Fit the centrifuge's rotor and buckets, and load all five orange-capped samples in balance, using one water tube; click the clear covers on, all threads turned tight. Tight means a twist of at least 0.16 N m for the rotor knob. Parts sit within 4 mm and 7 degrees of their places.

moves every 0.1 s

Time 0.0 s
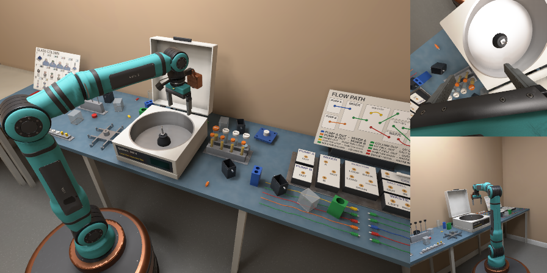C539 R473658490500600500425500566110

R499499499500500500460
R492501502500500500460
R482505505500499500460
R466510510500499500474
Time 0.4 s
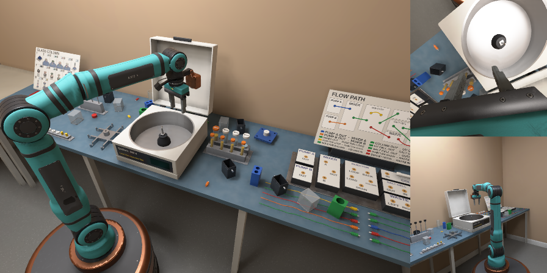C539 R470659490500600500424500565052

R451516515500498500500
R439520519
R433521521500498500500
R432522521501498500500
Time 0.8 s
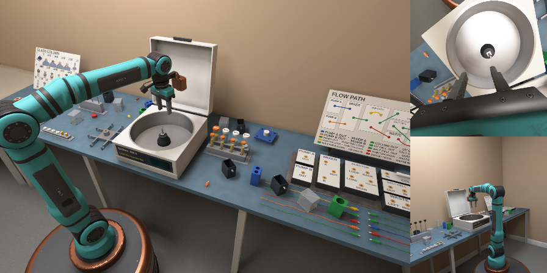C539 R452665496500600499423501564052

R432523521501498500500
R432523521501498500500
R431523521500498501500
R431523522500498501500
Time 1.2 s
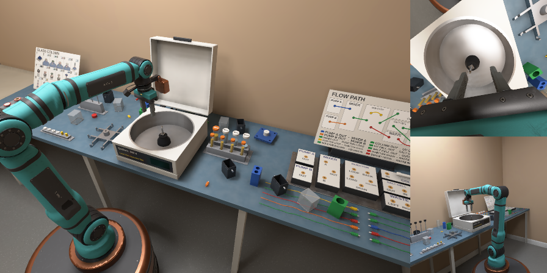C539 R431673503501600499422501562052

R431524521500498501500
R431524522501498501500
R432525521501498501500
R432525521501498501500
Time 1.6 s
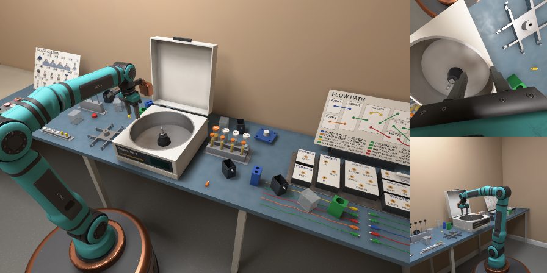C539 R410681510501600500420501560052

R432525521501498501500
R432526521501498501500
R433527521501498501500
R434530521500498501500
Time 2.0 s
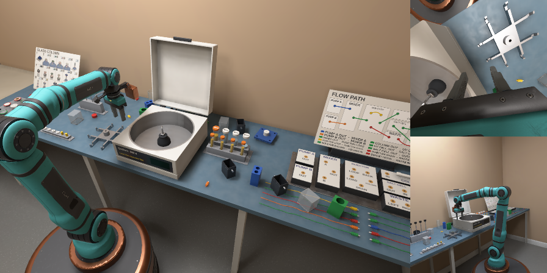C539 R389689517501600500419500558052

R435533520500498501500
R439539519500498501500
R444544517501498501500
R455544514501498501500
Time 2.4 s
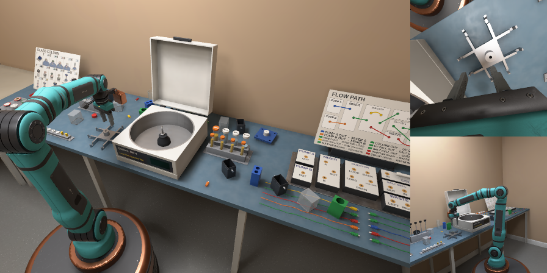C539 R370701523500600500417500557052

R467539510
R479528506
hold
R496506500500500500500
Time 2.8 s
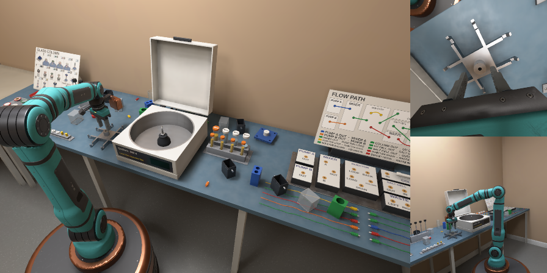C539 R363711526500600500417500556052

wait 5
R500498499
hold
hold
hold
R499509499
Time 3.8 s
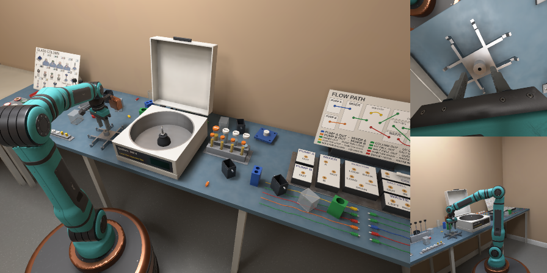C539 R363711526500600500417500556052

R498520500500499500500
R498528500
R499529500
R500521499
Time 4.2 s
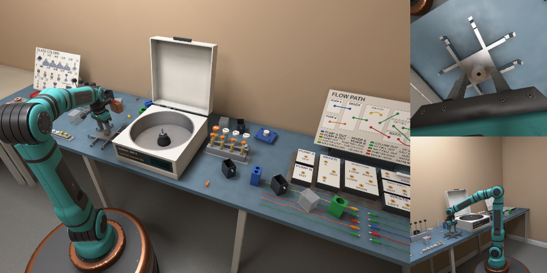C539 R363718526500600500417500555052

R500511499
hold
R500500499500500500467
hold
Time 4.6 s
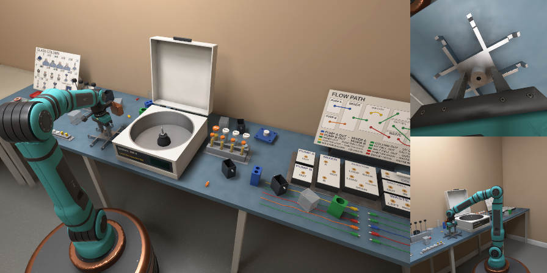C539 R363721526500600500417500555048

hold
hold
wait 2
R501487499
R502474499
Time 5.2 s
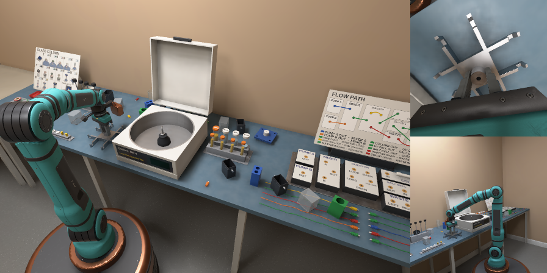C539 R363720526500600499417500555031

R506454498500501500500
R511440498500502499500
R517429497500503498500
R522427496500503498500
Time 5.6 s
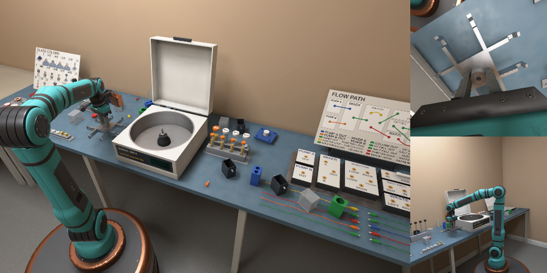C539 R367703526501600499418501557031

R530430493500503498500
R539436491500503498500
R549447487
R557458483500502499500
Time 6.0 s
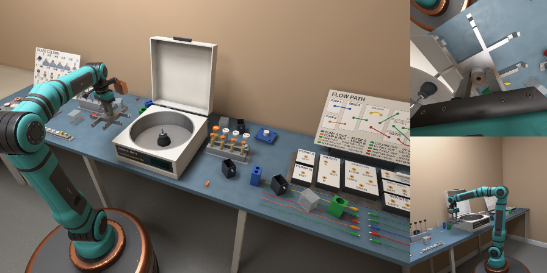C539 R379684523503600499419503559031

R564471480
R568479479500502500500
R569486478
R570490477500501500500
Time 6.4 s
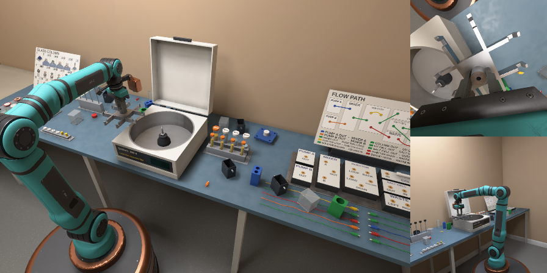C539 R400678517502600499420502561031

R571493477500501500500
R571495477500501501500
R571497477
R571498478
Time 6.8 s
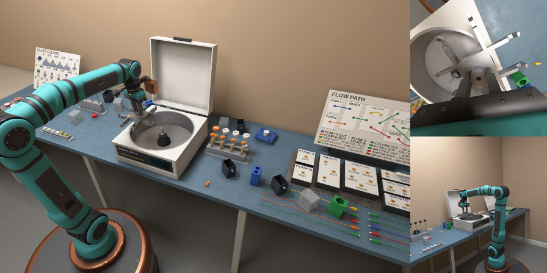C539 R422677510500600499421501561031

R571501478501500500500
R568503479
R558505483
R544505487500500500500
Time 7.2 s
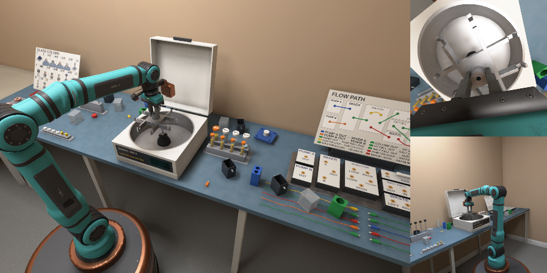C539 R442678504500600500421500561031

R527503492
hold
hold
hold
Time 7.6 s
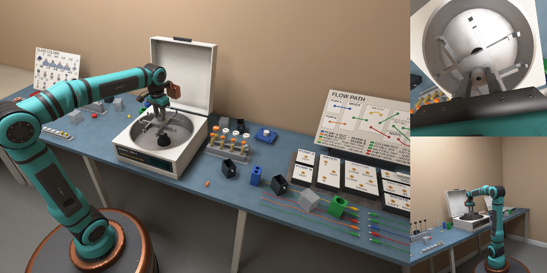C539 R447679502500600500421500561031

hold
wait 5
R499504500
R499510500
R499516500
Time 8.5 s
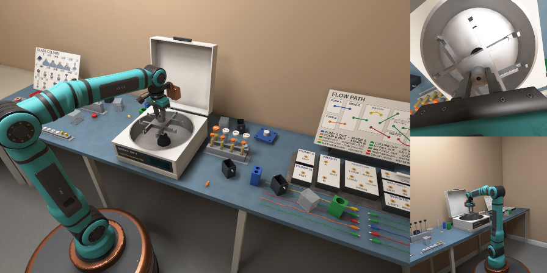C539 R447682503500600499421500561031

R499518499
R499524499
R499529499
R500530499
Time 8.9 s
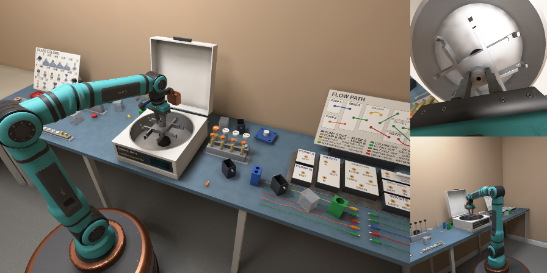C539 R447690503500600500421500561031

R499527499
R499519499
R499514499
R499508499
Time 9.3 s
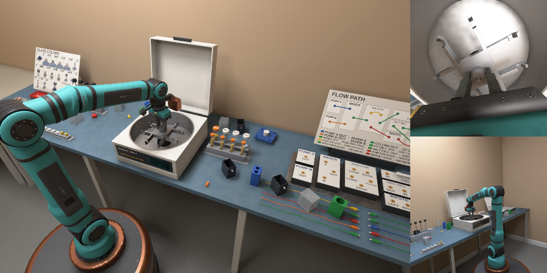C539 R447697503500600500421500561031

hold
hold
hold
R500499499500500500513
hold
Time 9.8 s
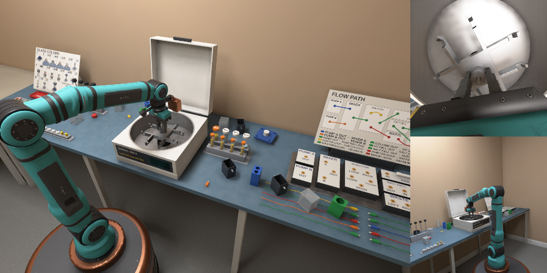C539 R447698503500600500421500561037

hold
hold
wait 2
R499487499
R498475500500499500500
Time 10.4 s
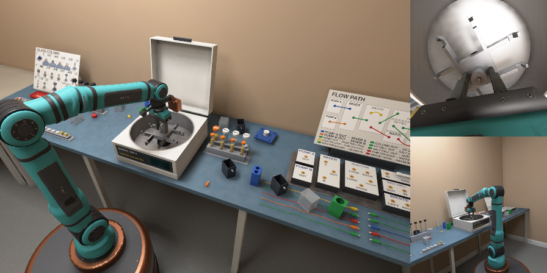C539 R447698503500600500421500561044

R490460505499492500500
R480455510498483501508
R468461517497472502500
R459473522496465502500
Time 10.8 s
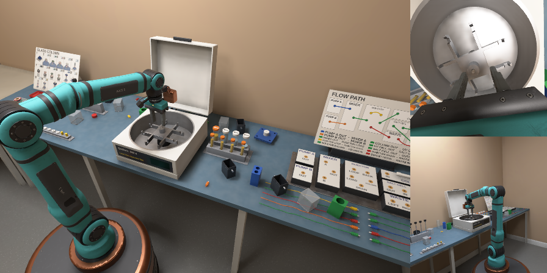C539 R442686505500600498413501549052

R454487525495461502500
R451496526494459502500
R451502526494458501500
R450504527494457501500
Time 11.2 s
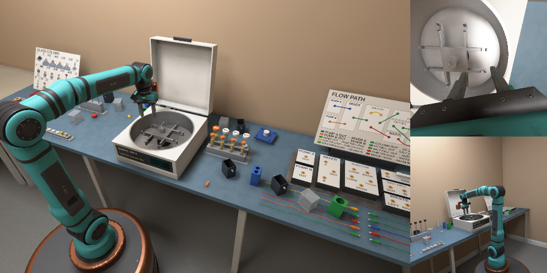C539 R428683513500600492400501508052

R451506527494458500500
R451507528494458500500
R452507528495458499500
R452507528495458498500
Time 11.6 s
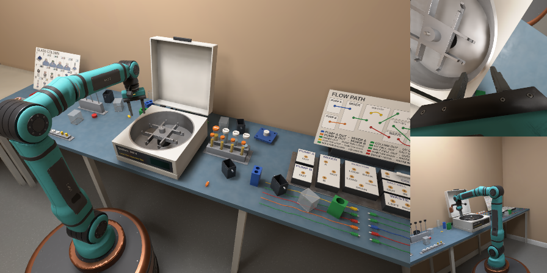C539 R413685522506599486407501463052

R452507527495458498500
R452507528495458497500
R453507529496458497500
R453506529497458496500
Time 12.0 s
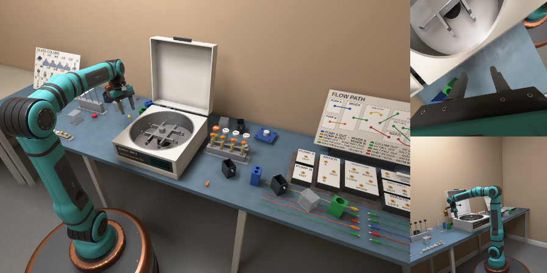C539 R398687532516598486434500425052

R453506529497458496500
R453506529498458495500
R452506530498458495500
R452506531499458495500
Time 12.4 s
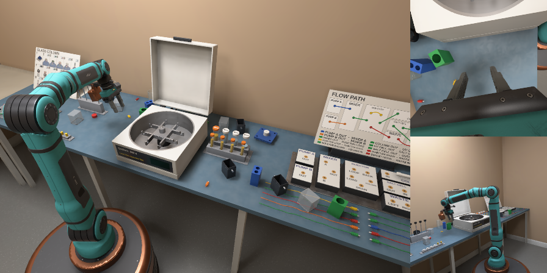C539 R383690541526596493474500403052

R452505531500458495500
R452505531501458495500
R451505531501458495500
R451505532502458495500
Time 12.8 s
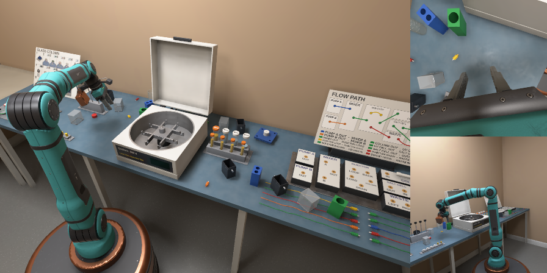C539 R370691550532595504515500401052

R450506532502458495500
R450506532503458495500
R450508532504458495500
R450510531504458496500
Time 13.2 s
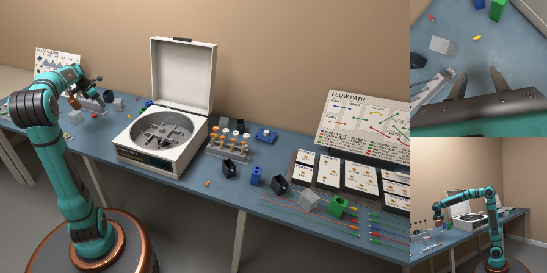C539 R352694562531592523562499421052

R451516530505458497500
R452524529505458497500
R455536527506458498500
R459546524506460499500
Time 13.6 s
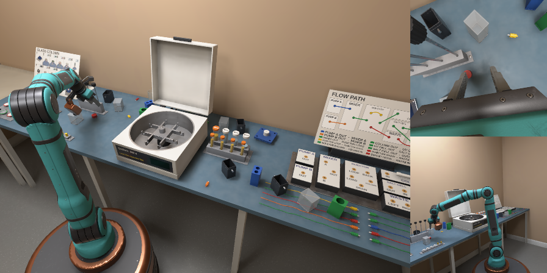C539 R337701572520590540590499457052

R468546518505467500500
R477539512504475500500
R486524506
hold
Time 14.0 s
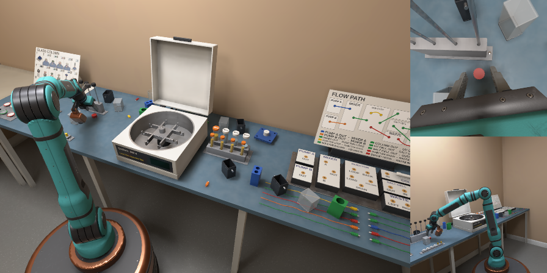C539 R328714577508588548599499486052

R498503500
R500500499500499501500
hold
hold
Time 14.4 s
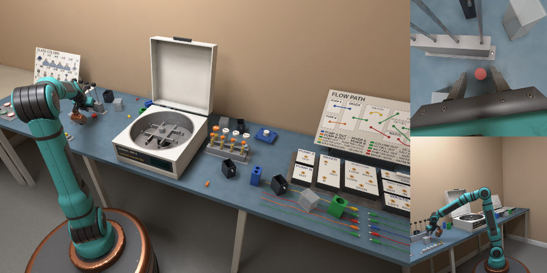C539 R327715577505587548599500489052

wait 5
R501498498
hold
hold
R500508499
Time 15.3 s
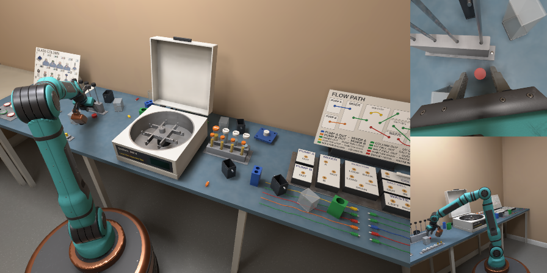C539 R328715577505587548599500490052

R500518500
R500525500
R500526500
R500518499
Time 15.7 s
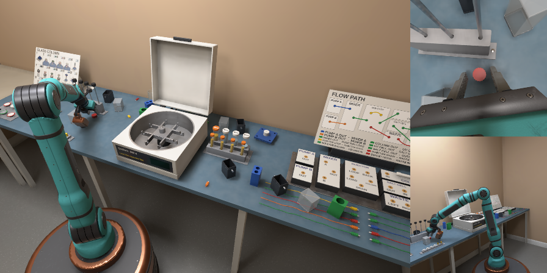C539 R328722578505587548599500490052

hold
hold
R500499499500500500467
hold
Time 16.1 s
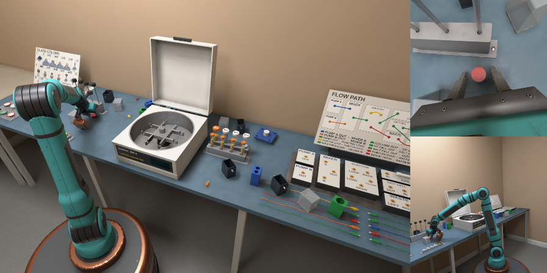C539 R328725577505587548599500489043

R500498499
hold
hold
hold
R501486498
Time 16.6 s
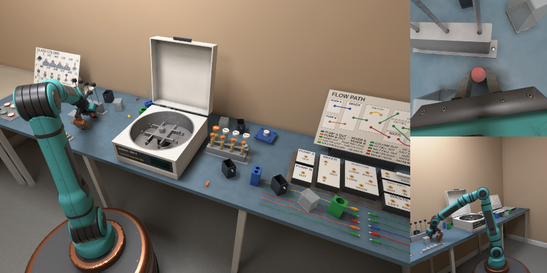C539 R327725577505587548599500489030

R504473496500501500500
R511455491501504500500
R519443485501507500500
R530439479501509500500
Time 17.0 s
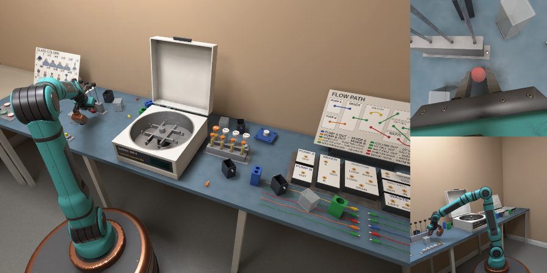C539 R331712575507587548599500485030

R540441474500511500500
R549451469500511499500
R556461466500512499500
R560470463500512499500
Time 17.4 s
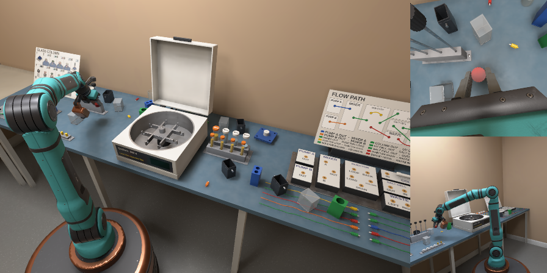C539 R346696566513587547596500474030

R563477461500513500500
R565482459500513500500
R566485459500512500500
R566487458499512499500
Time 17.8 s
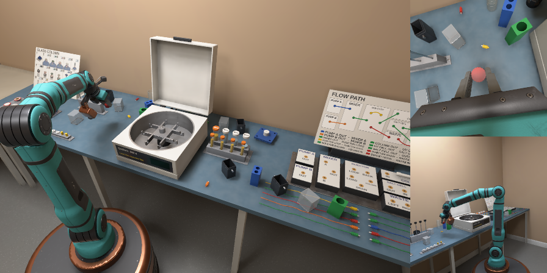C539 R366691553518587545592501461030

R566488458499512499500
R566490458499513499500
R567490458500513500500
R567491458500513500500
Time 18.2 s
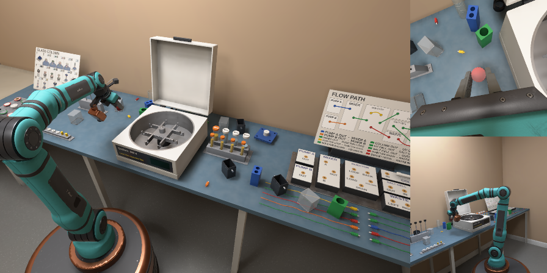C539 R387688541524587542586500449030

R567491458500513500500
R566491458500512499500
R566491458500513499500
R566492458500513499500
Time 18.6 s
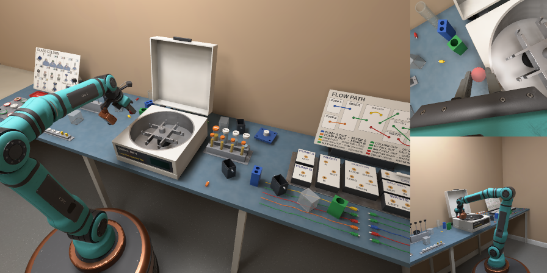C539 R408685528529587539579501439030

R566492458500513499500
R567492458499513499500
R566492459499513499500
R566494459499513499500
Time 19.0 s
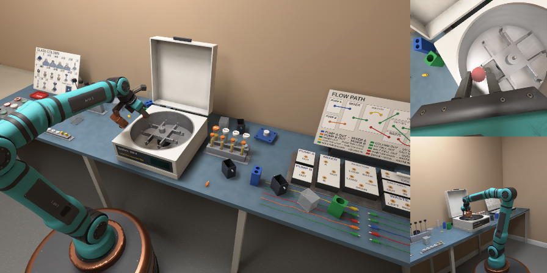C539 R429683515534588534570500428030

R564496460500512499500
R555499465500510500500
R543501473500508499500
R526501483
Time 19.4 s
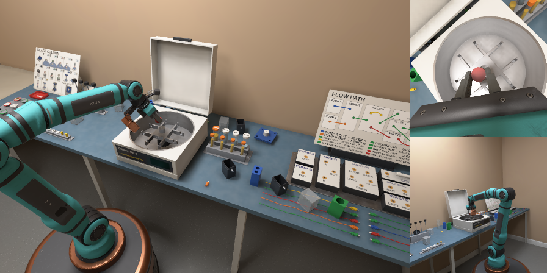C539 R446683504538588530562500421030

R513501492500503499500
hold
R501499499500501500500
hold
hold
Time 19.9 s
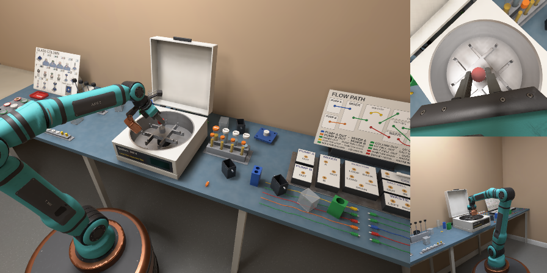C539 R448683503539587529560500420030

R500505500
R499512500
R499516500
R499515499
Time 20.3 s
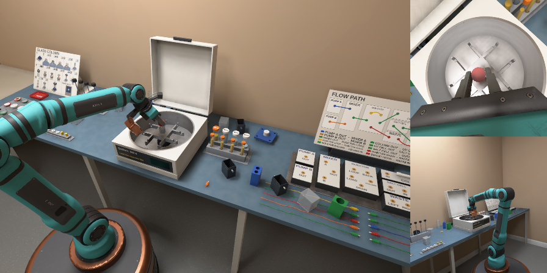C539 R448687503539587529560500420030

R499510499
hold
hold
hold
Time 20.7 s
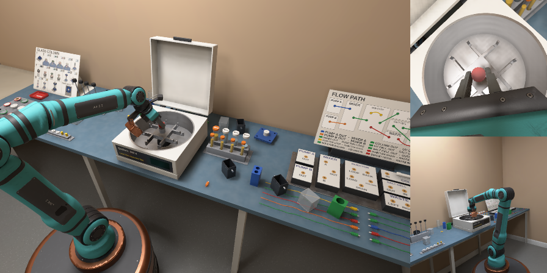C539 R448689503539587529560500420030

hold
R499499498500500500511
hold
hold
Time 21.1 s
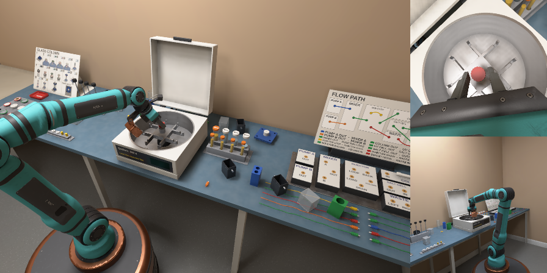C539 R448689503539587529560500420041

R500499500
R500499500499500502500
R500500500497500504500
R499501499493500509500
R499502499490500513500
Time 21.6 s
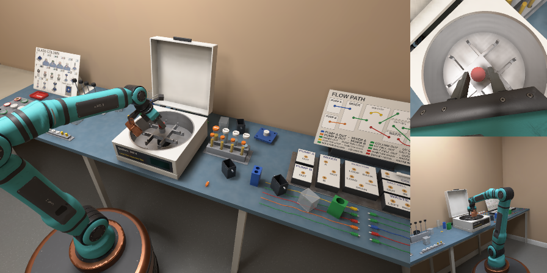C539 R448689503536590527560500420041

R499503499487500516500
R499503499486500518500
R499504499486500519500
R499503498486500519500
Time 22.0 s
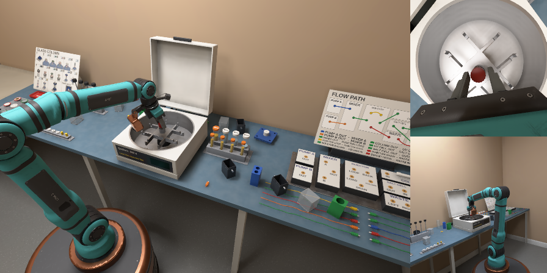C539 R448690503518597513560500420041

R499502498487500517500
R498501498490500514500
R499501499493499509500
R499499499496498505500
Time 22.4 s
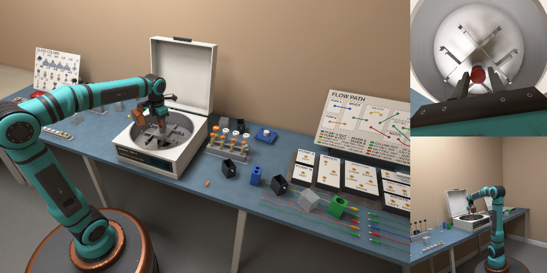C539 R447691503502600501561500420041

R499500499498497502500
R499499499
hold
hold
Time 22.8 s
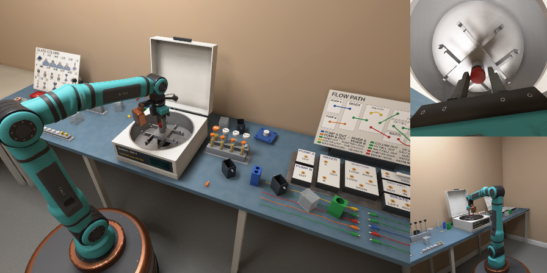C539 R447691503500600500563500422041

R500499499500500500478
hold
R500499499
hold
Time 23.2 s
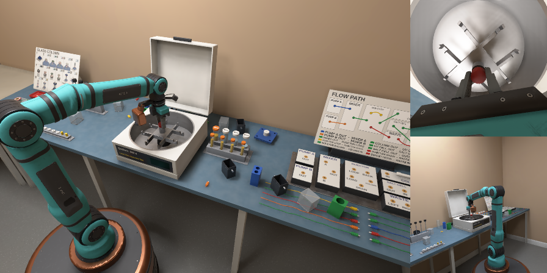C539 R447691503500600500563500422030

R500499499500512500500
R500499499500533500500
R500499498500553500500
R500499498500565500500
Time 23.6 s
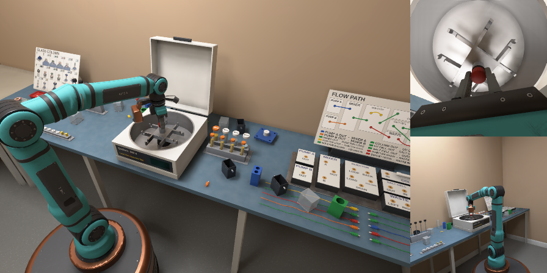C539 R447691503500600500532500405030

R500499498500569500500
R500499498500571500500
R500499498500572500500
R500499498500572500500
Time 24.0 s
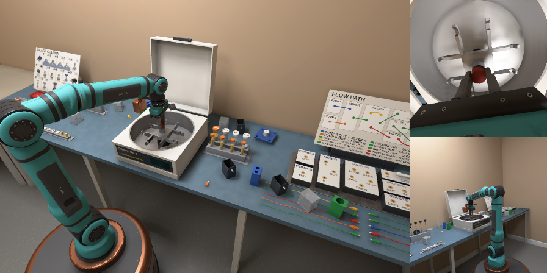C539 R447691503500600500458500409030

R500499498500572500500
R500499498500572500500
R500499498500572500500
R500499498500572500500
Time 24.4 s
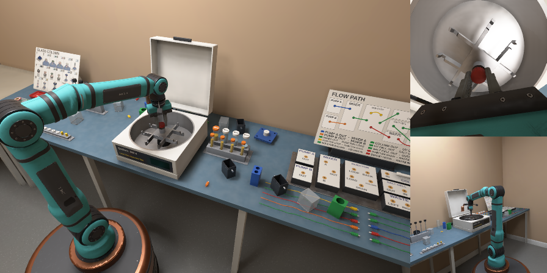C539 R447691503499600500406500465030

R500499498500572500500
R500499498500572500500
R500498498500572500500
R500498498500572500500
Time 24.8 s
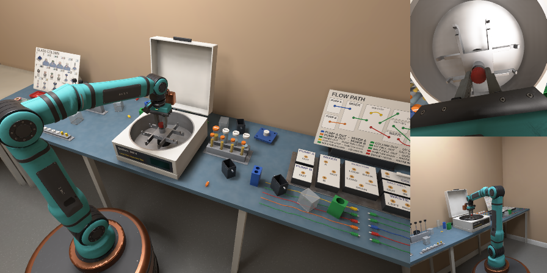C539 R447691503500600500409500541030

R500498498500572500500
R500498498500572500500
R500498498500572500500
R500498498500571500500
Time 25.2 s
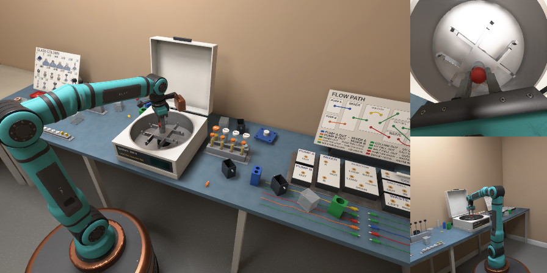C539 R447692503500600501464500593030

R500498498500571500500
R500498498500572500500
R500498498500572500500
R500498498500572500500
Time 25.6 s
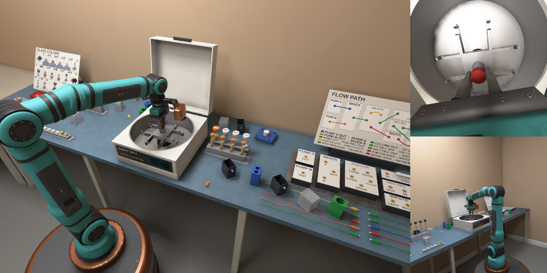C539 R447692503500600500540500592030

R500498498500572500500
R500498498500572500500
R500498498500572500500
R500498498500572500500
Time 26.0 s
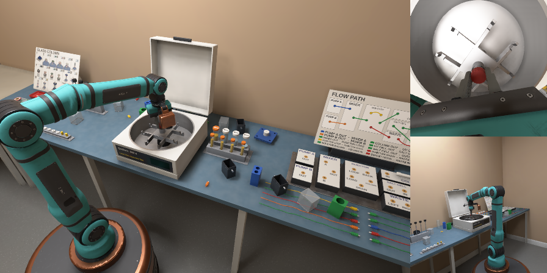C539 R447692503500600500593500537030

R500498499500572500500
R500498499500572500500
R500498499500560500500
R500498499500539500500
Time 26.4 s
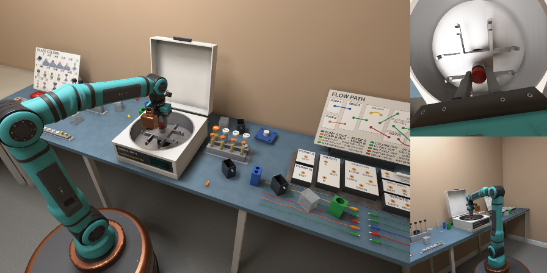C539 R447692503500600500594500466030

hold
R500498498500507500500
hold
hold
hold
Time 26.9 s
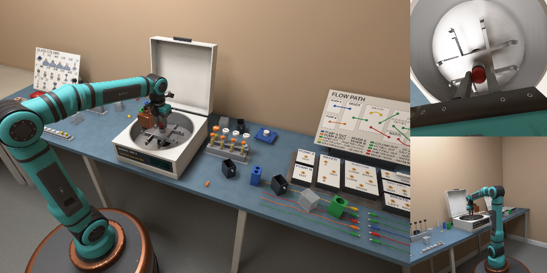C539 R447692503500600500590500457030

R500498499500500500511
hold
hold
hold
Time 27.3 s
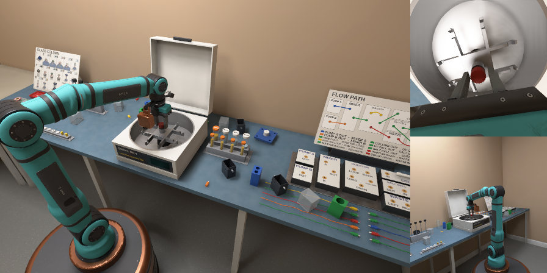C539 R447691503500600500590500457041

R500499499500497500500
R500499499500479500500
R500499499500458500500
R499499499500440500500
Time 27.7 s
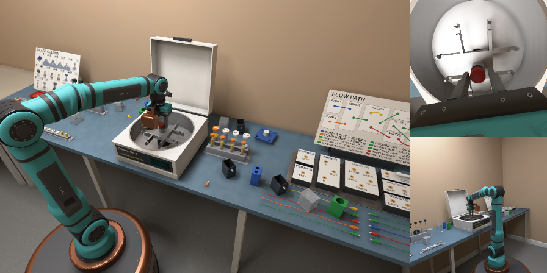C539 R447691503500600499598500481041

R499499499501432500500
R499499499501430500500
R499499499501429500500
R499499500500429499500
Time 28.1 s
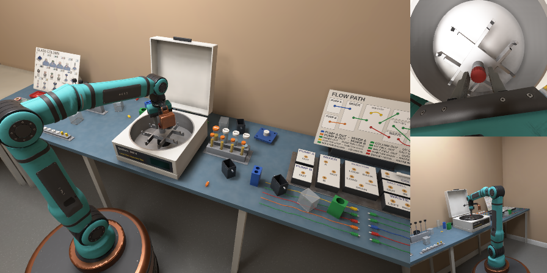C539 R447691503500600500584500554041

R499499500500429499500
R499499500500429499500
R500499499500429500500
R500499499500429500500
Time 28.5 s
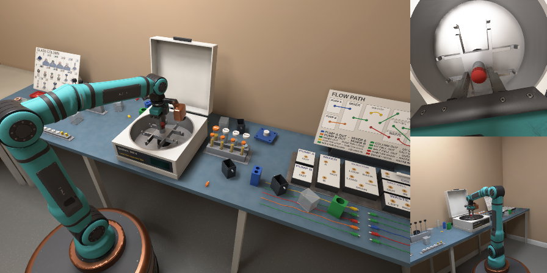C539 R447691503500600500522500597041

R500498499500429500500
R499498499501429500500
R499498499501429500500
R499499499501429500500
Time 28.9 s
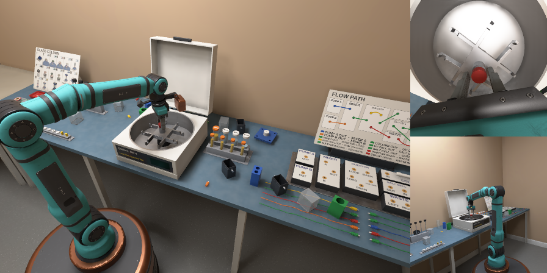C539 R447691503500600500448500585041

R500499499500429500500
R500499499500429500500
R500499499500429500500
R499499499500429500500
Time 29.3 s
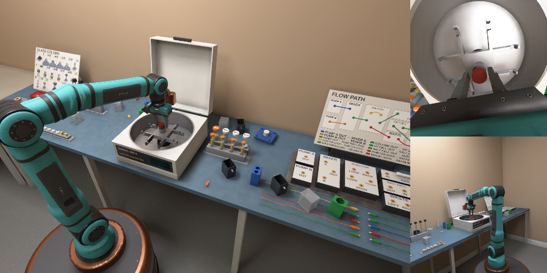C539 R447691503500600500403500524041

R499499499500429500500
R499499499500429500500
R500499500500429500500
R500499500500428500500
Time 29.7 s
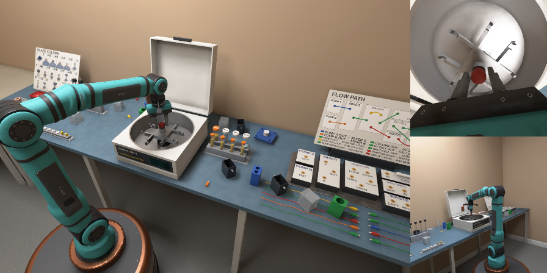C539 R447691503500600500414500449041

R500499500500428501500
R499499499500429501500
R499499499500429500500
R499499499500429500500
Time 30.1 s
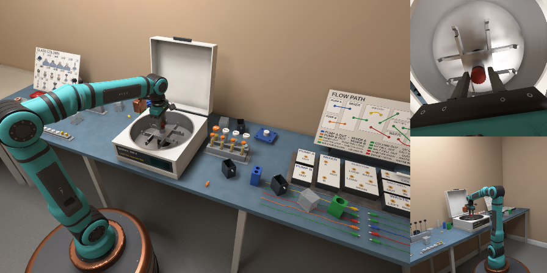C539 R447691503500600500475500403041

R499499499500429500500
R500499499500429500500
R500499499500433500500
R500499499500450500500
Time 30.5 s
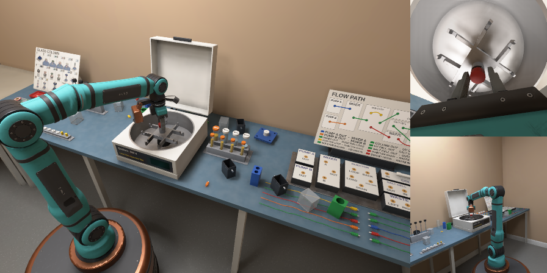C539 R447691503500600500549500413041

hold
R499499500
R499499500500497499478
hold
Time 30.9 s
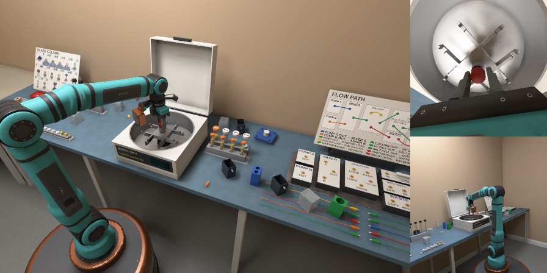C539 R447691503500600500563500422031

hold
hold
R500499498500504500500
R500499498500522500500
R500499498499543500500
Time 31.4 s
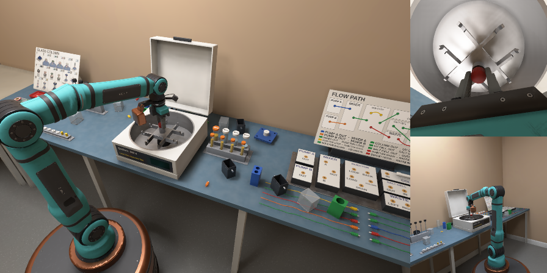C539 R447691503500600500561500421030

R500499498499560500500
R500499498500568500500
R500499498500571500500
R500499498500572500500
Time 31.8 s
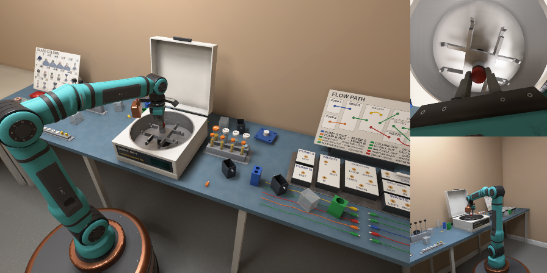C539 R447691503500600500495500400030

R500499498500572500500
R500499498500572500500
R500498498500572500500
R500498498500572500500
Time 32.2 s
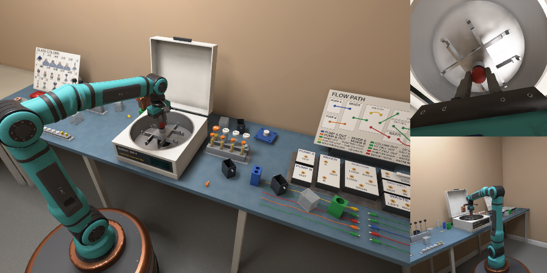C539 R447691503500600500427500432030

R500498498500572500500
R500498498500572501500
R500498498500572501500
R500498498500572500500
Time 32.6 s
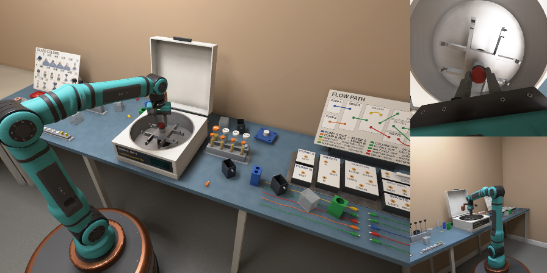C539 R447692503500600500400500503030

R500498498500572500500
R500498498500572500500
R500498498500572500500
R500498498500572501500
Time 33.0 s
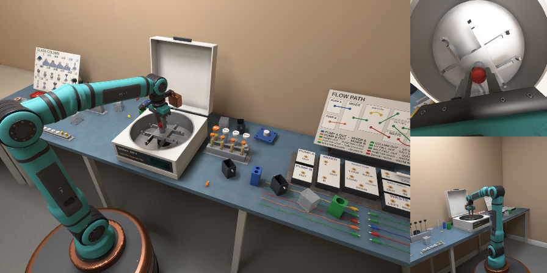C539 R447692503500600500431500572030

R500498498500573501500
R500498498500573500500
R500498498500572500500
R500498498500572500500
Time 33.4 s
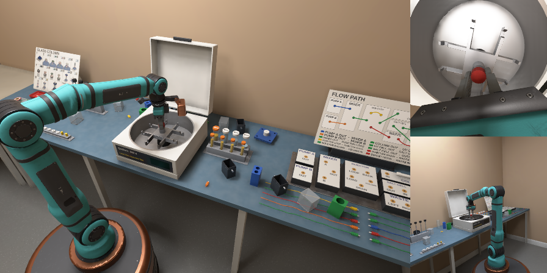C539 R447692503500600500502500600030

R500498498500572500500
R500498498500572500500
R500498498500572500500
R500498498500572500500
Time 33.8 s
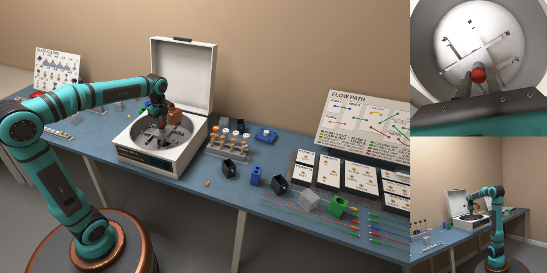C539 R447692503500600500571500570030

R500498498500572500500
R500498498500572500500
R500498498500572500500
R500498498500569500500
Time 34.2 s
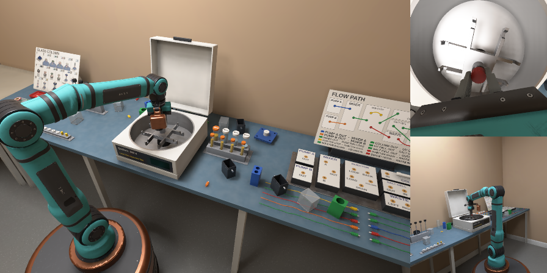C539 R447692503500600500600500509030

R500498498500551499500
hold
hold
hold
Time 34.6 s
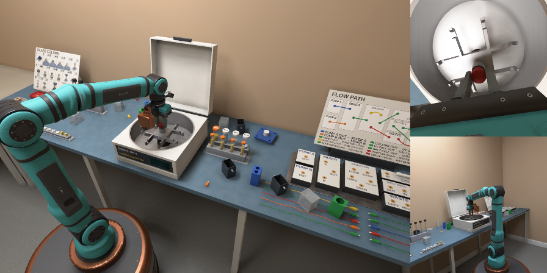C539 R447692503500600500591500458030

R500498498500502500500
hold
hold
hold
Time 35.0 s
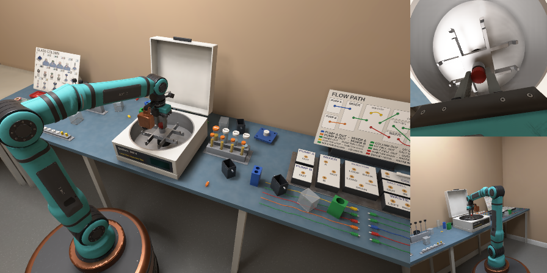C539 R447692503499600500590501456030

R500498498500500499511
hold
R500498499
hold
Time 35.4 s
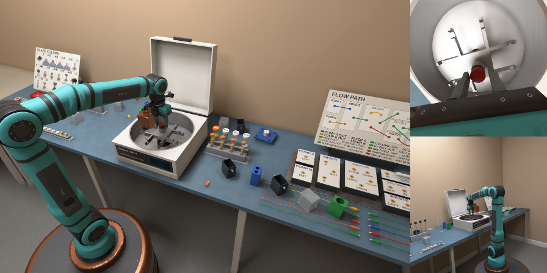C539 R447691503500600500590500457041

R500499500500489500500
R500499499500468500500
R499499499500448500500
R499499499500435500500
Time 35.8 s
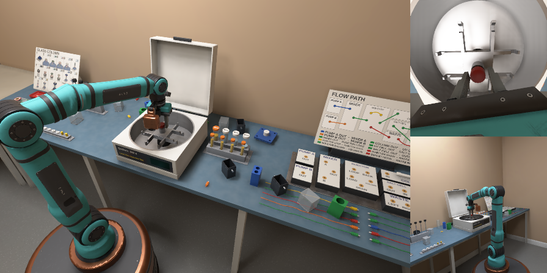C539 R447691503500600500599500489041

R499499499500431500500
R499499499500429499500
R500499500500429499500
R499499500500429499500
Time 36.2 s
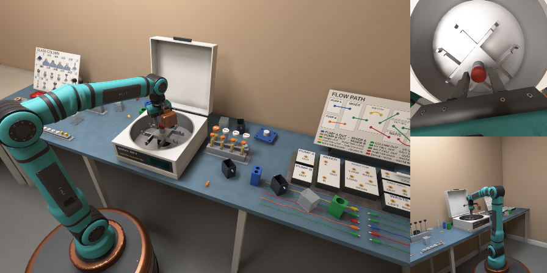C539 R447691503500600500579500562041

R499499500500429500500
R499499499500429500500
R500498499500429500500
R500498499500429500500
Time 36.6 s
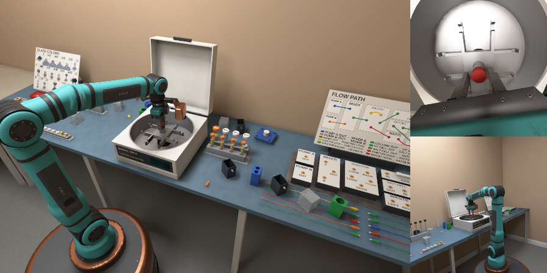C539 R447691503500600500513500599041

R500498499501429500500
R499499499501429500500
R499499499501429500500
R499499499500429500500
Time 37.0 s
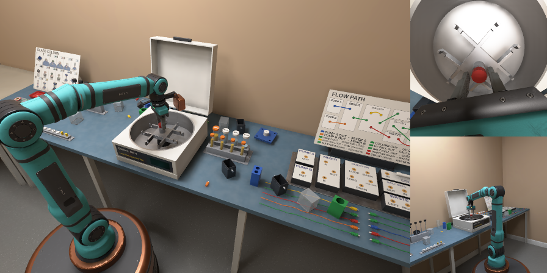C539 R447691503500600500439500580041

R499499499500429500500
R500499499500429500500
R500499499500429500500
R500499499500429500500
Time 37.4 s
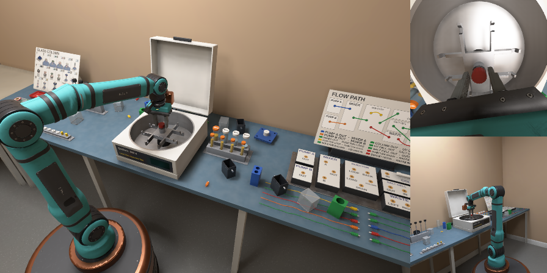C539 R447691503500600500401500514041

R499499500500429500500
R499499500500429500500
R499499499500429501500
R500499499500429501500
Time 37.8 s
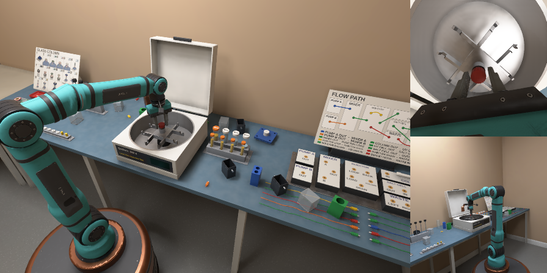C539 R447691503500600500420500441041

R500499499500429501500
R500499499500429500500
R500499499500428500500
R499499499500428500500
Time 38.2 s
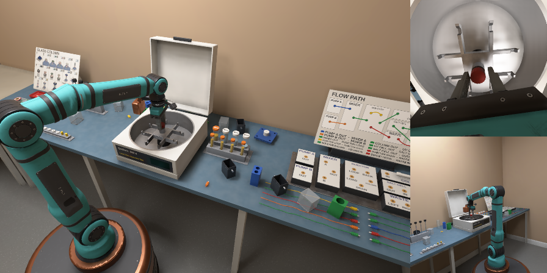C539 R447691503500600500475500403041

R499499500500429500500
R499499500500429500500
R500499500500441500500
R500499499500461500500
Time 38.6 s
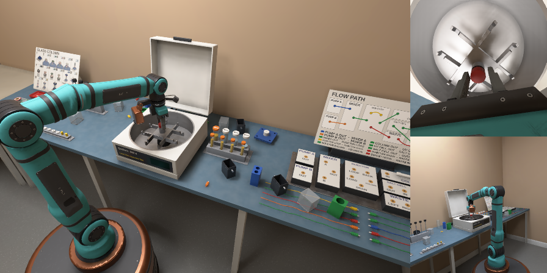C539 R447691503500600500554500416041

hold
hold
R499499499500499500478
hold
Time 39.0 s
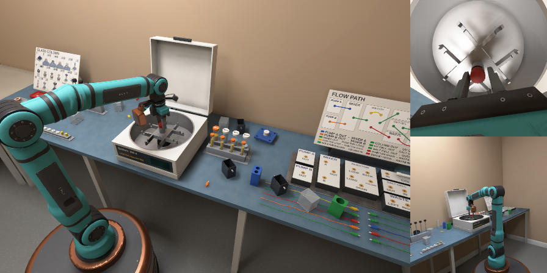C539 R447691503500600500563500422032

hold
hold
R500499498500512500500
R500499498499532500500
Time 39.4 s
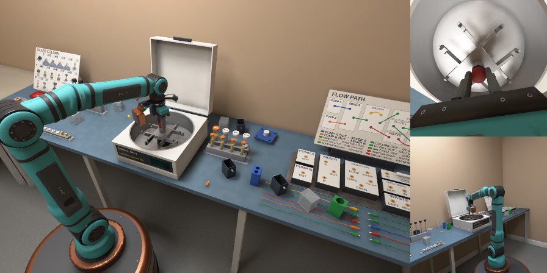C539 R447691503500600500558500419031

R500499498499552500500
R500499498499565500500
R500499498500570500500
R500499498500572500500
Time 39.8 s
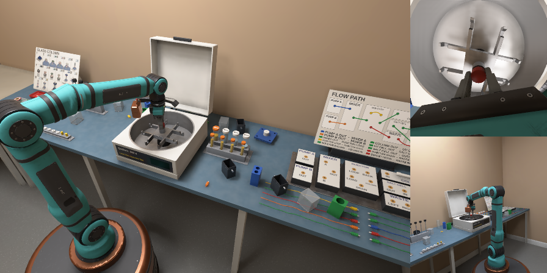C539 R447691503500600500495500400031

R500499498499572500500
R500499498499572500500
R500498498499572500500
R500498498500572500500
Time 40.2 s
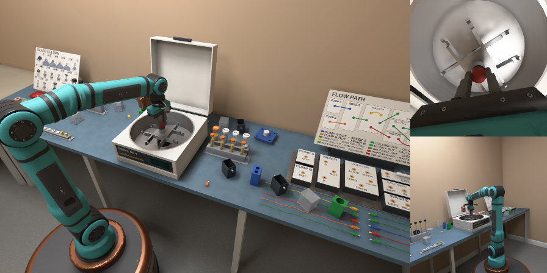C539 R447691503500600500433500425031

R500498498500572500500
R500498498500572500500
R500498498500572501500
R500498498500572501500
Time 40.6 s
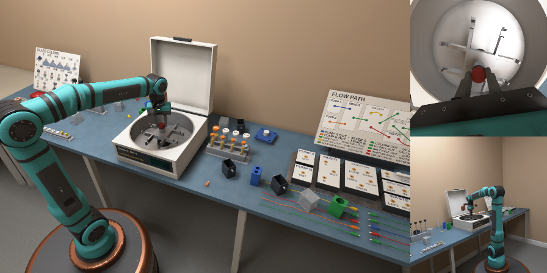C539 R447692503500600500400500503031

R500498498500572501500
R500498498500572501500
R500498498500572501500
R500498498500572501500
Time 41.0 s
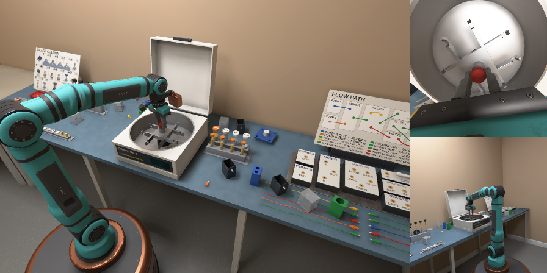C539 R447692503500600500424500565031

R500498498500572500500
R500498498500572500500
R500498498500572500500
R500498498500572500500
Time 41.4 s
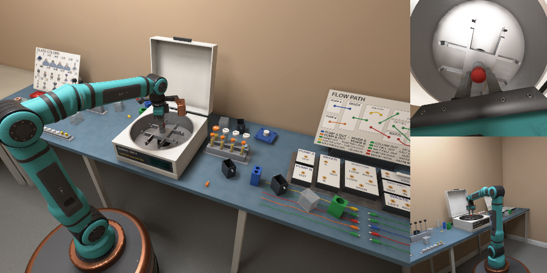C539 R447692503500600500502500600031

R500498498500572500500
R500498498500572500500
R500498498500572500500
R500498498500572500500
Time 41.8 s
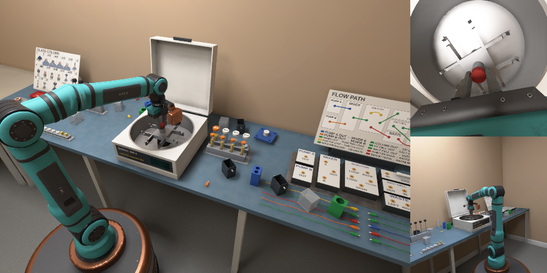C539 R447692503500600500571500570031

R500498498500572500500
R500498498500572500500
R500498498500573500500
R500498498500573499500
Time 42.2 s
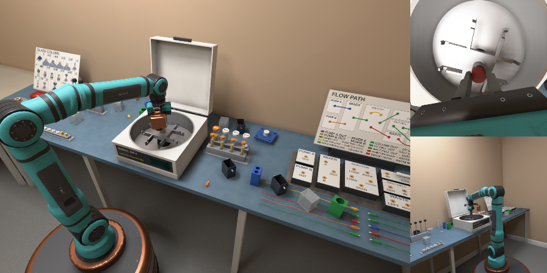C539 R447692503500600500600500499031

R500498498500561499500
R500498498500540499500
hold
hold
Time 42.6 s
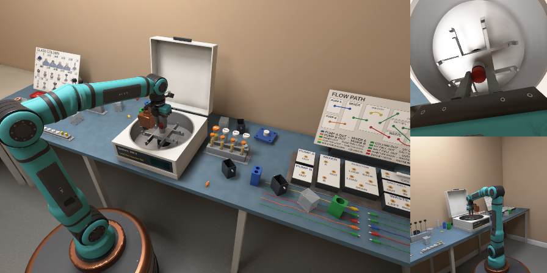C539 R447692503500600500590500457031

hold
hold
R500498498500500499510
hold
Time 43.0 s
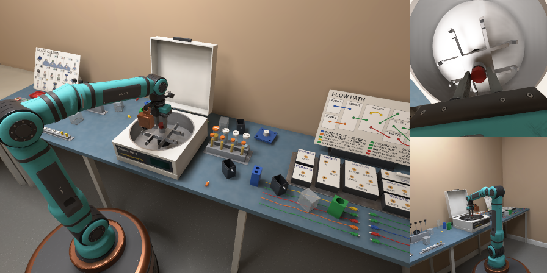C539 R447692503500600500590500457040

hold
hold
R500499500500497500500
R500499500500479500500
R500499500500458500500
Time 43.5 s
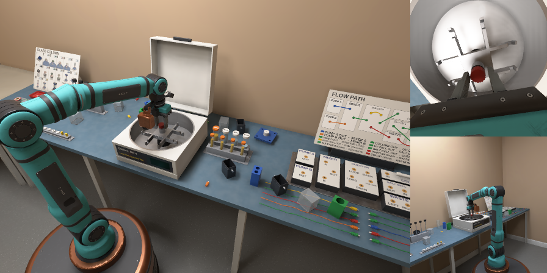C539 R447691503500600500592500461041

R499499499500440500500
R499499499500432500500
R499498499500430500500
R499498499500429500500
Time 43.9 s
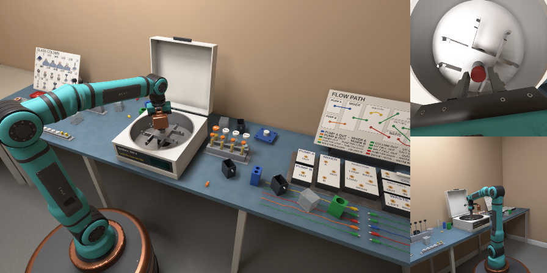C539 R447691503500600500596500527041

R500499500500429500500
R500499500500429500500
R500499500500429500500
R499499499501429500500
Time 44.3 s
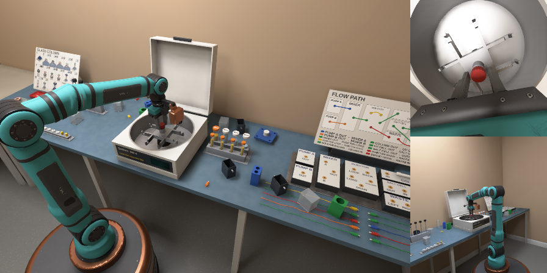C539 R447691503500600500549501587041

R499499499501429500500
R499499499501429500500
R499499499501429499500
R499499499500429499500
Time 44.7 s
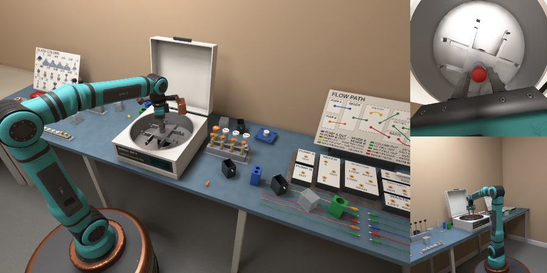C539 R447691503500600500474500597041

R499499499500429500500
R500499499500429500500
R500499499500429500500
R500499499501429500500
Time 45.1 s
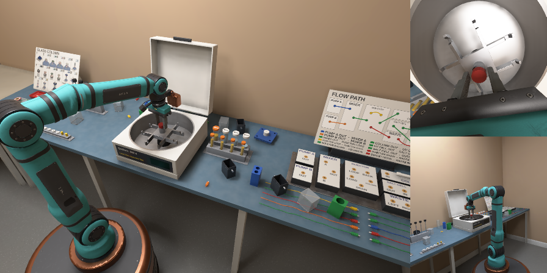C539 R447691503500600500414500551041

R499498499500429500500
R499499499500429501500
R499499499500429500500
R500499499500429500500
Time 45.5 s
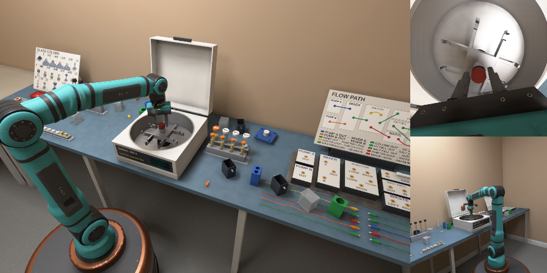C539 R447691503500600500403500476041

R500499499500429500500
R500499500500429500500
R500499500500429501500
R499499500500428500500
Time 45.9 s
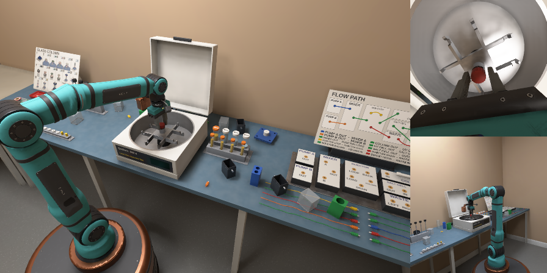C539 R447691503500600500448500415041

R499499499500428500500
R499499499500429500500
R500499499499429500500
R500499499499433500500
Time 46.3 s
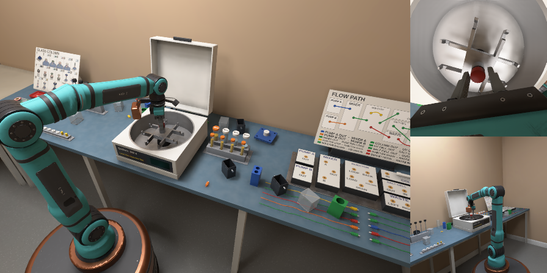C539 R447691503500600500514500401041

R500499500500450500500
hold
hold
R499499499500497500478
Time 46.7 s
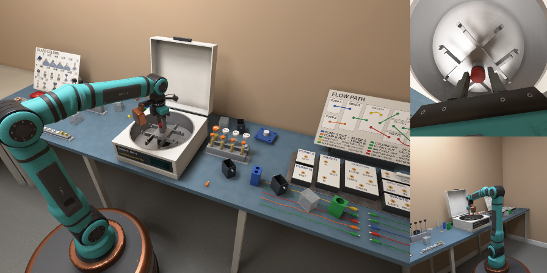C539 R447691503500600500562500422041

hold
hold
hold
R500499498499504500500
R500499498499522500500
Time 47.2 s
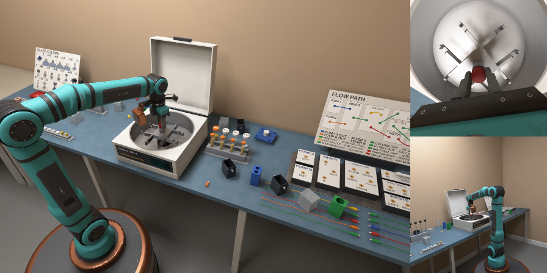C539 R447691503500600500562500422031

R500499498499543500500
R500499498500560500500
R500499498499568500500
R500499498499571500500
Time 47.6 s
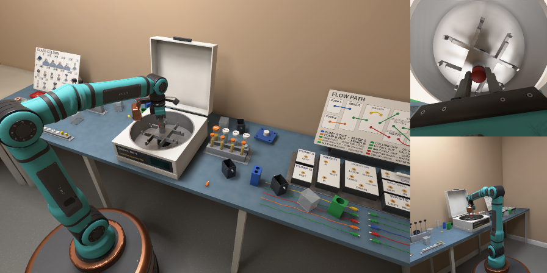C539 R447691503500600500515500401031

R500499498499572500500
R500499498499572500500
R500498498499572500500
R500498498499572500500
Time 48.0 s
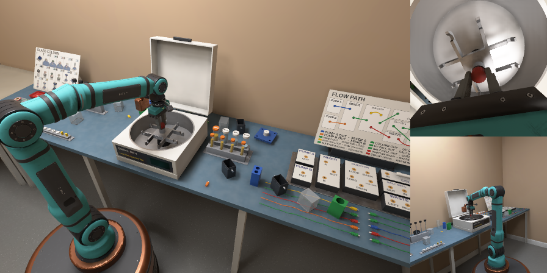C539 R447691503500600500441500419031

R500498498500572500500
R500498498500572500500
R500498498500573501500
R500498498500573501500
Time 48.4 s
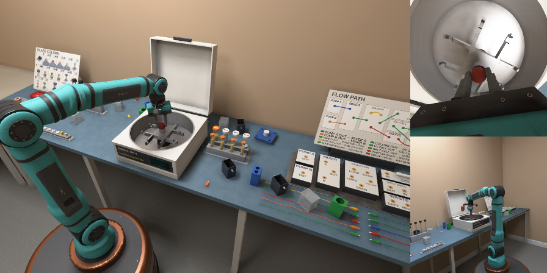C539 R447692503500600500401500483031

R500498498500573501500
R500498498500572501500
R500498498500572500500
R500498498500572500500
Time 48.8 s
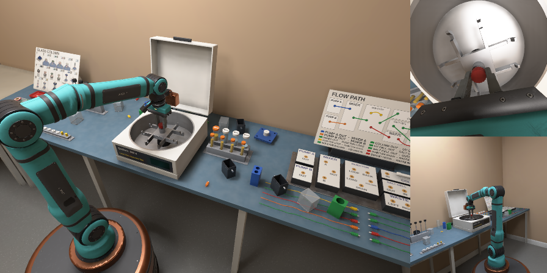C539 R447692503500600500418500558031

R500498498500572500500
R500498498500572500500
R500498498500572500500
R500498498500572500500
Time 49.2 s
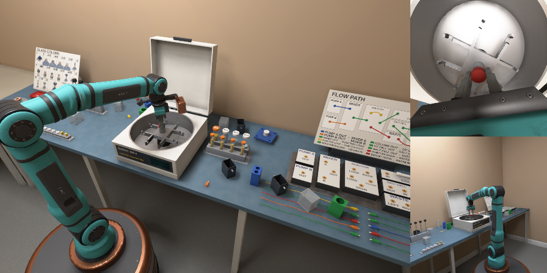C539 R447692503500600500482500598031

R500498498500572500500
R500498498500572500500
R500498498500573500500
R500498498500573500500
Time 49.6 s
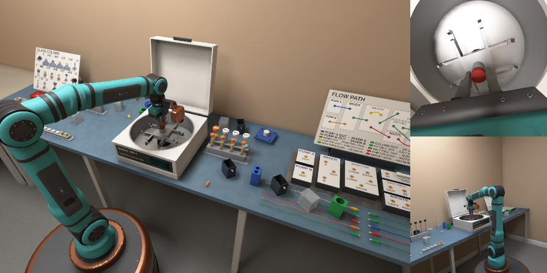C539 R447692503500600500556500583031

R500498498500572500500
R500498498500572500500
R500498498500572500500
R500498498500572500500
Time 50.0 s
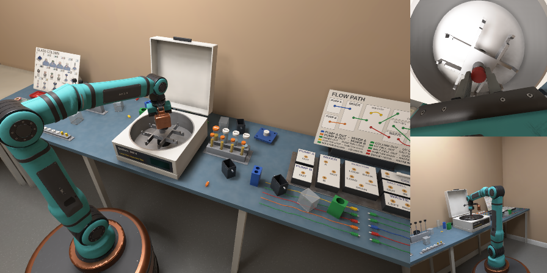C539 R447692503500600500596500528031

R500498498500569499500
R500498498500551499500
hold
hold
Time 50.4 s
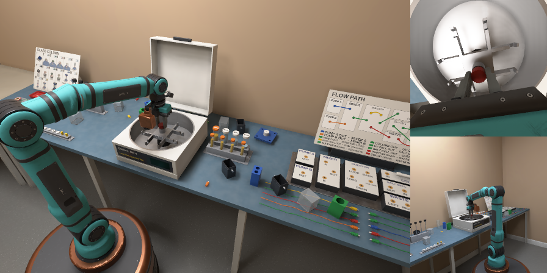C539 R447692503500600500591500460031

hold
hold
hold
R500498498500501499510
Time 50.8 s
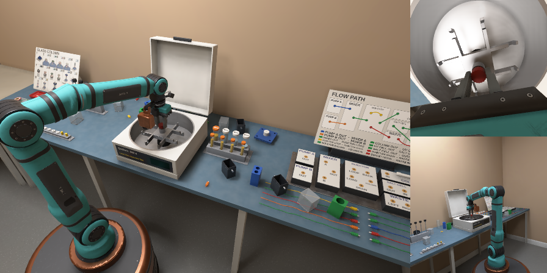C539 R447692503500600500590500457031

hold
hold
hold
R500499499500489500500
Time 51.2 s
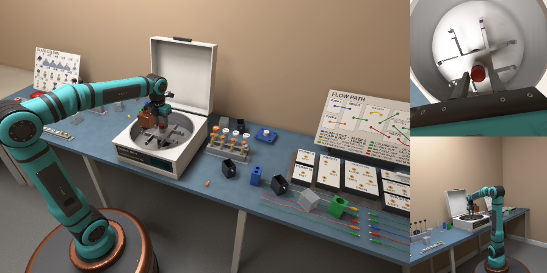C539 R447691503500600500590500457041

R500499499500469500500
R499499499500449500500
R499499499500437500500
R499499500500432500500
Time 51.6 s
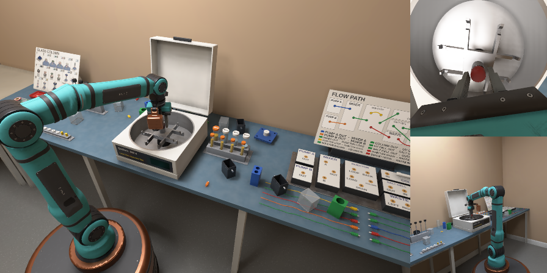C539 R447691503500600500600500507041

R499498499500431500500
R500499500500430500500
R499499499500430500500
R500499499500430499500
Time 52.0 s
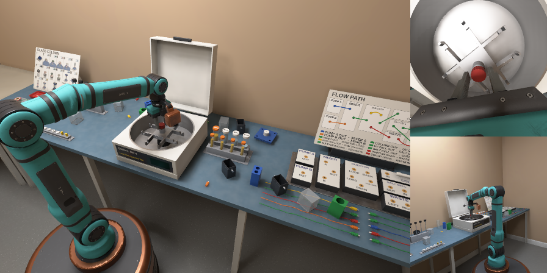C539 R447691503500600500574500567041

R499499499500430499500
R499498499501430500500
R499499499500431500500
R500499499500431500500
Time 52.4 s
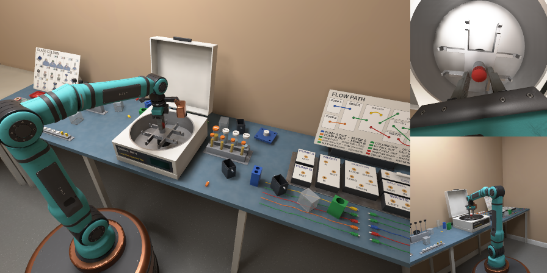C539 R447691503500600500498500600041

R500499500500431500500
R499499500501430500500
R499499500501430500500
R499499499501430500500
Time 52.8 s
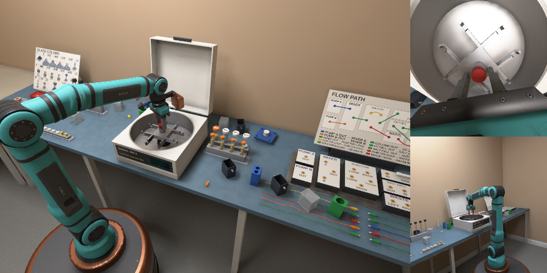C539 R447691503500600500429500571041

R500499499500431500500
R500499499500431500500
R500499499500431500500
R499499499500430500500
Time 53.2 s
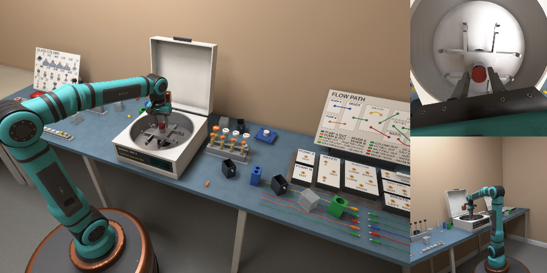C539 R447691503500600500400500503041

R499499499500430500500
R499499499500441500500
R500499499500462501500
hold
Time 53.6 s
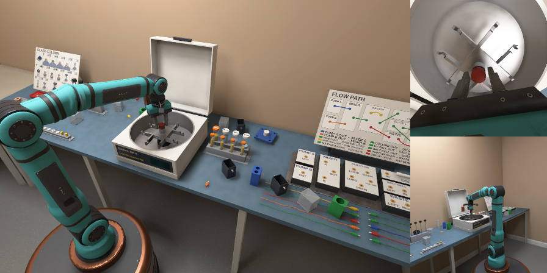C539 R447691503500600500416500446041

hold
R499499500500499500478
hold
hold
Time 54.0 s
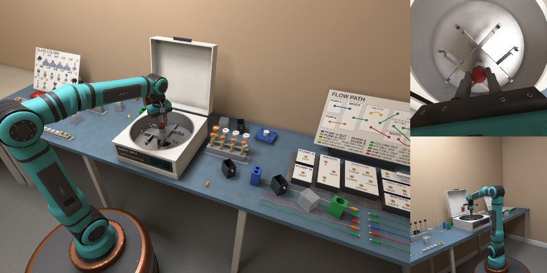C539 R447691503499600500417499444031

hold
R499498499500511500500
R499498499500532500500
R499498499500551500500
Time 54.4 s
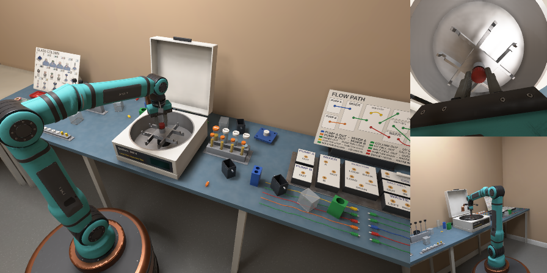C539 R447691503499600500412499452031

R499498499500564500500
R500498499500568499500
R500498500500569499500
R500498500500569500500
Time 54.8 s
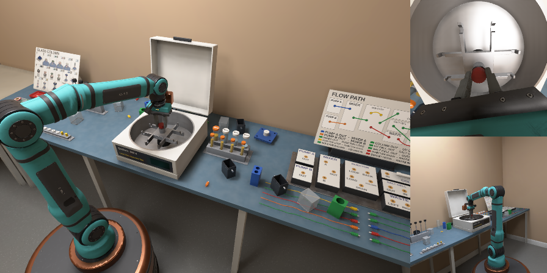C539 R447691503499600500405499530031

R500498500500570500500
R500498500500570500500
R501498499500570500500
R501498499500570500500
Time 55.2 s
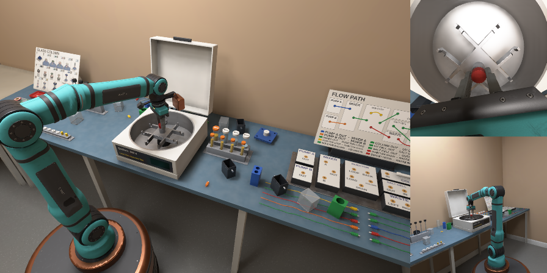C539 R447692503500600501452499588031

R501498499500570500500
R501498499499571500500
R501498498499571500500
R500498498499560500500
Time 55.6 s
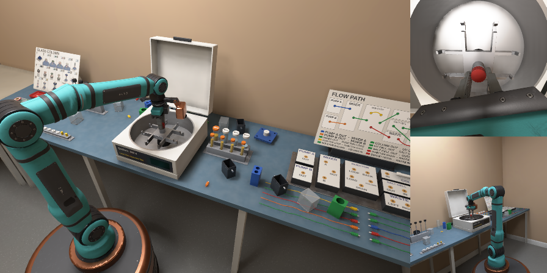C539 R447691503500600501524499597032

R500498498500540500500
hold
hold
hold
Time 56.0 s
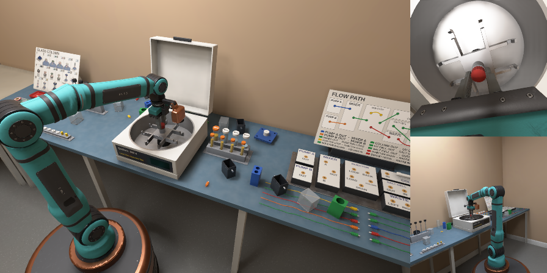C539 R447691503500600501546499589030

hold
R499499499499503500514
hold
R499499499
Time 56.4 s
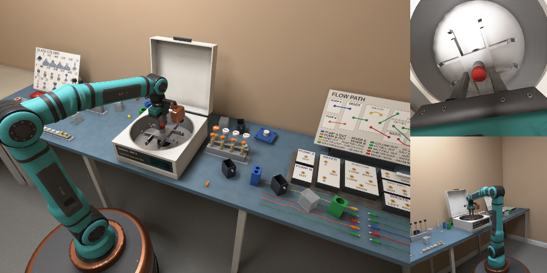C539 R447691503500600500548500588044

hold
R500499499
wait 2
R499487499
R502476498
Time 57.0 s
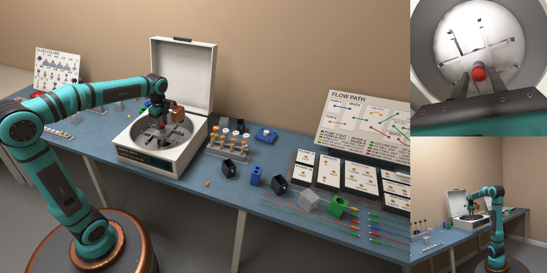C539 R447691503500600500549500587044

R516468490501503499500
R534470480501507500522
R550482471500511500500
R560494465500514500500
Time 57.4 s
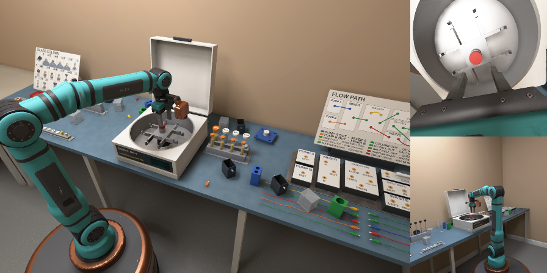C539 R455682498500600501553500585065

R564504463500515500500
R565510462500515499500
R565513461499515499500
R565515461499514499500
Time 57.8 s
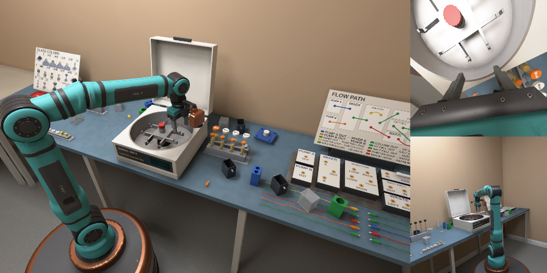C539 R475684487500600501566500575066

R565516461499514499500
R565516462500514499500
R565517462499515500500
R565516462499515500500
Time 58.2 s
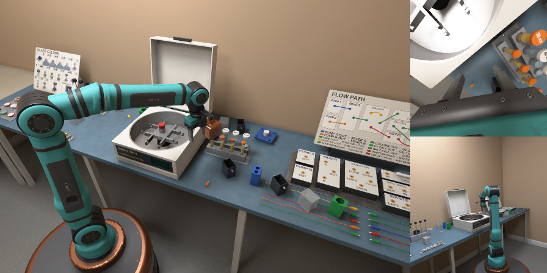C539 R496689475500600501577500564066

R564518462499515500500
R563521463499514499500
R561526464500514499500
R557529467500513499500
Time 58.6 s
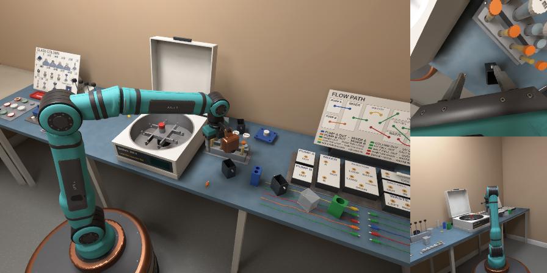C539 R516696463500600500586500551066

R547529473500511499500
R534525480
R520517488499504499500
hold
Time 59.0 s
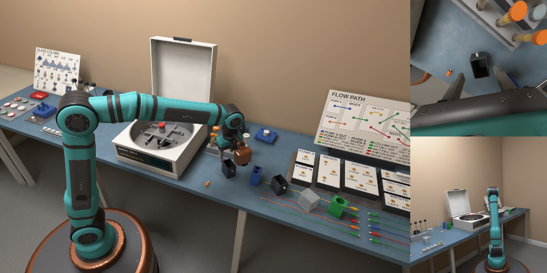C539 R529704456500600500591500542066

hold
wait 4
R498498500
R498498501
hold
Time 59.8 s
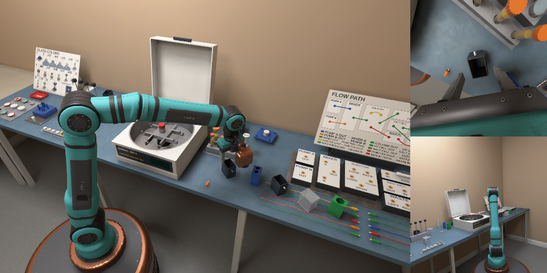C539 R530705456500600500591500542066

hold
hold
hold
R498506500
R498513500
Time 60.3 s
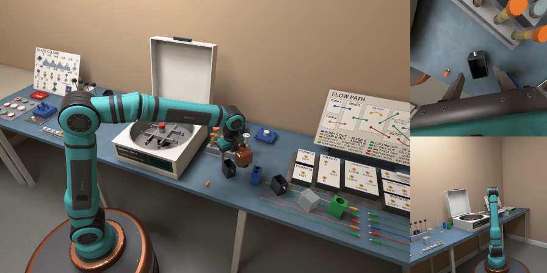C539 R530706456500600500591500542066

R498523500
R498527500
R498527500
R498522500
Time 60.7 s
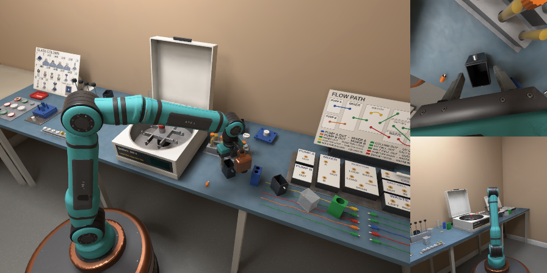C539 R529714456500600500591500542066

R499513500
R499506500
hold
R499499500500501500467
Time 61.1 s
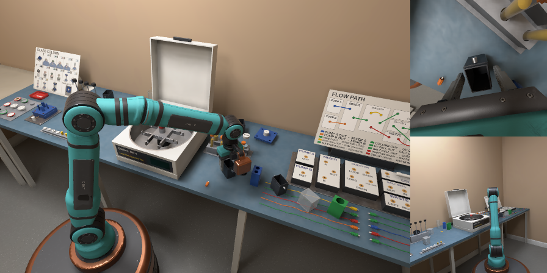C539 R529717456500600500591500542066

R499499500
hold
hold
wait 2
R497487501500499500500
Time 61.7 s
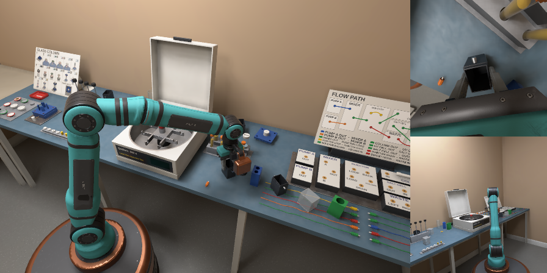C539 R529717456500600500591500541045

R495473503500498500500
R489454509500496500500
R482442516500494500500
R474437524500491500500
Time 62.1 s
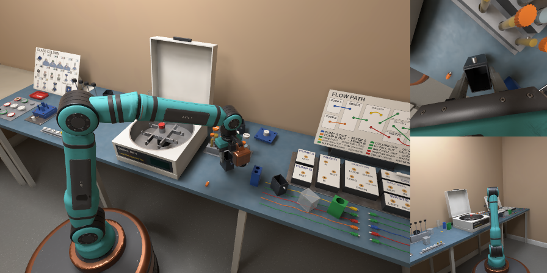C539 R526704459500600500589500545045

R466438530500489500500
R461444535501487500500
R455450540501486500500
R452457543501486500500
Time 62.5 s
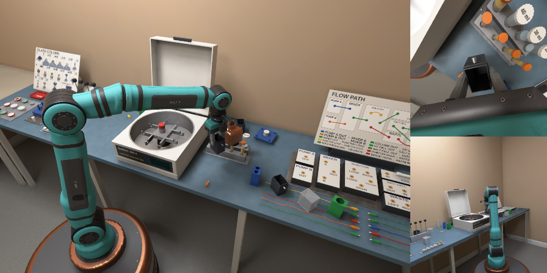C539 R514687470500600500582500557045

R449463546501486500500
R446472548501485501500
R444479550501485501500
R442487551500484501500
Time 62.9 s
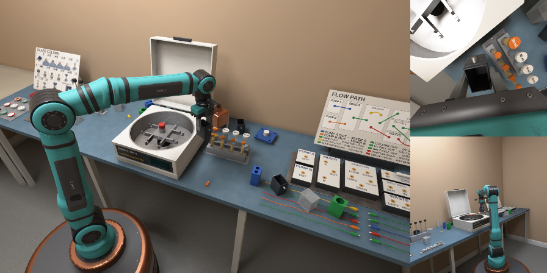C539 R498678485500600500572500569045

R442493551500485500500
R441497551500485500500
R442500551501485500500
R442504551501484500500
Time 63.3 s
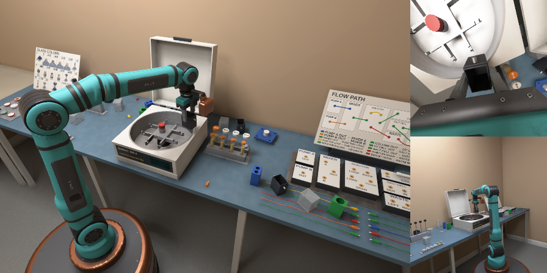C539 R480677501500600500560500580045

R442508551501484500500
R443513551500485500500
R445515549500486500500
R454516541500488500500
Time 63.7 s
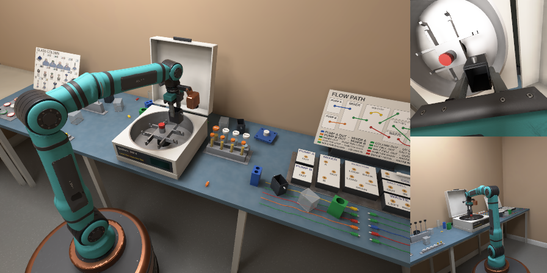C539 R465681515501600500547500588045

R465514531501491501500
R478509519501494501500
hold
hold
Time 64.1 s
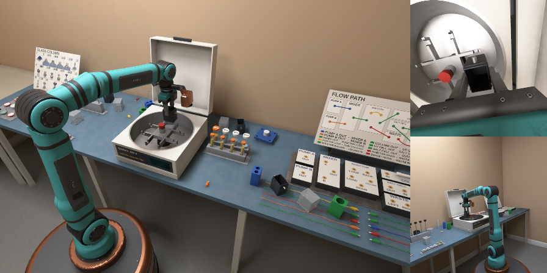C539 R456684524500600500539500592045

R499499500500500500500
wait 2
R500506499
R500513499
R500519499
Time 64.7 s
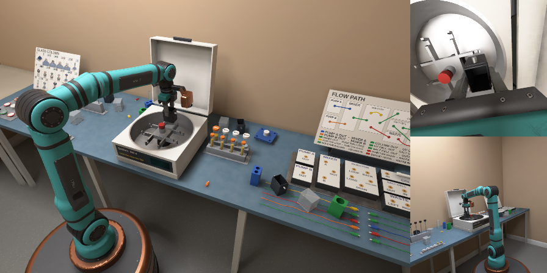C539 R456686524500600500539500592045

R499523500
R499528499
R499533499
R499531499
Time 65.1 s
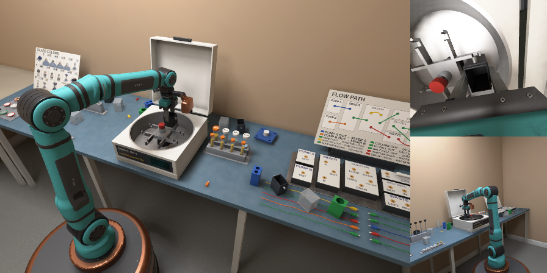C539 R455695524500600500539500592045

R500526499
R500519499
R500515499
R499510499
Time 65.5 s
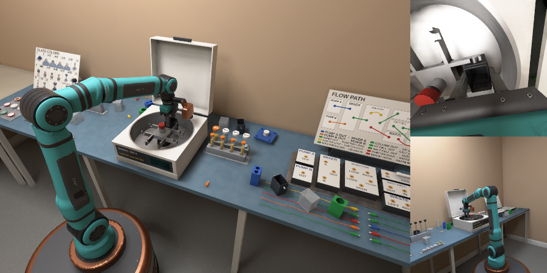C539 R456703524500600500539500592045

hold
hold
hold
R500499499500500500513
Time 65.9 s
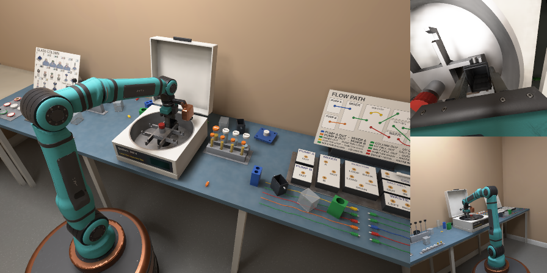C539 R455704524500600500539500592045

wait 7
R500499499
hold
hold
R500487499
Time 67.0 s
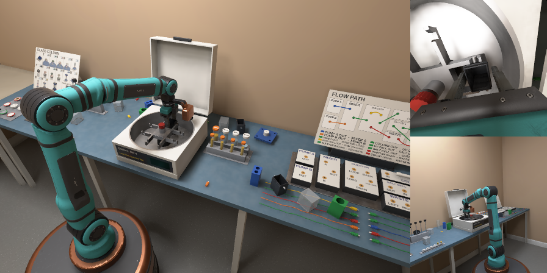C539 R456704524500600500539500592058

R500475499
R501460498
R505454495500501500508
R519456485500504500500
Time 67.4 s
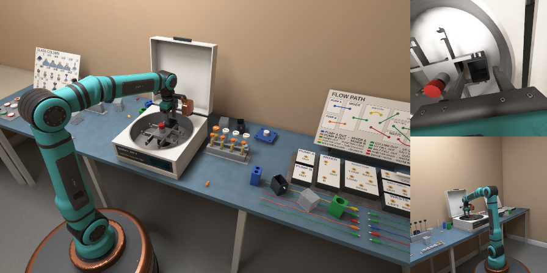C539 R456695523500600500540500592066

R535465473500507500500
R550479463499510501500
R557491457499512501500
R560500455499512501500
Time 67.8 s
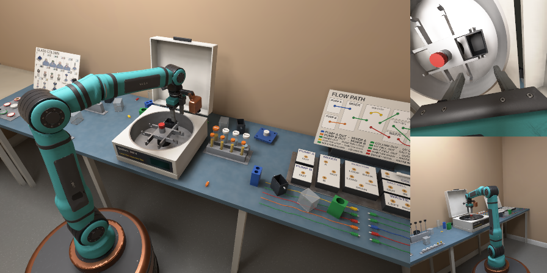C539 R469686514499600500548501588066

R561504454499513500500
R561505454499513500500
R561505454499513499500
R561506454499513499500
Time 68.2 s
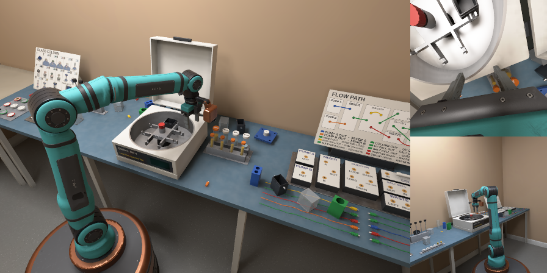C539 R488688500498600499560502580066

R561506454499513499500
R561506454499513499500
R562506454500513499500
R561505454500512499500
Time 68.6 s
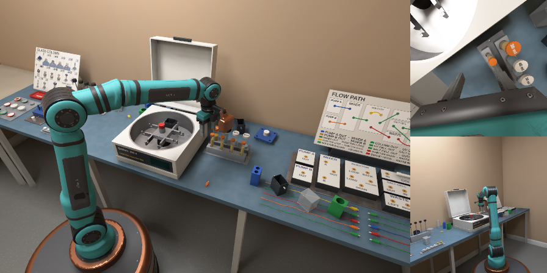C539 R508690486499600499570502571066

R562505454500512499500
R561504454500513499500
R561504455500513499500
R561503455500513499500
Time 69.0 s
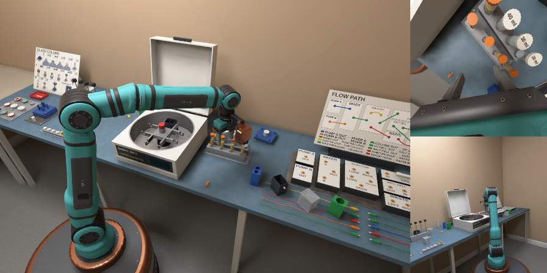C539 R525691473499600500578501562066

R561503455500513499500
R561503455499513499500
R561503455499513499500
R561503455499513499500
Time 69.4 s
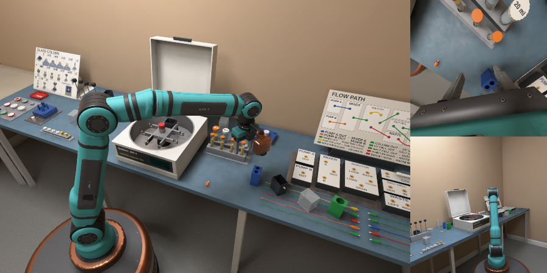C539 R547693457499600500587501549066

R560505455500513499500
R560508455500513499500
R559512455500513499500
R557518457500512499500
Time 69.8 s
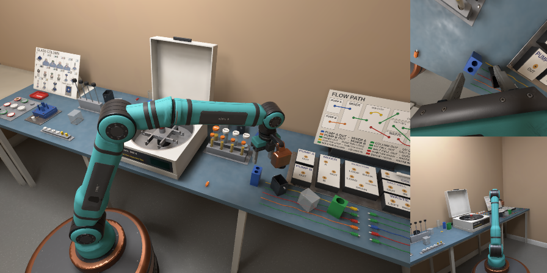C539 R566695443499600500593501536066

R554523460500511499500
R543525468500509499500
R532523476500507499500
R518515486
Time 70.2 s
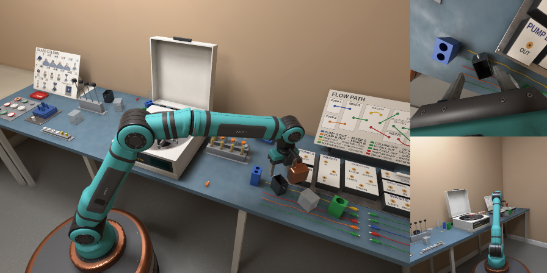C539 R582703432500600500597500526066

hold
hold
hold
hold
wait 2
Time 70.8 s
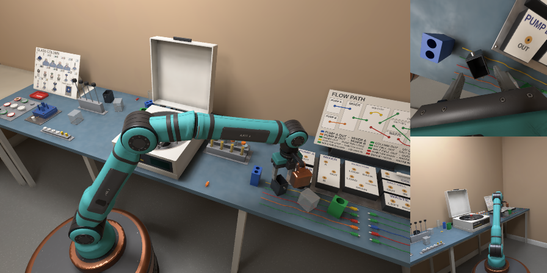C539 R584705430500600500597500524066

R498498501
hold
hold
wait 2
R498499500500494500500
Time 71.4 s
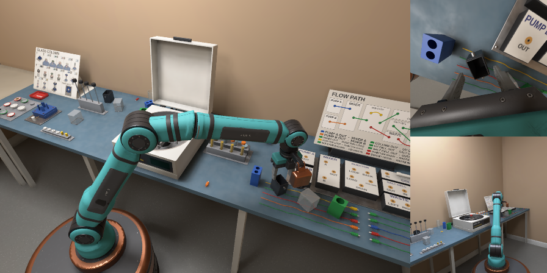C539 R584705430500600500597500524066

R498502500500489500500
R498513500500487500500
R498525500500489500500
R498532500
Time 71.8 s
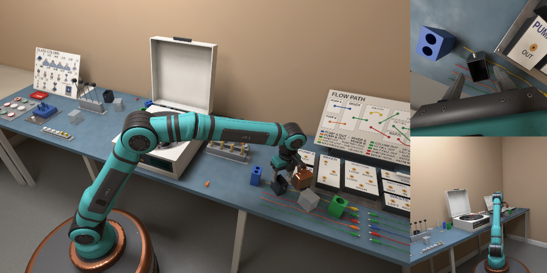C539 R583710430500600500593500536066

R498531500
R498520500
hold
R499502500
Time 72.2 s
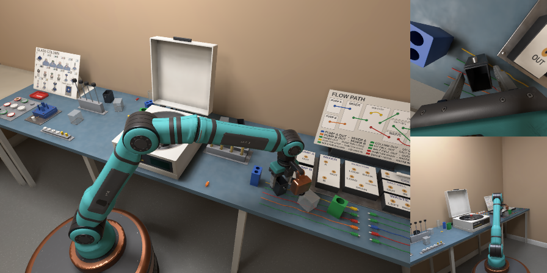C539 R583717430500600500593500538066

R499499500500500500467
hold
hold
hold
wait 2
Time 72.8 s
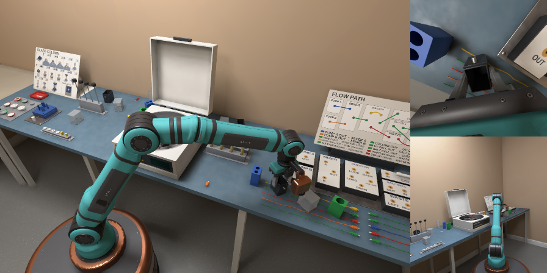C539 R583717430500600500593500538045

R498486501
R497472502500501499500
R493452504500503499500
R488438508500506499500
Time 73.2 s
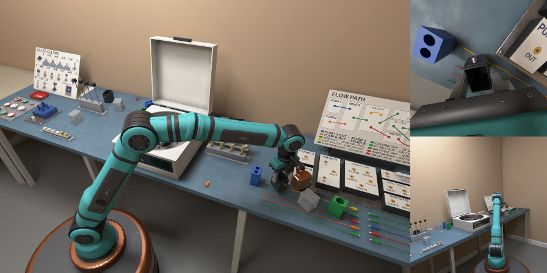C539 R582709431500600500593500536045

R479433513500509499500
R470434519501510500500
R457445525501511500500
R448456529501512500500
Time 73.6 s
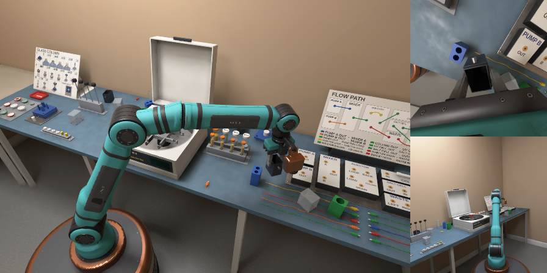C539 R573690437501600501597499525045

R440468532500512500500
R435476534500512500500
R433482535500512500500
R432485536500512501500
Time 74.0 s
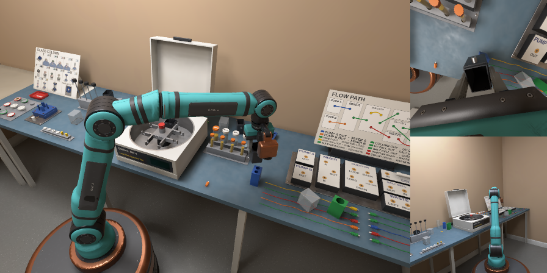C539 R553682448501600500599499512045

R432487536500511501500
R432489536500511501500
R432490536500511500500
R432490535500511500500
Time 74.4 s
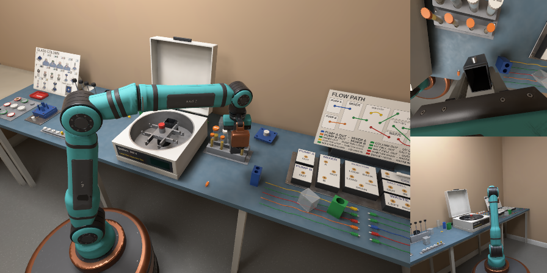C539 R532679459501600500600499500045

R432490536500511500500
R432491536500511501500
R432491536500512501500
R432492536500512501500
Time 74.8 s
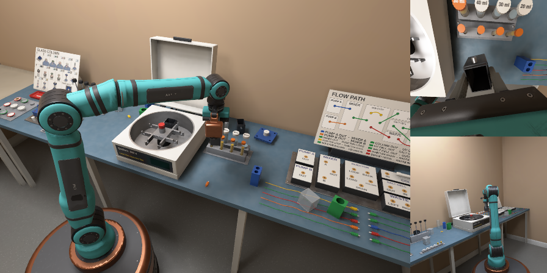C539 R511677471501600499599499487045

R431493536500512500500
R431494536500511500500
R431497537501511500500
R432501536501511501500
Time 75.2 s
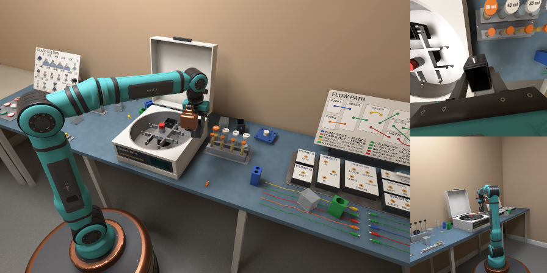C539 R490676482501600499597499474045

R434511535501512501500
R438518533501511501500
R450522527501509501500
R462521519501507501500
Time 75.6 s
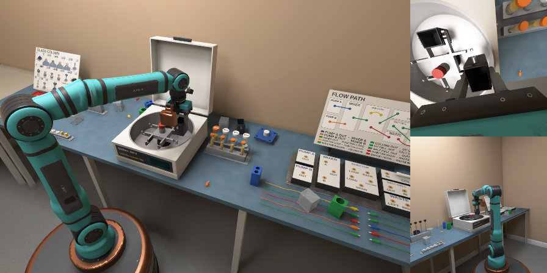C539 R473681491501600499593499464045

R478515511
hold
hold
hold
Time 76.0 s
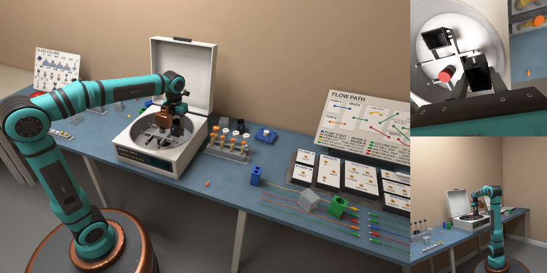C539 R468685494500600500592500461045

hold
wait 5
R500505499
R500512499
R500519499
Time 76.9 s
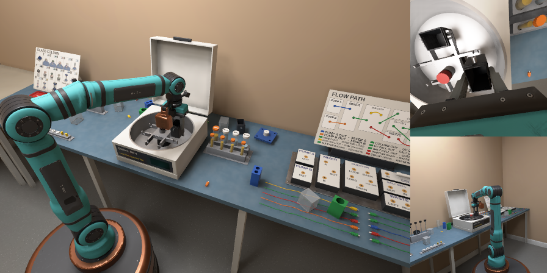C539 R468687494500600500592500461045

R499523500
R499528500
R499533500
R499531499
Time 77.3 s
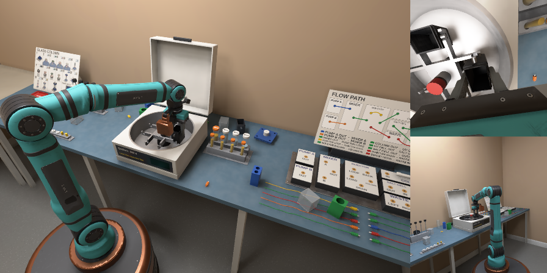C539 R468696494500600500592500461045

R499526499
R499519499
R499515499
R499510499
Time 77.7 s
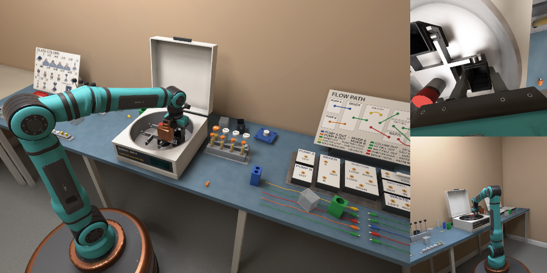C539 R468703494500600500592500461045

hold
hold
hold
R499499500500499499513
hold
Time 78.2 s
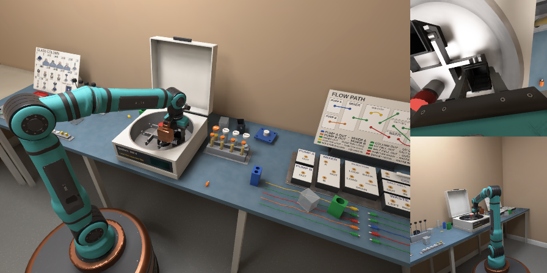C539 R468704494500600500592500461049

hold
R499499500500500500500
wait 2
R500488499
R500475499
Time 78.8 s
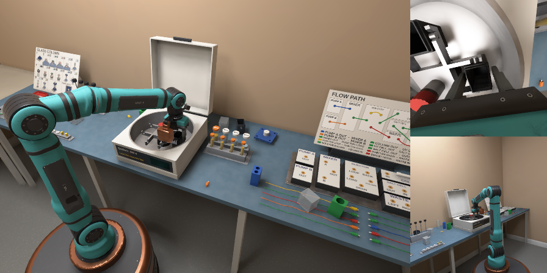C539 R468704494500600500592500461058

R501461500
R506454502501500500508
R521457508501499500500
R539465515502498501500
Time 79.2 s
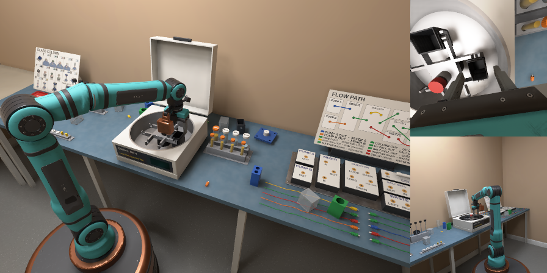C539 R470691495500600501592500461066

R556478522502498501500
R565489526503497501500
R569498527503497500500
R569503528503496500500
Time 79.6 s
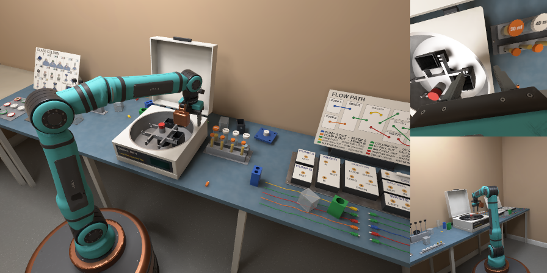C539 R488686502499600503593502464066

R568506529503495499500
R567508531503493499500
R566509533504491498500
R565511536504490498500
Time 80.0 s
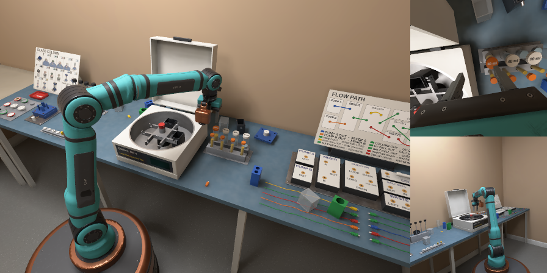C539 R510688512499600506596503471066

R563511538504489497500
R563512540504488497500
R561514540504488497500
R560517540504488497500
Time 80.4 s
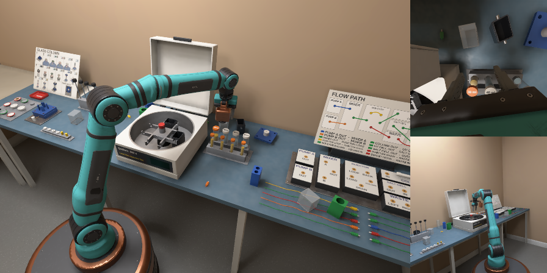C539 R530692524500599510599502483066

R557522539504488498500
R553527537504488498500
R543527531503490498500
R531524523502493499500
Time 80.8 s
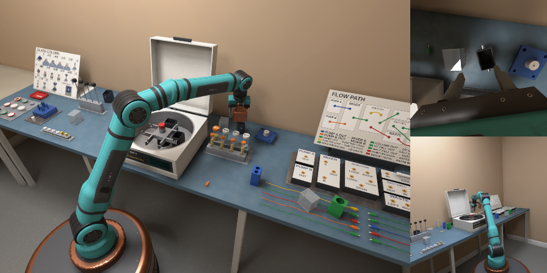C539 R548701536500599514600501496066

R517515513
hold
hold
hold
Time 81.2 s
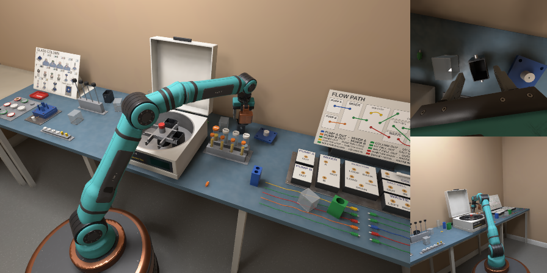C539 R552705539500599515600500499066

R499506500
R498513499
R498523499
R498527498
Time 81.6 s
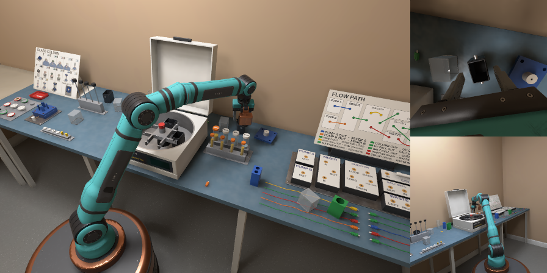C539 R552708539500599515600500499066

R498527499
R499522499
R499513500
R499506500
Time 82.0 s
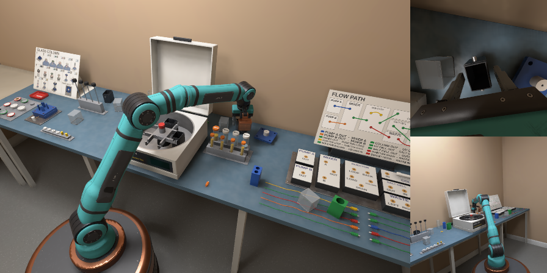C539 R552716539500599515600500499066

hold
R498499500500500499467
hold
hold
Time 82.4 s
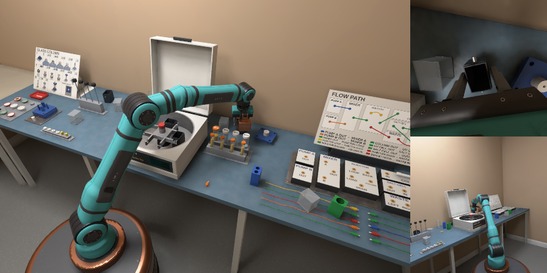C539 R552717539500599515600500499045

hold
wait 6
R498486499500499500500
R496473498500498500500
R491455493501496500500
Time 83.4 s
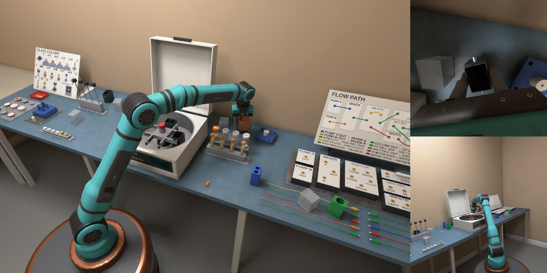C539 R552716539500599515600500500045

R485443488501494500500
R476439481502491500500
R467440475502488500500
R459446471502486500500
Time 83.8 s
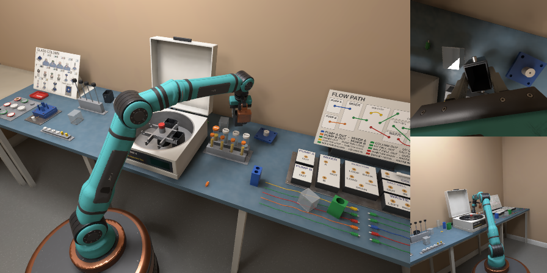C539 R546697534499599516600500509045

R453451468502485500500
R449458465502484500500
R446465463502483501500
R443473460502482501500
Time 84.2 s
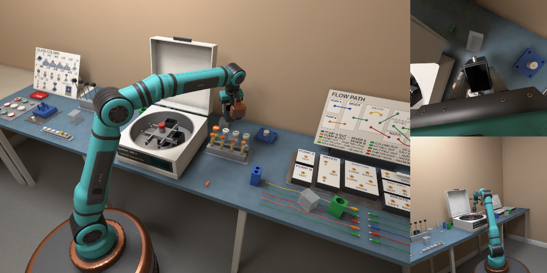C539 R531684524496598518597499525045

R441479459501482501500
R439485459500481500500
R437488460499481500500
R435491462499481500500
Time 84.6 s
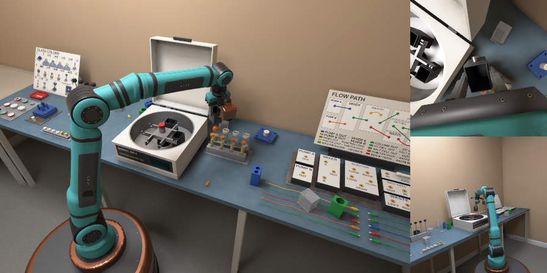C539 R513678511492598518590499545045

R434493463499481500500
R433495464498481499500
R433496465498481499500
R433498466498481499500
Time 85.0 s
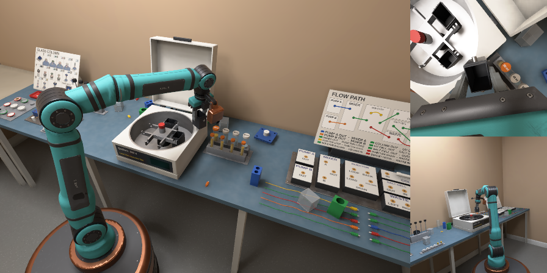C539 R492677500489598515578499562045

R433500466498482499500
R433502467498482499500
R433504469498481499500
R432507472499481499500
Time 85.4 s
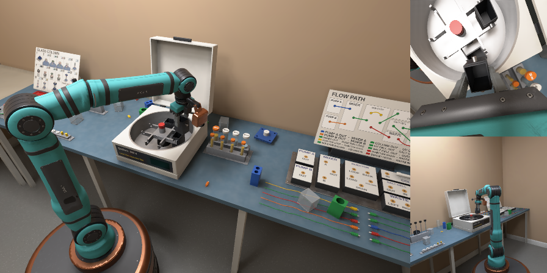C539 R471678489488599510564500577045

R431509476499481500500
R430512482500482500500
R432513488500483500500
R443512494500486500500
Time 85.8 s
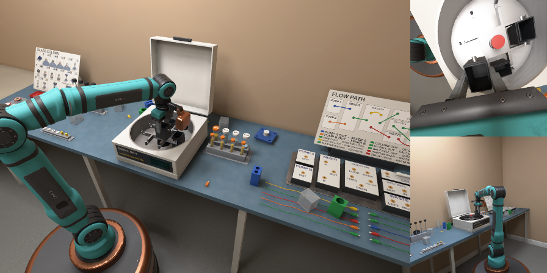C539 R449682483487599507548500588045

R456509497500490500500
R473505499500494500500
hold
hold
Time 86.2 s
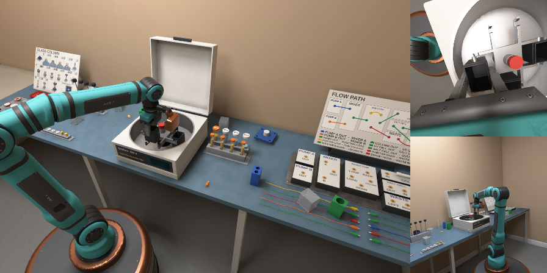C539 R438684482487599506539500592045

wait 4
R500499499
hold
hold
R500506499
R499513499
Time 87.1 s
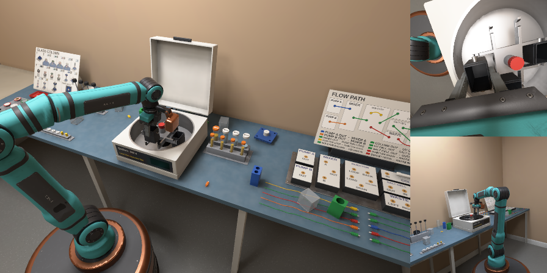C539 R438685482486599506539500592045

R499519499
R499523499
R500528499
R500533499
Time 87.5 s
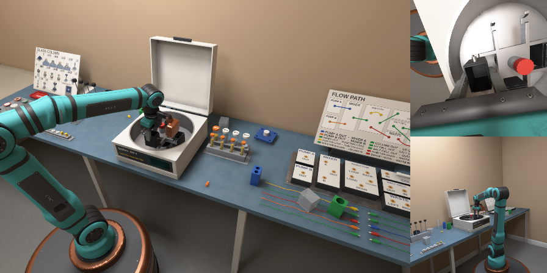C539 R438693482486599506539500592045

R500531499
R499526499
R499520499
R499516499
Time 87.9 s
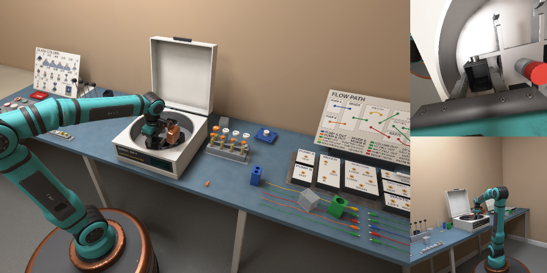C539 R438702482486599506539500592045

R499510500
hold
hold
R500499499
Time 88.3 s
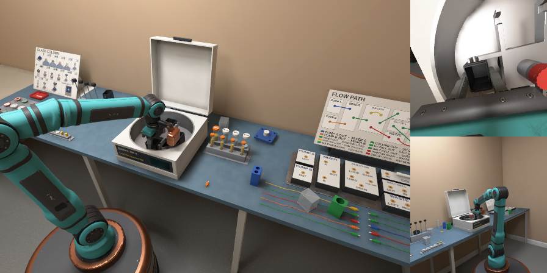C539 R438704482486599506539500592045

hold
hold
hold
R499500500500500500513
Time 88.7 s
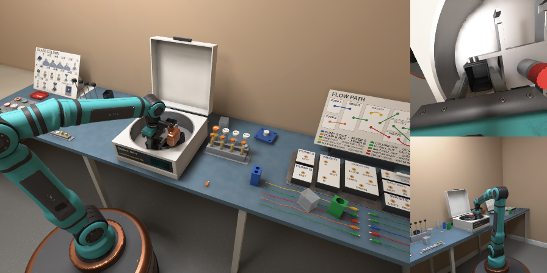C539 R438704482486599506539500592045

hold
hold
hold
hold
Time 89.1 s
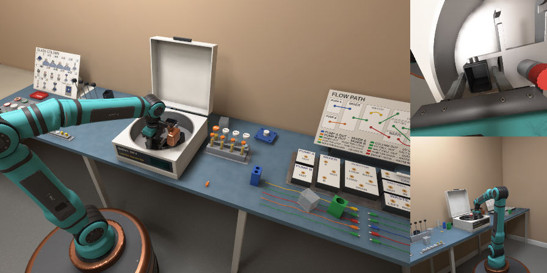C539 R438704482486599506539500592058

hold
R500487499
R500475499
R499461500
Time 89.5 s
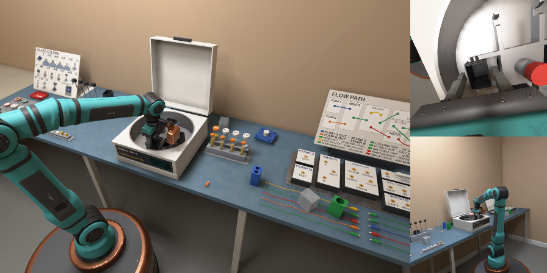C539 R438700482486599506539500592058

R496454503500499500508
R485456515500494499500
R474462529500488499500
R463475543500483499500
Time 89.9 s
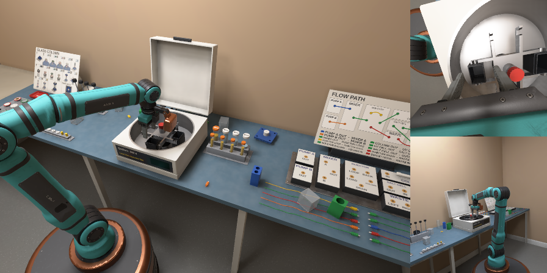C539 R433687488487599505532500595066

R458487551500480499500
R455497556500479499500
R455502558500479499500
R455505559500479499500
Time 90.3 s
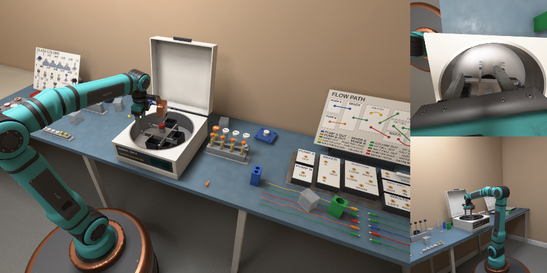C539 R420686505488599501510500599066

R455506559501479499500
R455506559501478499500
R455506559501478499500
R456505560501478499500
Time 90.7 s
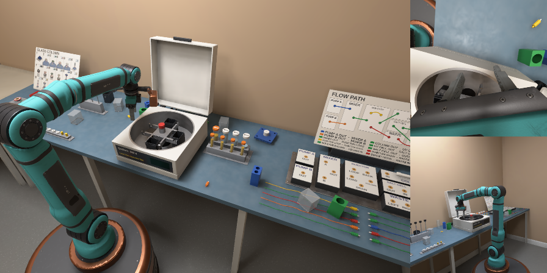C539 R406688524490600498487500599066

R457505560501478499500
R457504560501478499500
R457504560501478499500
R457504560501478499500
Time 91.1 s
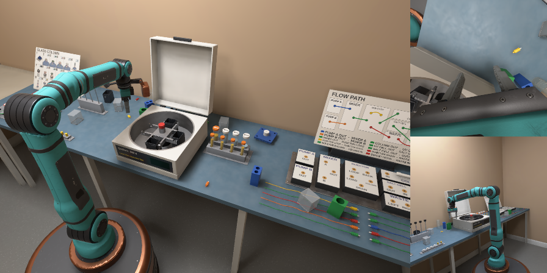C539 R393689543493600496464501593066

R457505561501478499500
R457505561502478499500
R458505561502478499500
R458504560502478500500
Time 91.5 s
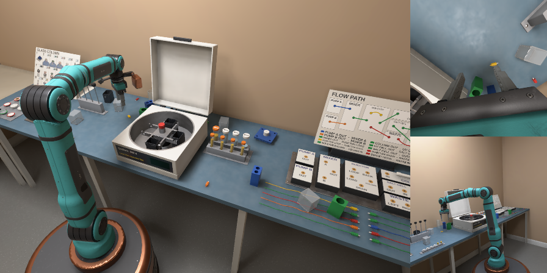C539 R380691562495600496442501582066

R458504560502477500500
R458504560502477500500
R458504560502477499500
R458504560502478499500
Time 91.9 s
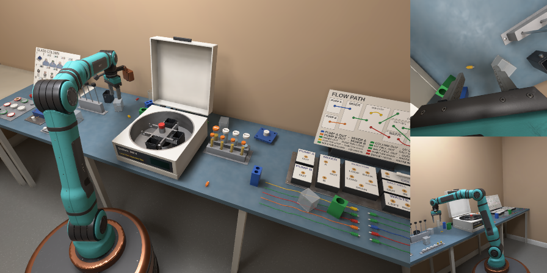C539 R367692581497600496424500565066

R457504560502478499500
R457505559502478500500
R457506559502478500500
R457508558502478500500
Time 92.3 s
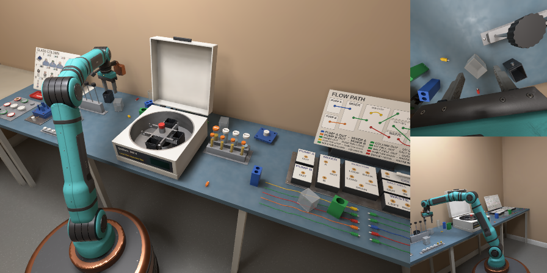C539 R353694600499600497410500544066

R456511557502478500500
R458518555502478500500
R460523551502480500500
R469525541502484500500
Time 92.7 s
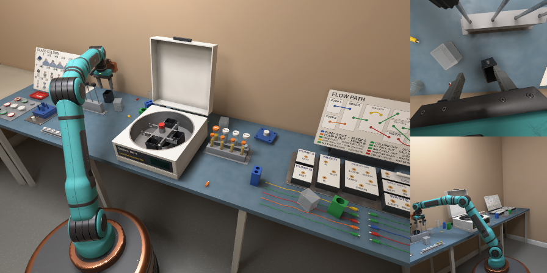C539 R342699616500600498403500525066

R477523529502488500500
R487515516
hold
hold
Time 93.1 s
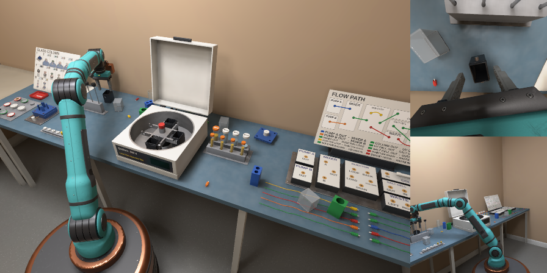C539 R336705624500600500401500514066

hold
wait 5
R501504499
R501512500500501500500
R501522500
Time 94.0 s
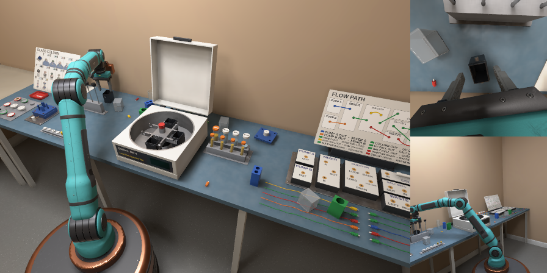C539 R336707624500600500401500514066

R500527500
R500526499
R500522499
R500513499
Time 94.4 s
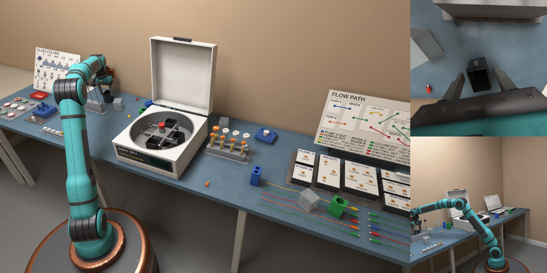C539 R336715624500600500401500515066

R500506499
hold
R500499498500500500467
hold
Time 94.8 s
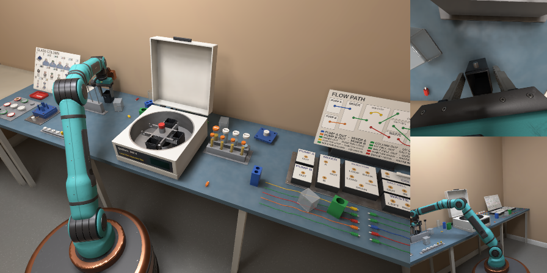C539 R336717624500600500401500515053

hold
hold
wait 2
R499486498500501500500
R498472497499502500500
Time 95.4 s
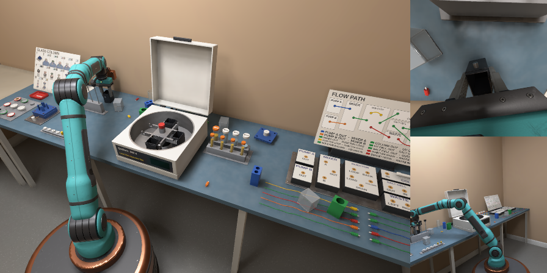C539 R336716624500600500401500516045

R499453491498505500500
R502440483498506500500
R511436472498506500500
R521439462499505501500
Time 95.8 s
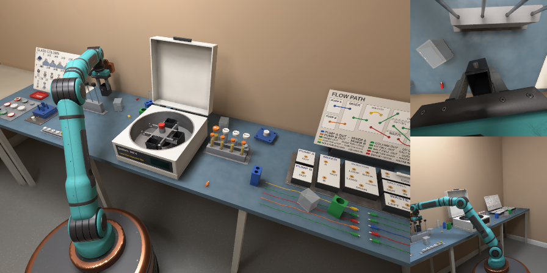C539 R336701621500600498402500521045

R532449454499504501500
R540460449500503500500
R545469445500502500500
R547476443
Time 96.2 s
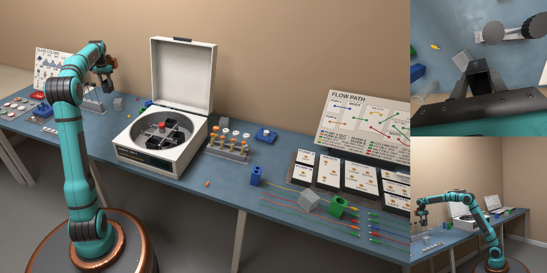C539 R349687604499600497403499525045

R549480442501502500500
R549484441
R549486441501502499500
R548487440501502499500
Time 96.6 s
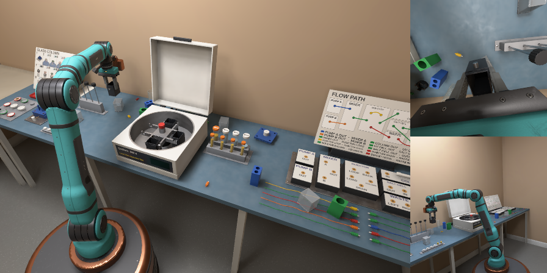C539 R364682585499600498404499527045

R548488440501502499500
R548488440501502499500
R548489440501502499500
R548489440501503499500
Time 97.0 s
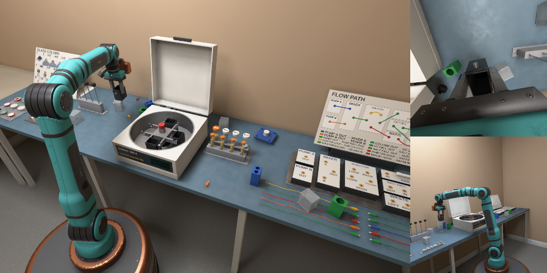C539 R380679567499600500404499529045

R548490439
R548490439501503500500
R548491439501503500500
R548492439500503500500
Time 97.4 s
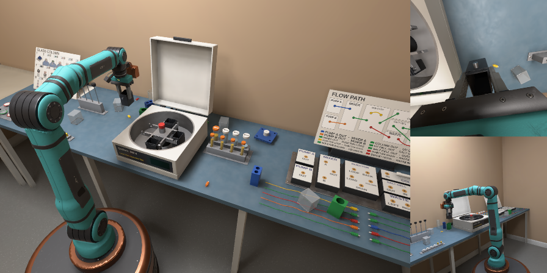C539 R395677548499600501405499532045

R548493439500503499500
R548495439500503499500
R548498439500504499500
R548503440500504499500
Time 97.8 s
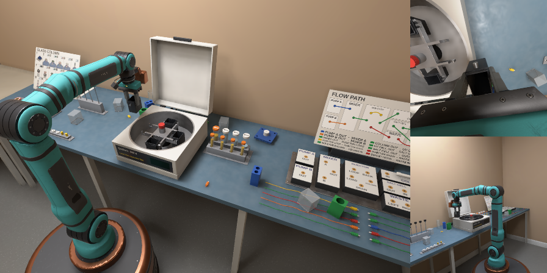C539 R410676529499600501407499535045

R546511441
R543519445499503499500
R535522454
R526522466
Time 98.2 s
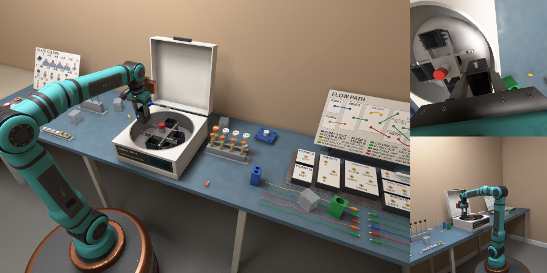C539 R423682512499600500408499538045

R515515480
hold
hold
hold
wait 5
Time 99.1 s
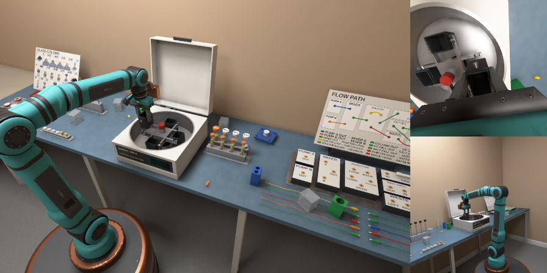C539 R425685509500600500408500538045

R499505499
R499512499
R499519499
R499523500
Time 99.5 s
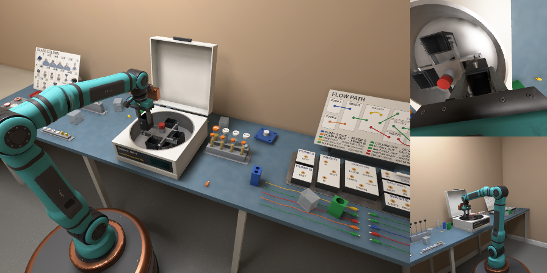C539 R425689509500600500408500538045

R499528500
R499533499
R499532499
R500526499
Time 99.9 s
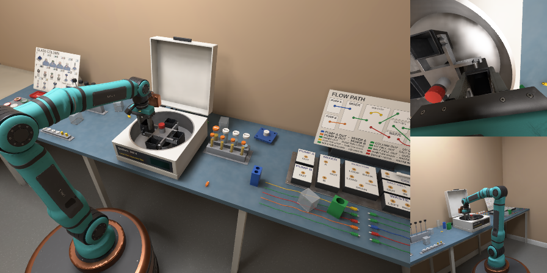C539 R425698509500600500408500538045

R500520499
R500515499
R499510499
hold
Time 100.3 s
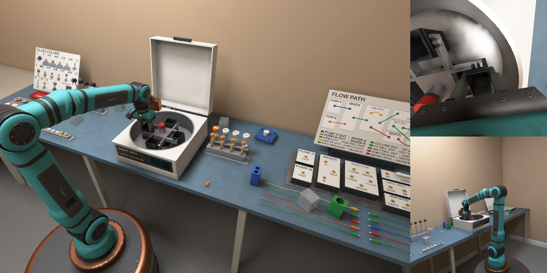C539 R425704509500600500408500538045

hold
hold
R500500499500500500513
hold
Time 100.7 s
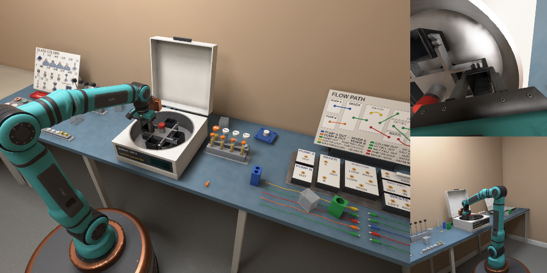C539 R425704509500600500408500538055

hold
hold
hold
hold
R499488499
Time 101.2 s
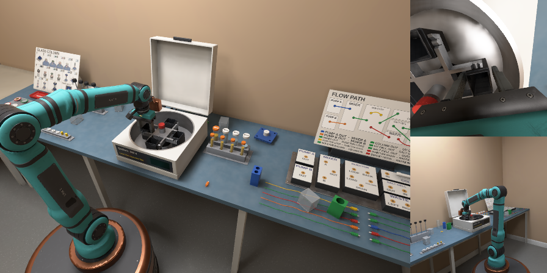C539 R425705509500600500408500538058

R499477500
R498462503500499500500
R495454508500497500512
R486454520500494500500
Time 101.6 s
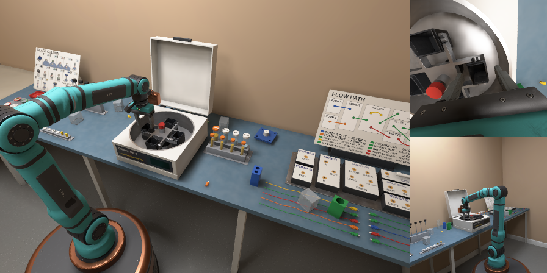C539 R424694510500600500407500537070

R476460533500491500500
R467472544500489500500
R462484551501488500500
R461494555501488500500
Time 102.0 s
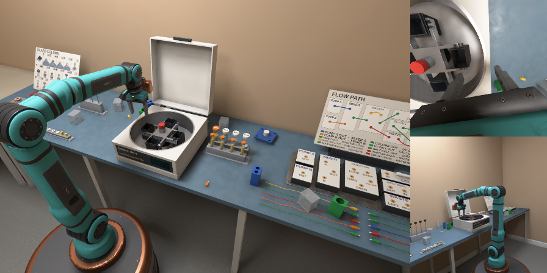C539 R415685524500600500403500526070

R463500558501489500500
R468506561501490500500
R475511563501492500500
R485518563500493500500
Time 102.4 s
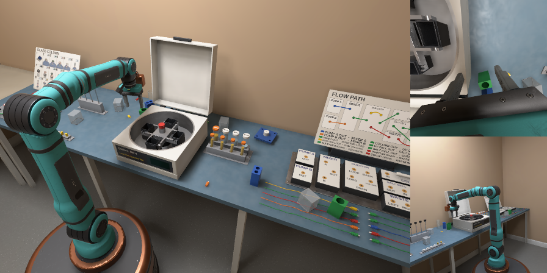C539 R405687543501600500401501515070

R494525561500494501500
R505531557500495501500
R513534551500495501500
R516531539
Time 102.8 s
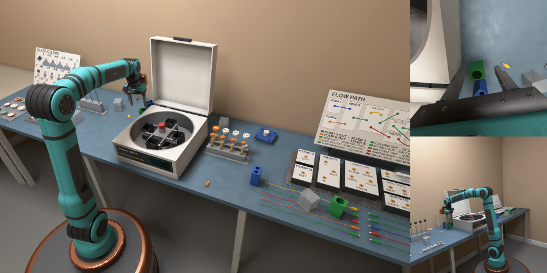C539 R406697562500600499400500509070

R515525527
R510515515501499500500
hold
hold
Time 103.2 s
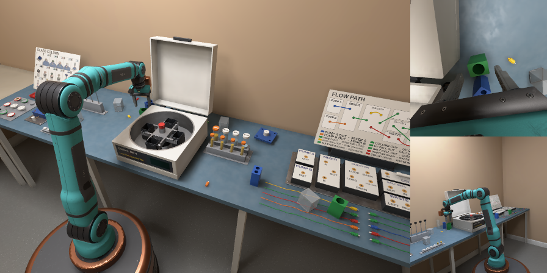C539 R410702567500600500400500508070

hold
hold
R500508499
R500516499
R500523499500501500500
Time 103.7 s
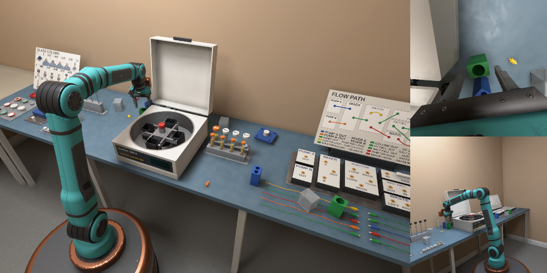C539 R410704567500600500400500508070

R500523499
R500516499
R500508499
hold
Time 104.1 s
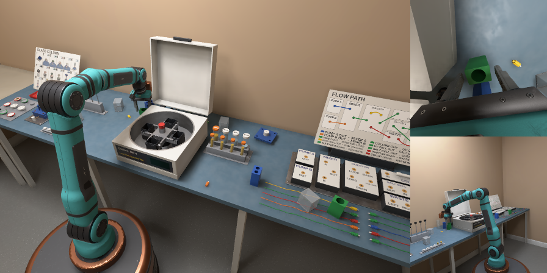C539 R410710567500600500400500509070

R500499499500500500467
hold
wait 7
R500498498
hold
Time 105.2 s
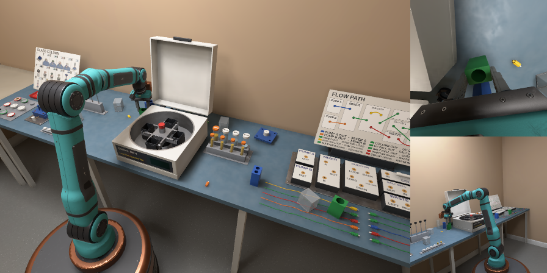C539 R410711567500600500400500509050

hold
R500488498501499500500
R498477496501498501500
R495460489501493501500
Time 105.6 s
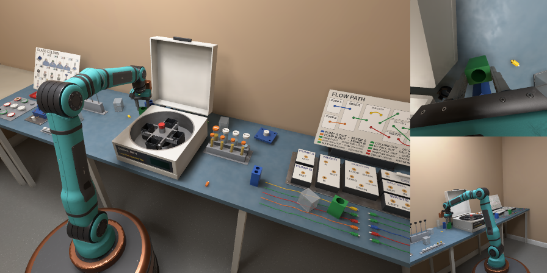C539 R409707567500600500400500508050

R492449481501488501500
R490442473501482501500
R490440466501477501500
R491441462501473501500
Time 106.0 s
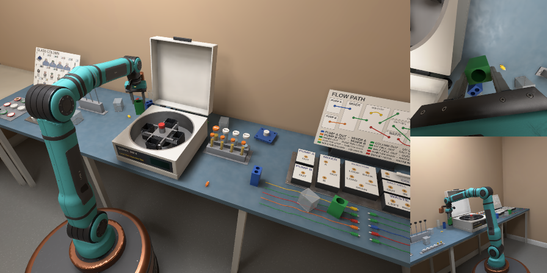C539 R406690559499600501401499488050

R493444458501470501500
R499448454501467501500
R505455450500464501500
R516467445500463500500
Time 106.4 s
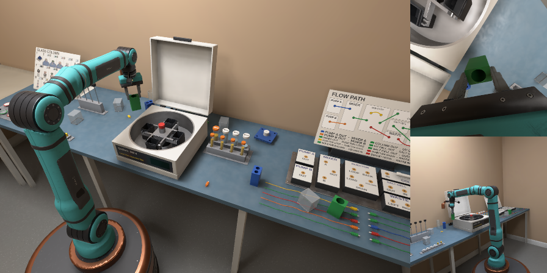C539 R406676547497600502409498458050

R525480442499463499500
R532491440499465499500
R536499441499466498500
R538506442499468498500
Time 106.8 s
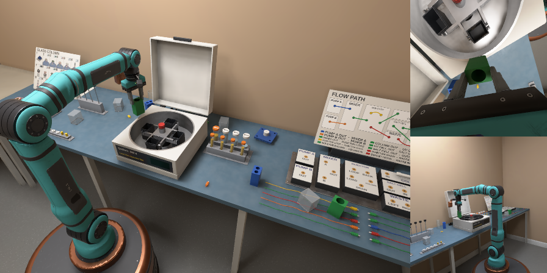C539 R414671529498600501433499426050

R537511446499470498500
R531513455499476498500
R523513466500482498500
R514509480500489498500
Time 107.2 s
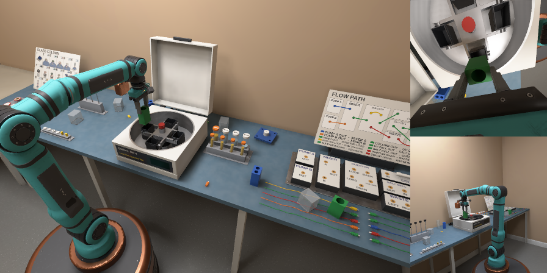C539 R425675513500600500458500409050

R507505490
hold
hold
hold
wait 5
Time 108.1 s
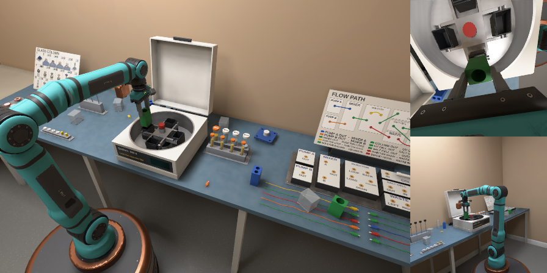C539 R426676512501600500461500408050

R499505500
R499511500
R499517499
R500519499
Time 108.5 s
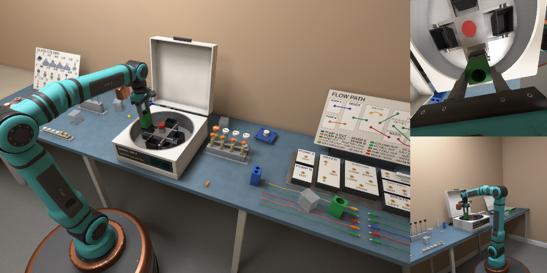C539 R426680512501600500461500408050

R500525499
R500531499
R500535499
R499535499
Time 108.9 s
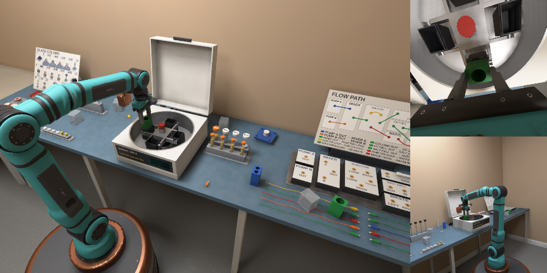C539 R426690512501600500461500408050

R499528499
R499520499
R499511499
R500505499
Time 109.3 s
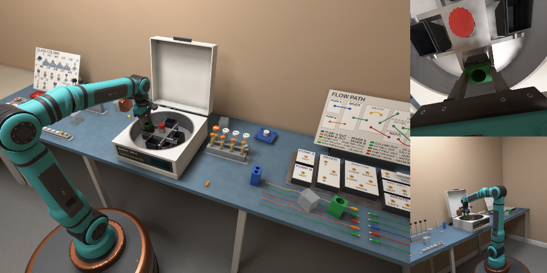C539 R426697512501600500461500408050

hold
hold
hold
R500499499500500500512
hold
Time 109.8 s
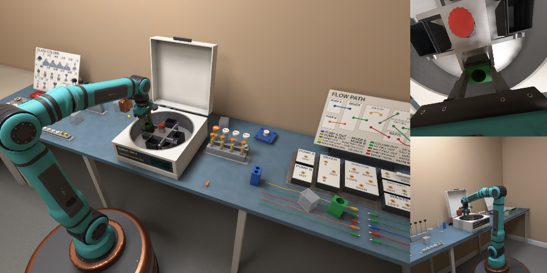C539 R426697512500600500461500408054

hold
R499499499
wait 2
R499489500
R498479502500499500495
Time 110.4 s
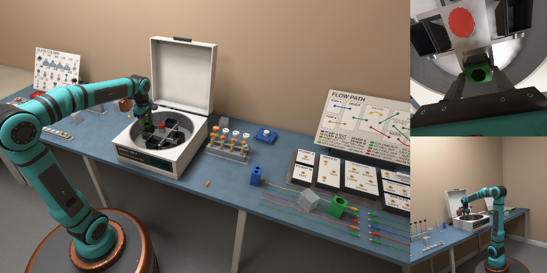C539 R426696512500600500461500408062

R489472515499493500500
R479474530498487499500
R470483545497481498500
R464492553498478498500
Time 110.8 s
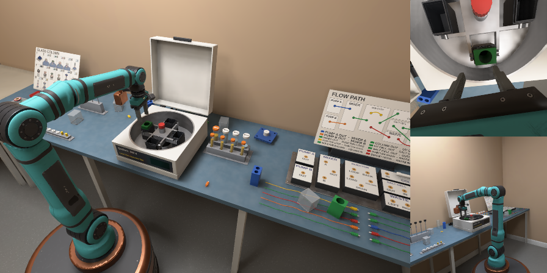C539 R420688521502600498474498403062

R462498557498476498500
R461501558499475498500
R462503559499475498500
R464505560499474498500
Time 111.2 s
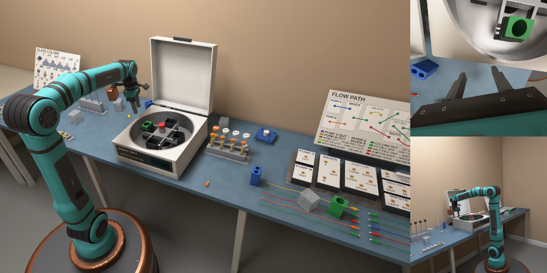C539 R408689540506600496501496400057

R467507562499474498500
R470509563499474498500
R478510565500474499500
R488512566500474501500
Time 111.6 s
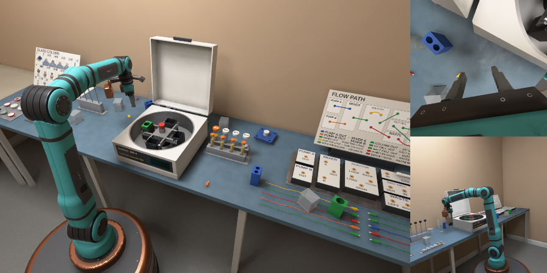C539 R399692560509600497529495405057

R504514565501475503500
R518516562501476504500
R531518555501479505500
R538518548501481505500
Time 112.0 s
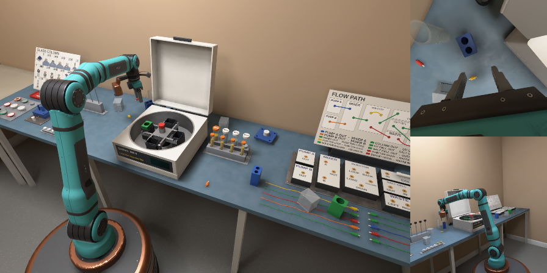C539 R405697580504600499553497415057

R537517537501486505500
R530514526501490504500
R519508514
R509503506500497501500
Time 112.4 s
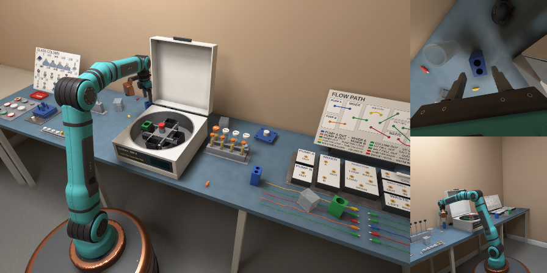C539 R414702588500600500562500422057

R503500501
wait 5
R500498498
hold
hold
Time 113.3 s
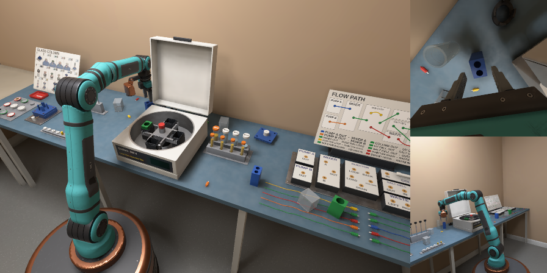C539 R414702588500600499563499422057

R500507499
R500516499
R500522499
R500522499
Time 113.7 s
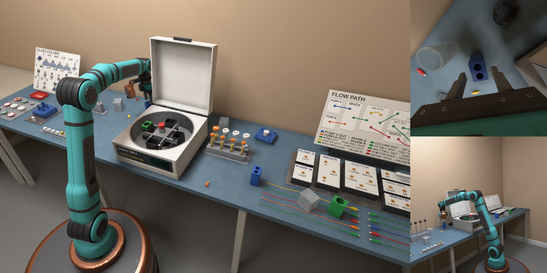C539 R414707588500600499563499422057

R500516498
hold
hold
R500499499501500500467
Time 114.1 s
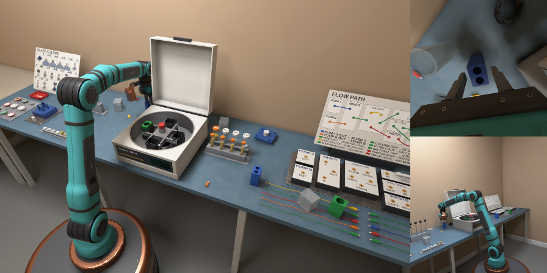C539 R414711588500600499563499422057

hold
hold
hold
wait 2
R499486498500501500500
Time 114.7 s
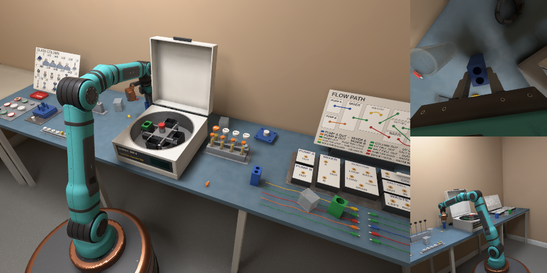C539 R414711588500600500563500422036

R497473496500502499500
R490455493500504497500
R484442488501506495500
R477437480502510493500
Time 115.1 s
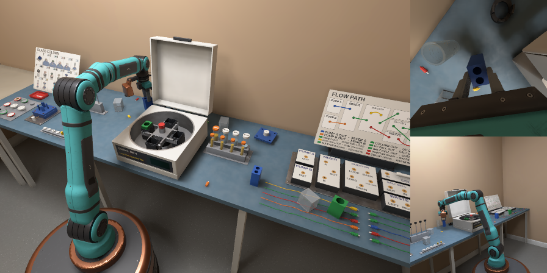C539 R412700587502600500560498420036

R473438471502513492500
R473445459502516492500
R477453449501519493500
R490462441501521495500
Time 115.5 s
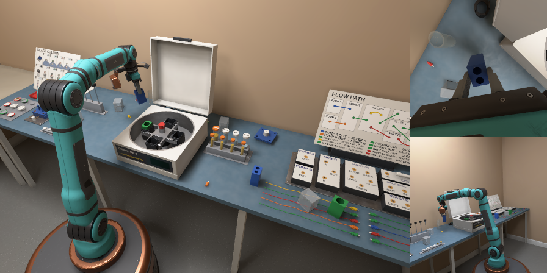C539 R403682576511599501546496411036

R506468436501523497500
R524474438501523499500
R538479441500523501500
R549484446500523503500
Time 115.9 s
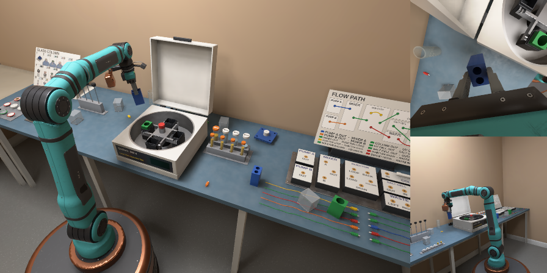C539 R408674557513599499523496403036

R555488450500523504500
R558491453501522505500
R561495455501522504500
R562498457502522504500
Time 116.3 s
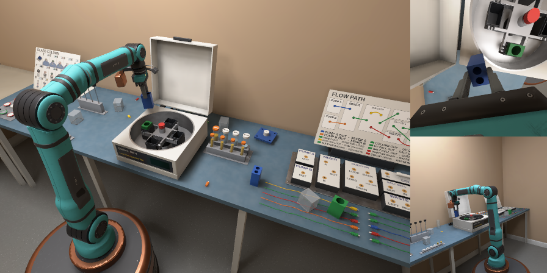C539 R426671542507600497498497400036

R563502458502523504500
R562507460502523504500
R559511462502522504500
R550512468502519503500
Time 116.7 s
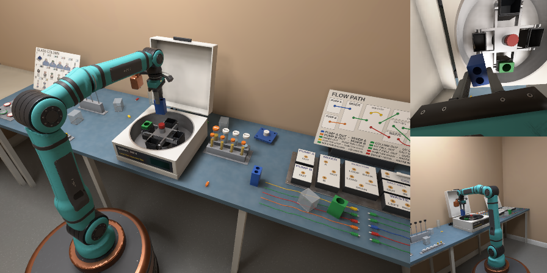C539 R445673530502600498474499404036

R539511476502515502500
R524507485
hold
hold
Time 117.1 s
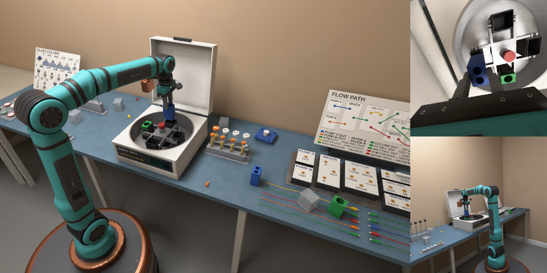C539 R455676524500600500461500408036

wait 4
R499499500
hold
hold
R500506500
R500512500
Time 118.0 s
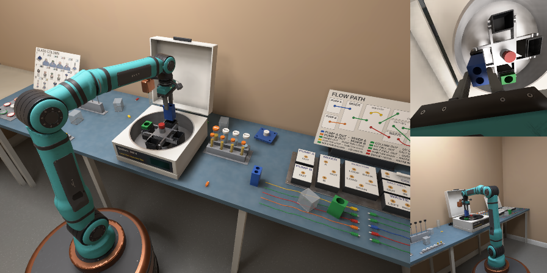C539 R455676524500600500461500408036

R500517500
R500519500
R499524499
R499531499
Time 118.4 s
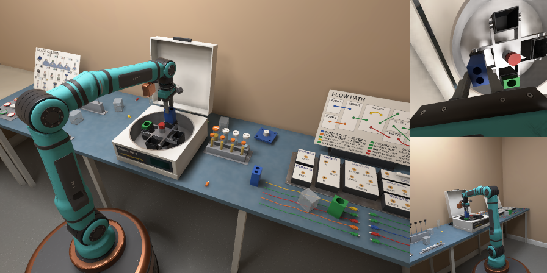C539 R455683524500600500461500408036

R499535499
R499535499
R499528499
R500521499
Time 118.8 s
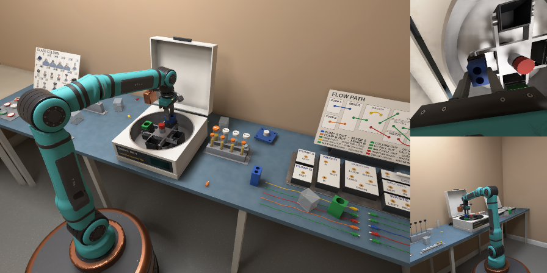C539 R455694524500600500461499408036

R500511499
hold
hold
hold
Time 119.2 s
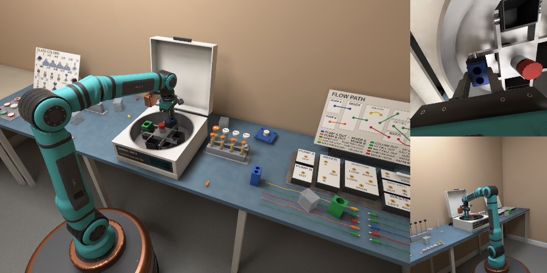C539 R455697524500600500461500408036

R499499499500500500512
hold
hold
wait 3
R501488499
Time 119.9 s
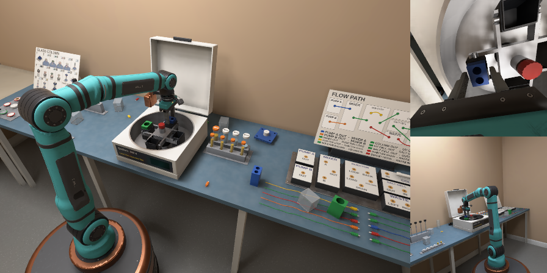C539 R455697524500600500461500408048

R504477497500500500522
R517470487
R532471476
R547480465
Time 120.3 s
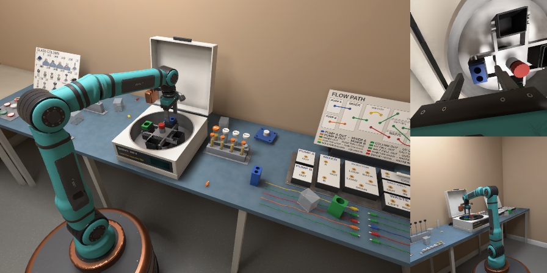C539 R459690521500600500461500408070

R555489459
R558497455
R558502453
R558504452500501499500
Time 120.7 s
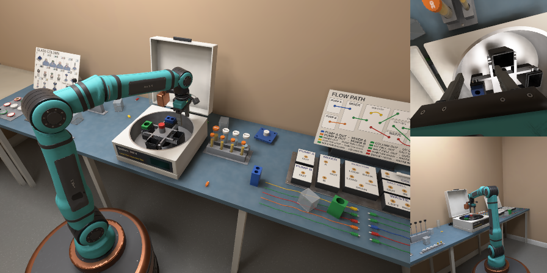C539 R477688508499600500461500408070

R558504452
R559504452
R559504452
R559505453
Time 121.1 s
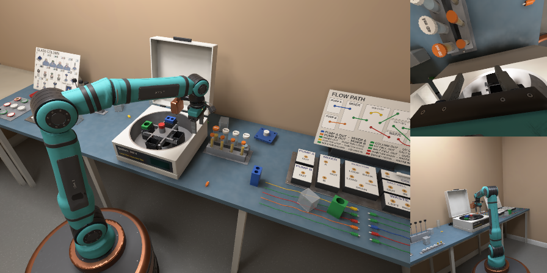C539 R495689493500600501461500408070

R558505453
R558506453
R558506453
R559507453499501500500
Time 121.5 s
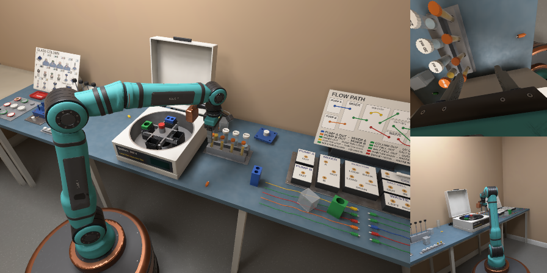C539 R514691479499600501461500408070

R559508453
R558510453
R557510453
R557511454
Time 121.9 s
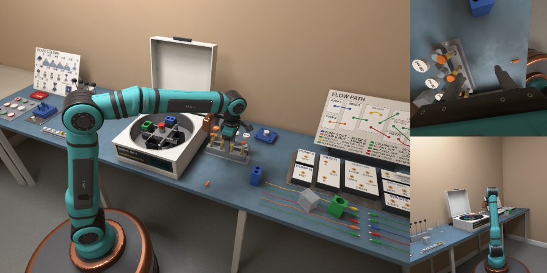C539 R532694464499600500460500408070

R557513454
R556515454
R553516456
R544515463
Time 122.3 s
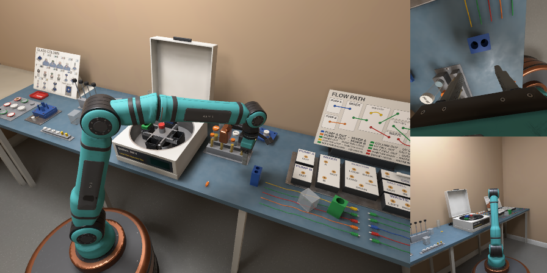C539 R551699449499600500460500408070

R533513471500501499500
R520507483
hold
hold
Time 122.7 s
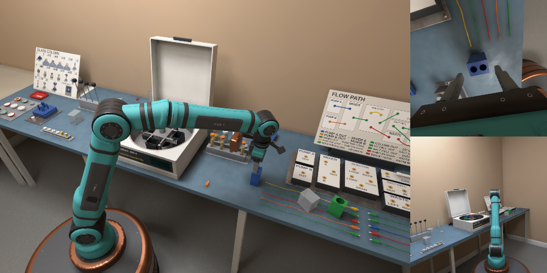C539 R559702442499600500459500409070

hold
hold
R499499500
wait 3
R498507501
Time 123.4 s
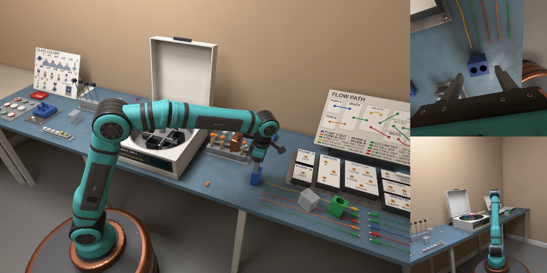C539 R560702442500600500459500409070

R498516501
R498523501
R499523500
R499516500
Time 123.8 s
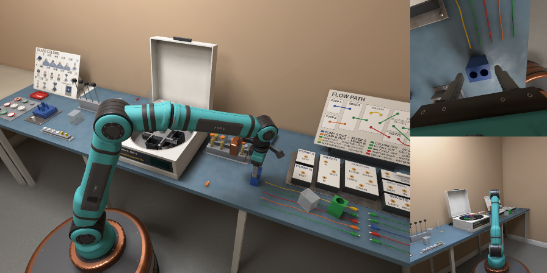C539 R559708442500600500459500409070

hold
hold
R498499500500500500467
hold
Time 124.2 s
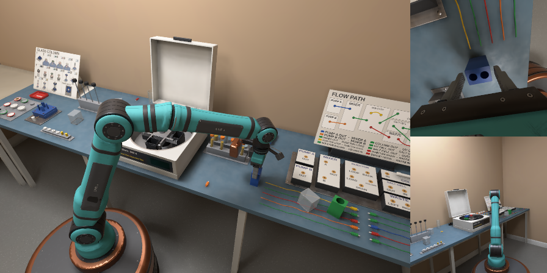C539 R559711442500600500459500409056

hold
hold
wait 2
R497486500500501499500
R494472501500503500500
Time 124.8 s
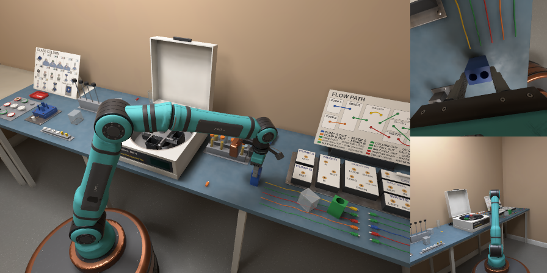C539 R559710442500600500459500409050

R486453504500506500500
R477441507500510500500
R466437511500515500500
R456439514500519500500
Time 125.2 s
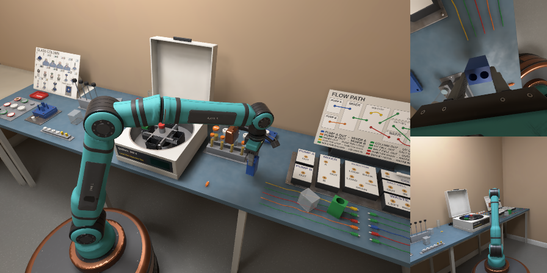C539 R552693445500600500449500414050

R446447517500521500500
R439456519500523500500
R433466522500524500500
R430474523500525500500
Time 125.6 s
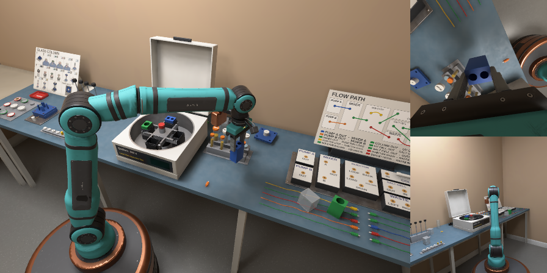C539 R534679451500600500429500430050

R427480524500525501500
R426484523500525501500
R426486523501525500500
R426488523501525500500
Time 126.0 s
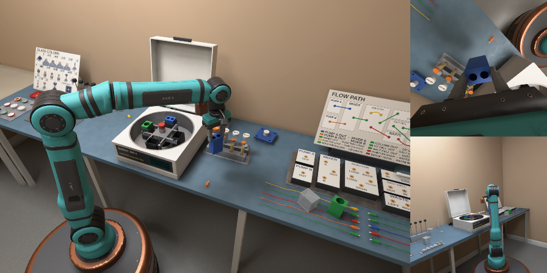C539 R511674458500600500412500452050

R426489524501526500500
R425490524500526500500
R425492525500526500500
R425494524500525500500
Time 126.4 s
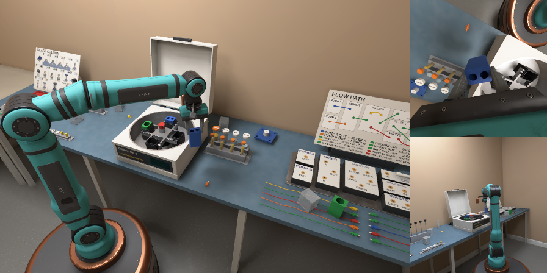C539 R488672466500600500402500479050

R425496524501525500500
R426498524501525500500
R426501524501526500500
R426504524501526501500
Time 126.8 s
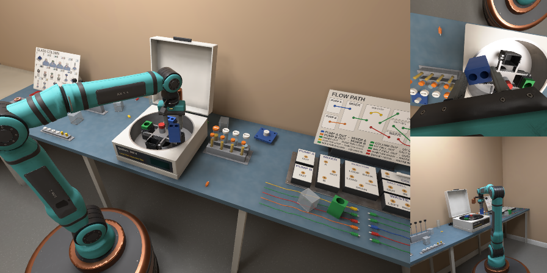C539 R465672474501600500400501507050

R426508523501526501500
R429510522501525501500
R440510518500521500500
R453509514500516500500
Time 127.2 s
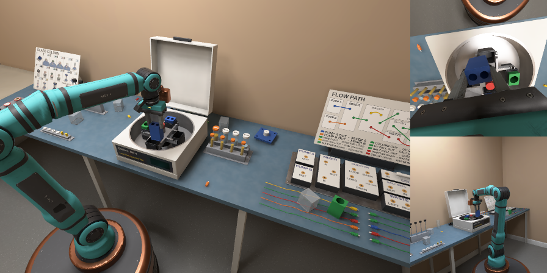C539 R443675481501600500405501532050

R471505509
R485503505501505501500
hold
hold
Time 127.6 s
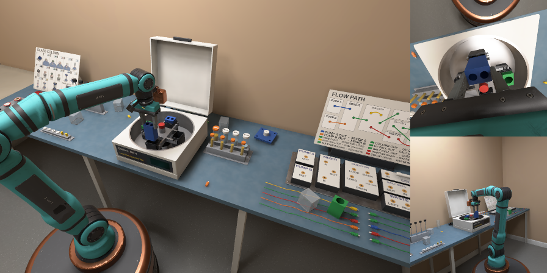C539 R438676483500600500408500538050

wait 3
R500498499
hold
hold
R500505499
R500512499
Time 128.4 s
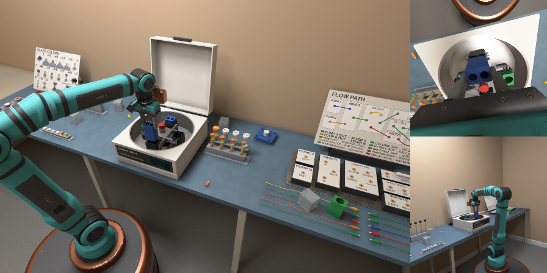C539 R438676482500600500408500538050

R500517499
R499520499
R499525499
R499531499
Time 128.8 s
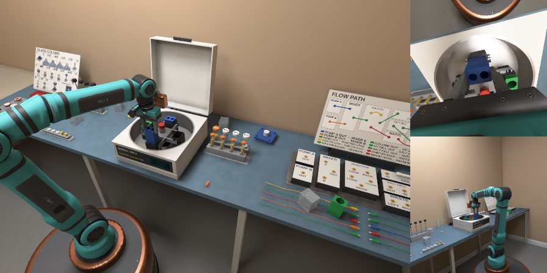C539 R438684482500600500408500538050

R499535499
R500535499
R500529499
R500521499
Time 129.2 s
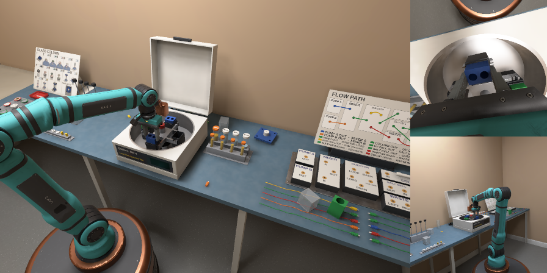C539 R438695482500600500408500538050

R499512499
hold
hold
hold
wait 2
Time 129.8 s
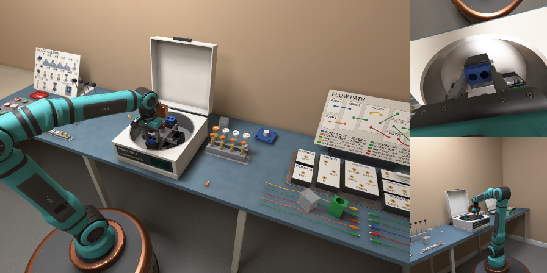C539 R438697482500600500408500538050

R499499500500500500512
hold
hold
R500499499
hold
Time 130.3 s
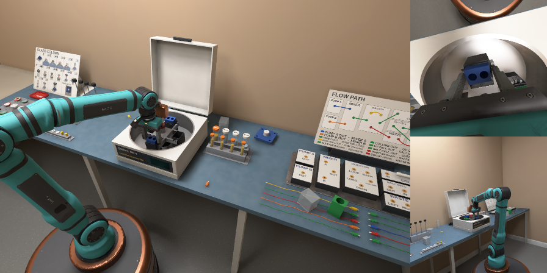C539 R438697482500600500408500538062

hold
hold
R500488499
R503477498500500500508
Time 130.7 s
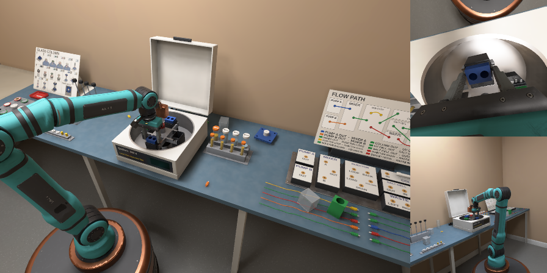C539 R438696482500600500408500538062

R518469492501501499500
R535469485501502499500
R552478478502502499500
R562487474502503499500
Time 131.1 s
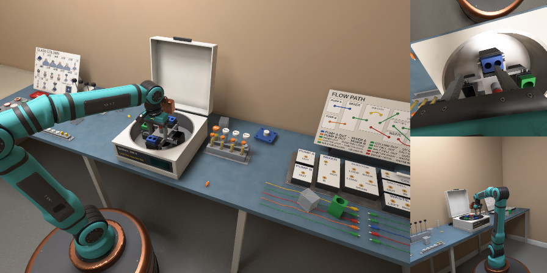C539 R449687478500600502408500540070

R566496471502503498500
R568501470502503498500
R568503470502502498500
R569504470502502498500
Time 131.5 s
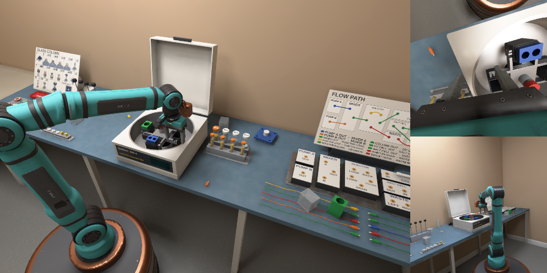C539 R471687469502600505409499542070

R569504471502503498500
R569503471502503498500
R569502471502503498500
R568503470502503498500
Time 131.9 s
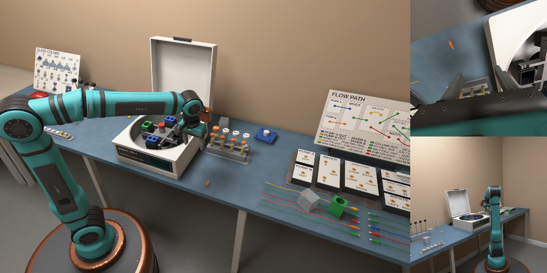C539 R492688460503600507411499545070

R568503470502503498500
R568504471503503497500
R568504471
R568504471502503498500
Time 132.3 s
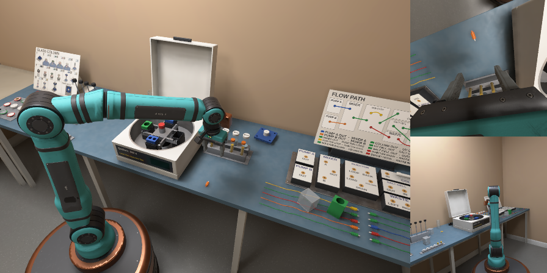C539 R514690451505599510412500548070

R568504471502503498500
R568504472503503498500
R568503472503503498500
R567503472502503498500
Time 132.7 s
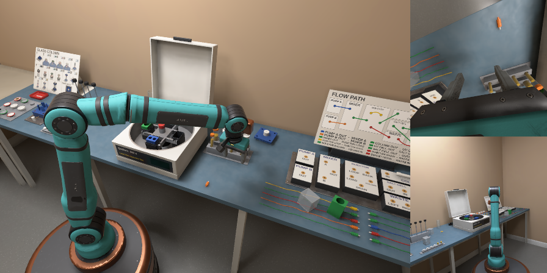C539 R536691442507599513414499551070

R567503472502503498500
R567503471502503497500
R567503471502503497500
R567503471502503497500
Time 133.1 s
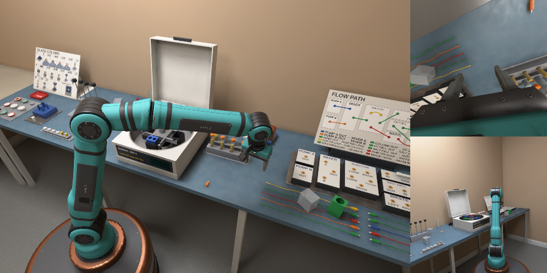C539 R557693433509598515416500554070

R568504471502503498500
R568504472502503498500
R568504471503503498500
R567503472
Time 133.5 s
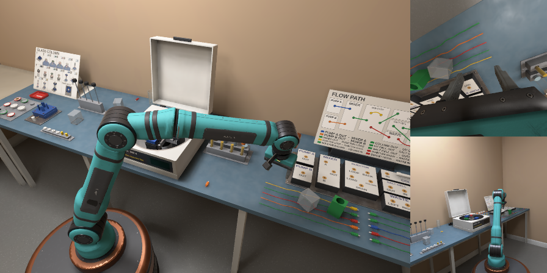C539 R579694424511598518417499556070

R567503471502503498500
R567503472502503497500
R567504472502503497500
R567504472503503497500
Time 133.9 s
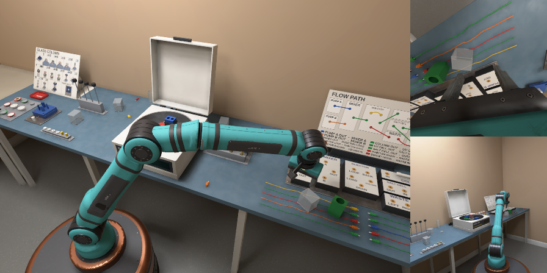C539 R601696415514597520419500559070

R567505472
R567506471503503498500
R566508472502503498500
R563510474502503498500
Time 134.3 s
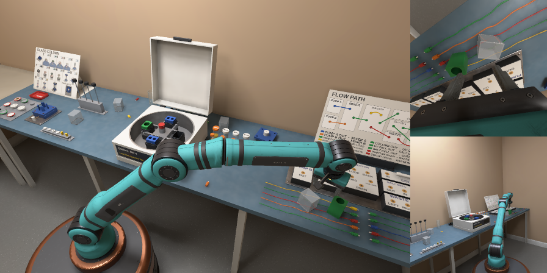C539 R622698406516596522421499561070

R553511478502502498500
R540510483501502498500
R523506490
R510501495
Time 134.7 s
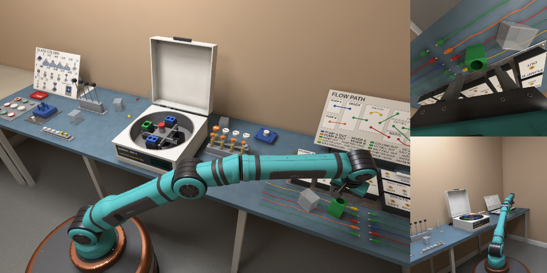C539 R635702401518596523422500563070

hold
hold
hold
R498507499501501500500
R497515499501502500500
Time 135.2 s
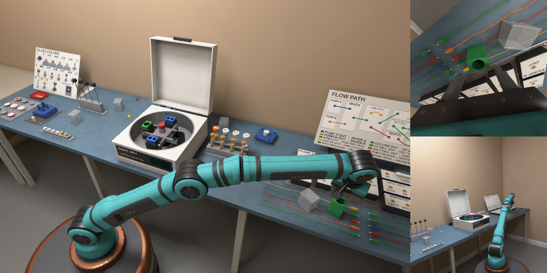C539 R636702401518596523422500563070

R497522499
R497523499
R497516500
hold
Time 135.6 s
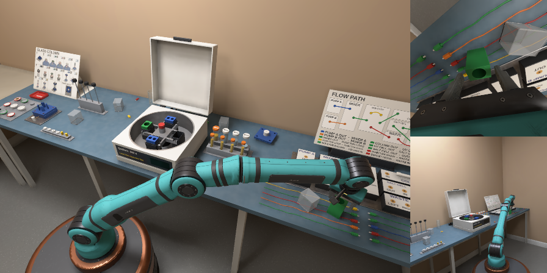C539 R635709400518596523423499564070

hold
R499499500500500499467
hold
hold
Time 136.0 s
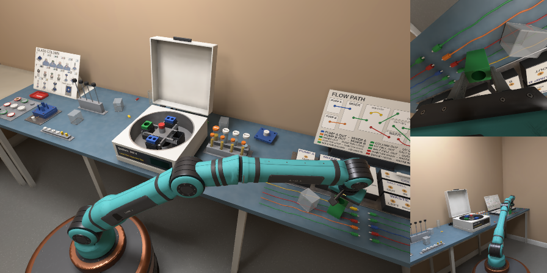C539 R635710400519595523423500564050

hold
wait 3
R498498500
hold
hold
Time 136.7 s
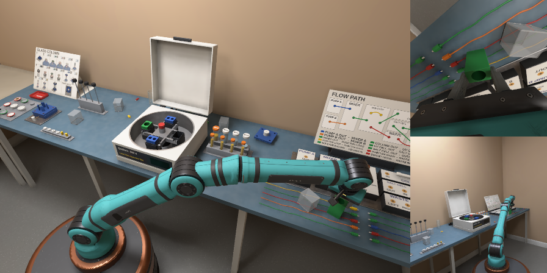C539 R635710400519595523423500564050

R497486501499501500500
R495473501
R489454503500504500500
R481442505500506499500
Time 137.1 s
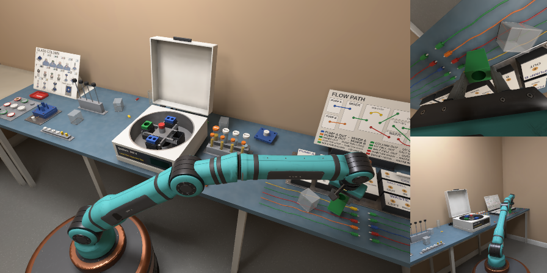C539 R634702401519596522425500566050

R470437510500508499500
R460440515500510499500
R450450522500511499500
R444461528500513499500
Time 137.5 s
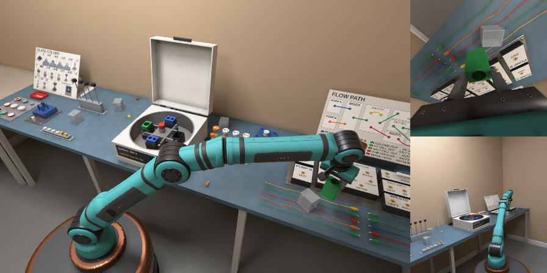C539 R622685406523595520432501574050

R439471533500513500500
R437478535500513500500
R435484536500513500500
R435488536500513500500
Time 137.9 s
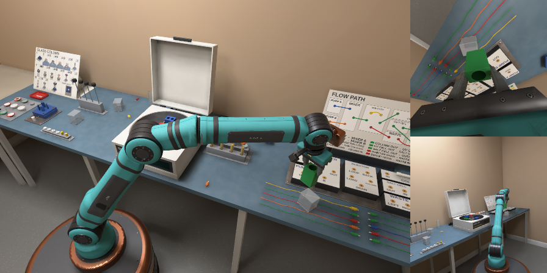C539 R603678417526595516444501583050

R434490536500513500500
R435492537500513500500
R435493537500513500500
R434493537500514501500
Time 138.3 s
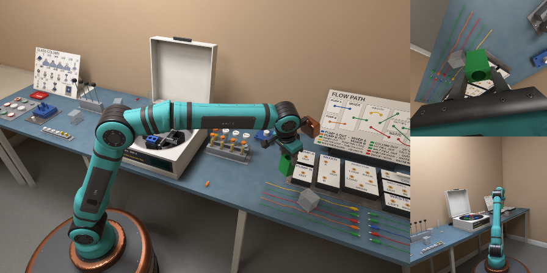C539 R582676429528595512456501590050

R434493537500514501500
R434493537500514500500
R434493537500513500500
R434493537500513500500
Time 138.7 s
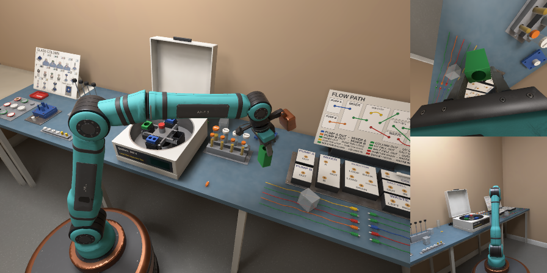C539 R562675440529595508471501596050

R434494537500513500500
R435494537501513500500
R435494537501513500500
R435494536501514500500
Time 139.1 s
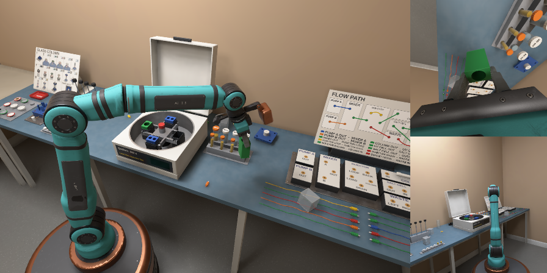C539 R544674451530595504483501599050

R434494537500514500500
R434494537500514500500
R434494537500513500500
R434494536500513500500
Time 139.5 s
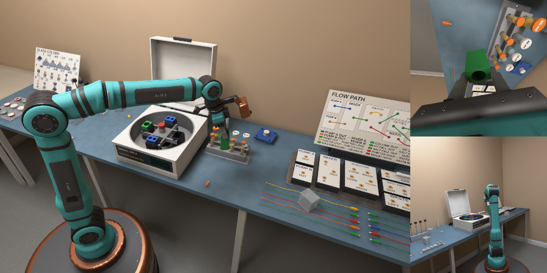C539 R522672464531595499500501600050

R434494536500513501500
R434494536500514501500
R434495537500514500500
R433496536500514500500
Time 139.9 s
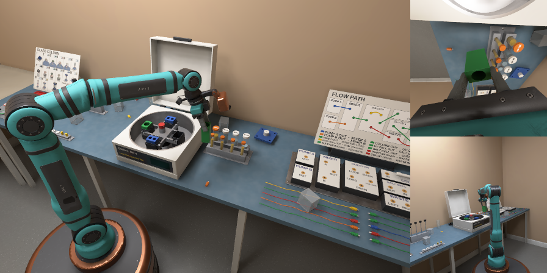C539 R501671476530595494515501599050

R433497537501514500500
R434499536501514501500
R435505536501513501500
R439510534501512501500
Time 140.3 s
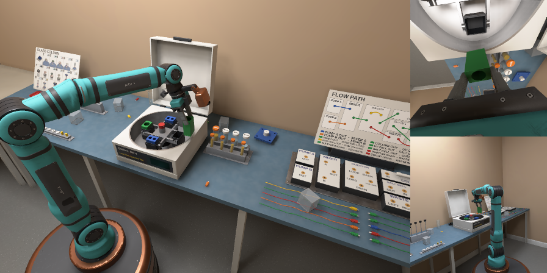C539 R481671487529595490530500595050

R448513528501510501500
R461513521501508501500
R476509513
R488505506
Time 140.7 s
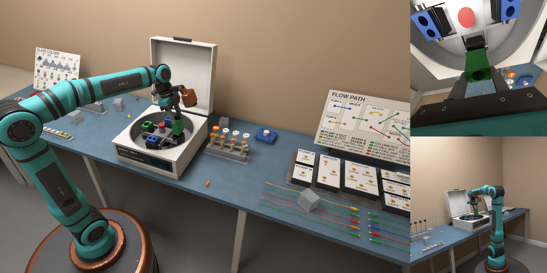C539 R469675494528595488538500592050

hold
hold
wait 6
R500505499500501500500
R500511499
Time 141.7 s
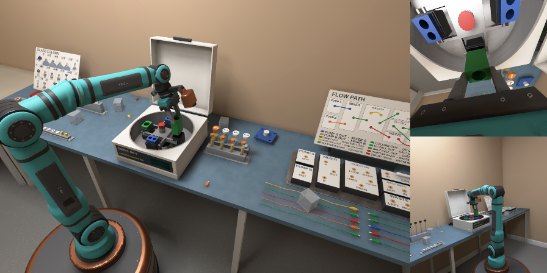C539 R468676494528595489538500592050

R500517499
R499520499
R499525499
R499531499
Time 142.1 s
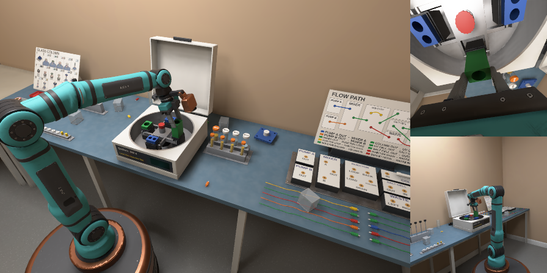C539 R468682494527595488539500592050

R499535499
R499534499
R499528499
R499520499
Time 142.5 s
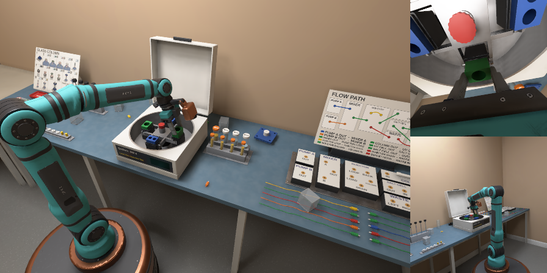C539 R468693494527595488539500592050

R499512500
hold
hold
hold
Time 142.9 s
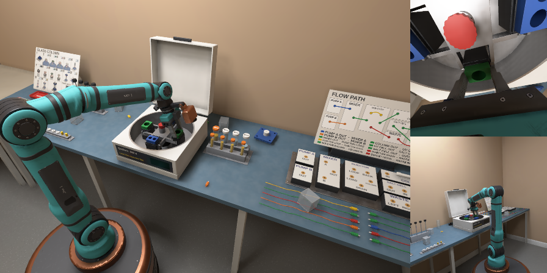C539 R468696494528595488539500592050

R499500499500500500512
hold
hold
hold
hold
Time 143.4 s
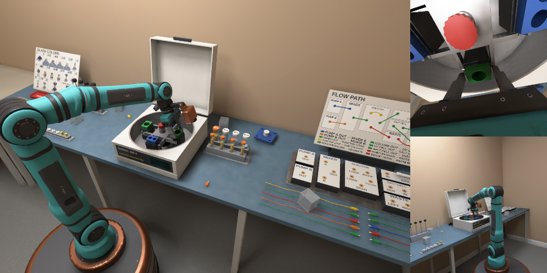C539 R468696494528595488539500592062

hold
R500488500
R503478500501498501479
R517473500502492503500
R535476499503484506500
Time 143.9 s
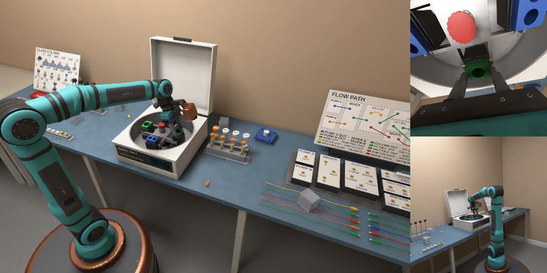C539 R469692494527596490537500593050

R552484499503477509500
R563491499503472510500
R567496502502469511500
R568500504502468511500
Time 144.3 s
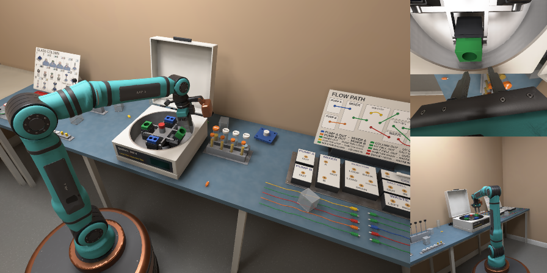C539 R486688494517599498511500599041

R562505501501469511500
R542504500500478508500
R522503499
hold
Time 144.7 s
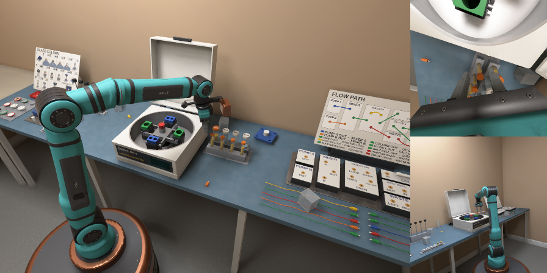C539 R502690495507600501484500599041

hold
hold
hold
hold
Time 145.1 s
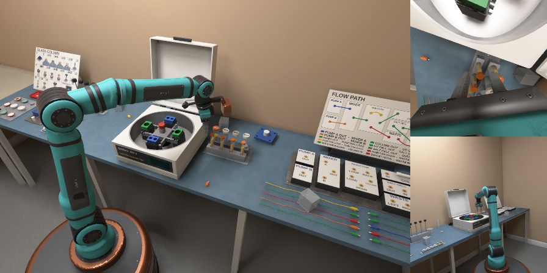C539 R502690494507600501483500599041

R510502501500494502500
R519507502499489504500
R525519502499486506500
R523531501498488505500
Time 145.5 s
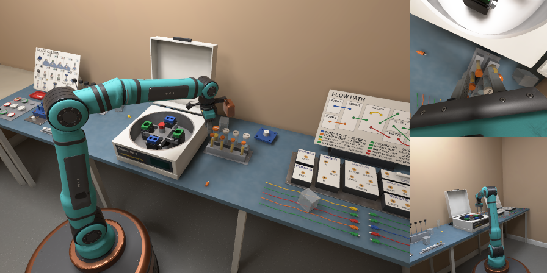C539 R507692495503600501475500597041

R515535500499492503500
R507534500
R501523500
hold
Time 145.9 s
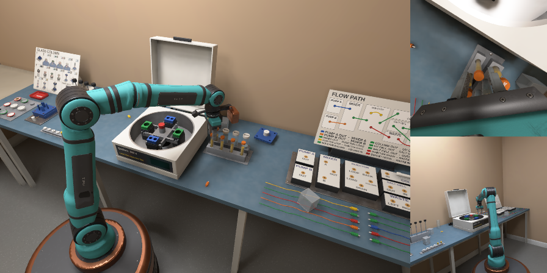C539 R511703495500600500468500595041

hold
R499500500500500500476
hold
hold
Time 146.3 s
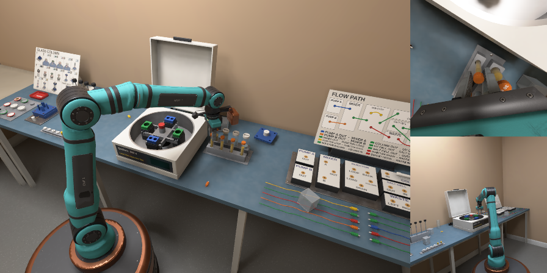C539 R511704495500600500468500595020

hold
hold
R499498500500500500496
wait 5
R498499500
hold
hold
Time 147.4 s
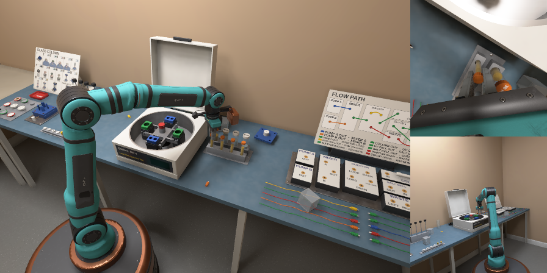C539 R511704495500600500468500595020

R499487500
R499475500
R498460500
R495451502
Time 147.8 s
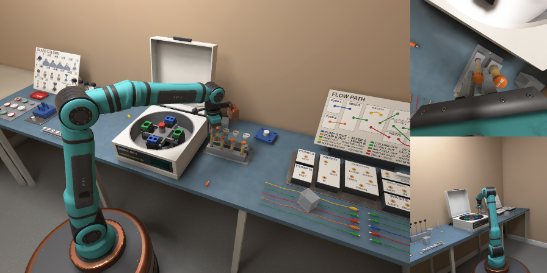C539 R511697495500600500468500595020

R490443505500501499500
R484437509500503499500
R476436513499504499500
R468438516499505499500
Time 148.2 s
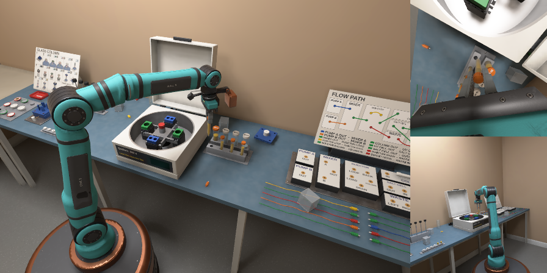C539 R506678498501600500471501596020

R459447521499506499500
R451457525500506499500
R443470528500506500500
R439483531500506501500
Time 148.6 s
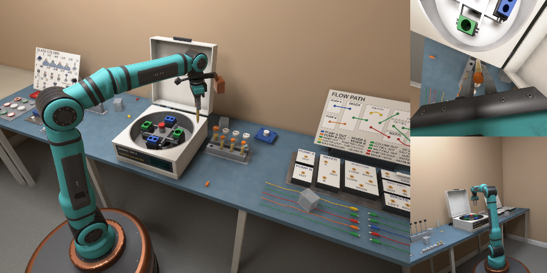C539 R491665506502600499477502597020

R435493532500506501500
R435500532501506501500
R435504531501506501500
R438506530501506502500
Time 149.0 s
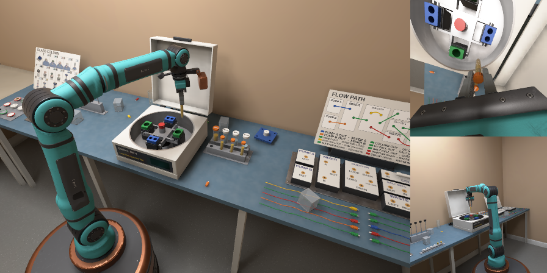C539 R471665516502600499483501599020

R448507525501505502500
R460506519501504501500
R475504511
hold
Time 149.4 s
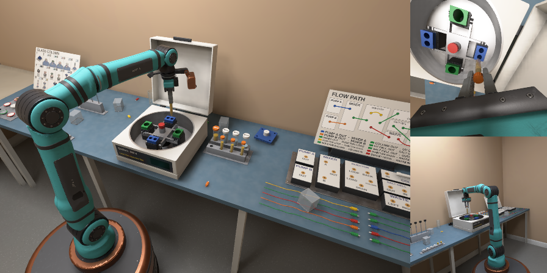C539 R459667522501600499488501599020

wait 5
R500499499
hold
hold
R500505499501500498500
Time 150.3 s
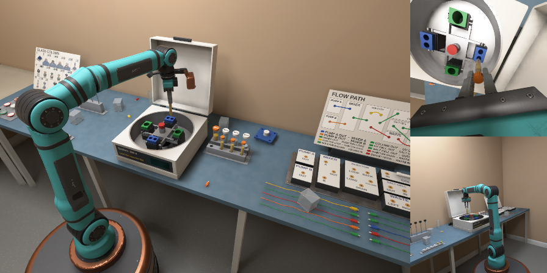C539 R458667523500600500488500599020

R500512500501500496500
R500518500501500496500
R499522500
R500528499
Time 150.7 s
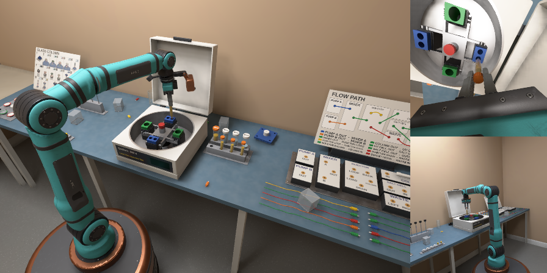C539 R458672523504600500488500599020

R499536499
R500541499
R499541499
R499534499
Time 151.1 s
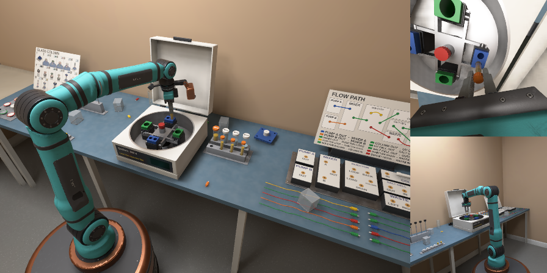C539 R458684523504600500488500599020

R499525499
R500514499
hold
hold
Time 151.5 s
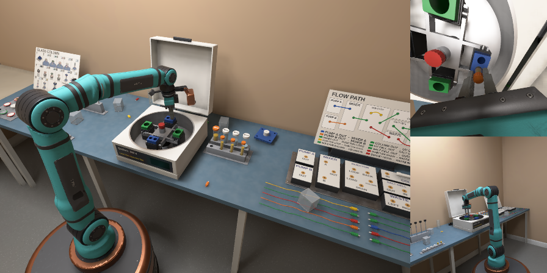C539 R458691523504600501488500599020

hold
R499500499500500500513
hold
hold
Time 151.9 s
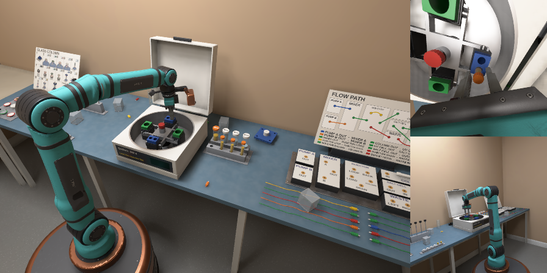C539 R458691523504600501488500599033

hold
hold
hold
R500488500
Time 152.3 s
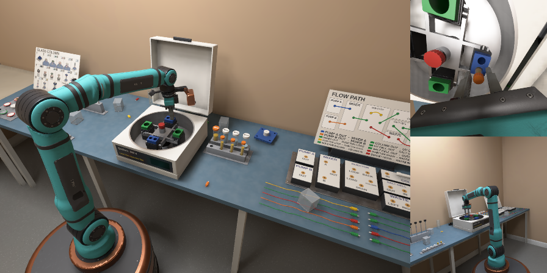C539 R458691523504600501488500599033

R501477499
R509467496500499500500
R520465490500498500508
R536472483500496500500
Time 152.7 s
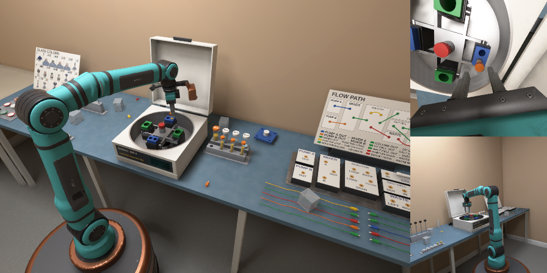C539 R462682521504600501486500599041

R548483476500495501500
R557495471500495501500
R560503468500495501500
R560508467500495501500
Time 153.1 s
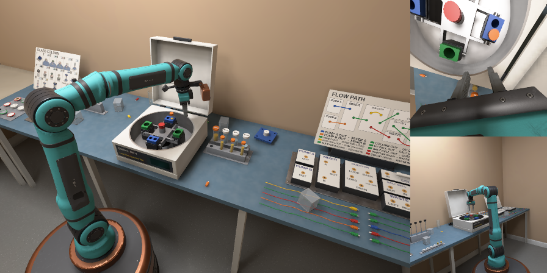C539 R479680513502600501481499598041

R560511467499495500500
R560513467499495500500
R559514468499494500500
R559515468499494501500
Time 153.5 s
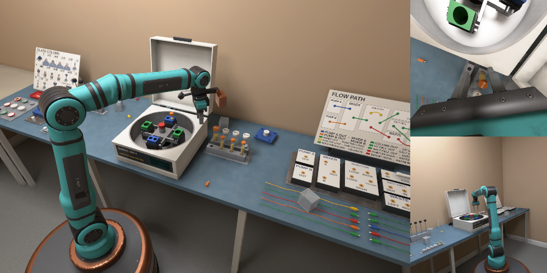C539 R498684503501600501475500597041

R558516468500495501500
R558517469500495500500
R555517470500495500500
R546515475
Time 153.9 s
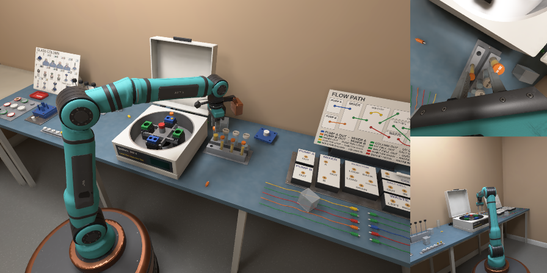C539 R516690493500600501470499595041

R534512481499497500500
R520507489
hold
hold
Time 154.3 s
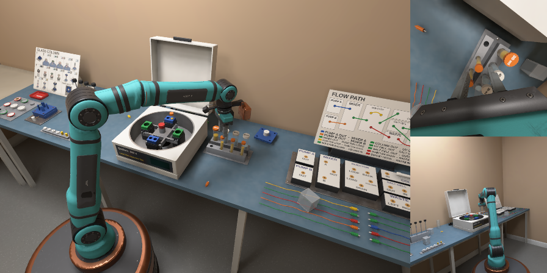C539 R524693490500600500468500595041

R499499499
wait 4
R498498501
hold
hold
R498498500
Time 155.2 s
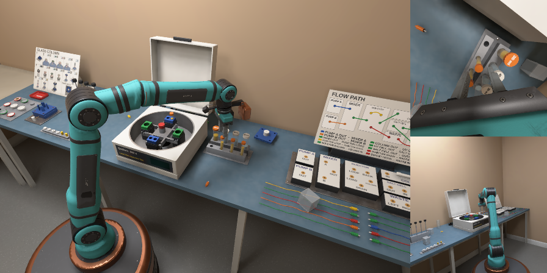C539 R523693490500600500468500595041

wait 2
R499510500
R499522501
R499531501
R499531501
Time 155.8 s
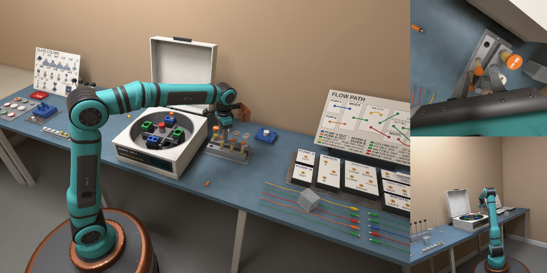C539 R523698490500600500468500595041

R498522500
hold
hold
R499500500500500500476
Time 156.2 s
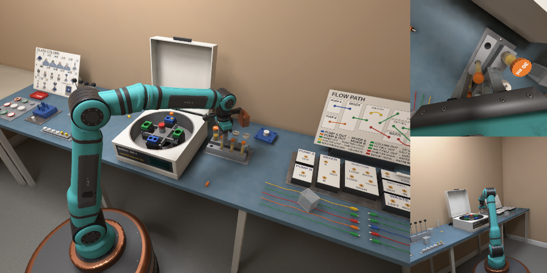C539 R523704490500600500468500595041

hold
hold
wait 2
R499499499500500500497
R499499499500500500497
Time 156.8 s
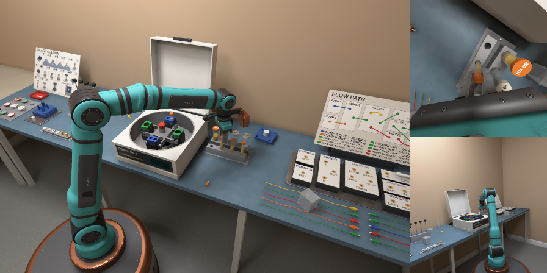C539 R523704490500600500468500595019

R499499500500500500497
R499499500500500499497
R499499500500500499497
hold
hold
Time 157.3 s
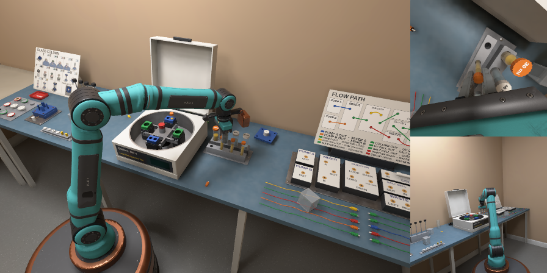C539 R523704490500600500468500595019

R499488500500500500497
R498476500500500500497
R496461500
R492451499
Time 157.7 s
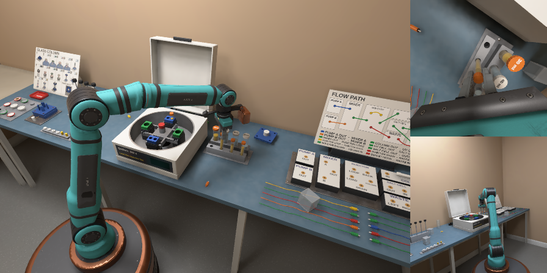C539 R523699490500600500468500595019

R483445497500501500497
R471442496500502499497
R458445494500503499497
R449449493500504499497
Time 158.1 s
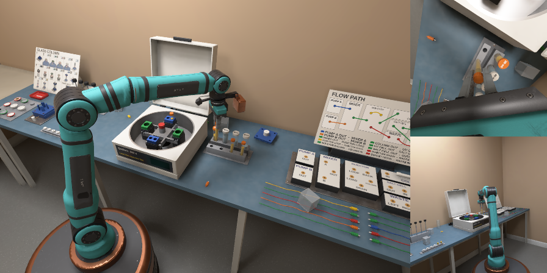C539 R514680489501600500470500595019

R442456493500504499497
R438463493500504500497
R434470493499504500497
R432475493500504500497
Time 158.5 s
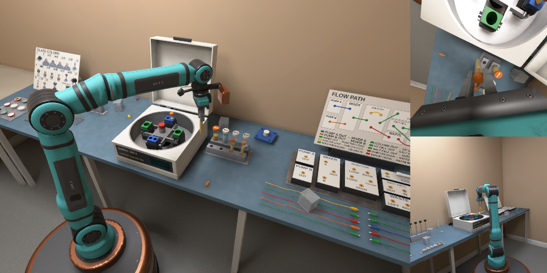C539 R495668487502600500474501597019

R429482494500504500497
R428488495500504500497
R427493495500504501497
R427496495500504501497
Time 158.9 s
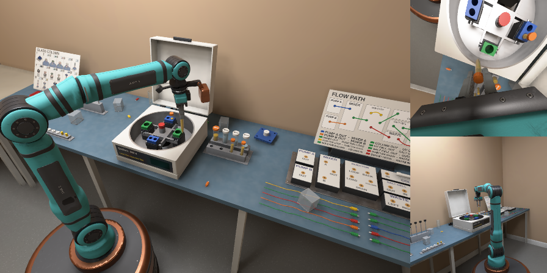C539 R473665485502600500479501598019

R427498495500504501497
R427499495500504501497
R428502496500504501497
R431504496500503501497
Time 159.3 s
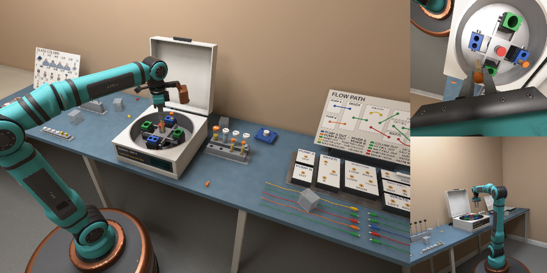C539 R450665484501600499483501599019

R442505496501503501497
R455505497501502501497
R473503498501502501497
R486502499500501501497
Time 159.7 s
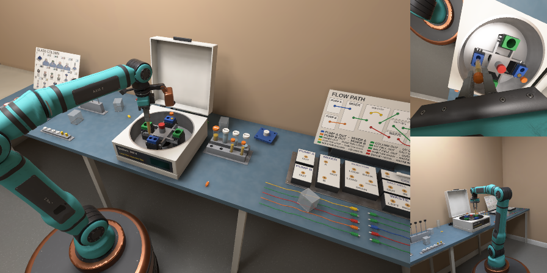C539 R437667483501600500485500599019

R495500499500500501497
R498499499500500501497
R499499499500500500497
R499499500500500500497
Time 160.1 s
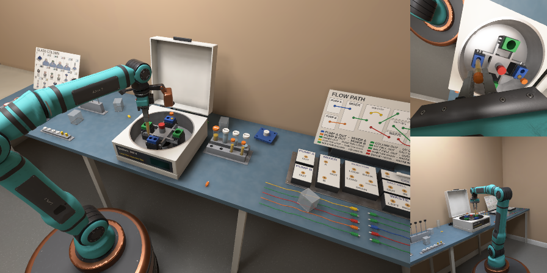C539 R436667483500600500485500599019

R500502500501500499497
R501508500502500496497
R501514499502500495497
R500519499502500496497
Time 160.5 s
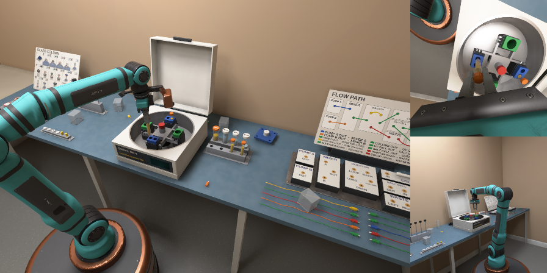C539 R436670483503600501485499599019

R500525499501500498497
R500533499501500499497
R500539499500500500497
R500542499500500500497
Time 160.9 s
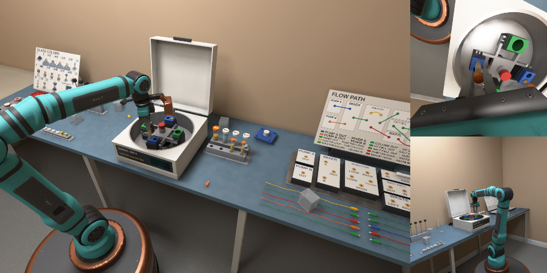C539 R436678483504600502485499599019

R499538499500500500497
R499531499500500500497
R499520499500500500497
R499510500500500500497
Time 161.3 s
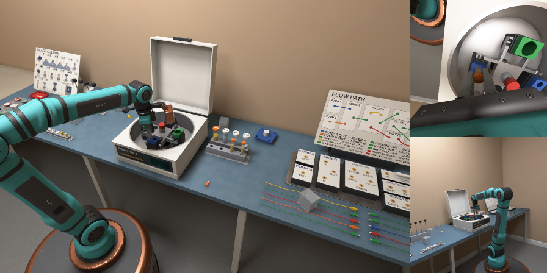C539 R436690483504600502485499599019

R500503500500500500497
R499500499500500500497
hold
hold
R499500499500500500513
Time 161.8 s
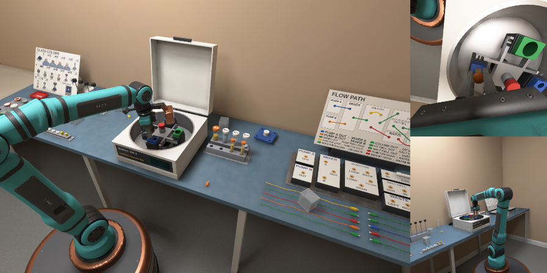C539 R436690483504600502485499599019

hold
hold
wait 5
R500499499
R501499499
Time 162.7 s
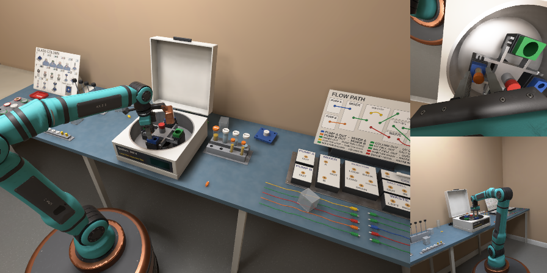C539 R436691483504600501485499599032

hold
hold
hold
hold
R499488499
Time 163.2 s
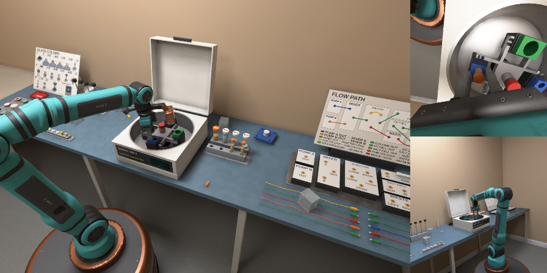C539 R436691483504600501485499599032

R501477499
R510466500
R523463500501499500508
R541470501500498500500
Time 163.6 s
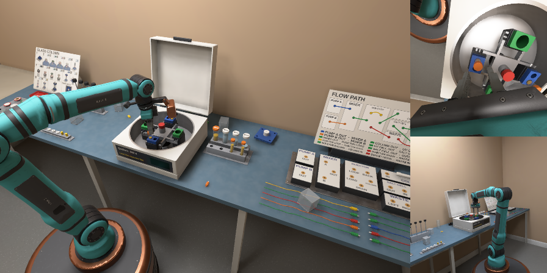C539 R440681483504600502485499599040

R556480500500497500500
R566491500499496500500
R570499500499496501500
R571505500500496501500
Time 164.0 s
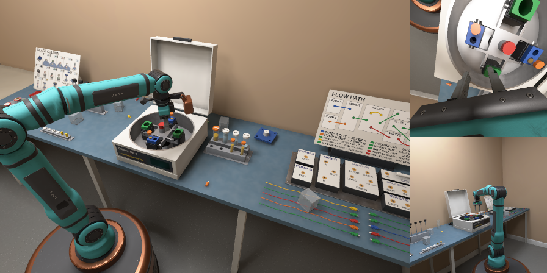C539 R458678483503600502482499598040

R571508500500496501500
R571510500500496500500
R571510501499496500500
R570511501499496500500
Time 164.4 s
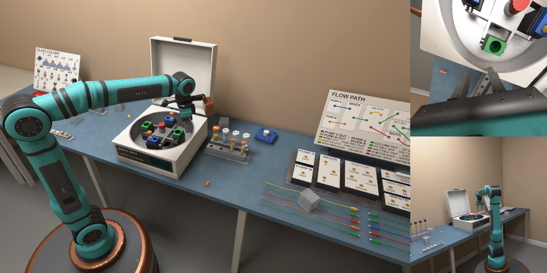C539 R483681484502600501477499597040

R570512501499496500500
R570512500500496500500
R570513500500496500500
R570513500500497500500
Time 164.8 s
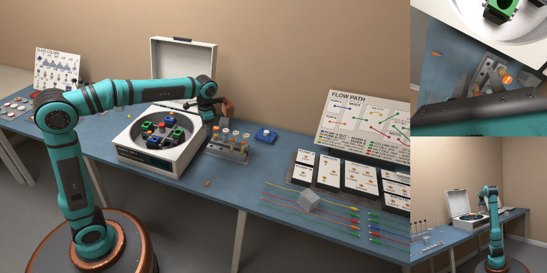C539 R505685484501600501472499596040

R569514501499497500500
R568514501499497500500
R565515501499496500500
R555513500
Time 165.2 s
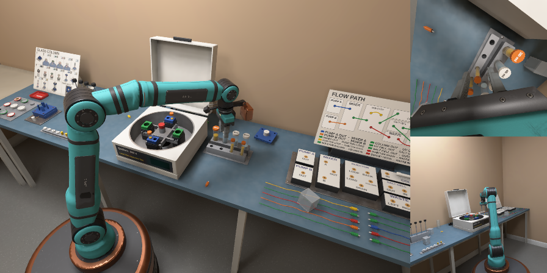C539 R527690484500600500469500595040

R541511500
R524506500500499500500
hold
hold
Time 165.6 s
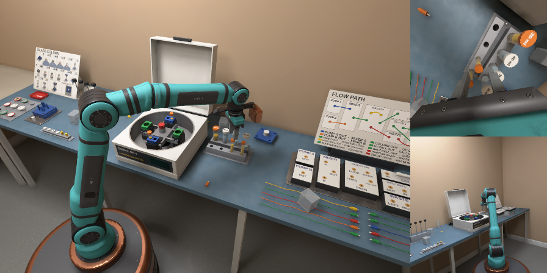C539 R536693484499600500468500595040

hold
hold
hold
hold
R498498501
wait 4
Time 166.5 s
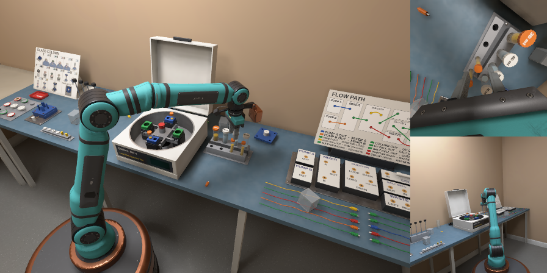C539 R536693485500600500468500595040

R499510500
R499521499
R499531499
R499531499
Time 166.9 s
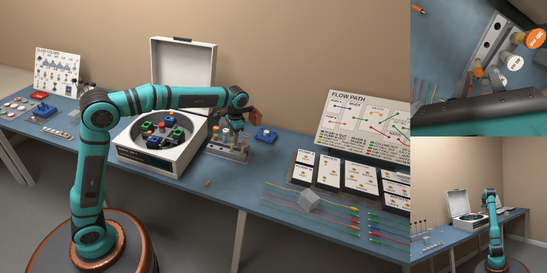C539 R536699485499600500468500595040

R499522500
hold
hold
R499499500500500499476
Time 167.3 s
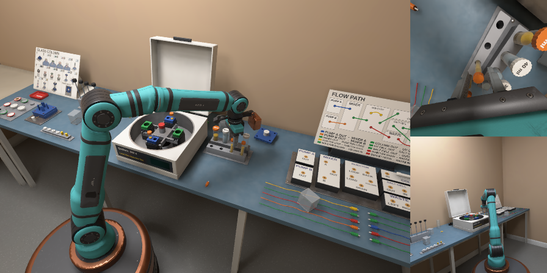C539 R536704485500600500468500595040

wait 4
R499499500500500500497
R499499500500500500497
R499499500500500500497
R499499500500500500497
R499499500500500500497
R498499500500500500497
R498499500500500500497
R498499500500500500497
hold
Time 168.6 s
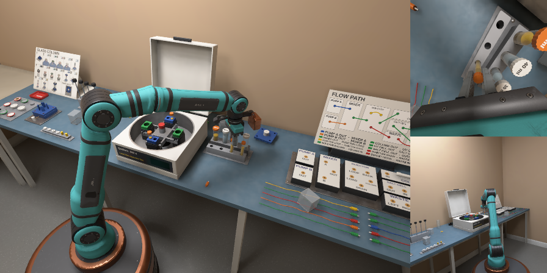C539 R536704485500600500468500595019

R499499500500500500497
R499499500500500500497
R499499500500500500497
R499497500
R499488500
R499476500
R499462500
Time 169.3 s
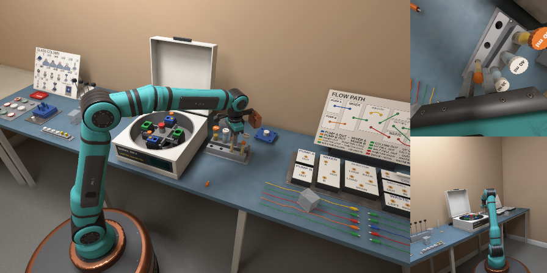C539 R536700485500600500468500595019

R497452500
R490446502500501499500
R481444506500503499500
R467445510500506499497
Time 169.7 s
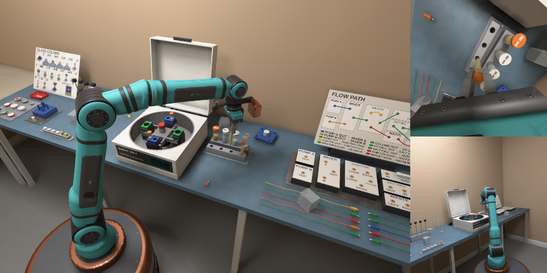C539 R533684486501600500469500595019

R456450514499509500497
R446457517499512500497
R440465519498514500497
R436473520498515500497
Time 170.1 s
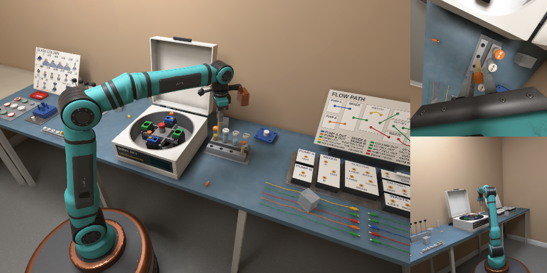C539 R517671491501600499482502598019

R433479521499515500497
R431484521499515500497
R430488522499514500497
R430491522499514501497
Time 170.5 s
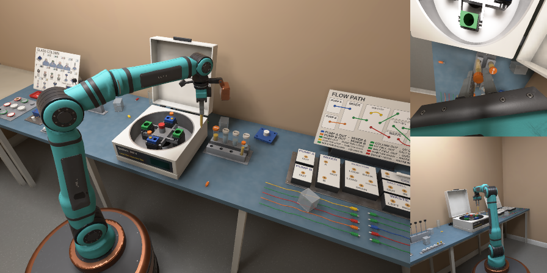C539 R498667497501600497496503600019

R430493522499514501497
R430495523499514501497
R430495524499514501497
R431497526500514502497
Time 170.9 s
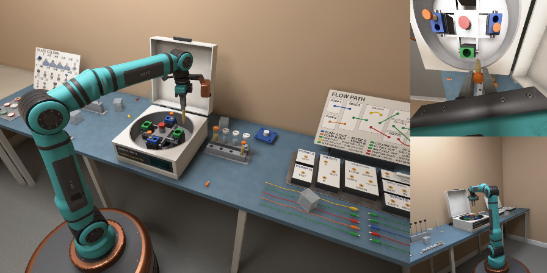C539 R474665505500600495513505599019

R433498530501515502497
R440501537502515501497
R449503543503515500497
R465505543503513499497
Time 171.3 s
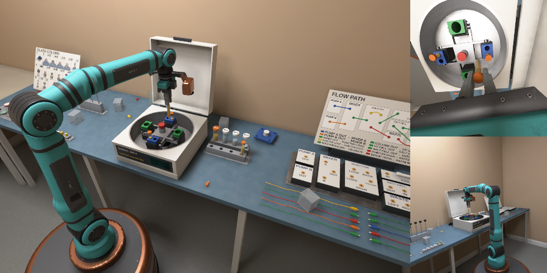C539 R455665517499600497529503596019

R481505537503511499497
R492503525503507499497
R498502513502503499497
R499500504501501500497
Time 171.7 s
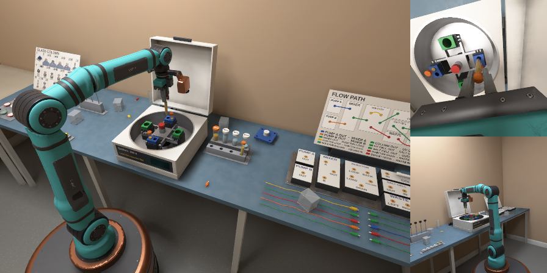C539 R452667525500600500537500593019

hold
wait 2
R500499499500500500497
R500499498500500500497
R501499498500500500497
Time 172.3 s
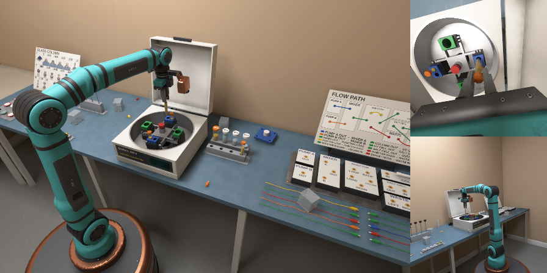C539 R452667525500600500537500593019

R501499498500500500497
R501499499500500500497
R500499499500500500497
R499499499500500500497
R499499499500500500497
R499500499500500499497
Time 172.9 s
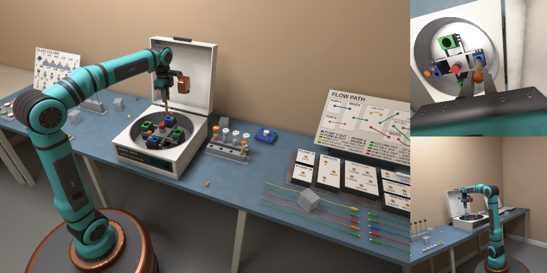C539 R452667525500600500537501593019

R500505499500500497497
R500512499500500495497
R500517499500500496497
R500521499500500497497
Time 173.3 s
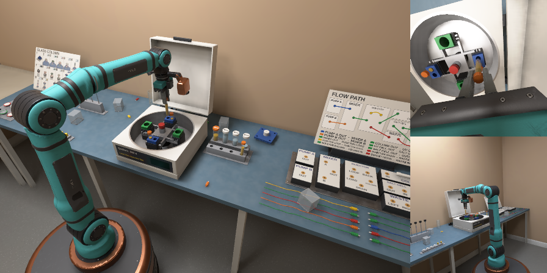C539 R453670525503600499537499593019

R499529499500500499497
R499536499500500500497
R499541499500500500497
R500541499500500500497
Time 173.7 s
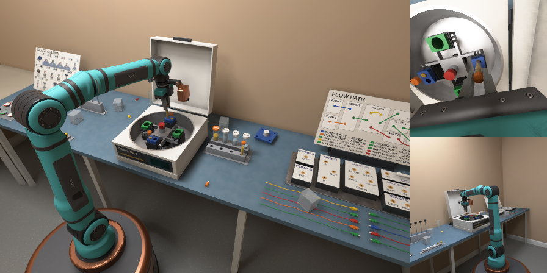C539 R453681525504600499537499593019

R500534499500500500497
R500525499500500500497
R499513499
R499506499500500500497
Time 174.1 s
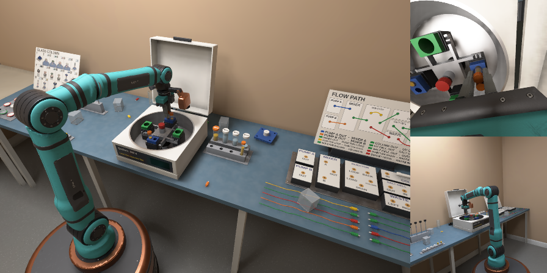C539 R453690525504600499537499593019

R499501499500500500497
hold
hold
R500500499500500500513
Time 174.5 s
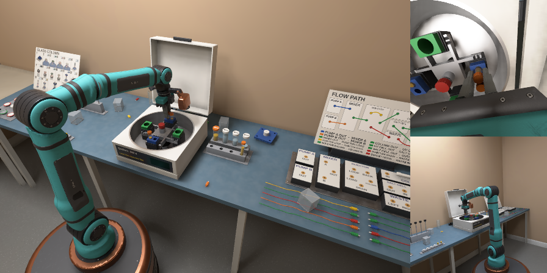C539 R453690525504600499537499593019

hold
hold
hold
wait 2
R499487500
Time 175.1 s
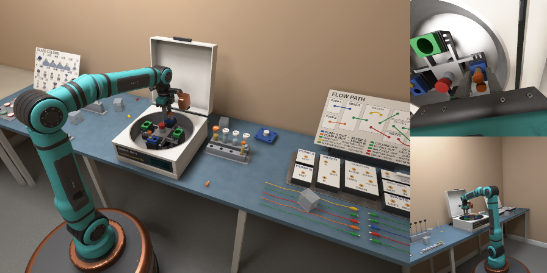C539 R453691525504600499537499593032

R501475499
R511464494500497500500
R525462487500494500508
R542470479500491500500
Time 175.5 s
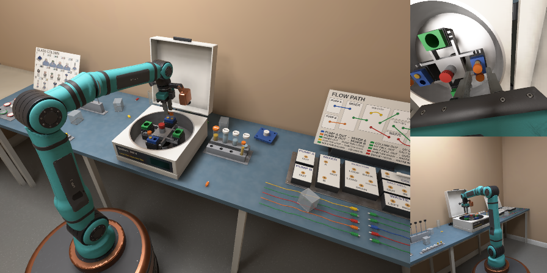C539 R455682524504600499535499594040

R555481473501489501500
R563493469500487501500
R567500467500486501500
R567506466500485500500
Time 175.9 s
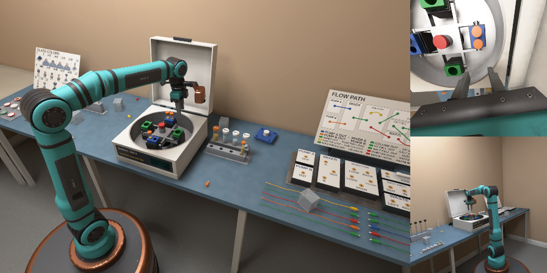C539 R474678515502600500522499598040

R567508466500485500500
R567510467500486500500
R567511467500486500500
R567511467500486500500
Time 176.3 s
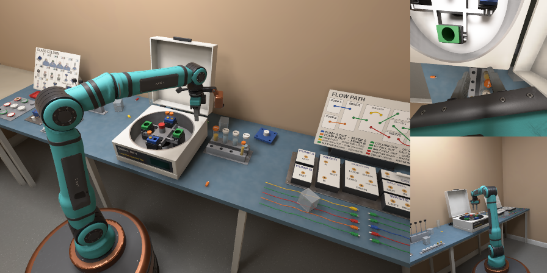C539 R495681505501600501506499600040

R567512467499486500500
R567512467499486500500
R567512468499486500500
R566512467500486500500
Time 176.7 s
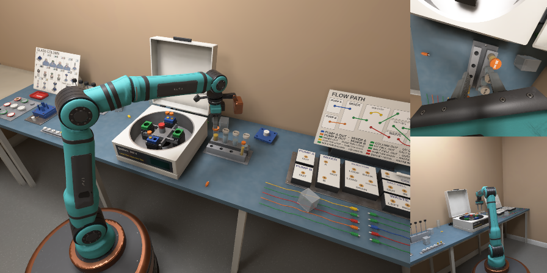C539 R516685495501600500491500600040

R566513467500486500500
R565514468500486500500
R563514469499486500500
R553513474499488500500
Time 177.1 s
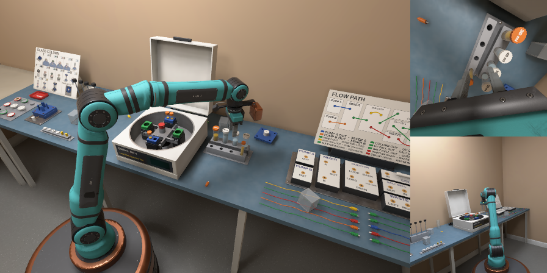C539 R537690485500600501475499597040

R540511480499491499500
R523506488
R511502494
hold
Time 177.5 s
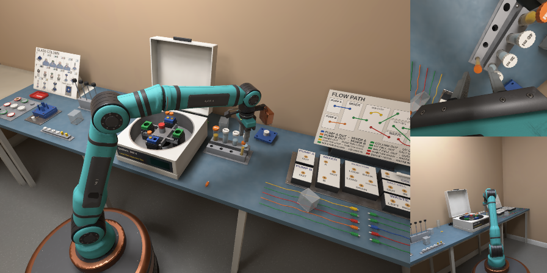C539 R548693479500600500468500595040

R500499499500500500500
hold
hold
R499510500
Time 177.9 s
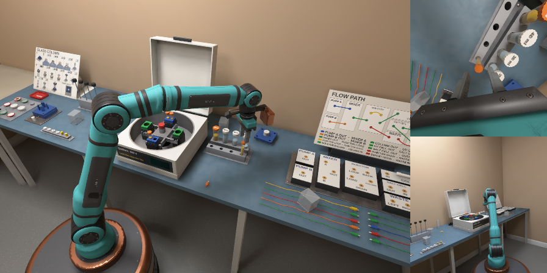C539 R548693479500600500468500595040

R500521499
R500531499
R500531499
R499521500
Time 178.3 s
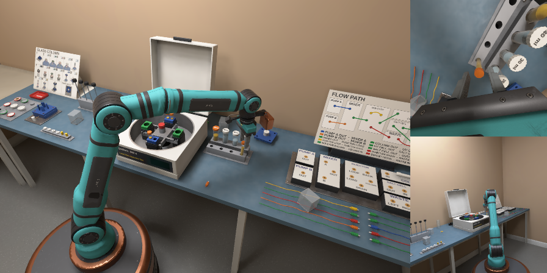C539 R549700479500600500468500595040

R498511500
hold
R498500500500500500476
hold
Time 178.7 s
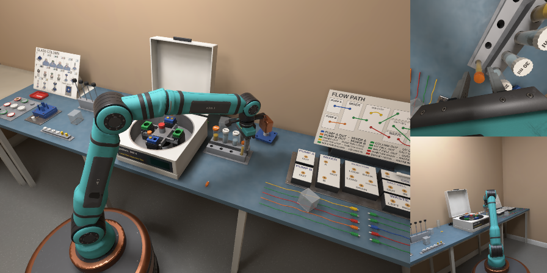C539 R548704479500600500468500595030

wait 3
R499499500500500500497
R499499500500500500497
R499499500500500500497
R499499500500500500497
R499499500500500500497
R499499500500500499497
R499499500500500499497
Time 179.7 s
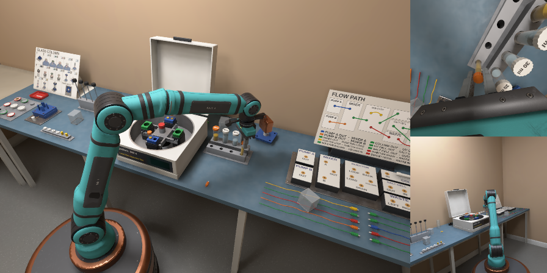C539 R548704479500600500468500595019

hold
R499499500500500500497
R499499500500500500497
R499499500500500500497
R499499500500500500497
R499497500501500500497
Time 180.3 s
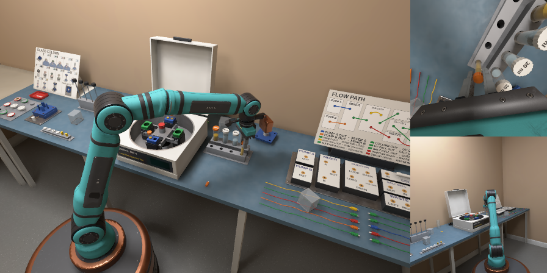C539 R548704479500600500468500595019

R499487500501500500497
R498474500500500499497
R495459500500500499500
R491449500500501499500
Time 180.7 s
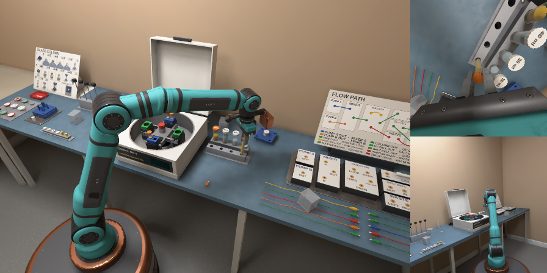C539 R548696479500600500468500595019

R479443500500504500500
R467441500500507500500
R453446500500509500500
R442453500500511500500
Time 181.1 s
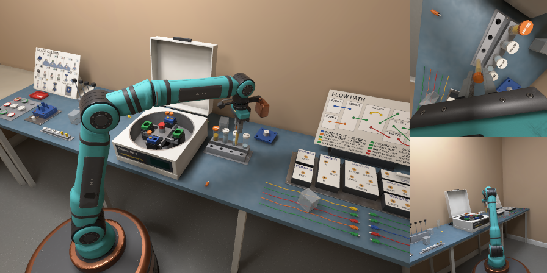C539 R538679479500600500475500597019

R434464500500512501500
R430472501500513501497
R427478501500513501497
R426482501500514500497
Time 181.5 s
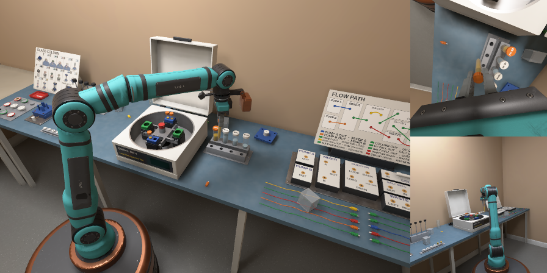C539 R519671479500600500487500599019

R424485501500514500497
R424488501500514500497
R424490501500514501497
R424492501500514501497
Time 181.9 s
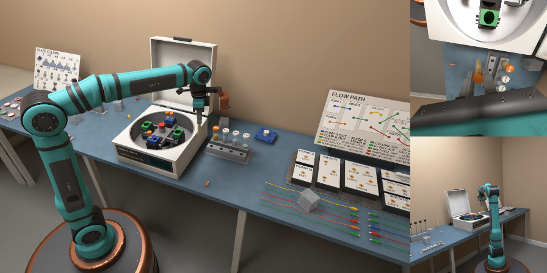C539 R493667480500600500504500600019

R424494500500514501497
R423495500500514500497
R423496500500514500497
R424497501500514500497
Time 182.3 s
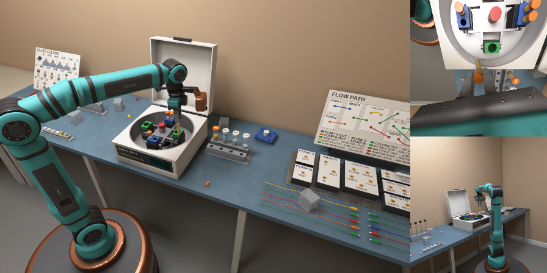C539 R469666480500600500520500598019

R425499501500513501497
R428501501500513501497
R438503500500511501497
R452503500500509500497
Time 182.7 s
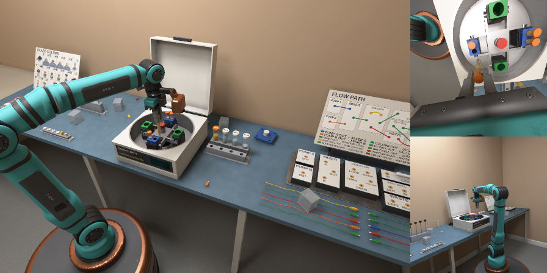C539 R447666481500600500533500594019

R471502499500505500497
R486501500500502500497
R495500499500501501497
R498500500500500501497
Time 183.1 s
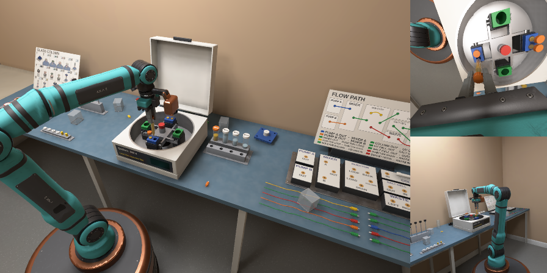C539 R442667481500600499536501593019

R499499499500500501497
hold
R500502499500500499500
R500508499499500496500
R500515499498500495500
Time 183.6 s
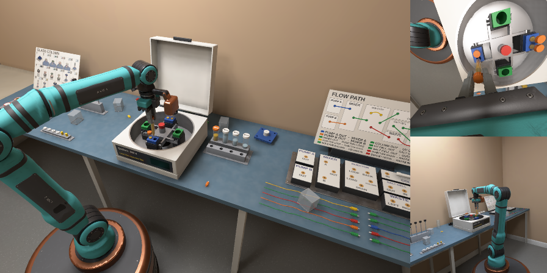C539 R442668481500600499536501593019

R500519499499500496497
R500525499499500498497
R499533499500500499497
R499539499500500500497
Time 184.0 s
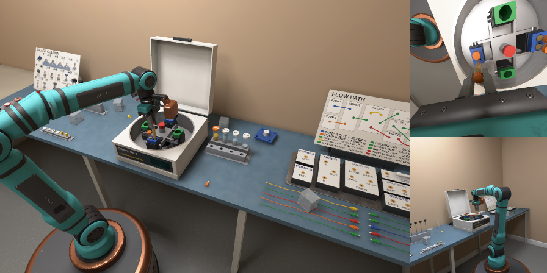C539 R442674481504600498536501593019

R499542499500500500497
R499538499500500500497
R499530499500500500497
R499520499500500500497
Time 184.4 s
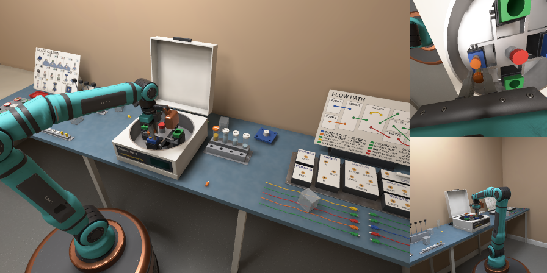C539 R442688480503600498536501593019

hold
hold
hold
R500500499500500500513
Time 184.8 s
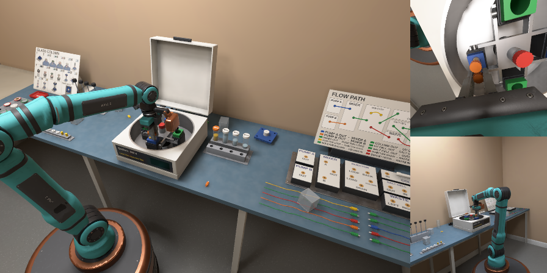C539 R442690480503600498536501593019

hold
hold
hold
hold
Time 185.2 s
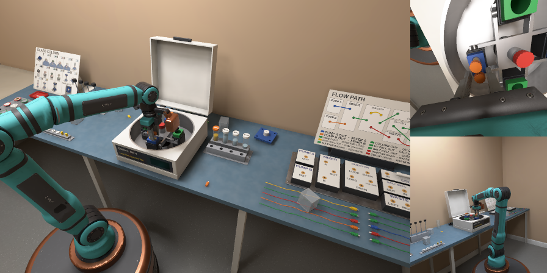C539 R442691480503600498536501593032

hold
hold
R499488500
R501476500
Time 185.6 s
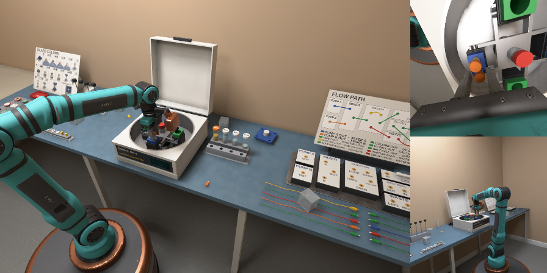C539 R442689480503600498536501593032

R511466504
R524465509501501500521
R542473516
R555484521501502501500
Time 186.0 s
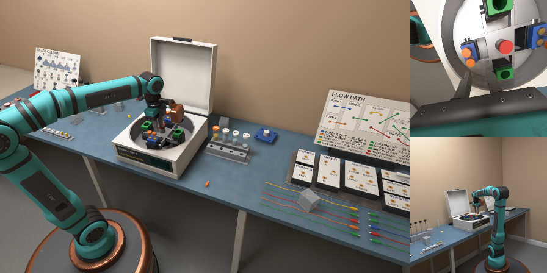C539 R450680484503600498537500593032

R563496523500502501500
R566504524500503501500
R567509524
R567511525501502500500
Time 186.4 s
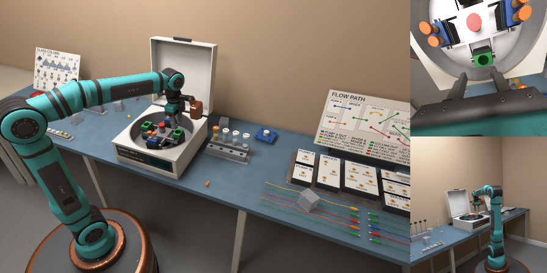C539 R471681491502600498539501592053

R567513525501502500500
R567514525501502500500
R566516524501503500500
R566516524
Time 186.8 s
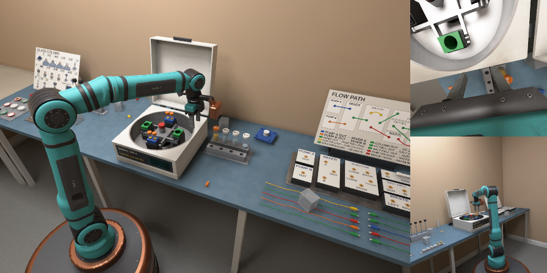C539 R492685499501600499541501591053

R565517524501502500500
R562518523501502500500
R552516520
R539513515501502500500
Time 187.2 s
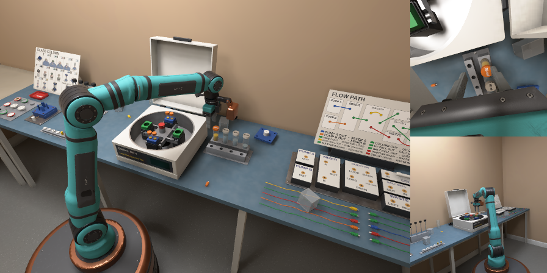C539 R512691507500600500543500590053

R523507509
R511503504500501500500
hold
hold
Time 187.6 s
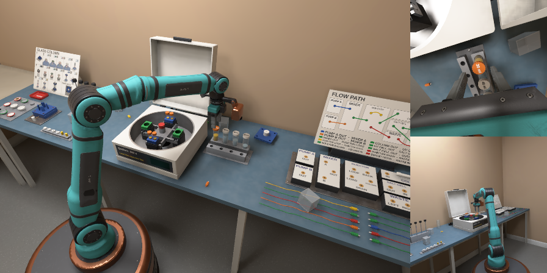C539 R516693508500600500544500590053

hold
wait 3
R497498500
hold
hold
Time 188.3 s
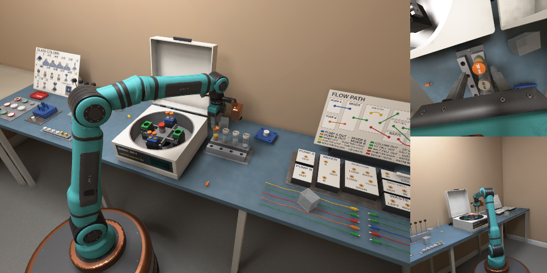C539 R516693508500600500544500590053

hold
hold
R499510500
R499522500
R499531500
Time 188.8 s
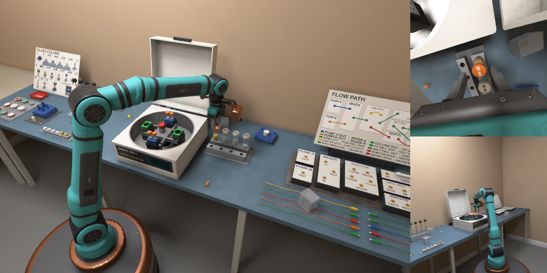C539 R516695508500600500544500590053

R499531500
R499522500
hold
hold
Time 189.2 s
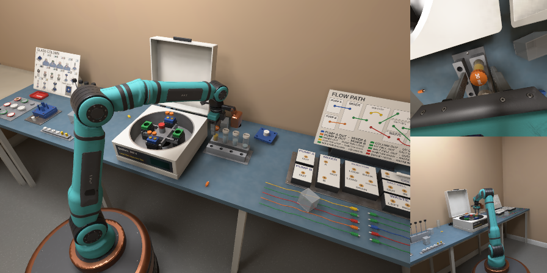C539 R516704508500600500544500590053

R499500500500500500476
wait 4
R499498499500500500496
hold
hold
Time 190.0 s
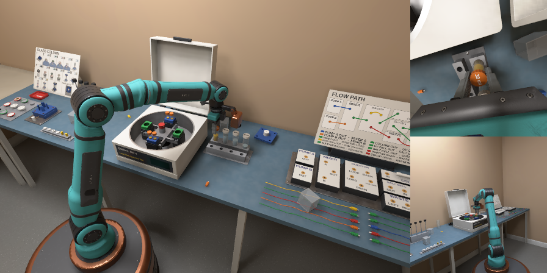C539 R516704508500600500544500590032

hold
R498487500
R498473500
R496457499500499499500
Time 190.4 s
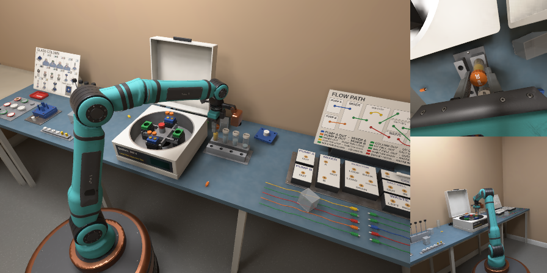C539 R516700508500600500544501590032

R494446498
R487437495500498498500
R479433493500496498500
R467434491501495497500
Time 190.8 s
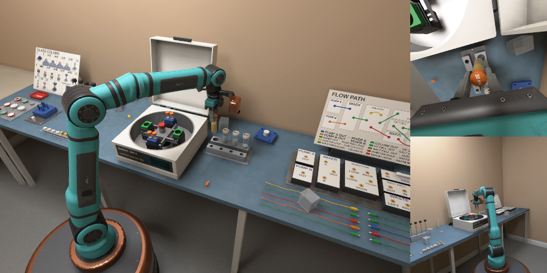C539 R512681507502600500542499591032

R457439491501494497500
R444453494501493497500
R435467497501492498500
R427482500502492499500
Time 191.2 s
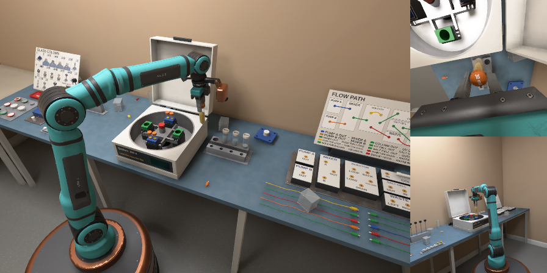C539 R495667505505600501534497594032

R424490502503493500500
R422496505503494501500
R422498508503494501500
R423500512503495501500
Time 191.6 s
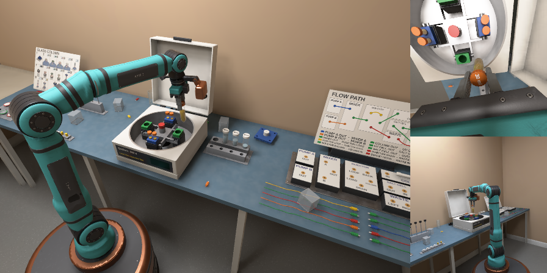C539 R471665507505600504528495596032

R423501516
R424500519502499502500
R424500520501502503500
R425499513499505504500
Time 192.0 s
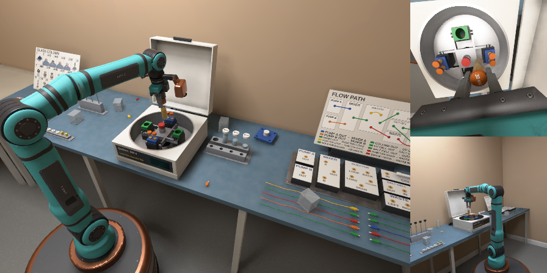C539 R447666513503600506527493596032

R427500504496508504500
R438501495495509504500
R452503491495508503500
R470503492496505502500
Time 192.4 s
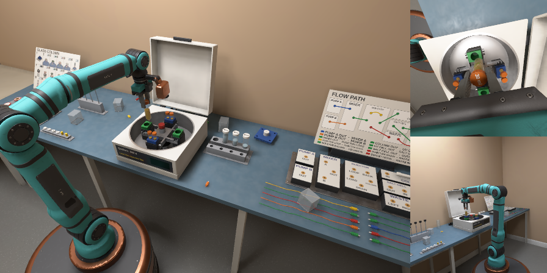C539 R428666512500600501536499593032

hold
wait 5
R500499499
R500499498
hold
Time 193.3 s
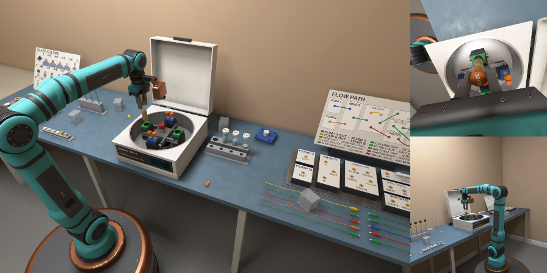C539 R426667511500600499537501593032

hold
R500499499
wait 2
R500505499
R500512499
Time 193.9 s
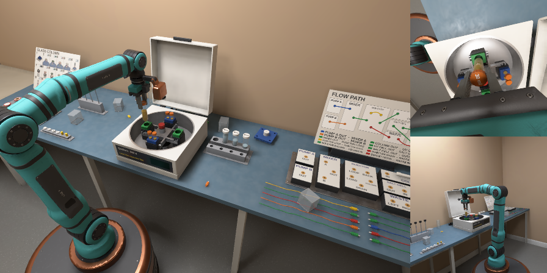C539 R426667511500600499537501593032

R500519499
R500523499
R499530499
R499536499
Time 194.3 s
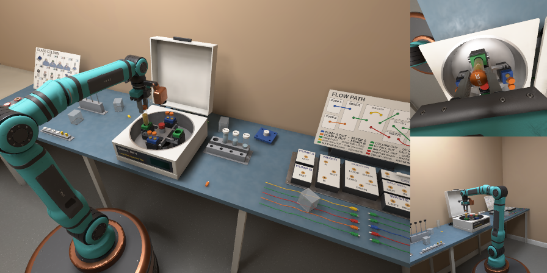C539 R426674511500600499537501593032

R499540499
R500540499
R500533499
R500524499
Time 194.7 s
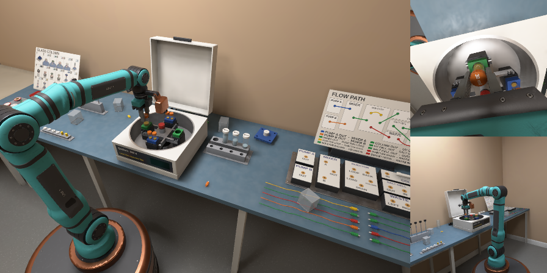C539 R426687511500600499537501593032

R499513499
hold
hold
hold
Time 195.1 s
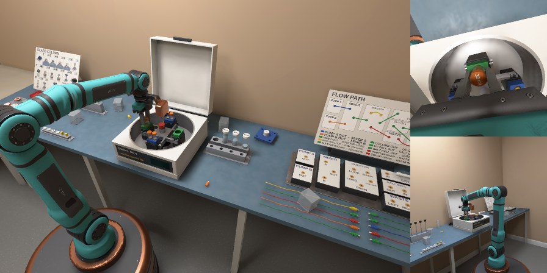C539 R426690511500600500537500593032

R500500499500500500513
hold
hold
hold
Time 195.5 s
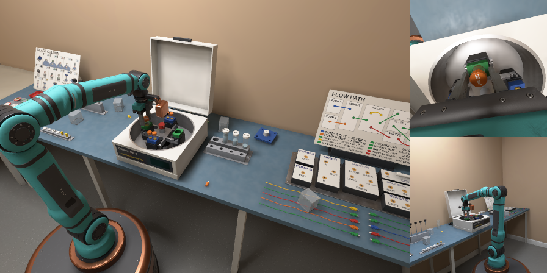C539 R426691511500600499537501593045

hold
hold
R499487499
R502476499
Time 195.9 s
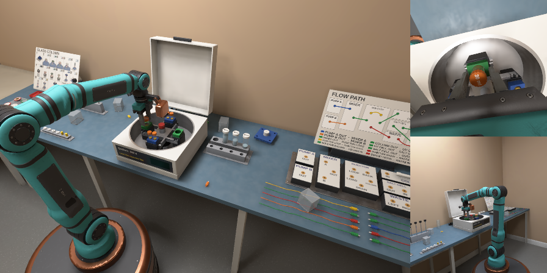C539 R426690511500600499537501593045

R513466498
R527465497500501500508
R546473496500502500500
R560483494
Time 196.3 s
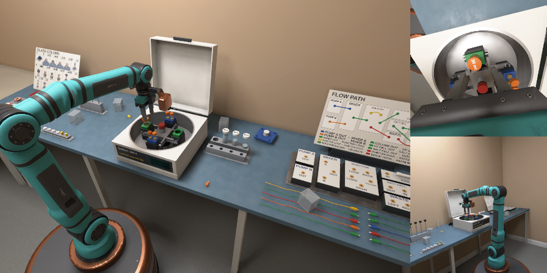C539 R433680511500600500537500593053

R568493492500502500500
R572498490500502499500
R573500488500502499500
R573502488500502499500
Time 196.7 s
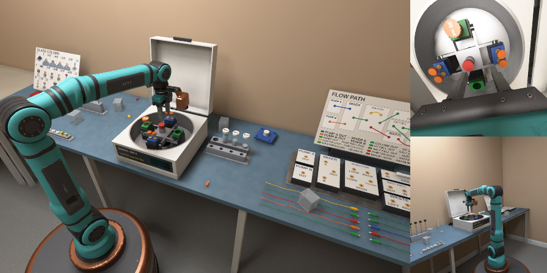C539 R454679508500600500539500592053

R573504488500502499500
R573506489
R573508489500502499500
R573510490
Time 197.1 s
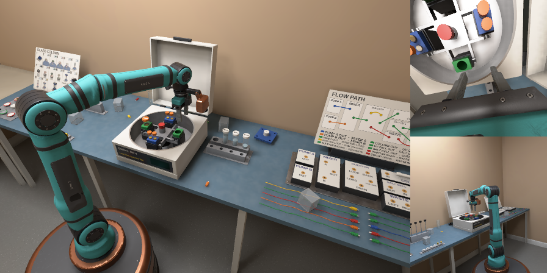C539 R477680505500600500541500591053

R573511490
R573511491
R573512491500501499500
R572512492
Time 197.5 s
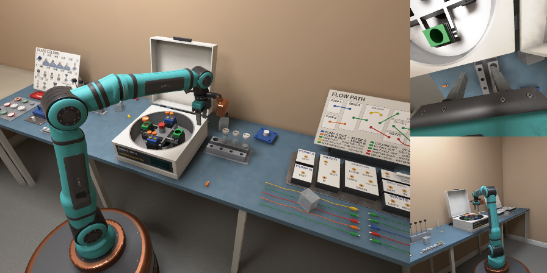C539 R498683502500600500542500591053

R572513492
R571513492500501500500
R571514492
R568515492500501500500
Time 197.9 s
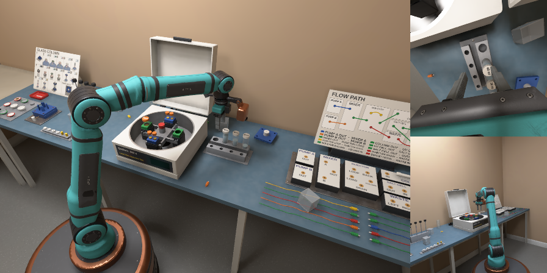C539 R524688500499600500543500590053

R557513493500501499500
R543511494
R525506497
hold
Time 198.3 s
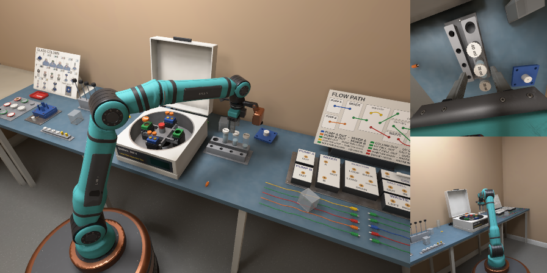C539 R540692498500600500544500590053

hold
R500498499
hold
hold
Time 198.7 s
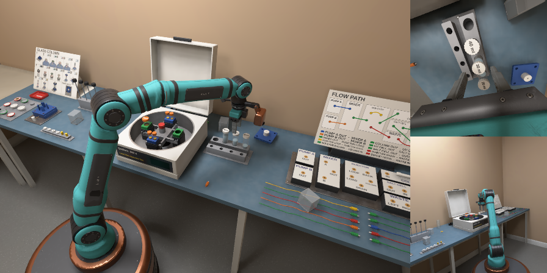C539 R541693497500600500544500590053

R499510500
R499521500
R499531500
R498531500
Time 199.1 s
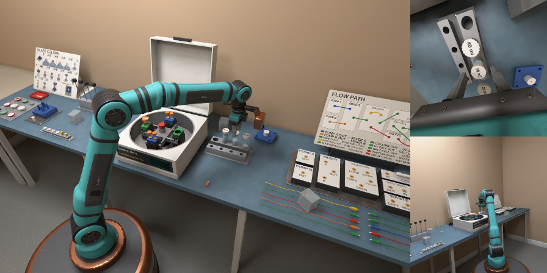C539 R541699498500600500544500590053

R498522500
hold
hold
R499500500500500500476
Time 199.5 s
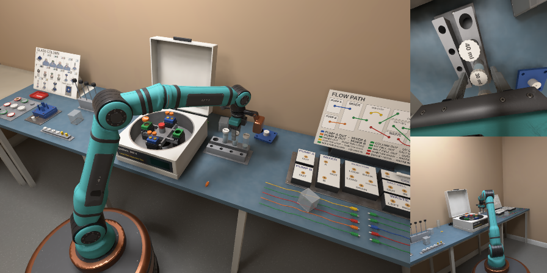C539 R541704498500600500544500590052

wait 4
R499499500500500500496
hold
hold
R499488500
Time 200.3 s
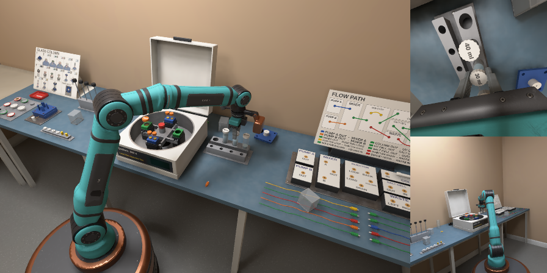C539 R541704498500600500544500590032

R498476499
R497461497
R495452493499500499500
R489445486
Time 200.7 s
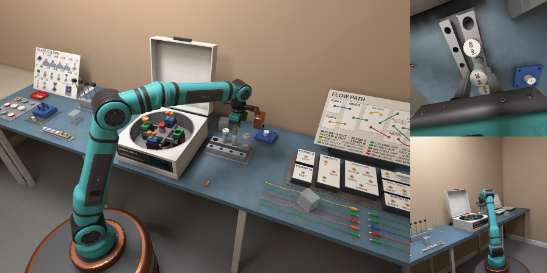C539 R540695497500600500544500590032

R481442480498499499500
R469443478497499499500
R457449480497498499500
R445458486498498500500
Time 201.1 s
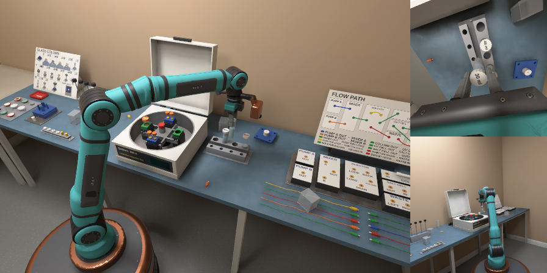C539 R533678491501600497543502590032

R437467491499498500500
R433475497500498500500
R430481501
R428485505501498501500
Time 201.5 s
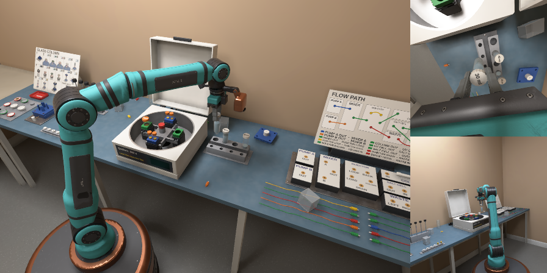C539 R513669489502600497541502591032

R428488506501498501500
R427491507502498501500
R427493508502498501500
R428496509502498501500
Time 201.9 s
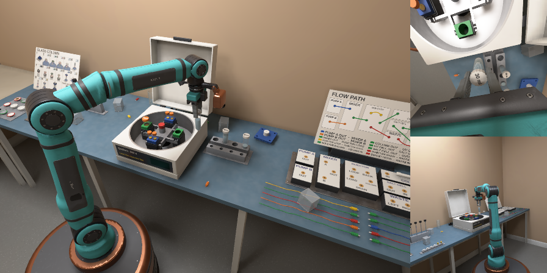C539 R491666491501600498539501592032

R431499509
R442502508501498501500
R456503506
R473502503501499501500
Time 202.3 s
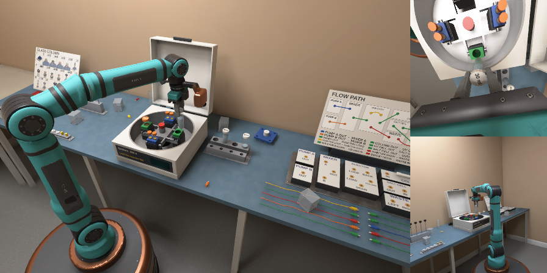C539 R471666494501600499537500593032

hold
hold
hold
hold
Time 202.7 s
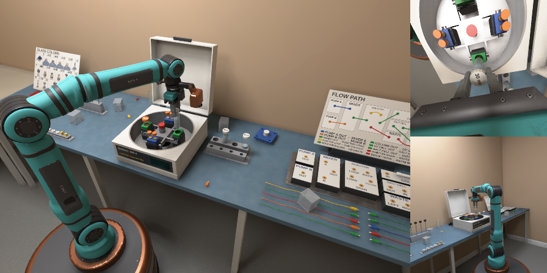C539 R468667494500600500537500593032

R500506500
R500512500
R500519500
R499523500
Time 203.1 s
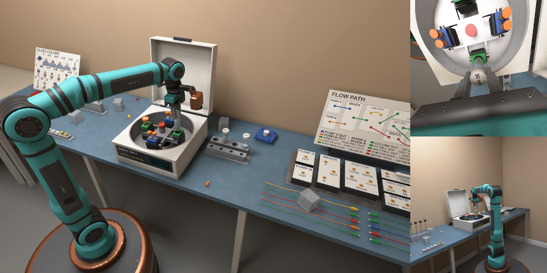C539 R468671495500600500537500593032

R499529499
R499536499
R499540499
R499540500
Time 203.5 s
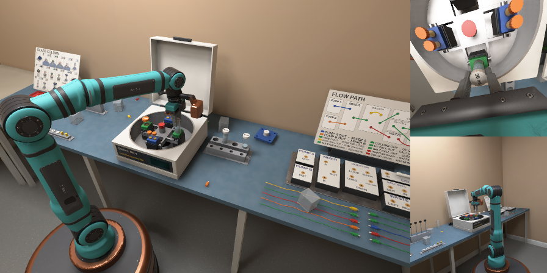C539 R468682495500600500537500593032

R499532500
R499524500
R499513499
hold
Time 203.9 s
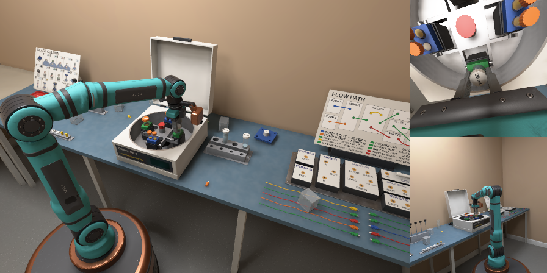C539 R468690495500600500537500593032

hold
hold
R500499499500500499513
hold
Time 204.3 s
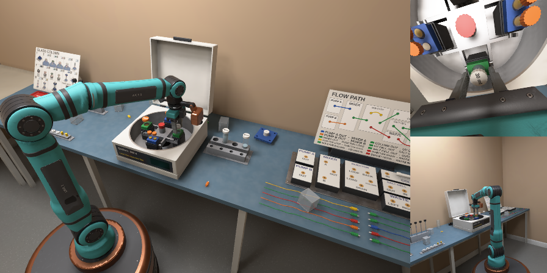C539 R468690495500600500537500593045

hold
R499499500500500500500
hold
hold
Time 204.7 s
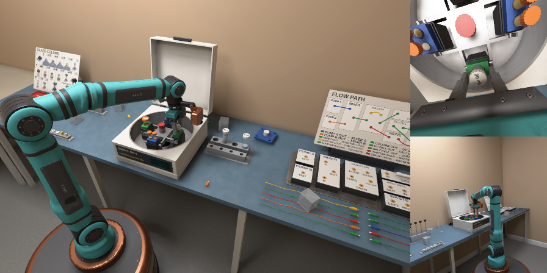C539 R468691495501600500537500593045

hold
R499487499
R501475500
R511463504501500502500
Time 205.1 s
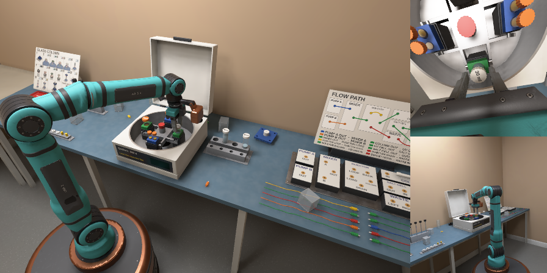C539 R468686495501600500537500593045

R524461509502499504537
R542470515504498508500
R556483520505497510500
R565496523505497511500
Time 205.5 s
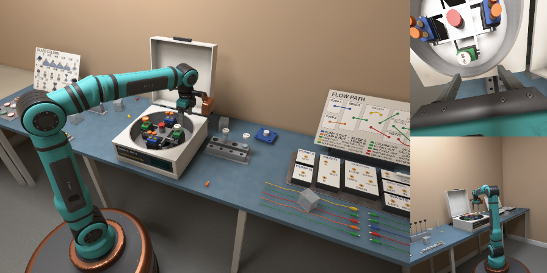C539 R481678500492600504535499594082

R568504525505497512500
R568509526505497512500
R567512526505497512500
R565514528505498511500
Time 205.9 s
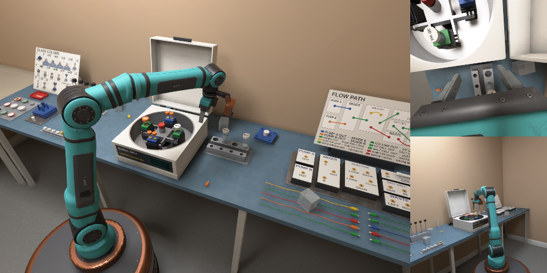C539 R503680508479597508532499595082

R563516532505498511500
R558518538504497510500
R552521545503497510500
R541525552502497508500
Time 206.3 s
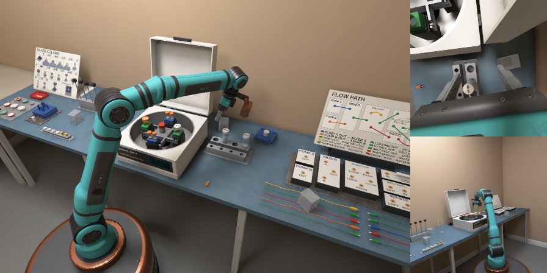C539 R521686520468594511529498596082

R530529557501498506500
R518535559500497504500
R509540557
R503539546500498502500
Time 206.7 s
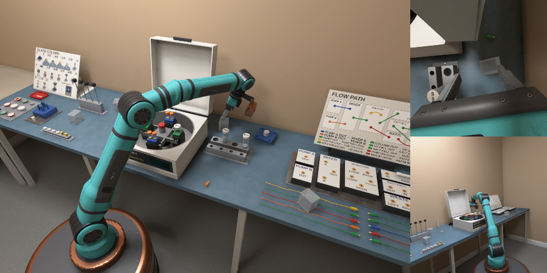C539 R528698538463592510526500596082

R499533533500499501500
R498520518500499500500
hold
R498502503
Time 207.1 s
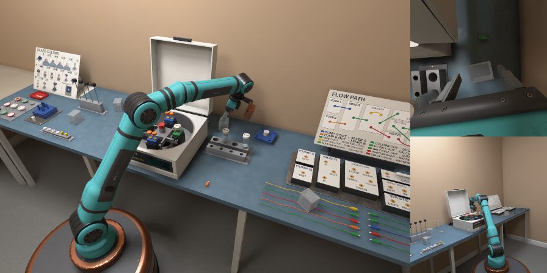C539 R528705544462592510525500597082

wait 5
R498498500
hold
hold
R498506500
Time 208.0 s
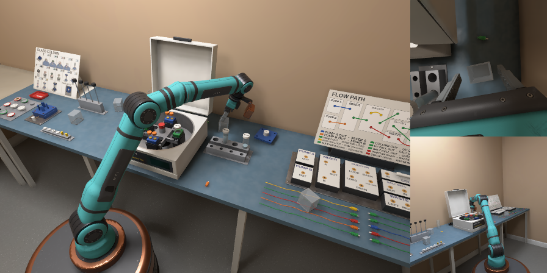C539 R528705545462592510525500597082

R498514501
R498523501
R499528501
R499527500
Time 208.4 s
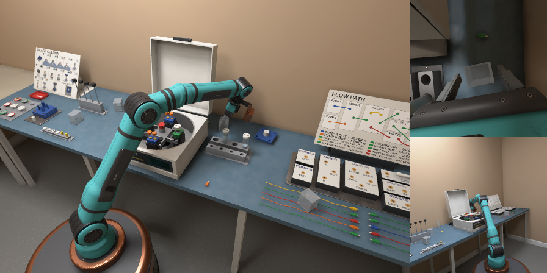C539 R528712545462592510525500597082

R499523500
R499514499
hold
hold
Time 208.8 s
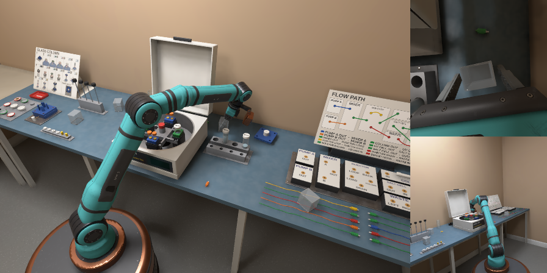C539 R528717545462592510525500597082

R499499500500500500475
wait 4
R498498500500500500494
hold
hold
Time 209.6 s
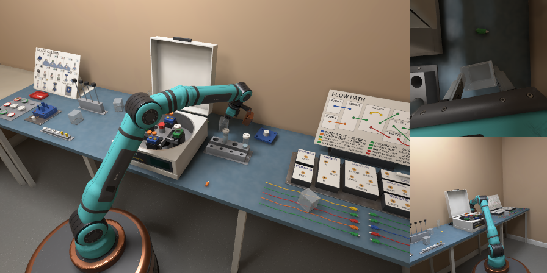C539 R528717545462592510525500597062

hold
R500487498
R500474495
R501456486501501501500
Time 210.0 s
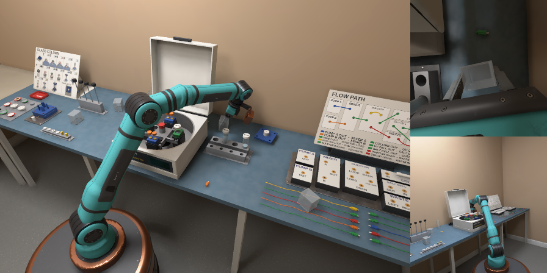C539 R528713544462592510525500597062

R500444477501502502500
R495438467502503503500
R488438460502503503500
R480443454501503502500
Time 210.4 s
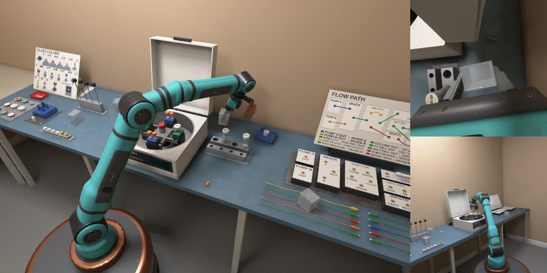C539 R526695534460591513528499596062

R473448452501503502500
R465454451
R457459453500502501500
R449464456499502500500
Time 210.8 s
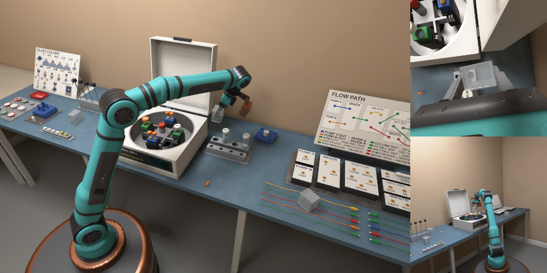C539 R516681519459590515531499595062

R444467460499502499500
R439471464499502499500
R436473467499502499500
R434477469498502499500
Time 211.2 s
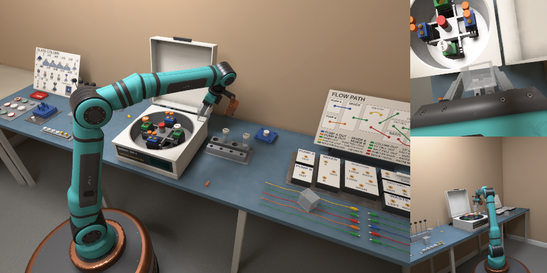C539 R497672508460591515533499594062

R433480470498502499500
R432488471498502498500
R433495472499502498500
R443501477499502498500
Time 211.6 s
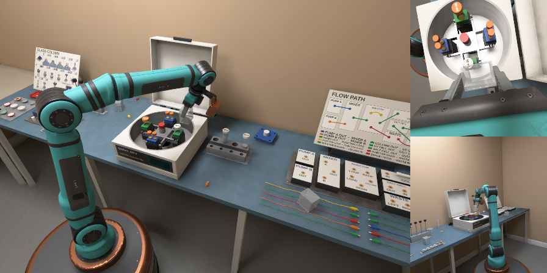C539 R476669499462592514536500593062

R456503482
R473503489
hold
hold
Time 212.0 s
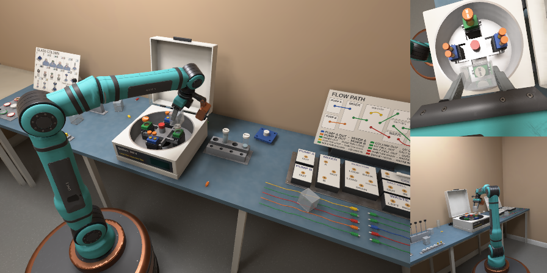C539 R467670495463592514536500593062

hold
hold
R499505499
R499512499500500499500
R499519500
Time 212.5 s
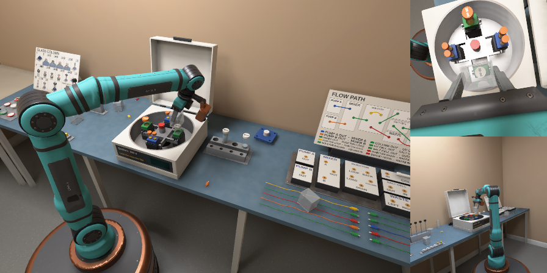C539 R467672495463592514536500593062

R499523500
R499527500
R499530499
R499527499
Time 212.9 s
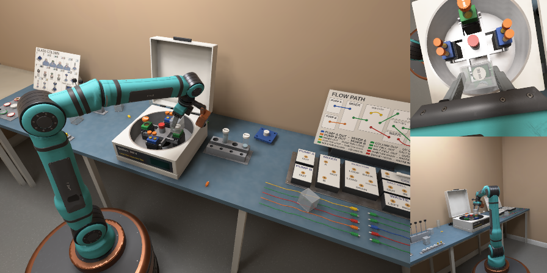C539 R467681495464592514536500593062

R499523499
R499518500
R499516500
R499511500
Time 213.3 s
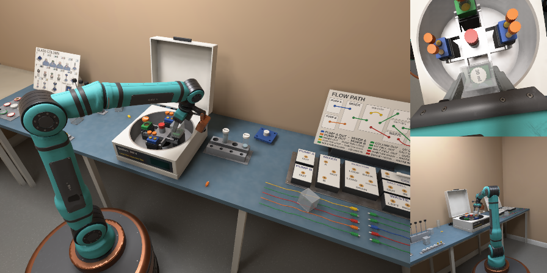C539 R467687495464592514536500593062

hold
hold
hold
R497504500
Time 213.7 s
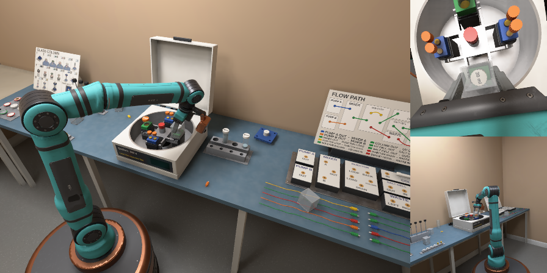C539 R467688495464592514536500593062

R497508500
R496511501
R497510501
R497506500
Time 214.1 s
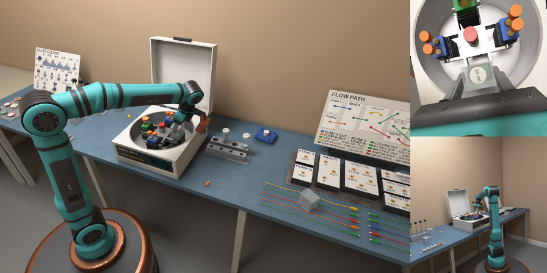C539 R467689495464592514536500593062

R498500500
R499495500
R499491500
hold
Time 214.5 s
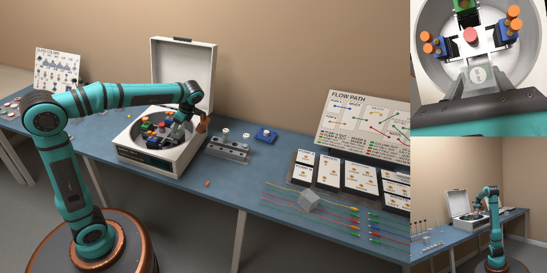C539 R467688495464592514536500593062

R499492499
hold
hold
hold
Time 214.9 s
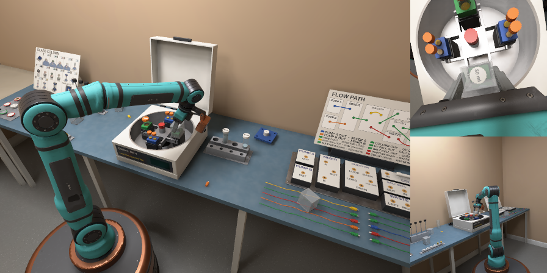C539 R467687495464592514536500593062

hold
R499501500
R499504500500500500512
R499504500
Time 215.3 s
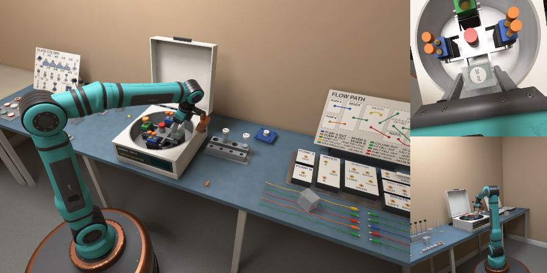C539 R467688495464592514536500593074

hold
hold
hold
hold
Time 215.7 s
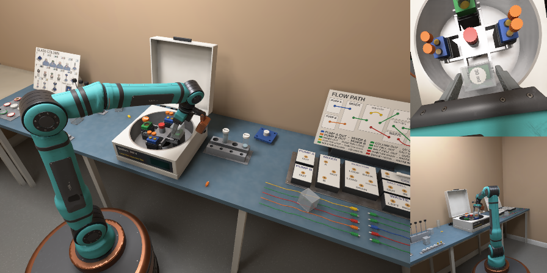C539 R467689495464592514536500593074

hold
R499488499
R498475500
R491462503500498499500
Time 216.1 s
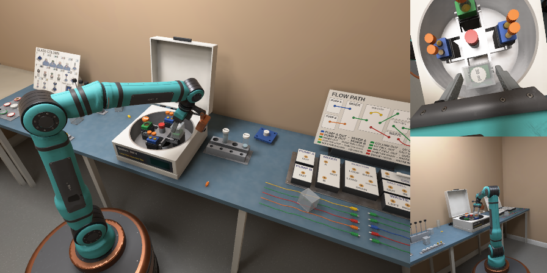C539 R467685495464592514536500593074

R482456509500495499494
R465463518500490498500
R451473526499485497500
R441487532499481496500
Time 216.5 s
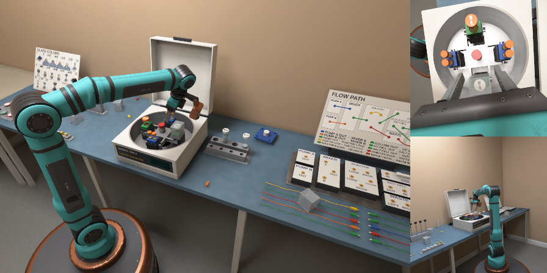C539 R457674501465593509526500597068

R437496534499480495500
R436502535500479495500
R435505535501479495500
R435507535501478496500
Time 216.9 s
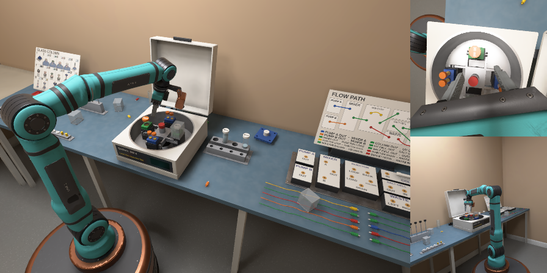C539 R437674512469595501503500600068

R435507536501478496500
R436507536501478496500
R436507537501477495500
R437507538502477495500
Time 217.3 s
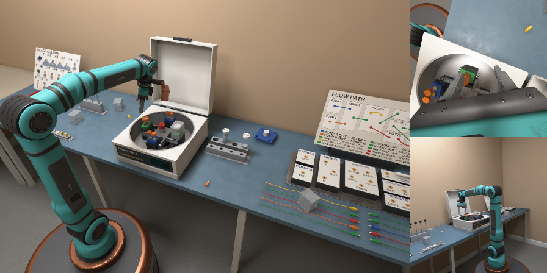C539 R417677524475597494479500598068

R438509539502476495500
R441510542503475495500
R444512546503474495500
R448514551503473496500
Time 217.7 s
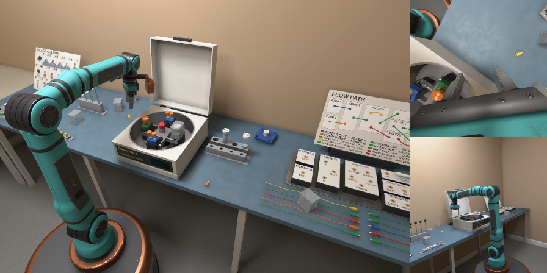C539 R401680535482598491456500590068

R452515554503472496500
R456517558503472497500
R459516560504471497500
R461517562504471497500
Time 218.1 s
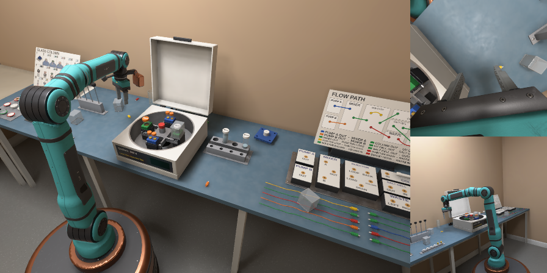C539 R385685556490599489428500569068

R463517563505471497500
R464518563505471497500
R465518563505470498500
R466519564505470498500
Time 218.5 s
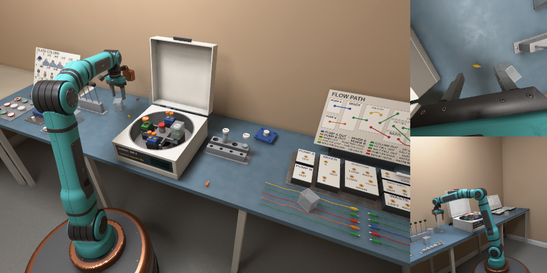C539 R375690573496600491412501547068

R466521564506469499500
R467526562506468499500
R470530557506468499500
R476531545505473500500
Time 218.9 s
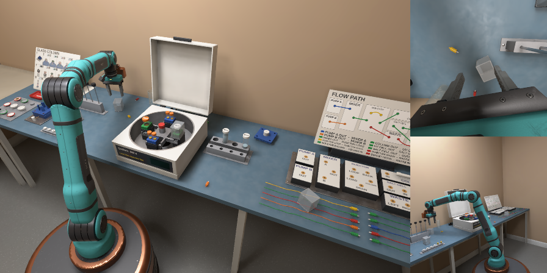C539 R363699595500600497400501510068

R484529532504479500500
R491520517503487501500
hold
hold
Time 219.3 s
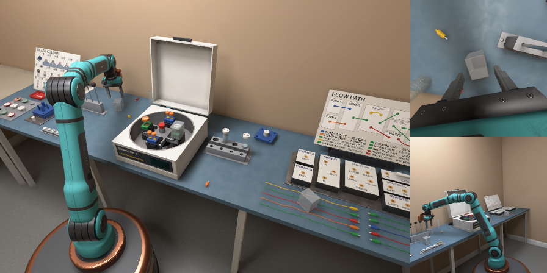C539 R360706601500600499400500495068

hold
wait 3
R501499499
R502499498
hold
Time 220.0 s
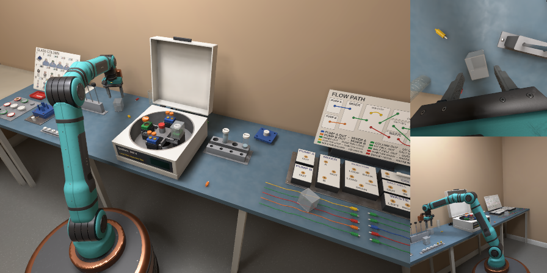C539 R360706601500600500400500495068

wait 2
R500498499
hold
R500499499
R501506498500499500500
R501513498500498500500
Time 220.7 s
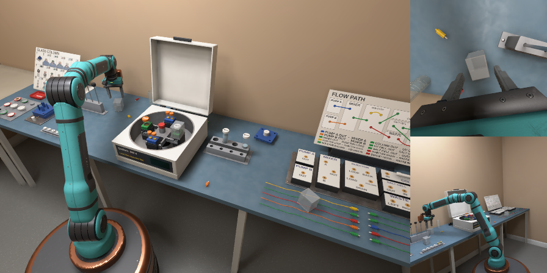C539 R360707601500600500400500494068

R501523498
R501528498
R500527498
R500523498
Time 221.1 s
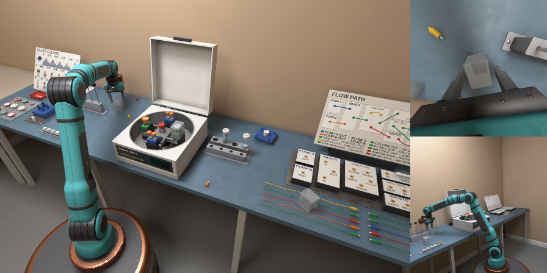C539 R360716601500600499400500493068

R500514498
R500506499
hold
R500499499501500500475
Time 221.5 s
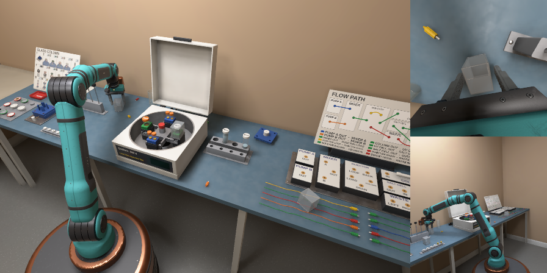C539 R360718601500600500400500493068

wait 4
R500498499500500500494
hold
hold
R501486498500499500500
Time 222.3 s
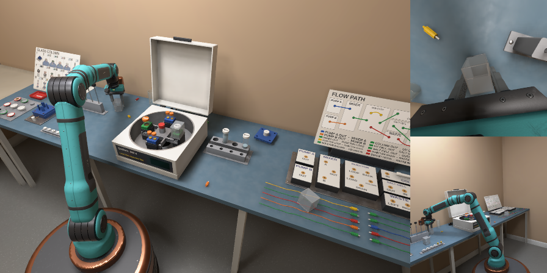C539 R360719601500600500400500493047

R504473496500498500500
R510455490500495500500
R517443484500492500500
R525439477500488500500
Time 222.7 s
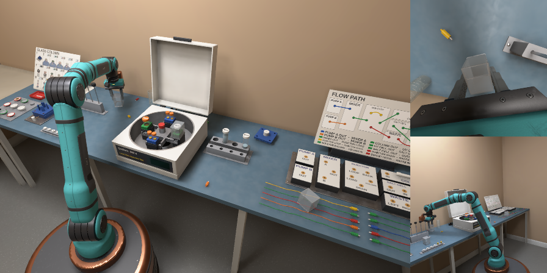C539 R364706598500600500401500487047

R532440471500486500500
R539447465500484499500
R545454460500483499500
R549463456500482499500
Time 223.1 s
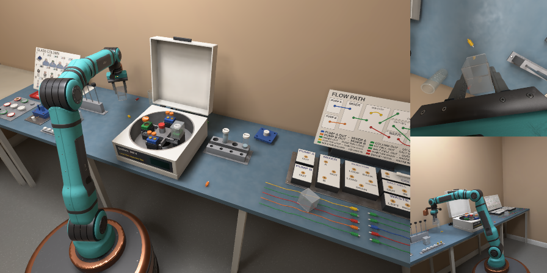C539 R376689587500600500405500470047

R552469454500482500500
R553474452500482500500
R554476451500481500500
R555478451500481499500
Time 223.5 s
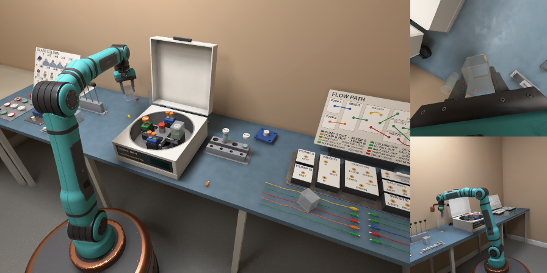C539 R392681573500600501413500451047

R556479451499481499500
R556481451499482499500
R556482452499482500500
R557482453500482500500
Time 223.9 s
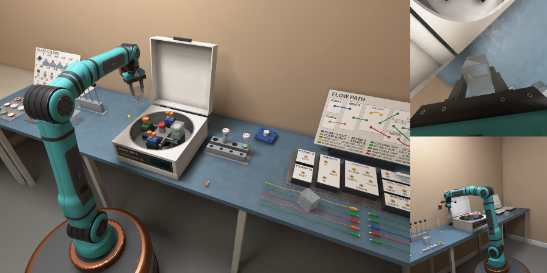C539 R410676558500600500424500435047

R558483453500482500500
R559484454500482499500
R560485454499482499500
R560487455499482499500
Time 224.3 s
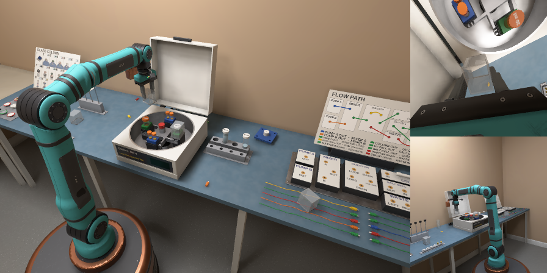C539 R429671544500600500439500421047

R560489455499482500500
R560494454500482500500
R558499456500482500500
R549503462500485500500
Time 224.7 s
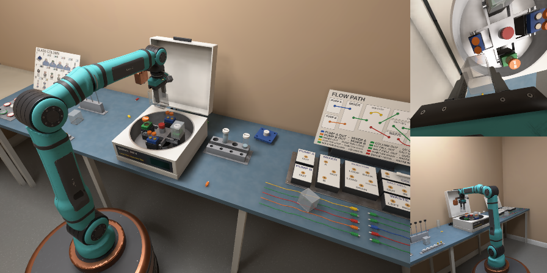C539 R447669530499600501456500410047

R538505471499488499500
R523504482499493499500
hold
hold
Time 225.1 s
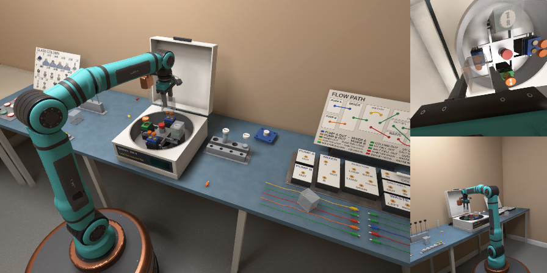C539 R455671524500600500463500407047

hold
hold
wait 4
R499506500
R499513500
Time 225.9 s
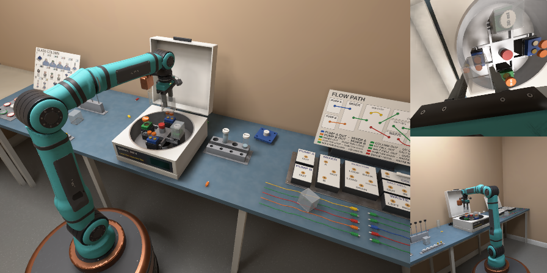C539 R455672524500600500463500407047

R499520500
R500523499
R500527499
R500530499
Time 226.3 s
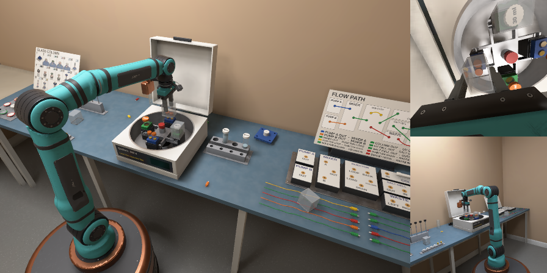C539 R455680524500600500463500407047

R499528499
R499524499
R499519499
R500516499
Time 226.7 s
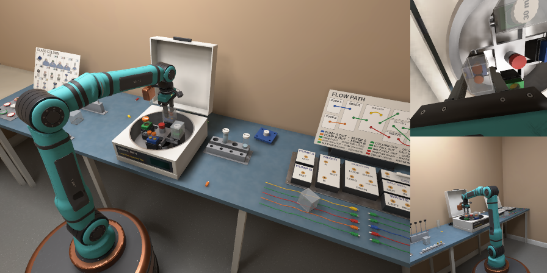C539 R455688524500600500463500407047

hold
R500505499
hold
hold
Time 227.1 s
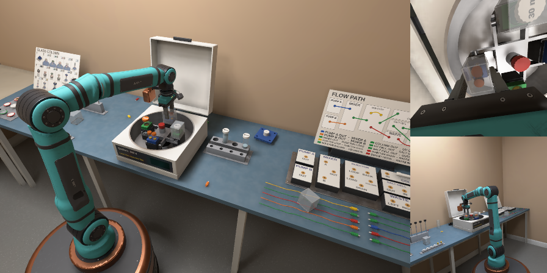C539 R455690524500600500463500407047

R499504500
R499508500
R499511500
R499513500
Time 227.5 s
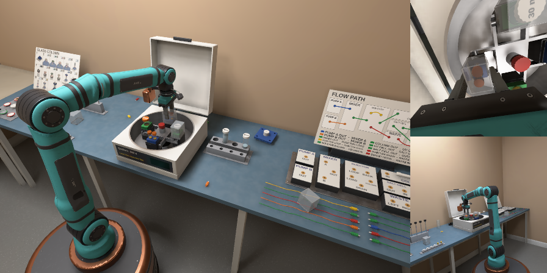C539 R455690524500600500463500407047

R499509500
R500503499
R499497499
R499493499
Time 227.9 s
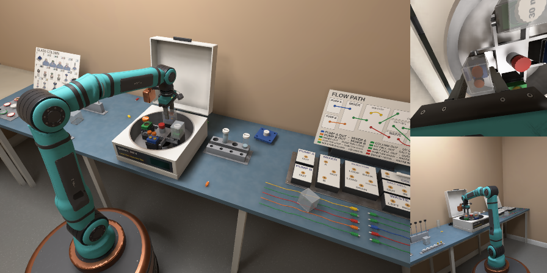C539 R455690524500600499463499407047

R499492499
hold
hold
hold
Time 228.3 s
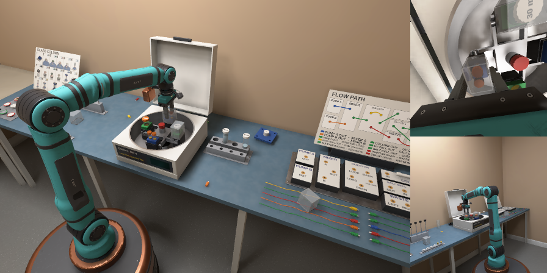C539 R455689524500600500463500407047

hold
R500501499
R500504499500500500512
hold
hold
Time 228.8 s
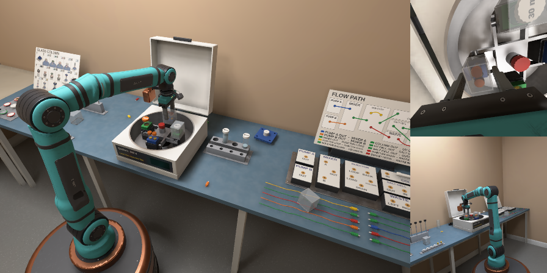C539 R455690524500600500463500407059

hold
R499500500
hold
hold
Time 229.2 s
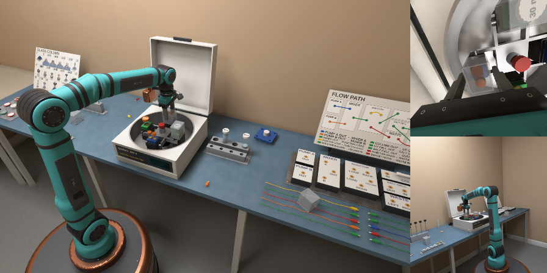C539 R455690524500600500463500407059

hold
R500487499
R498475499
R491463501
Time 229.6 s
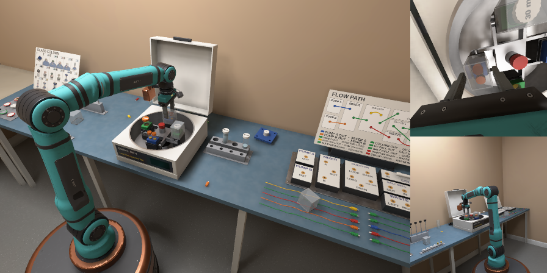C539 R455686524500600500463500407059

R479458504501500500522
R462465510
R446475514
R435489516
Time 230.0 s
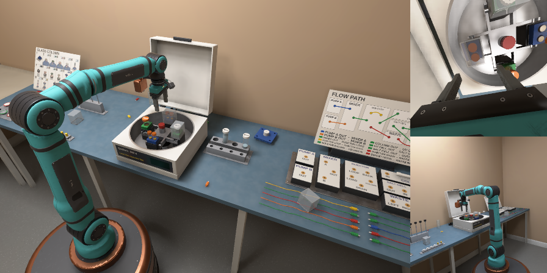C539 R443676527500600500463500407081

R430497518
R428503518500499501500
R428506519
R428508518
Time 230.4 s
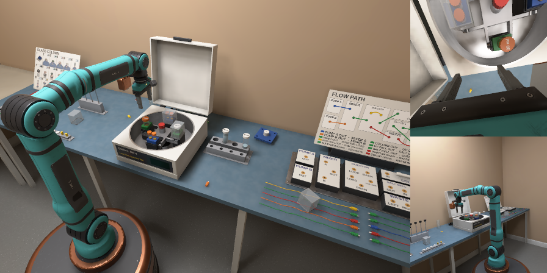C539 R421677534500600500464500407081

R428509519
R428510518
R428510518
R428510518
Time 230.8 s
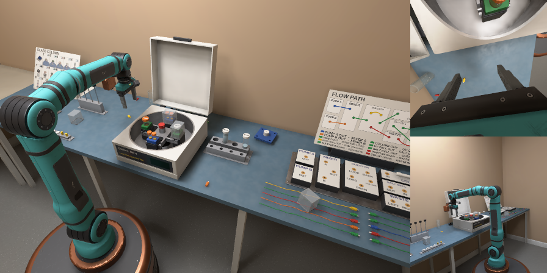C539 R398680540500600500464500407081

R428511518
R428511519
R428511519500499500500
R428511519
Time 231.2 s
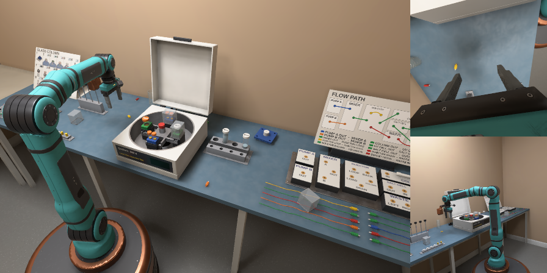C539 R376684546500600500464500407081

R428511518
R429511518
R429511518
R429511518
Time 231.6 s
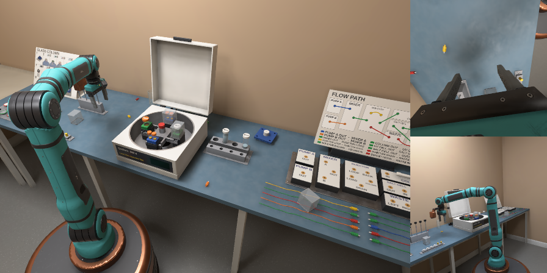C539 R354687552501600500465500406081

R429511518
R429513518
R429514518
R430517518500499501500
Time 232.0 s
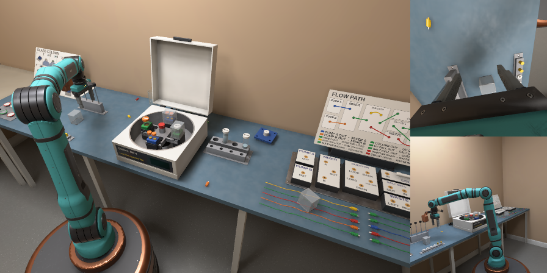C539 R331691558501600500465500406081

R431521518
R434527517
R439532516
R451531512
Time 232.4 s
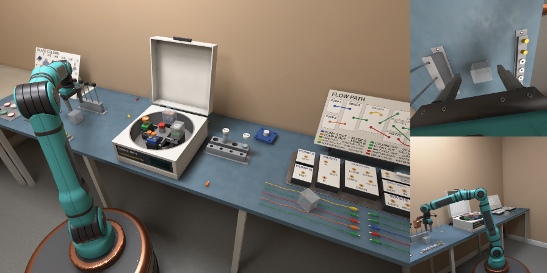C539 R311700564501600499466500406081

R464526509
R479517505
R490508502501500501500
hold
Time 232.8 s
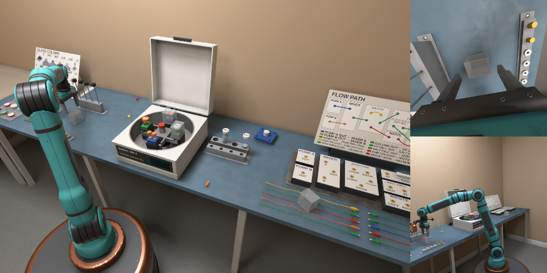C539 R304706566500600500466500406081

hold
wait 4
R501498498
hold
hold
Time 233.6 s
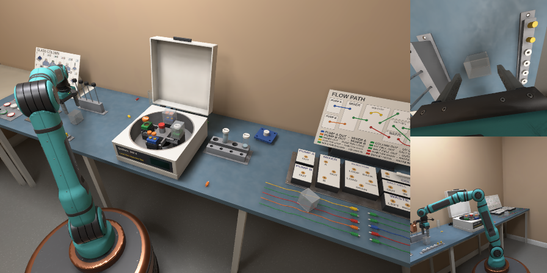C539 R304706566500600500466500406081

hold
hold
R500506500
R500514500
R500524500
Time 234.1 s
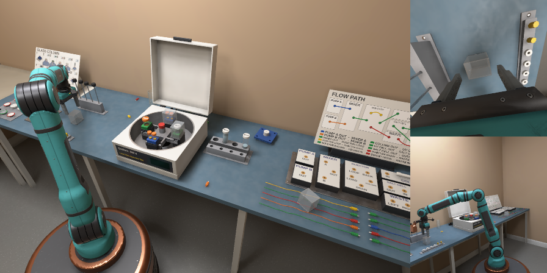C539 R304707566500600500466500406081

R500528500
R501527499
R501523499
hold
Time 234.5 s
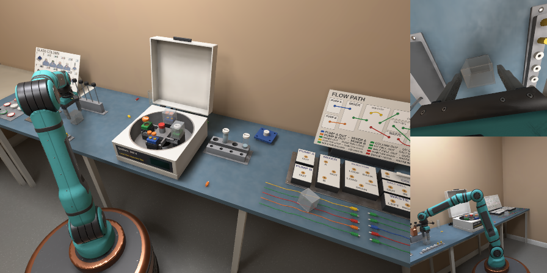C539 R304716566500600500466500406081

R500507499
hold
R500500499500499500476
R500499499
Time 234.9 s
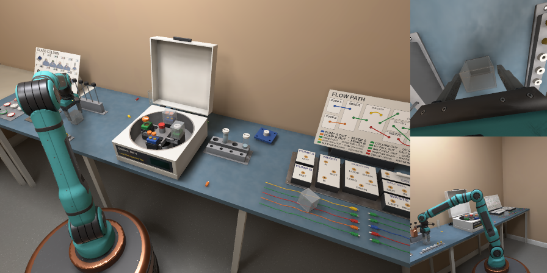C539 R304718566500600500466500406078

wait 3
R500498499500500500494
hold
hold
R501487498
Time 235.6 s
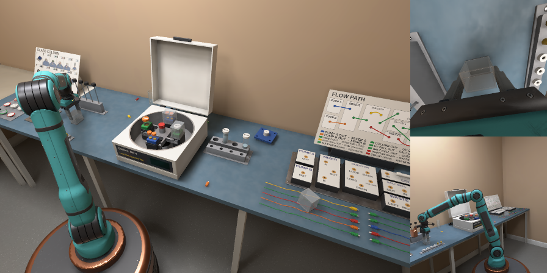C539 R304718566500600500466500406061

R504474497
R511456494
R520444490
R531440484500501500500
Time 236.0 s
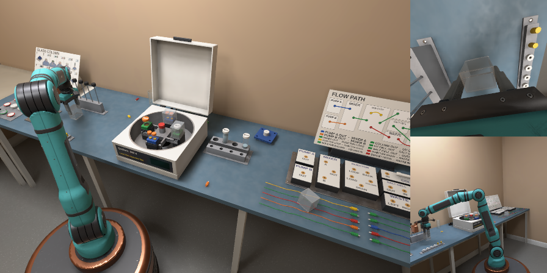C539 R308706564500600500467500406061

R541443480
R550451476
R556460474
R561467472
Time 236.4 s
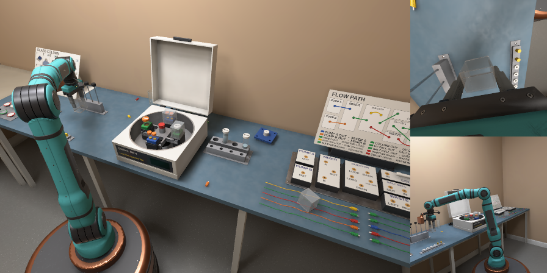C539 R323691557499600500466500406061

R564472470
R565475470
R566478469500501499500
R566480469
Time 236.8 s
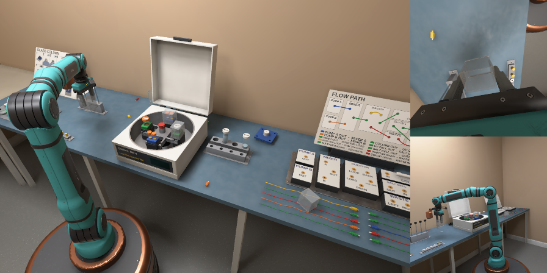C539 R341684549499600500466500406061

R566481469
R567481469
R567482469
R567483469
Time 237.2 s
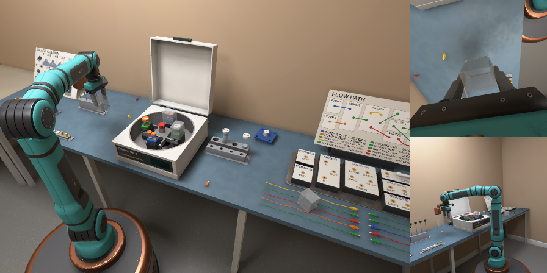C539 R362678540499600500465500406061

R567483469
R568484469500501499500
R568484469
R568485469
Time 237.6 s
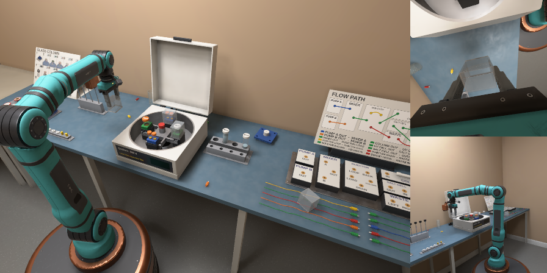C539 R386673529499600500464500407061

R568486468
R568488469
R568491468
R568495469500501499500
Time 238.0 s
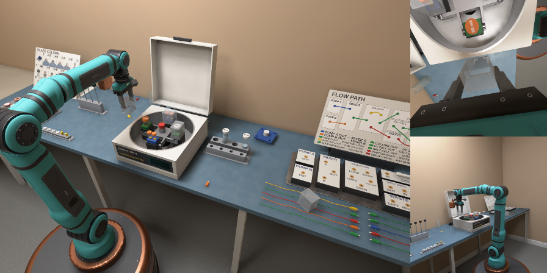C539 R404670521499600500464500407061

R566499469
R556503474
R543504480
R526504488
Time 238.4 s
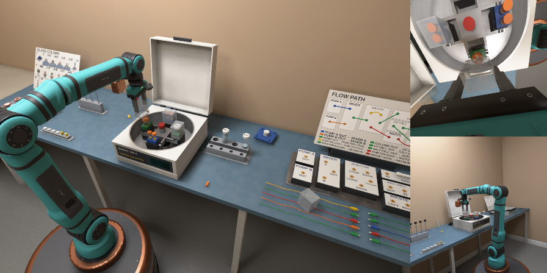C539 R424670512499600500463500407061

R514502494
hold
R501499499
hold
hold
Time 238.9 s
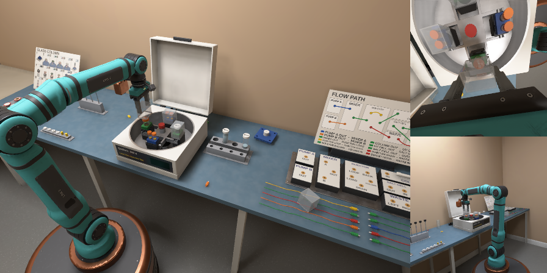C539 R426671511500600500463500407061

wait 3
R499499499
hold
hold
R499506499
R500513499
R500520500
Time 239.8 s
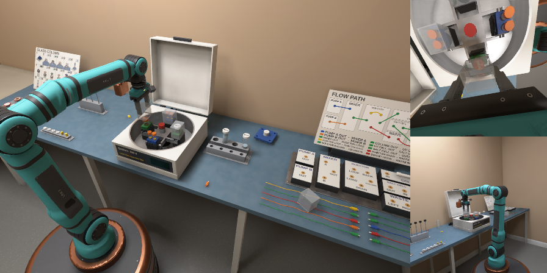C539 R426673511500600500463500407061

R500523500
R499527499
R499529499
R499528499
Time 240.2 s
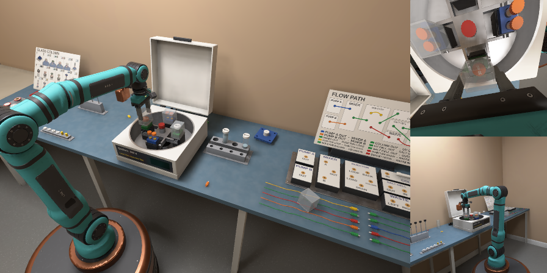C539 R426682511500600500463500407061

R500524499
R500519499
R500515499
R499510499
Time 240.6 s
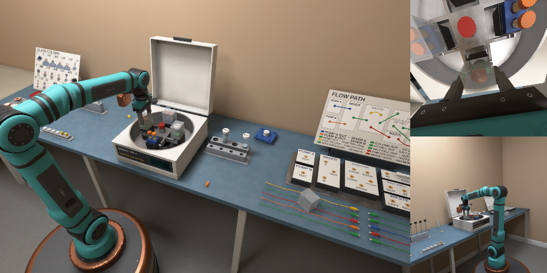C539 R426689511500600500463500407062

hold
hold
hold
R500503499
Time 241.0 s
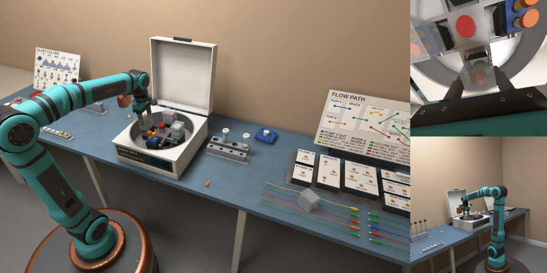C539 R426690511500600500463500407061

R500507499
R500510499
R500512500
R499507500
R499502500
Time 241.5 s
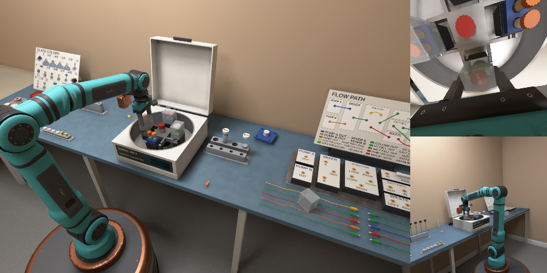C539 R426690511500600500463500407061

R499496499
R499492499
R499492499
R499492499
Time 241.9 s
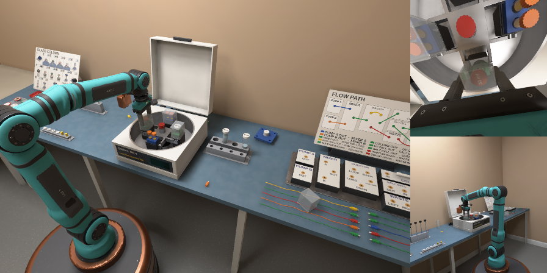C539 R426689511500600500464500407061

hold
hold
hold
hold
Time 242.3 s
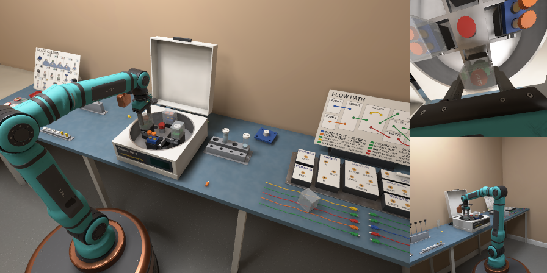C539 R426688511500600500464500407061

R499501499
R499504499500500500512
R500505499
hold
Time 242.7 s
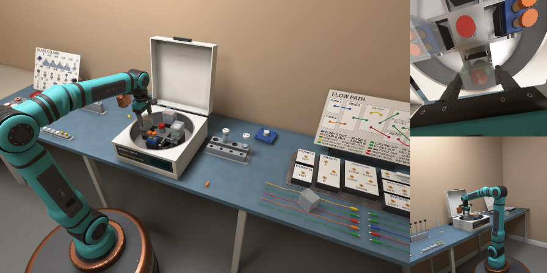C539 R426689511500600500464500407073

R500501500
hold
hold
R499487499
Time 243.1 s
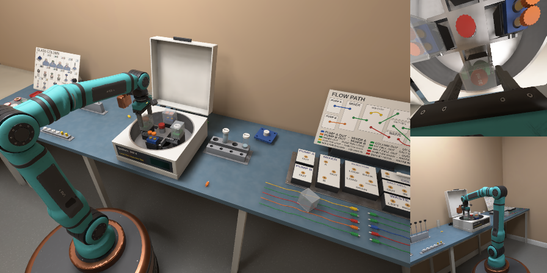C539 R426690511500600500464500407073

R501475498
R508462494500501500500
R519458488500502500494
R536464480500504500500
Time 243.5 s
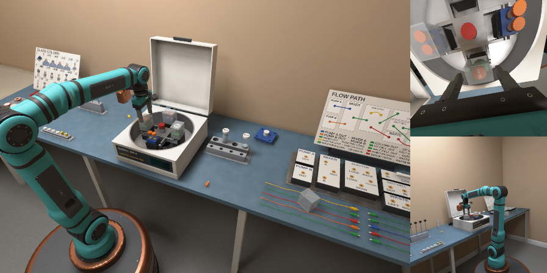C539 R427683511500600500463500407073

R550476472500505500500
R560488466500506500500
R565496463500506500500
R566501462499507500500
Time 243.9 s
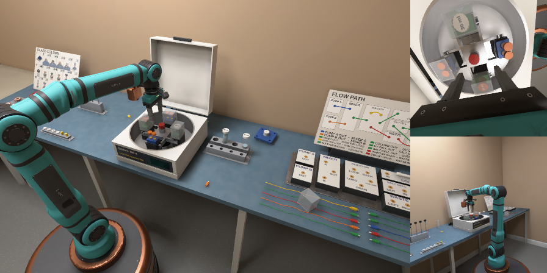C539 R445675501500600501458500409067

R566503462499507500500
R567504462499507499500
R567504462500507499500
R567504461500507499500
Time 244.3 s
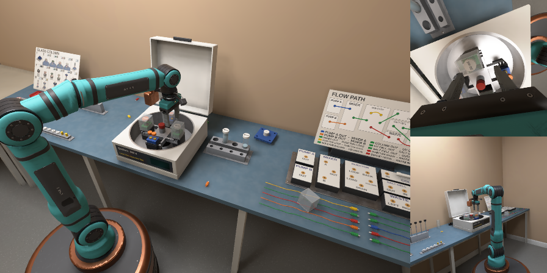C539 R466676490499600500451500413067

R566506462500507499500
R567507462499507499500
R566508462499506499500
R567509462499506499500
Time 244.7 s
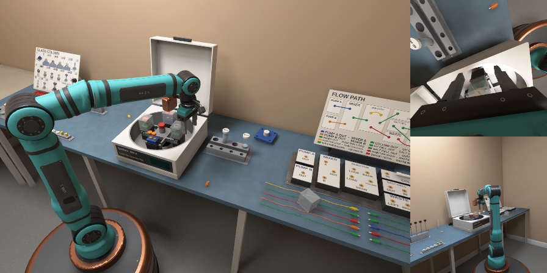C539 R487678478499600501445500417067

R566509462499507499500
R566509463499507499500
R566509463499507499500
R566509463500507499500
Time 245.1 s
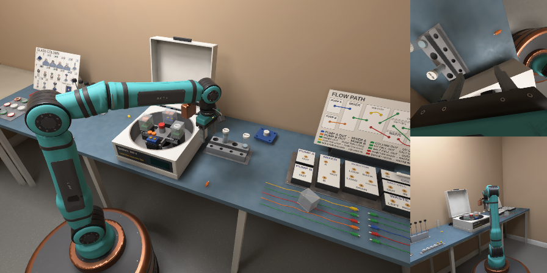C539 R508681466499600500439500421067

R566510463500507499500
R566509463500507499500
R566509463499506499500
R566509463499506500500
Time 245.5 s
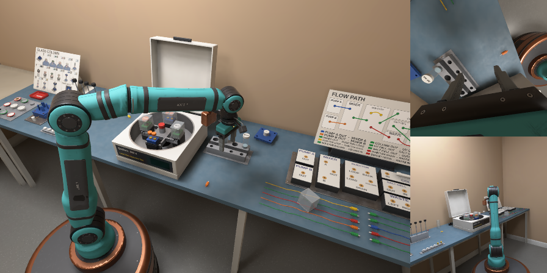C539 R529684455500600501433500426067

R566509463499506500500
R566508463500507500500
R565508463500507499500
R565508463500507499500
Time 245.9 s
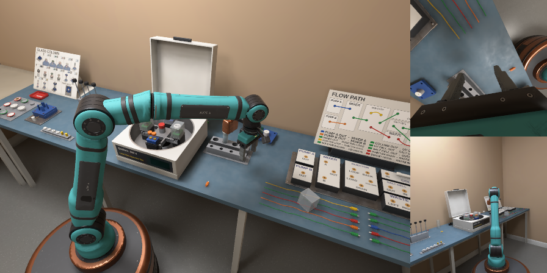C539 R550687443499600501428500431067

R565508463499507499500
R565508464499507499500
R565509464499507499500
R564510464500506500500
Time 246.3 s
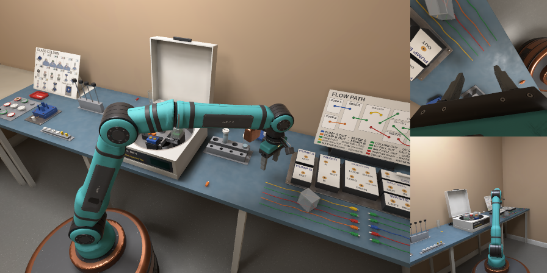C539 R571690432499600500423500436067

R564511464500506500500
R564514464500506500500
R562517464499506499500
R560524466499506499500
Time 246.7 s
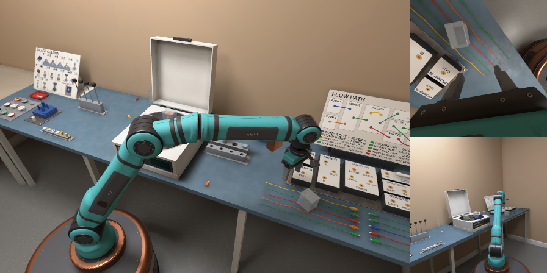C539 R589694422499600500419499441067

R555529468499506499500
R545530474500505499500
R533526481
R518516490500502499500
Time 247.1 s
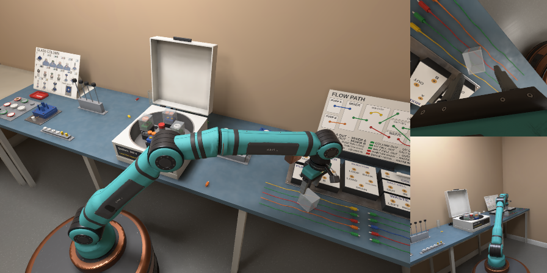C539 R606703412499600500416499446067

R508507495
hold
hold
hold
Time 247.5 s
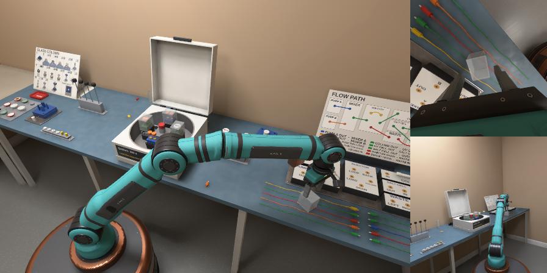C539 R610706410500600500415500447067

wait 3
R498497501
hold
hold
R498505500
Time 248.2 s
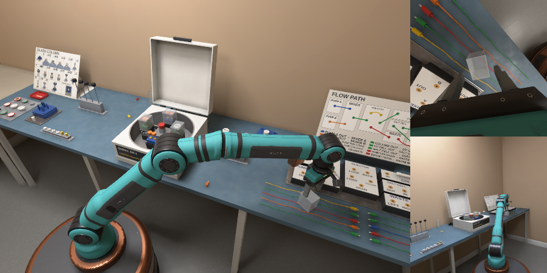C539 R609706410500600500415500447067

R498513500
R498523500
R499528500
R499527500
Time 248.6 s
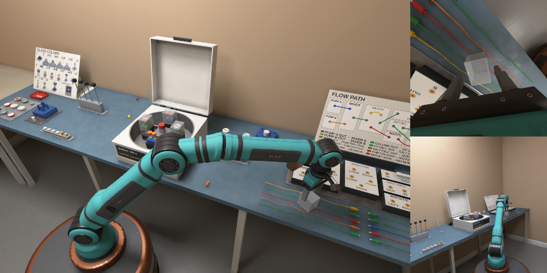C539 R609713410500600500415500447067

R499523500
R499514500
hold
hold
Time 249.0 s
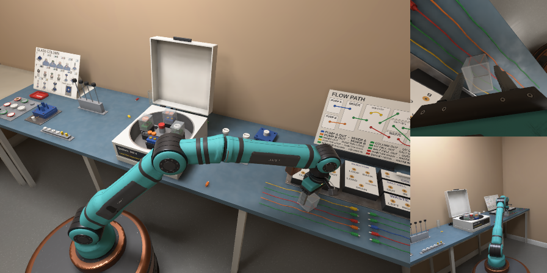C539 R609718410500600500415500447067

R498499499500500500476
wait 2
R499498500
hold
R499498500500500499494
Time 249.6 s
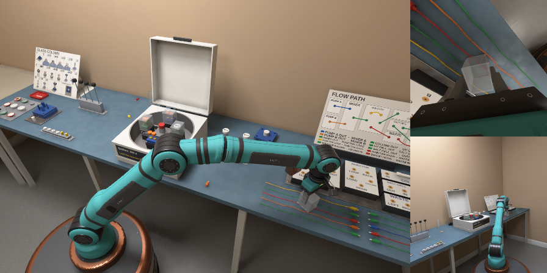C539 R609719410500600500415499447048

hold
hold
R499498500
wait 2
R497486501
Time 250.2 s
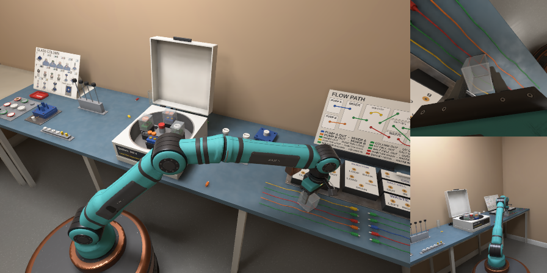C539 R609718410500600500415500447047

R495472502500499500500
R487454505500498500500
R478442508500496500500
R466439513500495500500
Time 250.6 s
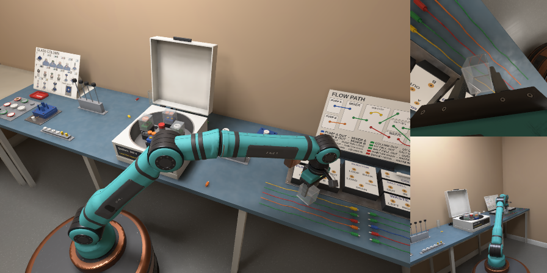C539 R606706412500600500417500445047

R456441517500494500500
R447451522500494500500
R440460525500493500500
R435469527500493500500
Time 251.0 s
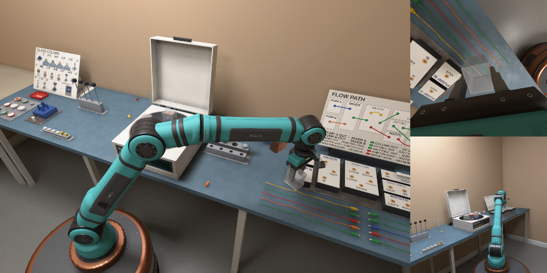C539 R590691419501600500421500439047

R432475527500493500500
R431480528500493501500
R430483529500493501500
R429485529500493501500
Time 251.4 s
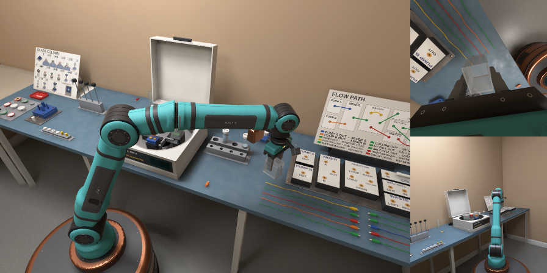C539 R568685428500600499426500433047

R429486529501493500500
R429486528501493500500
R429487529501493500500
R429487529500493501500
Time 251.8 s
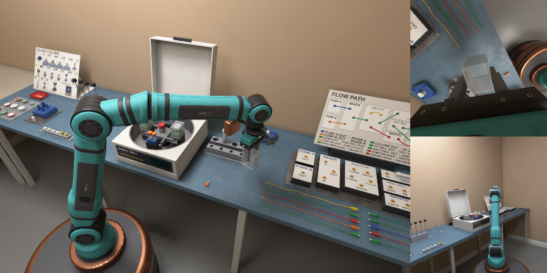C539 R546681437501600500431500428047

R429488529500493501500
R429488529500493501500
R429488529500493500500
R429487529500493500500
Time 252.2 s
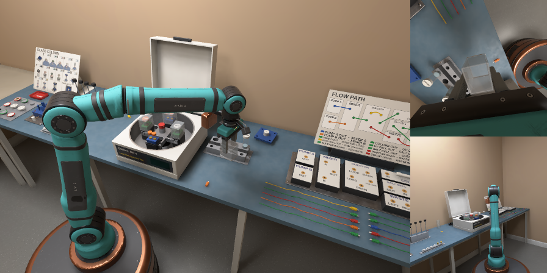C539 R524678446500600499437500423047

R429487529501492500500
R429487529501492501500
R429488529501492501500
R429488528500493501500
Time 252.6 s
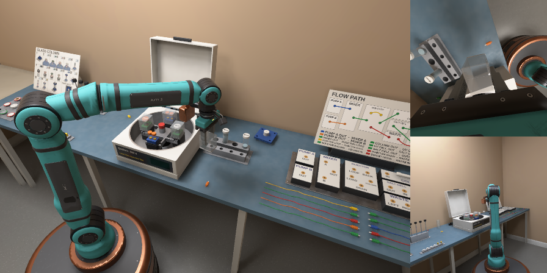C539 R502674455500600500444500417047

R429488528500493501500
R429488528500493500500
R429488529501492500500
R429489529501492500500
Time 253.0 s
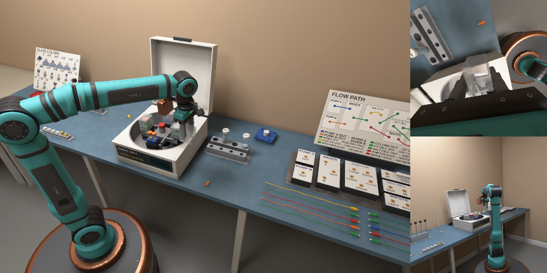C539 R480671465501600500450500413047

R429490529501492501500
R429492529500492501500
R429494529500493501500
R430498529500493500500
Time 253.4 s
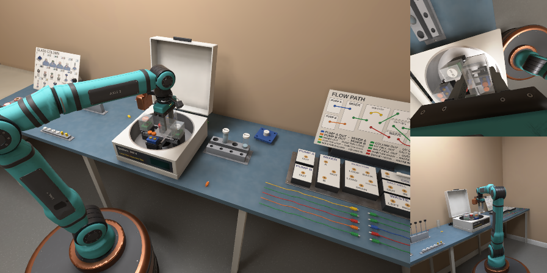C539 R458669474501600499458500409047

R432502528501493500500
R442505523501494500500
R455505518501495501500
R473503511
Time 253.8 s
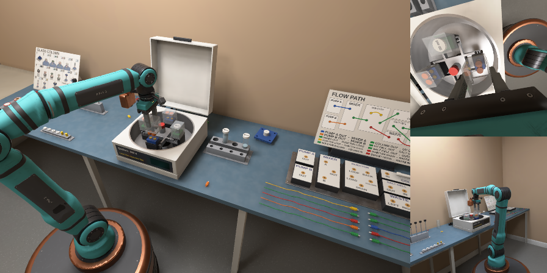C539 R440670481501600500464500407047

hold
R495500502
hold
hold
hold
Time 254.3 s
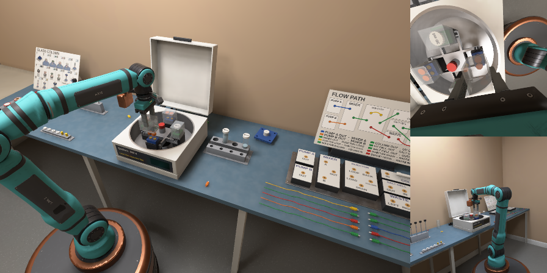C539 R438671482500600500464500407047

hold
hold
R500500499
hold
hold
R500499499
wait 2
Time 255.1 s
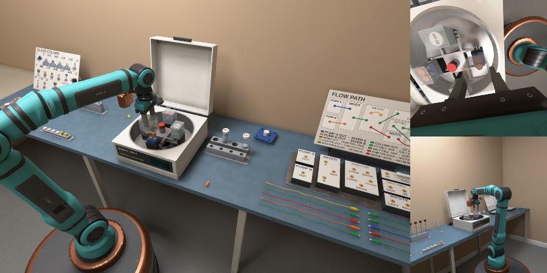C539 R439671482500600500464500407047

R499506500
R499513500
R499520500
R499523499
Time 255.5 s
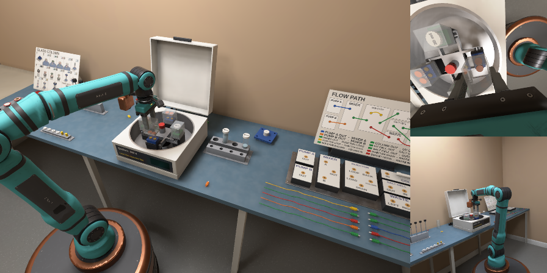C539 R439675482500600500464500407047

R499527499
R499529499
R499528499
R500523499
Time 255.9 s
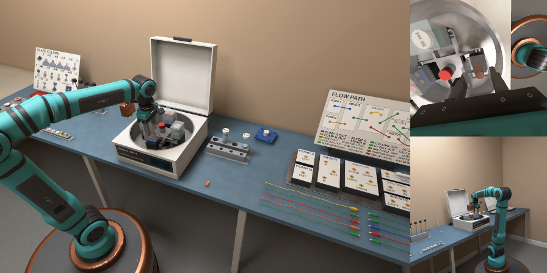C539 R439684482500600500464500407047

R500519499
R500515499
R499510500
hold
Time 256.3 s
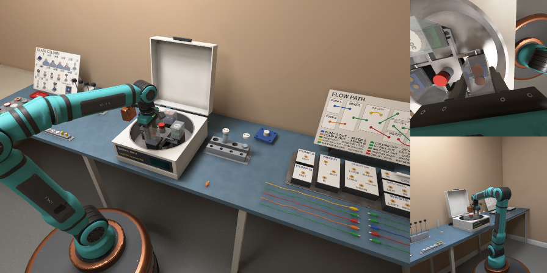C539 R439689482500600500464500407047

hold
R499500499
hold
hold
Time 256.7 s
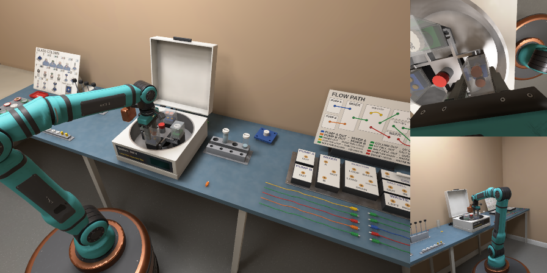C539 R439690482500600500464500407047

hold
R500503500
R500507500
R500511500
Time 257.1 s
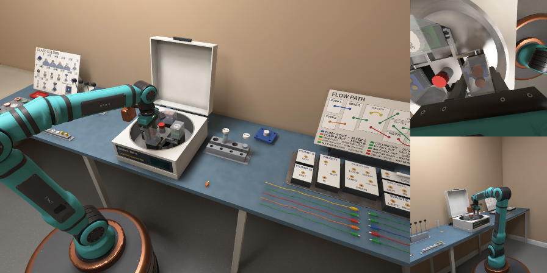C539 R439690482500600500464500407047

R500512500
R499508500
R499502500
R499497500
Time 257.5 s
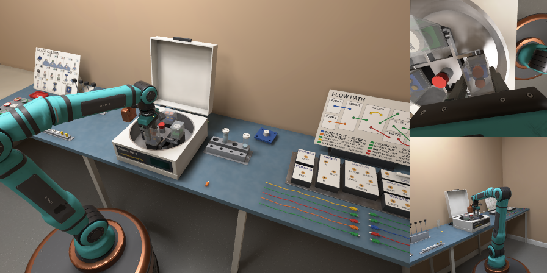C539 R439690482500600500464500407047

R499492500
R499492499
R499492499
hold
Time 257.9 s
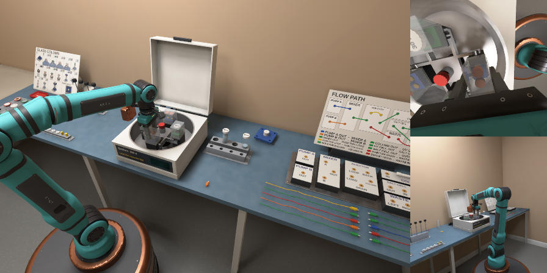C539 R439689482500600500464500407047

hold
hold
hold
R500501499
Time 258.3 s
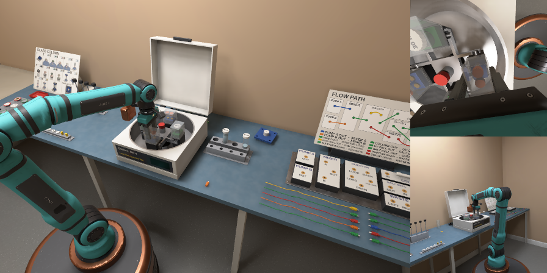C539 R439688482500600500464500407047

R500504499500500500512
R500505500
R499503500
hold
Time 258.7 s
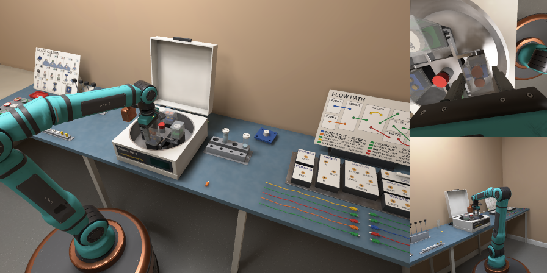C539 R439690482500600500464500407059

hold
hold
R500490499
R500480499
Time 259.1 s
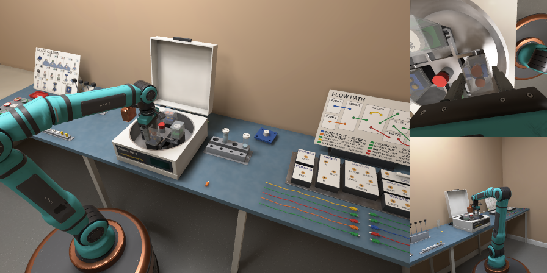C539 R439689482500600500464500407059

R499467499
R498459498500500500530
R497449497
R496443496
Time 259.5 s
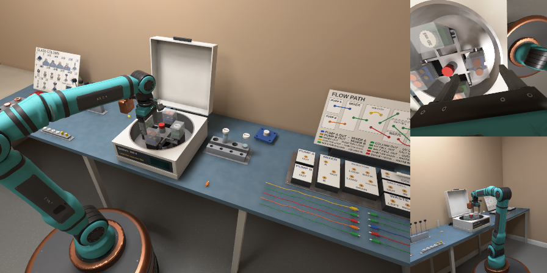C539 R438676482500600500464500407089

R495440495
R495442494
R495452494
R496464495
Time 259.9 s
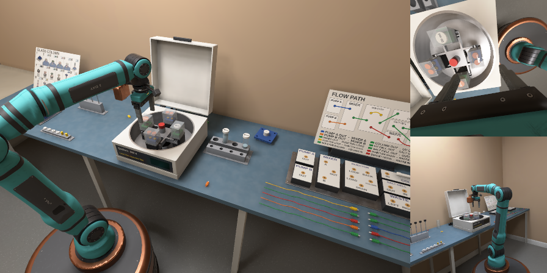C539 R437659480500600500464500407089

R497478497
hold
hold
hold
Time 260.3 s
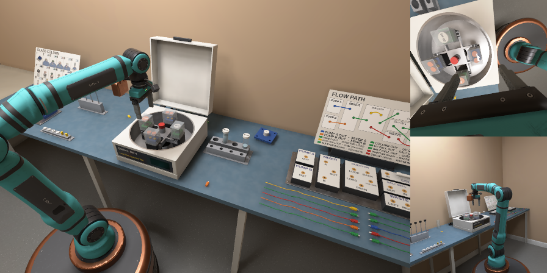C539 R437655480500600500464500407089

hold
hold
hold
hold
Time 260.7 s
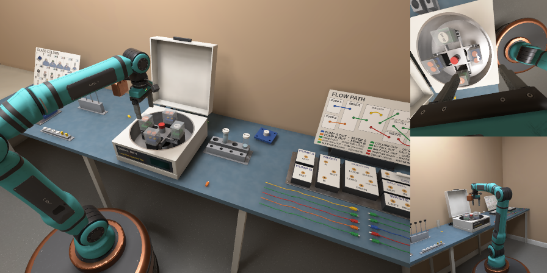C539 R437655480500600500464500407089

hold
hold
hold
hold
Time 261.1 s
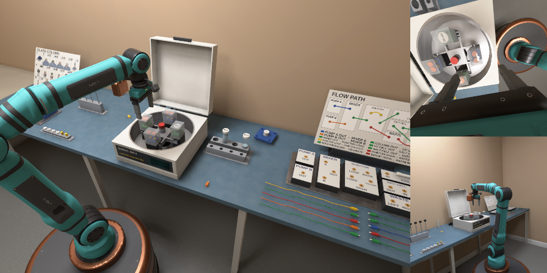C539 R437655480500600500464500407089

done
